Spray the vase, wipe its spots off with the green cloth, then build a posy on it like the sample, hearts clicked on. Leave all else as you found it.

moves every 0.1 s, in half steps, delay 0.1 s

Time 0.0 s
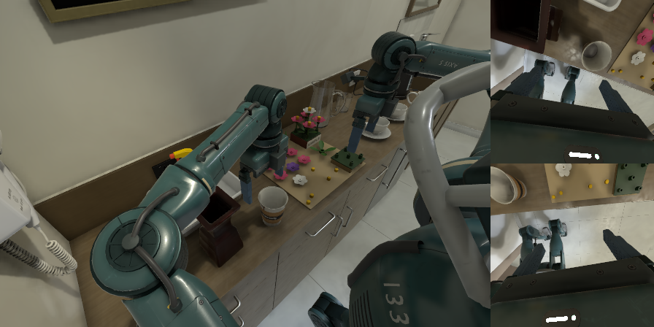C541 R574588374499600501568500573110e647552369 L508601345501600500568500574110e470558282

hold
R500496500 L500496500
R500486500e500486500 L500486500e500486500
R500470500e500470500 L500470500e500470500
R500456500e500458500 L500456500e500458500
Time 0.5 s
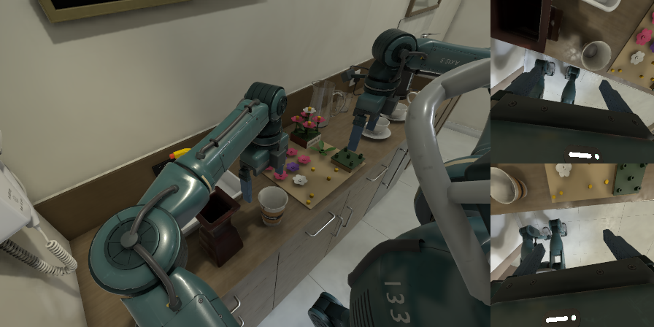C541 R574585374499600501568500573110e647549369 L508597345501600500568500574110e470555282

R500448500e498452499 L500448500e503452500
R500452500e498454499 L500450500e502454501
R500454500e500454500 L500454500e500456500
R500458500e500456500 L500458500e500458500
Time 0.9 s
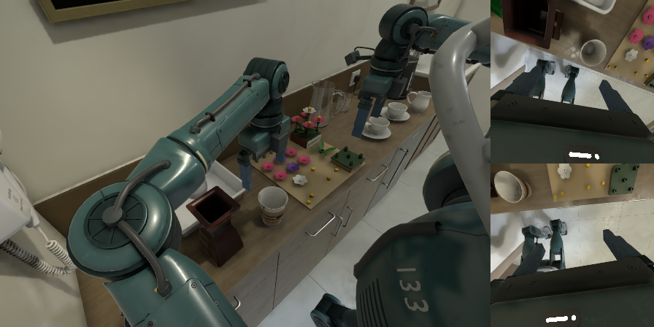C541 R574574374499600501568500573110e647539368 L508587345501600500568500574110e471545282

R500458500e500458500 L500460500e500458500
R500462500e500460500 L500462500e500460500
R500460500e500458500 L500460500e500460500
R500460500e500458500 L500460500e500458500
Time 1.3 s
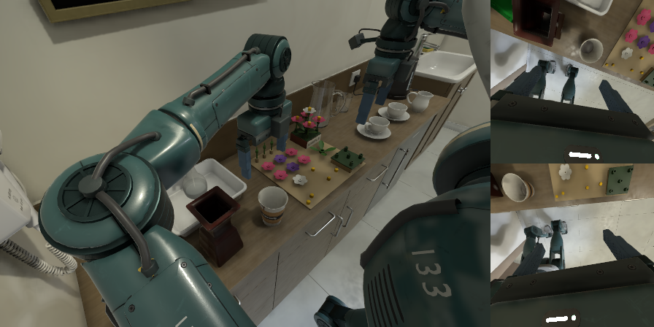C541 R574565374499600501568500573110e647530368 L508577345501600500568500574110e471537282

R500458500e500458500 L500458500e500458500
R500462500e502460501 L500460500e500460500
R500470500e502466504 L500470500e497464500
R500484500e502480504 L500484500e498478499
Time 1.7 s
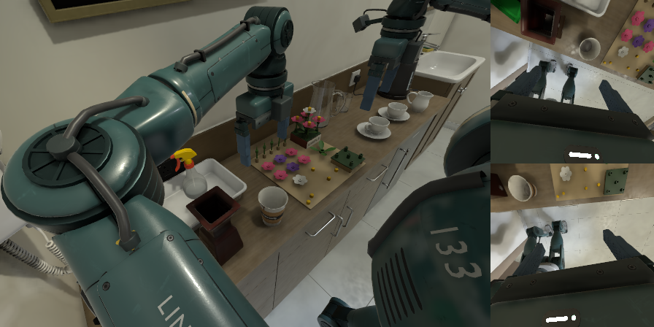C541 R574558374499600501568500573110e647522369 L508570345501600500568500574110e470528282

R500496500
hold
hold
hold
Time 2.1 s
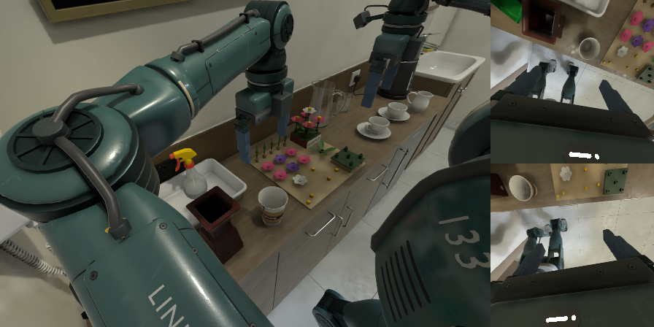C541 R574557374499600500568500573110e647521369 L508570345501600500568500574110e470527282

L500500500
B500498503
B501492510
B503485520
B505479529
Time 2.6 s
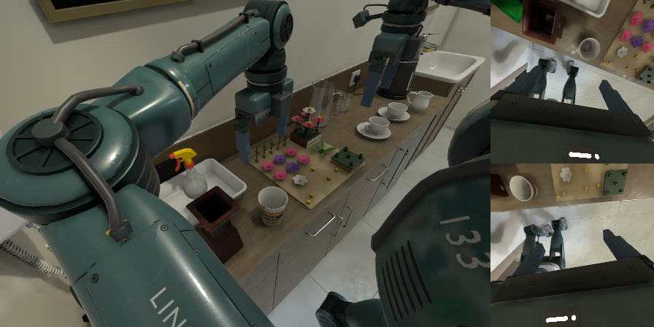C541 R572557376499600501566500575110e645521373 L507570345501600500566499575110e471527282

B506473537
B506469543
B507466547
B508465548
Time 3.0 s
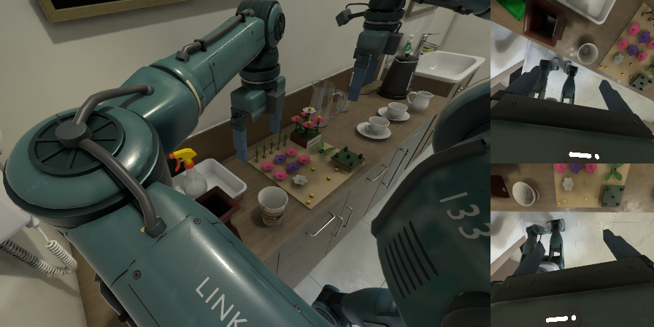C541 R565557387499600500557500582110e638521392 L504570348501600500556500583110e476527281

B508466548
B507468546
B506471541
B505475534
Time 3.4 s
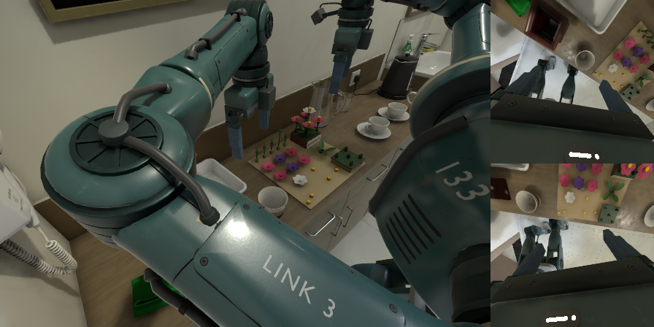C541 R556557396499600500547500588110e627521412 L501570351501600500546500589110e481527280

B504481526
B503487518
hold
hold
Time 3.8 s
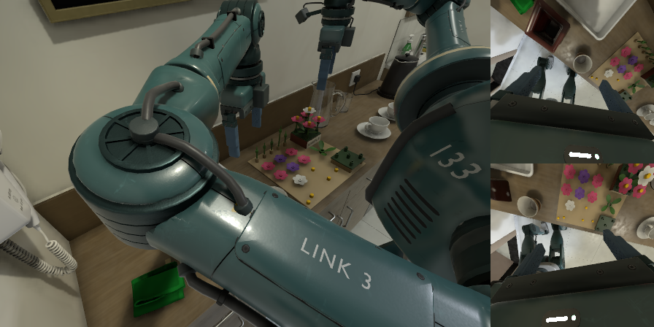C541 R551557402499600500540500592110e621521421 L498570352501600500539500592110e484527280

hold
hold
hold
L475516486502508501460
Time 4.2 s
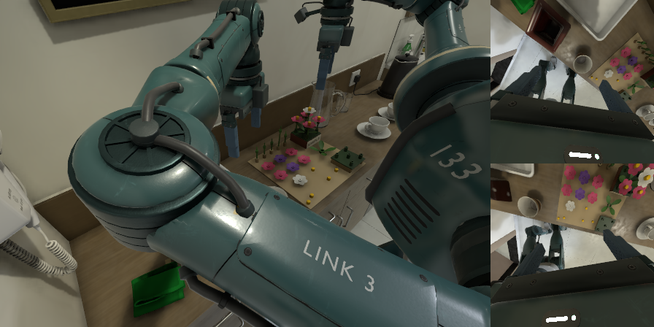C541 R551557401499600500540500591110e621521420 L498570352501600500540500592110e484527280

L448534469505516504460
L426548458505520507460
L420554456507522508466
L419556454507524508500
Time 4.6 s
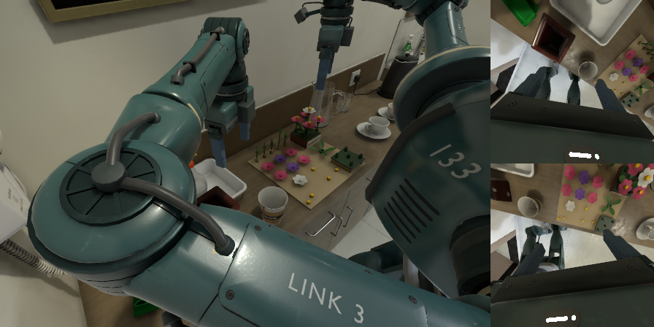C541 R551557401499600500540500591110e621521420 L485579344497600504551498586080e478533269

L419558452507526508500
L419560452507526508500
L420562456509526507500e486534430
L424566458509524507500
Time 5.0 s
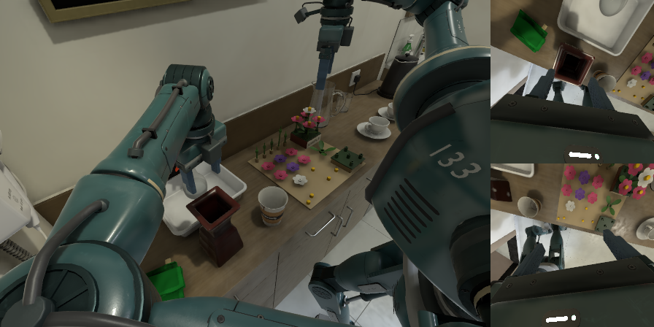C541 R551557401499600500540500591110e621521420 L471590335494599510565497576064e474542254

L425568456507524508500
L428572459507524508500
L430574460507526508500
L432576460507526508500
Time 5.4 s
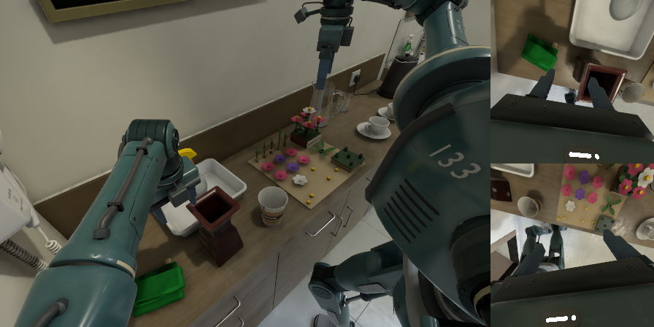C541 R551557401499600500540500591110e621521420 L455604327491598517577496563064e473550243

L432578460508524509500
L433578463508524509500e506534467
L436578462507524508500
L442578464503522505500
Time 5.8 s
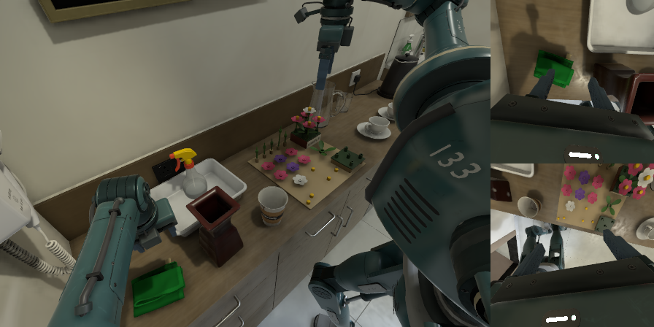C541 R551557401499600500540500591110e621521420 L441621318489596524588498548064e474558236

L452578467498518503500
L472566481490512500500
L493552492485506496500
L501530498
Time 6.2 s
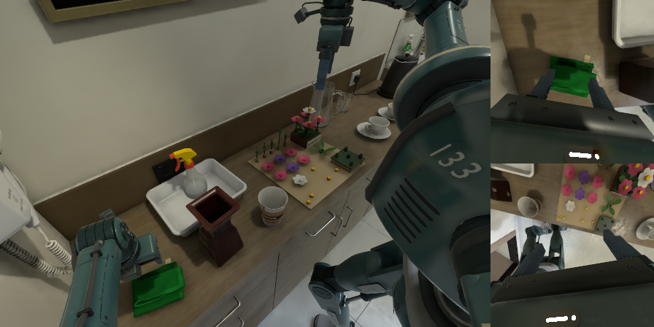C541 R551557401499600500540500591110e621521420 L433636313491597522593500538064e475565239

hold
L500498500500498500500
hold
hold
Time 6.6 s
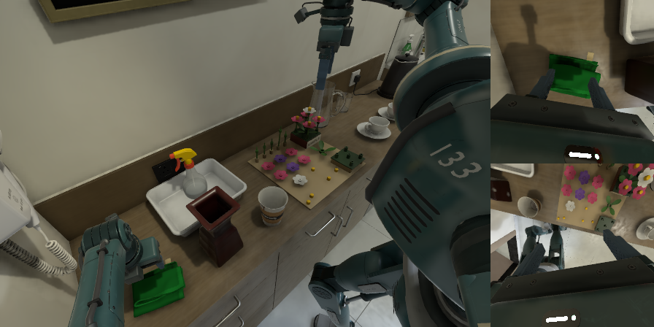C541 R551557401499600500540500591110e621521420 L433638312492598519592500538064e475565240

L500500500
R498500499499502502500
R497502498496504502500
R492504494493508505500
R487504490488514509500
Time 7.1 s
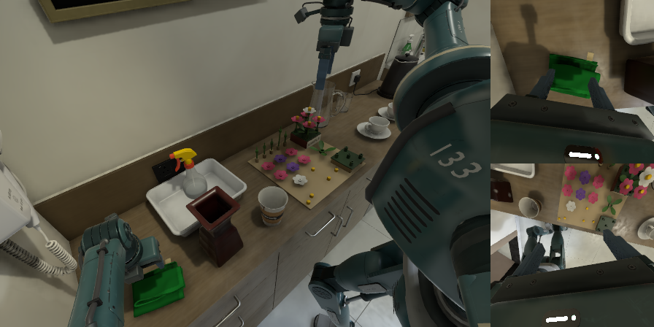C541 R550558401498600498542502591110e622522421 L433638312492598519592500538064e475565240

R481504488484520510500e506512502
R477506484480526512500e509514502
R472504481473530515500e510520503
R467502477468534515500e508528506
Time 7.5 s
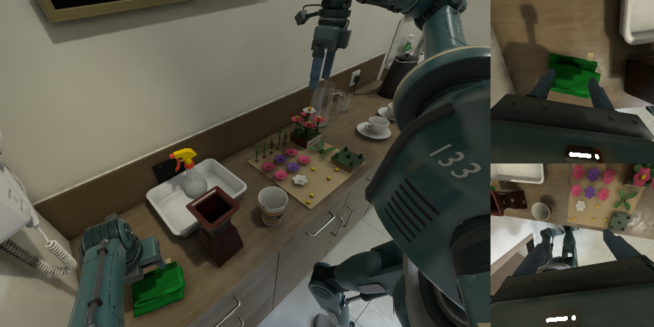C541 R546559398489599487555517582110e623525421 L433638312492598519592500538064e475566240

R460498476464540517500e508532506
R456494475458546515500e507536508
R451488475450548515500e507540508
R446482475445550512500e503544510
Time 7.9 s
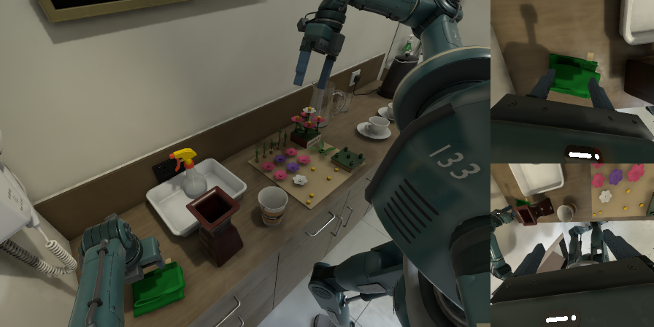C541 R538558393471589466573544553110e625532423 L433638312492598520592500538064e475565240

R440476476439554510500e501544508
R436466481431556507500e501548508
R435458485422554505500e495554509
R433452491413554501500e490556510
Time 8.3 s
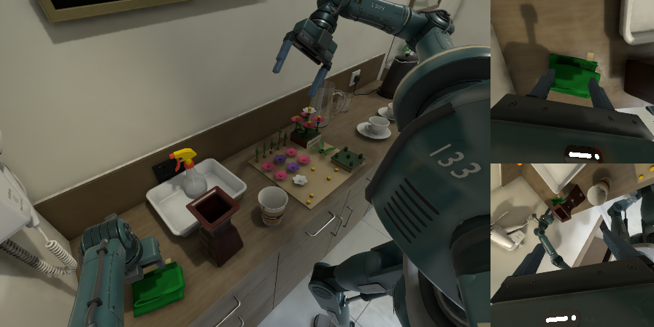C541 R524551388446561442579560489110e625542425 L433638312492598519592500538064e475566240

R430446499407552496500e485558509
R430444509401548491500
R430442519396542487500
R429444529390538482500
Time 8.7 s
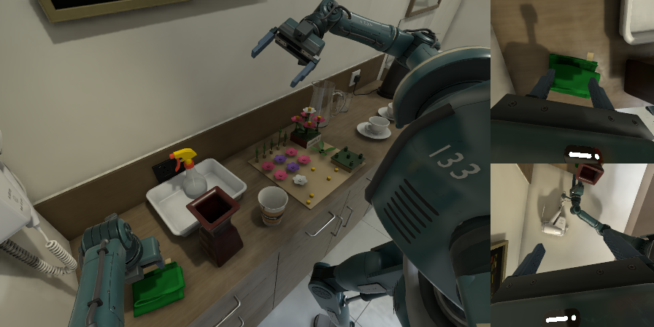C541 R509540389426520435568523430110e621554426 L433638312492598520592500538064e475566240

R427448535384532480500
R427458542380526478500e461546505
R426468546377520475500
R425482550376516474500
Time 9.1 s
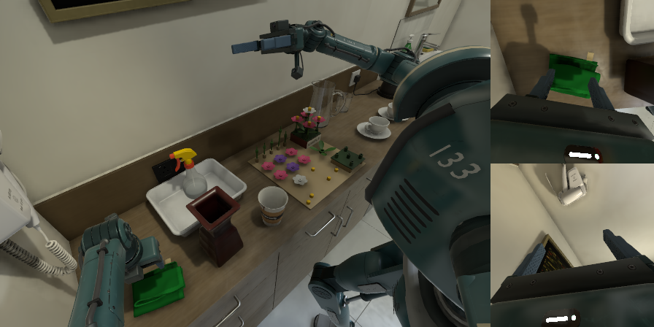C541 R496531396416487447553457427110e612564427 L433638312492598519592500538064e475566240

R422498548374510473500
R421512542374506473500
R419528533375504471500
R419542523378502471500e431528494
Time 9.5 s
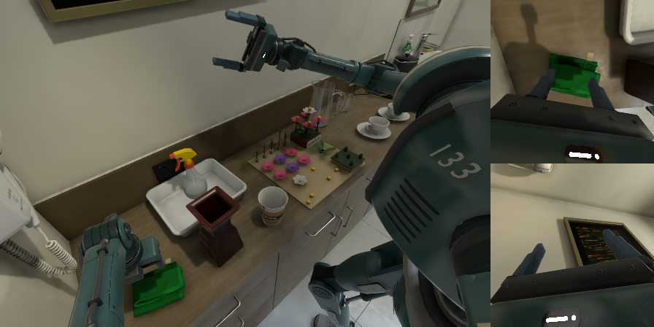C541 R479531405408469475534407491110e599572427 L433638312492598519592500538064e475566240

R420554511381502473500e429520493
R423564501387504472500e431514491
R427574489390504472500e429508490
R431582474395506471500e429504487
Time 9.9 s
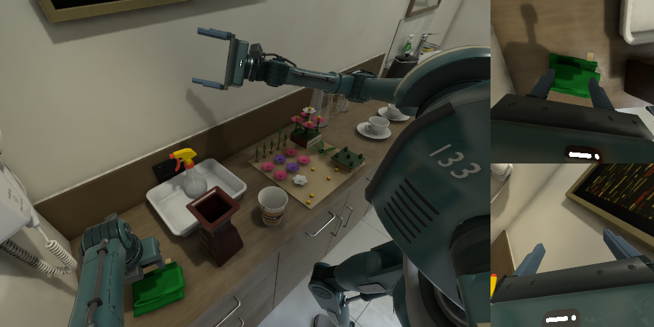C541 R463543406402479500516426566110e584575425 L433638312492598519592500538064e475566240

R437586464402512469500e424492486
R443590450410516465500e420484483
R452594442417522463500e416474480
R465594437427526463500e416462477
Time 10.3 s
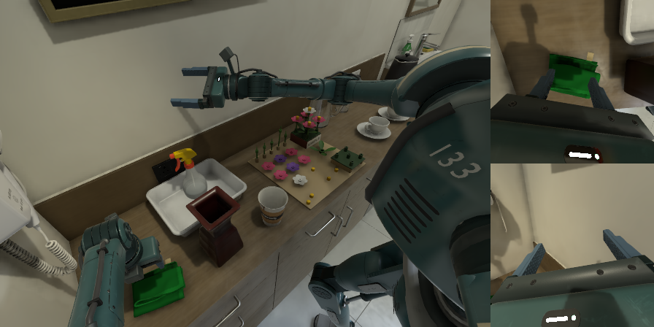C541 R450562397401507514513482598110e568573421 L433638312492598519592500538064e475565240

R480586441443530463500e422454477
R493576451458532462500e429450475
R504562462472534465500e433440473
R514548475483536469500e441438472
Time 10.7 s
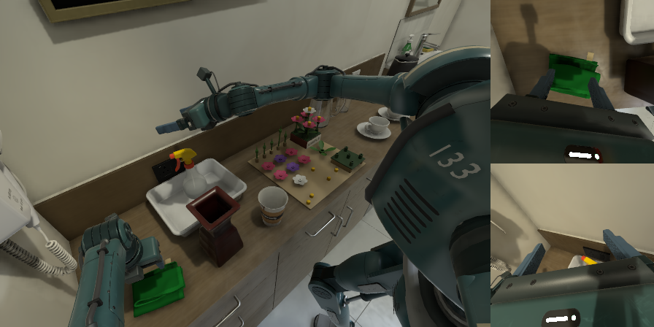C541 R446579385412540527534513593110e552562415 L433638312492598519592500538064e475566240

R521536489491536473500e448442469
R525526497497536478500e458440472
R529518505502536481500e463444473
R531506512504536485500e468448470
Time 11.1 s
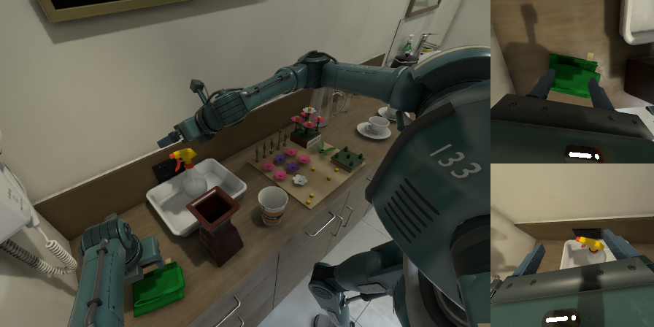C541 R451586383430556545559510580110e543550409 L433638312492598519592500538064e475566240

R530498516507534488500e474450472
R529492518509530492500e478458476 Le499494502
R525488517511526496500e485466480
R523488516510522497500e490470484
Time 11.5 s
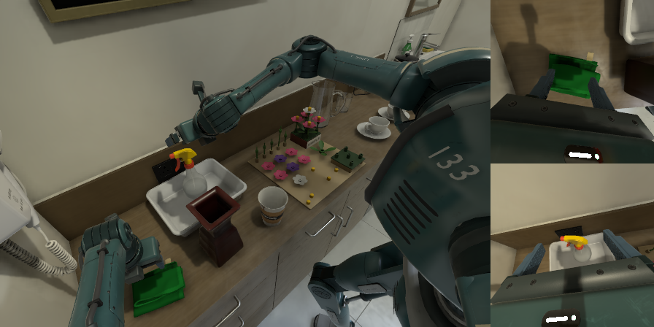C541 R457585386447557563577501564110e539541404 L433638312492598519592500538064e475565240

R519490515507518498500e491476485
R514490511506514499500e493480487
R508492506506508499500
R503498502503504500500
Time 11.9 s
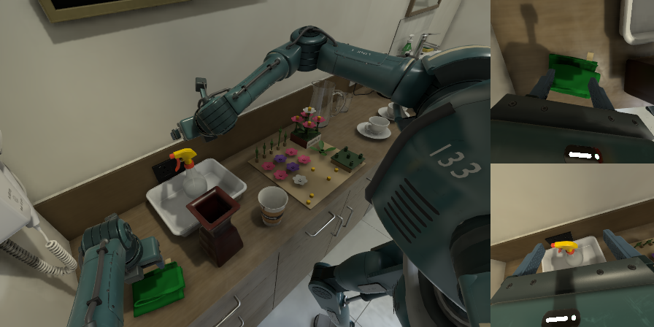C541 R460583389455554572584498554110e537537401 L433638312492598519592500538064e475565240

R502500501
hold
hold
R484526495489504494490
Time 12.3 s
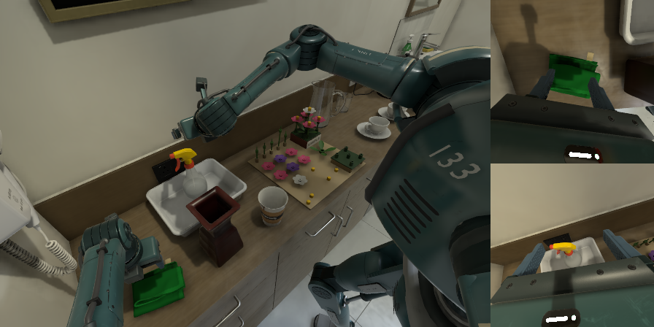C541 R461583389456553572585497553110e537537401 L433638312492598519592500538064e475565240

R465552490477508490500
R451572487470510487500
R448580485467510487500e468540460
R450584489469508488500
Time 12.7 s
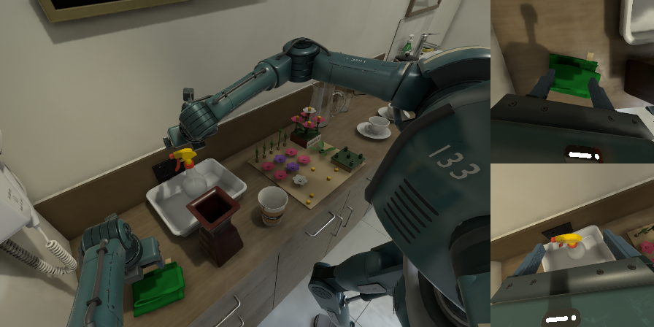C541 R452596387467570563588499547101e531545395 L433638312492598519592500538064e475565240

R457582497475508490500
R468574508485504493500
R482558514
R493532512
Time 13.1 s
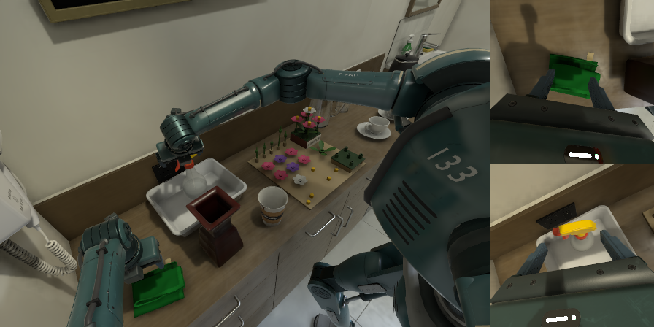C541 R445611388473579555590499544100e527554388 L433638312492598519592500538064e475565240

R498512506
hold
R500500500
R500504500
R499524512
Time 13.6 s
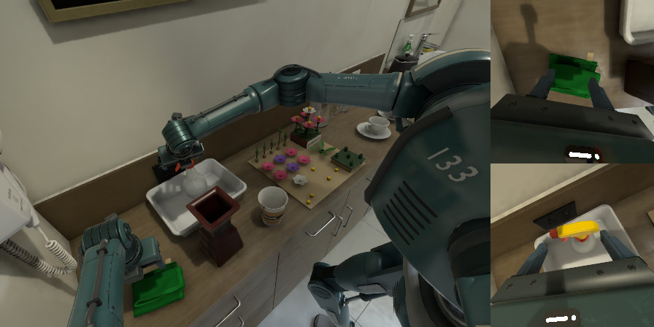C541 R445613389473579555589500545100e527555388 L433638312492598519592500538064e475565240

R497544523499500502497
R493552528
R490544525500500500497
R491536518
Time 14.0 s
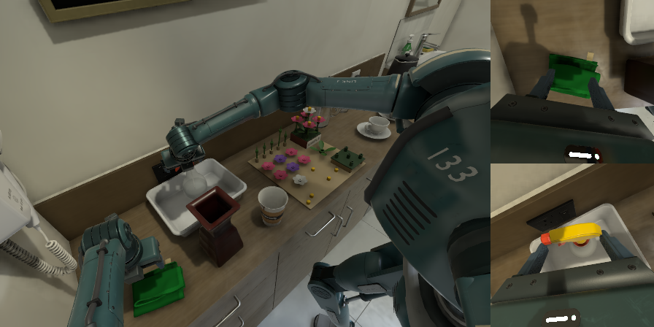C541 R444621393473579555590500545094e528561387 L433638312492598519592500538064e475565240

R493526515500500500497
R495514509
R498504503500500500497
hold
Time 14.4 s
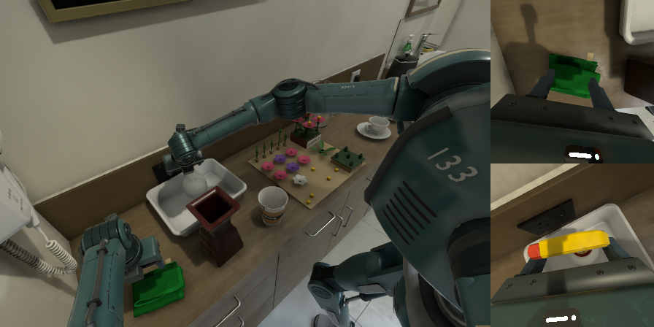C541 R443626396473579555590500544088e527563386 L433638312492598519592500538064e475565240

R500500500500500500497
hold
R500500500500500500497
hold
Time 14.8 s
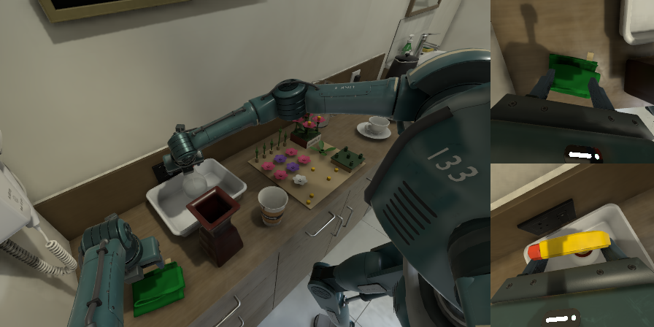C541 R442626396473579555590500544082e527563386 L433638312492598519592500538064e475565240

R500500500500500500497
hold
R500500500500500500497
hold
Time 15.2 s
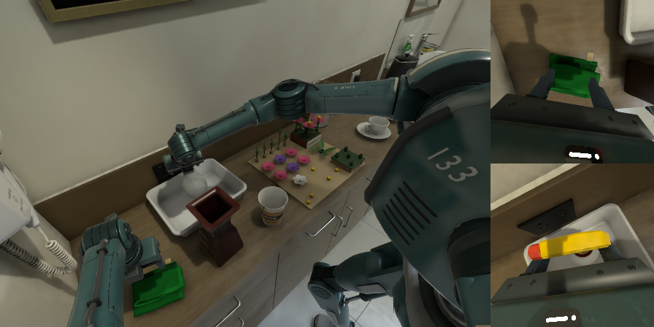C541 R442626396473579555590500544076e527563386 L433638312492598519592500538064e475565240

R500500500500500500497
hold
R500500500500500500497
hold
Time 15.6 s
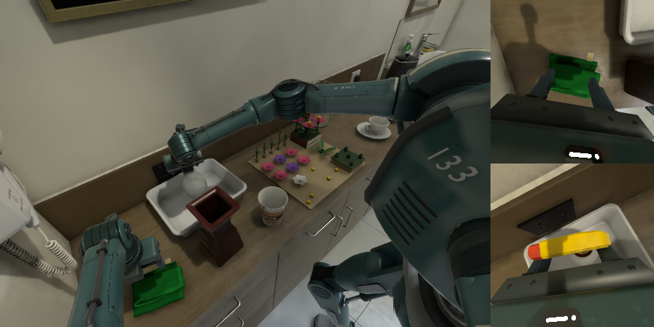C541 R442626396473579555590500544070e527563386 L433638312492598519592500538064e475565240

R500500500500500500497
hold
R500500500500500500497
hold
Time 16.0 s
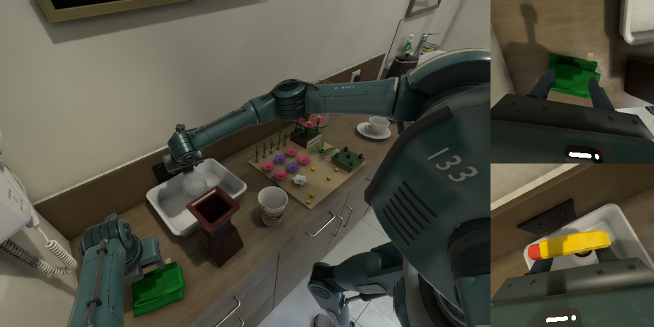C541 R442626396473579555590500545065e527563386 L433638312492598519592500538064e475565240

R500500500500500500497
hold
hold
hold
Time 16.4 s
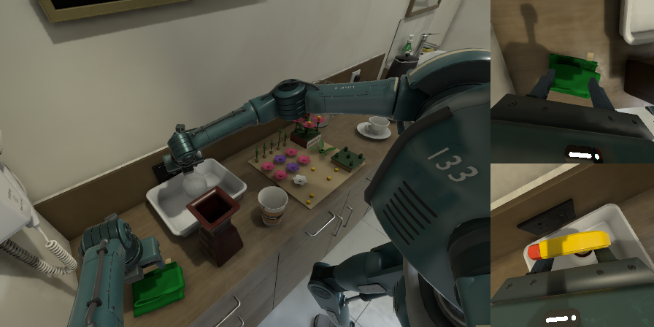C541 R443626396473579555590499544064e527563386 L433638312492598519592500538064e475565240

R500472500
R500444500
R500420500e504452518
R500420500
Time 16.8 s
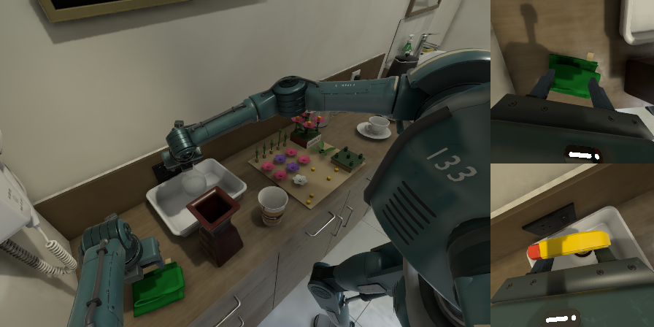C541 R442619396473579555590500545064e528558388 L433638312492598519592500538064e475565240

R500426500
R502444501
R500466500
hold
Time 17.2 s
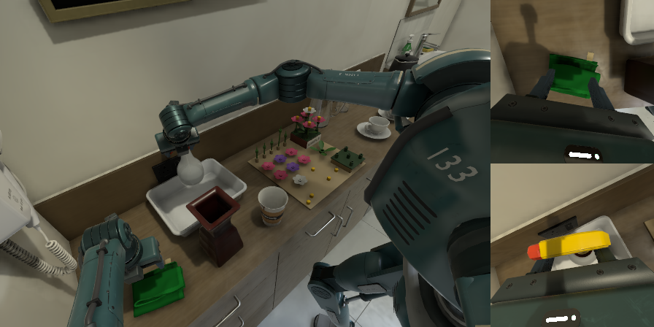C541 R443605396473579555590500544064e528552390 L433638312492598519592500538064e475565240

hold
hold
R527498501505490497500
R556498503509482492500
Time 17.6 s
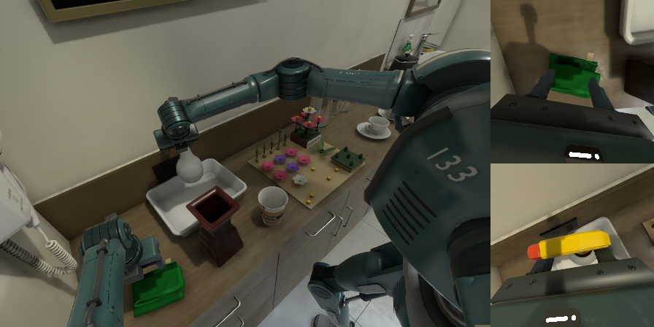C541 R443605396473579555589500545064e529551392 L433638312492598519592500538064e475565240

R578498508511474489500e550478572 Le500500500
R585500505513470487500e557474570
R590500505514470485500
R592504503515470484500
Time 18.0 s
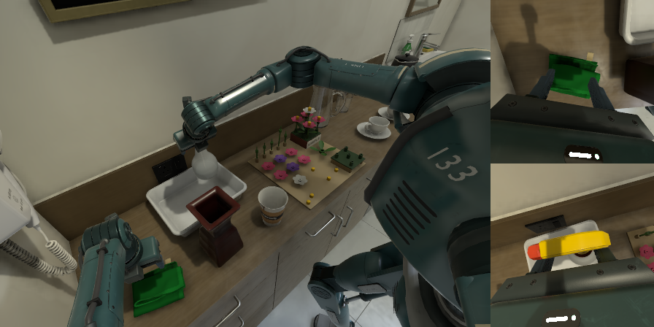C541 R459605397468576556579488561064e540547406 L433638312492598520592500538064e475566240

R590508505517470485500
R590514505517468485500
R589516503514468485500e556486539
R587518502514470485500
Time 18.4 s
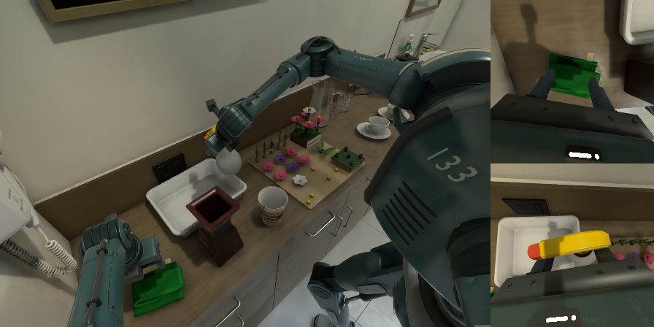C541 R479607398462573557559472576064e553545417 L433638312492598520592500538064e475566240

R586522501515470484500
R582524503515472484500
R569520503511476489500
R552516502507482491500
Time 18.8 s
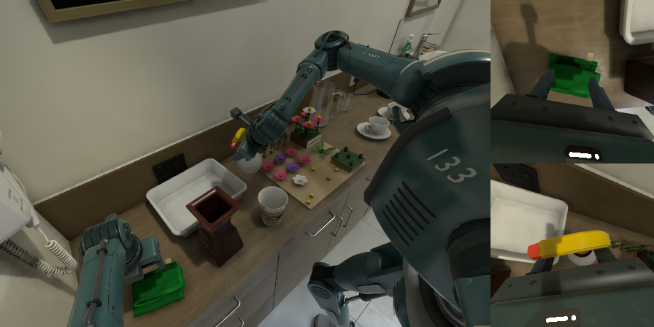C541 R494612399458571556541460582064e563545423 L433638312492598520592500538064e475566240

R528508499505490494500
hold
hold
hold
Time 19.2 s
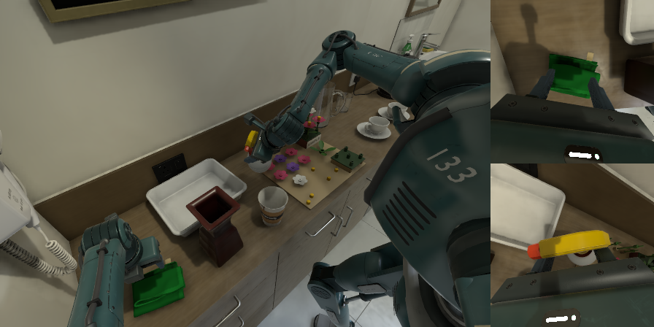C541 R499613399456571555534456583064e566546424 L433638312492598519592500538064e475566240

R500498500500500500490
R500498500500500500490
R500498500501500498490
R500498500503500500490
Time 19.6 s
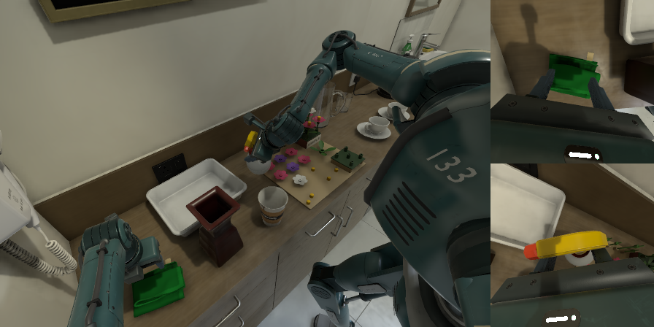C541 R499613399456571555534457583053e566546424 L433638312492598519592500538064e475566240

hold
hold
R500500500500500500511
hold
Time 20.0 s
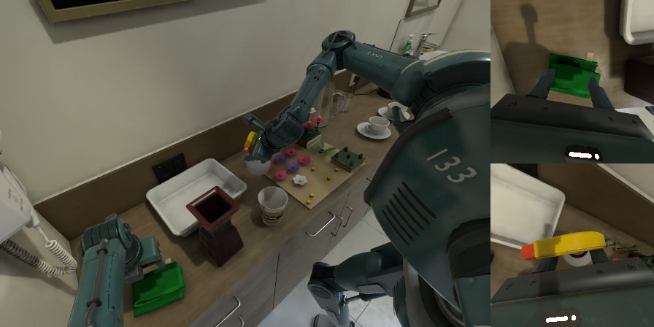C541 R499613399456571556534456583050e566546424 L433638312492598519592500538064e475566240

R502500501
hold
R502500501
R503500510509500495500
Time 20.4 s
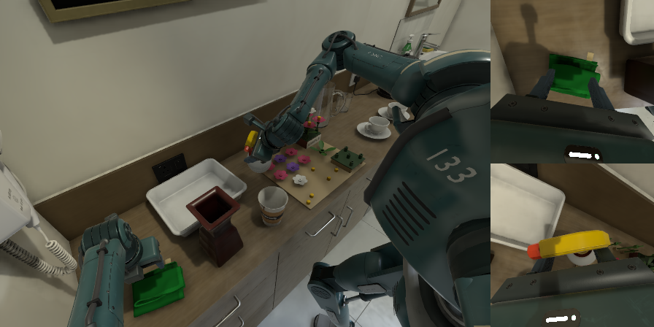C541 R499613399456571555534456583063e566546424 L433638312492598519592500538064e475566240

R504500518519500492500e479490491
R504498518522500492500
R503496515519500492500
R504498511512500494500
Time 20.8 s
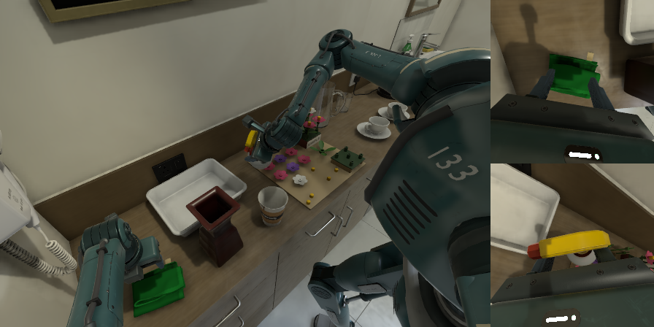C541 R500613403460565564532444577063e562545422 L433638312492598519592500538064e475565240

hold
hold
R500498500500500500490
R498500499500500500490
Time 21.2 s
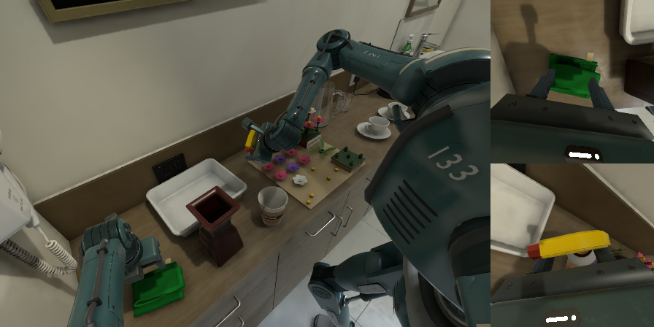C541 R500613403460564565531442576063e562545422 L433638312492598519592500538064e475565240

R501500498500500500490
R501498498501500498490
hold
hold
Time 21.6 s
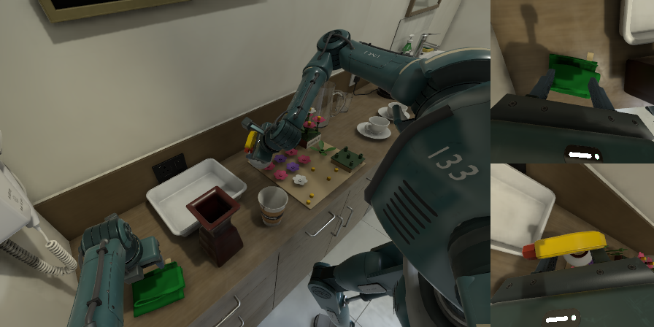C541 R500613403461565565531443576050e562545422 L433638312492598519592500538064e475565240

R500500500502500501511
hold
hold
hold
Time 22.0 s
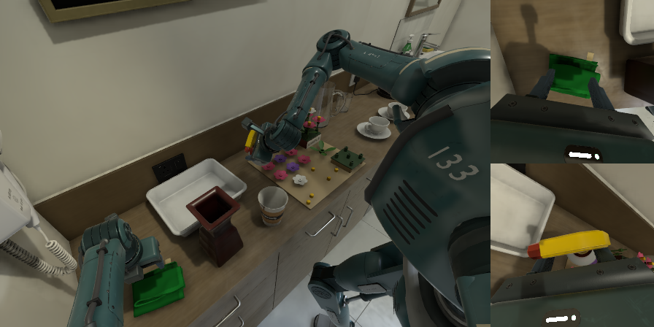C541 R500613403460564565531442576063e562545422 L433638312492598519592500538064e475565240

R503500500501500498500
R511504499511500496500
R521510499520500490500
R524512498523500490500
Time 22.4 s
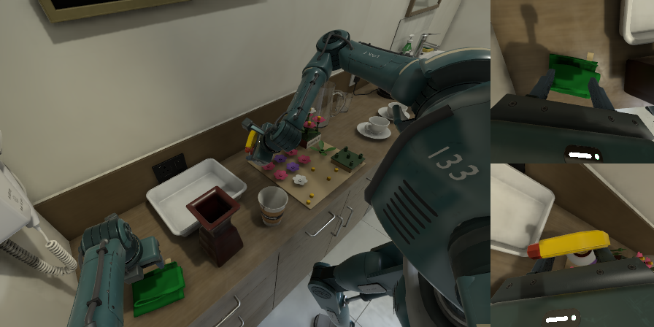C541 R502614403461562568530439573063e559546421 L433638312492598519592500538064e475565240

R520510500519500492500
R513506500512500494500
hold
hold
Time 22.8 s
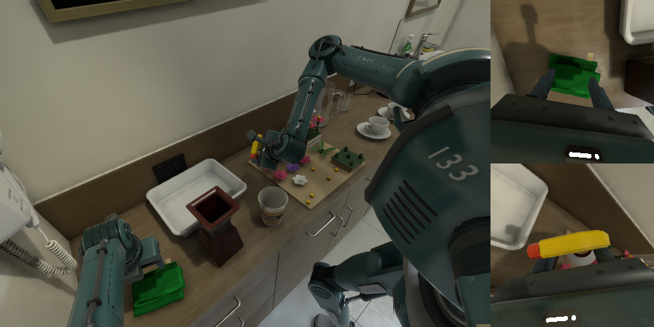C541 R505616403464556575527429565063e556548419 L433638312492598519592500538064e475565240

R500498500500500500490
R500498500500500500490
R500498500502500501490
R500498500503500500490
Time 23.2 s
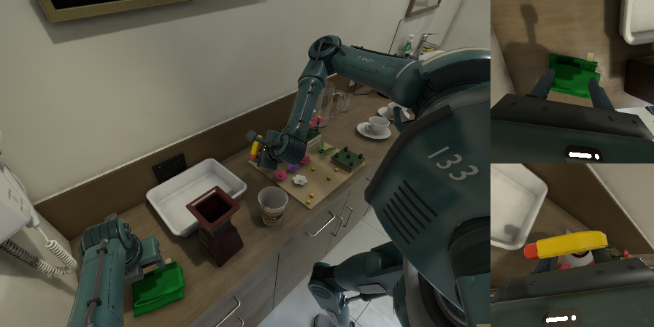C541 R505616403464556575527430566053e556548419 L433638312492598519592500538064e475565240

hold
hold
R500498500500500500512
hold
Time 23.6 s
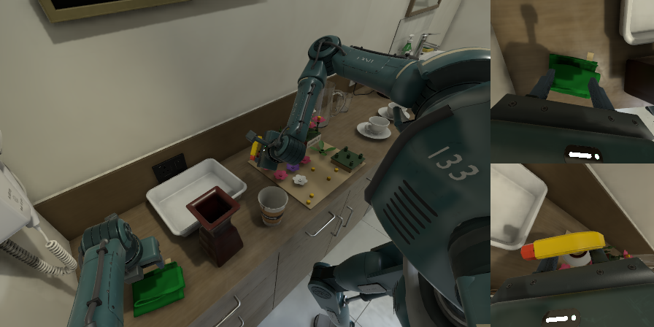C541 R505616403464556575527429565049e556548419 L433638312492598519592500538064e475565240

hold
hold
hold
hold
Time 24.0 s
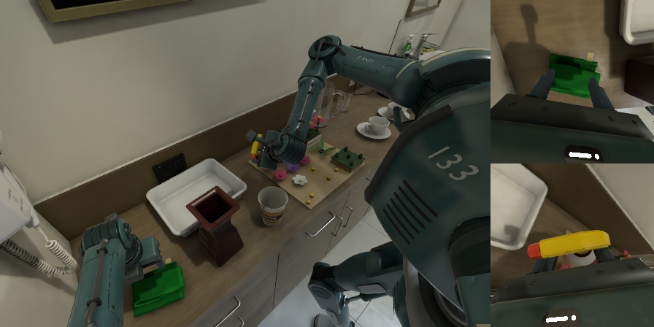C541 R505616403464556575527430566063e556548419 L433638312492598519592500538064e475565240

R478488498495508506500
R455474495487518513500e486490492
R437466494482522516500e480488487
R428466492481524518500e474490482
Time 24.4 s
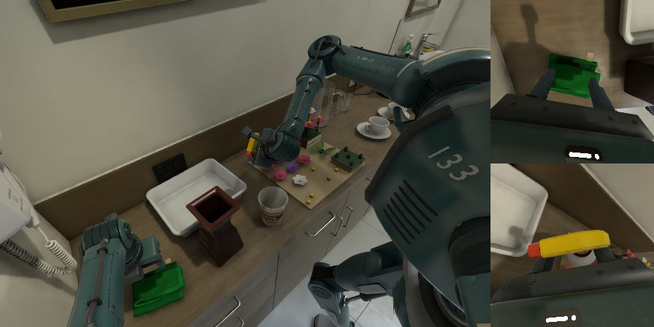C541 R497612402467560573539438568063e554546418 L433638312492598519592500538064e475566240

R422472492481526521500e467498477
R419478490480526522500e464504474
R416488490478524521500e464510474
R416496490478524521500e459512468
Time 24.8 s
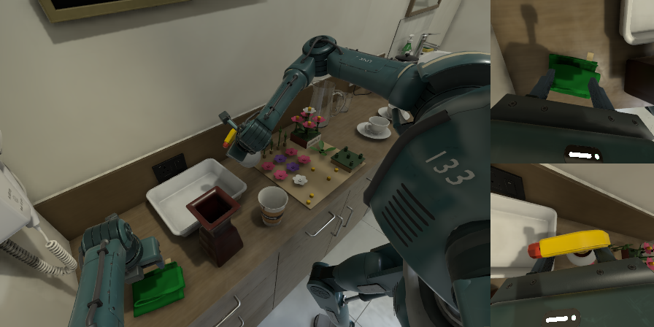C541 R483608401471566570557454567063e547547413 L433638312492598520592500538064e475565240

R415504492480524522500
R413502491480526522500
R413500491481526521500
R415500489480524520500
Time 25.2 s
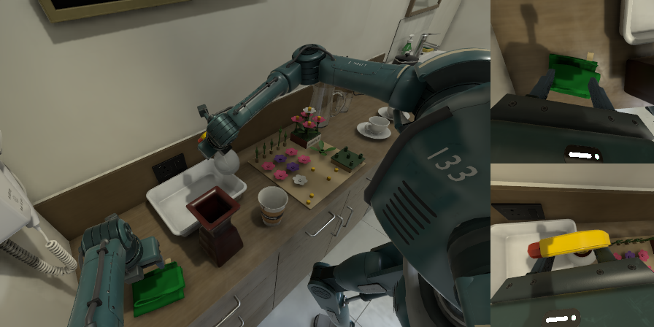C541 R465608399473572564575474561063e538551404 L433638312492598519592500538064e475565240

R413502491478524521500
R415506492480524522500
R431528491484520518500
R449552493490514513500e474530449
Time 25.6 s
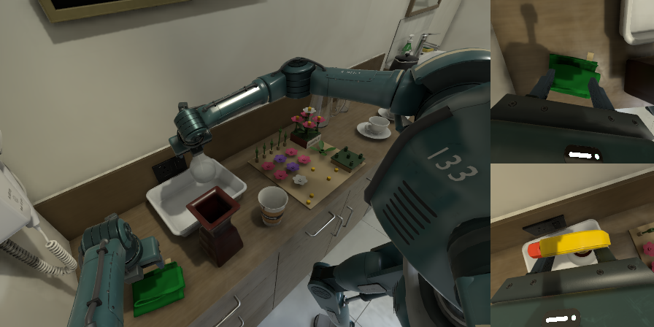C541 R446611396473578556588497547063e530556392 L433638312492598519592500538064e475565240

R474570497495506506500e483534464
R492568501
R502552501
R501534498
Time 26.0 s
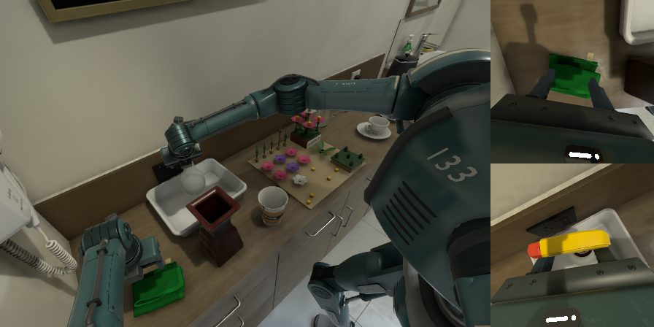C541 R443624396473579555590500544064e528563387 L433638313492598519592500538064e475566240

R500516500
hold
hold
R502502501500500500521
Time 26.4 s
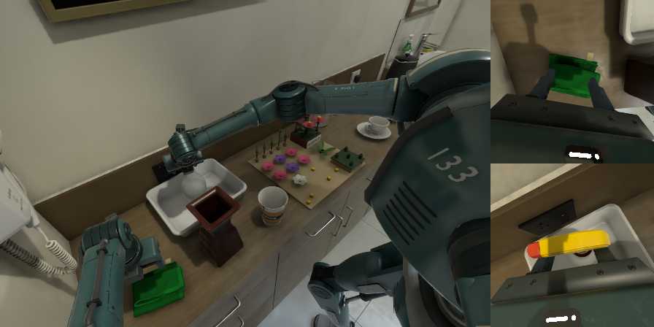C541 R442626396472579555589500545063e528564386 L433638312492598520592500538064e475565240

hold
hold
hold
hold
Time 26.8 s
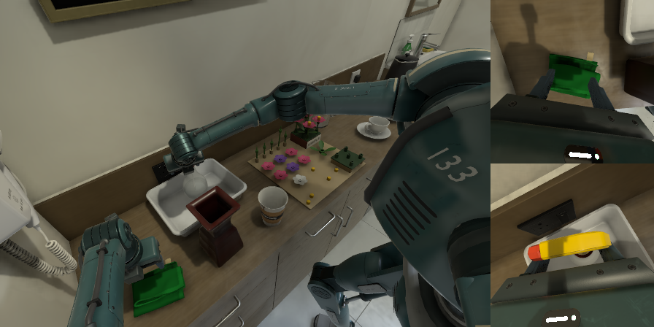C541 R443626396472579555589500545084e528564386 L433638312492598519592500538064e475566240

hold
hold
hold
R507476485500500500516 L505514497492498497500
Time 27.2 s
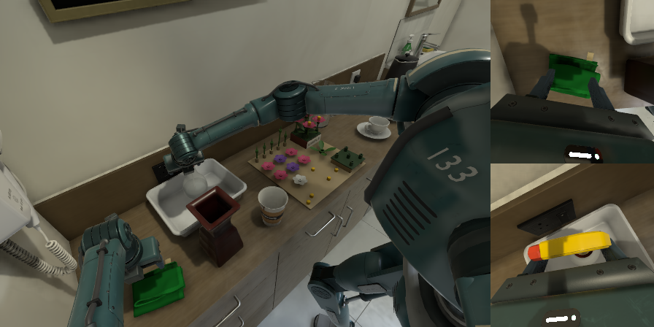C541 R443626396472579555589500545084e528564386 L433638312492598519592500538064e475566240

R512448471500500500526 L513530493482496494500
R518420461500498500500 L520542488476496492500
R520414458500494497500e507448521 L521546486476496492500
R520432458499482492500 L516546490481496492500
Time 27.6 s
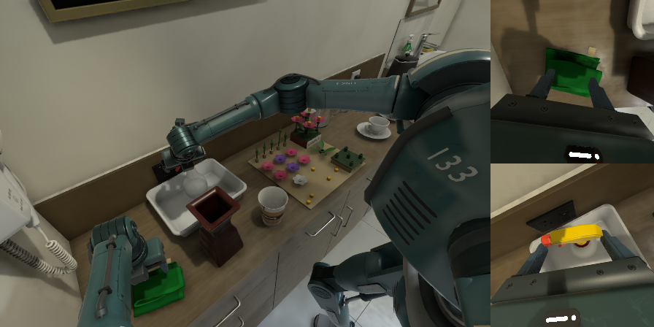C541 R446614390472579555589500546108e529557391 L436645311497600507592500540064e475568247

R519462459498470486500 L509544495488498496500
R518484464497464485500 L504538498
R516488464497464485500 L501530498
R517490465497464485500 L500516500
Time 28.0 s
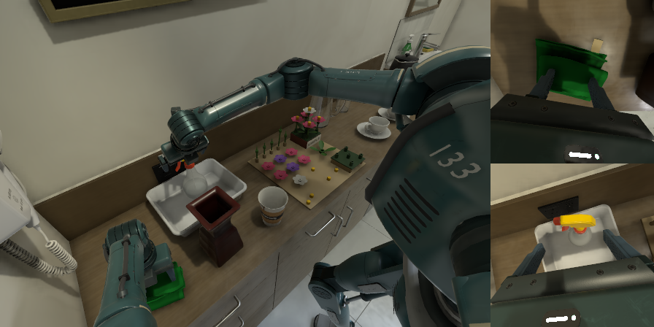C541 R450606382468582547577493563110e531552395 L438653310500600500591500541064e476572252

R518492464496464482500
R517494465496464482500
R516492464497462485500e507484511 L501508498e498502499
R514492465497462485500
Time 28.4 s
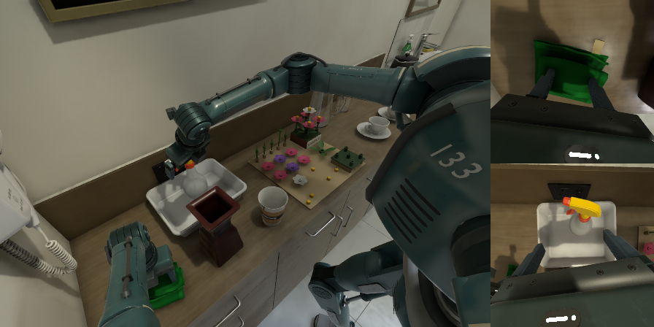C541 R454604373467587535553486584110e533550397 L438654310500600500591500541063e476572252

R516490467497464485500
R517492465497464485500
R517492465497464485500
R518492464497464485500
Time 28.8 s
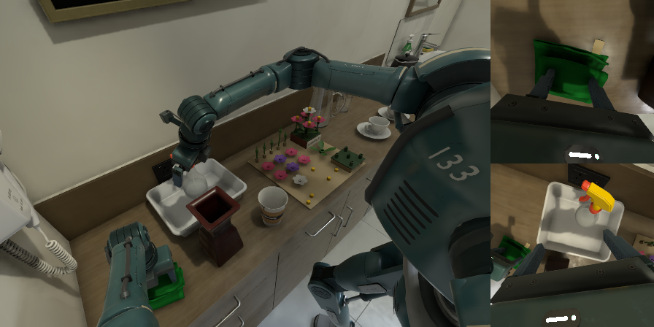C541 R457603367468591526530483594110e534548399 L438654310500600500591500541063e476572252

R519492466497464485500
R520492465497464485500
R519490466498464483500
R519490466498464483500
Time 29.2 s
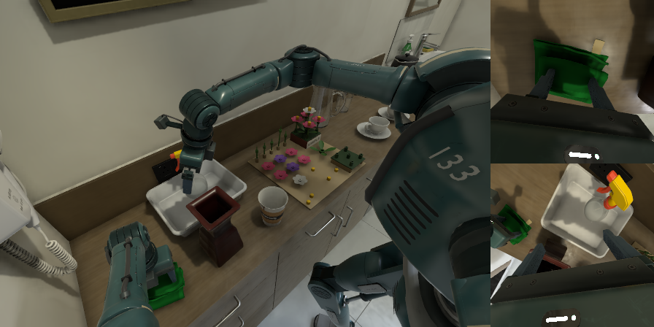C541 R462601360473595517503483599110e534548399 L438654310500600500591500541063e476572252

R519492466495464483500e497492495
R520492465495464483500e495490491
R520490465497464485500
R519490466497462485500
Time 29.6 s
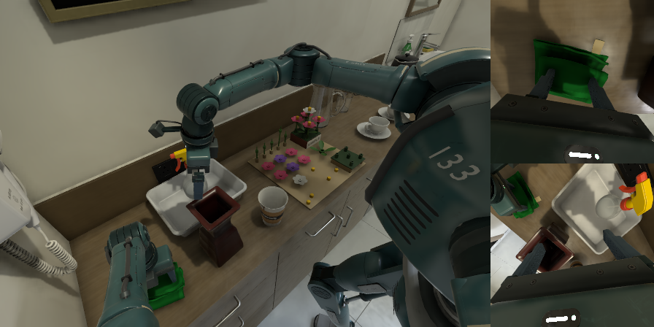C541 R466599352481598509475487596110e533546397 L438654310499600500591500541063e476573251

R519488466497462485500
R520492468497464485500
R520492468497464485500
R522492469497464485500
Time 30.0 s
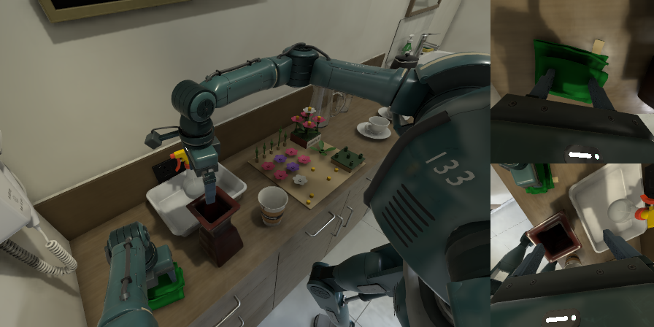C541 R470597345490600502449493586110e531546394 L438654310500600500591500541063e476572251

R519496469497466485500
R513514480499476489500
R506530489499488494500
R502526497
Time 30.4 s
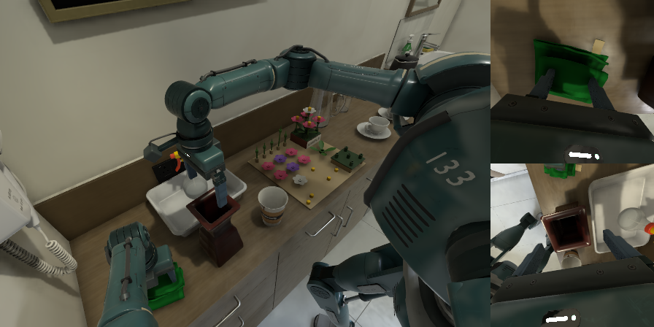C541 R474599340500600500432500573110e529548391 L438654310500600500591500541063e476572251

hold
R498502499500500500500
hold
R500504500 L501508498498500499490
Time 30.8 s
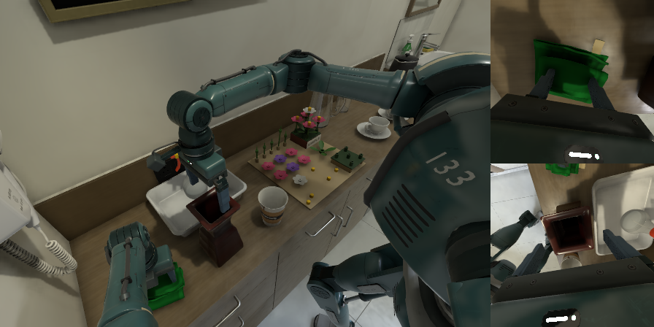C541 R474600340500600500431500573110e529549391 L438654310500600500591500541063e476572251

R503516500 L501508498498500499490
R504528498500502500500 L501508498500500500490
R504530495 L501506498500500500490
R504528495500502500500 L501506498500500500490
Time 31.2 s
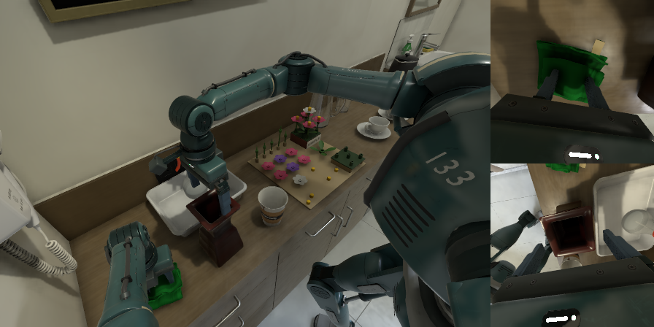C541 R475604339500600500432500573110e529551392 L438654310500600500591500541046e476572251

R502530497 L501506498500500500490
R500536500 L501508498500500500490
R499538502 L501508498500500500490
R499534502 L501506498498500499490
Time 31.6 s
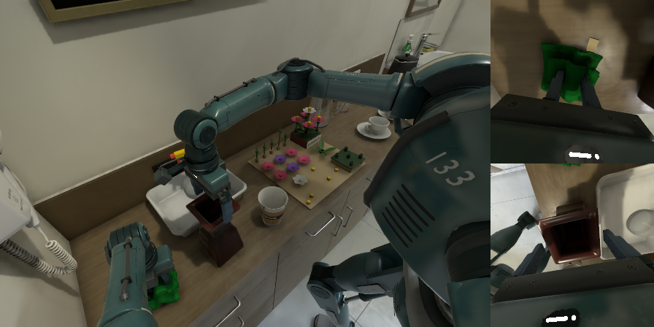C541 R475610339500600500432500574110e529555392 L438654310500600500591500542028e476572251

R500522500 L501506498498500499490
L501508498500500500490
L501508498500500500490
R498500499500500500460 L501508498500500500490
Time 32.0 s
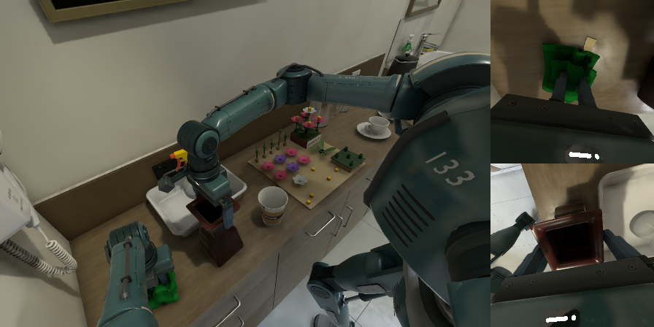C541 R476614339500600500432500573110e529556392 L438654310500600500591500542019e476572251

R497500500500500500460 L501508498500500500490
R499500502500500500460 L501508498500500500491
R499500502500500500460 L501508498498500499491
R499500502501500498490
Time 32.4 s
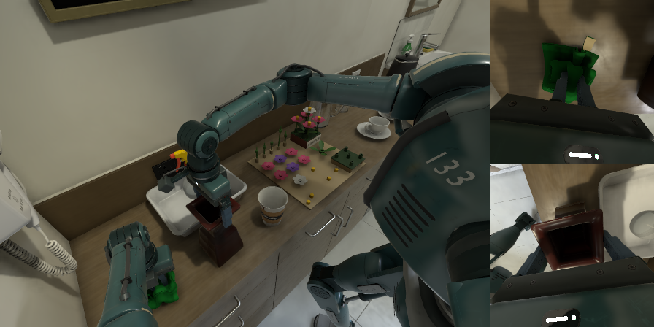C541 R476614339500600500432500573100e529556392 L438654310500600500591500542019e476572251

R499500502501500498490
R500500500500502500490
hold
hold
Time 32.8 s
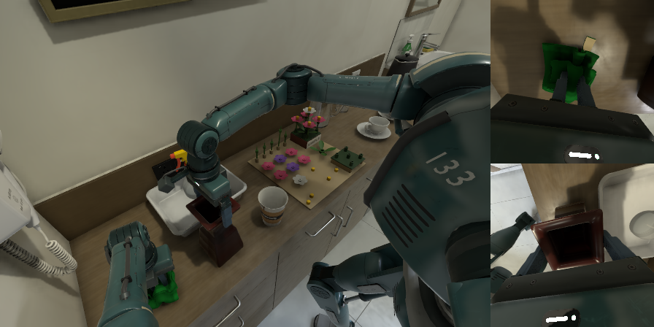C541 R476614339499600500433500574100e529556392 L438654310500600500591500542018e476572251

hold
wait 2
R500492500e498488499 L499482502509500505500e498484480
R500486500500502500500 L498456503519500508500e494472452
R498486499500518500500 L500436503527502511500e494466429
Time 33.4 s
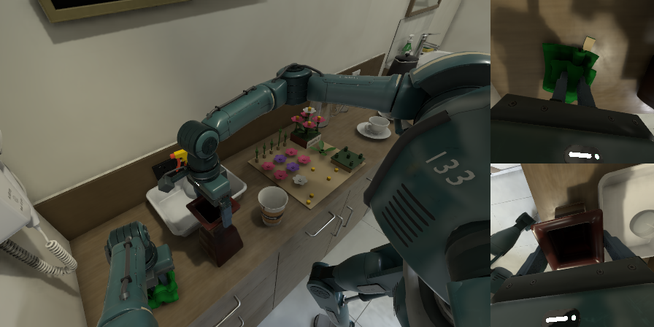C541 R475613339500600500433500574100e529555392 L438651310498600503591501542018e475569247

R500492500500540500500 L507436501530502511500
R500492500500566500500 L513450500533504510500
R500492500500584500500 L522470494534508509500
R500492500500594500500 L527480491534508509500
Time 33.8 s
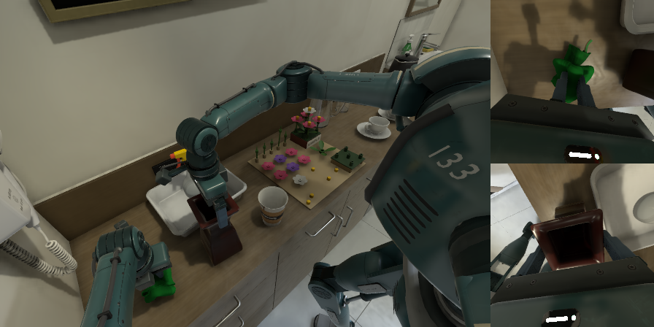C541 R475612339500600500463500593100e529555392 L440640310490596525592499540018e477566230

R500494500501596498500e500496500 L527482488534508512500
R500496500501596498500 L529482489534508512500
R498496499500594500500 L529482489535510510500
R501496498502596501500 L529482489534510509500
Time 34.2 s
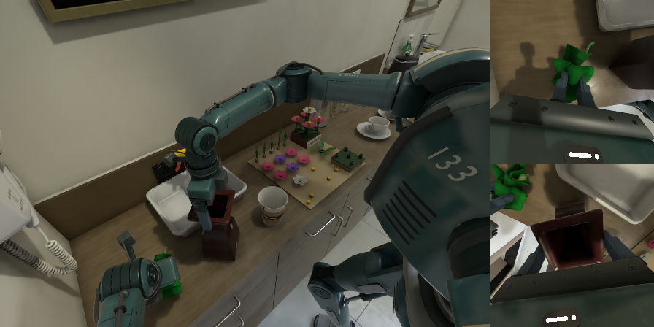C541 R475612339500600500530500595100e529555391 L445636308484586548594498534018e483568214

R503496500500596500500e500502500 L529482489534510509500
R500496500500596500500 L531480489535510510500
R499496502500592500500 L531480489535510510500
R500498500500576500500e498498499 L533480487534510512500
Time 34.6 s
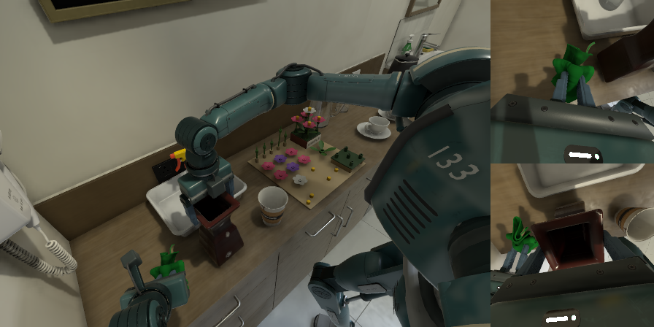C541 R475612339500600500584500554100e529557391 L451632306482570569596498528018e490568202

R501498498500556500500 L530478488533510510500
R501502498500530500500 L524482488527506508500
R502508501 L518488494521504506500
R500512500500502500500 L510494497512504504500
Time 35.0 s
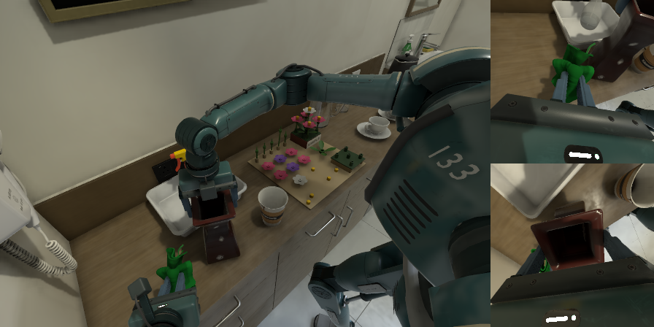C541 R475613339500600500597500522100e529557391 L457628303481553582597499523018e497569195

R500514500
R500512500 L502498501
hold
hold
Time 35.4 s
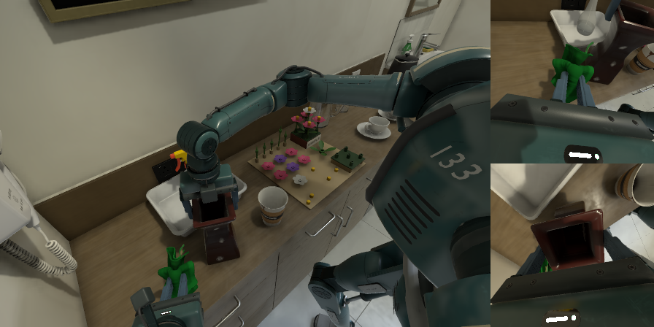C541 R476614339500600501598500522100e529557391 L458627303481550584598500522018e498571195

L500500503500502500500
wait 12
L500502500
hold
hold
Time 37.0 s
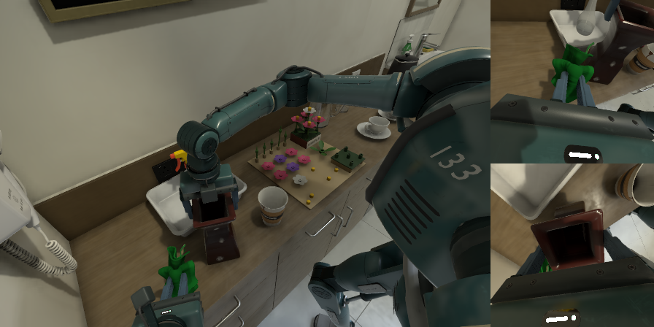C541 R475614339500600501598500522100e529557391 L458627303481550585598500522018e498571195

L499500502
L505498507502502501500
L523492526506502502500
L539488541509502502500
L538486540509502502500e485494513
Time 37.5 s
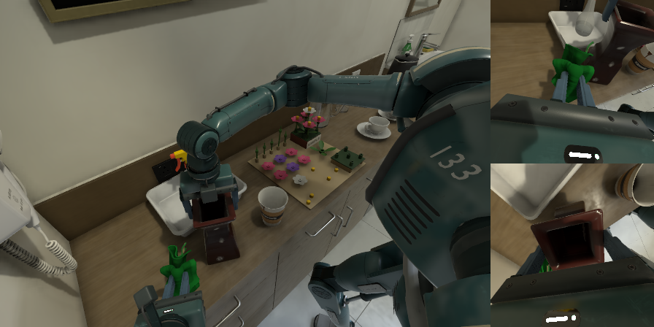C541 R475614339500600501598500522100e529557391 L462626307481547586598500522018e496570196

L529488531507502501500e501516506
L526492525507500501500e514536501
L524494524507500501500e517540501
L524494524507500501500e516538502
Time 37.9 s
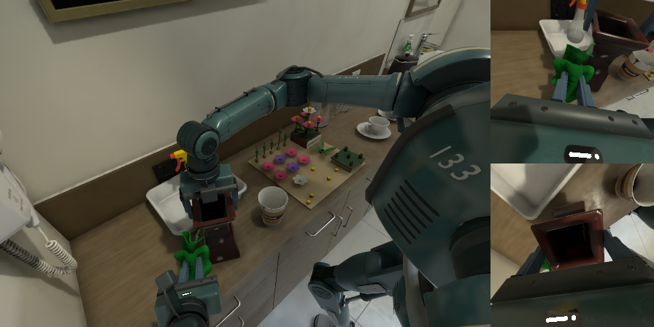C541 R475614339500600501598500522100e529557391 L467624312480543588598500522018e498576197

L524492524507500501500e515536504
L535488540509502502500e523558513
L546484559513502503500e530580526
L531488557510500503500e521570534
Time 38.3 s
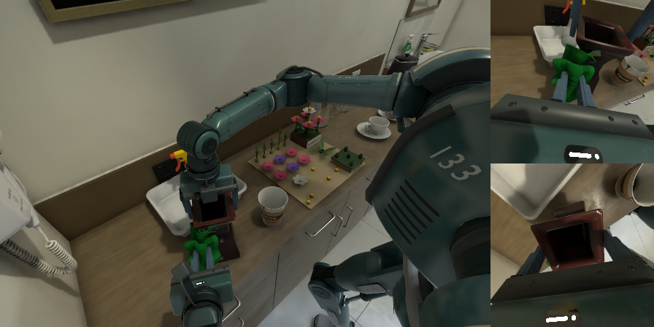C541 R475614339500600501598500522100e529557391 L473622319481538591598500521018e503588200

L510494546e504542534
L508498532e500524523
L521498522e509522515
R503510492 L532494517e515524510
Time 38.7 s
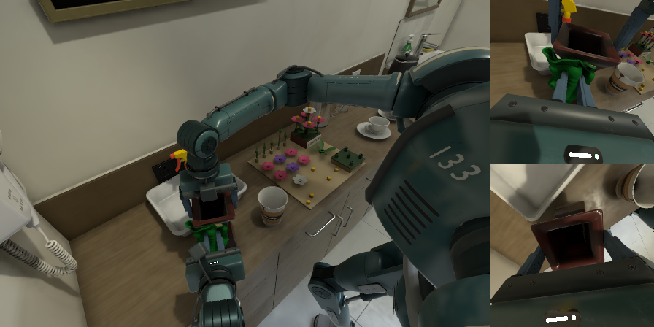C541 R475614340499600501598501521100e530557392 L476621326479535591597500522018e505595204

L530494516e514522508
L511494511e499506507
L488494509e483488505
L473494505e473478505
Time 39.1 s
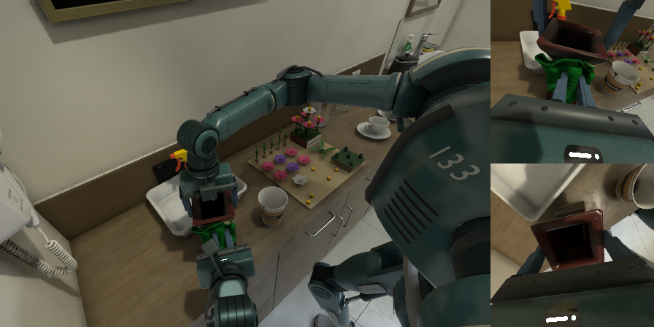C541 R475614340499600501598501522100e530557392 L480621327479535591598500522018e506597204

L468494503e475478503
L485494506e489494504
L510494510e505510507
L526494515e515522507
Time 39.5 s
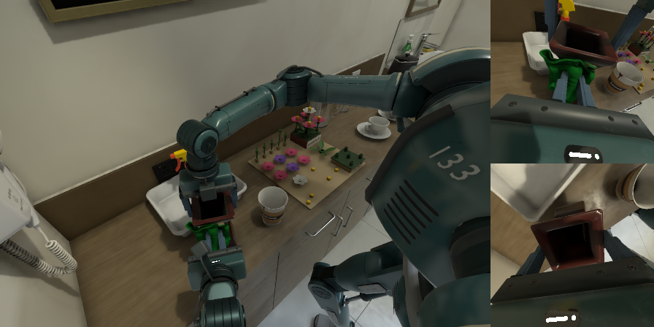C541 R475614340499600501598501521100e530557392 L476621326480535591598500522018e505595204

L530494516e514522508
L511494511e501506506
L488494506e485488503
L472494503e475478503
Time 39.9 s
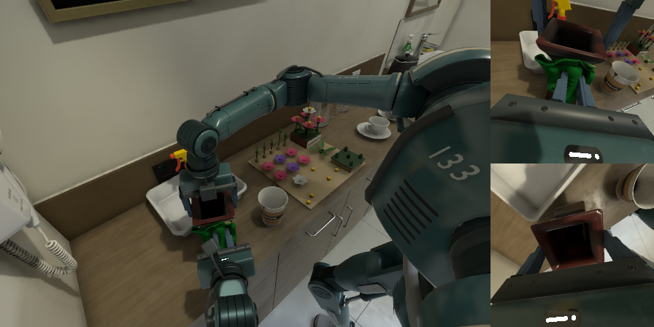C541 R475614340499600501598501521100e530557392 L480621327480535591598500522018e506597204

L468496503e475478503
L482518501502500501500e488492506
L497544500499500502500
L508558499497502500500
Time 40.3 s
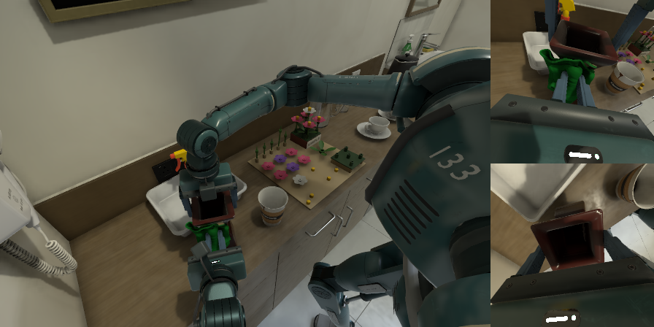C541 R475614340499600501598501521100e530557392 L476625326479535591598500522018e504595205

L509554495496502499500
L515536497
L525516504
L531506509
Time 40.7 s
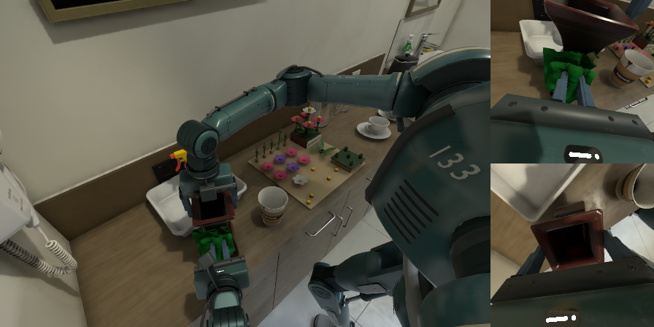C541 R475614340499600501598501521100e529557391 L479632326480537591598500522018e508598205

L529502508
L509502505
L487502500
L472502496
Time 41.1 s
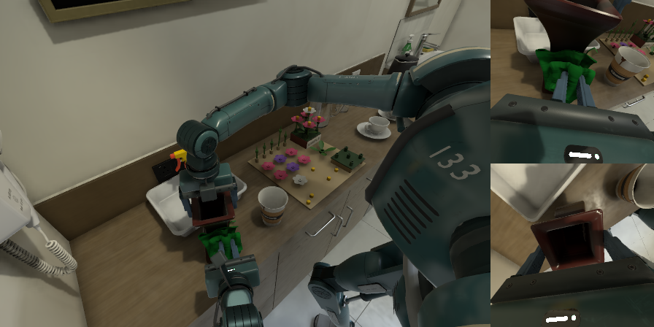C541 R475614340499600501598501521100e529557391 L482633326480537591598500522018e509600205

L470502497
L487502500
L512502504
L527502508
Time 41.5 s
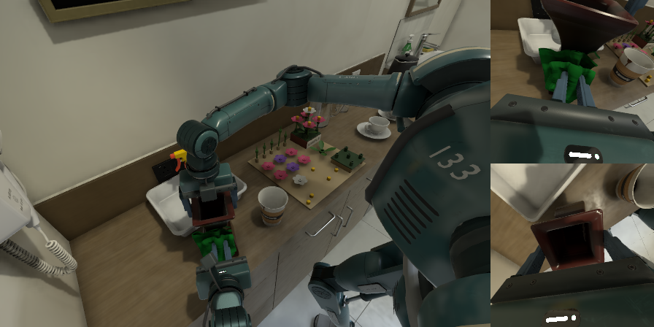C541 R475614340499600501598501521100e530557391 L479632326480537591598500522018e508598205

L529502508
L509500505
L487502500
L471502498
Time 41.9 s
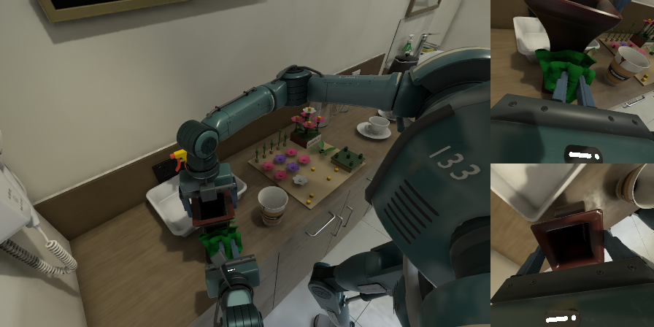C541 R475614340499600501598501521100e529557391 L482632326480537591598500522018e509600205

L468504495
L475522490
L483544486497500500500
L488566486496500499500
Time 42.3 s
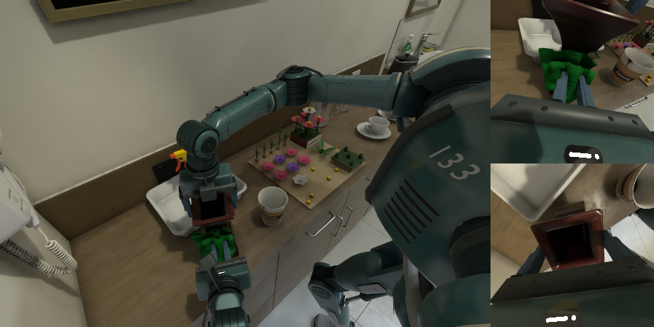C541 R475614340499600501598501521100e529557391 L477635325480537591598500522018e506597205

L489574489494502498500
L488566493
L491550495
L506530499497500500500
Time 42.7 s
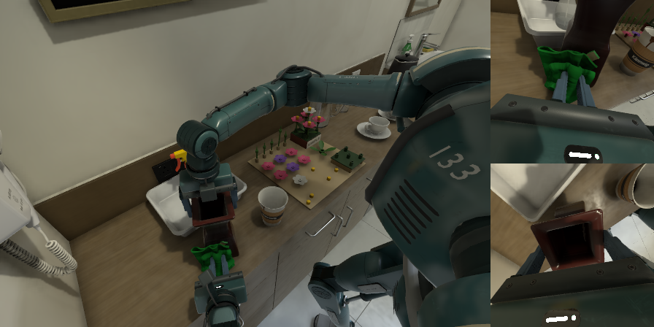C541 R475614340499600501598501521100e529557391 L475648322480539590598500521018e503597208

L519514505
L531506506
L531504506
L512504504
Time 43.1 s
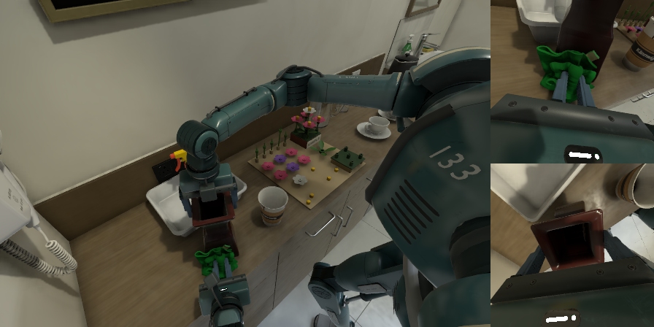C541 R475614340499600502598501521100e529557391 L479650323480540589598500522018e509601207

L487504500
L472504496
L469504494
L487504497
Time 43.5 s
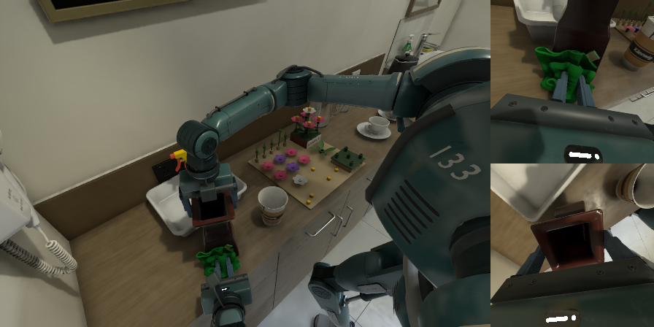C541 R475614340499600502598501521100e529557391 L477650323480540590598500521018e504598208

L508504503
L515504504
hold
hold
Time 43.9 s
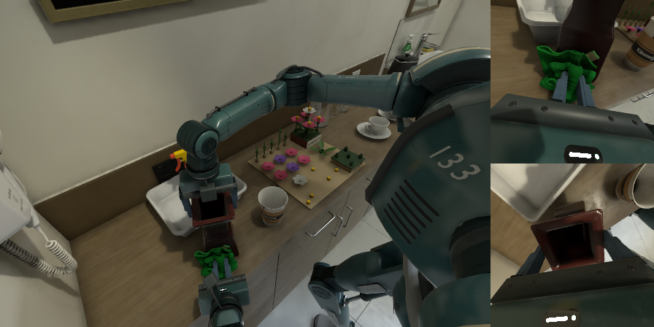C541 R475614340499600502598501521100e529557391 L477650323480540589598500522018e507600207

hold
L515504504
L523504506
L508504503
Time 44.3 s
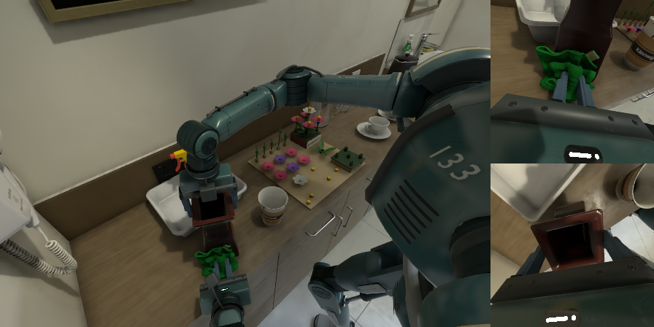C541 R475614340499600502598501521100e529557391 L479650323480540589598500522018e509601207

L486504499
L472504496
L467502490
L470492467
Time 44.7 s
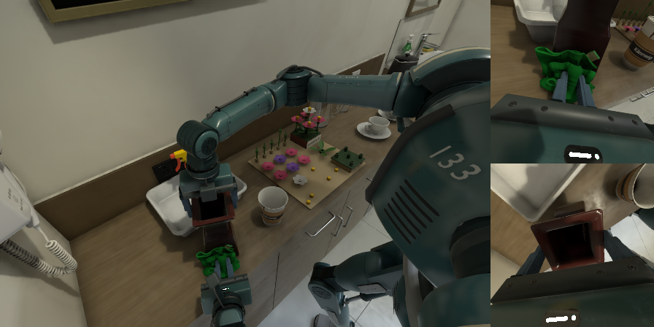C541 R475614340499600501598501521100e529557391 L476650322480540590598500521018e504598208

L475478445
L467456439496502499500
L455438447491502498500
L448434459490502500500
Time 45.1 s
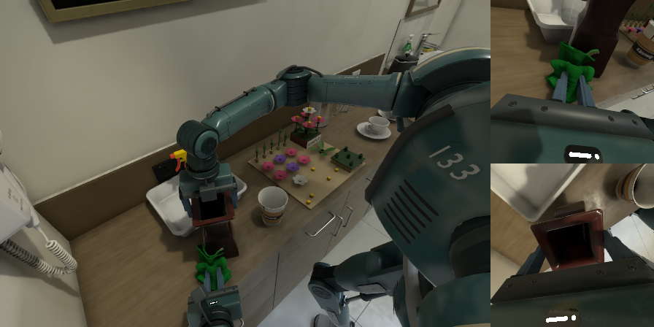C541 R475614340499600501598501521100e529557391 L470644312481542589598500521018e498582201

L452442467491502498500
L457448471491500498500
L460450474493500499500e478420503
L466458479493500499500
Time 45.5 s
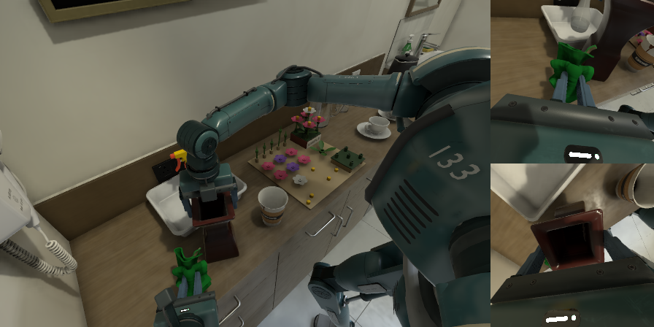C541 R475614340499600501598501521100e529557391 L461632305481548586598500522018e491562200

L477474487
hold
hold
hold
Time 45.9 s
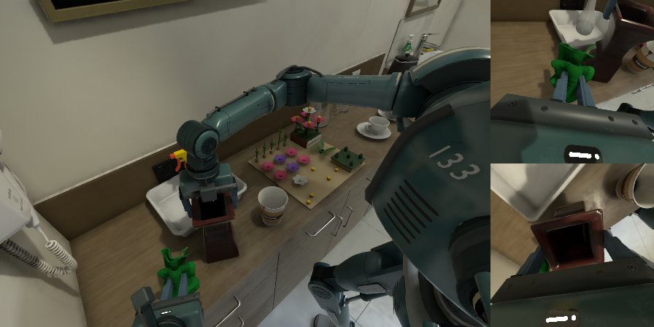C541 R475614340499600501598501521100e529557391 L458627303481550585598500522018e489556200

hold
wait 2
R504496495 L504520495490498497500
R504484495498496499500 L508540493479496494500
R501480498498480499500 L505548497471492492500
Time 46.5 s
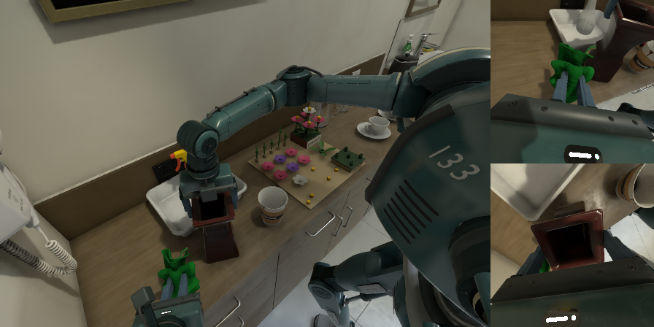C541 R475614339500600500598500522100e529557391 L458630302481554582597499523018e488556202

R500486500500460500500 L499546502466492491500
R500496500500434500500 L484534508465492490500
R500498500500418500500e498492499 L467518513467490490500
R500496500500428500500 L465506513472490493500
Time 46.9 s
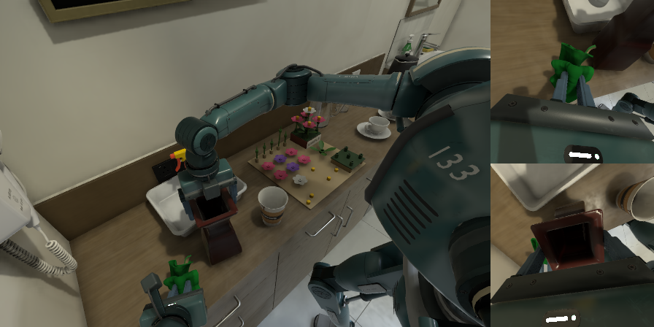C541 R475612339500600500584500555100e529556391 L457638303482572567596498528018e479546217

R500494500500446500500 L467500510478492496500e479446575
R501494498500454500500 L473498509482494496500e488470554
R500496500499454502500 L474500510484494495500e491482547
R500496500499440502500 L468500515478492493500e491496544
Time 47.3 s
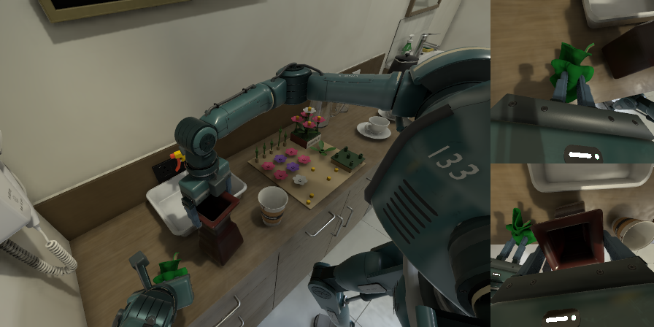C541 R475612339500600500555499584100e529556391 L450639306482582554594499533018e476537230

R502496501500422500500 L456500521472490491500e490516538
R501496498500410500500 L452500523467488490500e490530543
R500498500500406500500 L454504520466488488500e490534555
R500496500500404500500 L466516514466492488500e492536562
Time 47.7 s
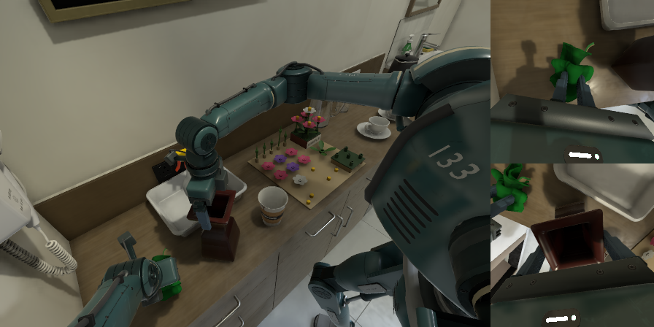C541 R475612339500600500501500600100e529555391 L441639310486593535592499539018e474543239

R500496500500404500500 L479534507466494488500e496542563
R501496498500418500500e500498500 L494548498467496490500e499554560
R500496500500438500500 L499552494470498489500e504556554
R500500500500462500500 L502544494475498490500e507548546
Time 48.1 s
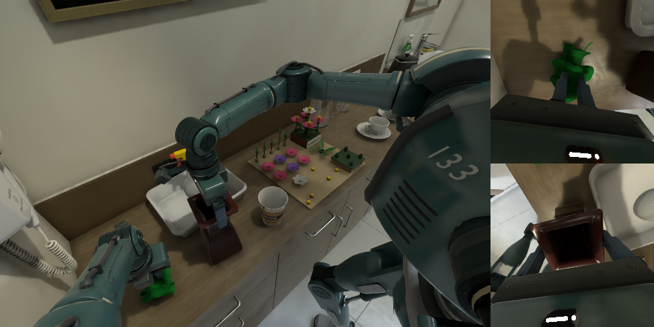C541 R475612339500600500442500581100e529555391 L438647311495599511591500541018e473553252

R500508500500484500500 L504534495481498492500e507542536
R500508500 L502520497e504522521
R500502500 L501510496496498499500e502510507
R501500498 Le500504503
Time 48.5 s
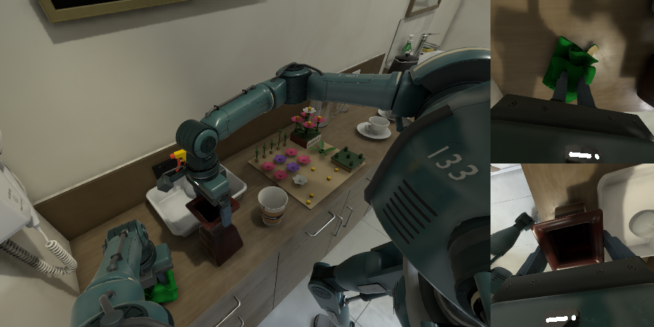C541 R475614339500600500433500574100e529556391 L438653310500600500591500542018e474559257

hold
L500502500
hold
R500500500500498500510 L500502500500500500540
L500502500500500500540
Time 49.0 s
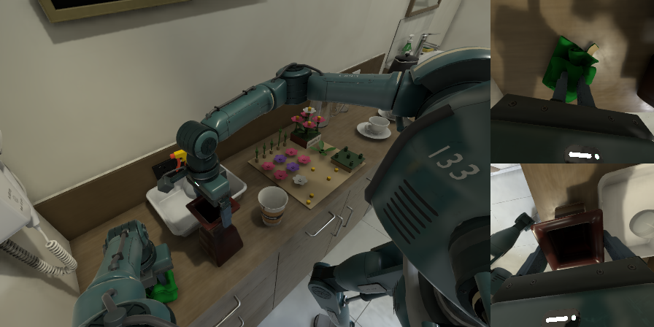C541 R475614339500600500433500574100e529556391 L438653310500600500591500542018e474559257

R500500500500500500500 L501502498500500500540
hold
hold
hold
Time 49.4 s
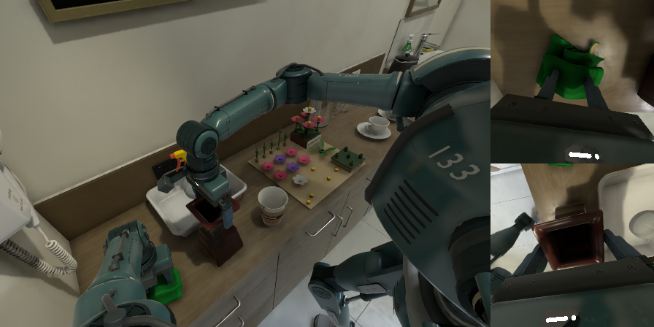C541 R475614339500600500432500574110e529556391 L438653309500600500591500542057e474559257

hold
hold
hold
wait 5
R500472500 L498474503512500504500
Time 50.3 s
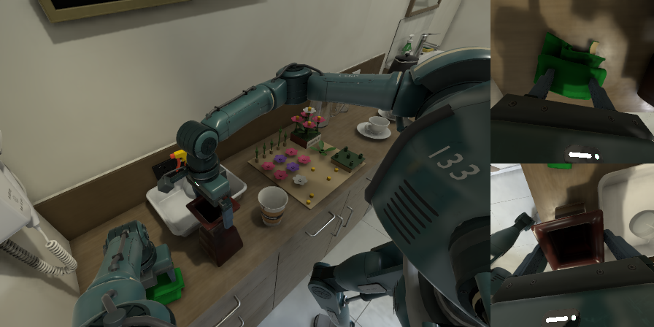C541 R475614339500600500432500574110e529556391 L438653309500600500591500542066e474559257

R503446502500500500460e504470508 L497446508522502507540
R518438516499504502460e513462525 L497424510529506508540
R536452536499508502460 L500418513532514507540
R554478558499512502460 L499416514530520503500e502466436
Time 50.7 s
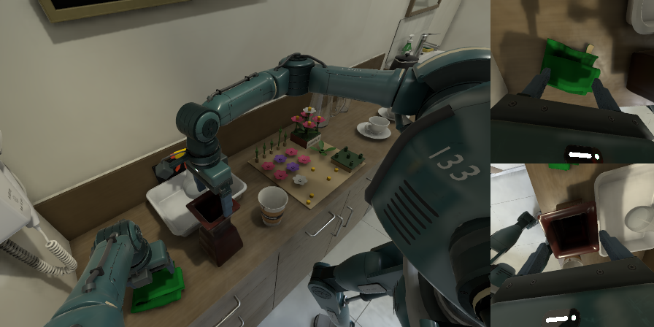C541 R479603342499600500434499576088e532550396 L438639311494598519593498537088e473551243

R567502570499516502460 L500420516528526499500e505478445
R576516578500518503460 L503424515527528498500e507492449
R576518578500518503460 L507426513527528498500e508498451
R576516578499516502463 L513428510528528497500e510500452
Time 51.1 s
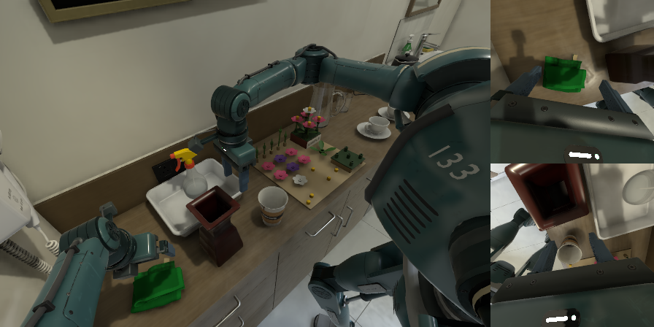C541 R494605358496600500444498583052e547551413 L438622315499592539598493518110e474548232

R574514578499516502500 L519430508528528497500e510502455
R574516578499518502500 L527434501527528498500e513504451
R576516578499518502500 L534438496528528499500e514502453
R579516574500516503500 L541440489528528499500
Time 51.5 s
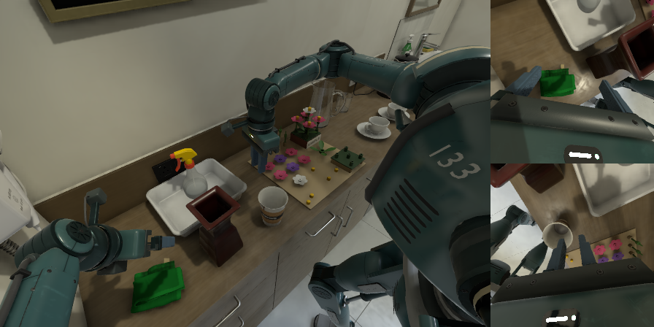C541 R509608375494600499455498589024e569552425 L443608315510582556600491496110e477548223

R579516572499516504500 L550444485527528498500
R581514568499518504500 L555444482528530497500
R585518567499518502500 L559448480528530497500
R587518561499518502500 L560448478527528498500
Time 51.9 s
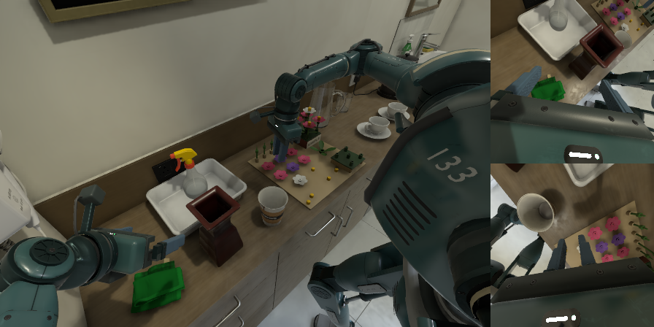C541 R526611390491600499466498594024e595554430 L455596312523569568596494473110e482551212

R590518557499516502500 L557450479527528498500
R593518553500516503500 L549458483524524498500
R596520550500518503500 L538468487518518499500e513502480
R595520547499518504500e625476451 L521482493508510499500
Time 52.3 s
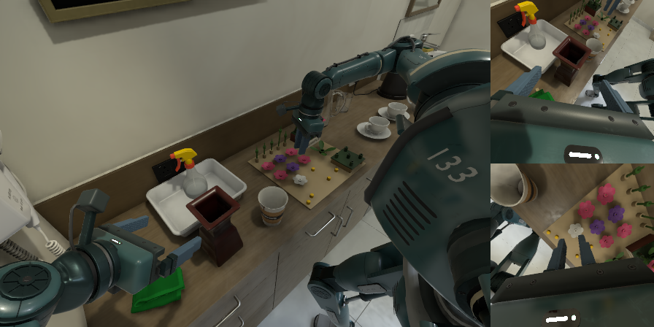C541 R545615402489599500478498598024e622551426 L465587308535557574590500457110e486553205

R595520547498518503500e620480441
R595520547499518502500e611484432 L500500500
R594518548500518503500e598476427
R597520548500516503500e590476421
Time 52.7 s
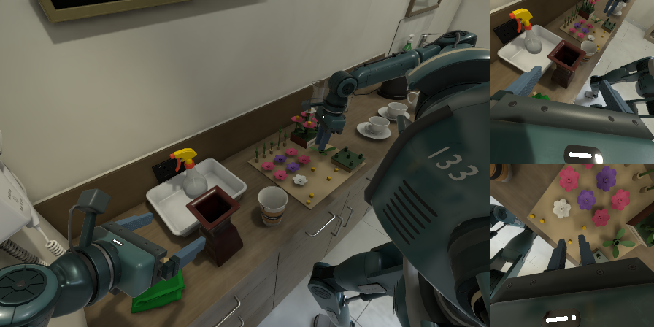C541 R568620413486599501493498600024e646546412 L466586308537556574590500456110e486553205

R596518550499516504500e576478420
R595520547498518503500e563482422
R594518548498518503500e550482430
R594522548499516502500e541486438
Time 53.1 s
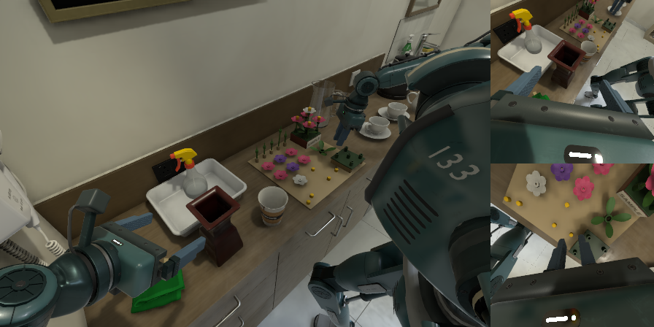C541 R585624422484599501503500600024e660542396 L466586308537556574590500456110e486553205

R588524543500516503500e531490448 L500500500
R557534527e515498474
R524540511500504500500e499510502
R503528502e493508512
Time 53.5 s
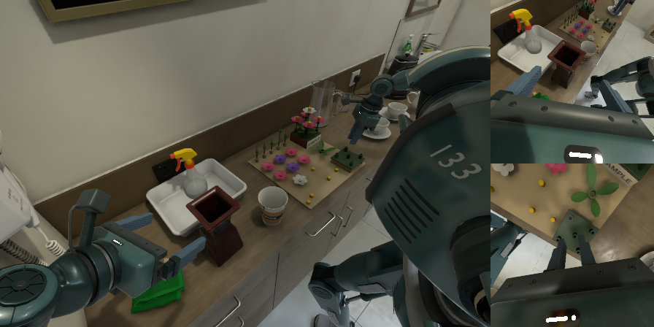C541 R598630428482598502510500599024e664542390 L466586307537556574590500456110e486553205

R499510502
hold
hold
R502514501
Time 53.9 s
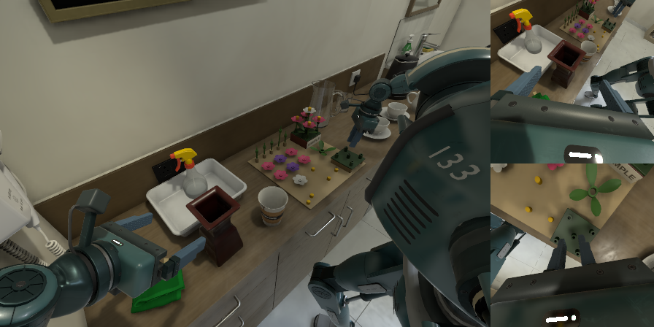C541 R598632429483598502511500599024e663542391 L466586308537556574590500456110e486553205

R504528501
R506532499
R506528499
R503536500
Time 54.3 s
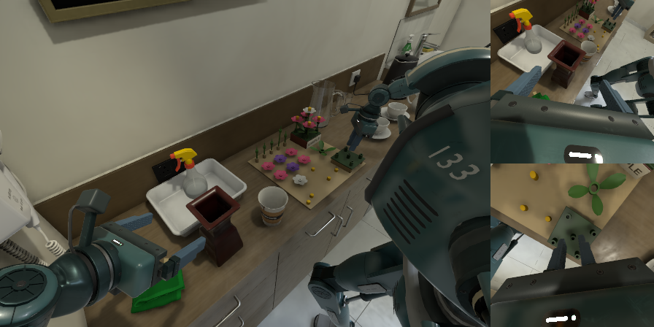C541 R599638429483598502511500599024e662543393 L466586308537556574590500456110e486553205

R502546501e491516518
R500550500e490520520
R500544500
R500526500
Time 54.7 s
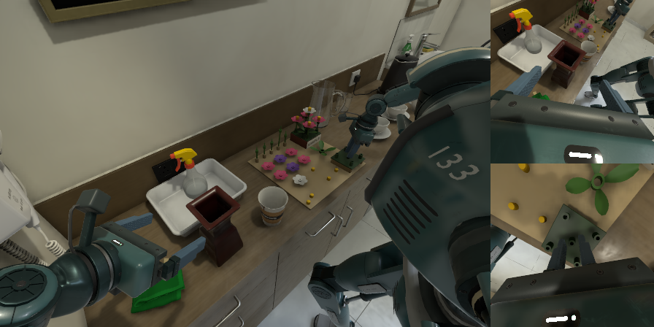C541 R599648429483598502510500599024e660546397 L466586308537556574590500456110e486553205

R500510500
hold
R500500500500500500476
hold
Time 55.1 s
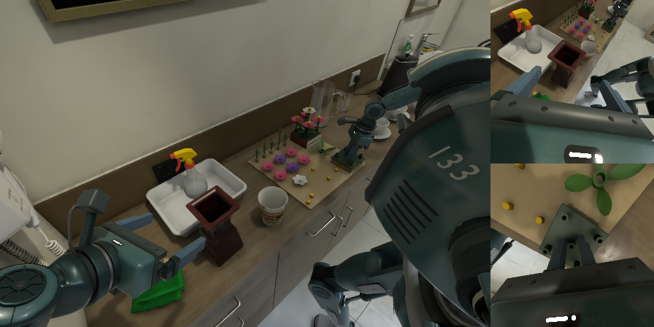C541 R599649429483598502511500599016e659547398 L466586308537556574590500456110e486553205

hold
hold
hold
hold
R500474500
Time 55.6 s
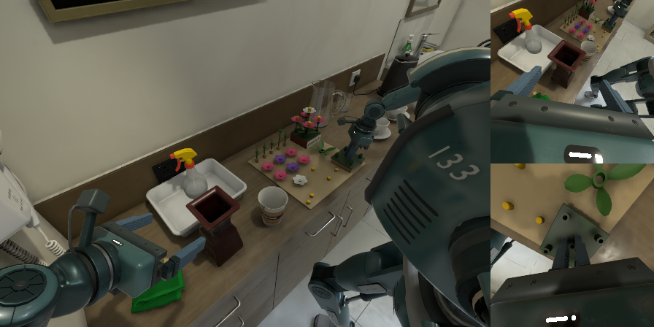C541 R599649429483598502511500599013e659547398 L466586308537556574590500456110e486553205

R497448498
R483434489
R464436482e510494485
R437444471500498500500
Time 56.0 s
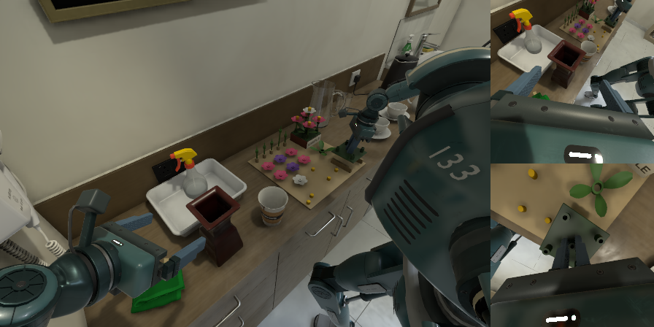C541 R596637427483598502511500599013e662543394 L466586308537556574590500456110e486553205

R414450461
R405456453
R405456453
R405456453500498500500e449520562
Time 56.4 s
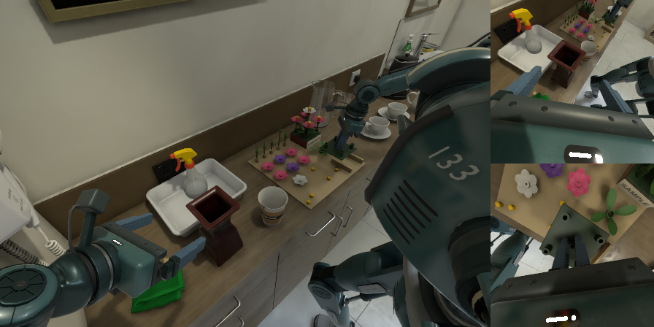C541 R577627417483598502510499600013e655545403 L466586308537556574590500456110e486553205

R403456455e437526568
R403456455
R403456455499498502500
R405456453
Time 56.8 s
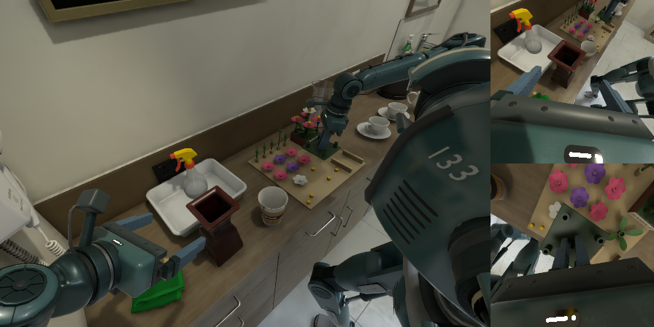C541 R557617408483598502509499600013e640549417 L466586308537556574590500456110e486553205

R405456453
R405458453500498500500
R405458453
R405460449e367492533
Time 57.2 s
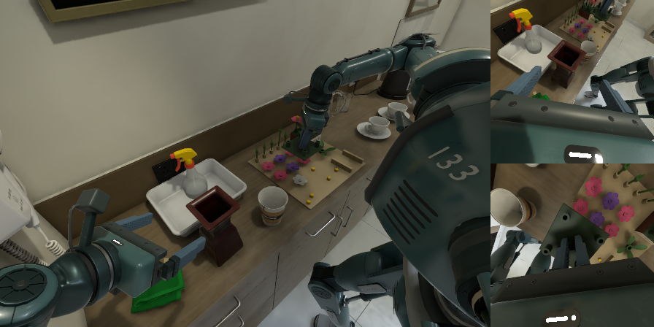C541 R537608397483598502508499600013e615551428 L466586308537556574590500456110e486553205

R406464444e366488519
R408468439500498500500e368486506
R411472433e371484496
R414474428500498500500 Le500500500
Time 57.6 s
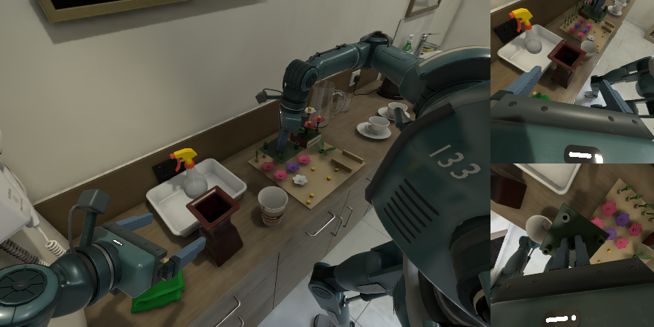C541 R518601384483599502507500600013e587548430 L466586308537557574590500456110e486553205

R415478423
R418482420
R419486419499498502500
R419484419
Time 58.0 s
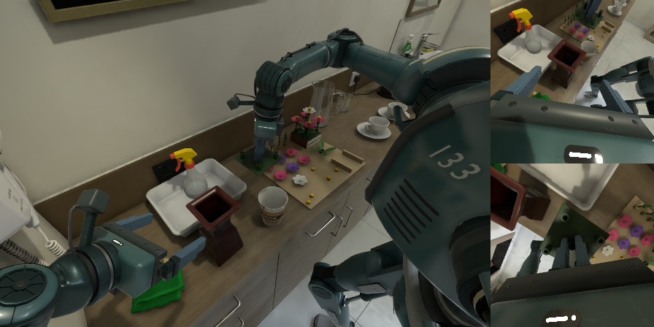C541 R500597367483599502506500600013e561544422 L466586308537556574590500456110e486552205

R420484420
R420484420500498500500
R418484420
R419484422
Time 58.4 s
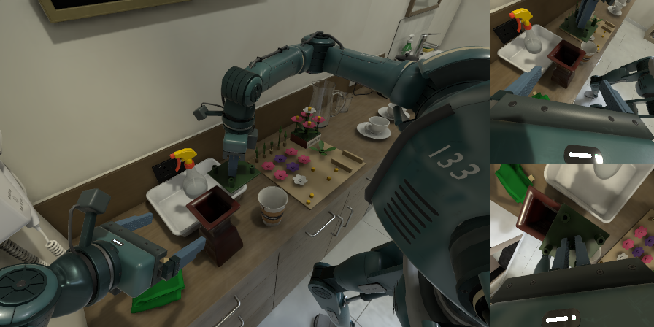C541 R484594350484599501505500600013e541543407 L466586308537556574590500456110e486552205

R425488426500498503500
R450510451
R476528479e481506475
R494526498
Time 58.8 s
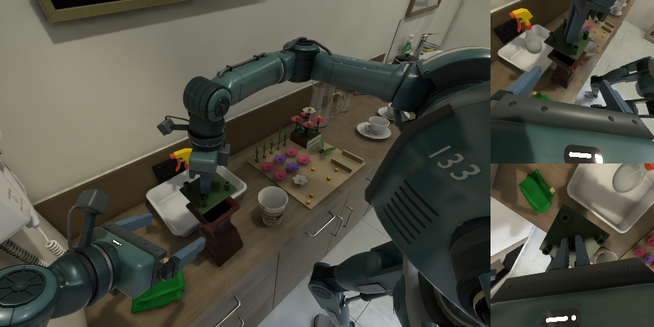C541 R473595339483599502504499600013e532544395 L466586307537556574590500456110e486552205

hold
R500502500
hold
R502502501
R507514501498500499500
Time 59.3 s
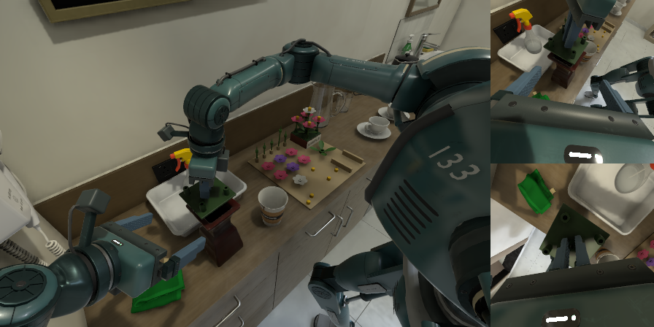C541 R473597339482598501504500600013e532544395 L466586308537556574590500456110e486552205

R512526501497500500500
R509532502
R504532501
R503530500
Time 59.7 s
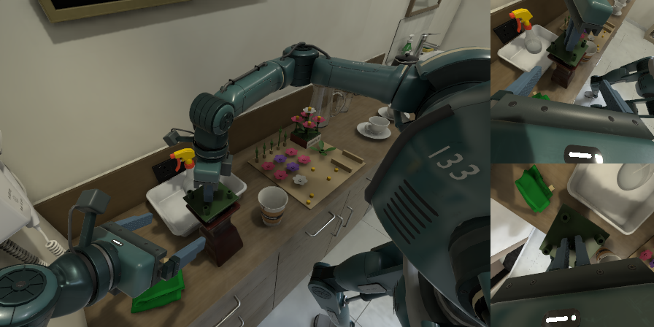C541 R475602339482598500504501600013e533547397 L466586308537556574590500456110e486553205

R500528500
R499518502
R500506500
hold
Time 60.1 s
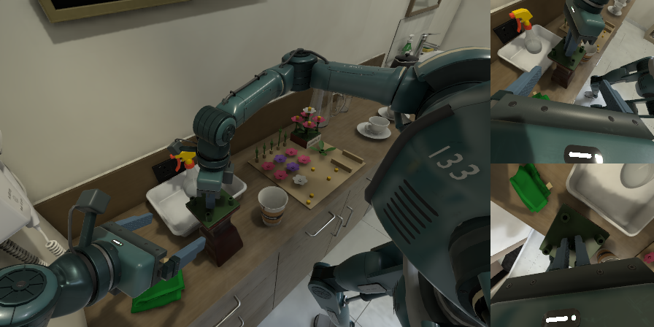C541 R475606339482598500504500600013e533549397 L466586308537556574590500456110e486552205

hold
R500502500500500500511
hold
hold
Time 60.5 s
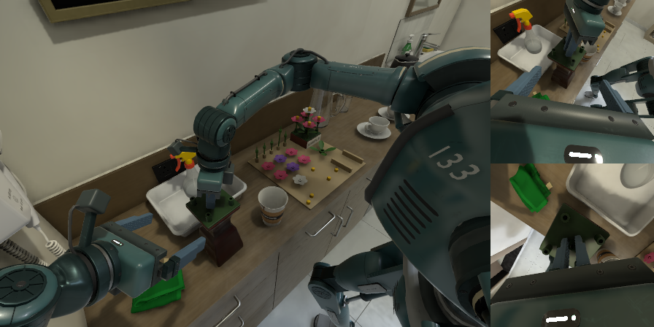C541 R475607339482598500504500600020e533549397 L466586308537556574590500456110e486552205

hold
hold
hold
R500472500
R503448505500502500505
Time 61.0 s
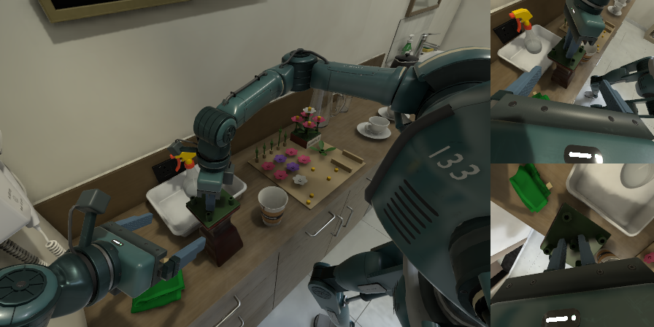C541 R475605339482598500504500600024e533549397 L466586308537556574590500456110e486553205

R519454530502506504500
R539484561504510508500 L500500500
R553512585505514509500e566494572
R557528593505518509500
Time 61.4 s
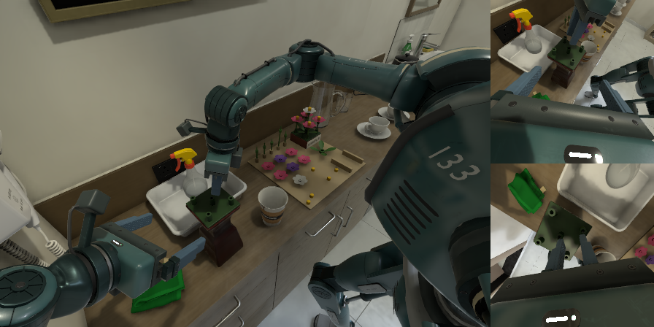C541 R482600350478597504511499599029e541546407 L466586308537556574590500456110e486553205

R558532594507518511500
R561534594507518511500
R561534594507518511500
R560534592506518512500
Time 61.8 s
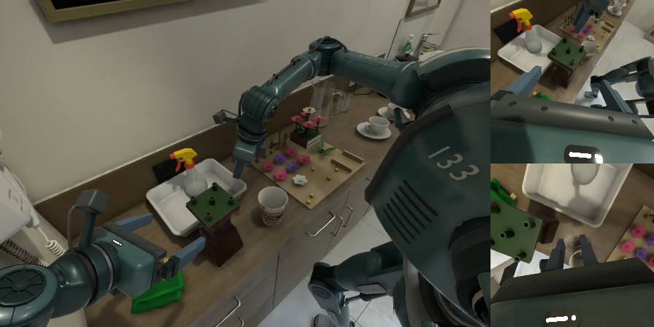C541 R494607370471595512524496597029e559549421 L466586308537556574590500456110e486553205

R561534594506518512500e604512543
R561534594507518511500
R564532591507516511500
R569532587507518511500
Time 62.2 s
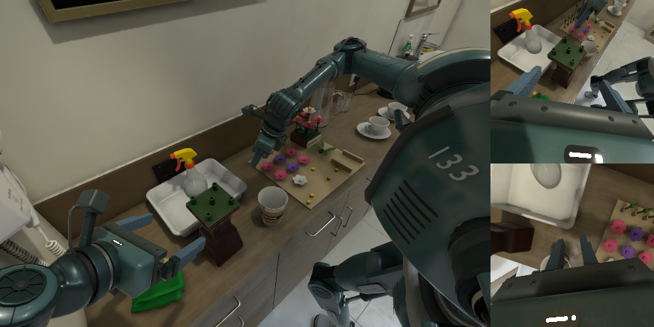C541 R506614390464591520537494593029e581552429 L466586308537556574590500456110e486553205

R573530585507518511500
R578530582507518511500
R582530577506518512500
R586528572507518513500
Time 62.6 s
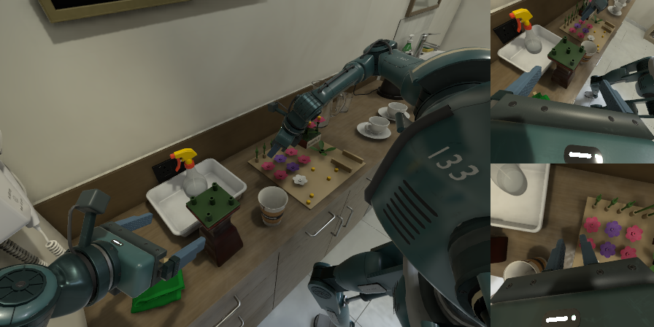C541 R522620407460587528549494587029e607554429 L466586308537556574590500456110e486553205

R588528569507518511500
R591526566507518511500
R592526567506518512500
R593526566506518512500e597478451
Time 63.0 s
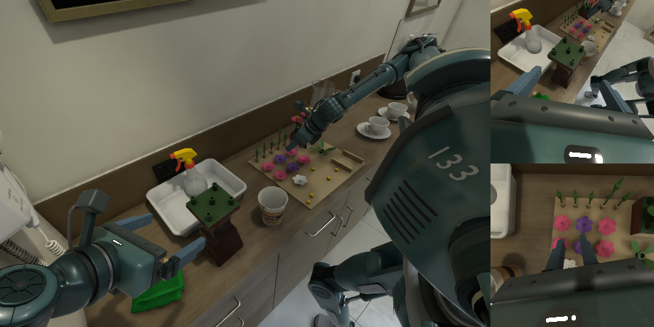C541 R541626422457582538560495580029e631551422 L466586308537556574590500456110e486553205

R593526566507518511500e586482448
R591526566507518511500
R591526566506518512500
R592528567506518512500
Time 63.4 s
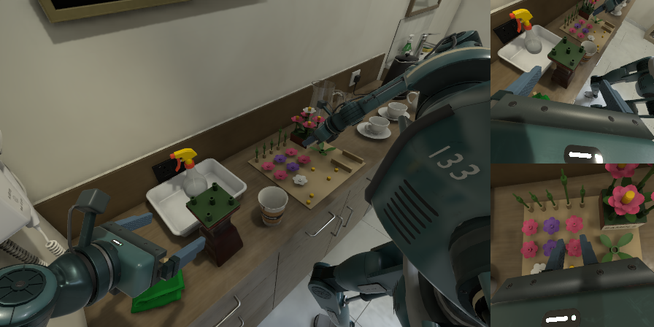C541 R560632436455576547570497571029e647547412 L466586308537556574590500456110e486553205

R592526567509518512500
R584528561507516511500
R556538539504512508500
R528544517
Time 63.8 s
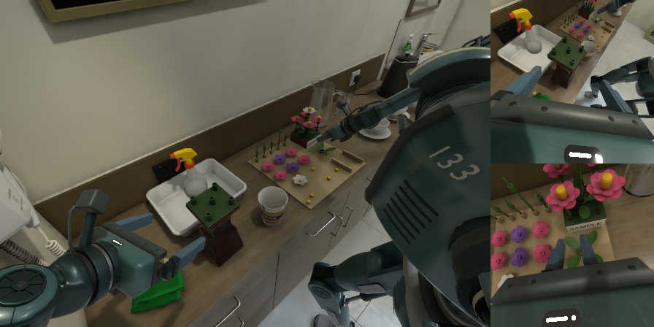C541 R577638448455571555578500563029e655549403 L466586307537556574590500456110e486553205

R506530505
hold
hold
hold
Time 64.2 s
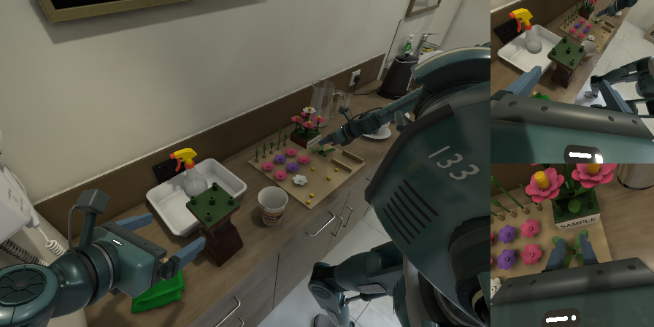C541 R578642449456570555578500563029e655552403 L466586308537556574590500456110e486553205

R500500500
R498500493
R487500475
R479498458
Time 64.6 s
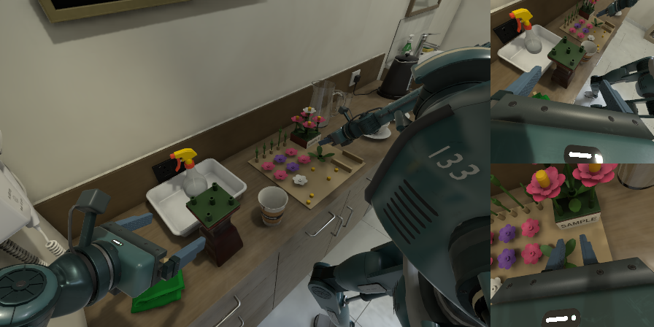C541 R577642447456571555578500563029e655552403 L466586308537556574590500456110e486553205

R477498454
R481498462
R490500480
hold
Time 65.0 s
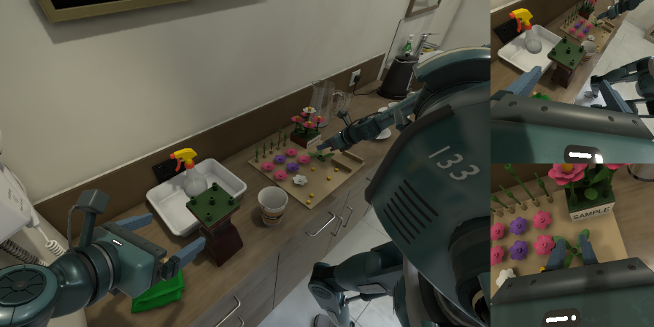C541 R573642439456570555578500563029e654554404 L466586308537556574590500456110e486553205

R500500500
hold
R500508500e489498511
R500534500e471502531
R502554501e444498555
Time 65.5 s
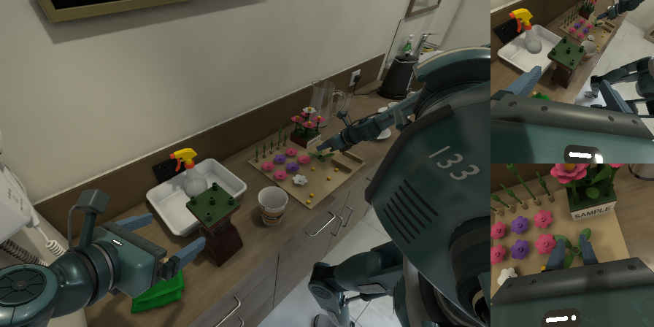C541 R573645439456570555578500563029e652553407 L466586307537556574590500456110e486552205

R500552503e428490566
R500540500e434490555
hold
R501506498
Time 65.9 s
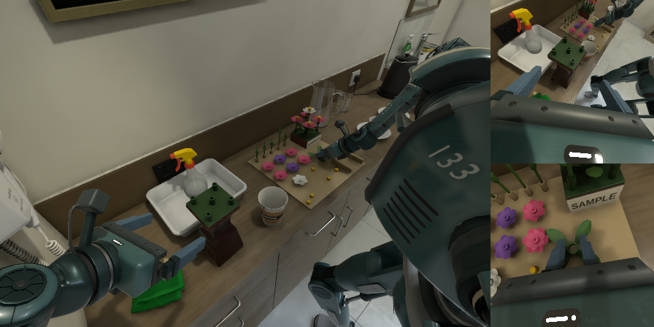C541 R573653439455570555578500563029e640552417 L466586308537556574590500456110e486553205

R500504500498502499496
hold
R500502500498500499496
R500502500500500500496
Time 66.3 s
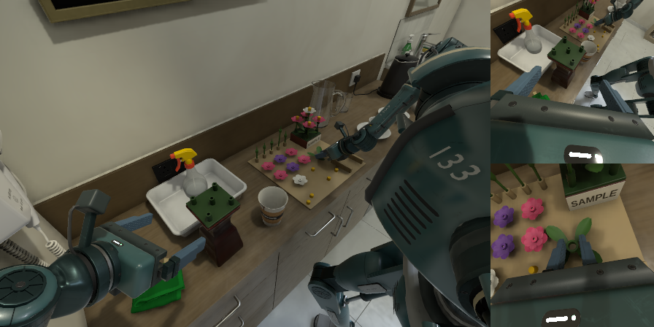C541 R573653439456570556578500562025e640552417 L466586307537556574590500456110e486553205

R500502500500500500500
R502502501500500500496
hold
R502502501498500499496
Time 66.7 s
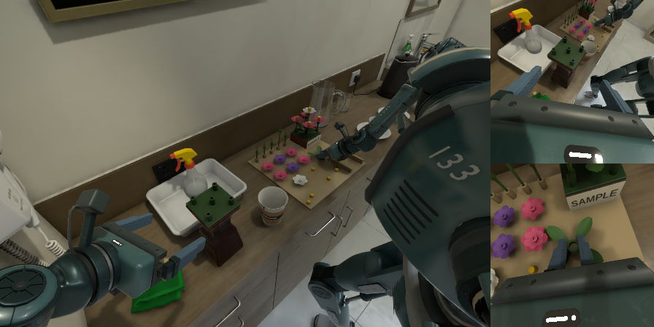C541 R573653439455570556578500563023e640552417 L466586307537556574590500456110e486553205

hold
R500502500498500499505
hold
R500502500500500500500
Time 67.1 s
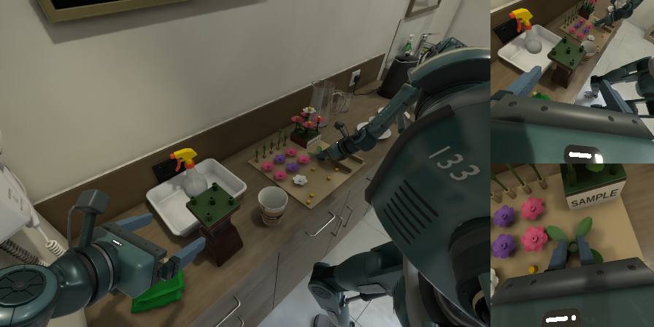C541 R573653439456571555578500563022e640552417 L466586307537556574590500456110e486553205

hold
hold
R499476502e517486491
R492452497498498499500e525470481 Le498498499
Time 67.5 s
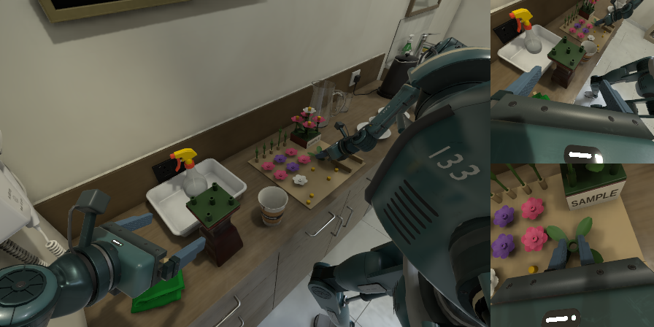C541 R573651439456570555578500563022e641551416 L466586308537556574590500456110e486552205

R468440480500494500500e509466492
R440444460500488500500e487478507
R420450450500484500500e478496516
R414456445500482500500
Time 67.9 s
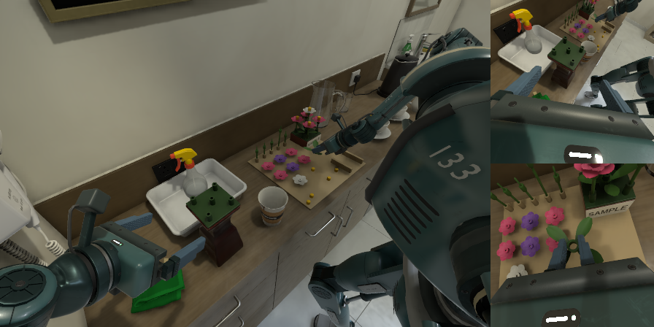C541 R563640432452571552573500568022e640547417 L466586308537556574590500456110e486552205

R412456444502482501500
R413456442500482500500
R412458444500482500500
R412458444500480500500
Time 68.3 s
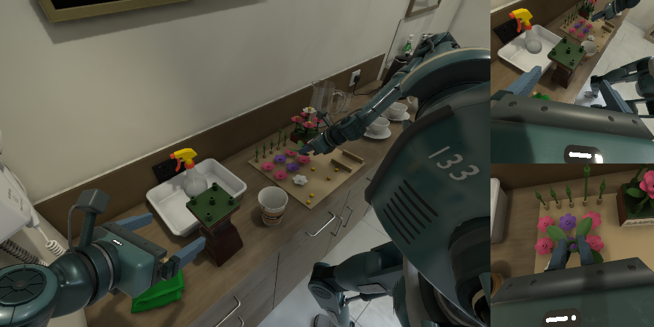C541 R544631420446571545564500577022e631551422 L466586308537556574590500456110e486552205

R413458442500480500500
R413456442499482502500
R413456442499482502500
R414458441500482500500
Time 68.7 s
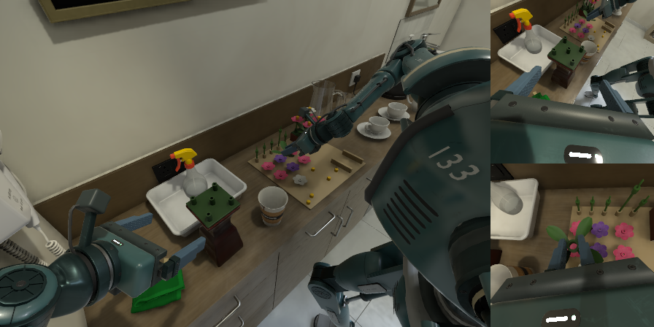C541 R526621407440571537553500585022e617555427 L466586308537556574590500456110e486552205

R418460436502482501500e400510518
R421460433502482501500e395498514
R424460428500482500500e395496507
R428460423498482499500
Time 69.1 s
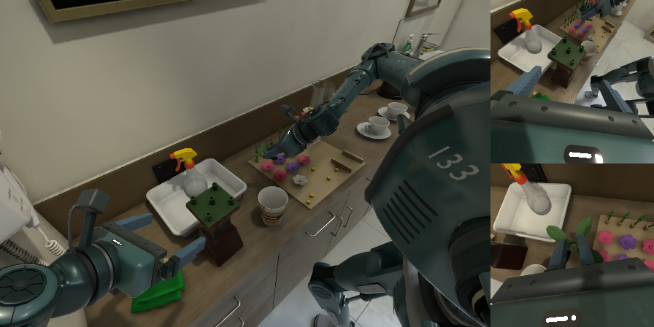C541 R508612391435571528540500592022e595556430 L466586308537556574590500456110e486552205

R432462419500482500500
R434462418500482500500
R438464414500480500500e399488477
R439464412499480502500e402484469
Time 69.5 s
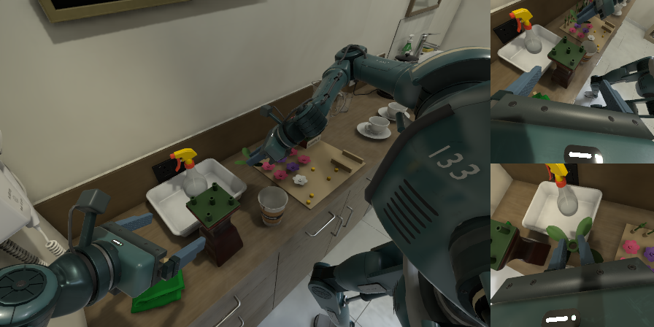C541 R495604373432571519527500596022e573555427 L466586308537556574590500456110e486552205

R441464410499482502500e404484463
R442464412500482500500e408484456
R442464412500482500500e416486455
R442464412499482502500e421482448
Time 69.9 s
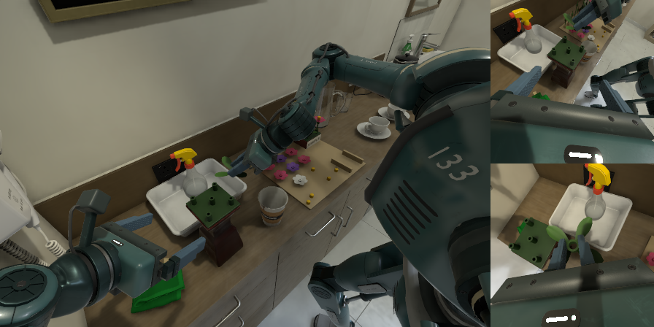C541 R484597356431571512516500599022e554552418 L466586308537556574590500456110e486552205

R444466413499482502500
R448474421500484500500
R465498447500488500500
R484522475
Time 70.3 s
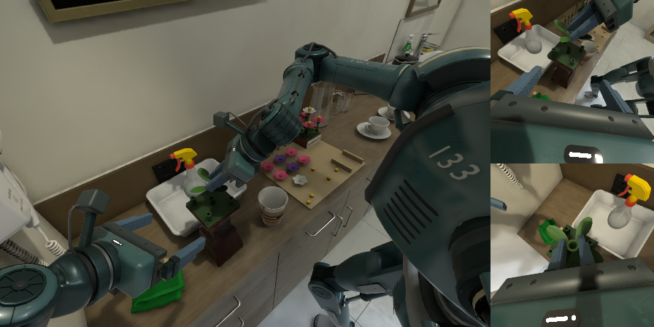C541 R474593340430571504506500600022e541549407 L466586307537556574590500456110e486552205

R497524495
hold
hold
R500500500
R500502500
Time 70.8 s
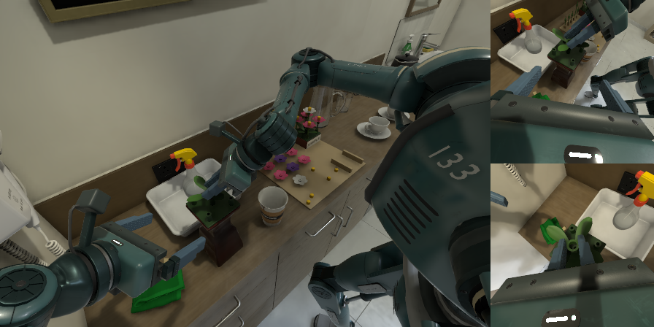C541 R473596339429571503505500600022e541552407 L466586308537556574590500456110e486552205

R502506501503500505500
R502512501504500511500
R502514501504500511500
R500512503503500510500
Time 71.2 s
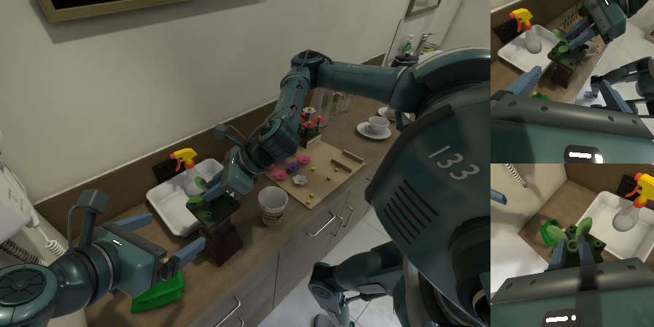C541 R474598340426567505505498600022e541554407 L466586308537556574590500456110e486552205

R502514501502500507500e500502500
R500522500e498504499
R500526500e498512496
R499530502
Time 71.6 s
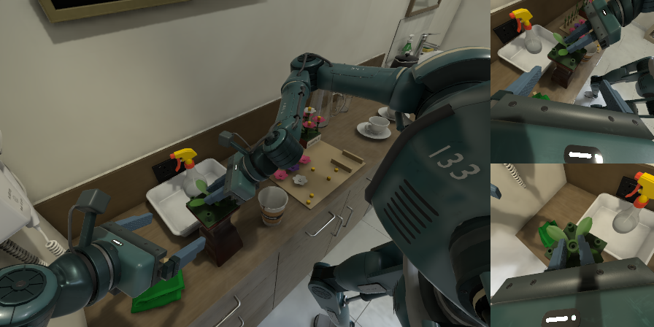C541 R473602340424564506505497600022e541555407 L466586308537556574590500456110e486552205

R500520500
hold
hold
R500502500500500500510
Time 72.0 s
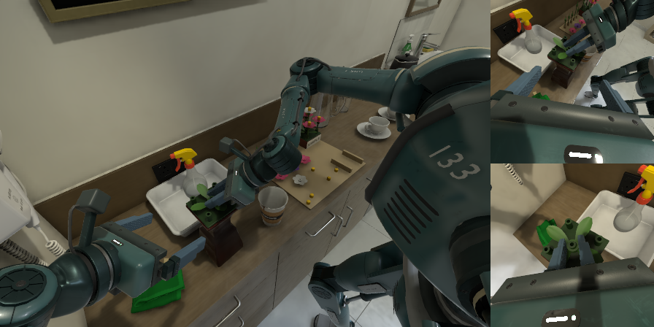C541 R473604340423564506505497600022e541557407 L466586308537556574590500456110e486552205

R500502500500500500506
hold
hold
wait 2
R500474500
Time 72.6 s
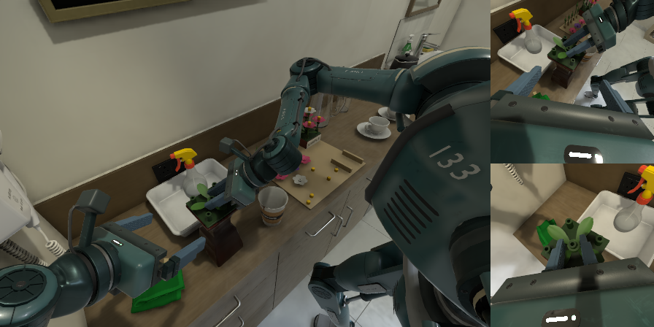C541 R473604340423564506505497600028e541557407 L466586308537556574590500456110e486552205

R501448506500502497496
R508444529498506496500
R518464558496510492500e539470538
R529492586494516488500e561482552
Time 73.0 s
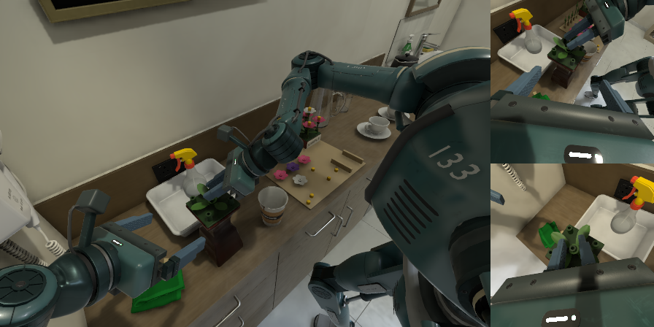C541 R475595346426567508509498600024e545551411 L466586307537556574590500456110e486552205

R534512603493520487500e574494555
R538524611493522487500e582500554
R538530611492522484500
R538530611492522484500
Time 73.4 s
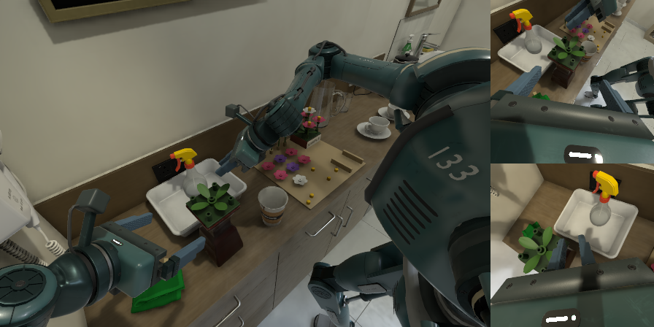C541 R482598365433573514522501598024e561551422 L466586308537556574590500456110e486553205

R537532608492522484500
R537536608494522485500e576502526
R536538607494522485500e568498520
R537544605492522484500
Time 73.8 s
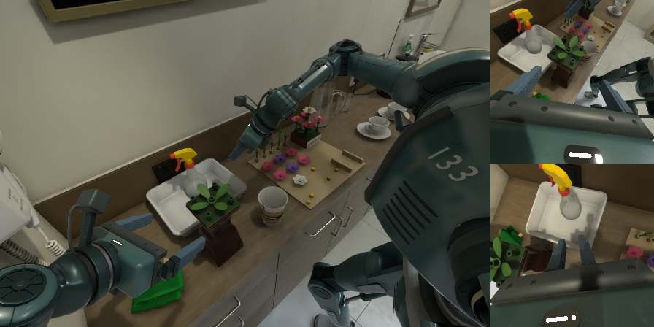C541 R489605388445581519537503593024e577552428 L466586308537556574590500456110e486552205

R537548602492524484500
R535550601494522485500
R536552600494522485500
R536554600491522485500e533502503
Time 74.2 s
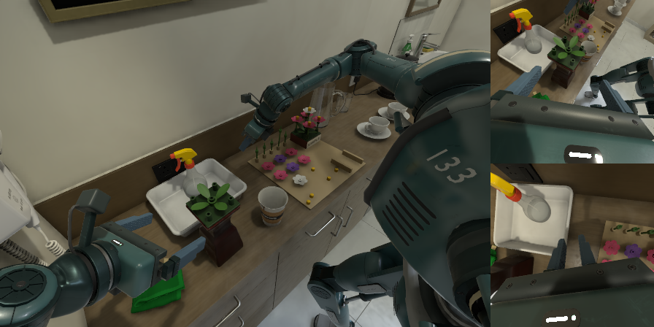C541 R497617413459588523553503585024e588554430 L466586308537556574590500456110e486553205

R536554600491522485500
R535556598494522485500
R532556589495520486500
R522554560497514490500
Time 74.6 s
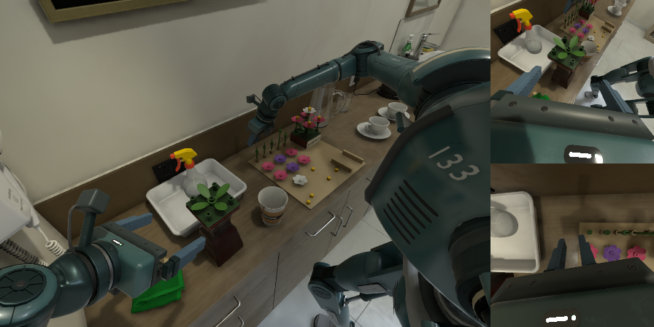C541 R504627431471593523565501576024e591556430 L466586308537556574590500456110e486552205

R509550527498506496500
R502530507
R500510500
hold
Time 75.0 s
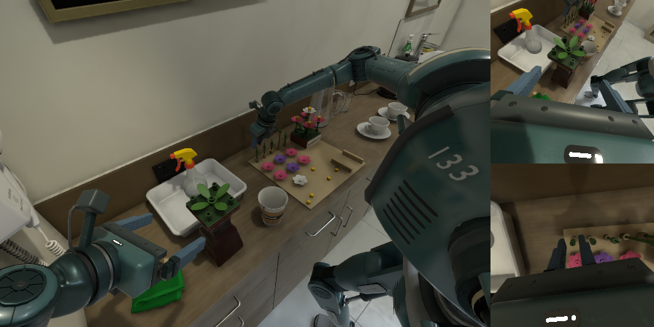C541 R506635437475594523568500573024e590558430 L466586308537556574590500456110e486552205

hold
hold
hold
R497516500
R497532500
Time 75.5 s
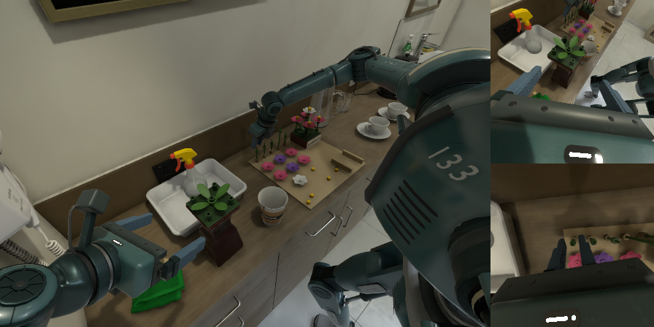C541 R506635437475594523568500573024e589558430 L466586308537556574590500456110e486552205

R497538500
R499532502
R500530500
R500526500e491504498
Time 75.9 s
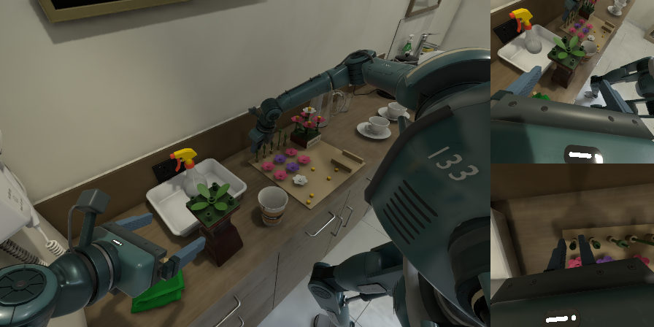C541 R505643437475594523568500573024e587561429 L466586308537556574590500456110e486552205

R500516500
hold
hold
R500500500500500500496
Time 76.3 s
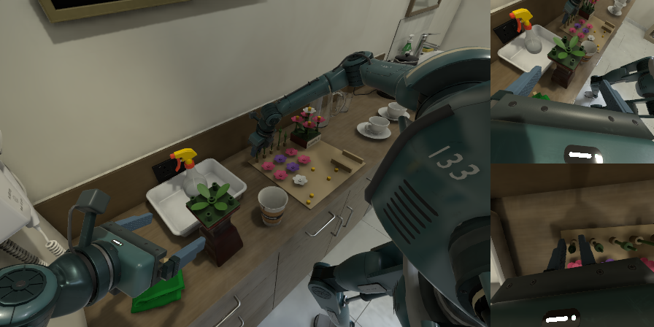C541 R505645437475594523568500573024e586561429 L466586308537556574590500456110e486552205

hold
R500500500500500500496
hold
R500500500500500500496
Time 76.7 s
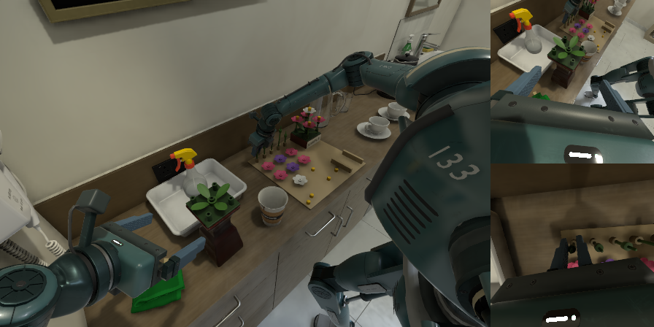C541 R505645437475594523568500573016e586561429 L466586308537556574590500456110e486552205

hold
R500500500500500500497
hold
R500500500500500500497
R500500500500500500497
R500500500500500500497
R500500500500500500497
R500500500500500500497
R500496500500500500497
R500476500500500500497
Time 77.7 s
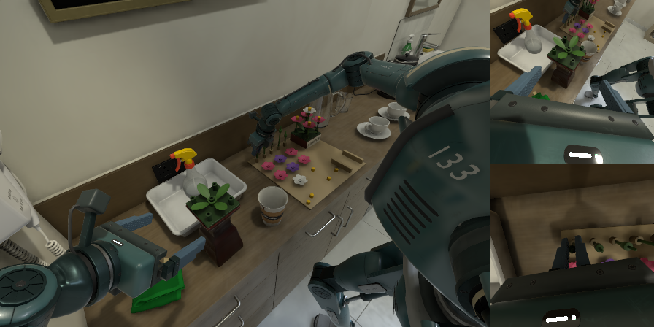C541 R505645437475594523568500573012e587561429 L466586308537556574590500456110e486552205

R500452497500500500497
R496436489500498500497
R488432476500494500497
R475434450500490500497
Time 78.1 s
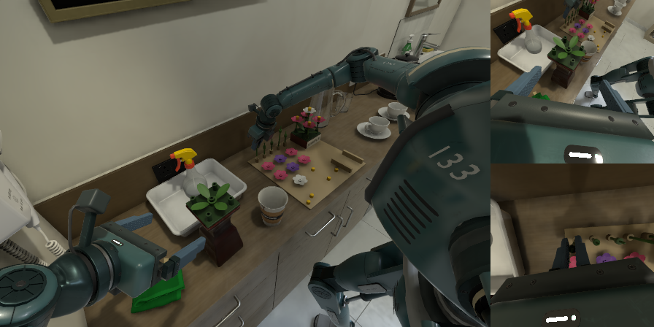C541 R504633434474594523567500575012e589557430 L466586308537556574590500456110e486552205

R465438427500484500497e473478499
R458440417500482500497
R460440415500482500497
R461440416498482499497
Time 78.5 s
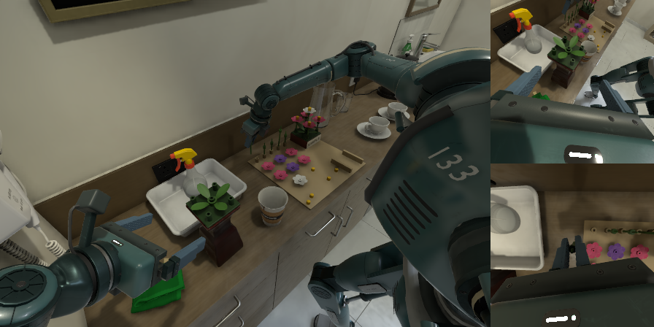C541 R496619416471594519556500583012e582553429 L466586308537556574590500456110e486552205

R461440416500480500497
R461440416500480500497
R461440416500482500497e444474484 Le500500500
R460440418500482500497e444470481
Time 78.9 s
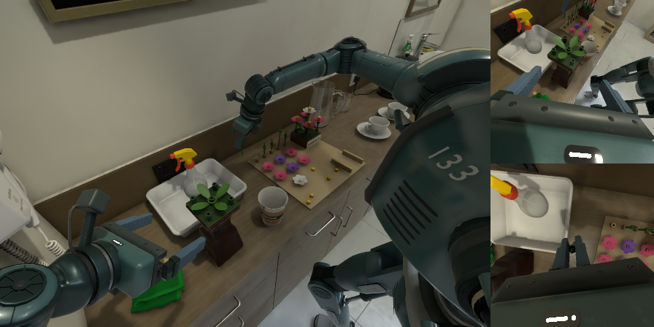C541 R489608400469594516545500589012e572549426 L466586308537556574590500456110e486552205

R460440418500482500497 Le500500500
R461440416498482499497
R460438415500482500497 L500498500502500501500
R461444416500480500497
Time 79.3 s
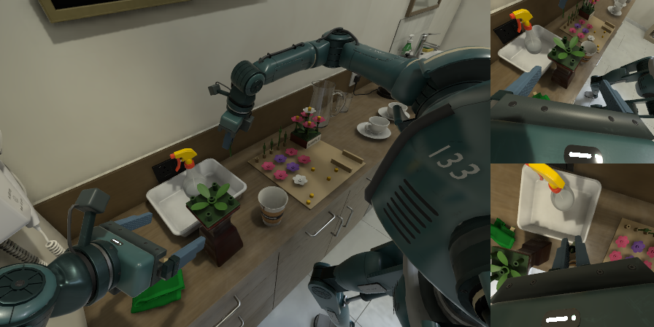C541 R480594380468594511532500595012e559543420 L466586308536556574590500456110e486552205

R460442415500480500497
R459450412500482500497
R457458408500482500497
R456472404499482502497
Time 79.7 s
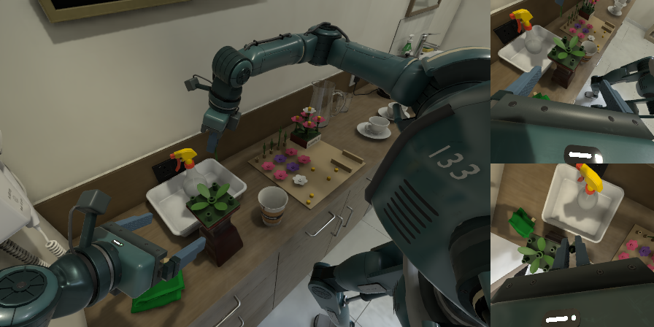C541 R471583361467594507519500598012e546538411 L466586308536556574590500456110e486552204

R454484403499480502497e438486436
R456496404500482500497
R459504412500484500497
R473520441499488502497
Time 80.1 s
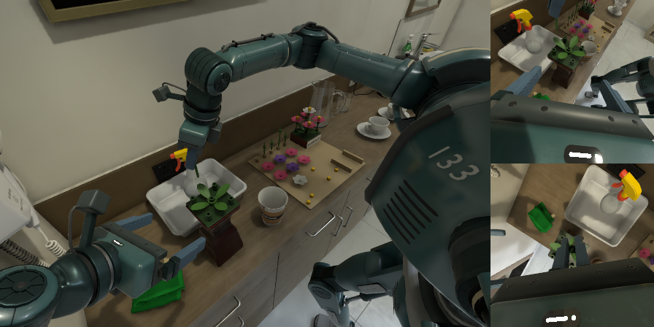C541 R463583342466594502506500600012e534537397 L466586307536556574590500456110e486553204

R487532475499494502497
R498526496500500500497
R500510500500500500497
R500500500500500500497
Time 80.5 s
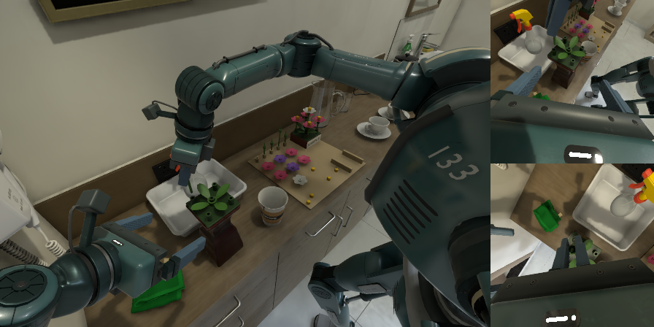C541 R462587340466594502505500600012e532539394 L466586308536556574590500456110e486553204

R502500501499500502497
R502500501500500500497
R499502502500500500497
R497514500502500501497
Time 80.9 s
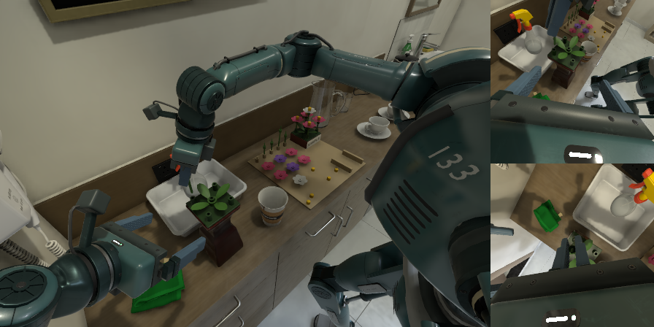C541 R462587340466594502505500600012e532539395 L466586308536556574590500456110e486553204

R496528502502500501497
R499532502500500500497
R500528500500500500497
R500526500500500500497
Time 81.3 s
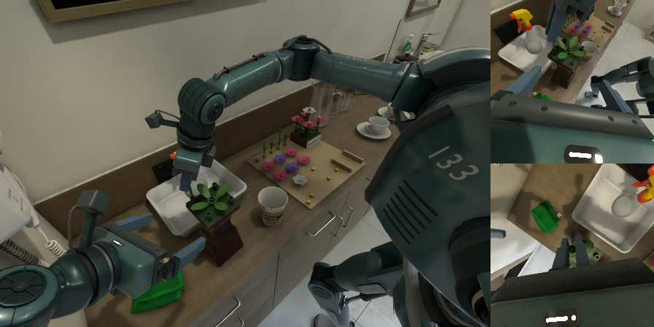C541 R462593341465594502505499600012e532542395 L466586308536556574590500456110e486553204

R500528500500500500497
R500520500500500500497e498502499
R500508500500500500497
hold
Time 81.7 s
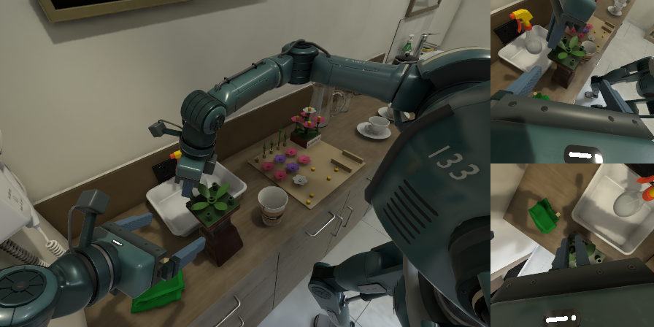C541 R462597341465594502505499600012e531543395 L466586307536556574590500456110e486552204

hold
R500500500500500500512
hold
hold
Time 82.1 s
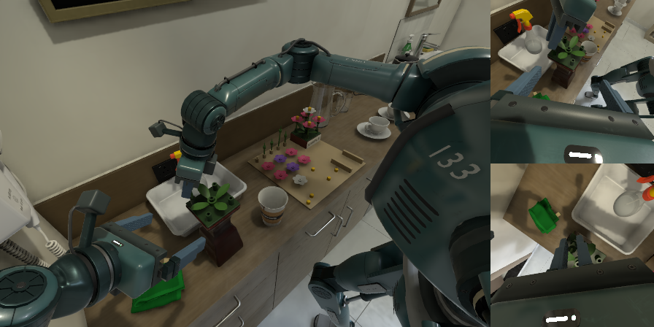C541 R462597341465594502505499600024e531543395 L466586307536556574590500456110e486552204

hold
hold
hold
hold
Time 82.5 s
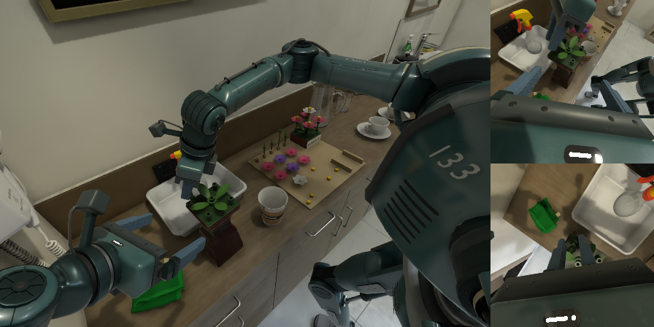C541 R462597341465594502505499600024e532543395 L466586308536556574590500456110e486552204

R500474500
R502448501500500500540
R516438515500500500540
R535452533501500498538
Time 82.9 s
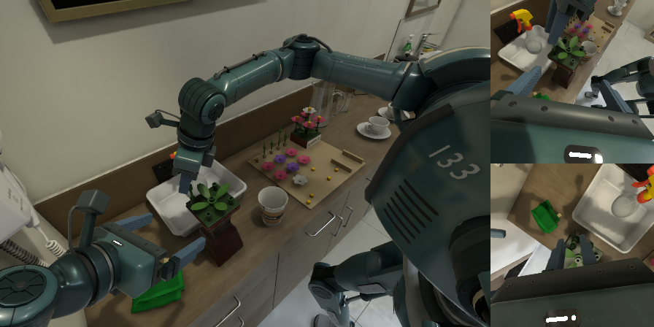C541 R463589342465594502505499600036e533540396 L466586307536556574590500456110e486552204

R556472554
R571490568e566494572
R578504576e578500576
R579512574498498499500e586510575
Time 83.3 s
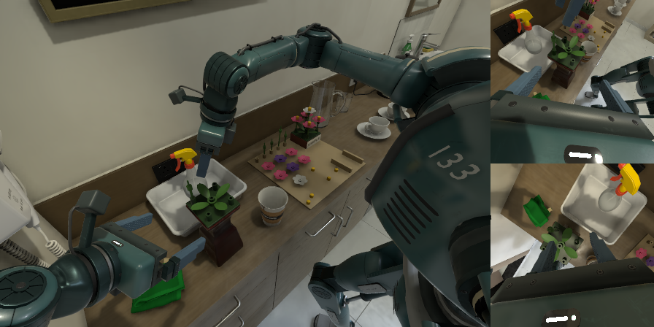C541 R476585355465594503505499600066e545538410 L466586308537556574590500456110e486553204

R577522573e588516566
R577530573
R577540570
R574546568
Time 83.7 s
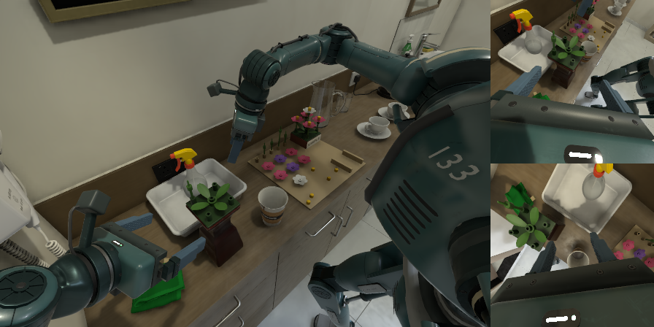C541 R492591371466594502504500600066e564542423 L466586307536556574590500456110e486553204

R571550565500498500500
R569552567
R571554565
R569554564
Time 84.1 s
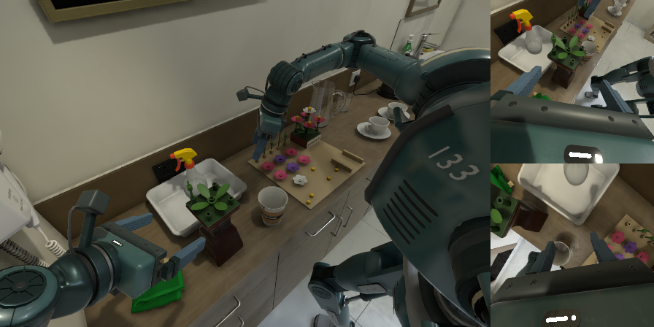C541 R507602385465594501503500600066e586549430 L466586308536556574590500456110e486553204

R569552564
R568552566
R569552567500498500500
R568552566
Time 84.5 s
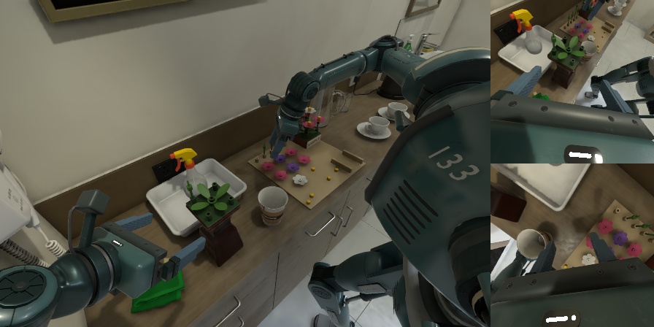C541 R523614401465594501502500600066e608552429 L466586308536556574590500456110e486553204

R568552566
R568554566
R569552567
R571552565
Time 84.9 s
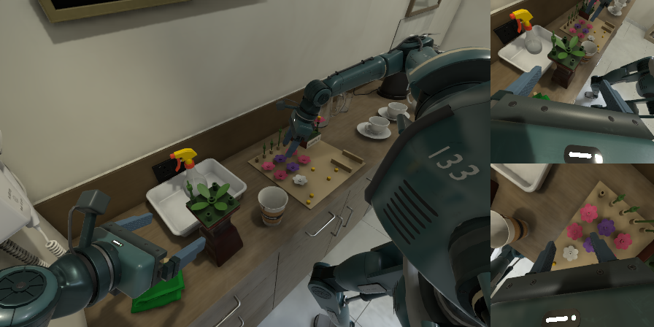C541 R535624413466594501502500600066e626551425 L466586307536556574590500456110e486553204

R571552565
R568554566500498500500e544496476 Le502500501
R566554565e536498483
R560554560e521498489
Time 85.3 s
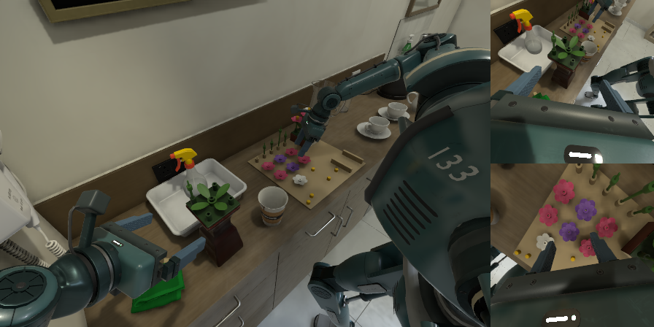C541 R550635427466594500501500600066e635550420 L466586308536556574590500456110e486553204

R540552539e503498500
R518548516
R503528502
R500510500
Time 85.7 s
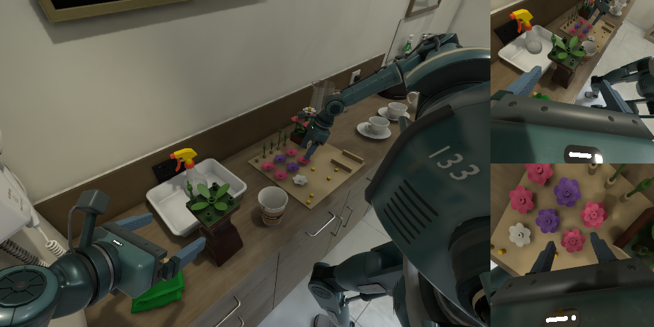C541 R555645432466594500500500600066e635550420 L466586308536556574590500456110e486552204

hold
hold
R498524499
R497546498
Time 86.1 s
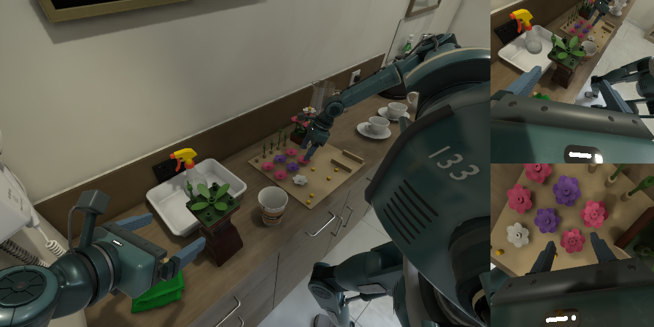C541 R555646432466594501500500600066e633550421 L466586307536556574590500456110e486552204

R497550498
R498538499
R500520500
hold
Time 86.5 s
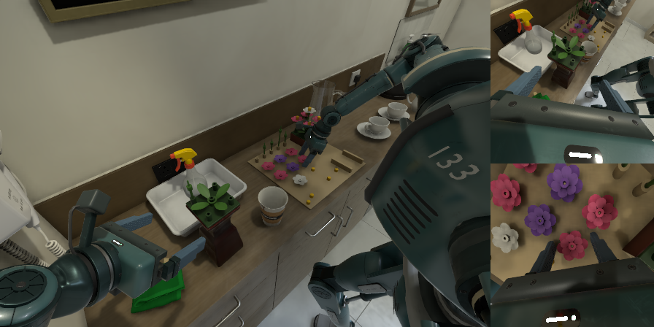C541 R555655432466594500500500600066e628552423 L466586308536556574590500456110e486552204

hold
R501500498500500500497
hold
R500500500500500500497
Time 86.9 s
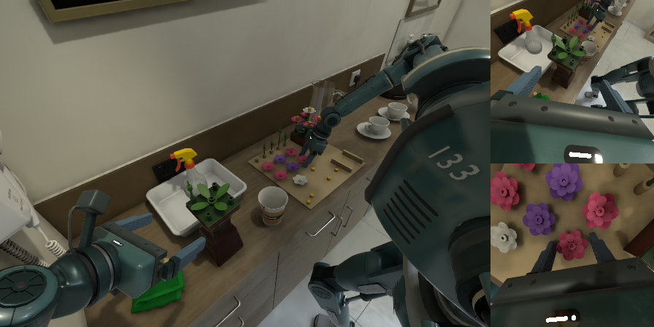C541 R555655432466594500500500600063e628552423 L466586308536556574590500456110e486552204

hold
R500498500500500500497
hold
R500500500500500500497
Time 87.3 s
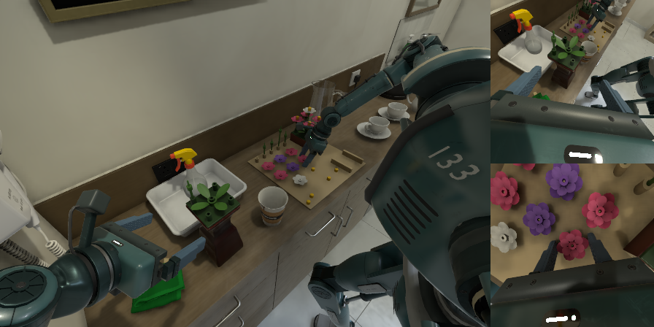C541 R555654432466594500500500600056e628552423 L466586308536556574590500456110e486552204

hold
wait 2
R498474499
R492446494
R471434472
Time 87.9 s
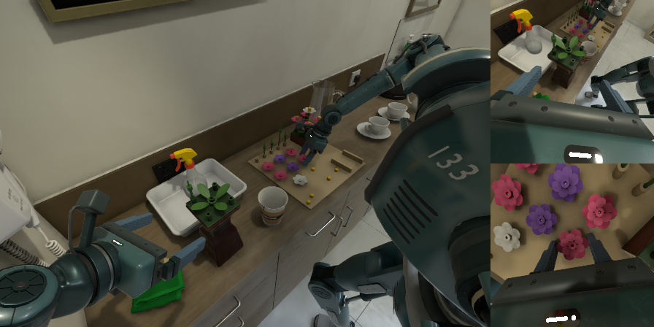C541 R554647431466594501501500600056e631551422 L466586308536556574590500456110e486552204

R447438448498498499500
R431442436500496500500
R427444431500496500500
R427444428 L500500500
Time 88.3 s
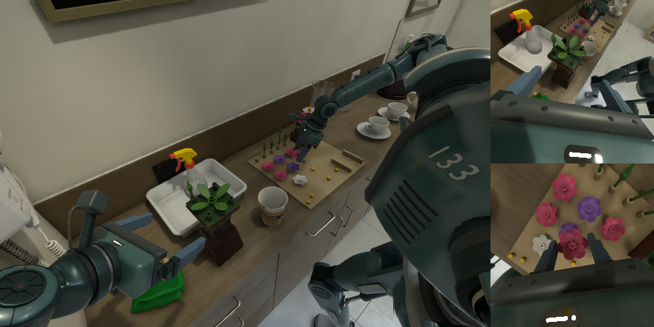C541 R542637419466594500499500600056e628551424 L466586308536556574590500456110e486552204

R427446428500496500500
R426446429
R426446429498496499500e419502526
R426446429e407496521
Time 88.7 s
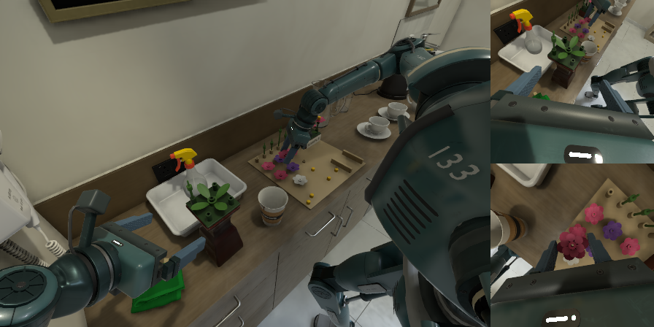C541 R526625404466594499497500600056e613553428 L466586308536556574590500456110e486552204

R426446429500496500500e405490517
R427446428
R427446428500496500500
R426446429
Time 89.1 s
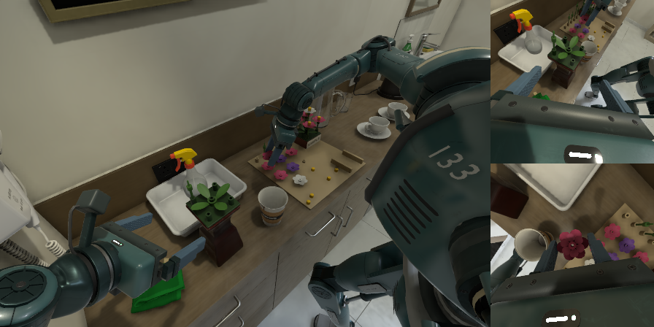C541 R511613388466594498494500600056e592551430 L466586308536556574590500456110e486552204

R426446429499496502500
R427444431
R427444431500496500500e397472470
R426446429e398464461
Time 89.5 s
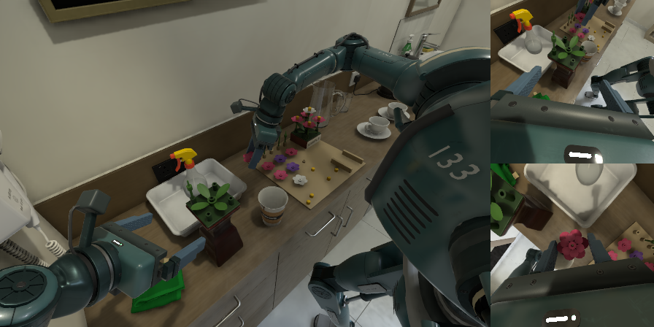C541 R496602373466594497492500600056e570547426 L466586308536556574590500456110e486552204

R426446429
R427446431500496500500
R426442429
R426446429499496502500
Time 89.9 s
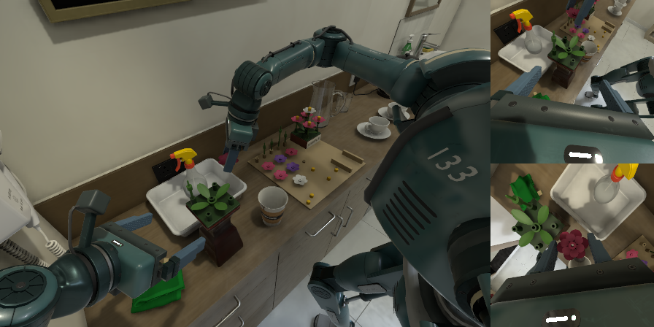C541 R479589356467594497490500599056e551540414 L466586308536556574590500456110e486552204

R426446429
R427446431499496502500e431466426
R434452435e440472428
R453484456e460492451
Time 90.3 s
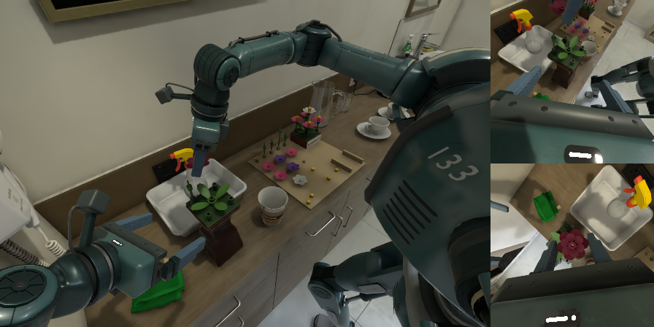C541 R464578342466594495488501599056e536534399 L466586307536556574590500456110e486552204

R476518479e478508476
R491524495
hold
R500500500502500501500
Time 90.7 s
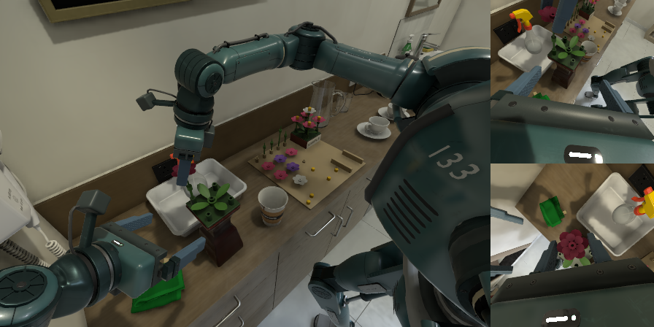C541 R463582340466594495488501599056e534536396 L466586308536556574590500456110e486552204

hold
R502502501
R502510501
R502520501
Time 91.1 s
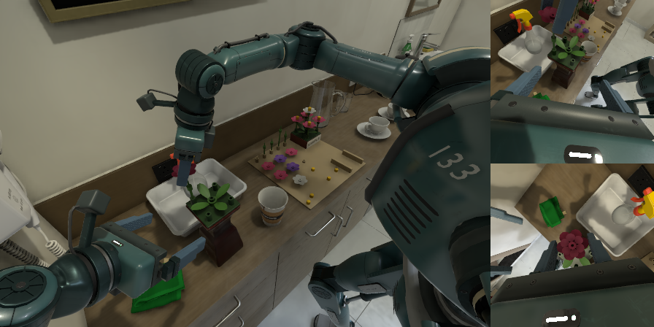C541 R463582340466594496488500599056e534536396 L466586308536556574590500456110e486552204

R501524498
R501524498
R500522500502500501500
R500522500
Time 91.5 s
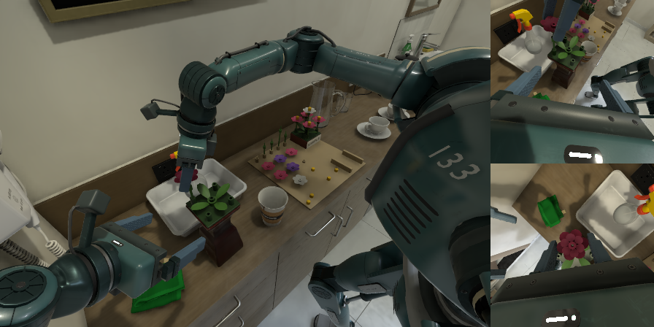C541 R463587340466594496488499599056e534538397 L466586308536556574590500456110e486552204

R500524500
R500526500
R499518502
R500508500
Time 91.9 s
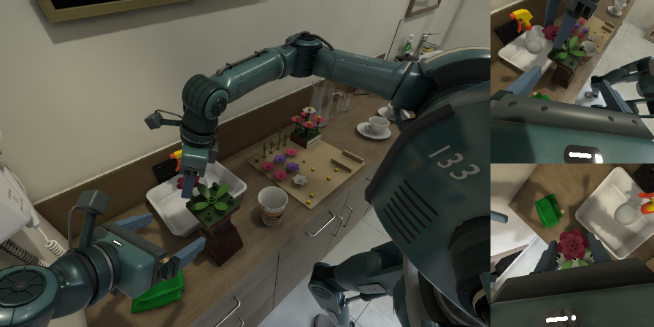C541 R463592340465594497488499599056e533541397 L466586308536556574590500456110e486552204

hold
hold
R500500500500500500509
hold
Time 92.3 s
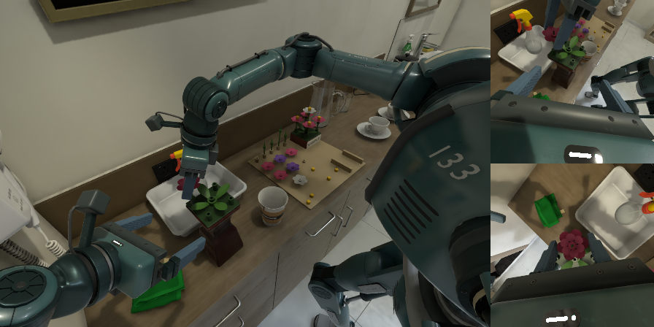C541 R463592340465594497488499599056e533541397 L466586308536556574590500456110e486552204

hold
hold
hold
hold
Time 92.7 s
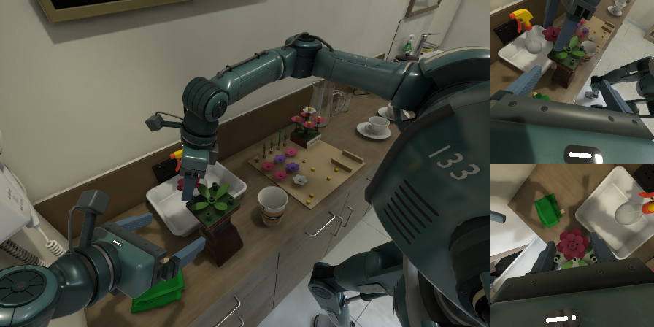C541 R463592340465594497488499599065e533541397 L466586308536556574590500456110e486552204

R502472501
R508448506498500499497
R533450526498506496500
R563472549499514494500e546478549
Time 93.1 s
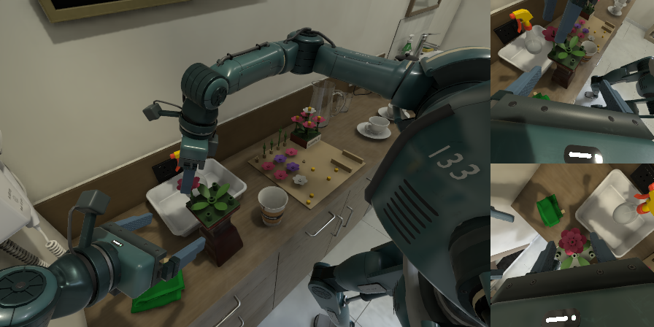C541 R466585342466594496489500599062e535538399 L466586307536556574590500456110e486552204

R583492565498518493497e562486564
R588502569496520492500
R590514570497522490497
R589524567497522490500
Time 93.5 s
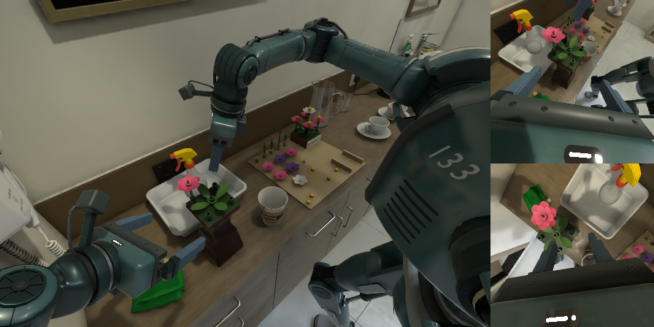C541 R483584357471596499504502600056e549536413 L466586308536556574590500456110e486552204

R586538565497520490497
R585548564497520490500
R582554561497520490497e580520540
R578556559497520490500
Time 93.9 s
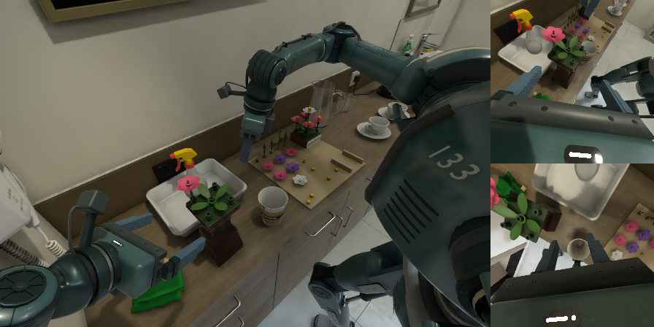C541 R500593370476597501518503598050e566541423 L466586308536556574590500456110e486552204

R577558558497520490497
R577558558497520490500
R576558559496520492497
R577558558496520492500
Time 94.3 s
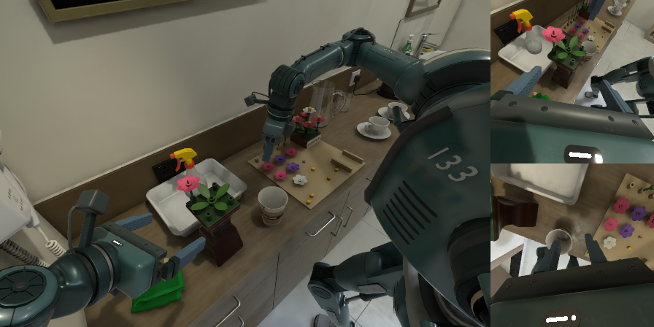C541 R516606383483598502533504594044e584547429 L466586308536556574590500456110e486553204

R577558558499520492497
R577558558499520492500
R577558558497518490497
R577558558496520492500
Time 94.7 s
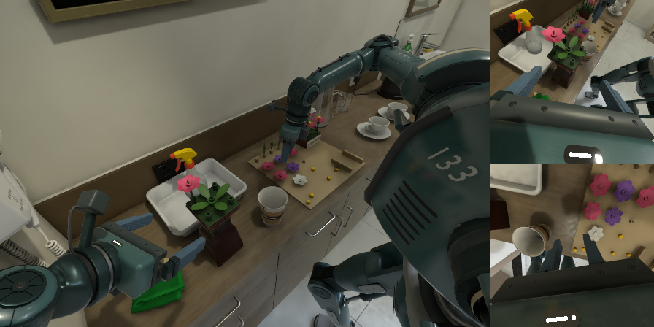C541 R532618395489599502546503589038e604552430 L466586308536556574590500456110e486553204

R576558559498520493497
R577558558498520493500
R576558559497520490497
R576558559497520490500
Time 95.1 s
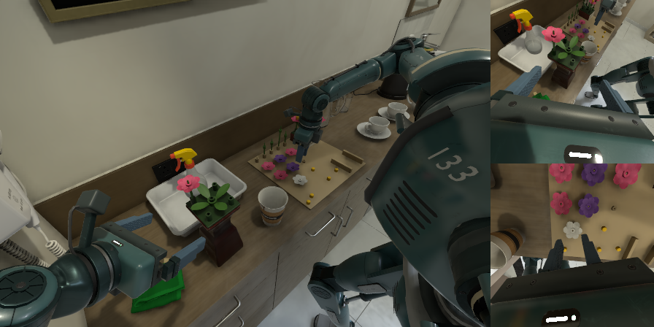C541 R549630408495600501559502581032e620553426 L466586307536556574590500456110e486553204

R572558557498518493497
R569558551498518493500
R545554533499512494497
R520548513
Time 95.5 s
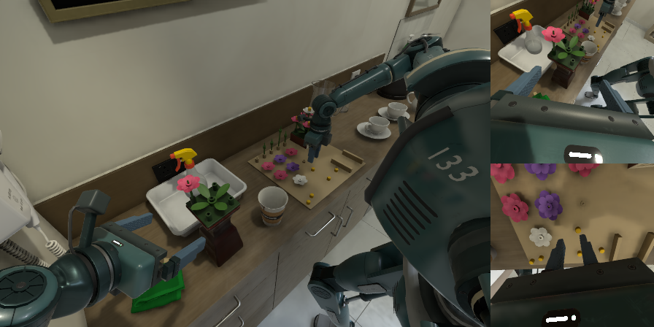C541 R562642418500600500568500573026e628552424 L466586308536556574590500456110e486553204

R503530502500500500497
hold
hold
hold
hold
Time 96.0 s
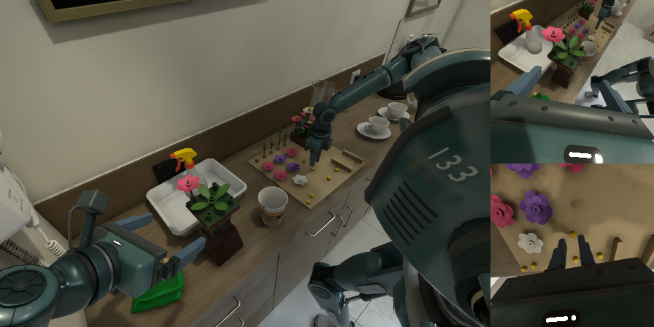C541 R562646419500600500568500574023e627552424 L466586308536556574590500456110e486553204

hold
R500522500
R502542501
R500546503
R500536500
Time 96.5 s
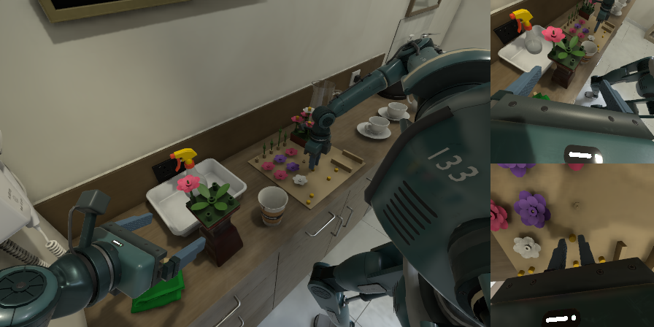C541 R562653419500600500568500573023e623554425 L466586308536556574590500456110e486553204

R498520499
hold
hold
R500500500500500500477
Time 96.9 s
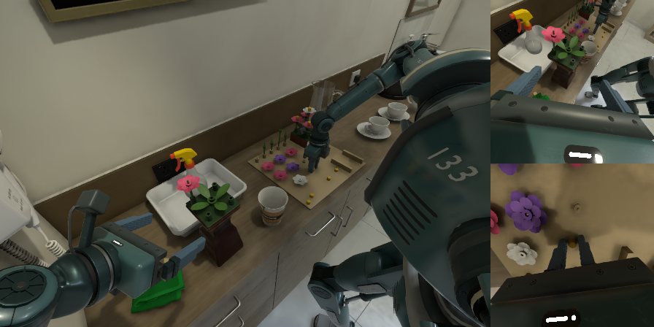C541 R562655419500600500568500574023e622555426 L466586308536556574590500456110e486553204

hold
hold
hold
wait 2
R498472499
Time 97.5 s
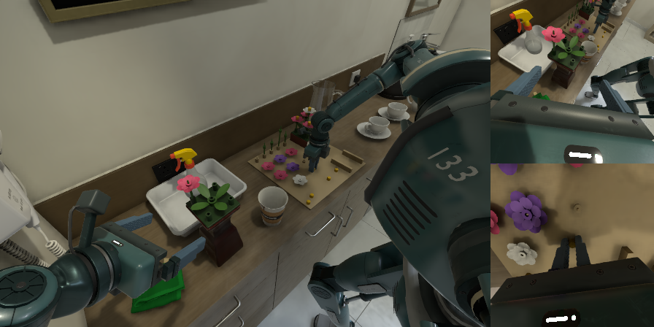C541 R562655419500600500568500573013e622555426 L466586308536556574590500456110e486553204

R494446495
R470434477500494500500
R445438457500488500500
R426442445500486500500e446504521
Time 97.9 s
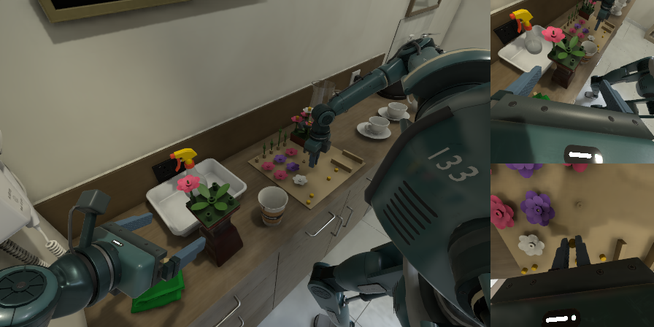C541 R558645416500600500566500575013e622553426 L466586307536556574590500456110e486553204

R422446441500484500500e429500523
R421446438500484500500e416498520
R423446440500484500500
R423444440500484500500
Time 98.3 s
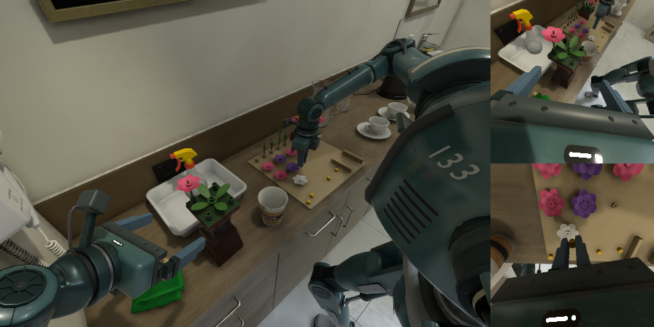C541 R542633403500600500557500582013e606553430 L466586308536556574590500456110e486552204

R421446438498484499500
R420446440500484500500
R420446440500484500500
R421446438500484500500e400478485 Le500502500
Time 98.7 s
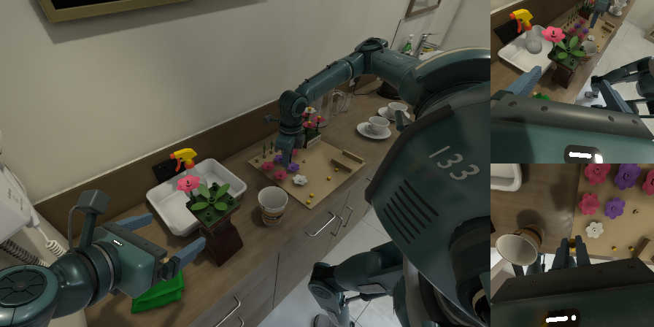C541 R526621390500600500547500588013e585552429 L466586308536556574590500456110e486552204

R421446438500484500500e399476480
R420446440500484500500e405474472 Le501496498
R420446440499484502500e409472464
R422446441499484502500e414476461
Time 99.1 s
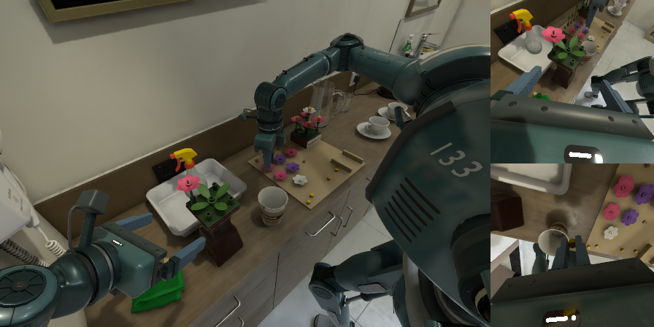C541 R509610377500600500537500593013e564546423 L466586308536556574590500456110e486552204

R420442440500484500500e415476453
R421444438500484500500e418476449
R421448438500484500500e423478442
R420444440499484502500e428472436
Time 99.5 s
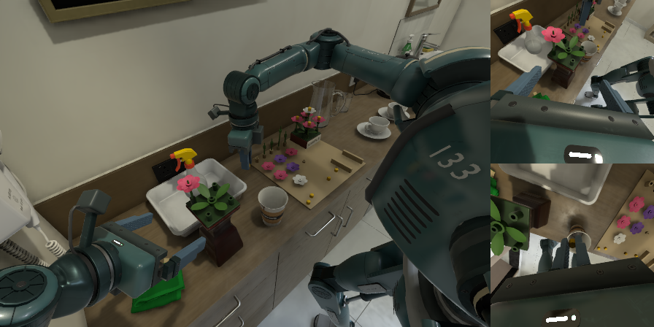C541 R493598364501600500525500597013e547541412 L466586308537556574590500456110e486551204

R420446440499484502500
R420446440500484503500
R420446440502484501500
R422446441502484501500
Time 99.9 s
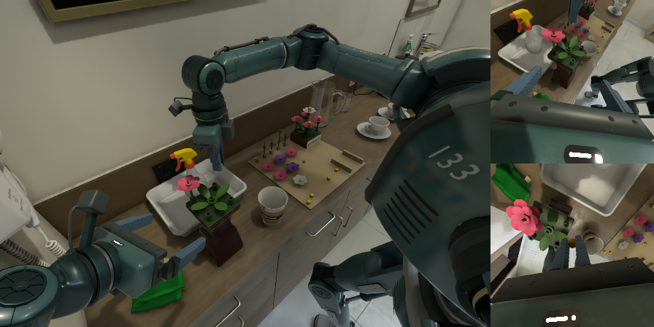C541 R476587350500600500514500599013e533536395 L466586308536556574590500456110e486551204

R426452445499486502500
R451486462499490502500
R475518483
R491524498
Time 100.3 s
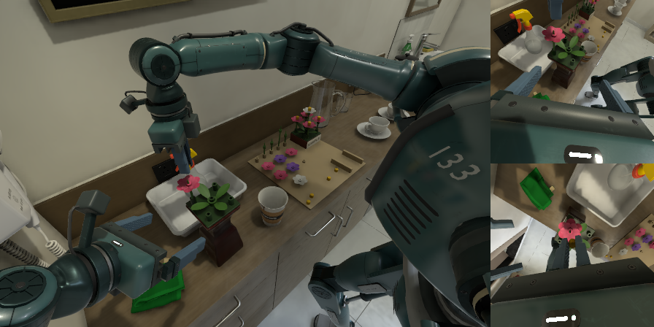C541 R464580340500600500505500600013e526535382 L466586307536556574590500456110e486551204

R497510500
hold
hold
R502512501
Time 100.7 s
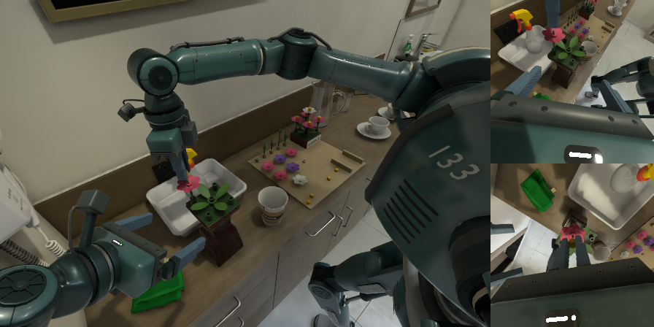C541 R464583340500600500505500600013e526536382 L466586308536556574590500456110e486551204

R502524501e499502502
R502526501501500498500e498502499
R499516502e498504499
R500512500
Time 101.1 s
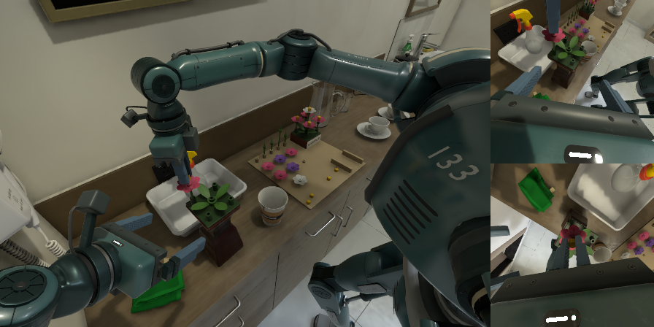C541 R464587340501600500505500600013e526537382 L466586308536556574590500456110e486552204

R500512500
hold
hold
hold
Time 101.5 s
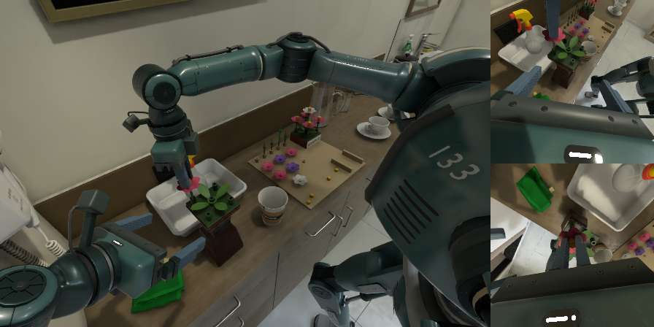C541 R464588340500600500505500600013e526538382 L466586308536556574590500456110e486551204

R500506500
R500514500
R500518500
R500524500
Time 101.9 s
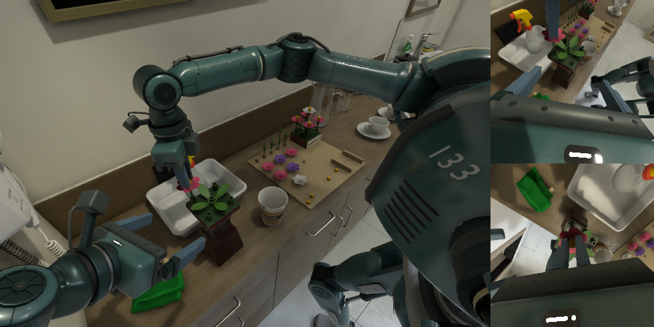C541 R464589340500600500505500600013e526538382 L466586307536556574590500456110e486551204

hold
hold
R499514502
R500508500
R500500500
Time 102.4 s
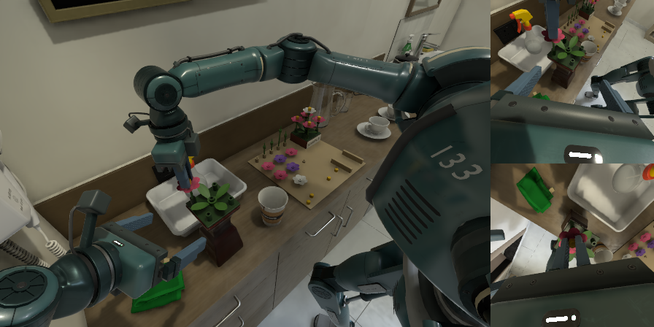C541 R464589340500600500505500600013e526538382 L466586307536556574590500456110e486552204

R500492500
R500492500
hold
hold
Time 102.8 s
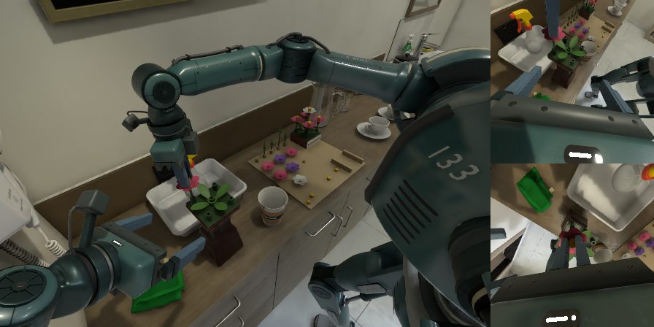C541 R464588340500600500505500600013e526538382 L466586308536556574590500456110e486551204

hold
R500504500
R500506500500500500510
R500506500500500500509
hold
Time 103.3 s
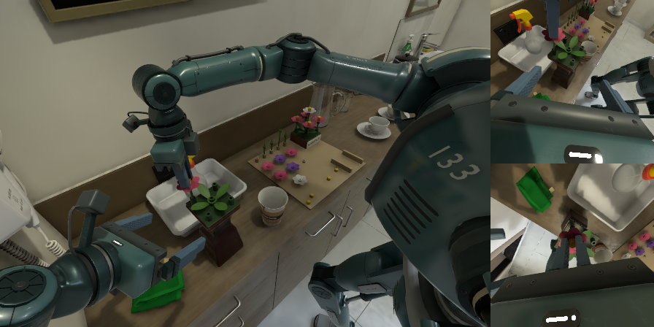C541 R464589340500600500505500600022e526538382 L466586308536556574590500456110e486551204

hold
hold
hold
R502472501
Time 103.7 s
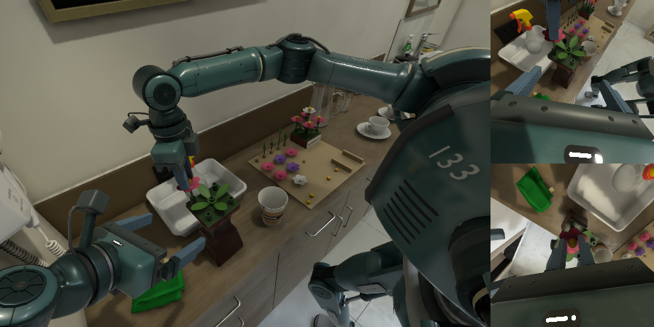C541 R464589340500600500505500600022e526538382 L466586308536556574590500456110e486551204

R504450508500502500503
R518466535500506503500
R534502567502512504500e537494570
R542528586502516504500e549504584
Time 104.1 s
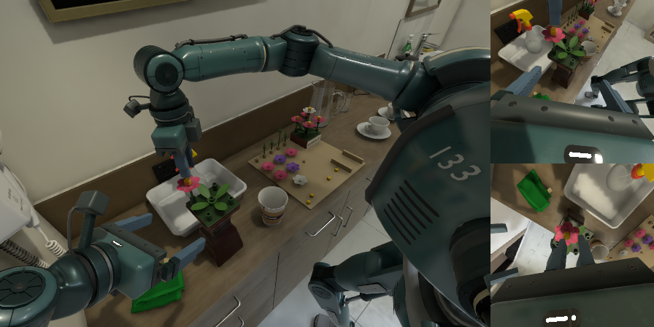C541 R467583347499600501509499600022e530535389 L466586307536556574590500456110e486551204

R545536589502518504503
R548540588500518503500
R547540590500518503500
R545540591502518504500
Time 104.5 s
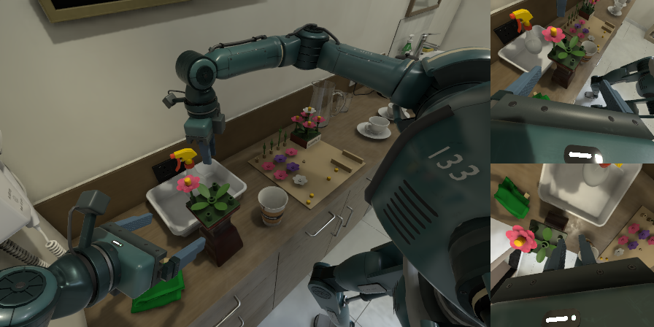C541 R476591366496600502522499597025e542539406 L466586308536556574590500456110e486552204

R547540590503518502500e566516559
R547540590503516502500e568514553
R545542589502516504500e571514548
R545544589502518504500
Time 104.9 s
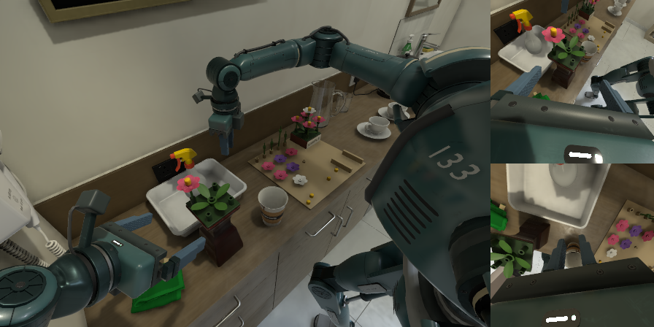C541 R486600385493600504534498594025e556542418 L466586307536556574590500456110e486552204

R545542589502518504500
R545544589502518504500
R545546589502518504500
R545546586502516504500
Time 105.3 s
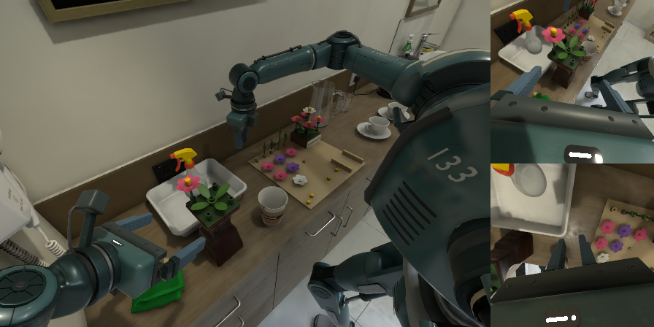C541 R495609404491599506546499589025e571547426 L466586308536556574590500456110e486552204

R545546586502516504500e562514518
R543548587502518504500e557510514
R543548587502518504500
R543548587502518504500
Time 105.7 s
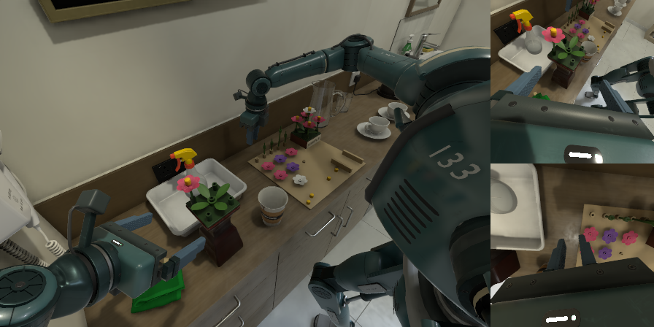C541 R504619423489599509557499582025e583551429 L466586308536556574590500456110e486551204

R543546587502518504500
R543548584502518504500
R539550576502514504500
R525550550502510501500
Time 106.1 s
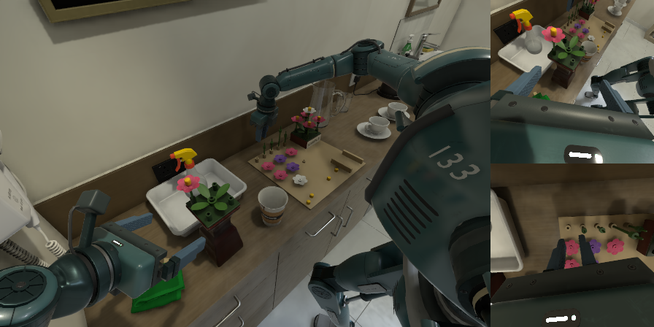C541 R513629440487599511567500575025e592554430 L466586308536556574590500456110e486551204

R511544521
R500528503
hold
hold
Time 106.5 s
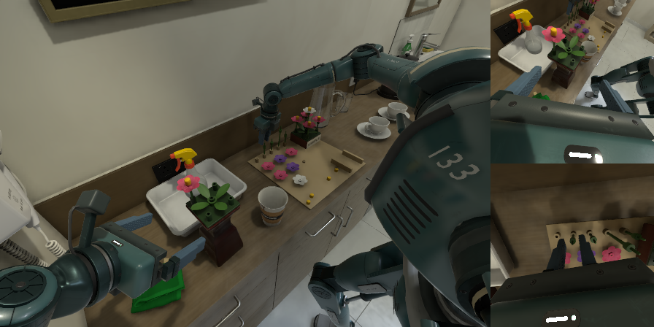C541 R514636443488599512568500573025e591556430 L466586308536556574590500456110e486551204

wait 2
R501514498
R501530498
R501536498e488508499
R500532500e488506499
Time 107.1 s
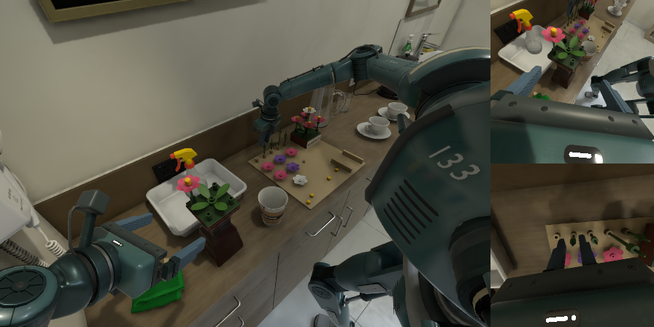C541 R514640443488599512568500573025e590557430 L466586308536556574590500456110e486551204

R500528500e491506498
R500526500e491510498
R500516500e496504499
hold
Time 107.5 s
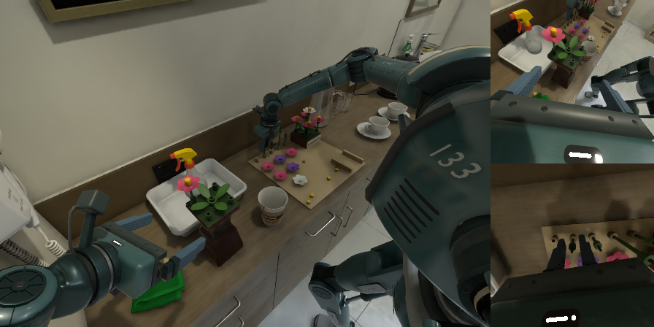C541 R514645443488599512568500573025e588559429 L466586308536556574590500456110e486551204

hold
R500500500500500500496
R500500500
R500500500500500500496
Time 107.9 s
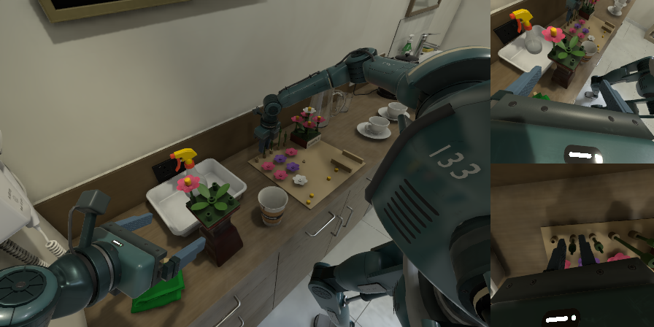C541 R514646443488599512568500573021e588559429 L466586308536556574590500456110e486551204

hold
R500500500500500500496
hold
R500500500500500500496
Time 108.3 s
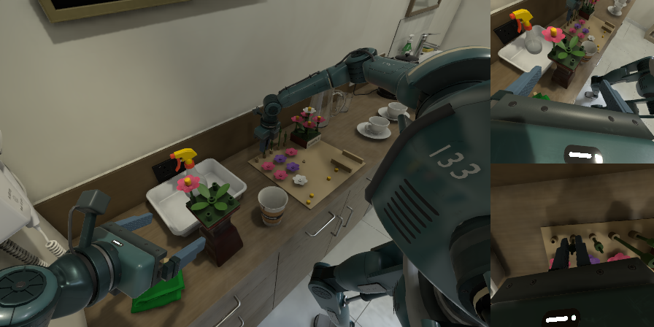C541 R514646443487599512568500573013e588559429 L466586308536556574590500456110e486551204

hold
hold
hold
R500474500
R500450497
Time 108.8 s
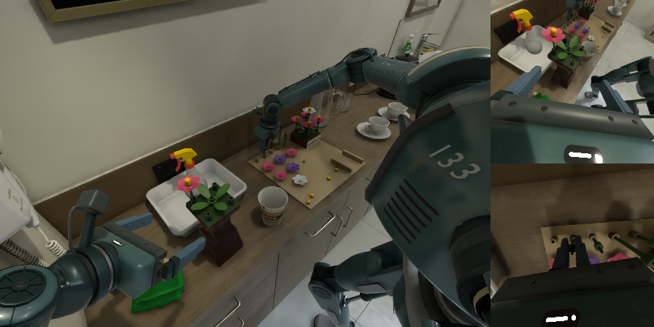C541 R514645443488599512568500573012e589558429 L466586308536556574590500456110e486551204

R494434485502498501500
R486434469500494500500
R475438445500486500500
R465446422500482500500
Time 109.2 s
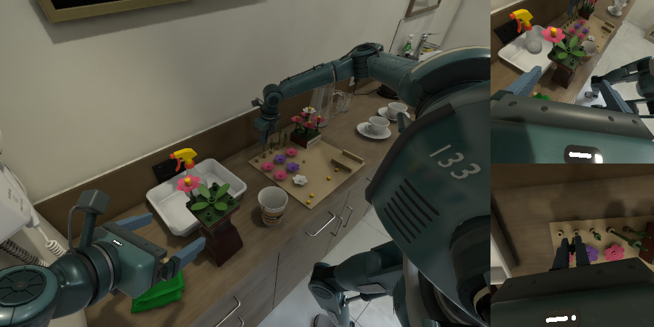C541 R512632438487598512566500575012e591554430 L466586308536556574590500456110e486551204

R459450410500480500500e466482498
R460450408498480499500
R460448408498480499500
R460448408500480500500
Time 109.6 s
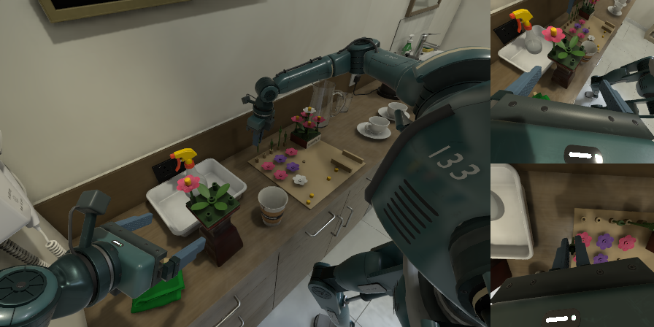C541 R504621420485598510554500584012e583551429 L466586308536556574590500456110e486551204

R459448410500478500500
R459450410500480500500e443476486
R459450410498480499500
R460450408500480500500
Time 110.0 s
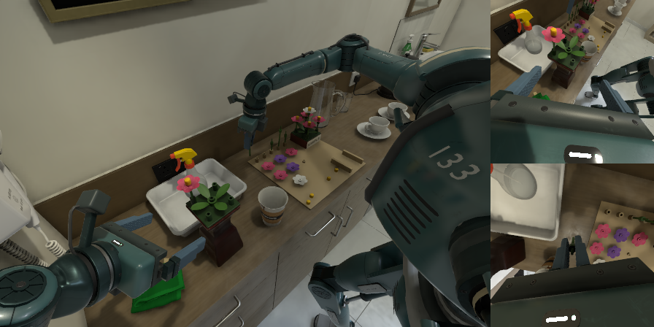C541 R495609398484598507540499592012e571547426 L466586308536556574590500456110e486552204

R460448408499480502500
R459448410499480502500
R459450410498480499500e434470464
R459450410500478500500
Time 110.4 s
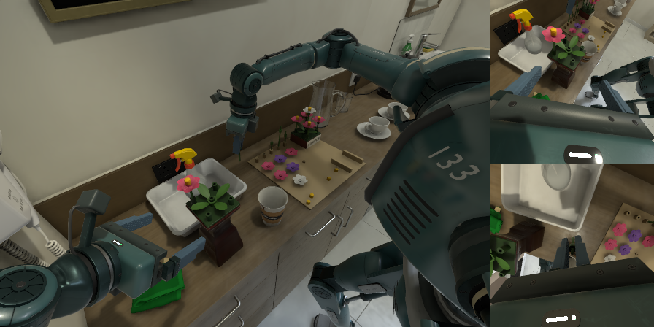C541 R488599381483598505527500596012e558542419 L466586308536556574590500456110e486552204

R459448410500478500500
R459448410500480500500
R461450411500482500500
R463458418499482502500
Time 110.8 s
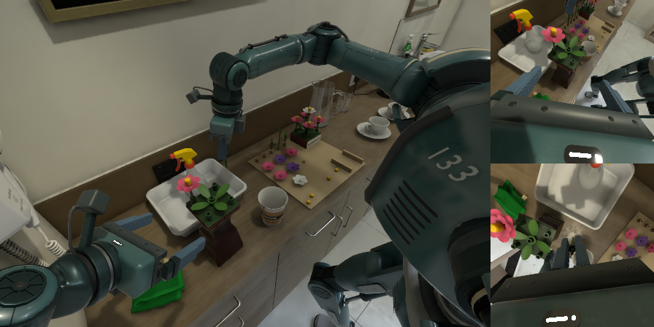C541 R479587359483599502511500599012e544537408 L466586308536556574590500456110e486552204

R475490445499488502500
R488518473500494500500
R498524493500498500500
hold
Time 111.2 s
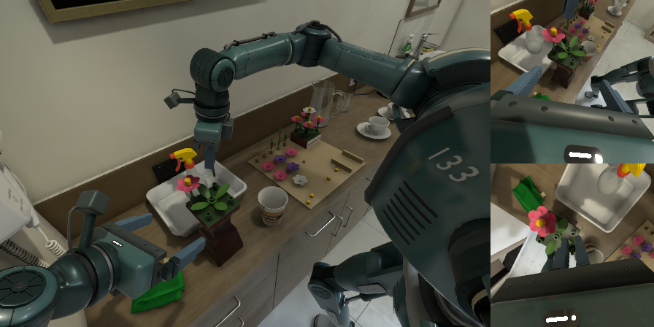C541 R475587351483599501505500600012e539537403 L466586308536556574590500456110e486552204

hold
hold
R497512500e498498499
R494524501
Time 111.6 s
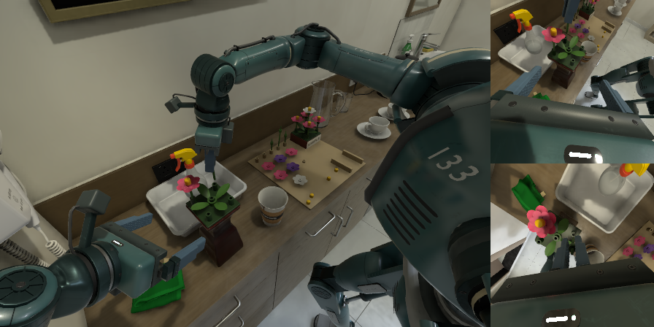C541 R475588351482598501505500600012e539537403 L466586308536556574590500456110e486552204

R496528502
R499526502
R500526500
R500528500
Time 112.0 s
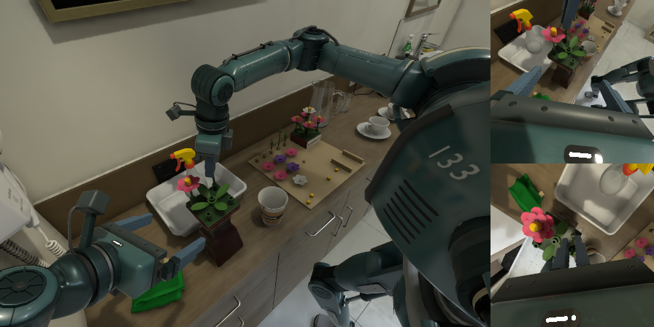C541 R475594352483598501505500600012e538540403 L466586308536556574590500456110e486551204

R500520500
hold
hold
hold
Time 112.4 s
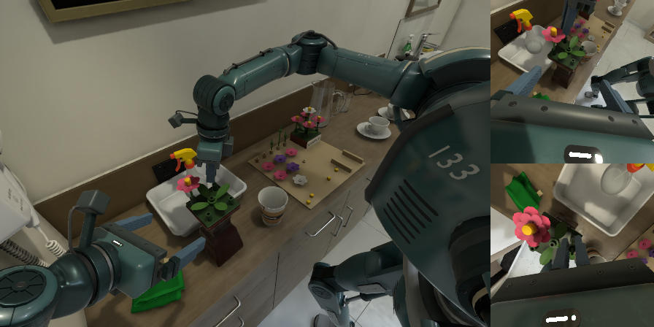C541 R475597352482598501505500600012e538541403 L466586308536556574590500456110e486551204

R500500500500500500512
hold
hold
hold
hold
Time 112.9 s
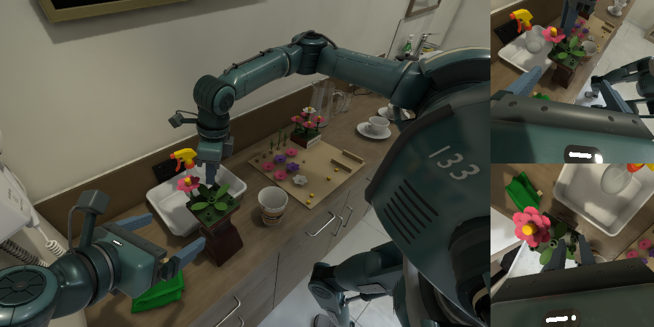C541 R475597352482598501505500600024e538541403 L466586308536556574590500456110e486551204

hold
R500474500
R503448502500500500540
R517446514501502498540
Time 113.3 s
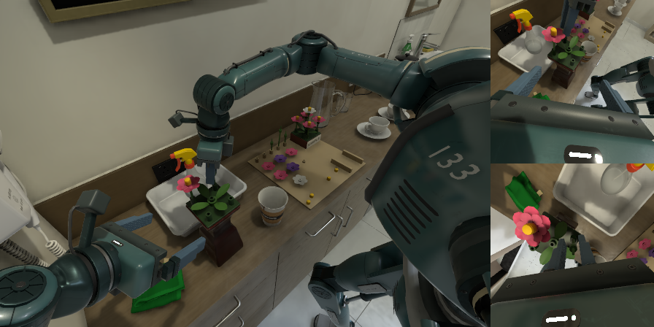C541 R475592352482598501505500600026e539539404 L466586308536556574590500456110e486551204

R538468530500502497540
R559500548500504497500e553496549
R573522560500506497500e565504556
R580534563499506494500
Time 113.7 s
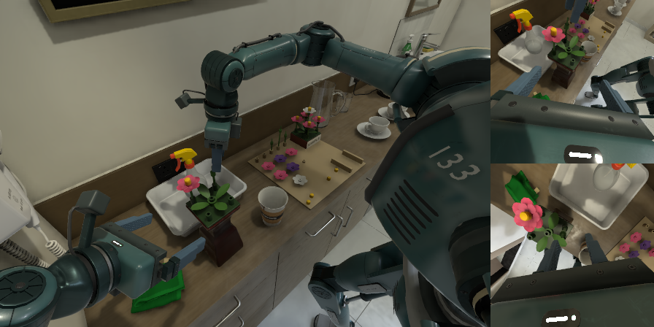C541 R484589359484599502507500600057e548537412 L466586308537556574590500456110e486552204

R582538564499506494500
R581538566498506496500
R579538564498506496500
R579538564499506494500
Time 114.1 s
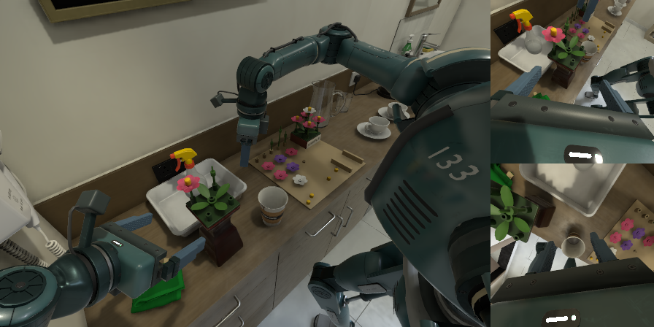C541 R500597373486599501512501599066e566543424 L466586308537556574590500456110e486552204

R578540566499506494500e595514531
R575542569499506494500
R569542571499506494500
R563544575499506494500
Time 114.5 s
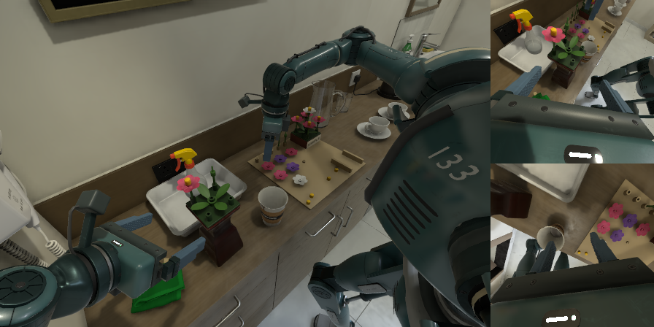C541 R516605387490599501516501599066e586547430 L466586308536556574590500456110e486552204

R558546578500506497500
R553550582500506497500
R546552584499506494500
R539552586499506494500
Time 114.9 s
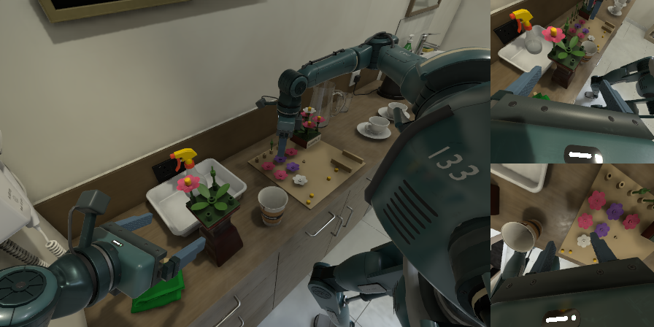C541 R528615404493600501520501598066e603551430 L466586308536556574590500456110e486552204

R538552588501506496500
R538552588501506496500
R536552587500506497500
R535552588500506497500
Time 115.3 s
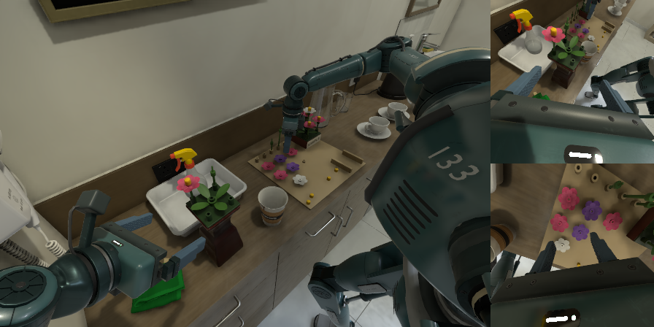C541 R536627423496600500524500597066e611553429 L466586308536556574590500456110e486552204

R535552588500508497500
R535554586501506496500
R532554576501506496500e489500504
R520552549e486504502
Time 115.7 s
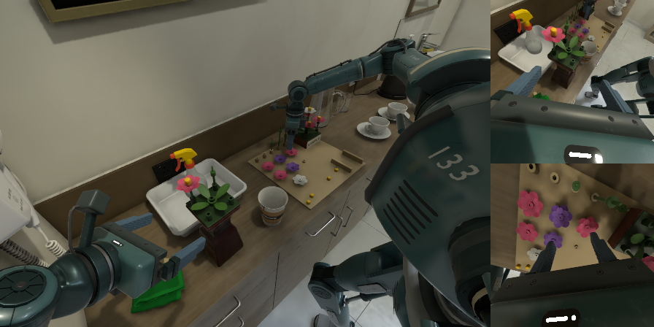C541 R543638441499600500529500596066e611554429 L466586308536556574590500456110e486552204

R508544522e482508504
R505530504
R500510500500500500500
hold
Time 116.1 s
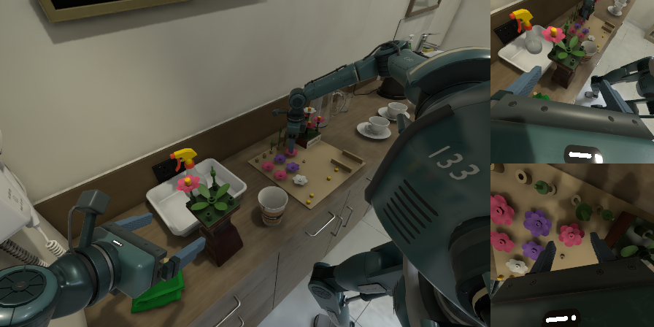C541 R545646446500600500530500595066e609555429 L466586308536556574590500456110e486551204

hold
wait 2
R498524499
R498546499
R500550500
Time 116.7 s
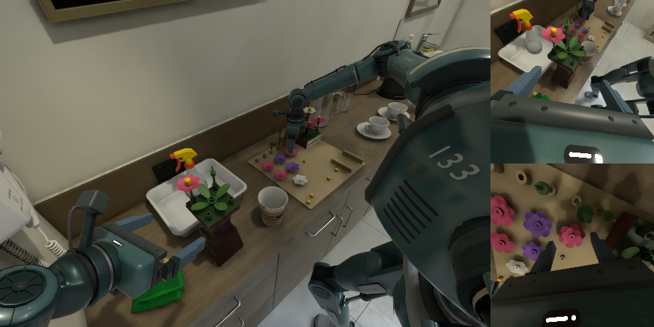C541 R545649445500600500530500595066e607556429 L466586307536556574590500456110e486551204

R500538500
R501522498
hold
hold
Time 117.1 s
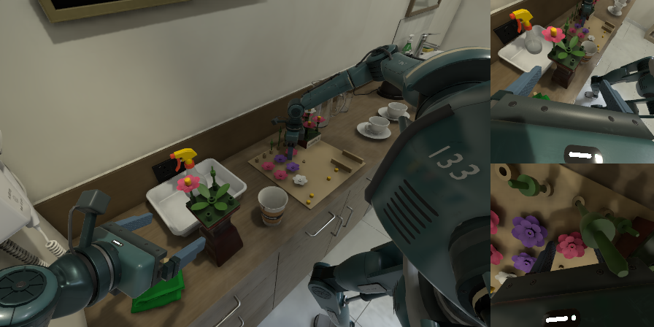C541 R545656445500600500530500595065e605558429 L466586308536556574590500456110e486551204

R500500500500500500497
hold
R500500500500500500497
hold
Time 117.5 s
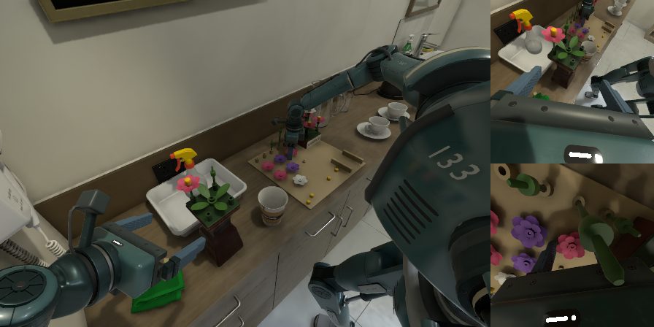C541 R545656445500600500530500595060e605558429 L466586308536556574590500456110e486551204

R500500500500500500497
hold
R500500500500500500497
hold
hold
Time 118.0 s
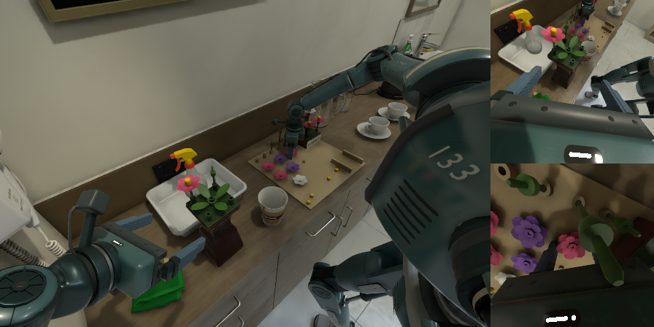C541 R545656445500600500530500595056e605558429 L466586308536556574590500456110e486551204

R500500500500500500497
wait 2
R498474499
R495448493
R480436474500498500500
R464438452500496500500
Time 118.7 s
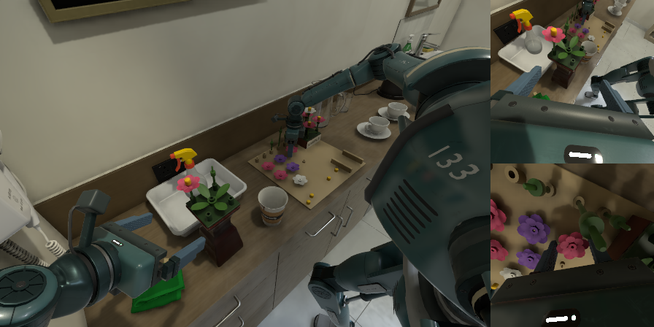C541 R544649444500600500530500595056e608556429 L466586308536556574590500456110e486551204

R449440435500494500500
R444442428500494500500
R444444426498494499500e462486506
R444446426498494499500
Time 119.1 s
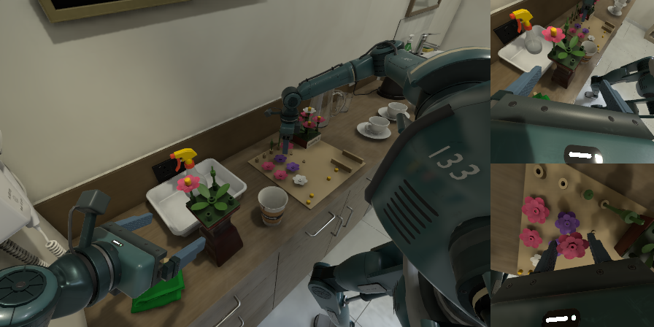C541 R534636431500600500526500597056e603553430 L466586308536556574590500456110e486551204

R444446426500494500500
R445446424500494500500
R445444427500494500500
R444444426498494499500
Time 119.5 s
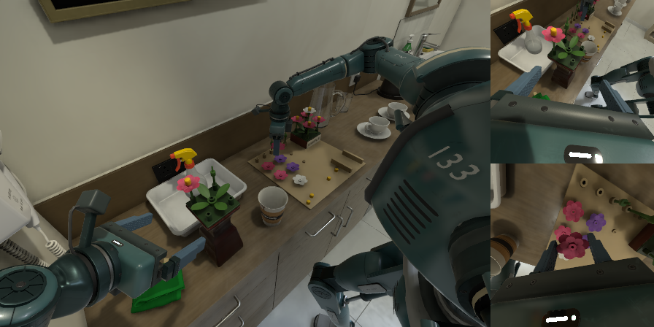C541 R521623413500600501521500598056e592551430 L466586308536556574590500456110e486551204

R444444426500494500500
R444446426500494500500e427478489
R443444427500494500500e425472485
R443444427498494499500
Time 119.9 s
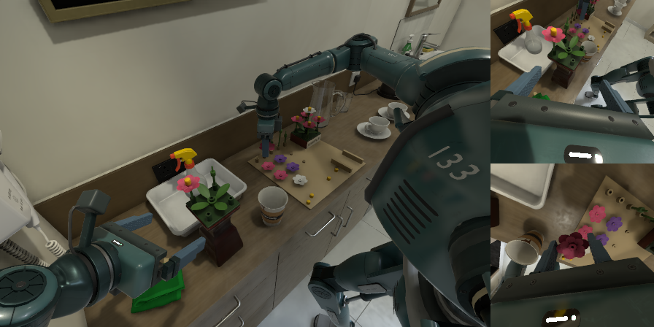C541 R511613399500600501518499598056e577547428 L466586308536556574590500456110e486551204

R445446427498494499500
R445444427499494502500
R444444426499494502500
R444444426500494500500
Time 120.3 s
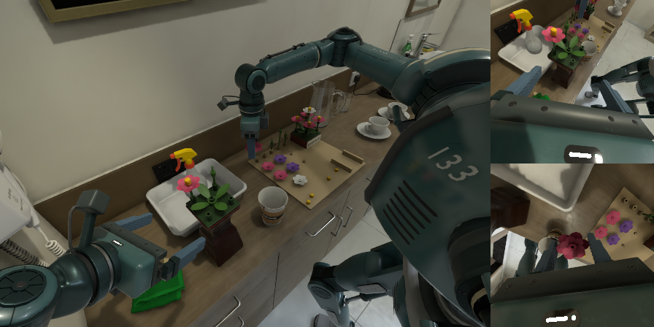C541 R499601383500600500513500599056e561542422 L466586308536556574590500456110e486552204

R444446426500494500500e426466452
R443444427500494500500
R443444427500494500500
R444446426500494500500
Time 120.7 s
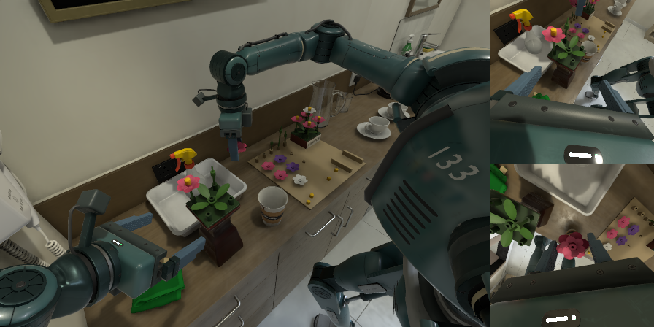C541 R487589367500600500509500600056e546536410 L466586308536556574590500456110e486552204

R445448427
R449454435500496503500
R468486457499496502500
R485516480
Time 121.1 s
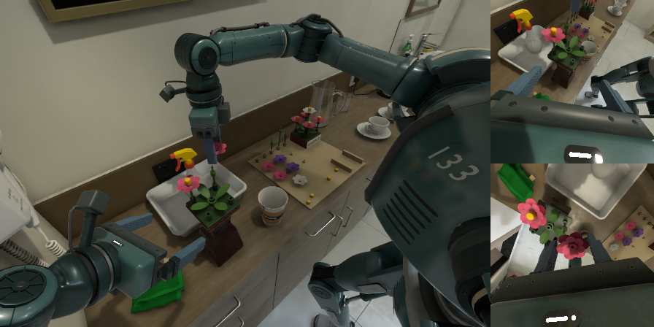C541 R477579353500600500506500600056e536532398 L466586307536556574590500456110e486552204

R495524496
Re500498500
hold
hold
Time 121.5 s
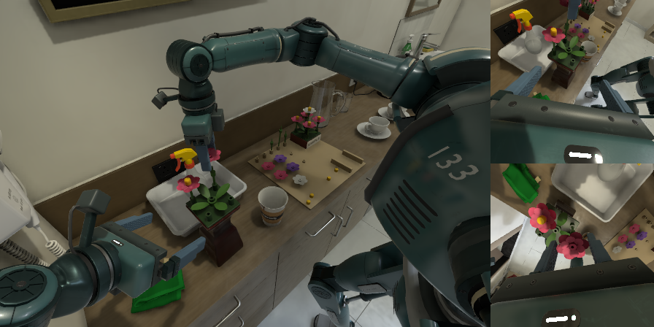C541 R476582351500600500505500600056e535533397 L466586308536556574590500456110e486551204

R502512501499500502500
R502522501498500503500
R503526502498500503500
R500524503498500503500
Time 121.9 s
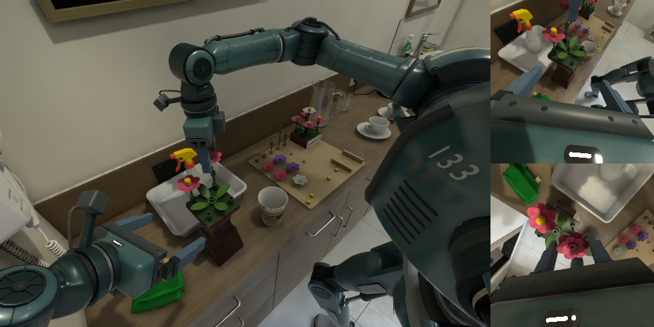C541 R476585352499600499505501600056e536535399 L466586308536556574590500456110e486552204

R502522501
R500522500
R500524500
R498526499
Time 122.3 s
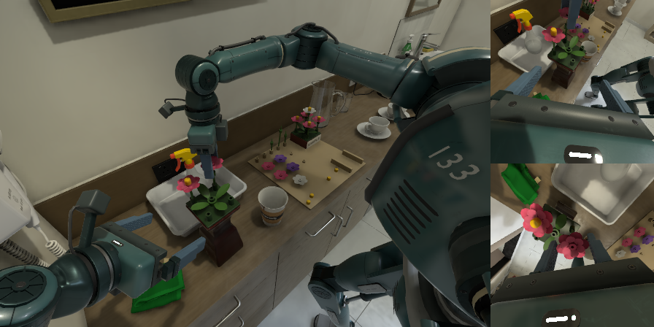C541 R476590352498600498505502600056e536538400 L466586308536556574590500456110e486552204

R498518499
hold
hold
hold
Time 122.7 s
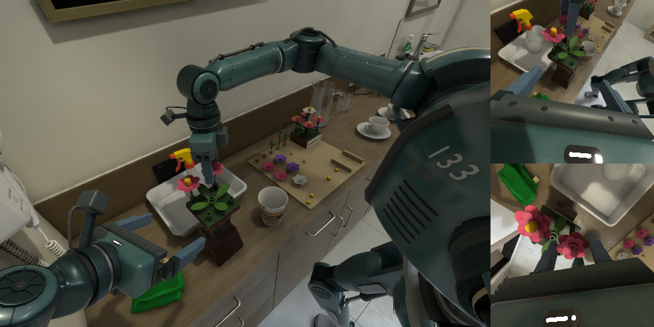C541 R476593352498600498505502600056e536539400 L466586308536556574590500456110e486551204

R500500500500500500510
hold
hold
hold
hold
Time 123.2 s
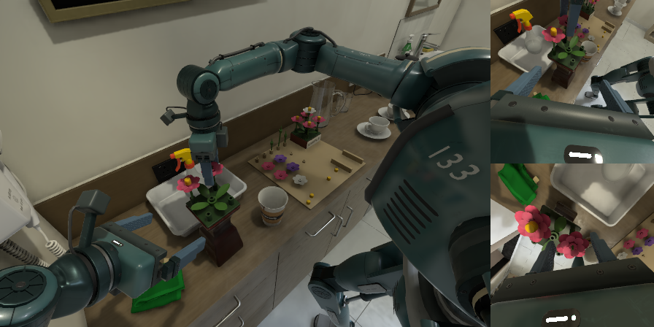C541 R476593352498600498505502600066e536539400 L466586308536556574590500456110e486551204

hold
R502472501
R508448503499498502497
R535450517497490508500e537472534
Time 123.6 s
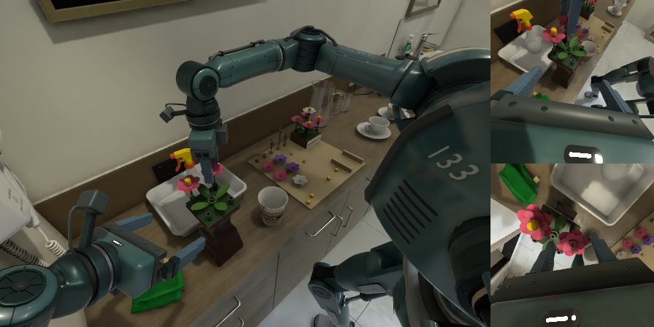C541 R477588352497600497505503600063e537537401 L466586308537556574590500456110e486551204

R567474532494480511497
R586494542492474514500
R590508545491472518497
R589528542491472518500
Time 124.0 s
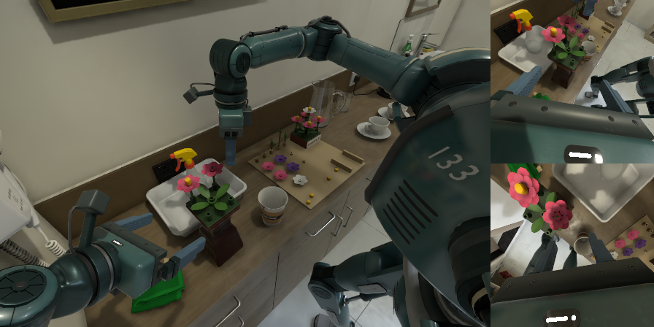C541 R492585360488599491487507599057e554537416 L466586308537556574590500456110e486552204

R586544539491472518497
R580556537492472517500
R576562536492472517497
R574566532492472517500
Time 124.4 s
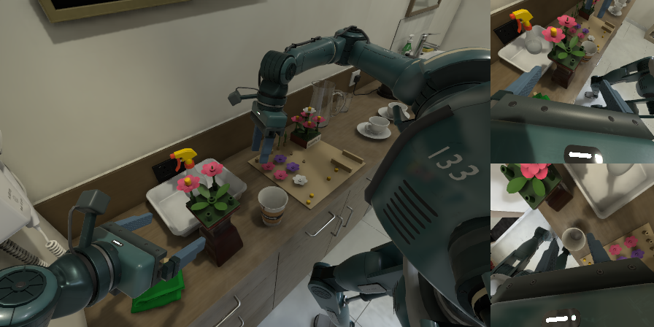C541 R511598369476595480464510593051e578546428 L466586308537556574590500456110e486552204

R574568532492474517497
R574568532492474517500
R574566532491472518497
R573564534491472518500
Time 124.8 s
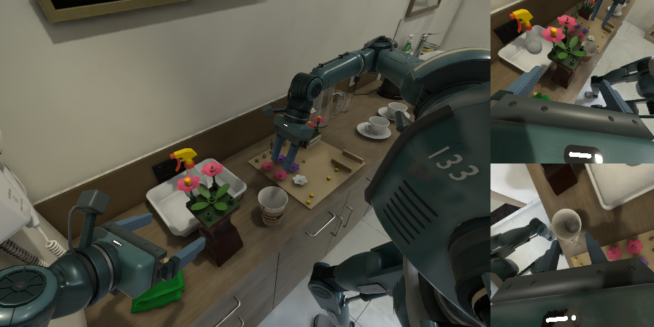C541 R526612376469590469445510583045e605553430 L466586308537556574590500456110e486552204

R574566535492474517497
R575566534494474518500
R573566534492472519497
R573564534492472519500
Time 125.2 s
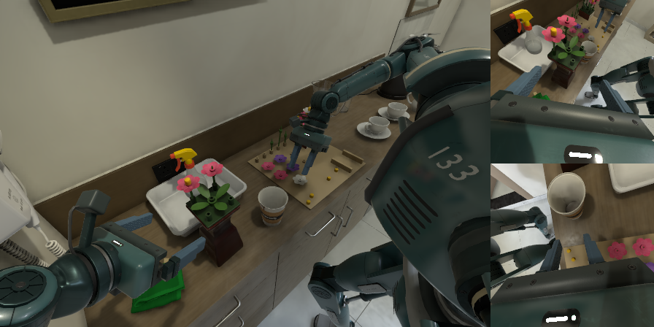C541 R542626384465584457429506570039e627551424 L466586307536556574590500456110e486552204

R573566534494472518497
R572568531494472518500
R563568526495474516497
R535560507497484510500
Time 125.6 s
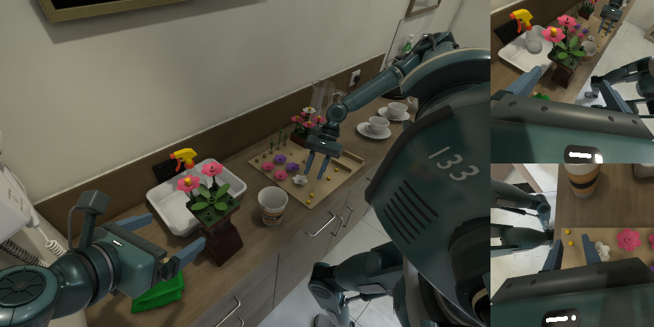C541 R555638389465578448418501557033e633549421 L466586308536556574590500456110e486552204

R506548489499492504497
R494528485
R497510495500498500497
hold
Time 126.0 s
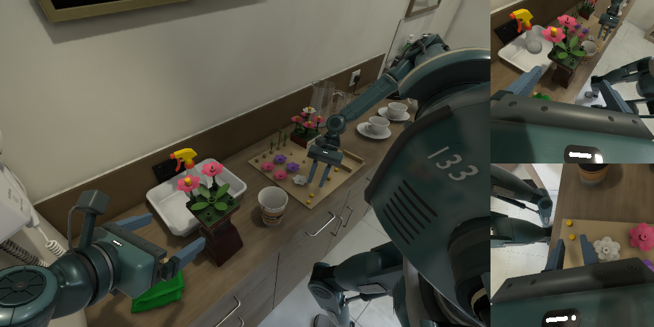C541 R556645388465577446416500554027e629551423 L466586308536556574590500456110e486552204

R499498502500500500497
hold
hold
R494522485
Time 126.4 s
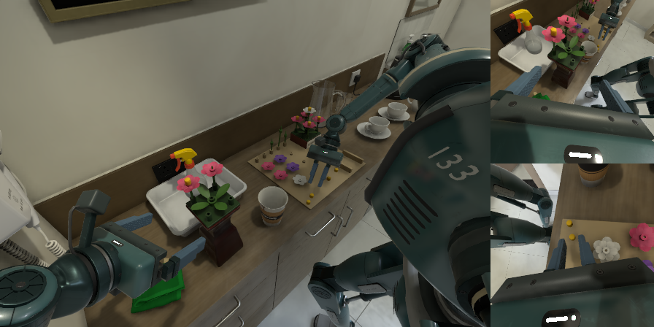C541 R555645388465577446416500554024e629551423 L466586308536556574590500456110e486552204

R487542472
R485546470
R488534480
R493518489
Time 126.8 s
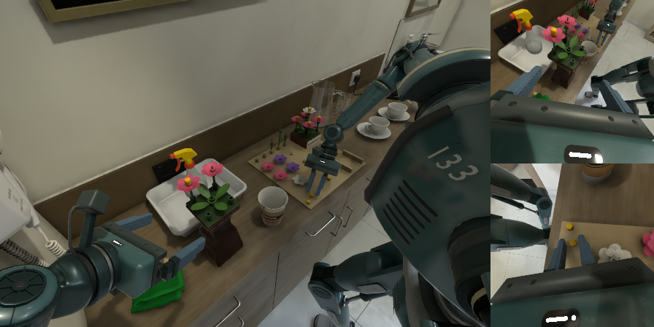C541 R553653383465576446416500554024e621556426 L466586308536556574590500456110e486552204

hold
R500502500
R500500500500500500476
hold
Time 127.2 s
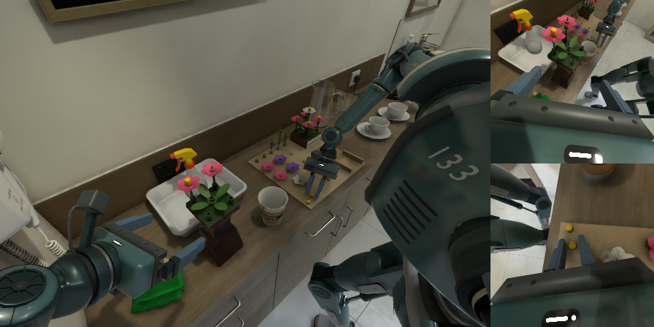C541 R552654382465577446416500554018e621557426 L466586308536556574590500456110e486552204

hold
R500500500
hold
hold
R507480511
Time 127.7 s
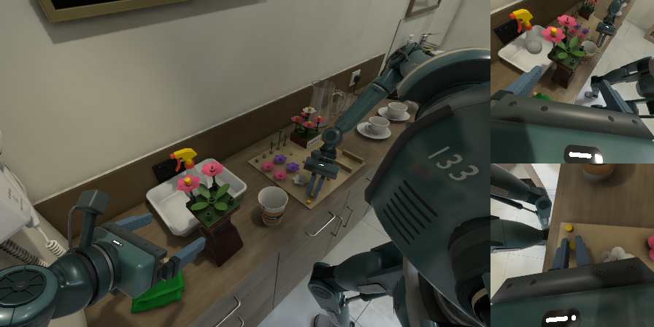C541 R552654382465576446416500554013e621557426 L466586308536556574590500456110e486552204

R510458520
R493440515500506500500
R468432498500512500500
R444430481500516500500
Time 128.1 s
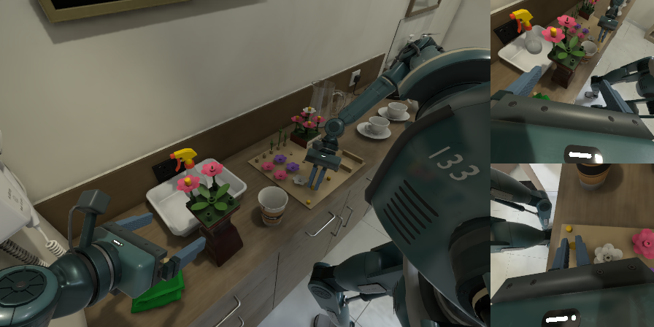C541 R551643384463577448418500558013e628552424 L466586308536556574590500456110e486552204

R428432472500518500500
R420432466500518500500
R420432466500520500500
R420432466499520502500
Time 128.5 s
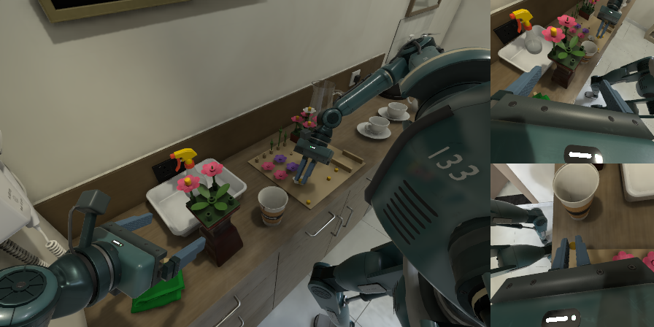C541 R533627377455577454428499569013e623553425 L466586308536556574590500456110e486552204

R420432466497520500500e441504520
R420434466498520499500e430500521
R422434467500520500500e420492518
R422434467500522500500e416496513
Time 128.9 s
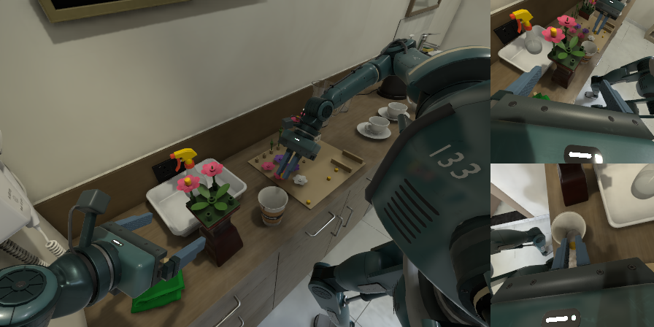C541 R518614370450577460437499577013e609553429 L466586308536556574590500456110e486552204

R421432468498522499500e409490510
R422434467498520499500
R421432468500520500500
R421432468500520500500
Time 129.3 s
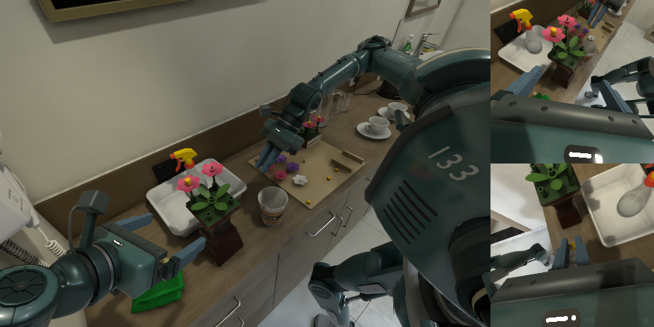C541 R502600363445577467449500586013e589550430 L466586308536556574590500456110e486552204

R421432468500520500500
R421432468499520502500
R422434467499520502500
R423436468500520500500
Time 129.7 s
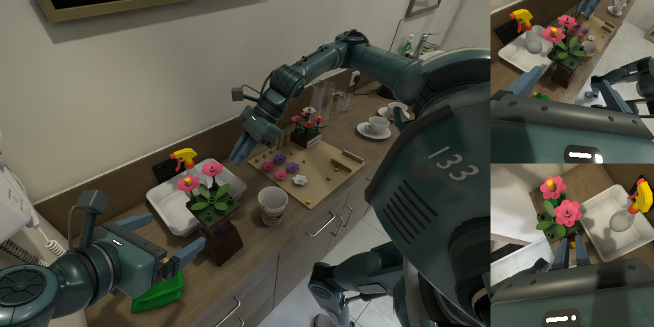C541 R485586356441576475462500592013e569545425 L466586308536556574590500456110e486552204

R431444471500518500500
R454478481500512500500
R477512490
R494520498e494504498
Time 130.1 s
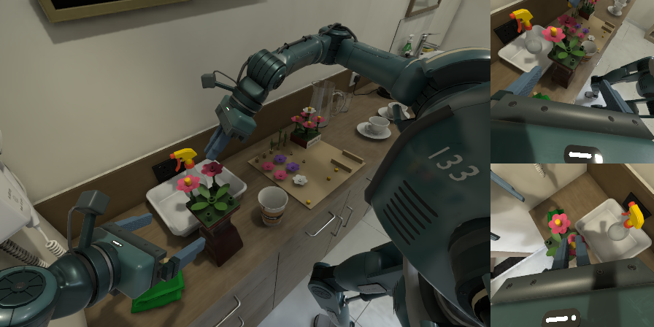C541 R475581351439577481470500596013e558541419 L466586308536556574590500456110e486552204

Re500498500
R500502500
hold
R500502500
R500510500502500501500
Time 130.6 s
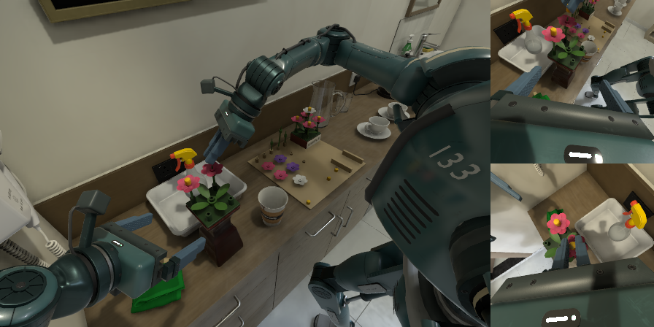C541 R475581351439577481470500595013e557541419 L466586308536556574590500456110e486551204

R498520499
R498520499
R498516499
R498512499
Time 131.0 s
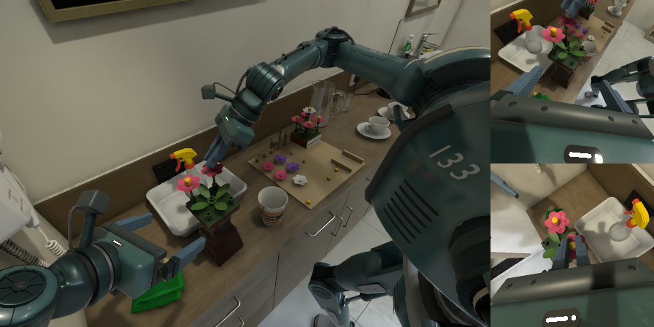C541 R474585351438576481470499595013e557543419 L466586308536556574590500456110e486551204

R497512498
R498508499
hold
R500500500
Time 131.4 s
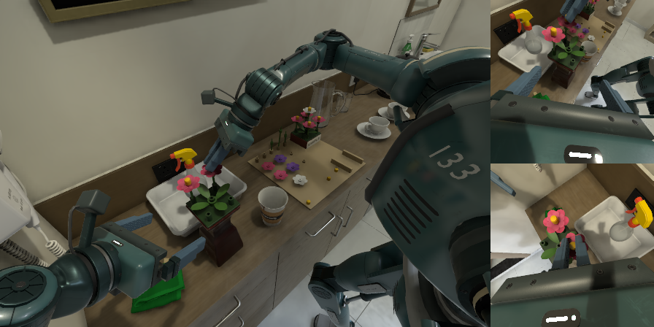C541 R474587351438576481470499595013e556544419 L466586308536556574590500456110e486551204

hold
hold
R500506500
R498512499
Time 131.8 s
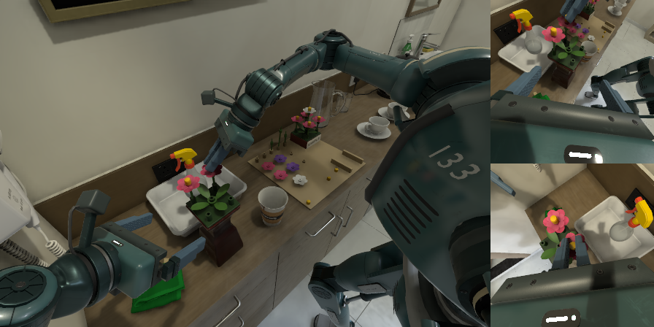C541 R474587351438576481470499595013e556544419 L466586308536556574590500456110e486551204

R498518499
R500524500
hold
R500522503
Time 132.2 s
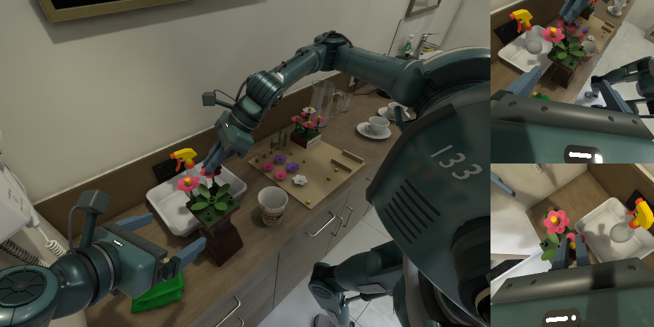C541 R474587351437575481470499595013e556545419 L466586307536556574590500456110e486551204

R500516503
R502508501
R502500501
R502494501
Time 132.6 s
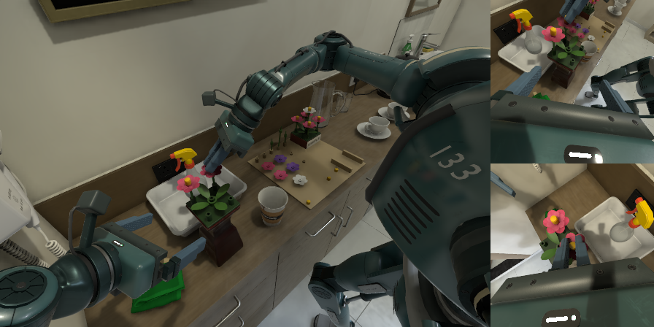C541 R474587351438576481470499595013e556545419 L466586308536556574590500456110e486551204

R502492501
hold
hold
hold
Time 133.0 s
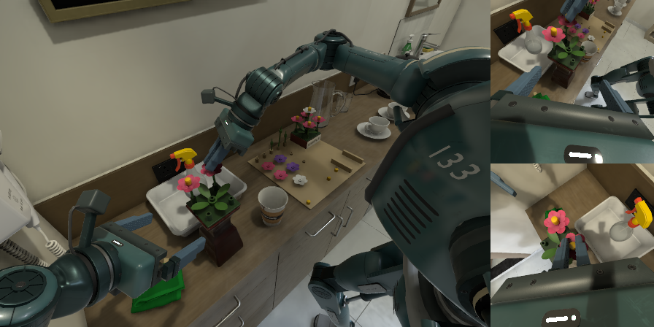C541 R474586351438576481470499595013e556544419 L466586308536556574590500456110e486551204

R500504500
R500506500500500500510
R500506500500500500509
hold
hold
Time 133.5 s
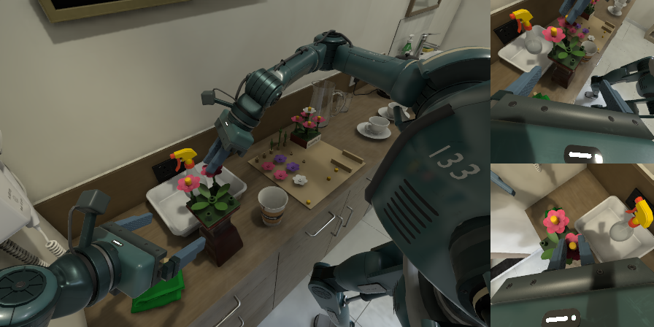C541 R474587351438576481470499595022e556545419 L466586308536556574590500456110e486551204

hold
hold
R502472501500502500500e503480500
R504450508500504500503e509468502
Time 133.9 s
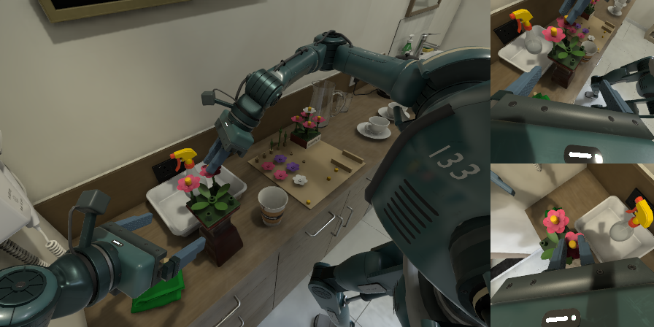C541 R474585351438576482471499596022e556543419 L466586308536556574590500456110e486552204

R518470539500516497500
R533510571496528492500
R543538592495536491500
R546546594495538491500
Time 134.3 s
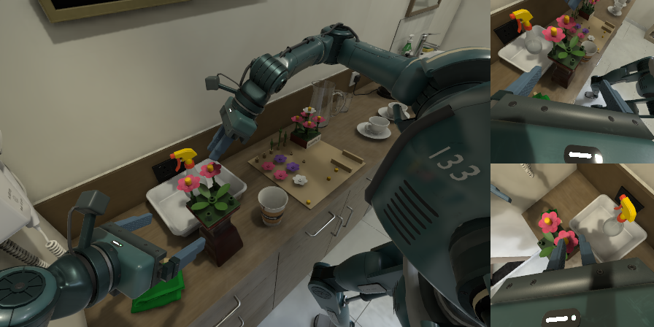C541 R479583361439578489484502599025e565543423 L466586308536556574590500456110e486552204

R547550593497538490500e564518525
R547550593497538490500e567512522
R546550594496538489500
R546550594496538489500
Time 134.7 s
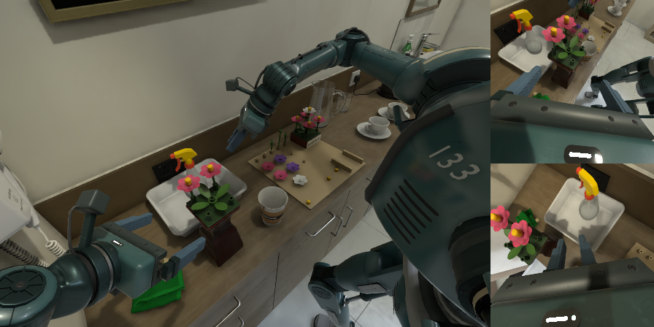C541 R488594381443582503512505599025e579547428 L466586307536556574590500456110e486552204

R546548594496538489500
R548550594496538489500
R548548594496538492500e553510506
R547548593496538492500e549506503
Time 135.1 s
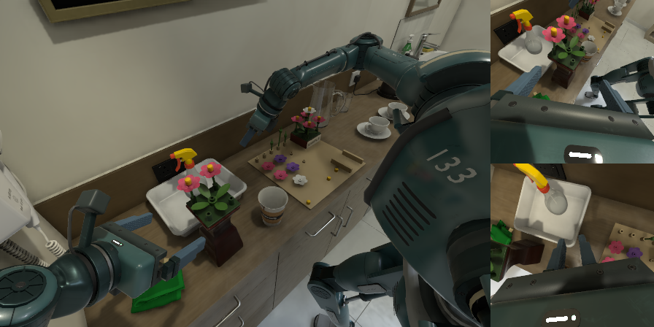C541 R499605404453587516542506590025e591550430 L466586308537556574590500456110e486552204

R548550591496538489500e543508500
R548550591496538489500e538512500
R550548592496538489500e534510499
R550548592497538490500e527508498
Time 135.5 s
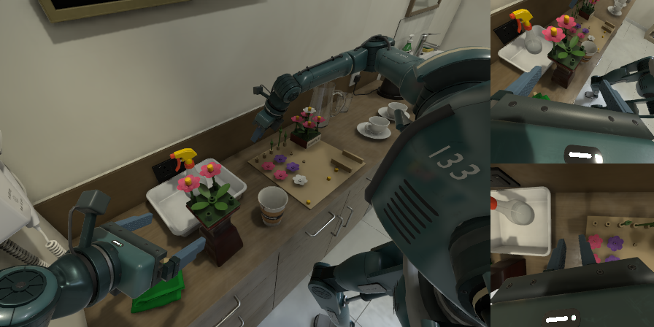C541 R508614421463590524563505577025e599552430 L466586308536556574590500456110e486551204

R548548591497538490500e521504499
R548548591495538491500
R548548588495536491500
R544550580496534492500
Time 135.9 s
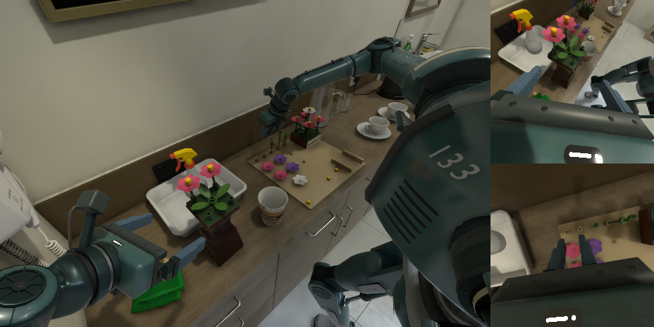C541 R519626442479593529584502555025e603553430 L466586308536556574590500456110e486551204

R529550553499522494500
R513548523500510497500
R502530504
hold
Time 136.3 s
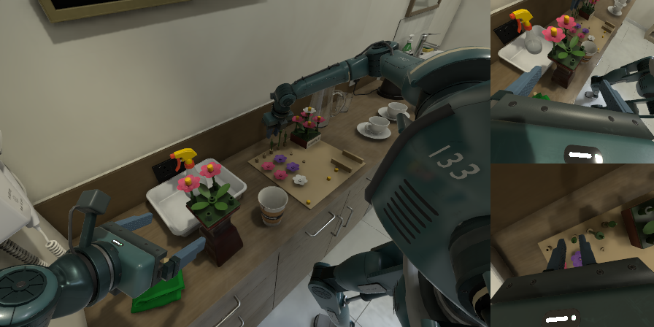C541 R523635450485594530589500545025e601556430 L466586308536556574590500456110e486551204

hold
hold
hold
R499516504
R498530506
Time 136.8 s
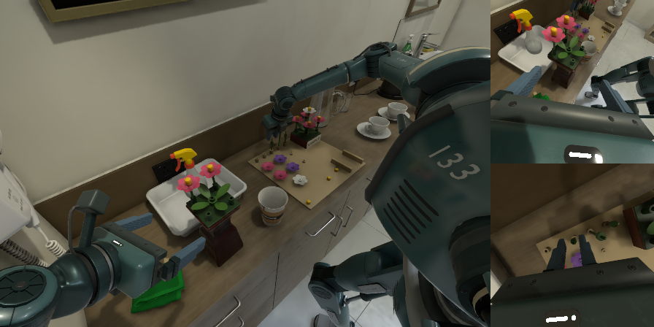C541 R523635449484594531589500545025e601556430 L466586308536556574590500456110e486551204

R499536504
R499532502
R500530500
R500526500
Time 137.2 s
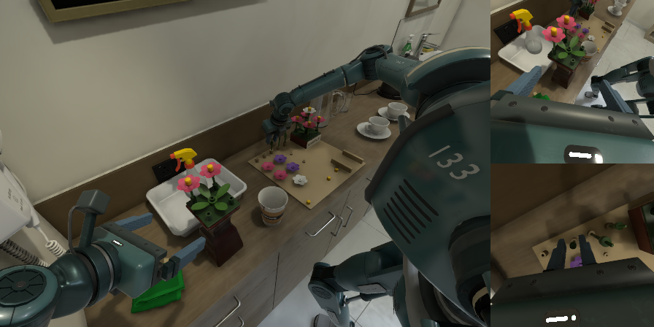C541 R523642450484594530589500546025e599558430 L466586308536556574590500456110e486551204

R502516501
hold
hold
R500498500500500500496
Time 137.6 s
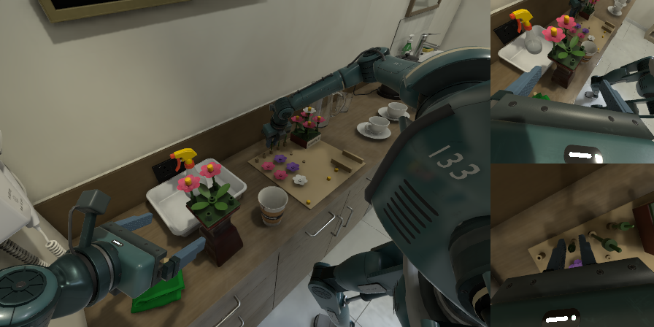C541 R523645450484594531589500546025e598559430 L466586308536556574590500456110e486551204

hold
R500500500500500500496
hold
R500500500500500500496
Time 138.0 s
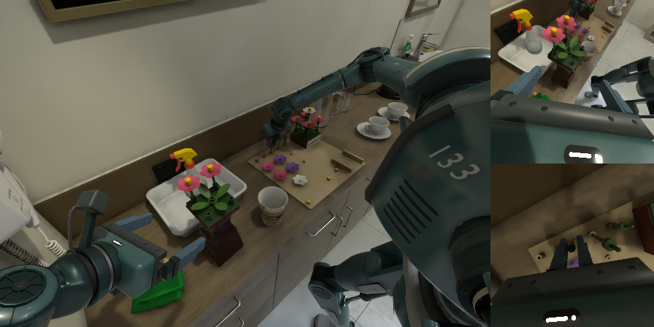C541 R523645450484594531589500546018e598559430 L466586308536556574590500456110e486551204

hold
R498500499500500500496
hold
R500500500500500500497
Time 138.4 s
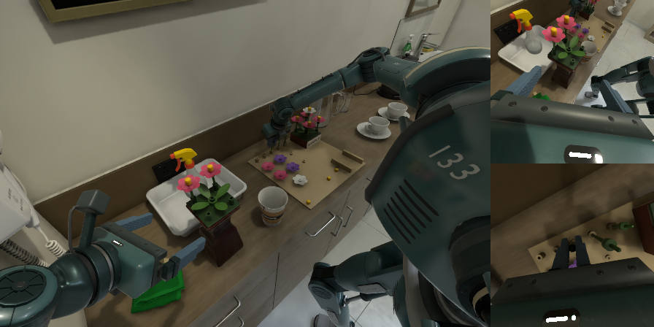C541 R523645450484594531589500546013e598559430 L466586308536556574590500456110e486551204

hold
R500500500500500500497
R500500500500500500497
R500500500500500500497
R500496500500500500497
R500476500500500500497
R500452497500500500497e512482501
R497438485500496500497e514478501
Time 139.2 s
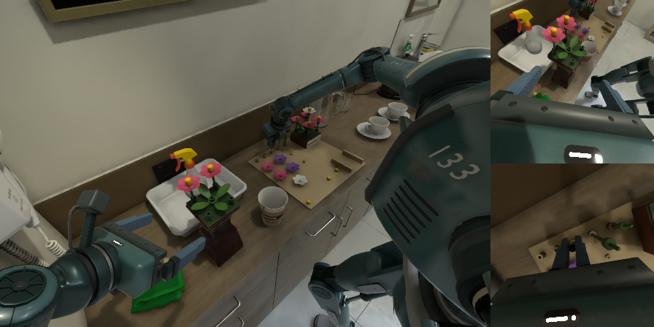C541 R523640450484594531589500546012e600557430 L466586308536556574590500456110e486551204

R492438468500492500505e514478501
R484446439500486500500
R477454416500480500500
R474456403500478500500
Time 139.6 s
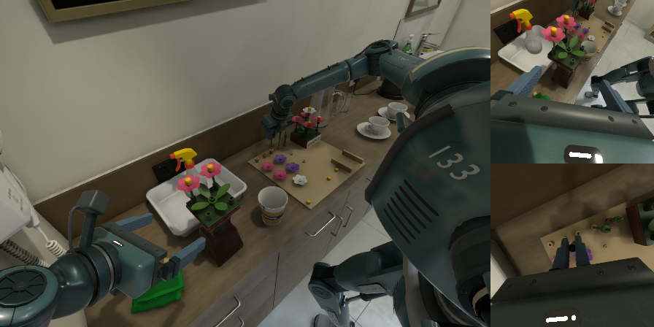C541 R520629439481594529584500554012e601554430 L466586308536556574590500456110e486552204

R474458401500478500500
R475460399498476499500
R474458401498476499500
R475458402500478500500e456486501
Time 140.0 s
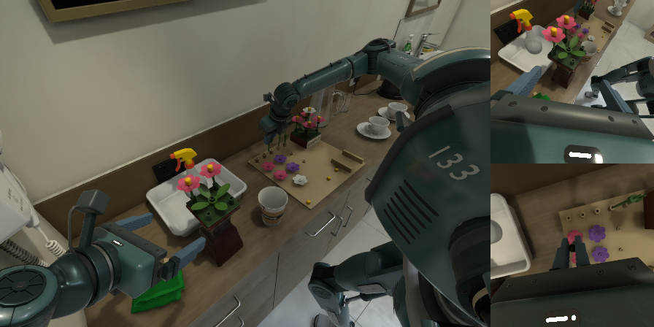C541 R515620418477594525574500567012e596553430 L466586308536556574590500456110e486551204

R475458402500478500500
R475458402500476500500
R474458401498476499500
R474458401498478499500
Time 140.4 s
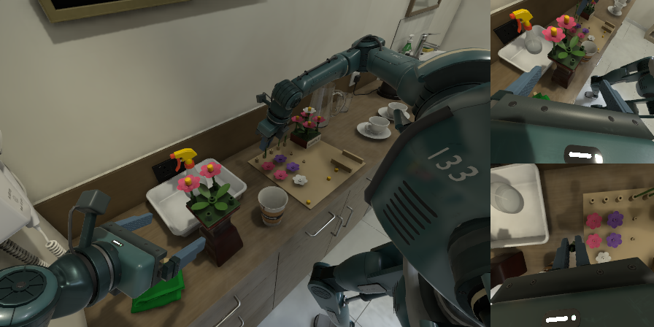C541 R510612399473594522563500577012e584550429 L466586308536556574590500456110e486552204

R474458401500478500500
R474458401500476500500e425478482
R475458402500476500500e420474473
R472458402500476500500e417474466
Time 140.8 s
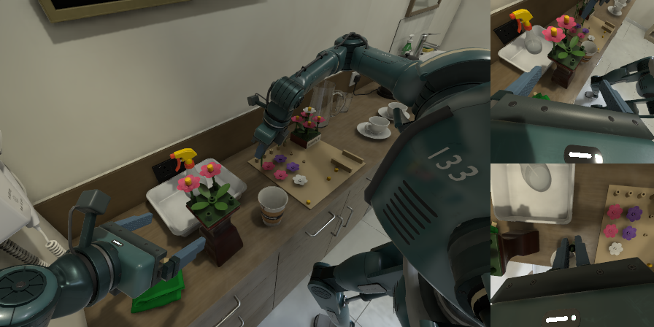C541 R505603378470594517550500587012e568546425 L466586308536556574590500456110e486551204

R470460403500476500500e420476463
R463460405499478502500e420478456
R455462409499478502500e423478450
R445464411498476499500e425478444
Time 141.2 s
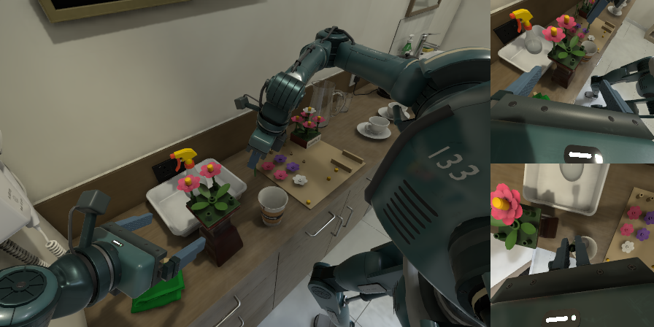C541 R498594358468594512535500594012e551541415 L466586308536556574590500456110e486551204

R437466415498476499500e430482440
R429466419499476502500e435484437
R425470424499476502500e441486433
R424472428499476502500
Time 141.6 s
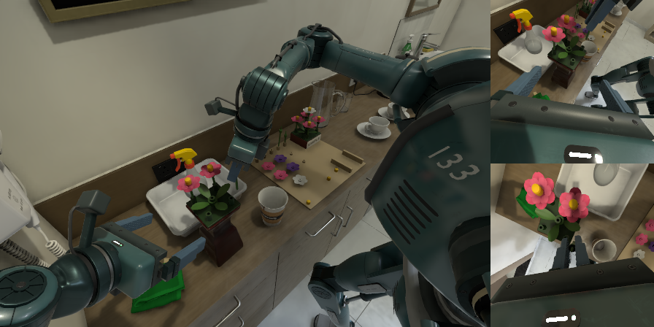C541 R485587340467594506518500598012e537537401 L466586308536556574590500456110e486551204

R431480436500480500500
R454502459500486503500
R479524481
R494524498
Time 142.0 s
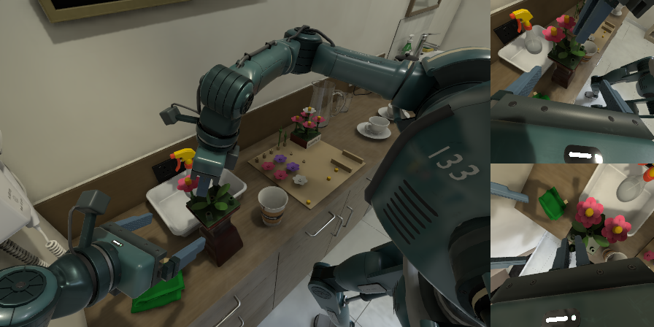C541 R473585328466594502505500600012e531538392 L466586307536556574590500456110e486552204

hold
R500502500
hold
R500502500
R500512500501500498500
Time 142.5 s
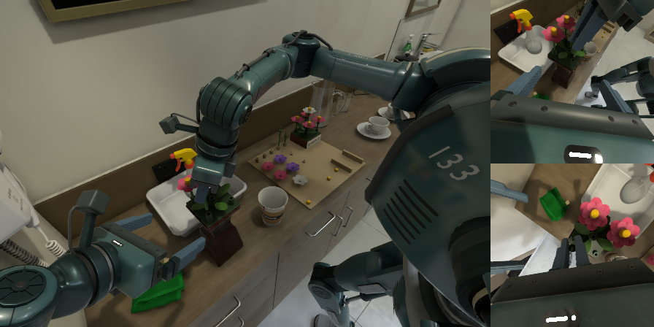C541 R473588328465594502505500600012e530539392 L466586308536556574590500456110e486552204

R500522500502500497500
R500526500
R500526500
R500528500
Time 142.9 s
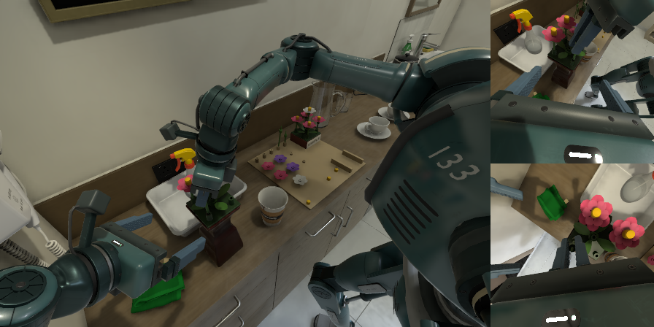C541 R473592328467594503505499600012e530541391 L466586308536556574590500456110e486552204

R500528500
R500520500
hold
hold
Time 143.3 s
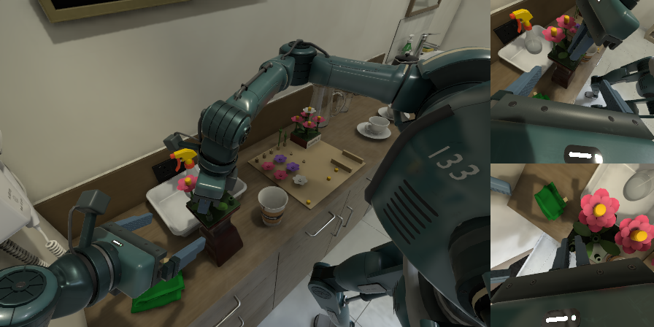C541 R473596328467594503505499600012e529543391 L466586308536556574590500456110e486552204

R500500500500500500512
hold
hold
hold
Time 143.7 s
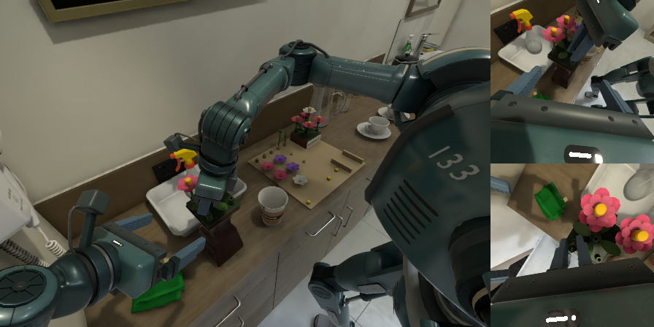C541 R473597328467594503505499600024e529543391 L466586308536556574590500456110e486552204

hold
hold
hold
R499472502e501480498
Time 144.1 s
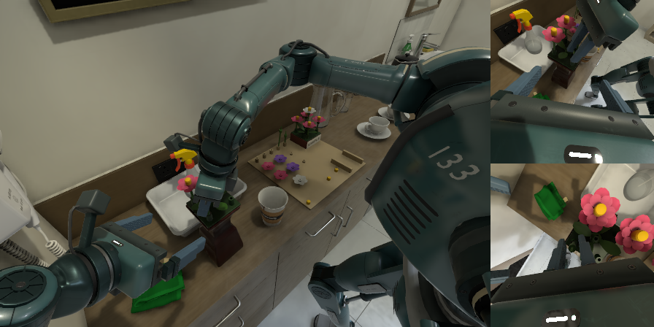C541 R473597328467594503505499600024e529543391 L466586308536556574590500456110e486552204

R502446504500502500540e506464502
R517440514500508500540
R538452530500516500537
R559472548500526500500
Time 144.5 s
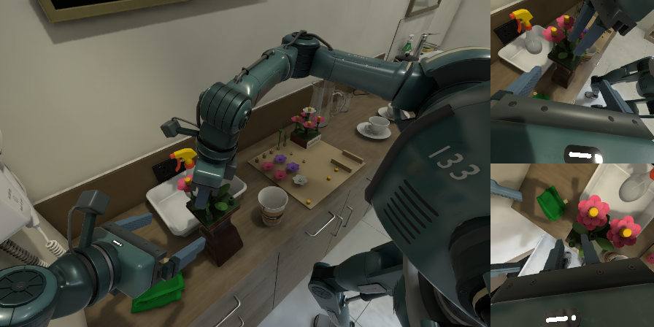C541 R475587330467594504509499600042e532537394 L466586307536556574590500456110e486551204

R574490561500534500500
R577504568501538498500
R573512569501538498500
R565522573501538498500e550502549
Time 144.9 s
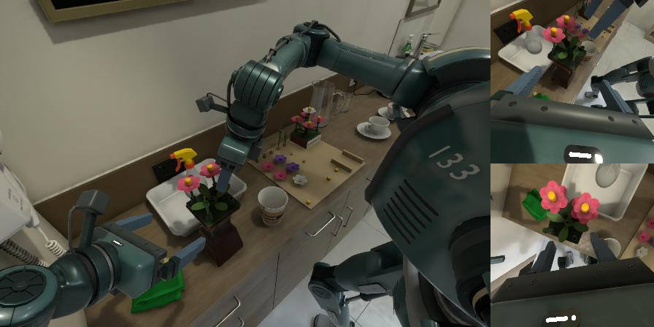C541 R490585343468594512533499595065e541536406 L466586308537556574590500456110e486551204

R555530576500538500500
R544540577500538500500
R534550580500538500500
R527556582501540498500
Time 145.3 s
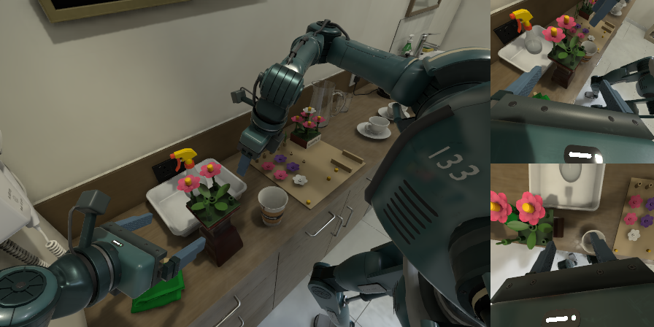C541 R500592359472594520557499582065e552540416 L466586308536556574590500456110e486552204

R524558583501538498500
R524560583500538500500
R523560584500538500500e555526530
R522560583500538500500e550522524
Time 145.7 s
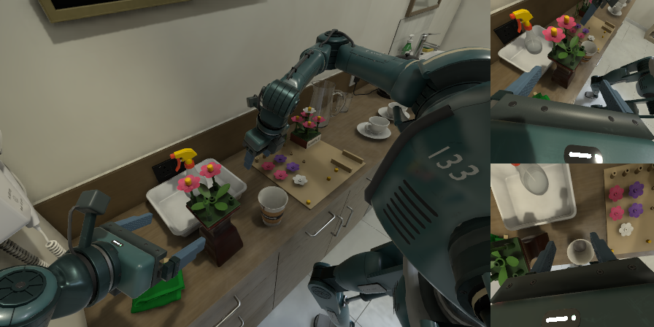C541 R505604377479594527578499563065e563547423 L466586308536556574590500456110e486552204

R522560583502538501500
R523562581500538500500
R523560581500538500500
R523560581500538500500
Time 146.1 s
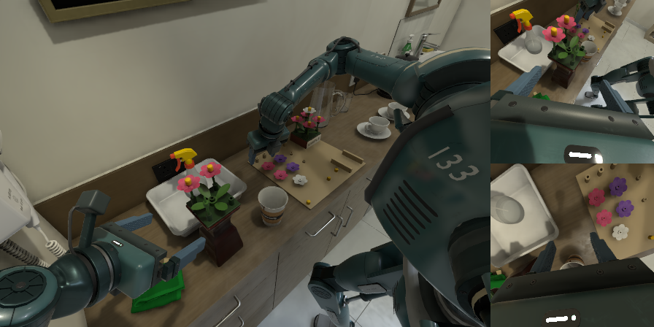C541 R510617394487594531592499539065e573552427 L466586308536556574590500456110e486552204

R523560581502538501500
R523560581502538501500e531516506
R523560581500538500500e526510505
R521560580500536500500
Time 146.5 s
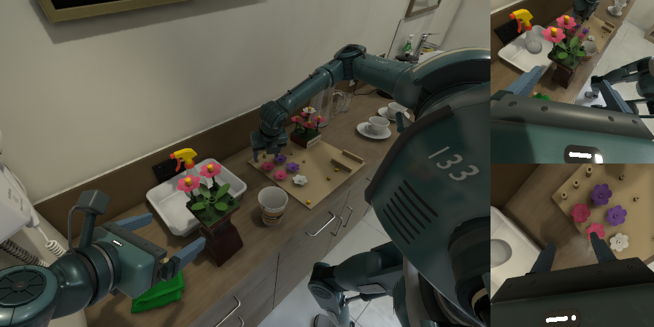C541 R515631414497594534600500509065e580556428 L466586308536556574590500456110e486551204

R520560572500532500500
R513556545500522500500
R505548519
R500528503
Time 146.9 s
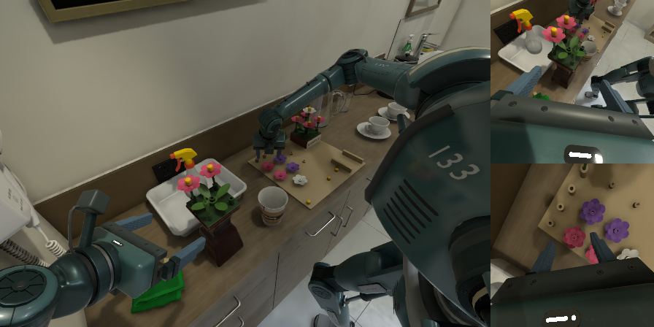C541 R518642424503594534600499492065e581561428 L466586308536556574590500456110e486551204

R500510500502500501500
hold
hold
R502522501
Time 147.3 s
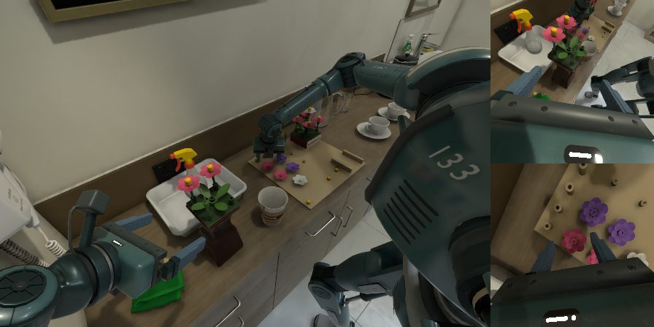C541 R518645424503594534600500492065e581561428 L466586308536556574590500456110e486551204

R502544501
R502550501
R500538500
R500520500
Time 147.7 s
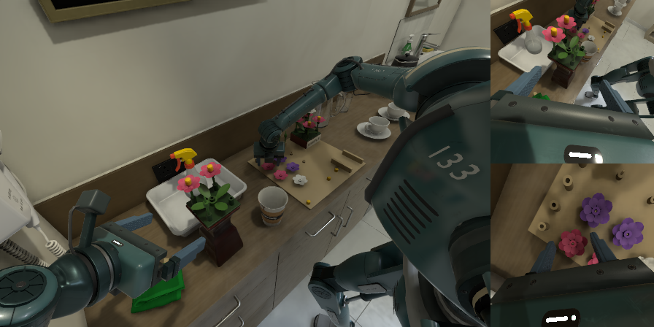C541 R518653425503594534600500492065e579565427 L466586308536556574590500456110e486551204

R500508500
hold
R500500500500500500497
hold
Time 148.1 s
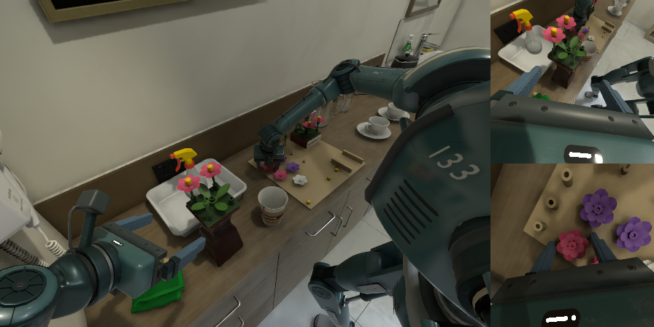C541 R518654424503594534600500492062e578566426 L466586308536556574590500456110e486551204

R500498500500500500497
hold
R500500500500500500497
hold
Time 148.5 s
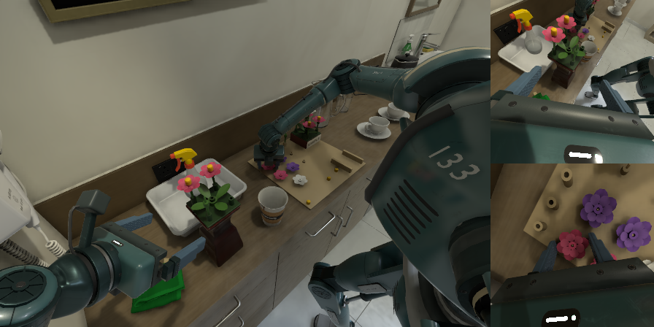C541 R518654424503594534600500492056e578566427 L466586308536556574590500456110e486551204

R502500501500500500497
hold
R500500500
hold
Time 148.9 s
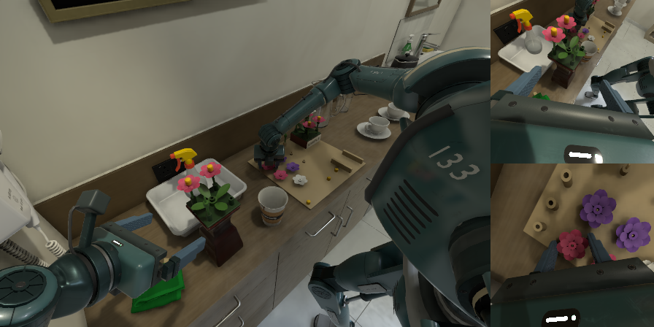C541 R518654425503594534600500492056e579566427 L466586308536556574590500456110e486551204

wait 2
R500474500e506482505
R498448493500498500500e509472507
R490434467500490500500e503474505
R484436436500482500500e493478502
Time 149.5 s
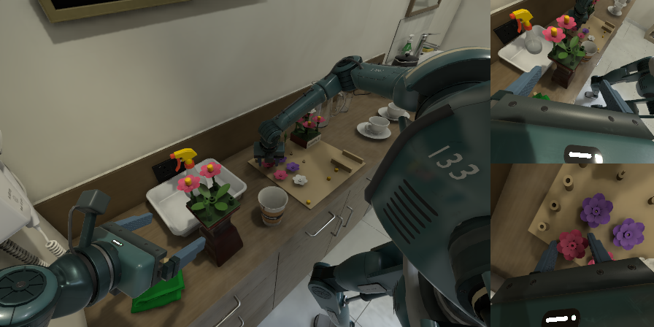C541 R518647423502594535600500494056e580561428 L466586308536556574590500456110e486552204

R478438417500476500500e477482497
R476440410500474500500e465482493
R475442409498474499500
R476442407498474499500
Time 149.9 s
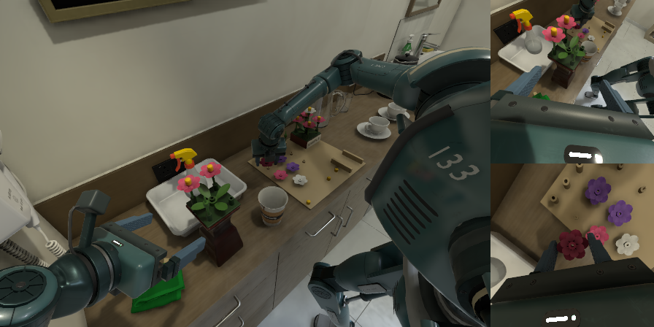C541 R513634406496594534599500511056e573558426 L466586308536556574590500456110e486551204

R476444407500474500500
R476444407500474500500
R475442409500474500500e437478474
R477442409500472500500e438474472
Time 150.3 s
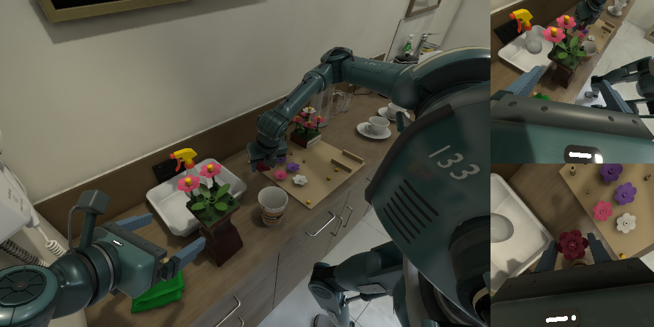C541 R508622386490594533596500530056e562554422 L466586308536556574590500456110e486551204

R476442407500472500500
R475442409498474499500
R472442409500474500500
R469440413500474500500e437468451
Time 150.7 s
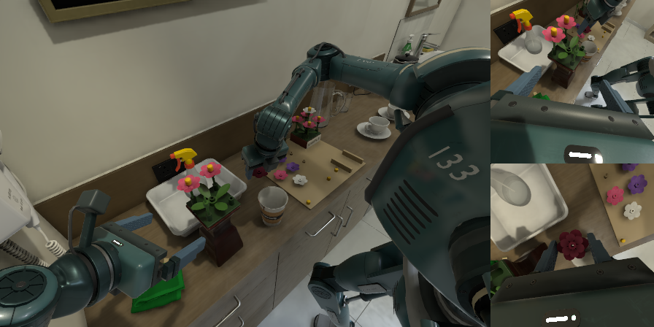C541 R503610367484594530588500548056e549549414 L466586308536556574590500456110e486552204

R463440415500472500500e439462445
R454438419500472500500e445464444
R446438422500472500500e448466439
R440436428500472500500e456466443
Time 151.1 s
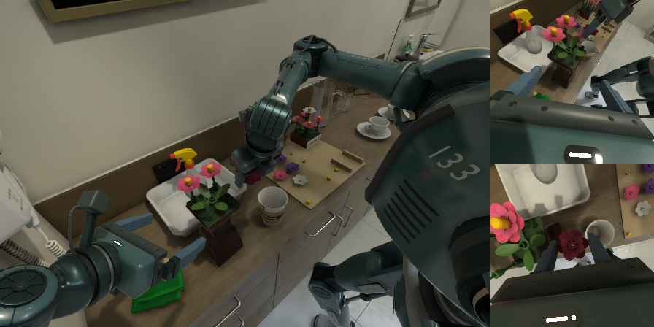C541 R495597349478594527577500564056e537542402 L466586308536556574590500456110e486552204

R434438435500474500500e462466442
R430438440499474502500
R429438442499474502500
R435446447499476502500
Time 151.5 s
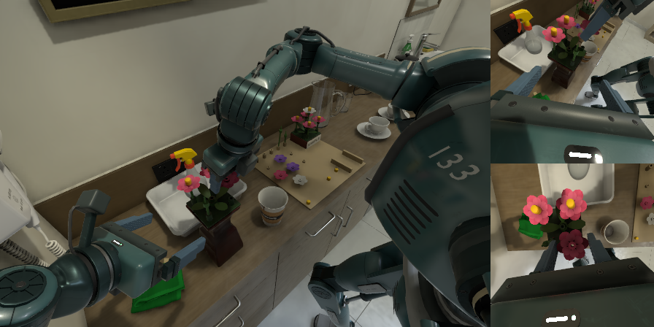C541 R480582334473594521561500579056e529535389 L466586308536556574590500456110e486551204

R454480464499484502500
R477516484500492500500
R492522497500496500500
hold
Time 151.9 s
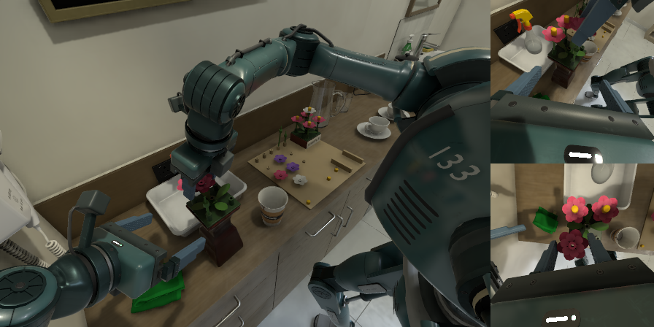C541 R474581329472594519554499584056e527536383 L466586308536556574590500456110e486552204

R500502500
hold
hold
hold
R501510498
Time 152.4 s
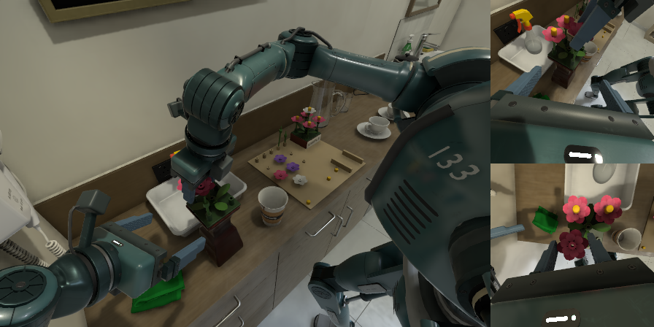C541 R474582329471594519554500584056e527536384 L466586308536556574590500456110e486552204

R501520498
R503526500
R502524501
R502522501
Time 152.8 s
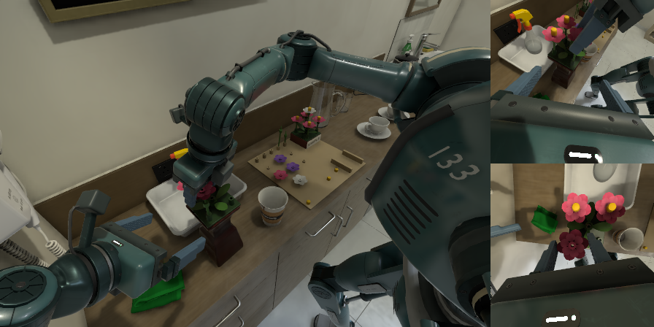C541 R474586328471594519554500584056e526538384 L466586308536556574590500456110e486552204

R500522500
R500524500
R500526500
R500518500
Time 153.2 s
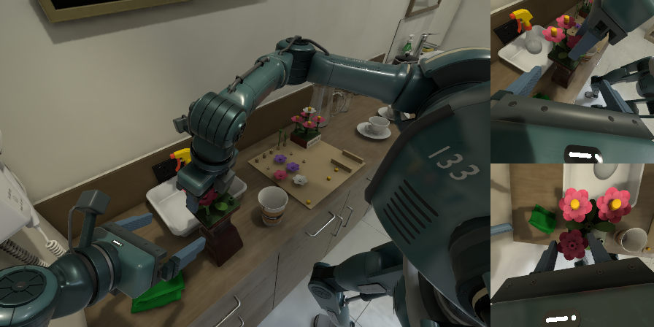C541 R474591328471594519554500584056e526541384 L466586308536556574590500456110e486552204

Re502494501
hold
hold
R500500500500500500510
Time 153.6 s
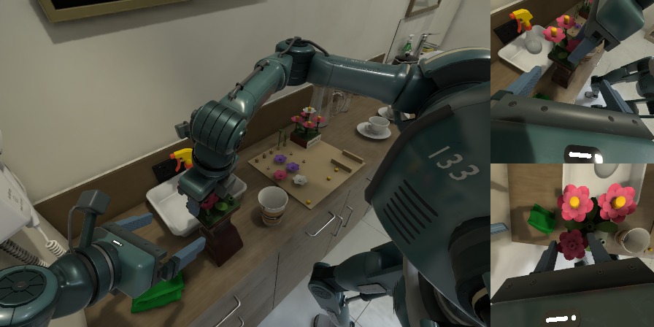C541 R474592329471594519554500584056e526540384 L466586308536556574590500456110e486552204

hold
hold
hold
hold
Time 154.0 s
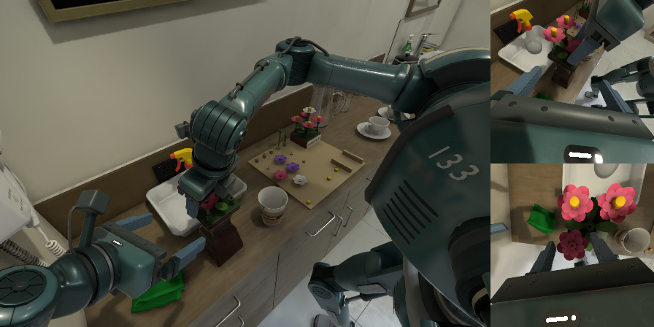C541 R474592329471594519554500584066e526540384 L466586308536556574590500456110e486552204

hold
R500472500
R503448505502498501497
R519452525499486504500
R537472550498474506497
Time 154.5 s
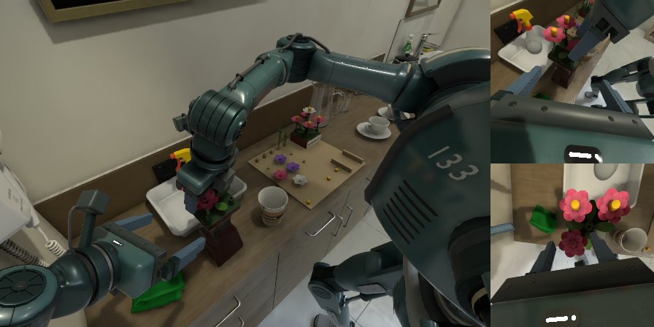C541 R475585329470594519553500585063e528537387 L466586307536556574590500456110e486552204

R548488565497468508500
R554496568497464508497
R555502566498464506500
R553504565499464507497e589514587
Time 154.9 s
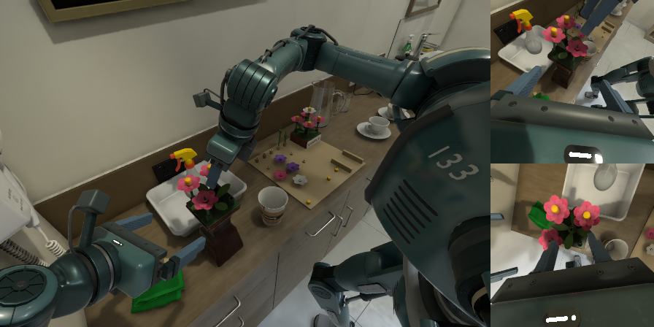C541 R485583343462592508531504595056e542539407 L466586308537556574590500456110e486552204

R553510559498464509500e593516576
R556518554497464508497
R557526550498464506500
R555532546498464506497
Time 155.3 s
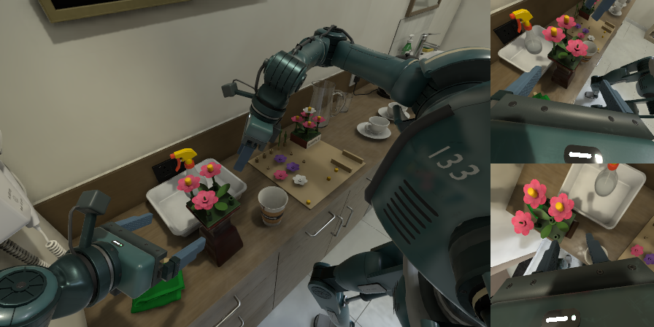C541 R496586355456590496504507600050e563544422 L466586308537556574590500456110e486552204

R556540539497464508500
R557546534497464508497
R558554530498462509500
R559558528499462507497
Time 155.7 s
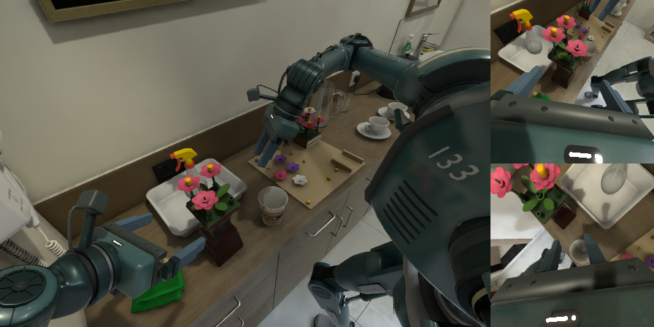C541 R509596364454586480474508596044e587552430 L466586308537556574590500456110e486552204

R557560527498464506500
R559560526497464508497
R560560527498464509500
R560560527498464509497
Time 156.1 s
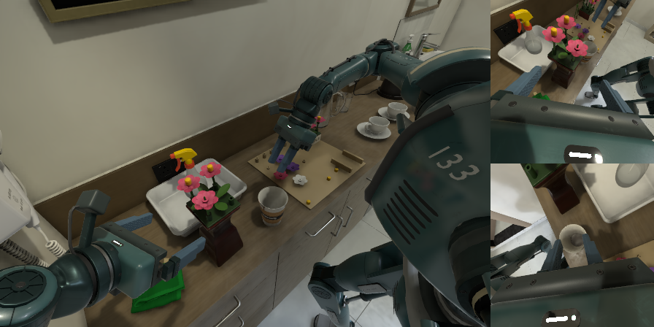C541 R520607369456584468452508588038e609554429 L466586308537556574590500456110e486552204

R560560527498462509500
R560562527498462509497
R559562528498462509500
R559560528498462509497
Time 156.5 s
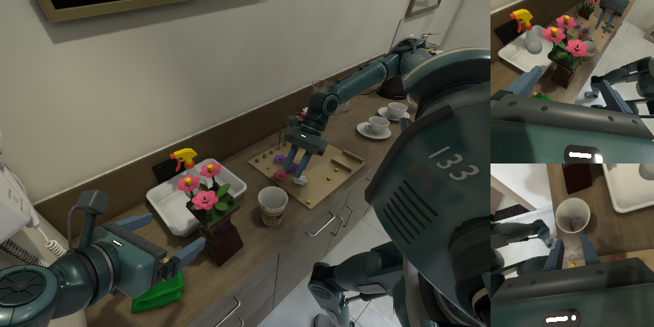C541 R534622376462580454428505570032e622553426 L466586308536556574590500456110e486552204

R562560528498462509500
R562560528498464509497
R560564524499464507500
R554564519499466507497
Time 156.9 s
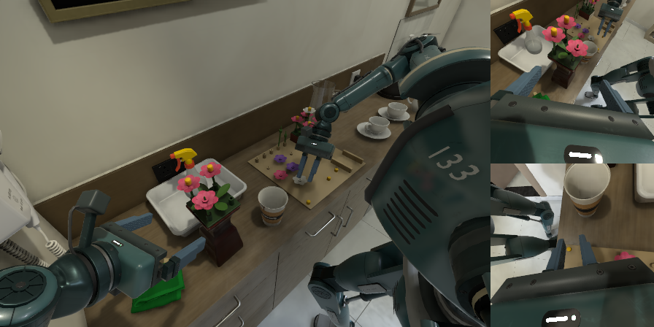C541 R546633381469578445414502552026e626552424 L466586308536556574590500456110e486552204

R529558502499476504500
R505548487
R497528485
R499510494
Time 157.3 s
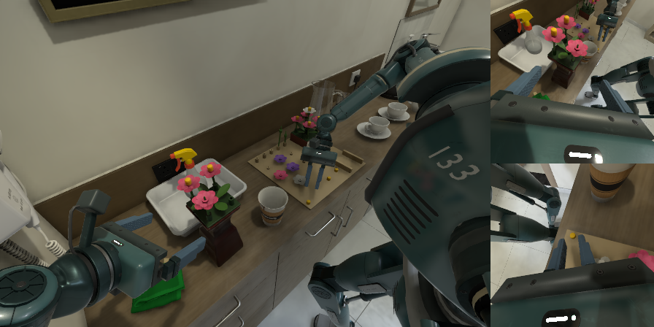C541 R551645381475577441408501539023e622555426 L466586308536556574590500456110e486552204

hold
hold
hold
hold
R492522484
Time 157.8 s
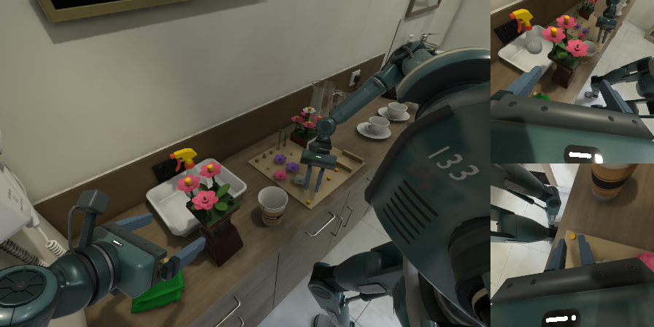C541 R551645381475577441408500539023e622555426 L466586308536556574590500456110e486552204

R488542470
R487546467e457528510
R492536478e464518507
R494520488
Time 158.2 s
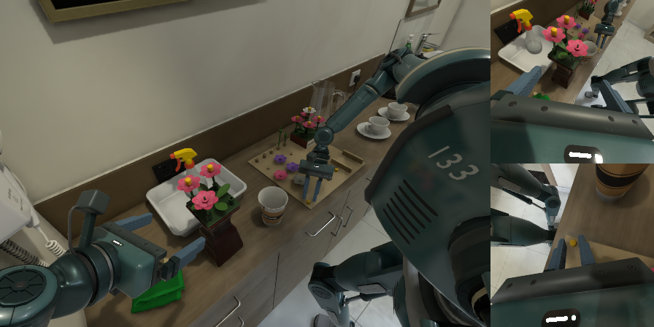C541 R548653375475577441408500539023e614560428 L466586308536556574590500456110e486551204

hold
hold
R502500501500500500477
hold
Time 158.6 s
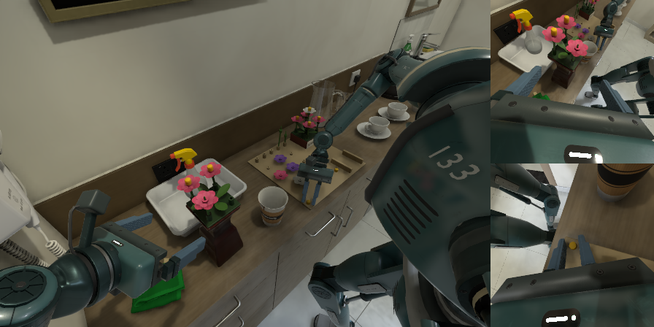C541 R548654375475577441408500539022e613561428 L466586308536556574590500456110e486551204

R499500502
hold
hold
hold
R506478512
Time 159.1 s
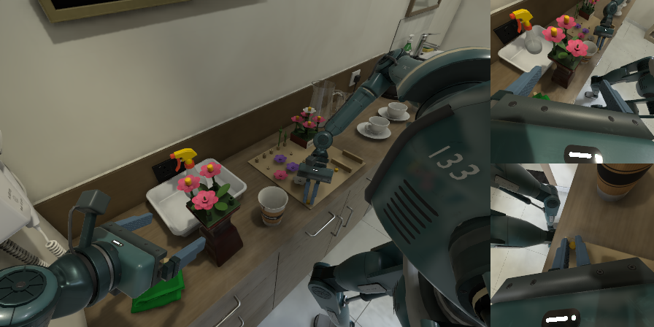C541 R548654375475577441408500539013e613561428 L466586308536556574590500456110e486551204

R508454522
R493434512500504500500
R469426491500510500500
R448420472500516500500
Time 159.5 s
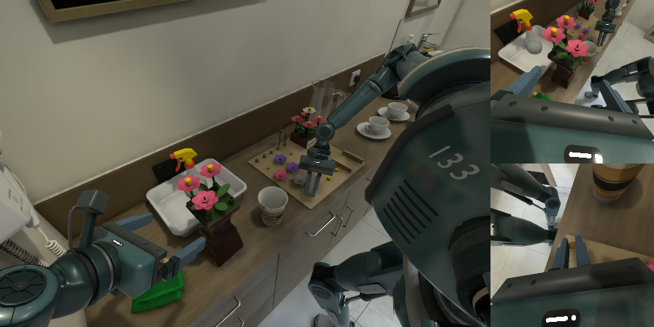C541 R547644377474577442409500541013e619556427 L466586308536556574590500456110e486551204

R438420462500518500500
R433420455499518502500
R432420454499520502500
R433418455498520499500
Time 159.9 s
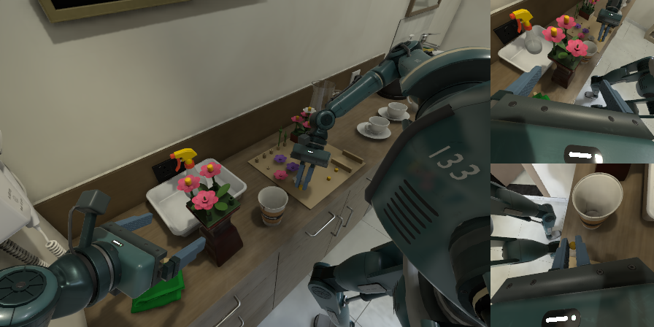C541 R535627369466577446415500552013e615555428 L466586308536556574590500456110e486551204

R433420455498520499500
R432422454500520500500
R430424453500520500500e417492512
R427428453498520499500e405486507
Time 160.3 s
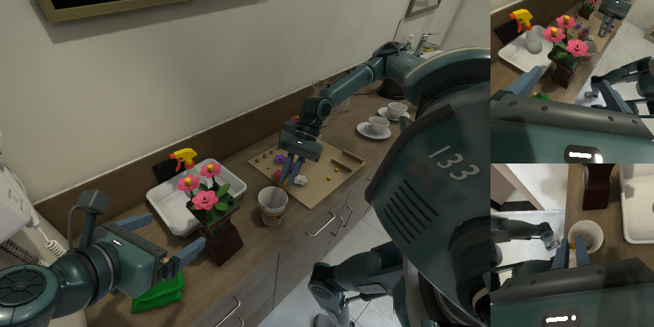C541 R520610359459577451423499564013e601555430 L466586308536556574590500456110e486551204

R424432451498520499500e395480501
R423436450500522500500
R421438448500522500500
R418444446500520500500
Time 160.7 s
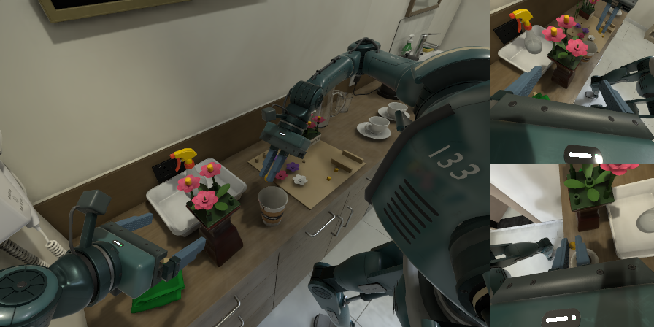C541 R502594347451577459435500576013e577551428 L466586308536556574590500456110e486551204

R416448445500520500500
R415450443500520500500
R416450445499520502500
R417452447499520502500e412464441
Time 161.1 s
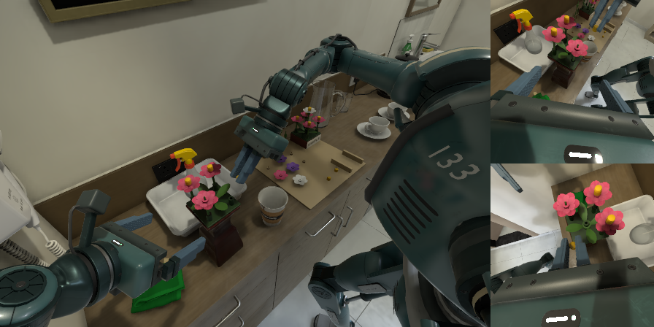C541 R487585337447577465445500583013e554546418 L466586308536556574590500456110e486551204

R424458451500518500500
R449488465500512500500
R475518483
R492524497
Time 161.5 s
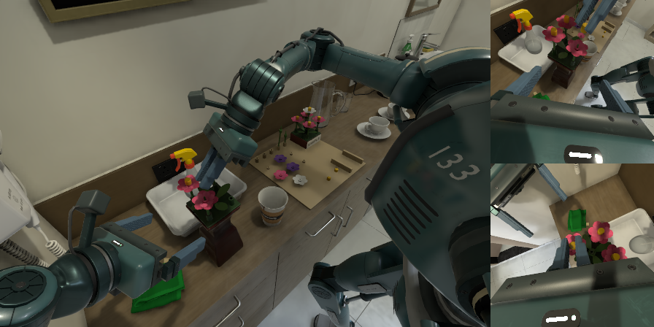C541 R474580327443577471454500589013e543542408 L466586307536556574590500456110e486551204

hold
hold
hold
R500512500
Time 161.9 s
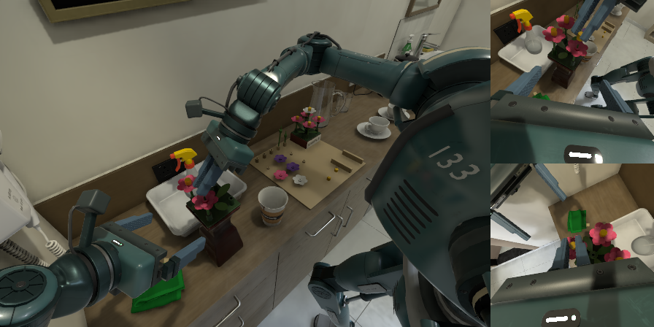C541 R473581327443577470454500589013e543543408 L466586308536556574590500456110e486551204

R500522497502500501500
R500522497
R500516500
R502514501
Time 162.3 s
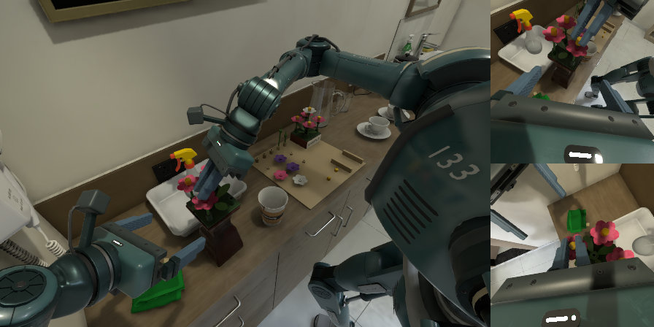C541 R473585327442576471454499589013e542545408 L466586308536556574590500456110e486551204

R499512502
R499506502
hold
hold
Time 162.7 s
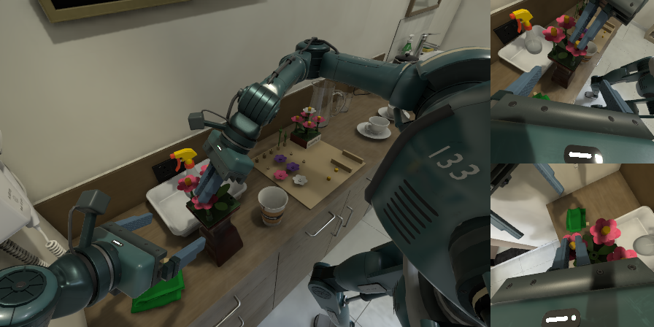C541 R473587327443576471454499589013e542546408 L466586308536556574590500456110e486551204

R500506500
R498512499
R498518499
R498522499
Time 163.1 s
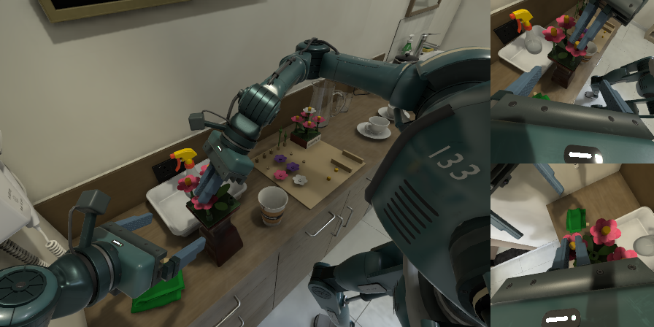C541 R473587327442576471454499589013e542547408 L466586308536556574590500456110e486551204

R500524500
R502522501
R502516501502502494500
R502508501
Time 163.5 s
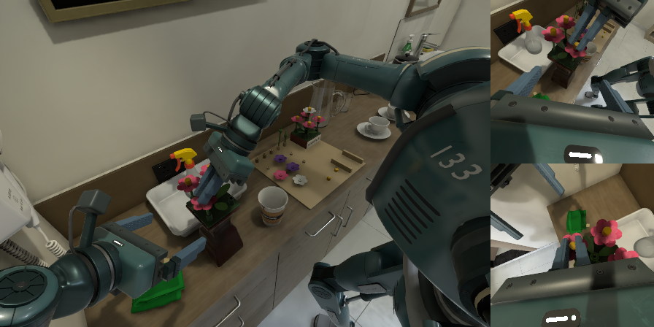C541 R473587327441575470454499589013e542547408 L466586307536556574590500456110e486551204

R502500501
R500494503
R502492501
hold
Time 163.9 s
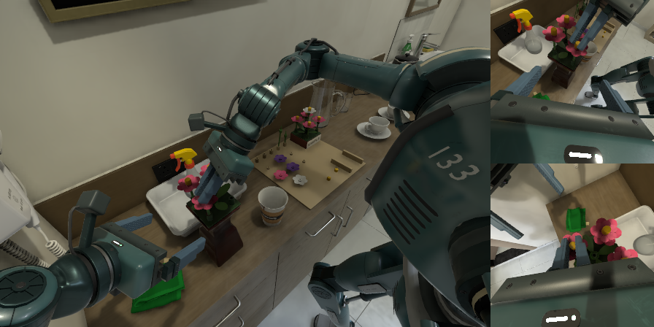C541 R473587327443577472455499589013e542546408 L466586308536556574590500456110e486552204

hold
hold
R500504500
R500506500500500500510
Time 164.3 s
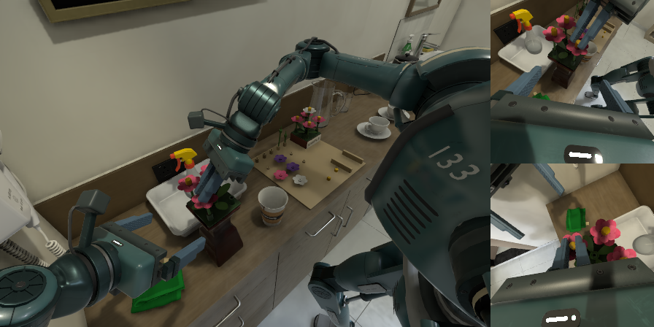C541 R473586327443577472455499589013e542546408 L466586308536556574590500456110e486551204

R500506500500500500509
hold
hold
hold
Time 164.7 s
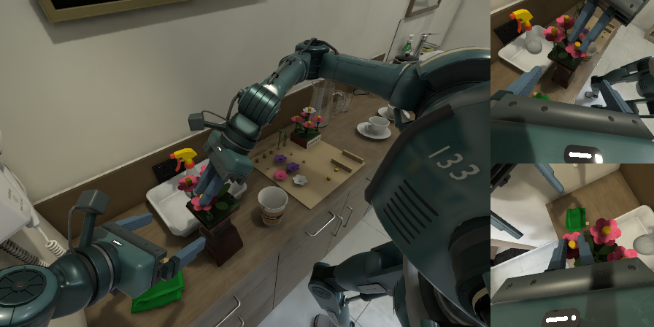C541 R473587327443577472455499589022e542546408 L466586308536556574590500456110e486551204

hold
R500472503e505478504
R503448510500502500503
R518458542500510497500
R536494577499518494500
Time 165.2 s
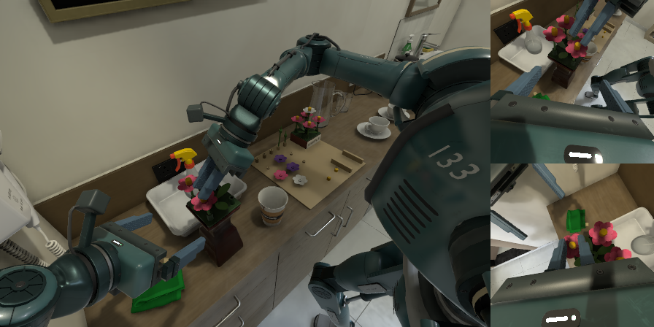C541 R474580329442577472456499590025e545542410 L466586307536556574590500456110e486551204

R545514601499522492500
R548524604499522492500e582506554
R548526604499524492500
R548526604499524492500
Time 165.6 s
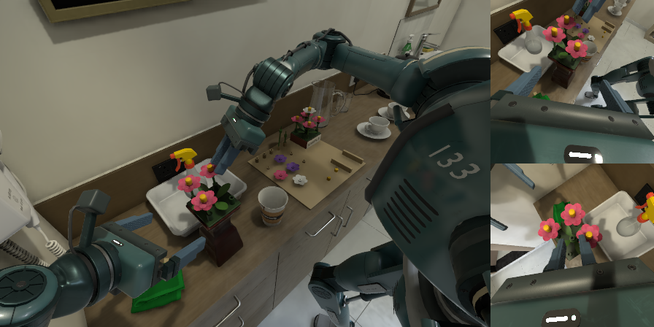C541 R483583349443580481470502595025e561544422 L466586308537556574590500456110e486551204

R548526604500524490500
R548526604500524490500
R547526603500524490500
R548526604499524492500
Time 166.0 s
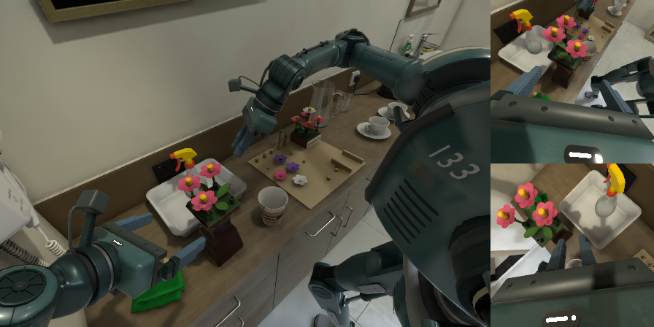C541 R493589371445583490488504599025e580547429 L466586308537556574590500456110e486551204

R548526604499524492500e588504511 Le498500499
R548524604500522490500e586502507
R547524603502522491500e580506502
R548526604501524493500e576508496
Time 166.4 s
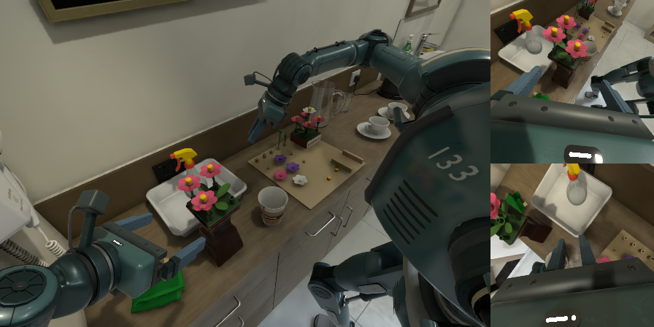C541 R503594393450587498505505600025e598548430 L466586308536556574590500456110e486551204

R548528604499524492500
R548526604499524492500
R548530601500524490500
R549534599500524490500
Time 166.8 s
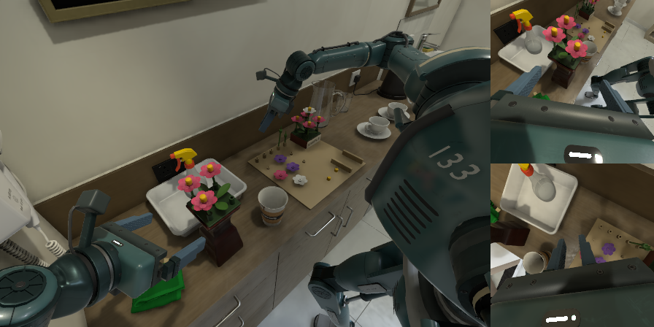C541 R513600415455589506522504597025e612550429 L466586308536556574590500456110e486551204

R548538598499524492500
R548542598501524493500
R546546597501524493500
R546550597500524490500
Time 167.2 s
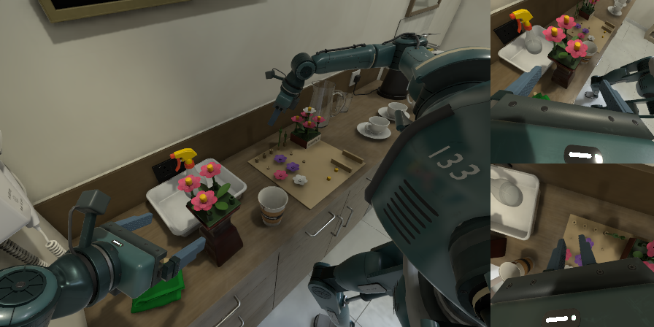C541 R524609439463592514541503591025e619551427 L466586308536556574590500456110e486551204

R544552593500524490500
R543552584501522493500
R528550555501514496500
R513548525
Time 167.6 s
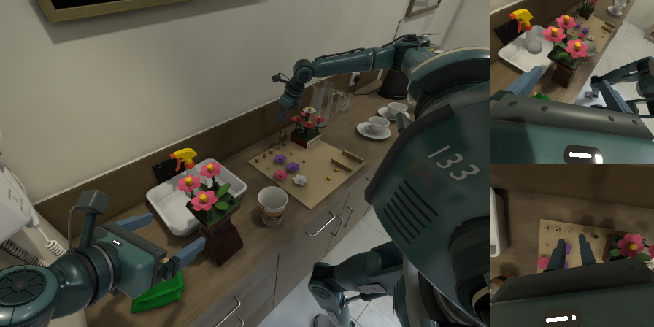C541 R532619455471594518553500585025e619552427 L466586308536556574590500456110e486551204

R501530506500502500500
R500510500
hold
hold
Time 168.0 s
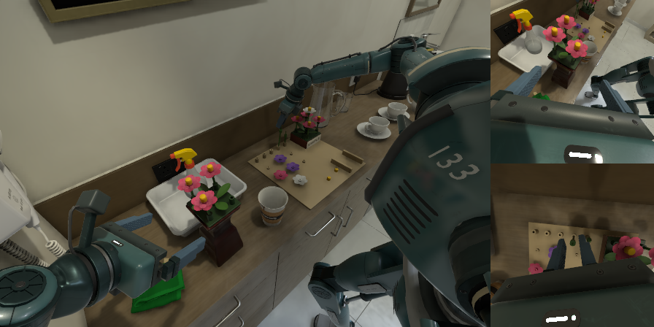C541 R532624456471594518554500584025e618552427 L466586308536556574590500456110e486551204

hold
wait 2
R497500500
hold
hold
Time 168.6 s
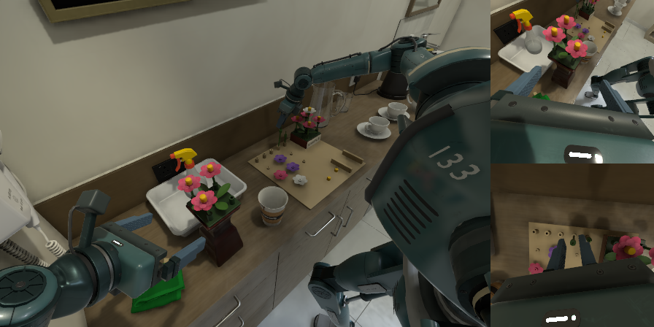C541 R532624456471594518554500584025e618552427 L466586308536556574590500456110e486551204

hold
R500516497
R500532497
R498536499
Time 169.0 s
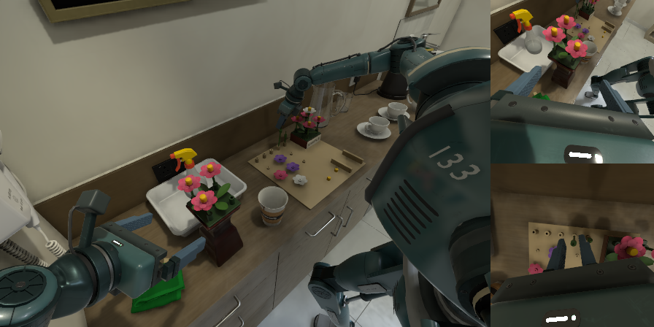C541 R532628456471594518554500584025e617553427 L466586308536556574590500456110e486551204

R500532500
R500530500
R501526498
R500516500
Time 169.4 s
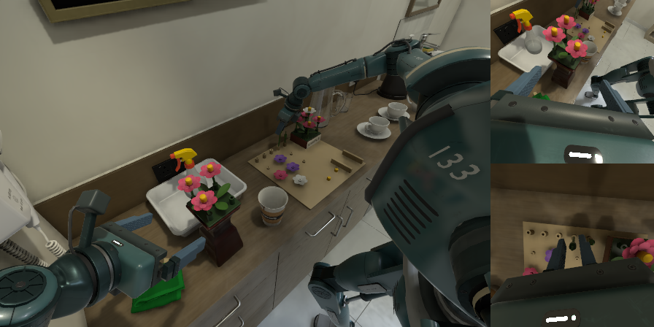C541 R532634456471594518554500584025e615554428 L466586308536556574590500456110e486551204

hold
hold
R501500498500500500496
hold
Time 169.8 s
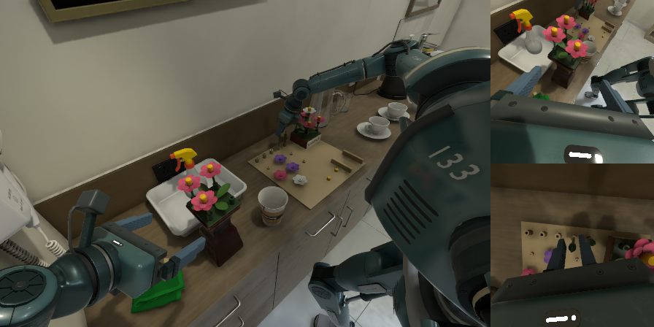C541 R532634456471594518554500584023e615554428 L466586308536556574590500456110e486551204

R500500500500500500496
R500500500500500500496
R500500500500500500496
R500500500500500500496
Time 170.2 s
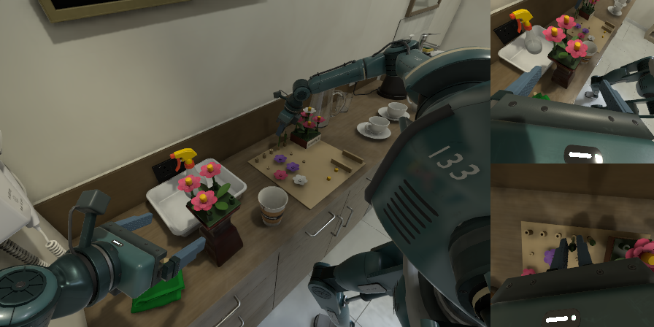C541 R532634456471594518554500584015e615554428 L466586308536556574590500456110e486551204

R500500500500500500496
R500500500500500500496
hold
hold
R500500500500500500497
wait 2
R500474500
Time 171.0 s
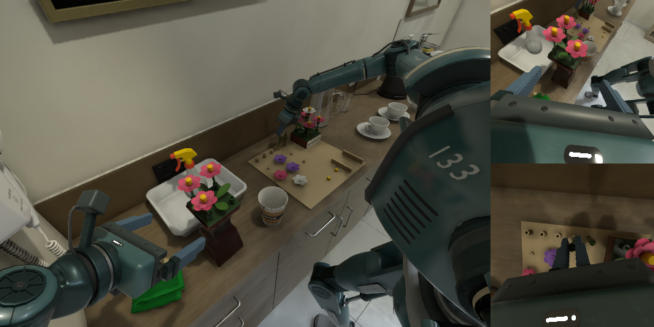C541 R532634456471594518554500584012e615554428 L466586308536556574590500456110e486551204

R500448497
R496432482500498500500
R492436458500494500500
R489444430500490500500
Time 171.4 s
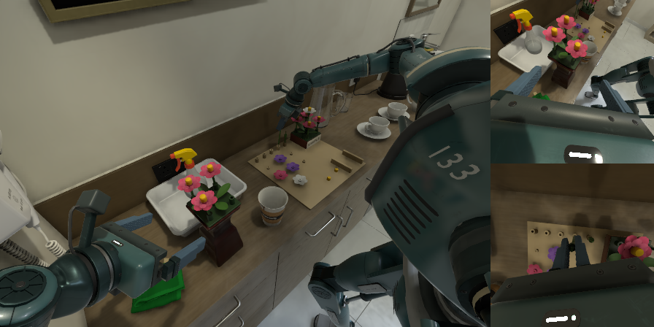C541 R531624453471594518553500585012e619552427 L466586308536556574590500456110e486551204

R486452405500486500500
R484456394501486498500
R483458392498486499500
R483458392498484499500
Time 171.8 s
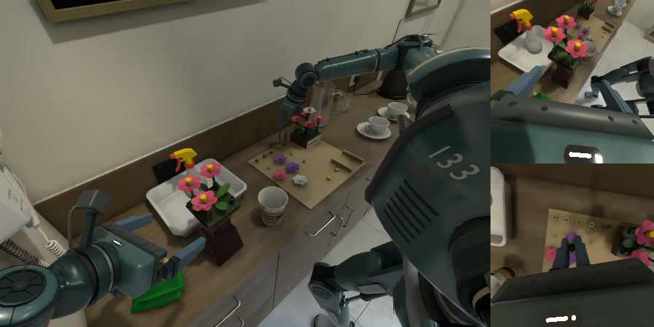C541 R529614434469594516545499589012e620551427 L466586308537556574590500456110e486551204

R483458392498484499500
R483456392500484500500
R483456392500484500500
R484458394500486500500
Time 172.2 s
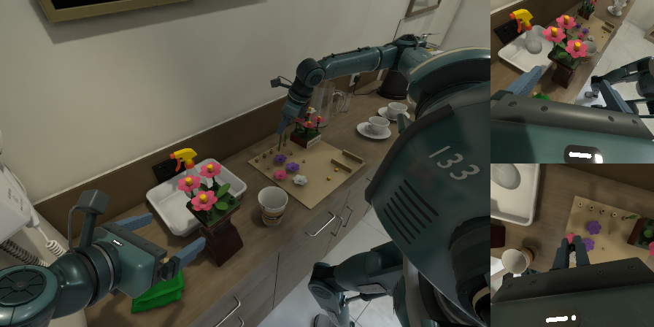C541 R525604411468594513535499594012e613551428 L466586308537556574590500456110e486551204

R484458394498486499500
R483458392498484499500e421466510 Le498500499
R483458392498484499500e414454506
R483456395500486500500e406458500
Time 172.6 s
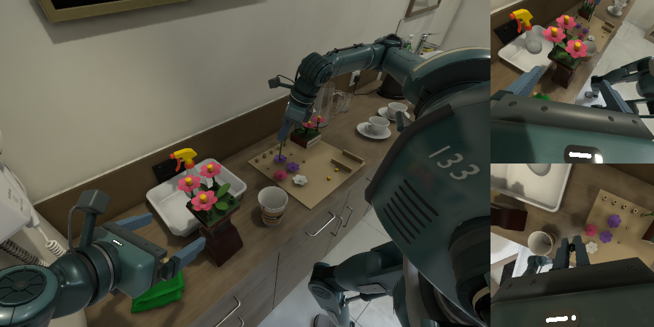C541 R522595389467594509525500597012e597546430 L466586308536556574590500456110e486551204

R481458394500486500500e392472492
R472456397500484500500e382468482
R461458401498482499500e381464468
R443460410498482499500
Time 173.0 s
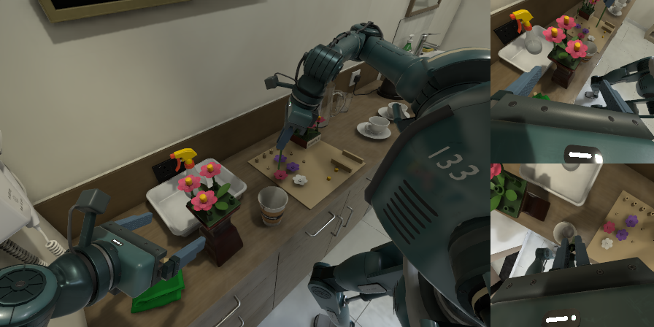C541 R516585364466594505512499599012e573539426 L466586308536556574590500456110e486551204

R429462419499482502500
R413464432499484502500
R405468443499484502500
R396472454499484502500
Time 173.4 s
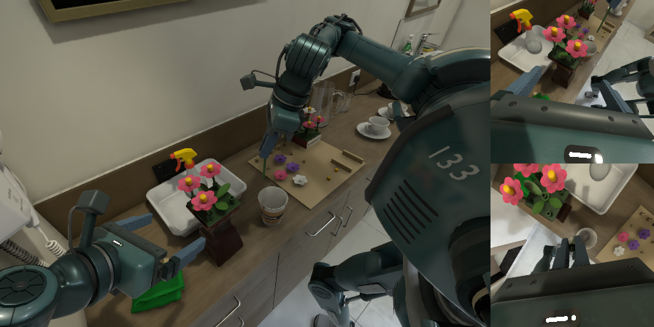C541 R500578349466594500501500600012e553534415 L466586308536556574590500456110e486551204

R393474462499484502500
R393476467500486500500e442486444
R399482470499486502500
R431506481500490503500
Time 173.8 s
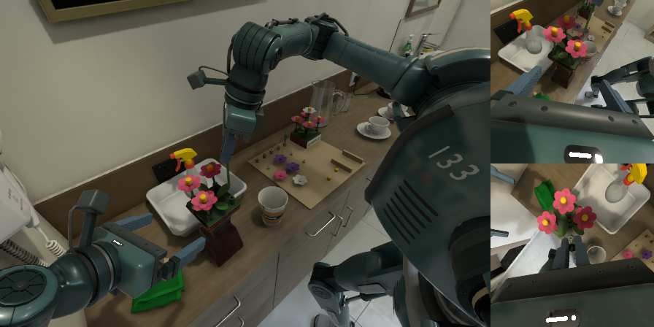C541 R481573341467594497491500600012e540532403 L466586308536556574590500456110e486551204

R465528493
R489526501
hold
hold
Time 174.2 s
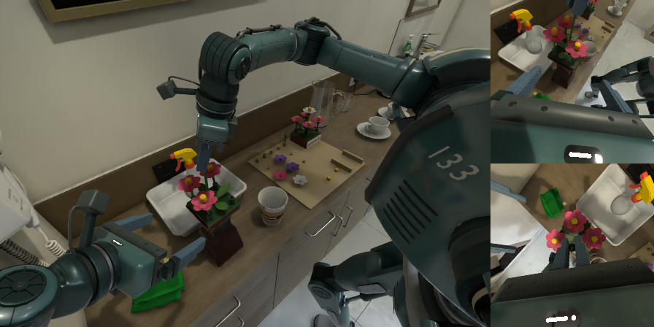C541 R474577339466594496488500599012e538535401 L466586308536556574590500456110e486551204

hold
R500500500
hold
R502506501500500497500
R503518502502500491500
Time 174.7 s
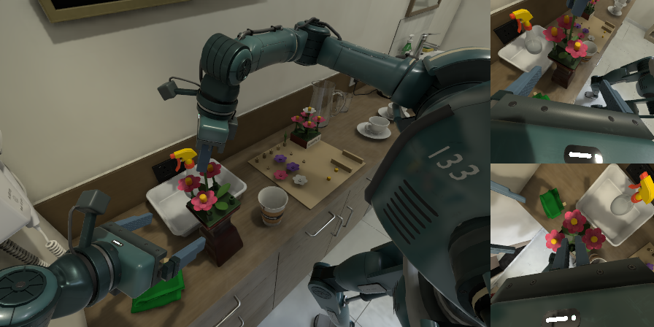C541 R474577339467594496488500599012e538535401 L466586308536556574590500456110e486551204

R503526502503500490500
R502526501
R502526501
R502530501
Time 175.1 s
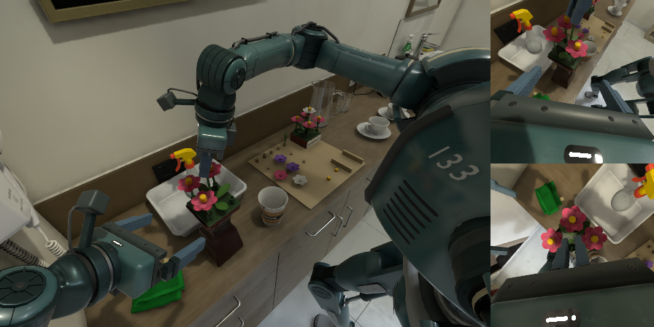C541 R474583340471596497488499599012e536537400 L466586308536556574590500456110e486551204

R500526500
hold
hold
hold
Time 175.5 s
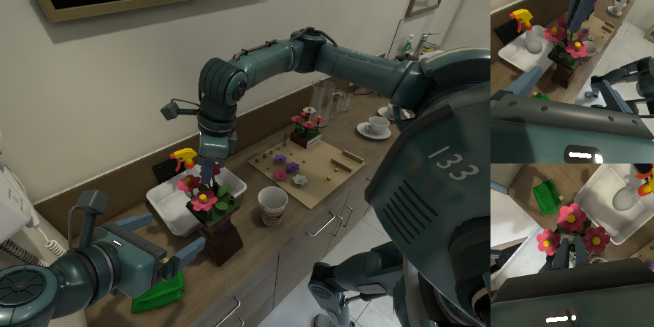C541 R474586340471596498488499599012e536539401 L466586308536556574590500456110e486551204

R500500500500500500512
hold
hold
hold
hold
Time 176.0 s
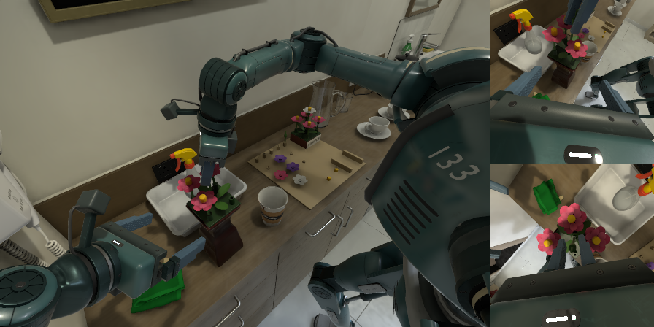C541 R474586340471596498488499599024e536539401 L466586308536556574590500456110e486551204

hold
R500496500
R500472500
R499446502
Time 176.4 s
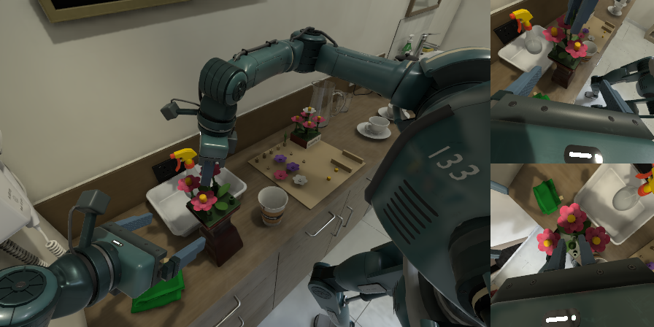C541 R474585340471596498488499599024e536538400 L466586308536556574590500456110e486551204

R504432508500502500500e508462499
R511436519500506500500
R526458551498516499500
R543484582498526499500
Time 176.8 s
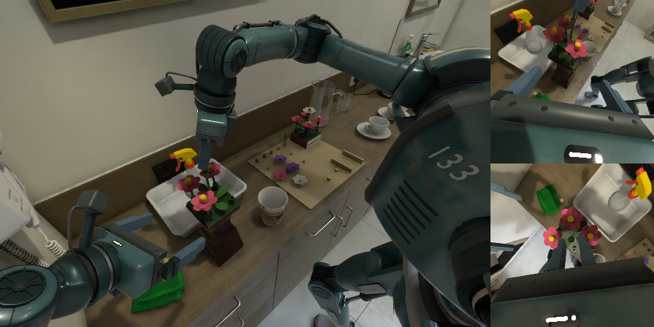C541 R476572342471596498491499600024e540532403 L466586307536556574590500456110e486551204

R552500599498532499500
R555506599498534496500e573506562
R553514595498534496500e574508555
R551520593500532497500e573514550
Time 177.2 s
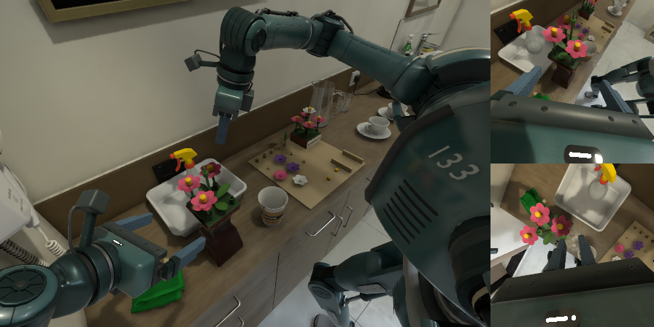C541 R486572363472596503514501599024e555533416 L466586308537556574590500456110e486551204

R551532593500532497500e574522545
R550540592498534496500e575526541
R548546588498534496500e574530535
R547552585498532496500e572528528
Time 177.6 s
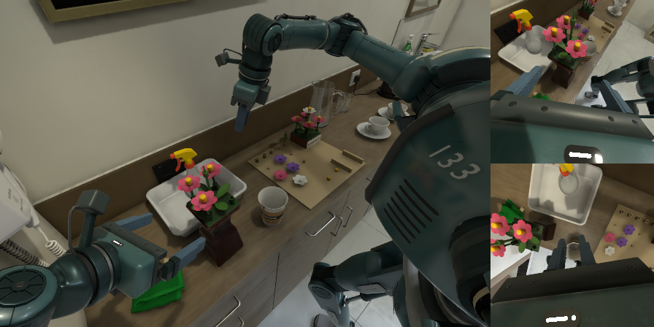C541 R498580385476597509540502592024e570539425 L466586308536556574590500456110e486551204

R546554587498532499500e576526524
R547554585498532499500
R547554585500532497500
R546554584500532497500
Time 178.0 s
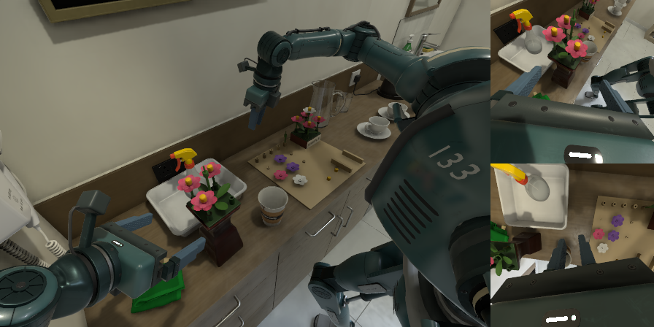C541 R507591403480597513560502580024e586544429 L466586308536556574590500456110e486551204

R546554584497534498500
R546554584497534498500
R546554584500532497500
R546554584500532497500
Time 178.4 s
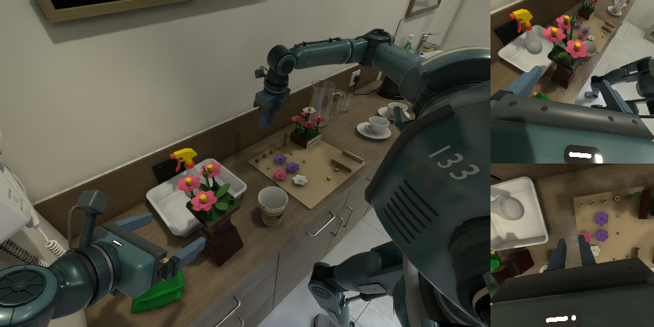C541 R517603421485598515578502563024e598549430 L466586308536556574590500456110e486551204

R547554585498532499500
R547554585498532499500
R547552585498532499500
R547552583500534497500
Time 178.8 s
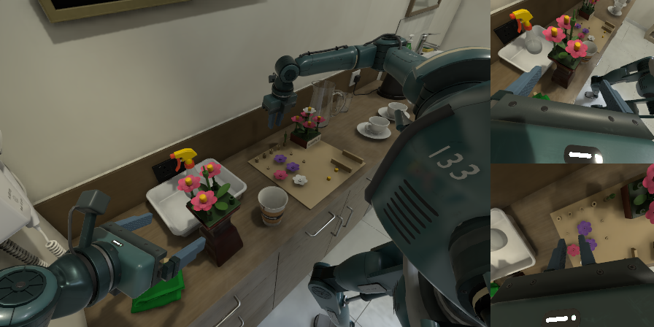C541 R525613437489598517589502546024e607552430 L466586308536556574590500456110e486551204

R547554583500534497500
R546554584498532499500
R546554581498530499500e504502501
R542554573498528499500e494502501
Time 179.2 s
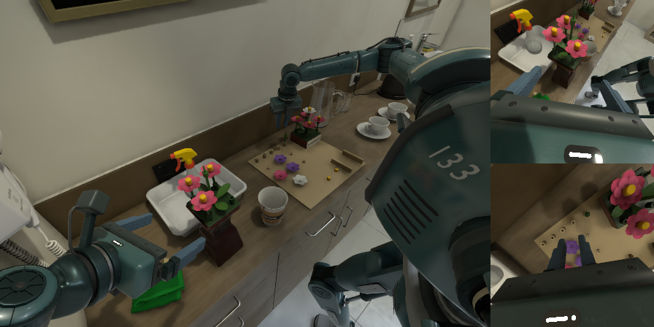C541 R535624455495598517597501523024e609553429 L466586308536556574590500456110e486551204

R524552547500518500500
R511548519500508500500
R502530504
hold
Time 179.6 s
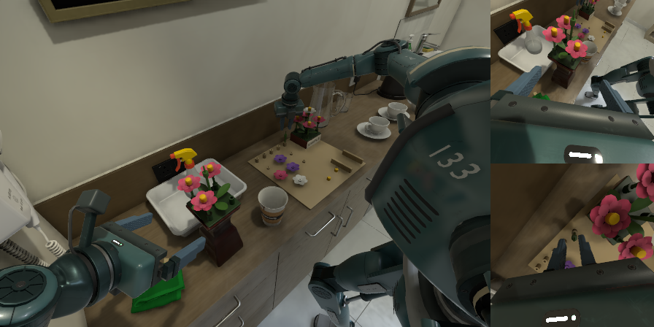C541 R540635463497598517599500512024e607554429 L466586308536556574590500456110e486551204

hold
hold
R501514498
R503530500
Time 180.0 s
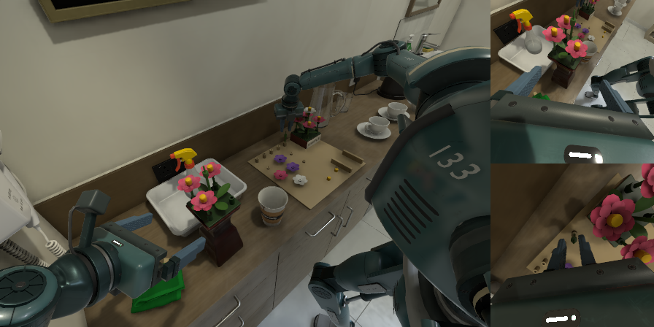C541 R540636463497598517599501512024e607555429 L466586308536556574590500456110e486551204

R503536500
R500532500
R500528500
R500526500
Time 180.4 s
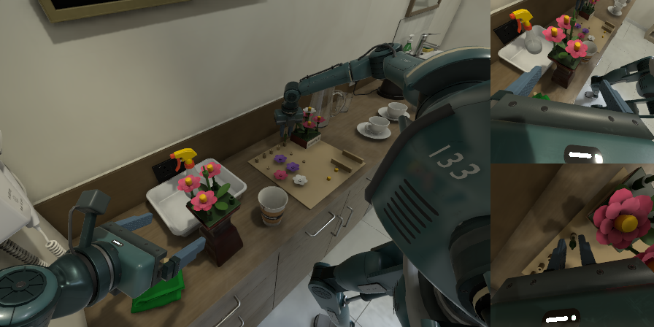C541 R540643463497598517599501512024e605557429 L466586308536556574590500456110e486551204

R501516498
hold
hold
R500500500500500500496
hold
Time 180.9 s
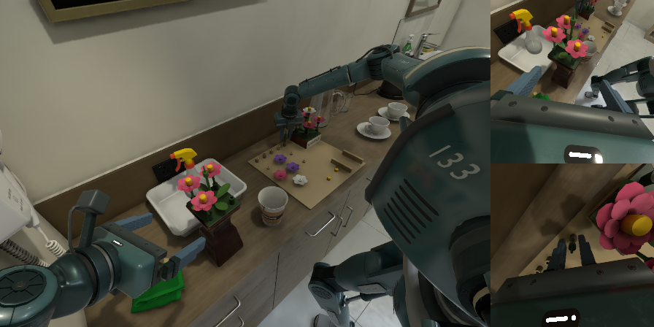C541 R540645463497598517599500512024e604557429 L466586308536556574590500456110e486551204

R500500500500500500496
R500500500500500500496
hold
R500500500500500500496
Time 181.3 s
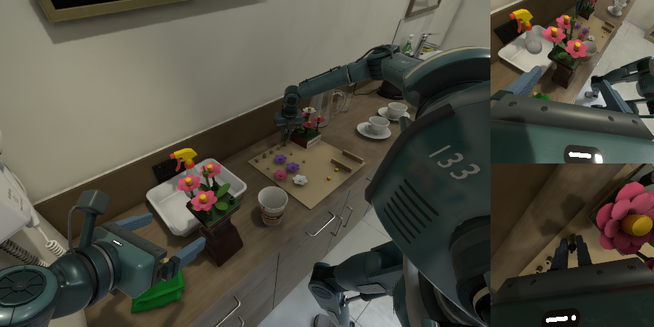C541 R540645463497598517599501512016e604557429 L466586308536556574590500456110e486551204

hold
R500500500500500500497
hold
R500500500500500500497
R500500500500500500497
R500500500500500500497
R500500500500500500497
R500500500500500500497
R500500500500500500497
R500496500500500500497
R500476500
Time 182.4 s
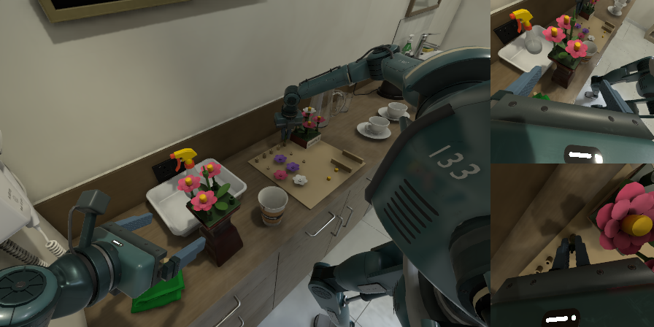C541 R540645463497598517599500513012e605557429 L466586308536556574590500456110e486551204

R498452499
R493438487500496500500
R486438469498492499500
R474446442500486497500
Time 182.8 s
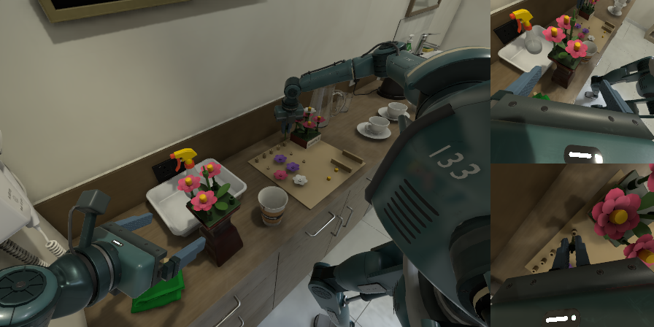C541 R539634460497598517599501515012e608554429 L466586308536556574590500456110e486551204

R463456420501480498500
R457462408500478500500
R457462406499478502500e483488505
R457462406498476499500
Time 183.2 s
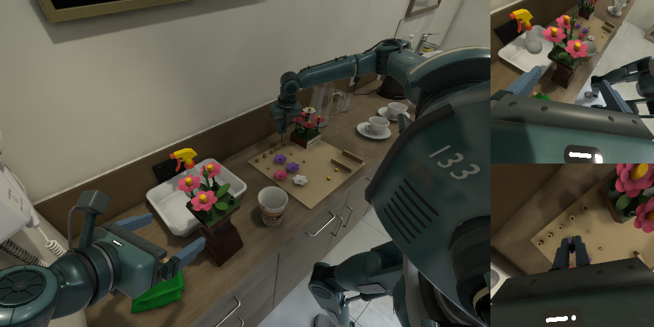C541 R530624439494598517595500532012e607553429 L466586308536556574590500456110e486551204

R457460406498476499500
R457462406498476499500
R459462407500478500500
R457462408500478500500
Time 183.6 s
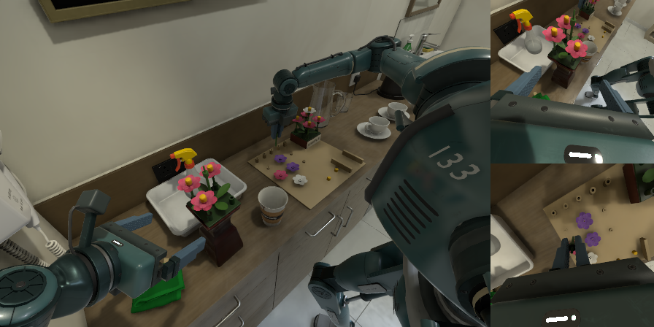C541 R522617422492598516589500545012e599552430 L466586308536556574590500456110e486551204

R456460407500476500500
R457460406500476500500e434486499
R457462406500476500500e429482493
R459462407497478500500
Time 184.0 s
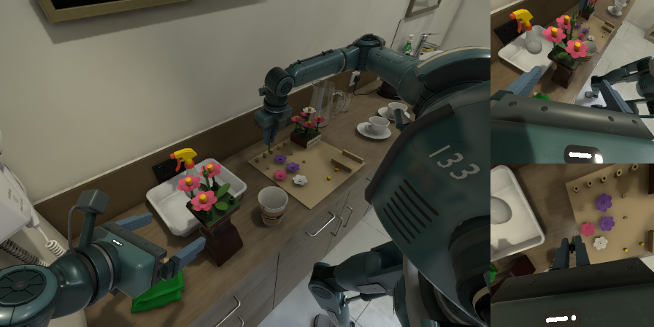C541 R513608402490598515580499560012e585549429 L466586308536556574590500456110e486551204

R459462407498478499500
R457462408500476500500
R456462407500476500500
R456460407499478502500e416474465
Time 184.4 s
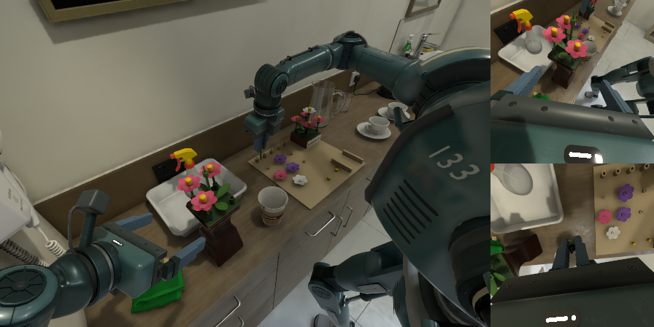C541 R504599380487598512567499574012e568546425 L466586308536556574590500456110e486551204

R457462406500478500500
R457462406500476500500
R457460406497476500500
R459460407497476500500
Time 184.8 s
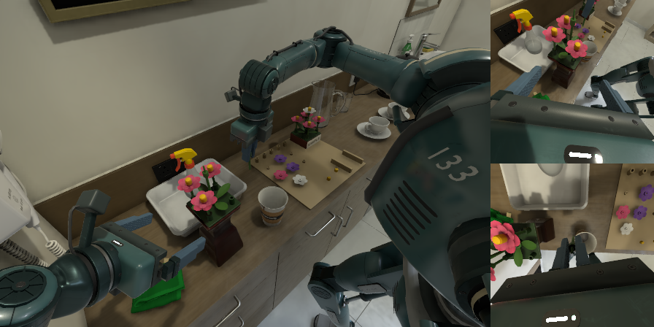C541 R495591360486599509554500584012e551541415 L466586308536556574590500456110e486552204

R459462407500478500500
R457464408502478501500e433470433
R461470416500480500500
R475496445499486502500
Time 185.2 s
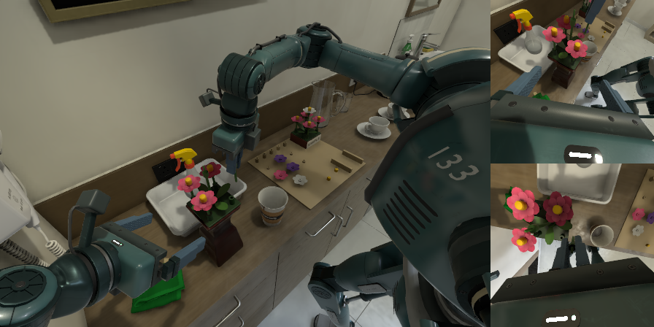C541 R488584343485599508542499591012e537536401 L466586307536556574590500456110e486551204

R488522476
R497524495499498502500
hold
hold
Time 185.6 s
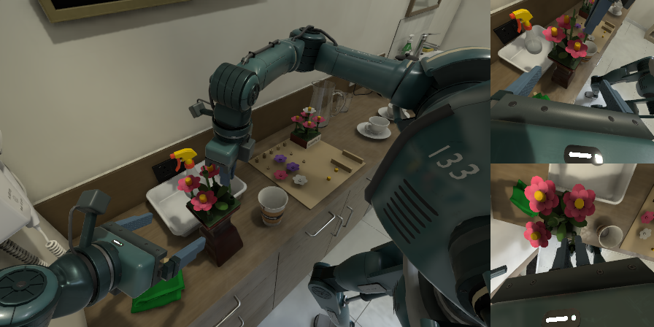C541 R486588340484598507539500592012e535538399 L466586308536556574590500456110e486551204

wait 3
R502512501
R502524501
R502528501
R500524500
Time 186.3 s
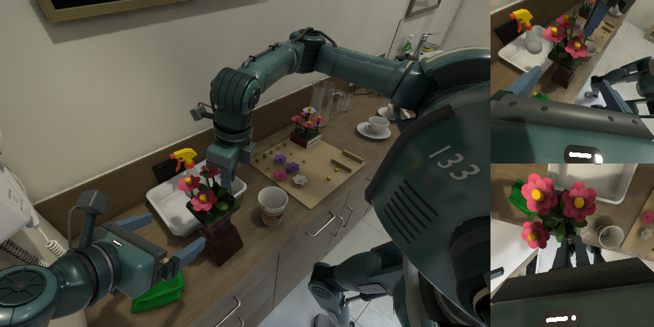C541 R486591340484598507539500592012e535540400 L466586308536556574590500456110e486551204

R500526500
R500528500
R500520500
hold
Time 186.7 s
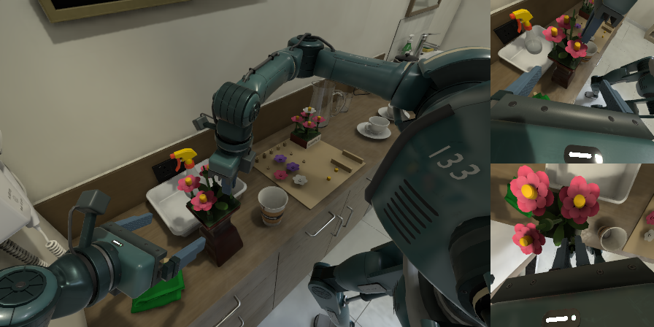C541 R487596340484598507539500592012e535543400 L466586308536556574590500456110e486551204

hold
hold
R500500500500500500512
hold
hold
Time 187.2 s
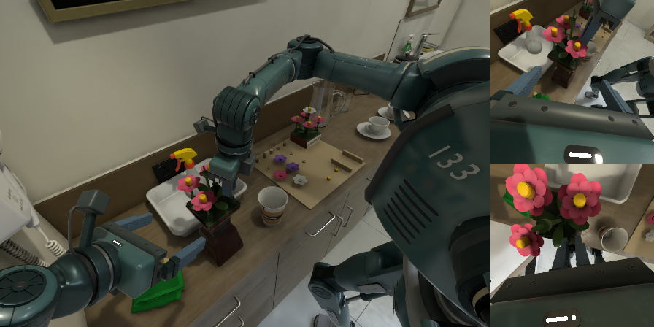C541 R486597340484598507539500592017e535543400 L466586308536556574590500456110e486551204

hold
hold
hold
R500474500
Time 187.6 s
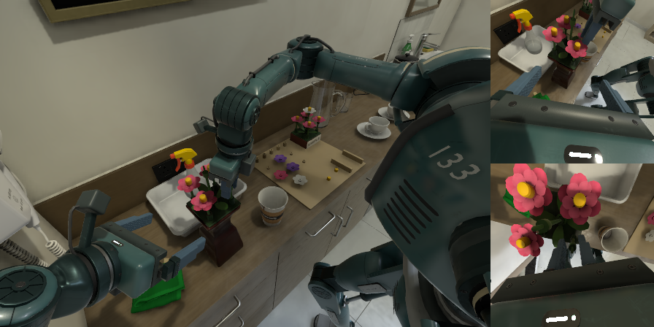C541 R487597340484598507539500592024e535543400 L466586308536556574590500456110e486551204

R502448501500498500540
R518440509500496500540
R538450520500492500540
R564470535500488500500e549482548
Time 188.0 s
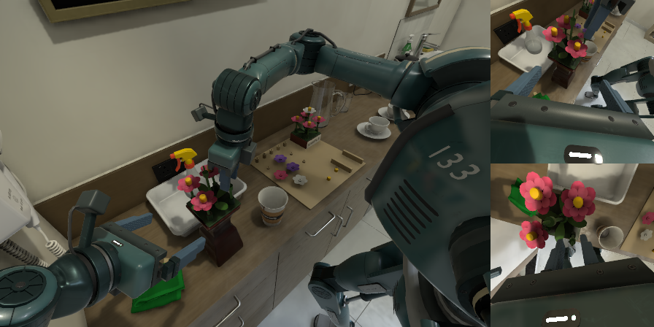C541 R489587341484598506537500593039e538538403 L466586307537556574590500456110e486551204

R583490547500482500500
R590510557500480500500
R583524563498478499500
R569540567500478497500
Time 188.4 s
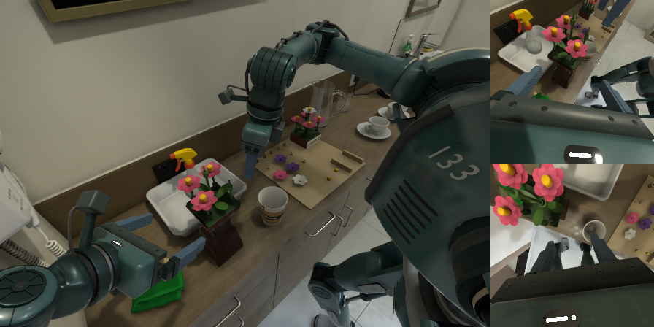C541 R507587353482598504523501597066e554539417 L466586308537556574590500456110e486551204

R553554572501478498500
R539566574501480498500
R529570573500480500500
R523574574500480500500e587532528
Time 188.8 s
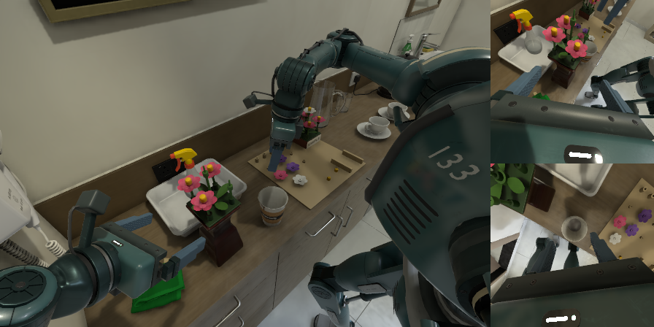C541 R516600369482598501508500600066e573548427 L466586308536556574590500456110e486551204

R522572573500482500500e586526519
R523572574500482500500e580520512
R523572574500480500500
R523574574500480500500
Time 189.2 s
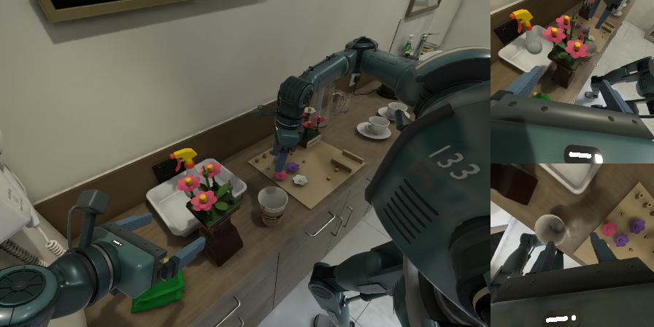C541 R521615384482598499494500600066e590553430 L466586308536556574590500456110e486551204

R523572574500480500500
R523572574500480500500
R522572573502482501500
R521574570502482501500
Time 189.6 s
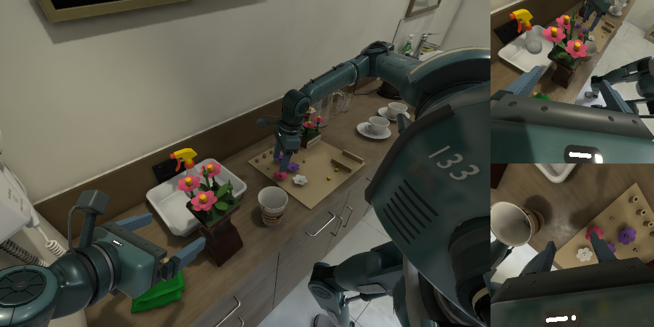C541 R525629398483599496481501598066e602556430 L466586308536556574590500456110e486551204

R521570564500484500500
R514562541500488500500
R506550518
R502528501
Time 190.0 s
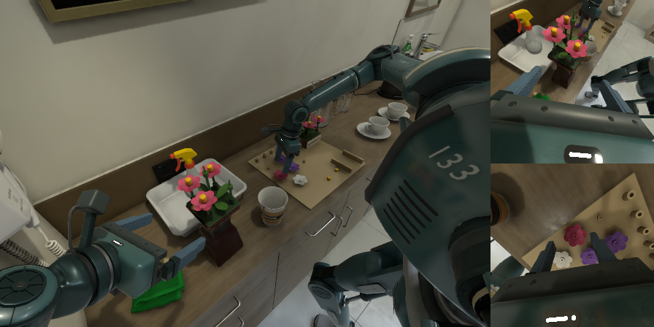C541 R528643409483598495471500596066e604558429 L466586308536556574590500456110e486551204

R500510500
hold
hold
R498522499
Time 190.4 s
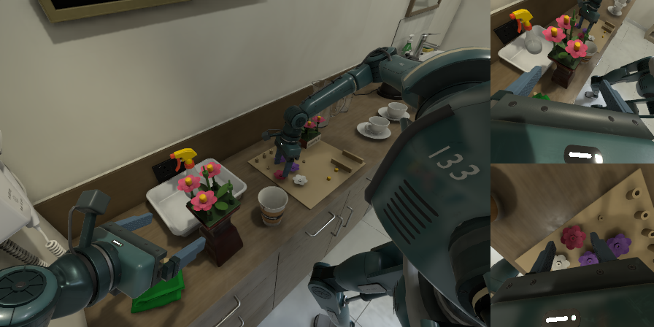C541 R528645409483598495471500596066e603559429 L466586308536556574590500456110e486551204

R497546500
R497550500
R499538502
R500520500
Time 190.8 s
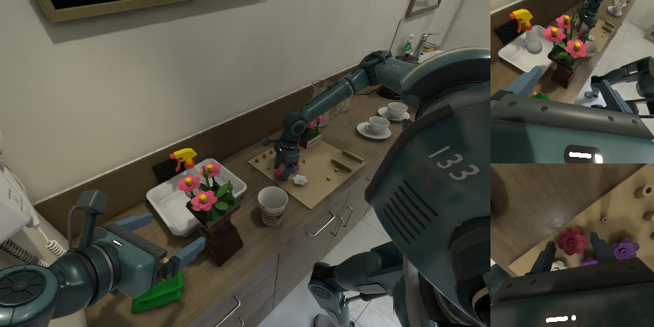C541 R528654409483598495471500596066e600562429 L466586308536556574590500456110e486551204

R500508500
hold
R500500500500500500497
hold
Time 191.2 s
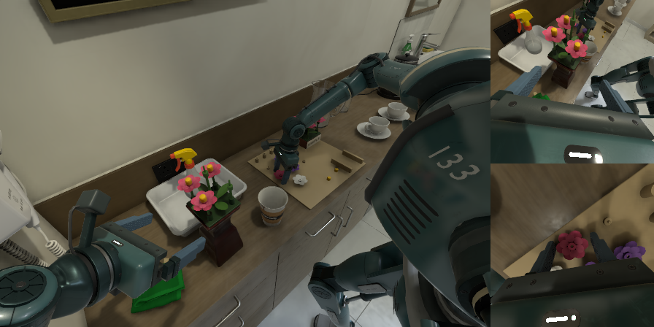C541 R528655409483598495471500596062e599563429 L466586308536556574590500456110e486551204

R500500500500500500497
hold
R500500500500500500497
hold
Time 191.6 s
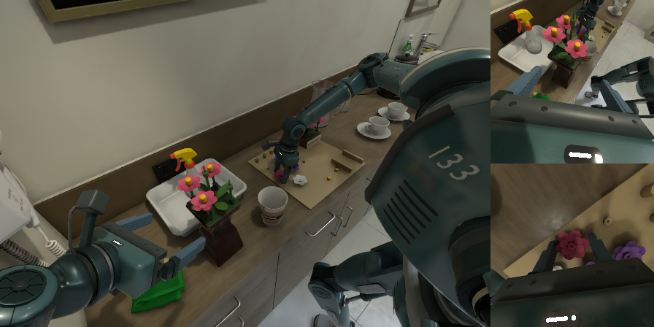C541 R528655409483598495471500596056e599563429 L466586308536556574590500456110e486551204

R500500500500500500497
hold
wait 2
R498472499e506484502
R497444495500502500500e509478502
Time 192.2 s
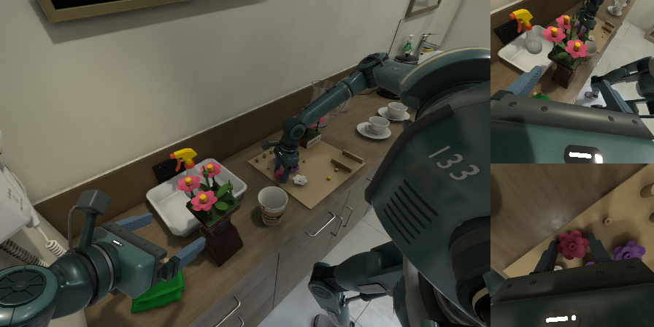C541 R528653409483598495471500596056e600562429 L466586308536556574590500456110e486551204

R484426475500504500500e503478502
R471422452500506500500
R462420438500508500500
R459420432500510500500
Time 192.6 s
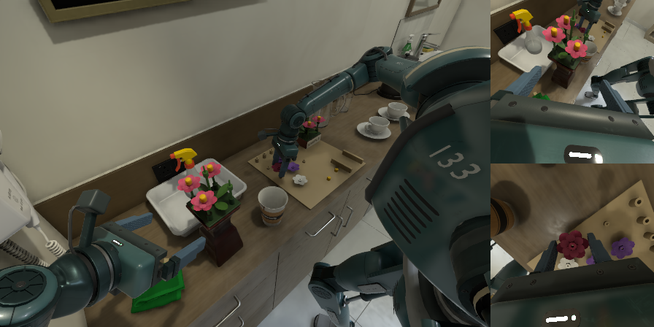C541 R523637401483598496475500597056e598558430 L466586308536556574590500456110e486551204

R457422431500510500500
R457422431501510498500
R457422431500510497500e425478495
R457420431498510499500
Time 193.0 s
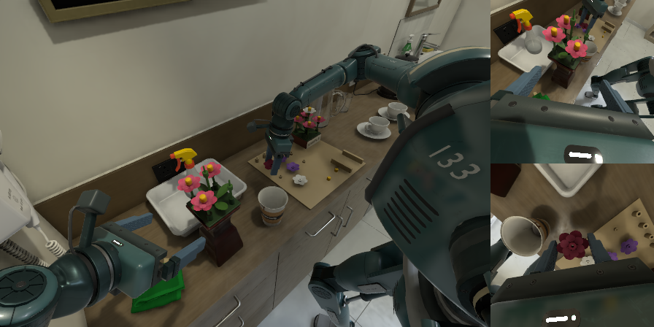C541 R514620386483599497483500599056e585555429 L466586308536556574590500456110e486551204

R457420431500510500500
R459420430500510500500
R457422431500510500500
R457422431500510500500
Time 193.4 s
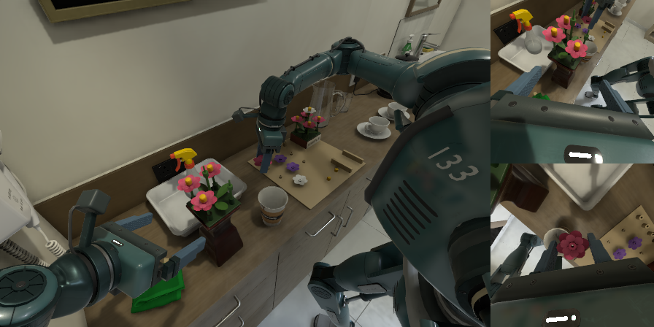C541 R505603371483599499490500600056e568549425 L466586308536556574590500456110e486552204

R457422431500510500500
R456424430500510500500e420452453
R452432425500510500500
R450438421500512500500
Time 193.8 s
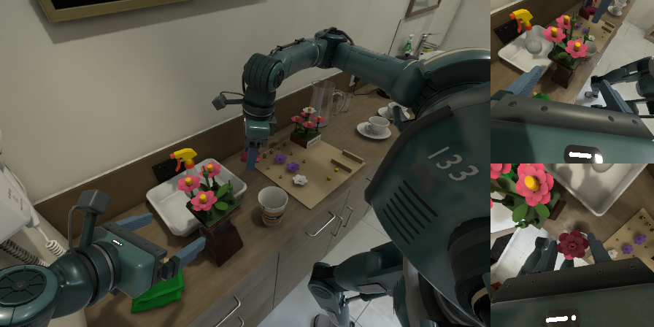C541 R496587356483599500498499600056e551540415 L466586308536556574590500456110e486551204

R450446418499510502500
R452456422499508502500
R468488447500506500500
R483518474
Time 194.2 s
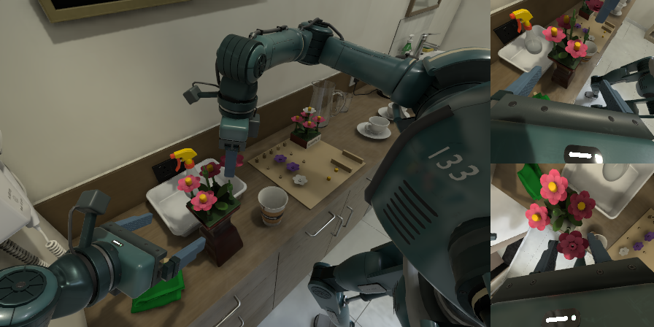C541 R487580340483599501505499600056e538535402 L466586307536556574590500456110e486551204

R495524493
hold
hold
hold
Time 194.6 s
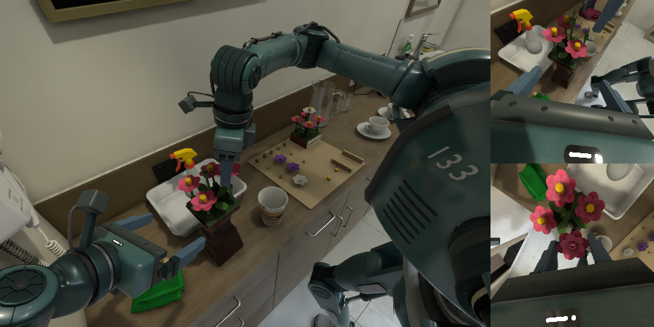C541 R487582340483599501505500600056e537537401 L466586308536556574590500456110e486551204

R500510500499500502500
R498520499
R498524499499500502500
R498524499499500502500
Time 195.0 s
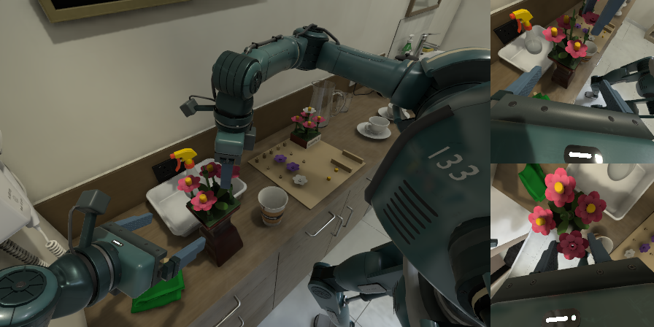C541 R486586339482598500505501600056e537538402 L466586308536556574590500456110e486551204

R500522500
R500522500
R500526500e502506504
R500528500
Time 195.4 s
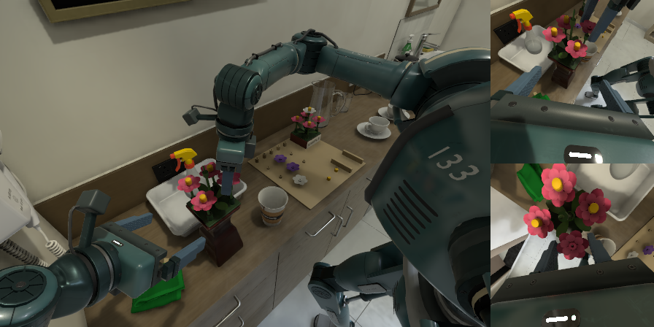C541 R486590339482598500505501600056e537541402 L466586308536556574590500456110e486551204

R500516500
R500506500
R500500500
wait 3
R500500500500500500509
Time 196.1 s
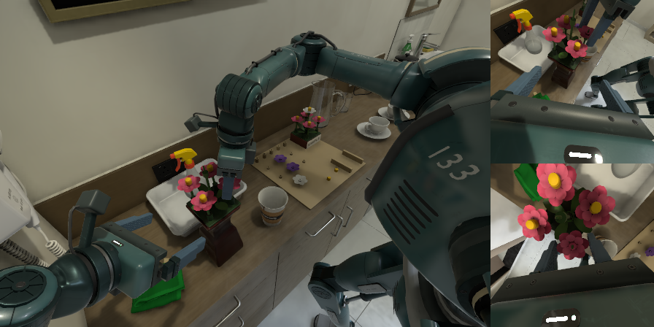C541 R486593339482598500505501600056e537541402 L466586308536556574590500456110e486551204

hold
hold
hold
hold
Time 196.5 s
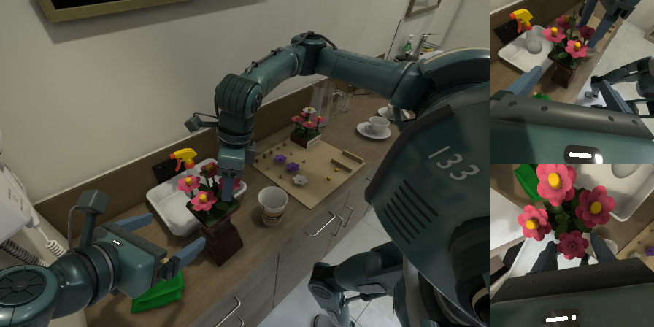C541 R486593340482598500505501600065e537541403 L466586308536556574590500456110e486551204

hold
R502470501
R507444508499500502497
R531446529500498503500
R558466556499496504500
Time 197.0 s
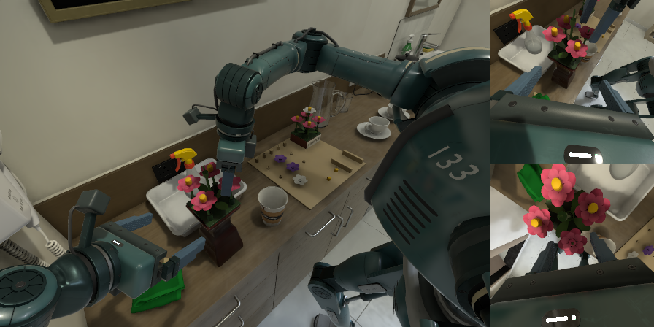C541 R487585341481598500505501600062e540538405 L466586307537556574590500456110e486551204

R575478574501494506497
R578484579501494506500e597502574
R579488577499494504497e609500568
R581488578498494506500e622510562
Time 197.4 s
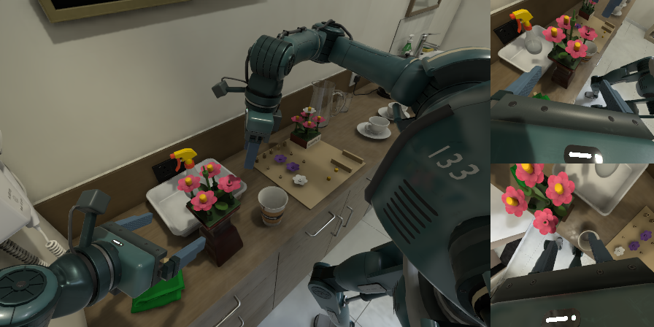C541 R502581356477597499501501600056e560538420 L466586308537556574590500456110e486551204

R581488578501492506497e627512551
R581488578501492506500
R579488577499494504497
R579488577499494504500
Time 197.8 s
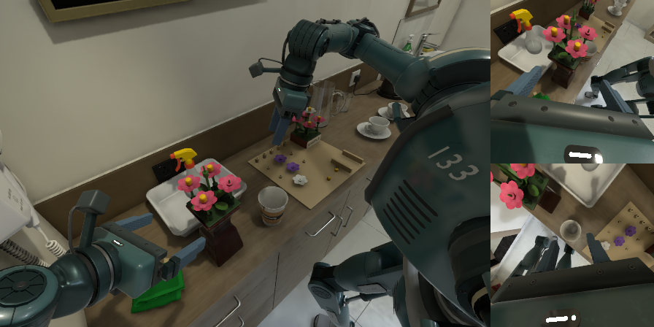C541 R519578373472596497495502600050e588541429 L466586308537556574590500456110e486552204

R581488578501494506497
R581490578501494506500
R580496576501494506497
R579504574498492506500
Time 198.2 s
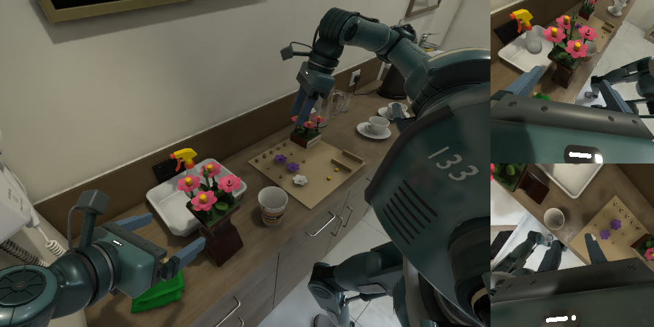C541 R536576389468595495491502600044e619547427 L466586308537556574590500456110e486552204

R581520568499492507497
R582536561499492507500
R577556550499492507497e615530412
R570572540499494507500e593528410
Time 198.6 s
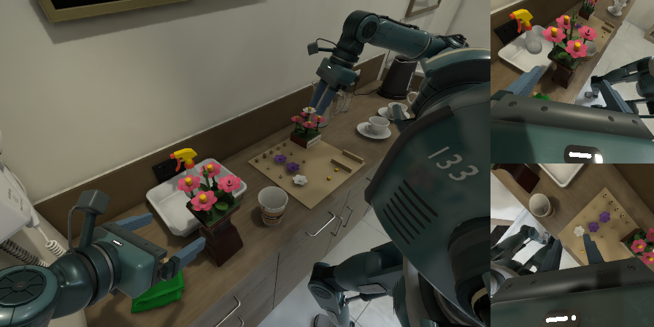C541 R553581403463593492485502599038e647553411 L466586308537556574590500456110e486552204

R563584529501494506497e578520414
R558590523501494506500e564512418
R556594519501494506497e552510424
R556594519501494506500e540506432
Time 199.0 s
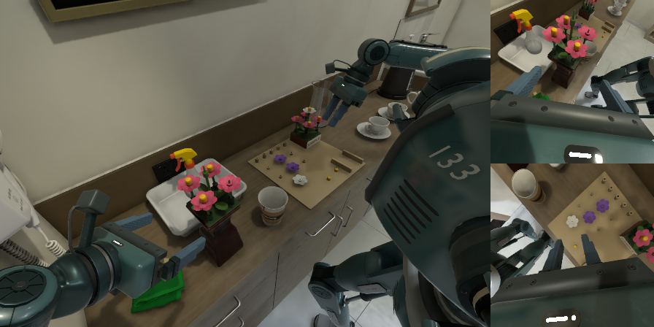C541 R566599410459591490480502598032e662556394 L466586307537556574590500456110e486551204

R556594519501492506497e534506440
R556594519499494507500e521514450
R555594518499494507497e514502465
R555594518501494506500e507478488
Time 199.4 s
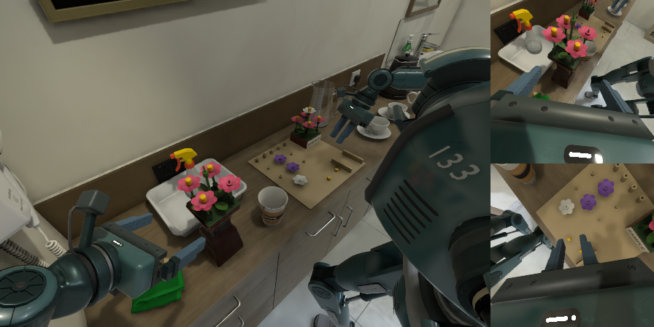C541 R578620413455589488476501597026e667558383 L466586308536556574590500456110e486551204

R555594518501494506497e499458512
R550592517501494506500e492480519
R525580510e491506521
R499560502502498501500e489516524
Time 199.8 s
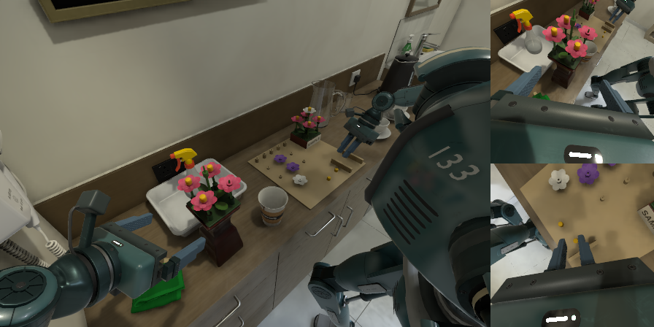C541 R588639417452587485471500596023e666555386 L466586308536556574590500456110e486551204

R491532498
hold
hold
hold
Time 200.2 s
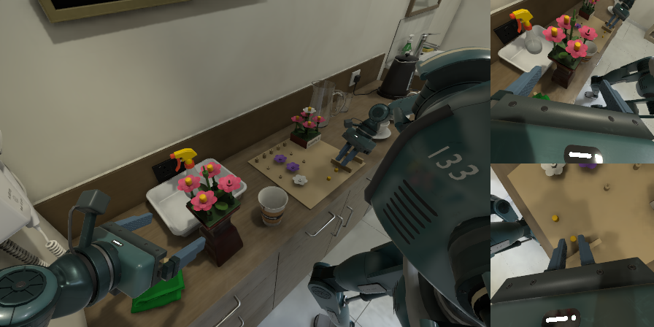C541 R587645417452587485471500596023e665556389 L466586308536556574590500456110e486551204

R491522498
R482544496
R481546495
R485534496
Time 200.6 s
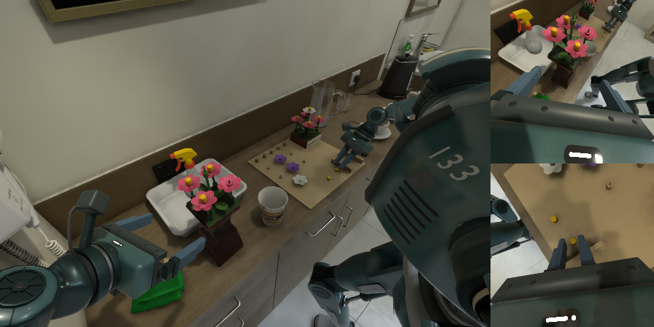C541 R585651416452587485471500596023e662558393 L466586308536556574590500456110e486551204

R492518497
hold
hold
R500500500500500500477
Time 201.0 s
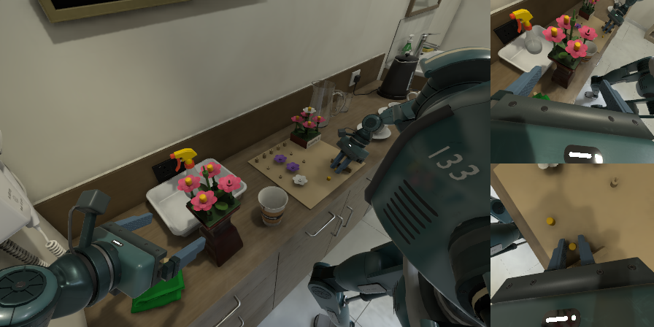C541 R583654416452587486471500596023e661559395 L466586308536556574590500456110e486551204

hold
hold
hold
hold
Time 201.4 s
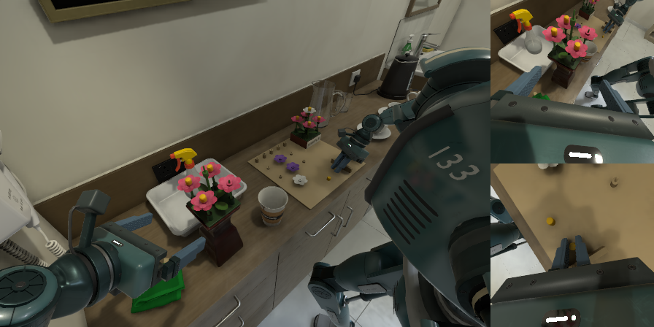C541 R583654416452587486471500596013e661559395 L466586308536556574590500456110e486551204

hold
R510478503
R516450505
R506426499e521474466
R485412493500502500500
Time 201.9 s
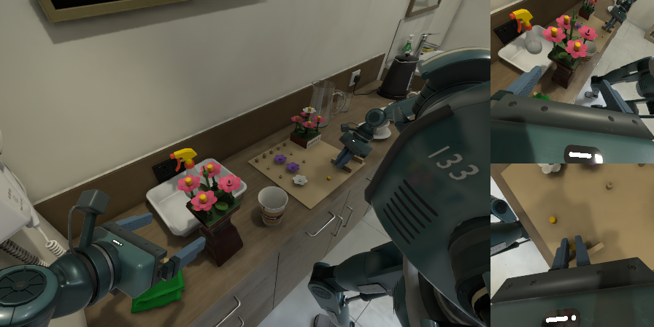C541 R585645416452587486471500596013e664556390 L466586308536556574590500456110e486551204

R467402490
R460398486500502500500
R455398485499502502500e503480492 Le499500502
R455398485499504502500e501488496 Le498500499
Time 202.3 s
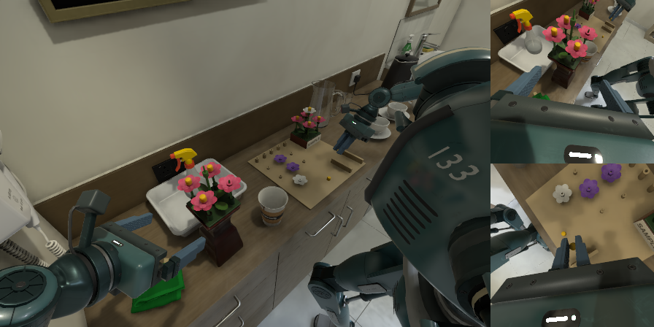C541 R577622413452587487473499596013e666549388 L466586308537556574590500456110e486551204

R454398487e498490503
R454398484e493492512
R454396484499502502500e490498520 Le498498499
R455398485500504500500e485500529 Le498500499
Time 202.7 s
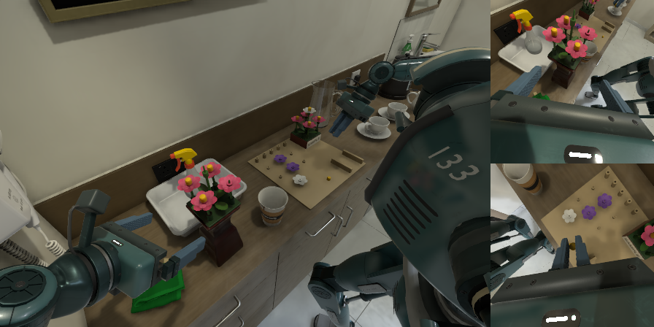C541 R569603411452587488475500597013e665547389 L466586308536556574590500456110e486551204

R454398487e478502538
R453398486499502502500e470498548
R454398484497502500500e463504557
R453396486499504502500
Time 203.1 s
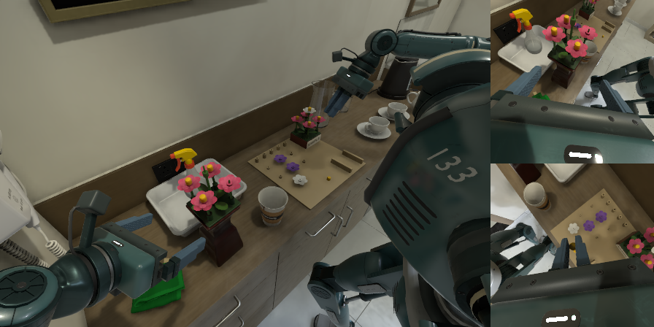C541 R560581408452587489477500597013e659547399 L466586308536556574590500456110e486551204

R448402479
R441408472500502500500
R431426459500504500500
R422448447
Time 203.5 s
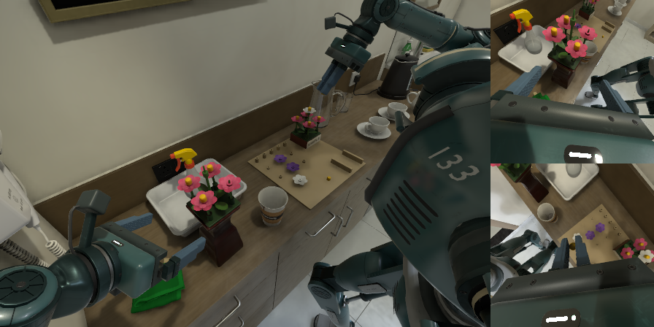C541 R548563401451587491479499598013e643546415 L466586308536556574590500456110e486552204

R418474433499504502500
R417496427
R418514423499502502500e360508546
R421522423500502500500e360504533
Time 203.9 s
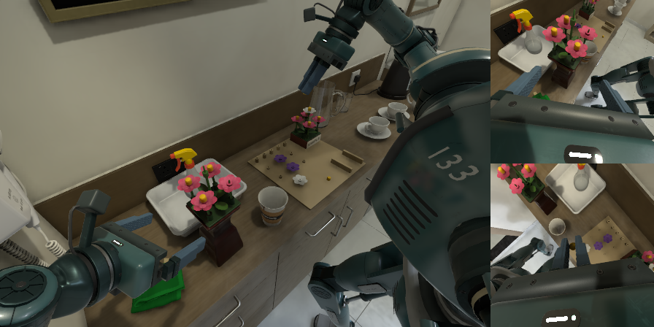C541 R531561387451587491481500598013e614548428 L466586308536556574590500456110e486551204

R424526422500504500500
R424528422
R422528424499502502500
R422526424499502502500
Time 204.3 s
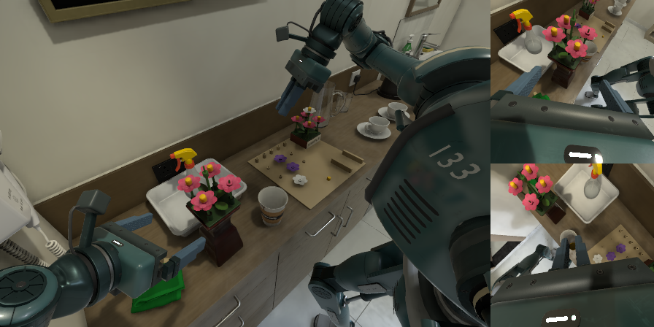C541 R515566370451587492484500599013e584549429 L466586308536556574590500456110e486551204

R422526424500504500500
R424526422
R424526422499502502500e393500452
R424528425499502502500e404498448
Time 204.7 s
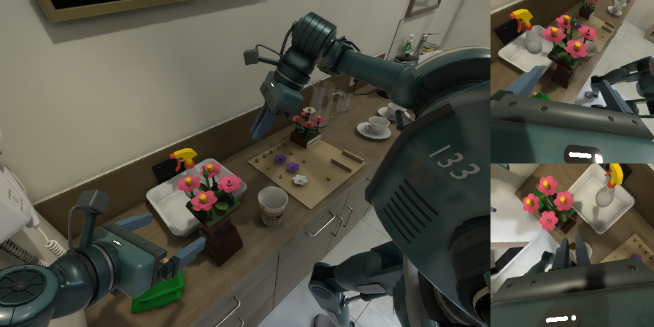C541 R499572353451587493486500599013e558550420 L466586308536556574590500456110e486551204

R424528428499504502500
R431530433
R455536457
R481538482500500500500
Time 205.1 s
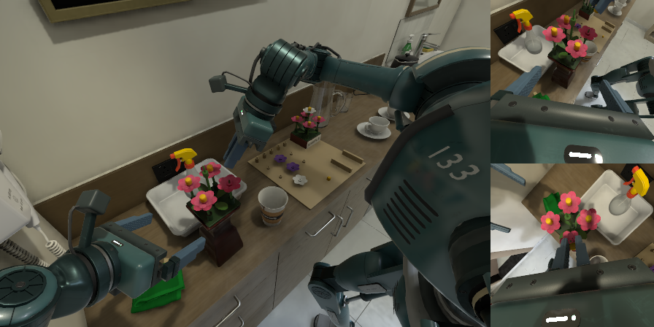C541 R486579340450587494488500599013e543552409 L466586307536556574590500456110e486551204

R497526498
R500510500
hold
hold
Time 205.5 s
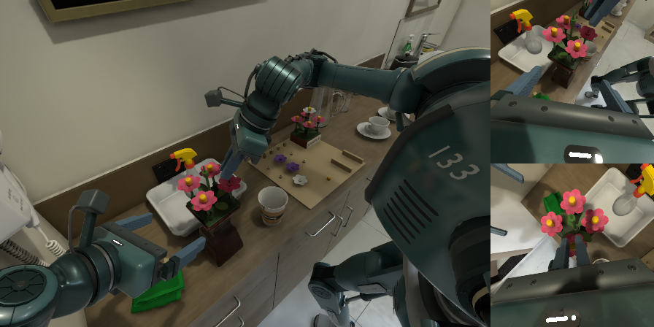C541 R485582339450587494488500599013e543554409 L466586308536556574590500456110e486551204

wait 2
R497510500499500502500
R498520499
R500522500
R500516500
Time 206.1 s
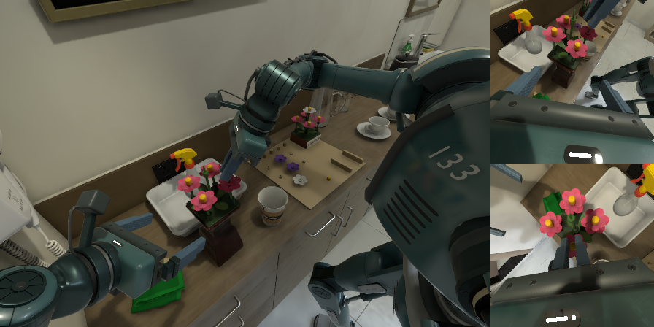C541 R485585339450586493488500599013e544555409 L466586308536556574590500456110e486551204

R500512500
R500510500
R500508500
hold
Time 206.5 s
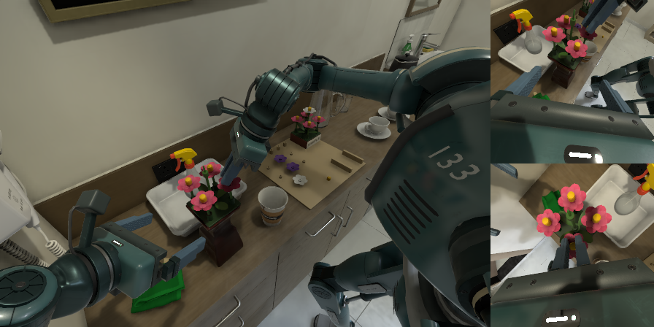C541 R485587339450586493488500599013e544557409 L466586308536556574590500456110e486551204

hold
hold
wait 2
R502502501
hold
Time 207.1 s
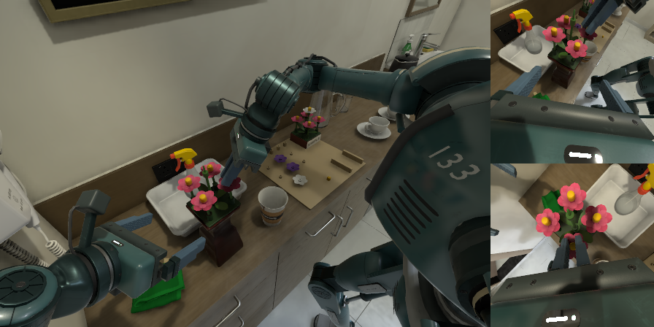C541 R485587339450586493488500599013e544557409 L466586308536556574590500456110e486551204

hold
hold
R498508499
R498514499
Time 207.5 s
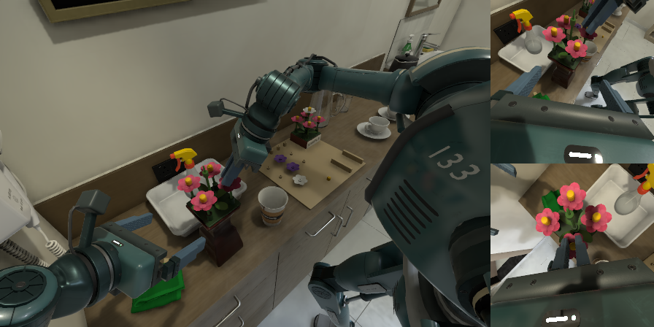C541 R485587339449586493488500599013e544557410 L466586308536556574590500456110e486551204

R498520499500500500500
R497524500
R499526502
R502524501
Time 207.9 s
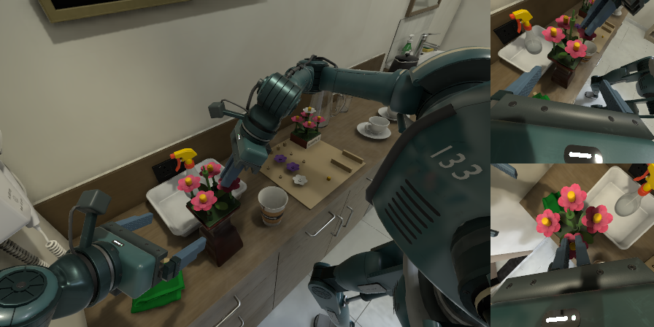C541 R485588339448585493488500599013e544558410 L466586307536556574590500456110e486551204

R502518501
R502510501
R502502501
R502496501
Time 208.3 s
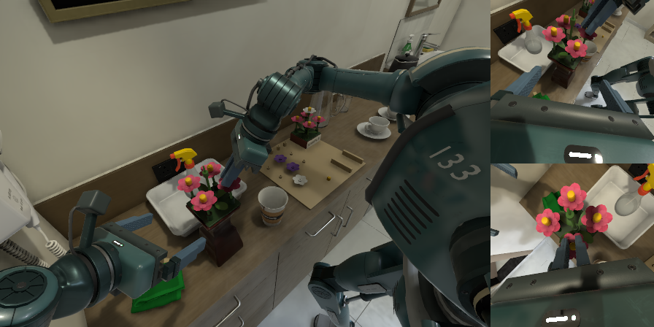C541 R485588339449586493488501599013e544557410 L466586308536556574590500456110e486551204

R502494501
hold
hold
hold
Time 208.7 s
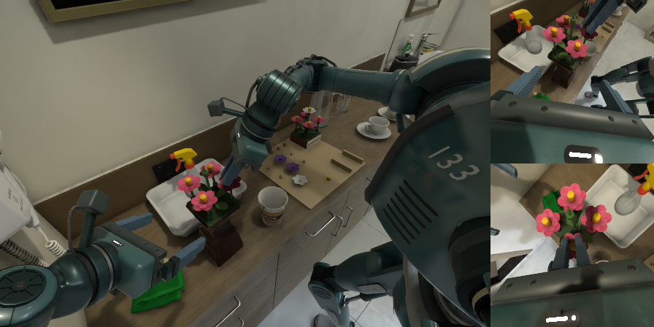C541 R485587339449586493488501599013e544557410 L466586308536556574590500456110e486551204

R500504500
R500506500500500500510
R500506500500500500509
hold
hold
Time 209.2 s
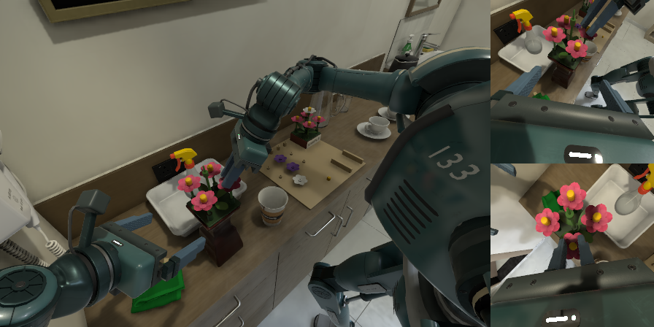C541 R485588339449586493488501599022e544558410 L466586308536556574590500456110e486551204

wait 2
R500472500
R506452505501502498540
R529470531498512493540
R555510556494524488540e546498536
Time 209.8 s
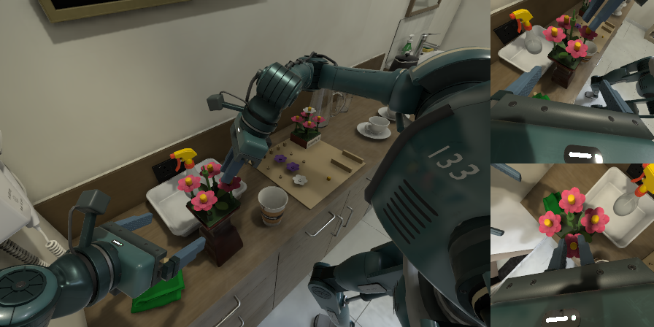C541 R486582340450586494489500599029e545554411 L466586307536556574590500456110e486551204

R569538571494530485532
R570552573495530483500
R570560570494530482500
R567564567492530484500
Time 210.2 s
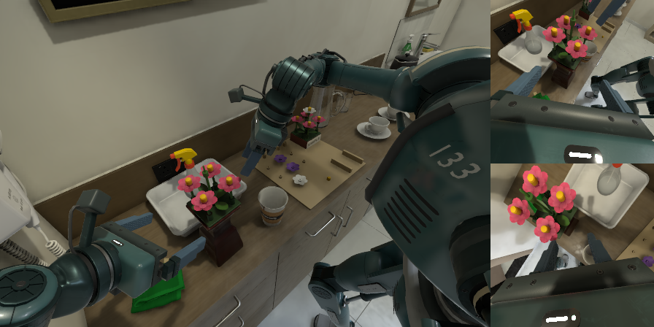C541 R500590355459591500510505599065e560558420 L466586308537556574590500456110e486551204

R565566566494530485500
R565568563495530483500
R563570562494530482500
R563570562492530484500
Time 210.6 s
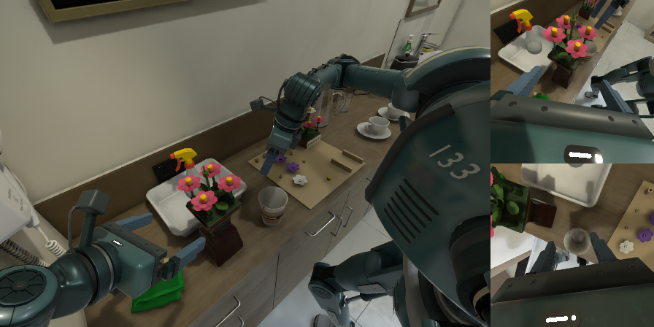C541 R513604369470595503532507594065e578563427 L466586308537556574590500456110e486551204

R563570562494530485500
R563570562495530483500
R563568562494530482500
R563568562492530484500
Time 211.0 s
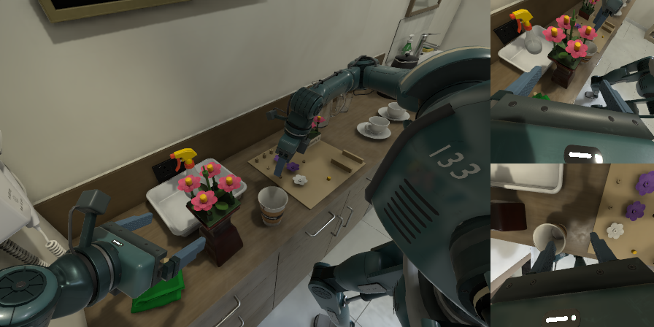C541 R526619382482598504553506585065e596564429 L466586308536556574590500456110e486551204

R563568562494530485500
R563568562495530483500
R560568560495530483500
R555568553494526485500
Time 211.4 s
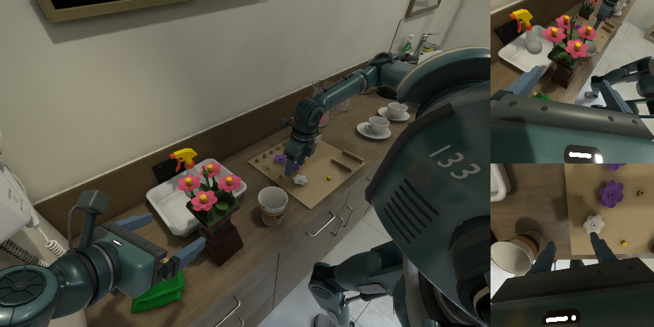C541 R540633396494600502570503571065e609562428 L466586308536556574590500456110e486551204

R537562534496518492500
R516550515
R503530502
hold
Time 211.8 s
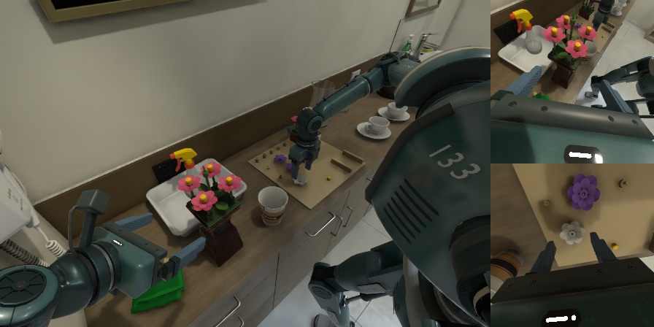C541 R546645402500600500578500563065e611563428 L466586308536556574590500456110e486551204

hold
hold
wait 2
R497498500
hold
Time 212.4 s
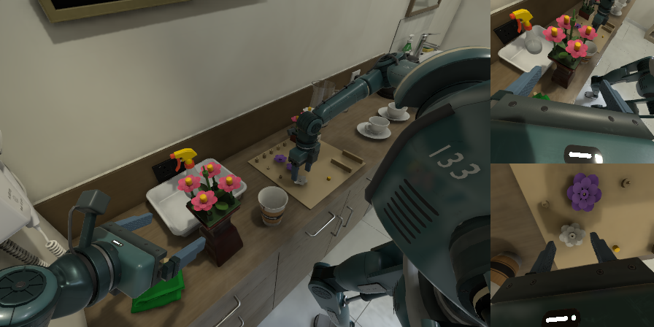C541 R546646402500600500578500563065e611563428 L466586308536556574590500456110e486551204

hold
hold
R502524501
R500546503e482512501
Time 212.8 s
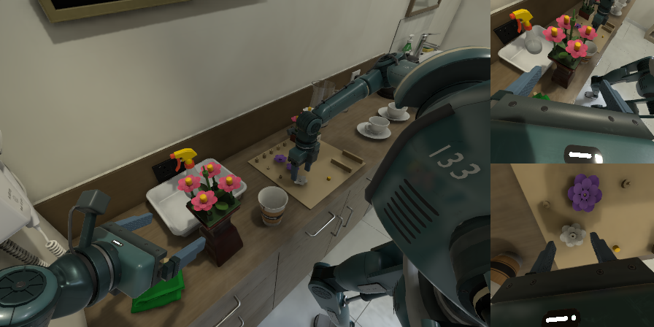C541 R546647402500600500578500563065e611563428 L466586307536556574590500456110e486551204

R500550503
R498538503
R503522500
hold
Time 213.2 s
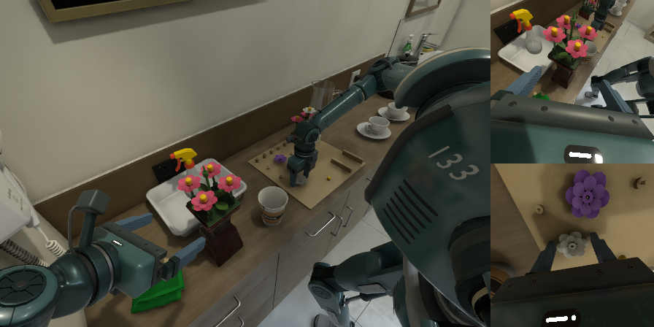C541 R546656402500600500577500563065e608566428 L466586308536556574590500456110e486551204

hold
R500500500500500500497
hold
hold
R500500500500500500497
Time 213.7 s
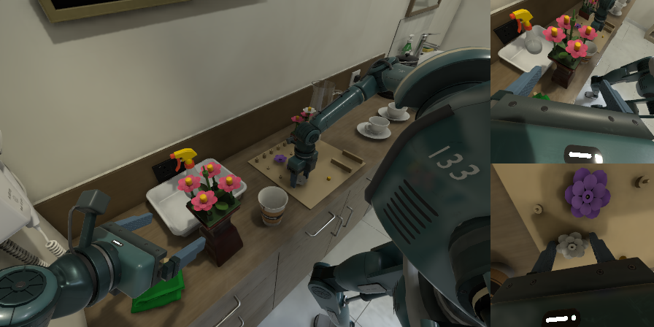C541 R546656402500600500577500563062e608566428 L466586308536556574590500456110e486551204

hold
R500500500500500500497
hold
R500500500500500500497
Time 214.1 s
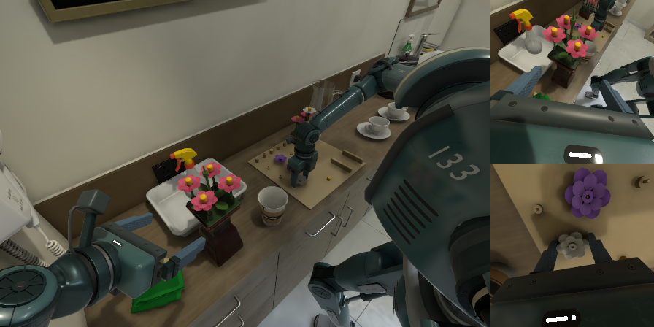C541 R546656402500600500577500563056e608566428 L466586308536556574590500456110e486551204

hold
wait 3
R498474499
R495448496
R480430484500494500500
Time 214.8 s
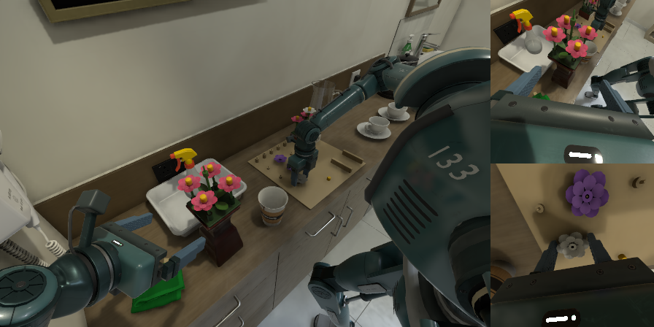C541 R545650402499600500578500563056e609564428 L466586308536556574590500456110e486551204

R462426468500486500500
R448422457500480500500
R444422451500478497500
R443422450500478497500
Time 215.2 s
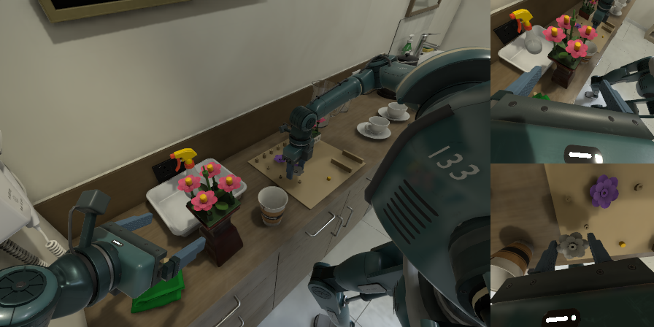C541 R536634394500600500569500572056e601564429 L466586308536556574590500456110e486551204

R441424449500480500500
R441424449500480500500
R441424449500478500500e414492493
R440424450500478500500e413486491
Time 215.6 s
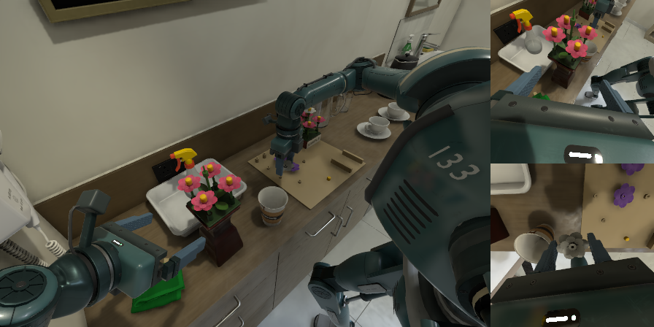C541 R524618383500600500557500582056e584565428 L466586308536556574590500456110e486551204

R441424452500480500500e411482484
R441424452500480500500e410476478
R440424450500478500500e413476472
R441424449500478500500e418458472
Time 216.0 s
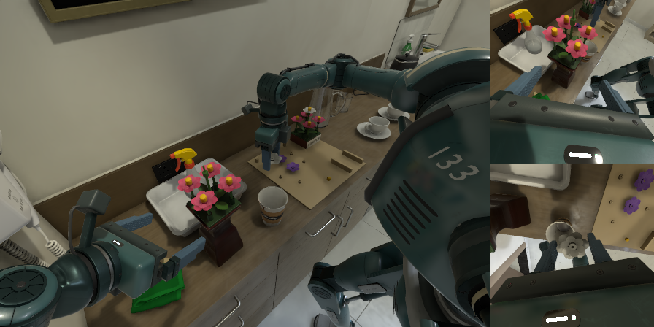C541 R510600371500600500542500591056e565560423 L466586308536556574590500456110e486551204

R443424450500480500500e423440468
R443424450500480500500e430426463 Le500506500
R440422450500478500500e435428457
R437428448499478502500e438426449
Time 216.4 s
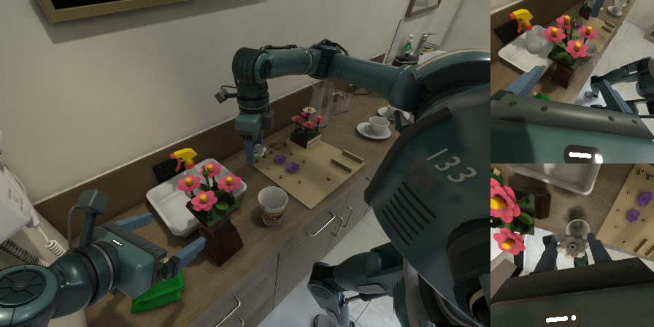C541 R499585361500600501530499595056e550546415 L466586308536556574590500456110e486552204

R435436444499480502500e440442443
R432440441500480500500e437448431
R428448439500478500500e442446424
R427454438499480502500e448452421
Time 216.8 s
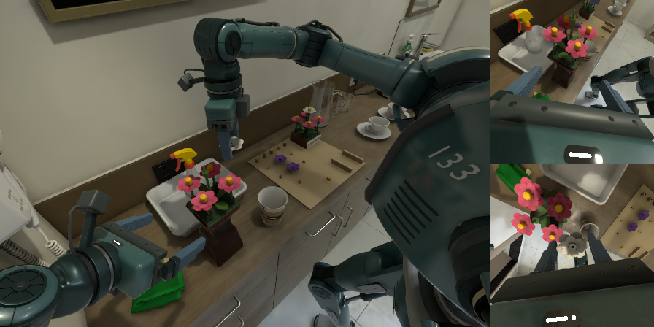C541 R485573349501600500515499599056e537534400 L466586308536556574590500456110e486552204

R432466441499482502500e454470423
R454496461500488500500
R478522483500494500500
R494524498499498502500
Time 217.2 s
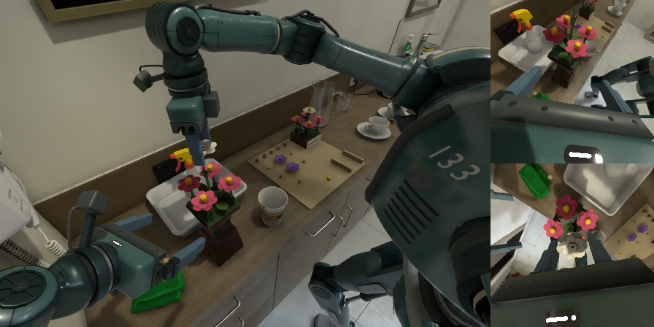C541 R476570340501600500505500600056e530531389 L466586307536556574590500456110e486552204

hold
R500502500
hold
hold
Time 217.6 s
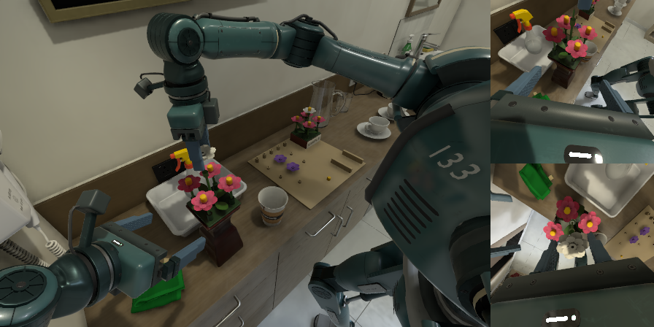C541 R475572340500600500505500600056e530532389 L466586308536556574590500456110e486552204

hold
hold
R502502501
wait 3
R497510500501500498500
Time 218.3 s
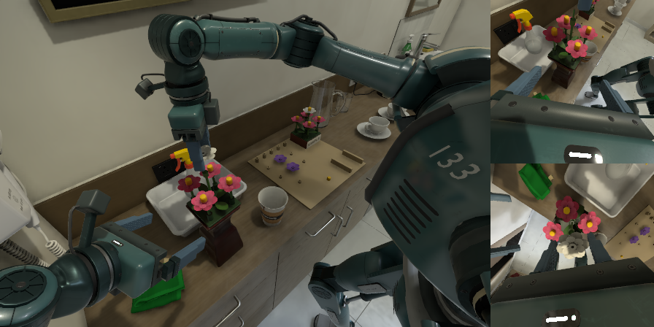C541 R476572340500600500505500600056e530532390 L466586308536556574590500456110e486552204

R494520501500500497500
R494526501499500494500
R496524499499500494500
R498522499
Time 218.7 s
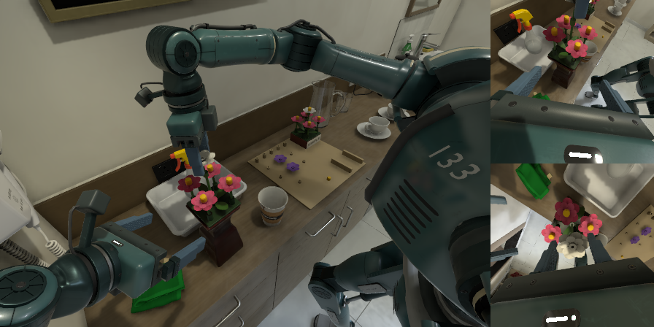C541 R475577340504600500505500600056e529535389 L466586308536556574590500456110e486552204

R500522500
R500524503
R500526503
R500518500
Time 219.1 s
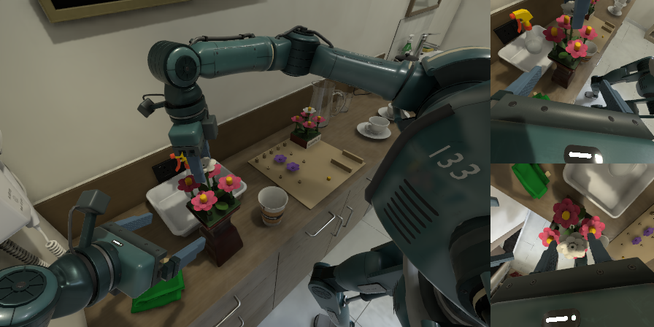C541 R475582341504600500505500600056e529537389 L466586308536556574590500456110e486552204

hold
hold
R501500498500500500509
hold
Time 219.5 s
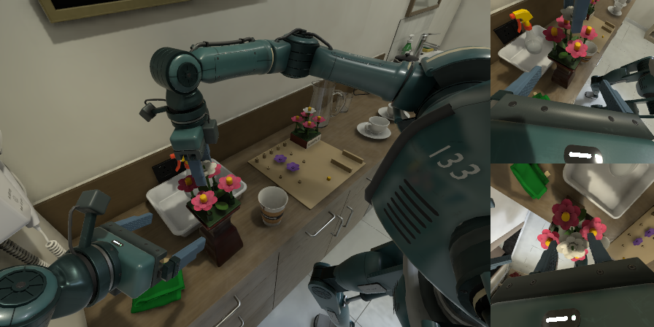C541 R475583340504600500505500600060e529538389 L466586308536556574590500456110e486552204

R500500500
hold
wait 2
R502470501
R508446506499500502497
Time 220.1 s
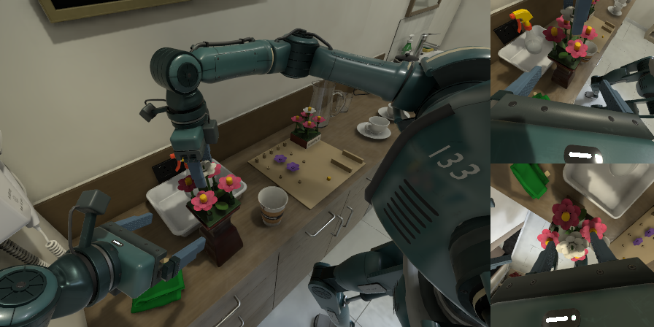C541 R475582340504600500505500600065e529537389 L466586308536556574590500456110e486552204

R535454527499496504500e530476539
R564484555498492509497e557494580
R580504570497490510500e576504598
R586510572497490510497e584512594
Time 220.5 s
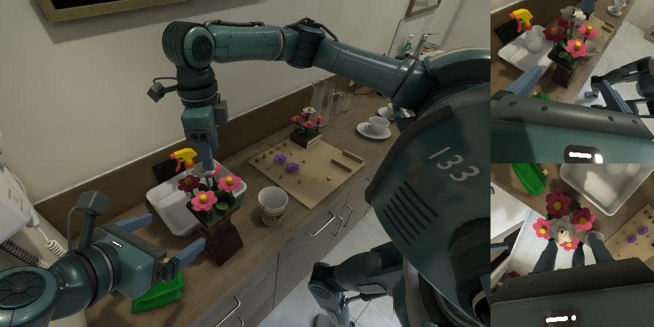C541 R483575348499600499502501600059e539535403 L466586307537556574590500456110e486552204

R587514571498488509500
R587514571497488510497
R587514571497490510500
R587514571497490510497
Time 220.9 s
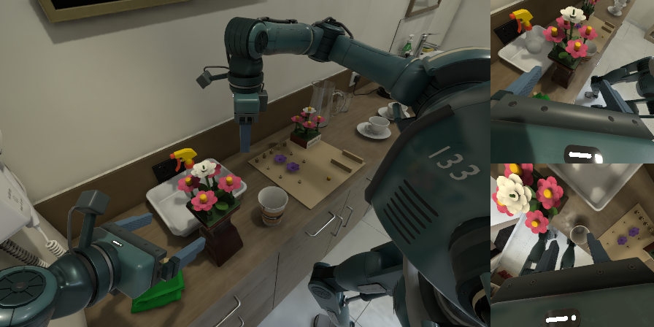C541 R501577363491600496493503600053e560539420 L466586307536556574590500456110e486552204

R587514571499490512500
R586514572499490512497
R586514572498488509500
R585518569498488509497
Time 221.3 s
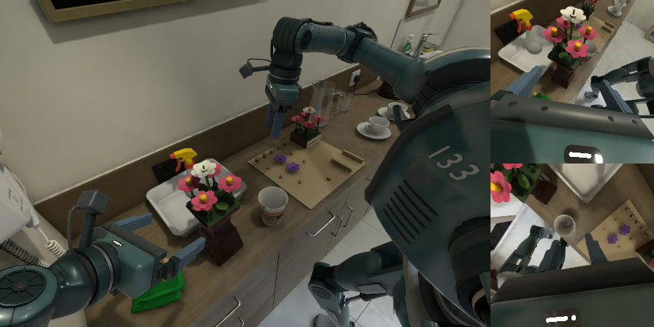C541 R521581380482598493485504599047e588545430 L466586308537556574590500456110e486552204

R585526564499490512500
R586536559499490512497
R583548553497488510500
R581558546496488512497
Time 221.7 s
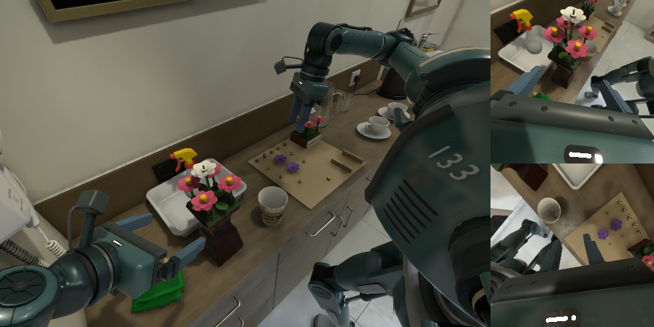C541 R537586392475596491477504597041e621549426 L466586308537556574590500456110e486552204

R576570536497490513500e637502432
R572580528499490512497e615500428
R565584521499490512500
R564588519499490512497
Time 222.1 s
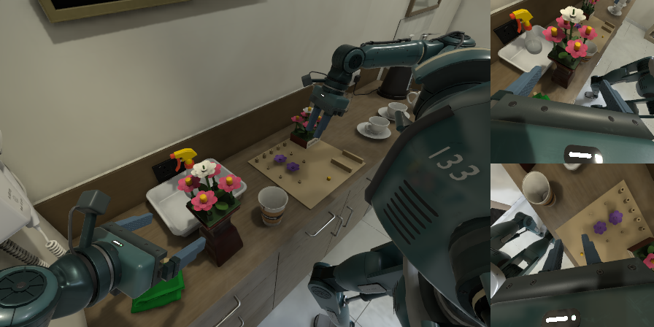C541 R552602399468594486469504595035e647548412 L466586308537556574590500456110e486552204

R564588519499490512500
R564588519499490512497e546488447
R562588518499490512500e536496457
R562590518499490512497e525502468
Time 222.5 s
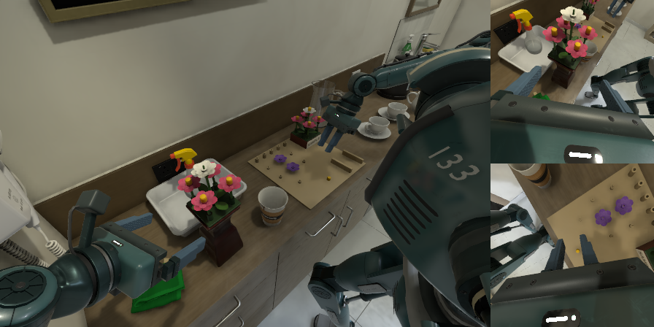C541 R567623404460590481461502592029e657546401 L466586307536556574590500456110e486552204

R562590518499488512500e517510478
R556588516500490510497
R531576506501494506500
R504560498500496503500
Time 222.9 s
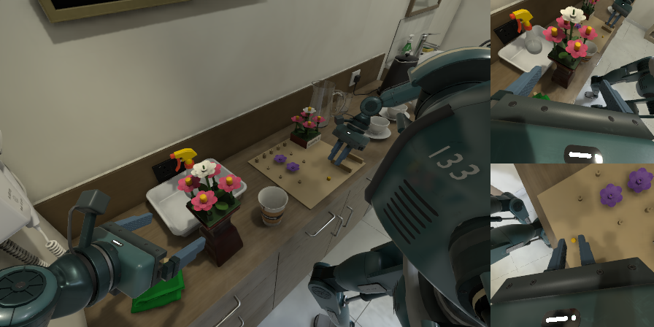C541 R578641407455587478455500589023e659548399 L466586308536556574590500456110e486552204

R492532497
hold
hold
hold
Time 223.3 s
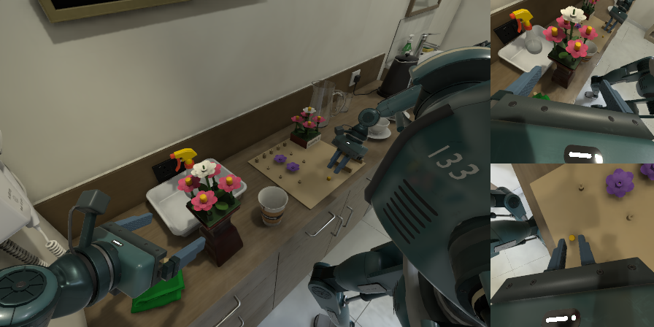C541 R577645406455587477454500589023e657550402 L466586308536556574590500456110e486552204

R492522494
R483544489e456500550
R480546490e443494557
R486536492e447490548
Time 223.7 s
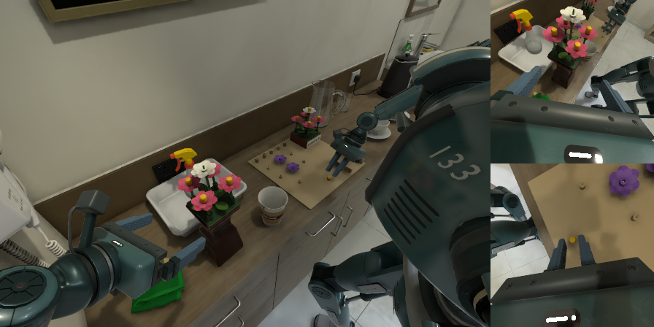C541 R574651405455587477454500589023e649549409 L466586308536556574590500456110e486552204

R492520494
hold
hold
R502498501500500500477
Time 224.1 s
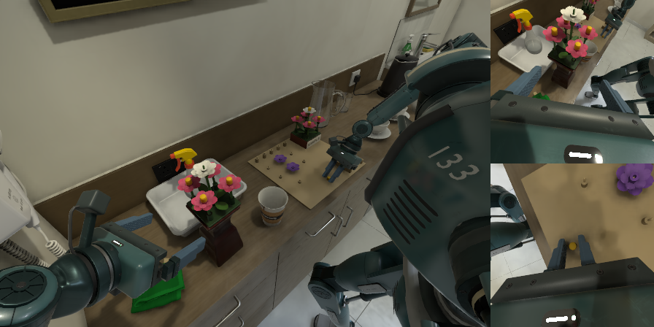C541 R573655404455587477454500589023e646549413 L466586308536556574590500456110e486552204

hold
R500500500
hold
hold
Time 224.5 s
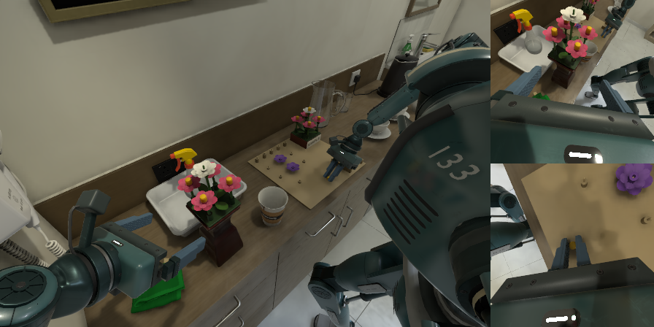C541 R573654404455587477454500589013e646549413 L466586308536556574590500456110e486552204

hold
R509476505e515486484
R514450508e532470469
R505424504500502500500e536464460
R485410496500504500500e535468459
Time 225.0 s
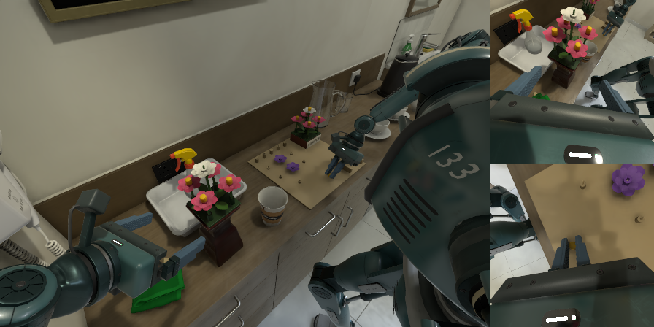C541 R575645405455587478455500589013e651544407 L466586308536556574590500456110e486552204

R471400492498504499500e532472462
R462396490500506500500e522478469
R456394488500506500500e517486475
R454394487499506502500
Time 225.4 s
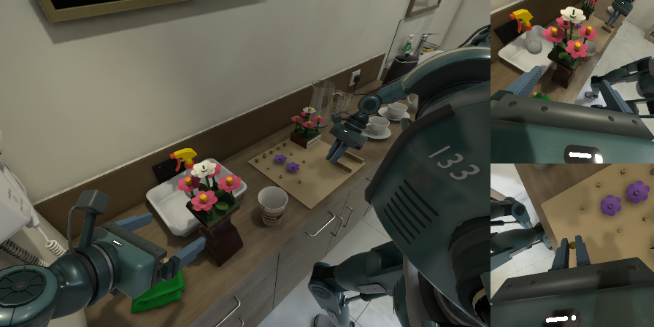C541 R569627403455587480458499591013e657539400 L466586308536556574590500456110e486552204

R457394487499506502500
R457394487499506502500
R456394488
R456394488500504500500e484518523
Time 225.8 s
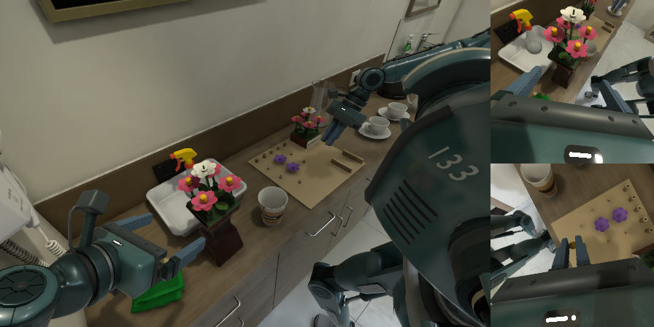C541 R560604401454587482462499592013e657538400 L466586308536556574590500456110e486552204

R456394488500506500500
R456394488499506502500
R456394488497506500500
R454394487497506500500
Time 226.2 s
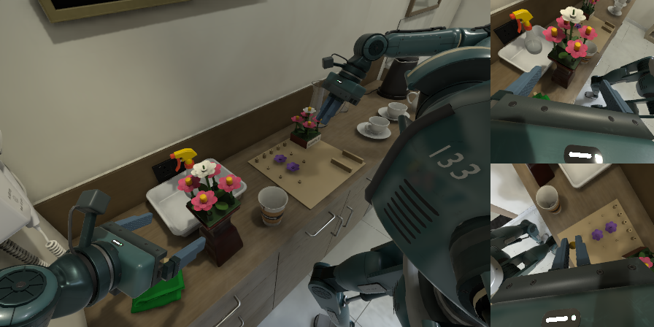C541 R551582398453587484466499594013e651542408 L466586308536556574590500456110e486552204

R454394487499506502500
R453396486499506502500
R443402478500506500500
R433412468500506500500
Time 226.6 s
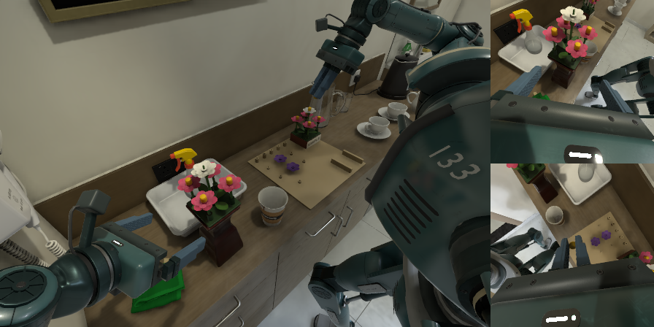C541 R541558395453587486470500596013e630545422 L466586308536556574590500456110e486552204

R422436454499508502500e324514560 Le498500499
R413460442499508502500e333496532
R409488434500508500500
R410510430502506501500
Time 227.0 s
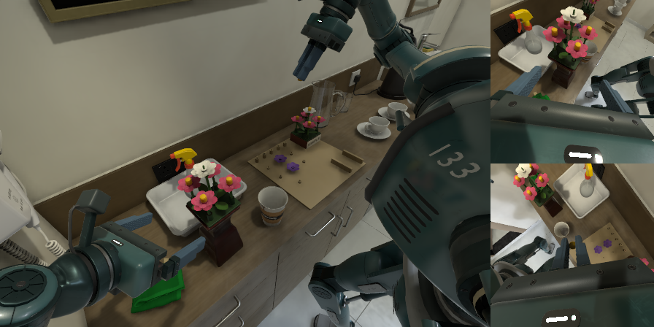C541 R524549383452587488476500597013e595546430 L466586308536556574590500456110e486553204

R413524429502506501500
R415528431499506502500
R415530431499506502500
R414532428499504502500
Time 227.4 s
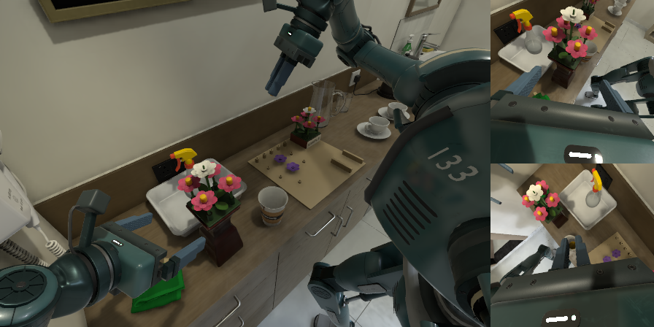C541 R506554368451587490480500598013e571546426 L466586308536556574590500456110e486553204

R414530428499504502500
R415530431500506500500
R415530431500506500500
R415532431499506502500
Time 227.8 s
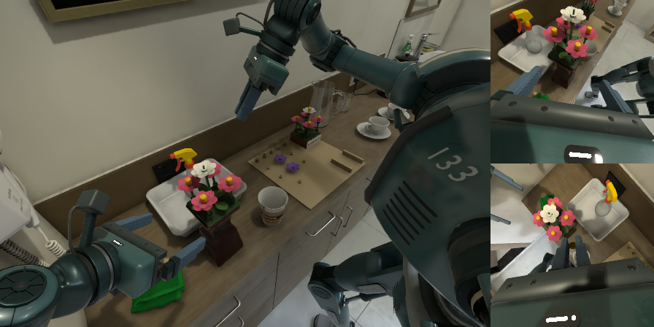C541 R490560355451587492484500599013e550546415 L466586308536556574590500456110e486553204

R416532432499504502500e430500443
R424534438499504502500
R451538459
R478542483
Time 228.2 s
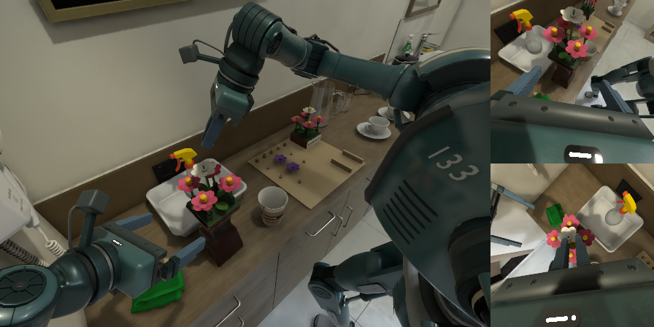C541 R474567341451587494487500599013e538546404 L466586307536556574590500456110e486552204

R494528498
R499510502500500500500
hold
hold
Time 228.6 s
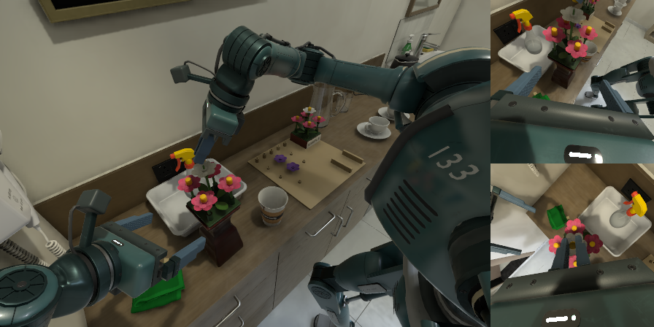C541 R473571340450587494487500599013e538549404 L466586308536556574590500456110e486552204

R500510500
R500520500500500503500
R502522501
R503518500
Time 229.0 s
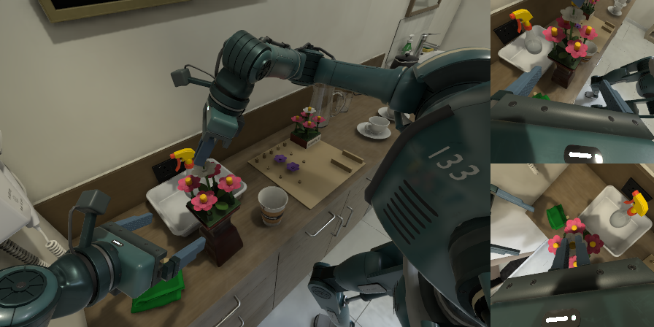C541 R473574340449586494487499599013e539550404 L466586308536556574590500456110e486552204

R506514499
R508510499
R507506498
R503502500
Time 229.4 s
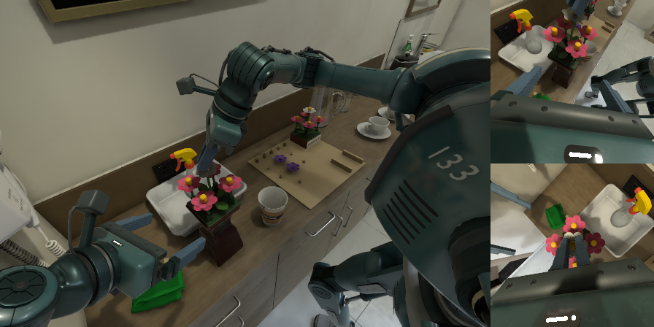C541 R474576340449586494487499599013e539552405 L466586308536556574590500456110e486552204

hold
hold
R500508500
R498514499
R497520500
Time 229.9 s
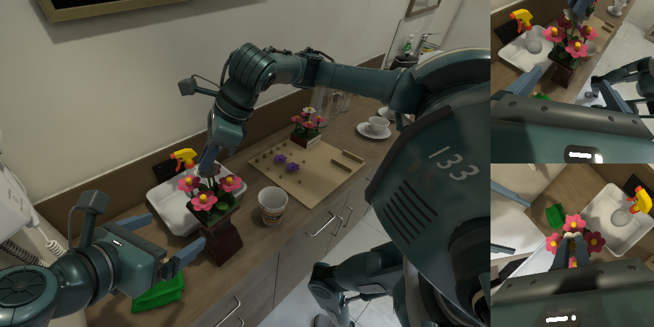C541 R474577340449586494487499599013e539552405 L466586307536556574590500456110e486552204

R497524500
hold
hold
R500516503
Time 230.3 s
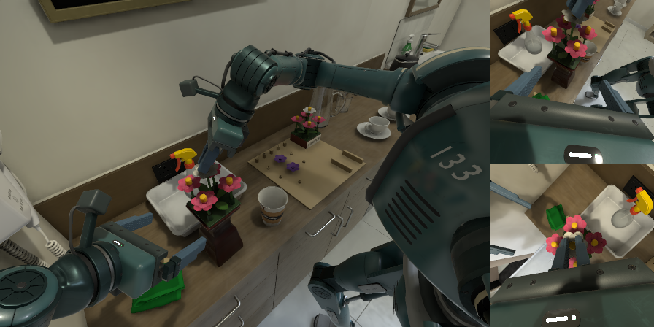C541 R474577340448585494487499599013e539552405 L466586307536556574590500456110e486552204

R500510503
R500502503
R502494501
hold
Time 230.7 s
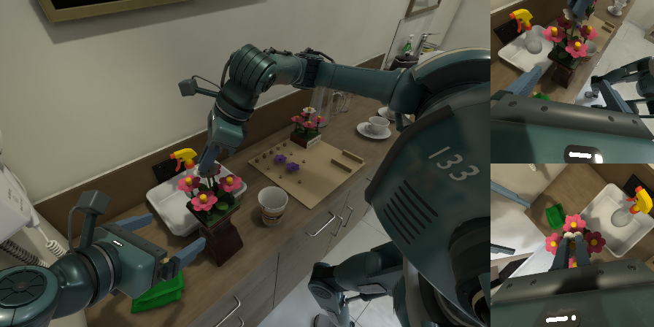C541 R474577340449586494487500599013e539552405 L466586308536556574590500456110e486553204

hold
R500498500
hold
hold
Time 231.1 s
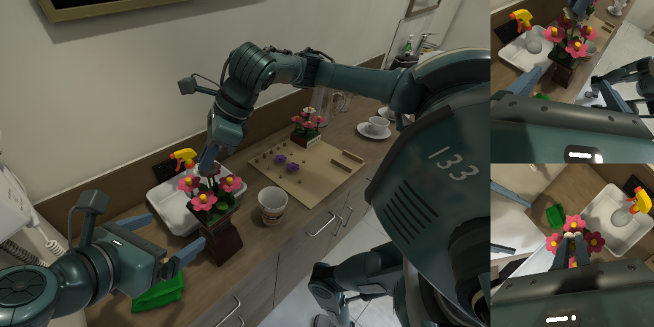C541 R474576340449586494487500599013e539552405 L466586308536556574590500456110e486552204

hold
R500504500
R500506500500500500510
R500506500500500500509
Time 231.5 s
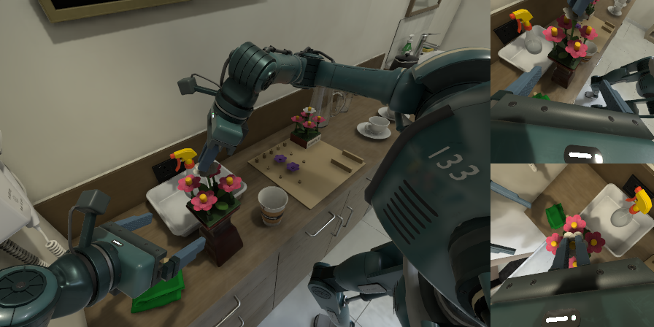C541 R474577340449586494487500599015e539552405 L466586308536556574590500456110e486552204

hold
hold
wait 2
R502474501 L521500473
R508450503500500500538 L541500448
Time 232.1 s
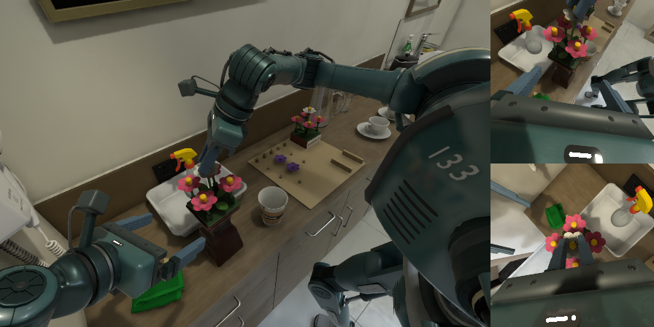C541 R474577340449586494487500599022e539551405 L466586307537556574590500456110e487552203

R536450513 L545500439
R566470526e539484538 L537500450
R588486541e556488549 L522500472
R474506485e482506484 L504502498
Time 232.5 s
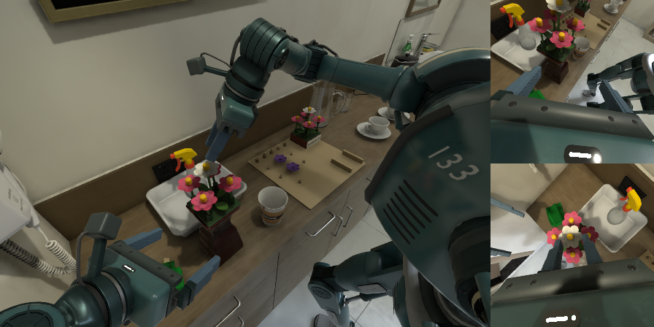C541 R483568344449586494487500599046e546548411 L472586300536556574590500456110e493552196

hold
hold
R499500502
hold
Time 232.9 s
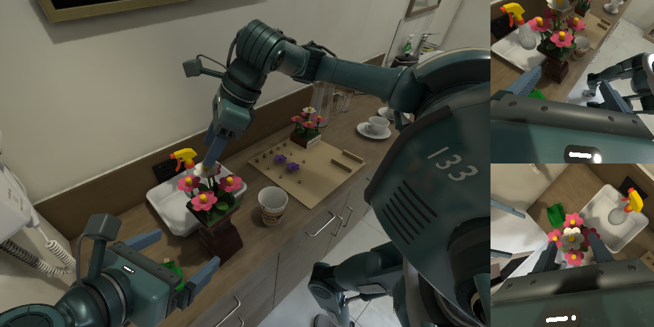C541 R478569342449586494487500599060e540549406 L473586299536556574590500456110e493553196

R510500503
R536498516
R563494526
R581490536
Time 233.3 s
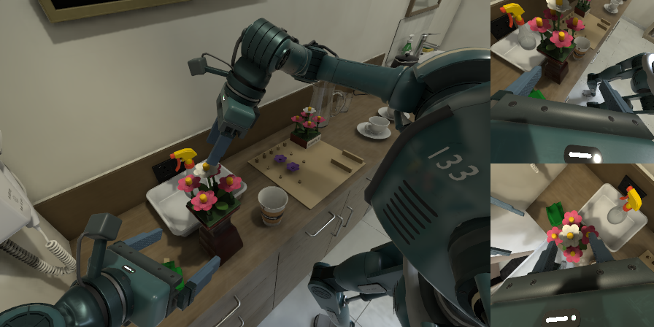C541 R483569344449586494487500599060e544549410 L473586299536556574590500456110e493553196

R590490537
R592490539
R583492534
R565494528
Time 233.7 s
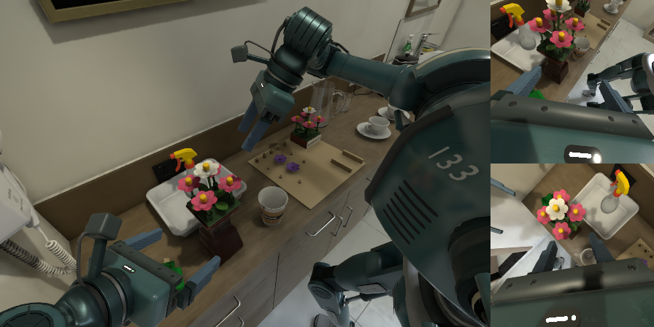C541 R501566352448585494487500599060e557549420 L473586299536556574590500456110e493553196

R544496519
R521498509
hold
hold
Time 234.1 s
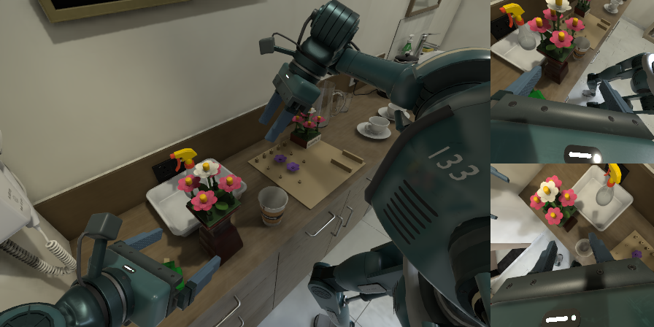C541 R509566355449586494487500599060e562549422 L473586299536556574590500456110e493553196

hold
hold
hold
Re499500502 L500500503e500536503
Le501552506
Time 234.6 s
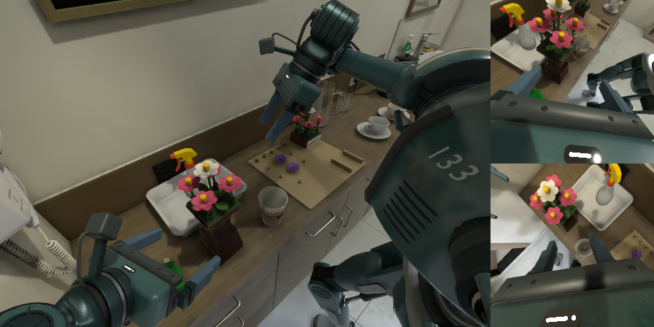C541 R509566355449586494487500599060e562549422 L473586299536556574590500456110e493555196

L500502500e504544501
Le504532501
L500498500501500498500e503536505
L500500500e503536505
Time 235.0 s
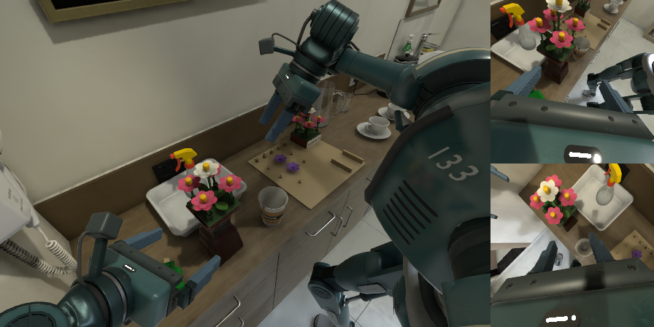C541 R509566355449586494487500599060e562549422 L473586299536557574590501456110e493564197

Le504540508
Le504542511
Le505544514
Le505546517
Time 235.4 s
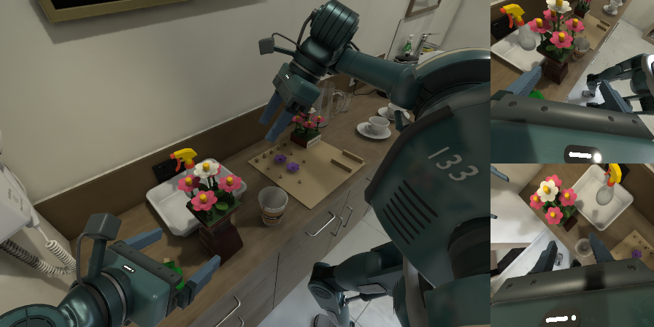C541 R509566355449586494487500599060e562549422 L473586299537556574590500455110e494572199

hold
Le502516507
hold
hold
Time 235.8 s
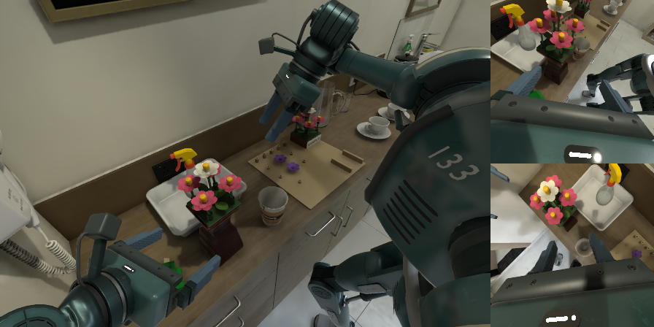C541 R509566355449586494487500599060e562549422 L473586299537556574590500455110e495577201

hold
hold
hold
hold
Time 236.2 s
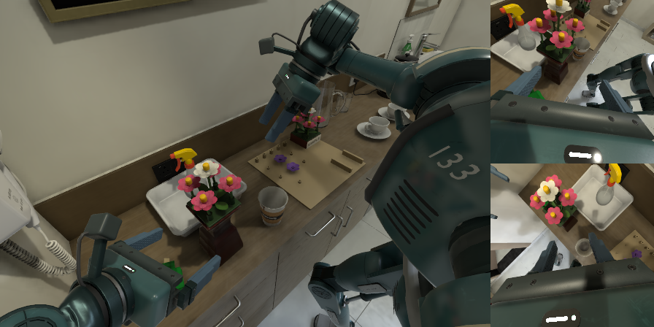C541 R509566355449586494487500599060e562549422 L473586299537556574590500455110e495577201

hold
hold
hold
hold
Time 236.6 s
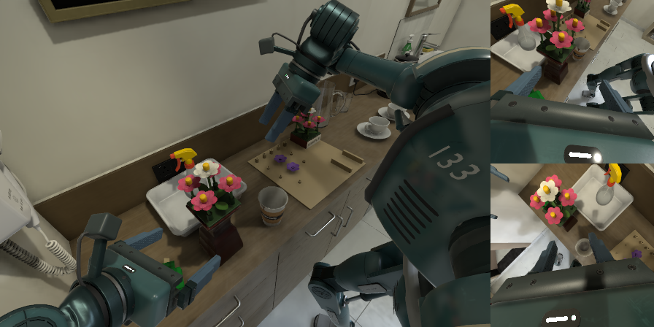C541 R509566355449586494487500599060e562549422 L473586299537556574590500455110e495577201

done
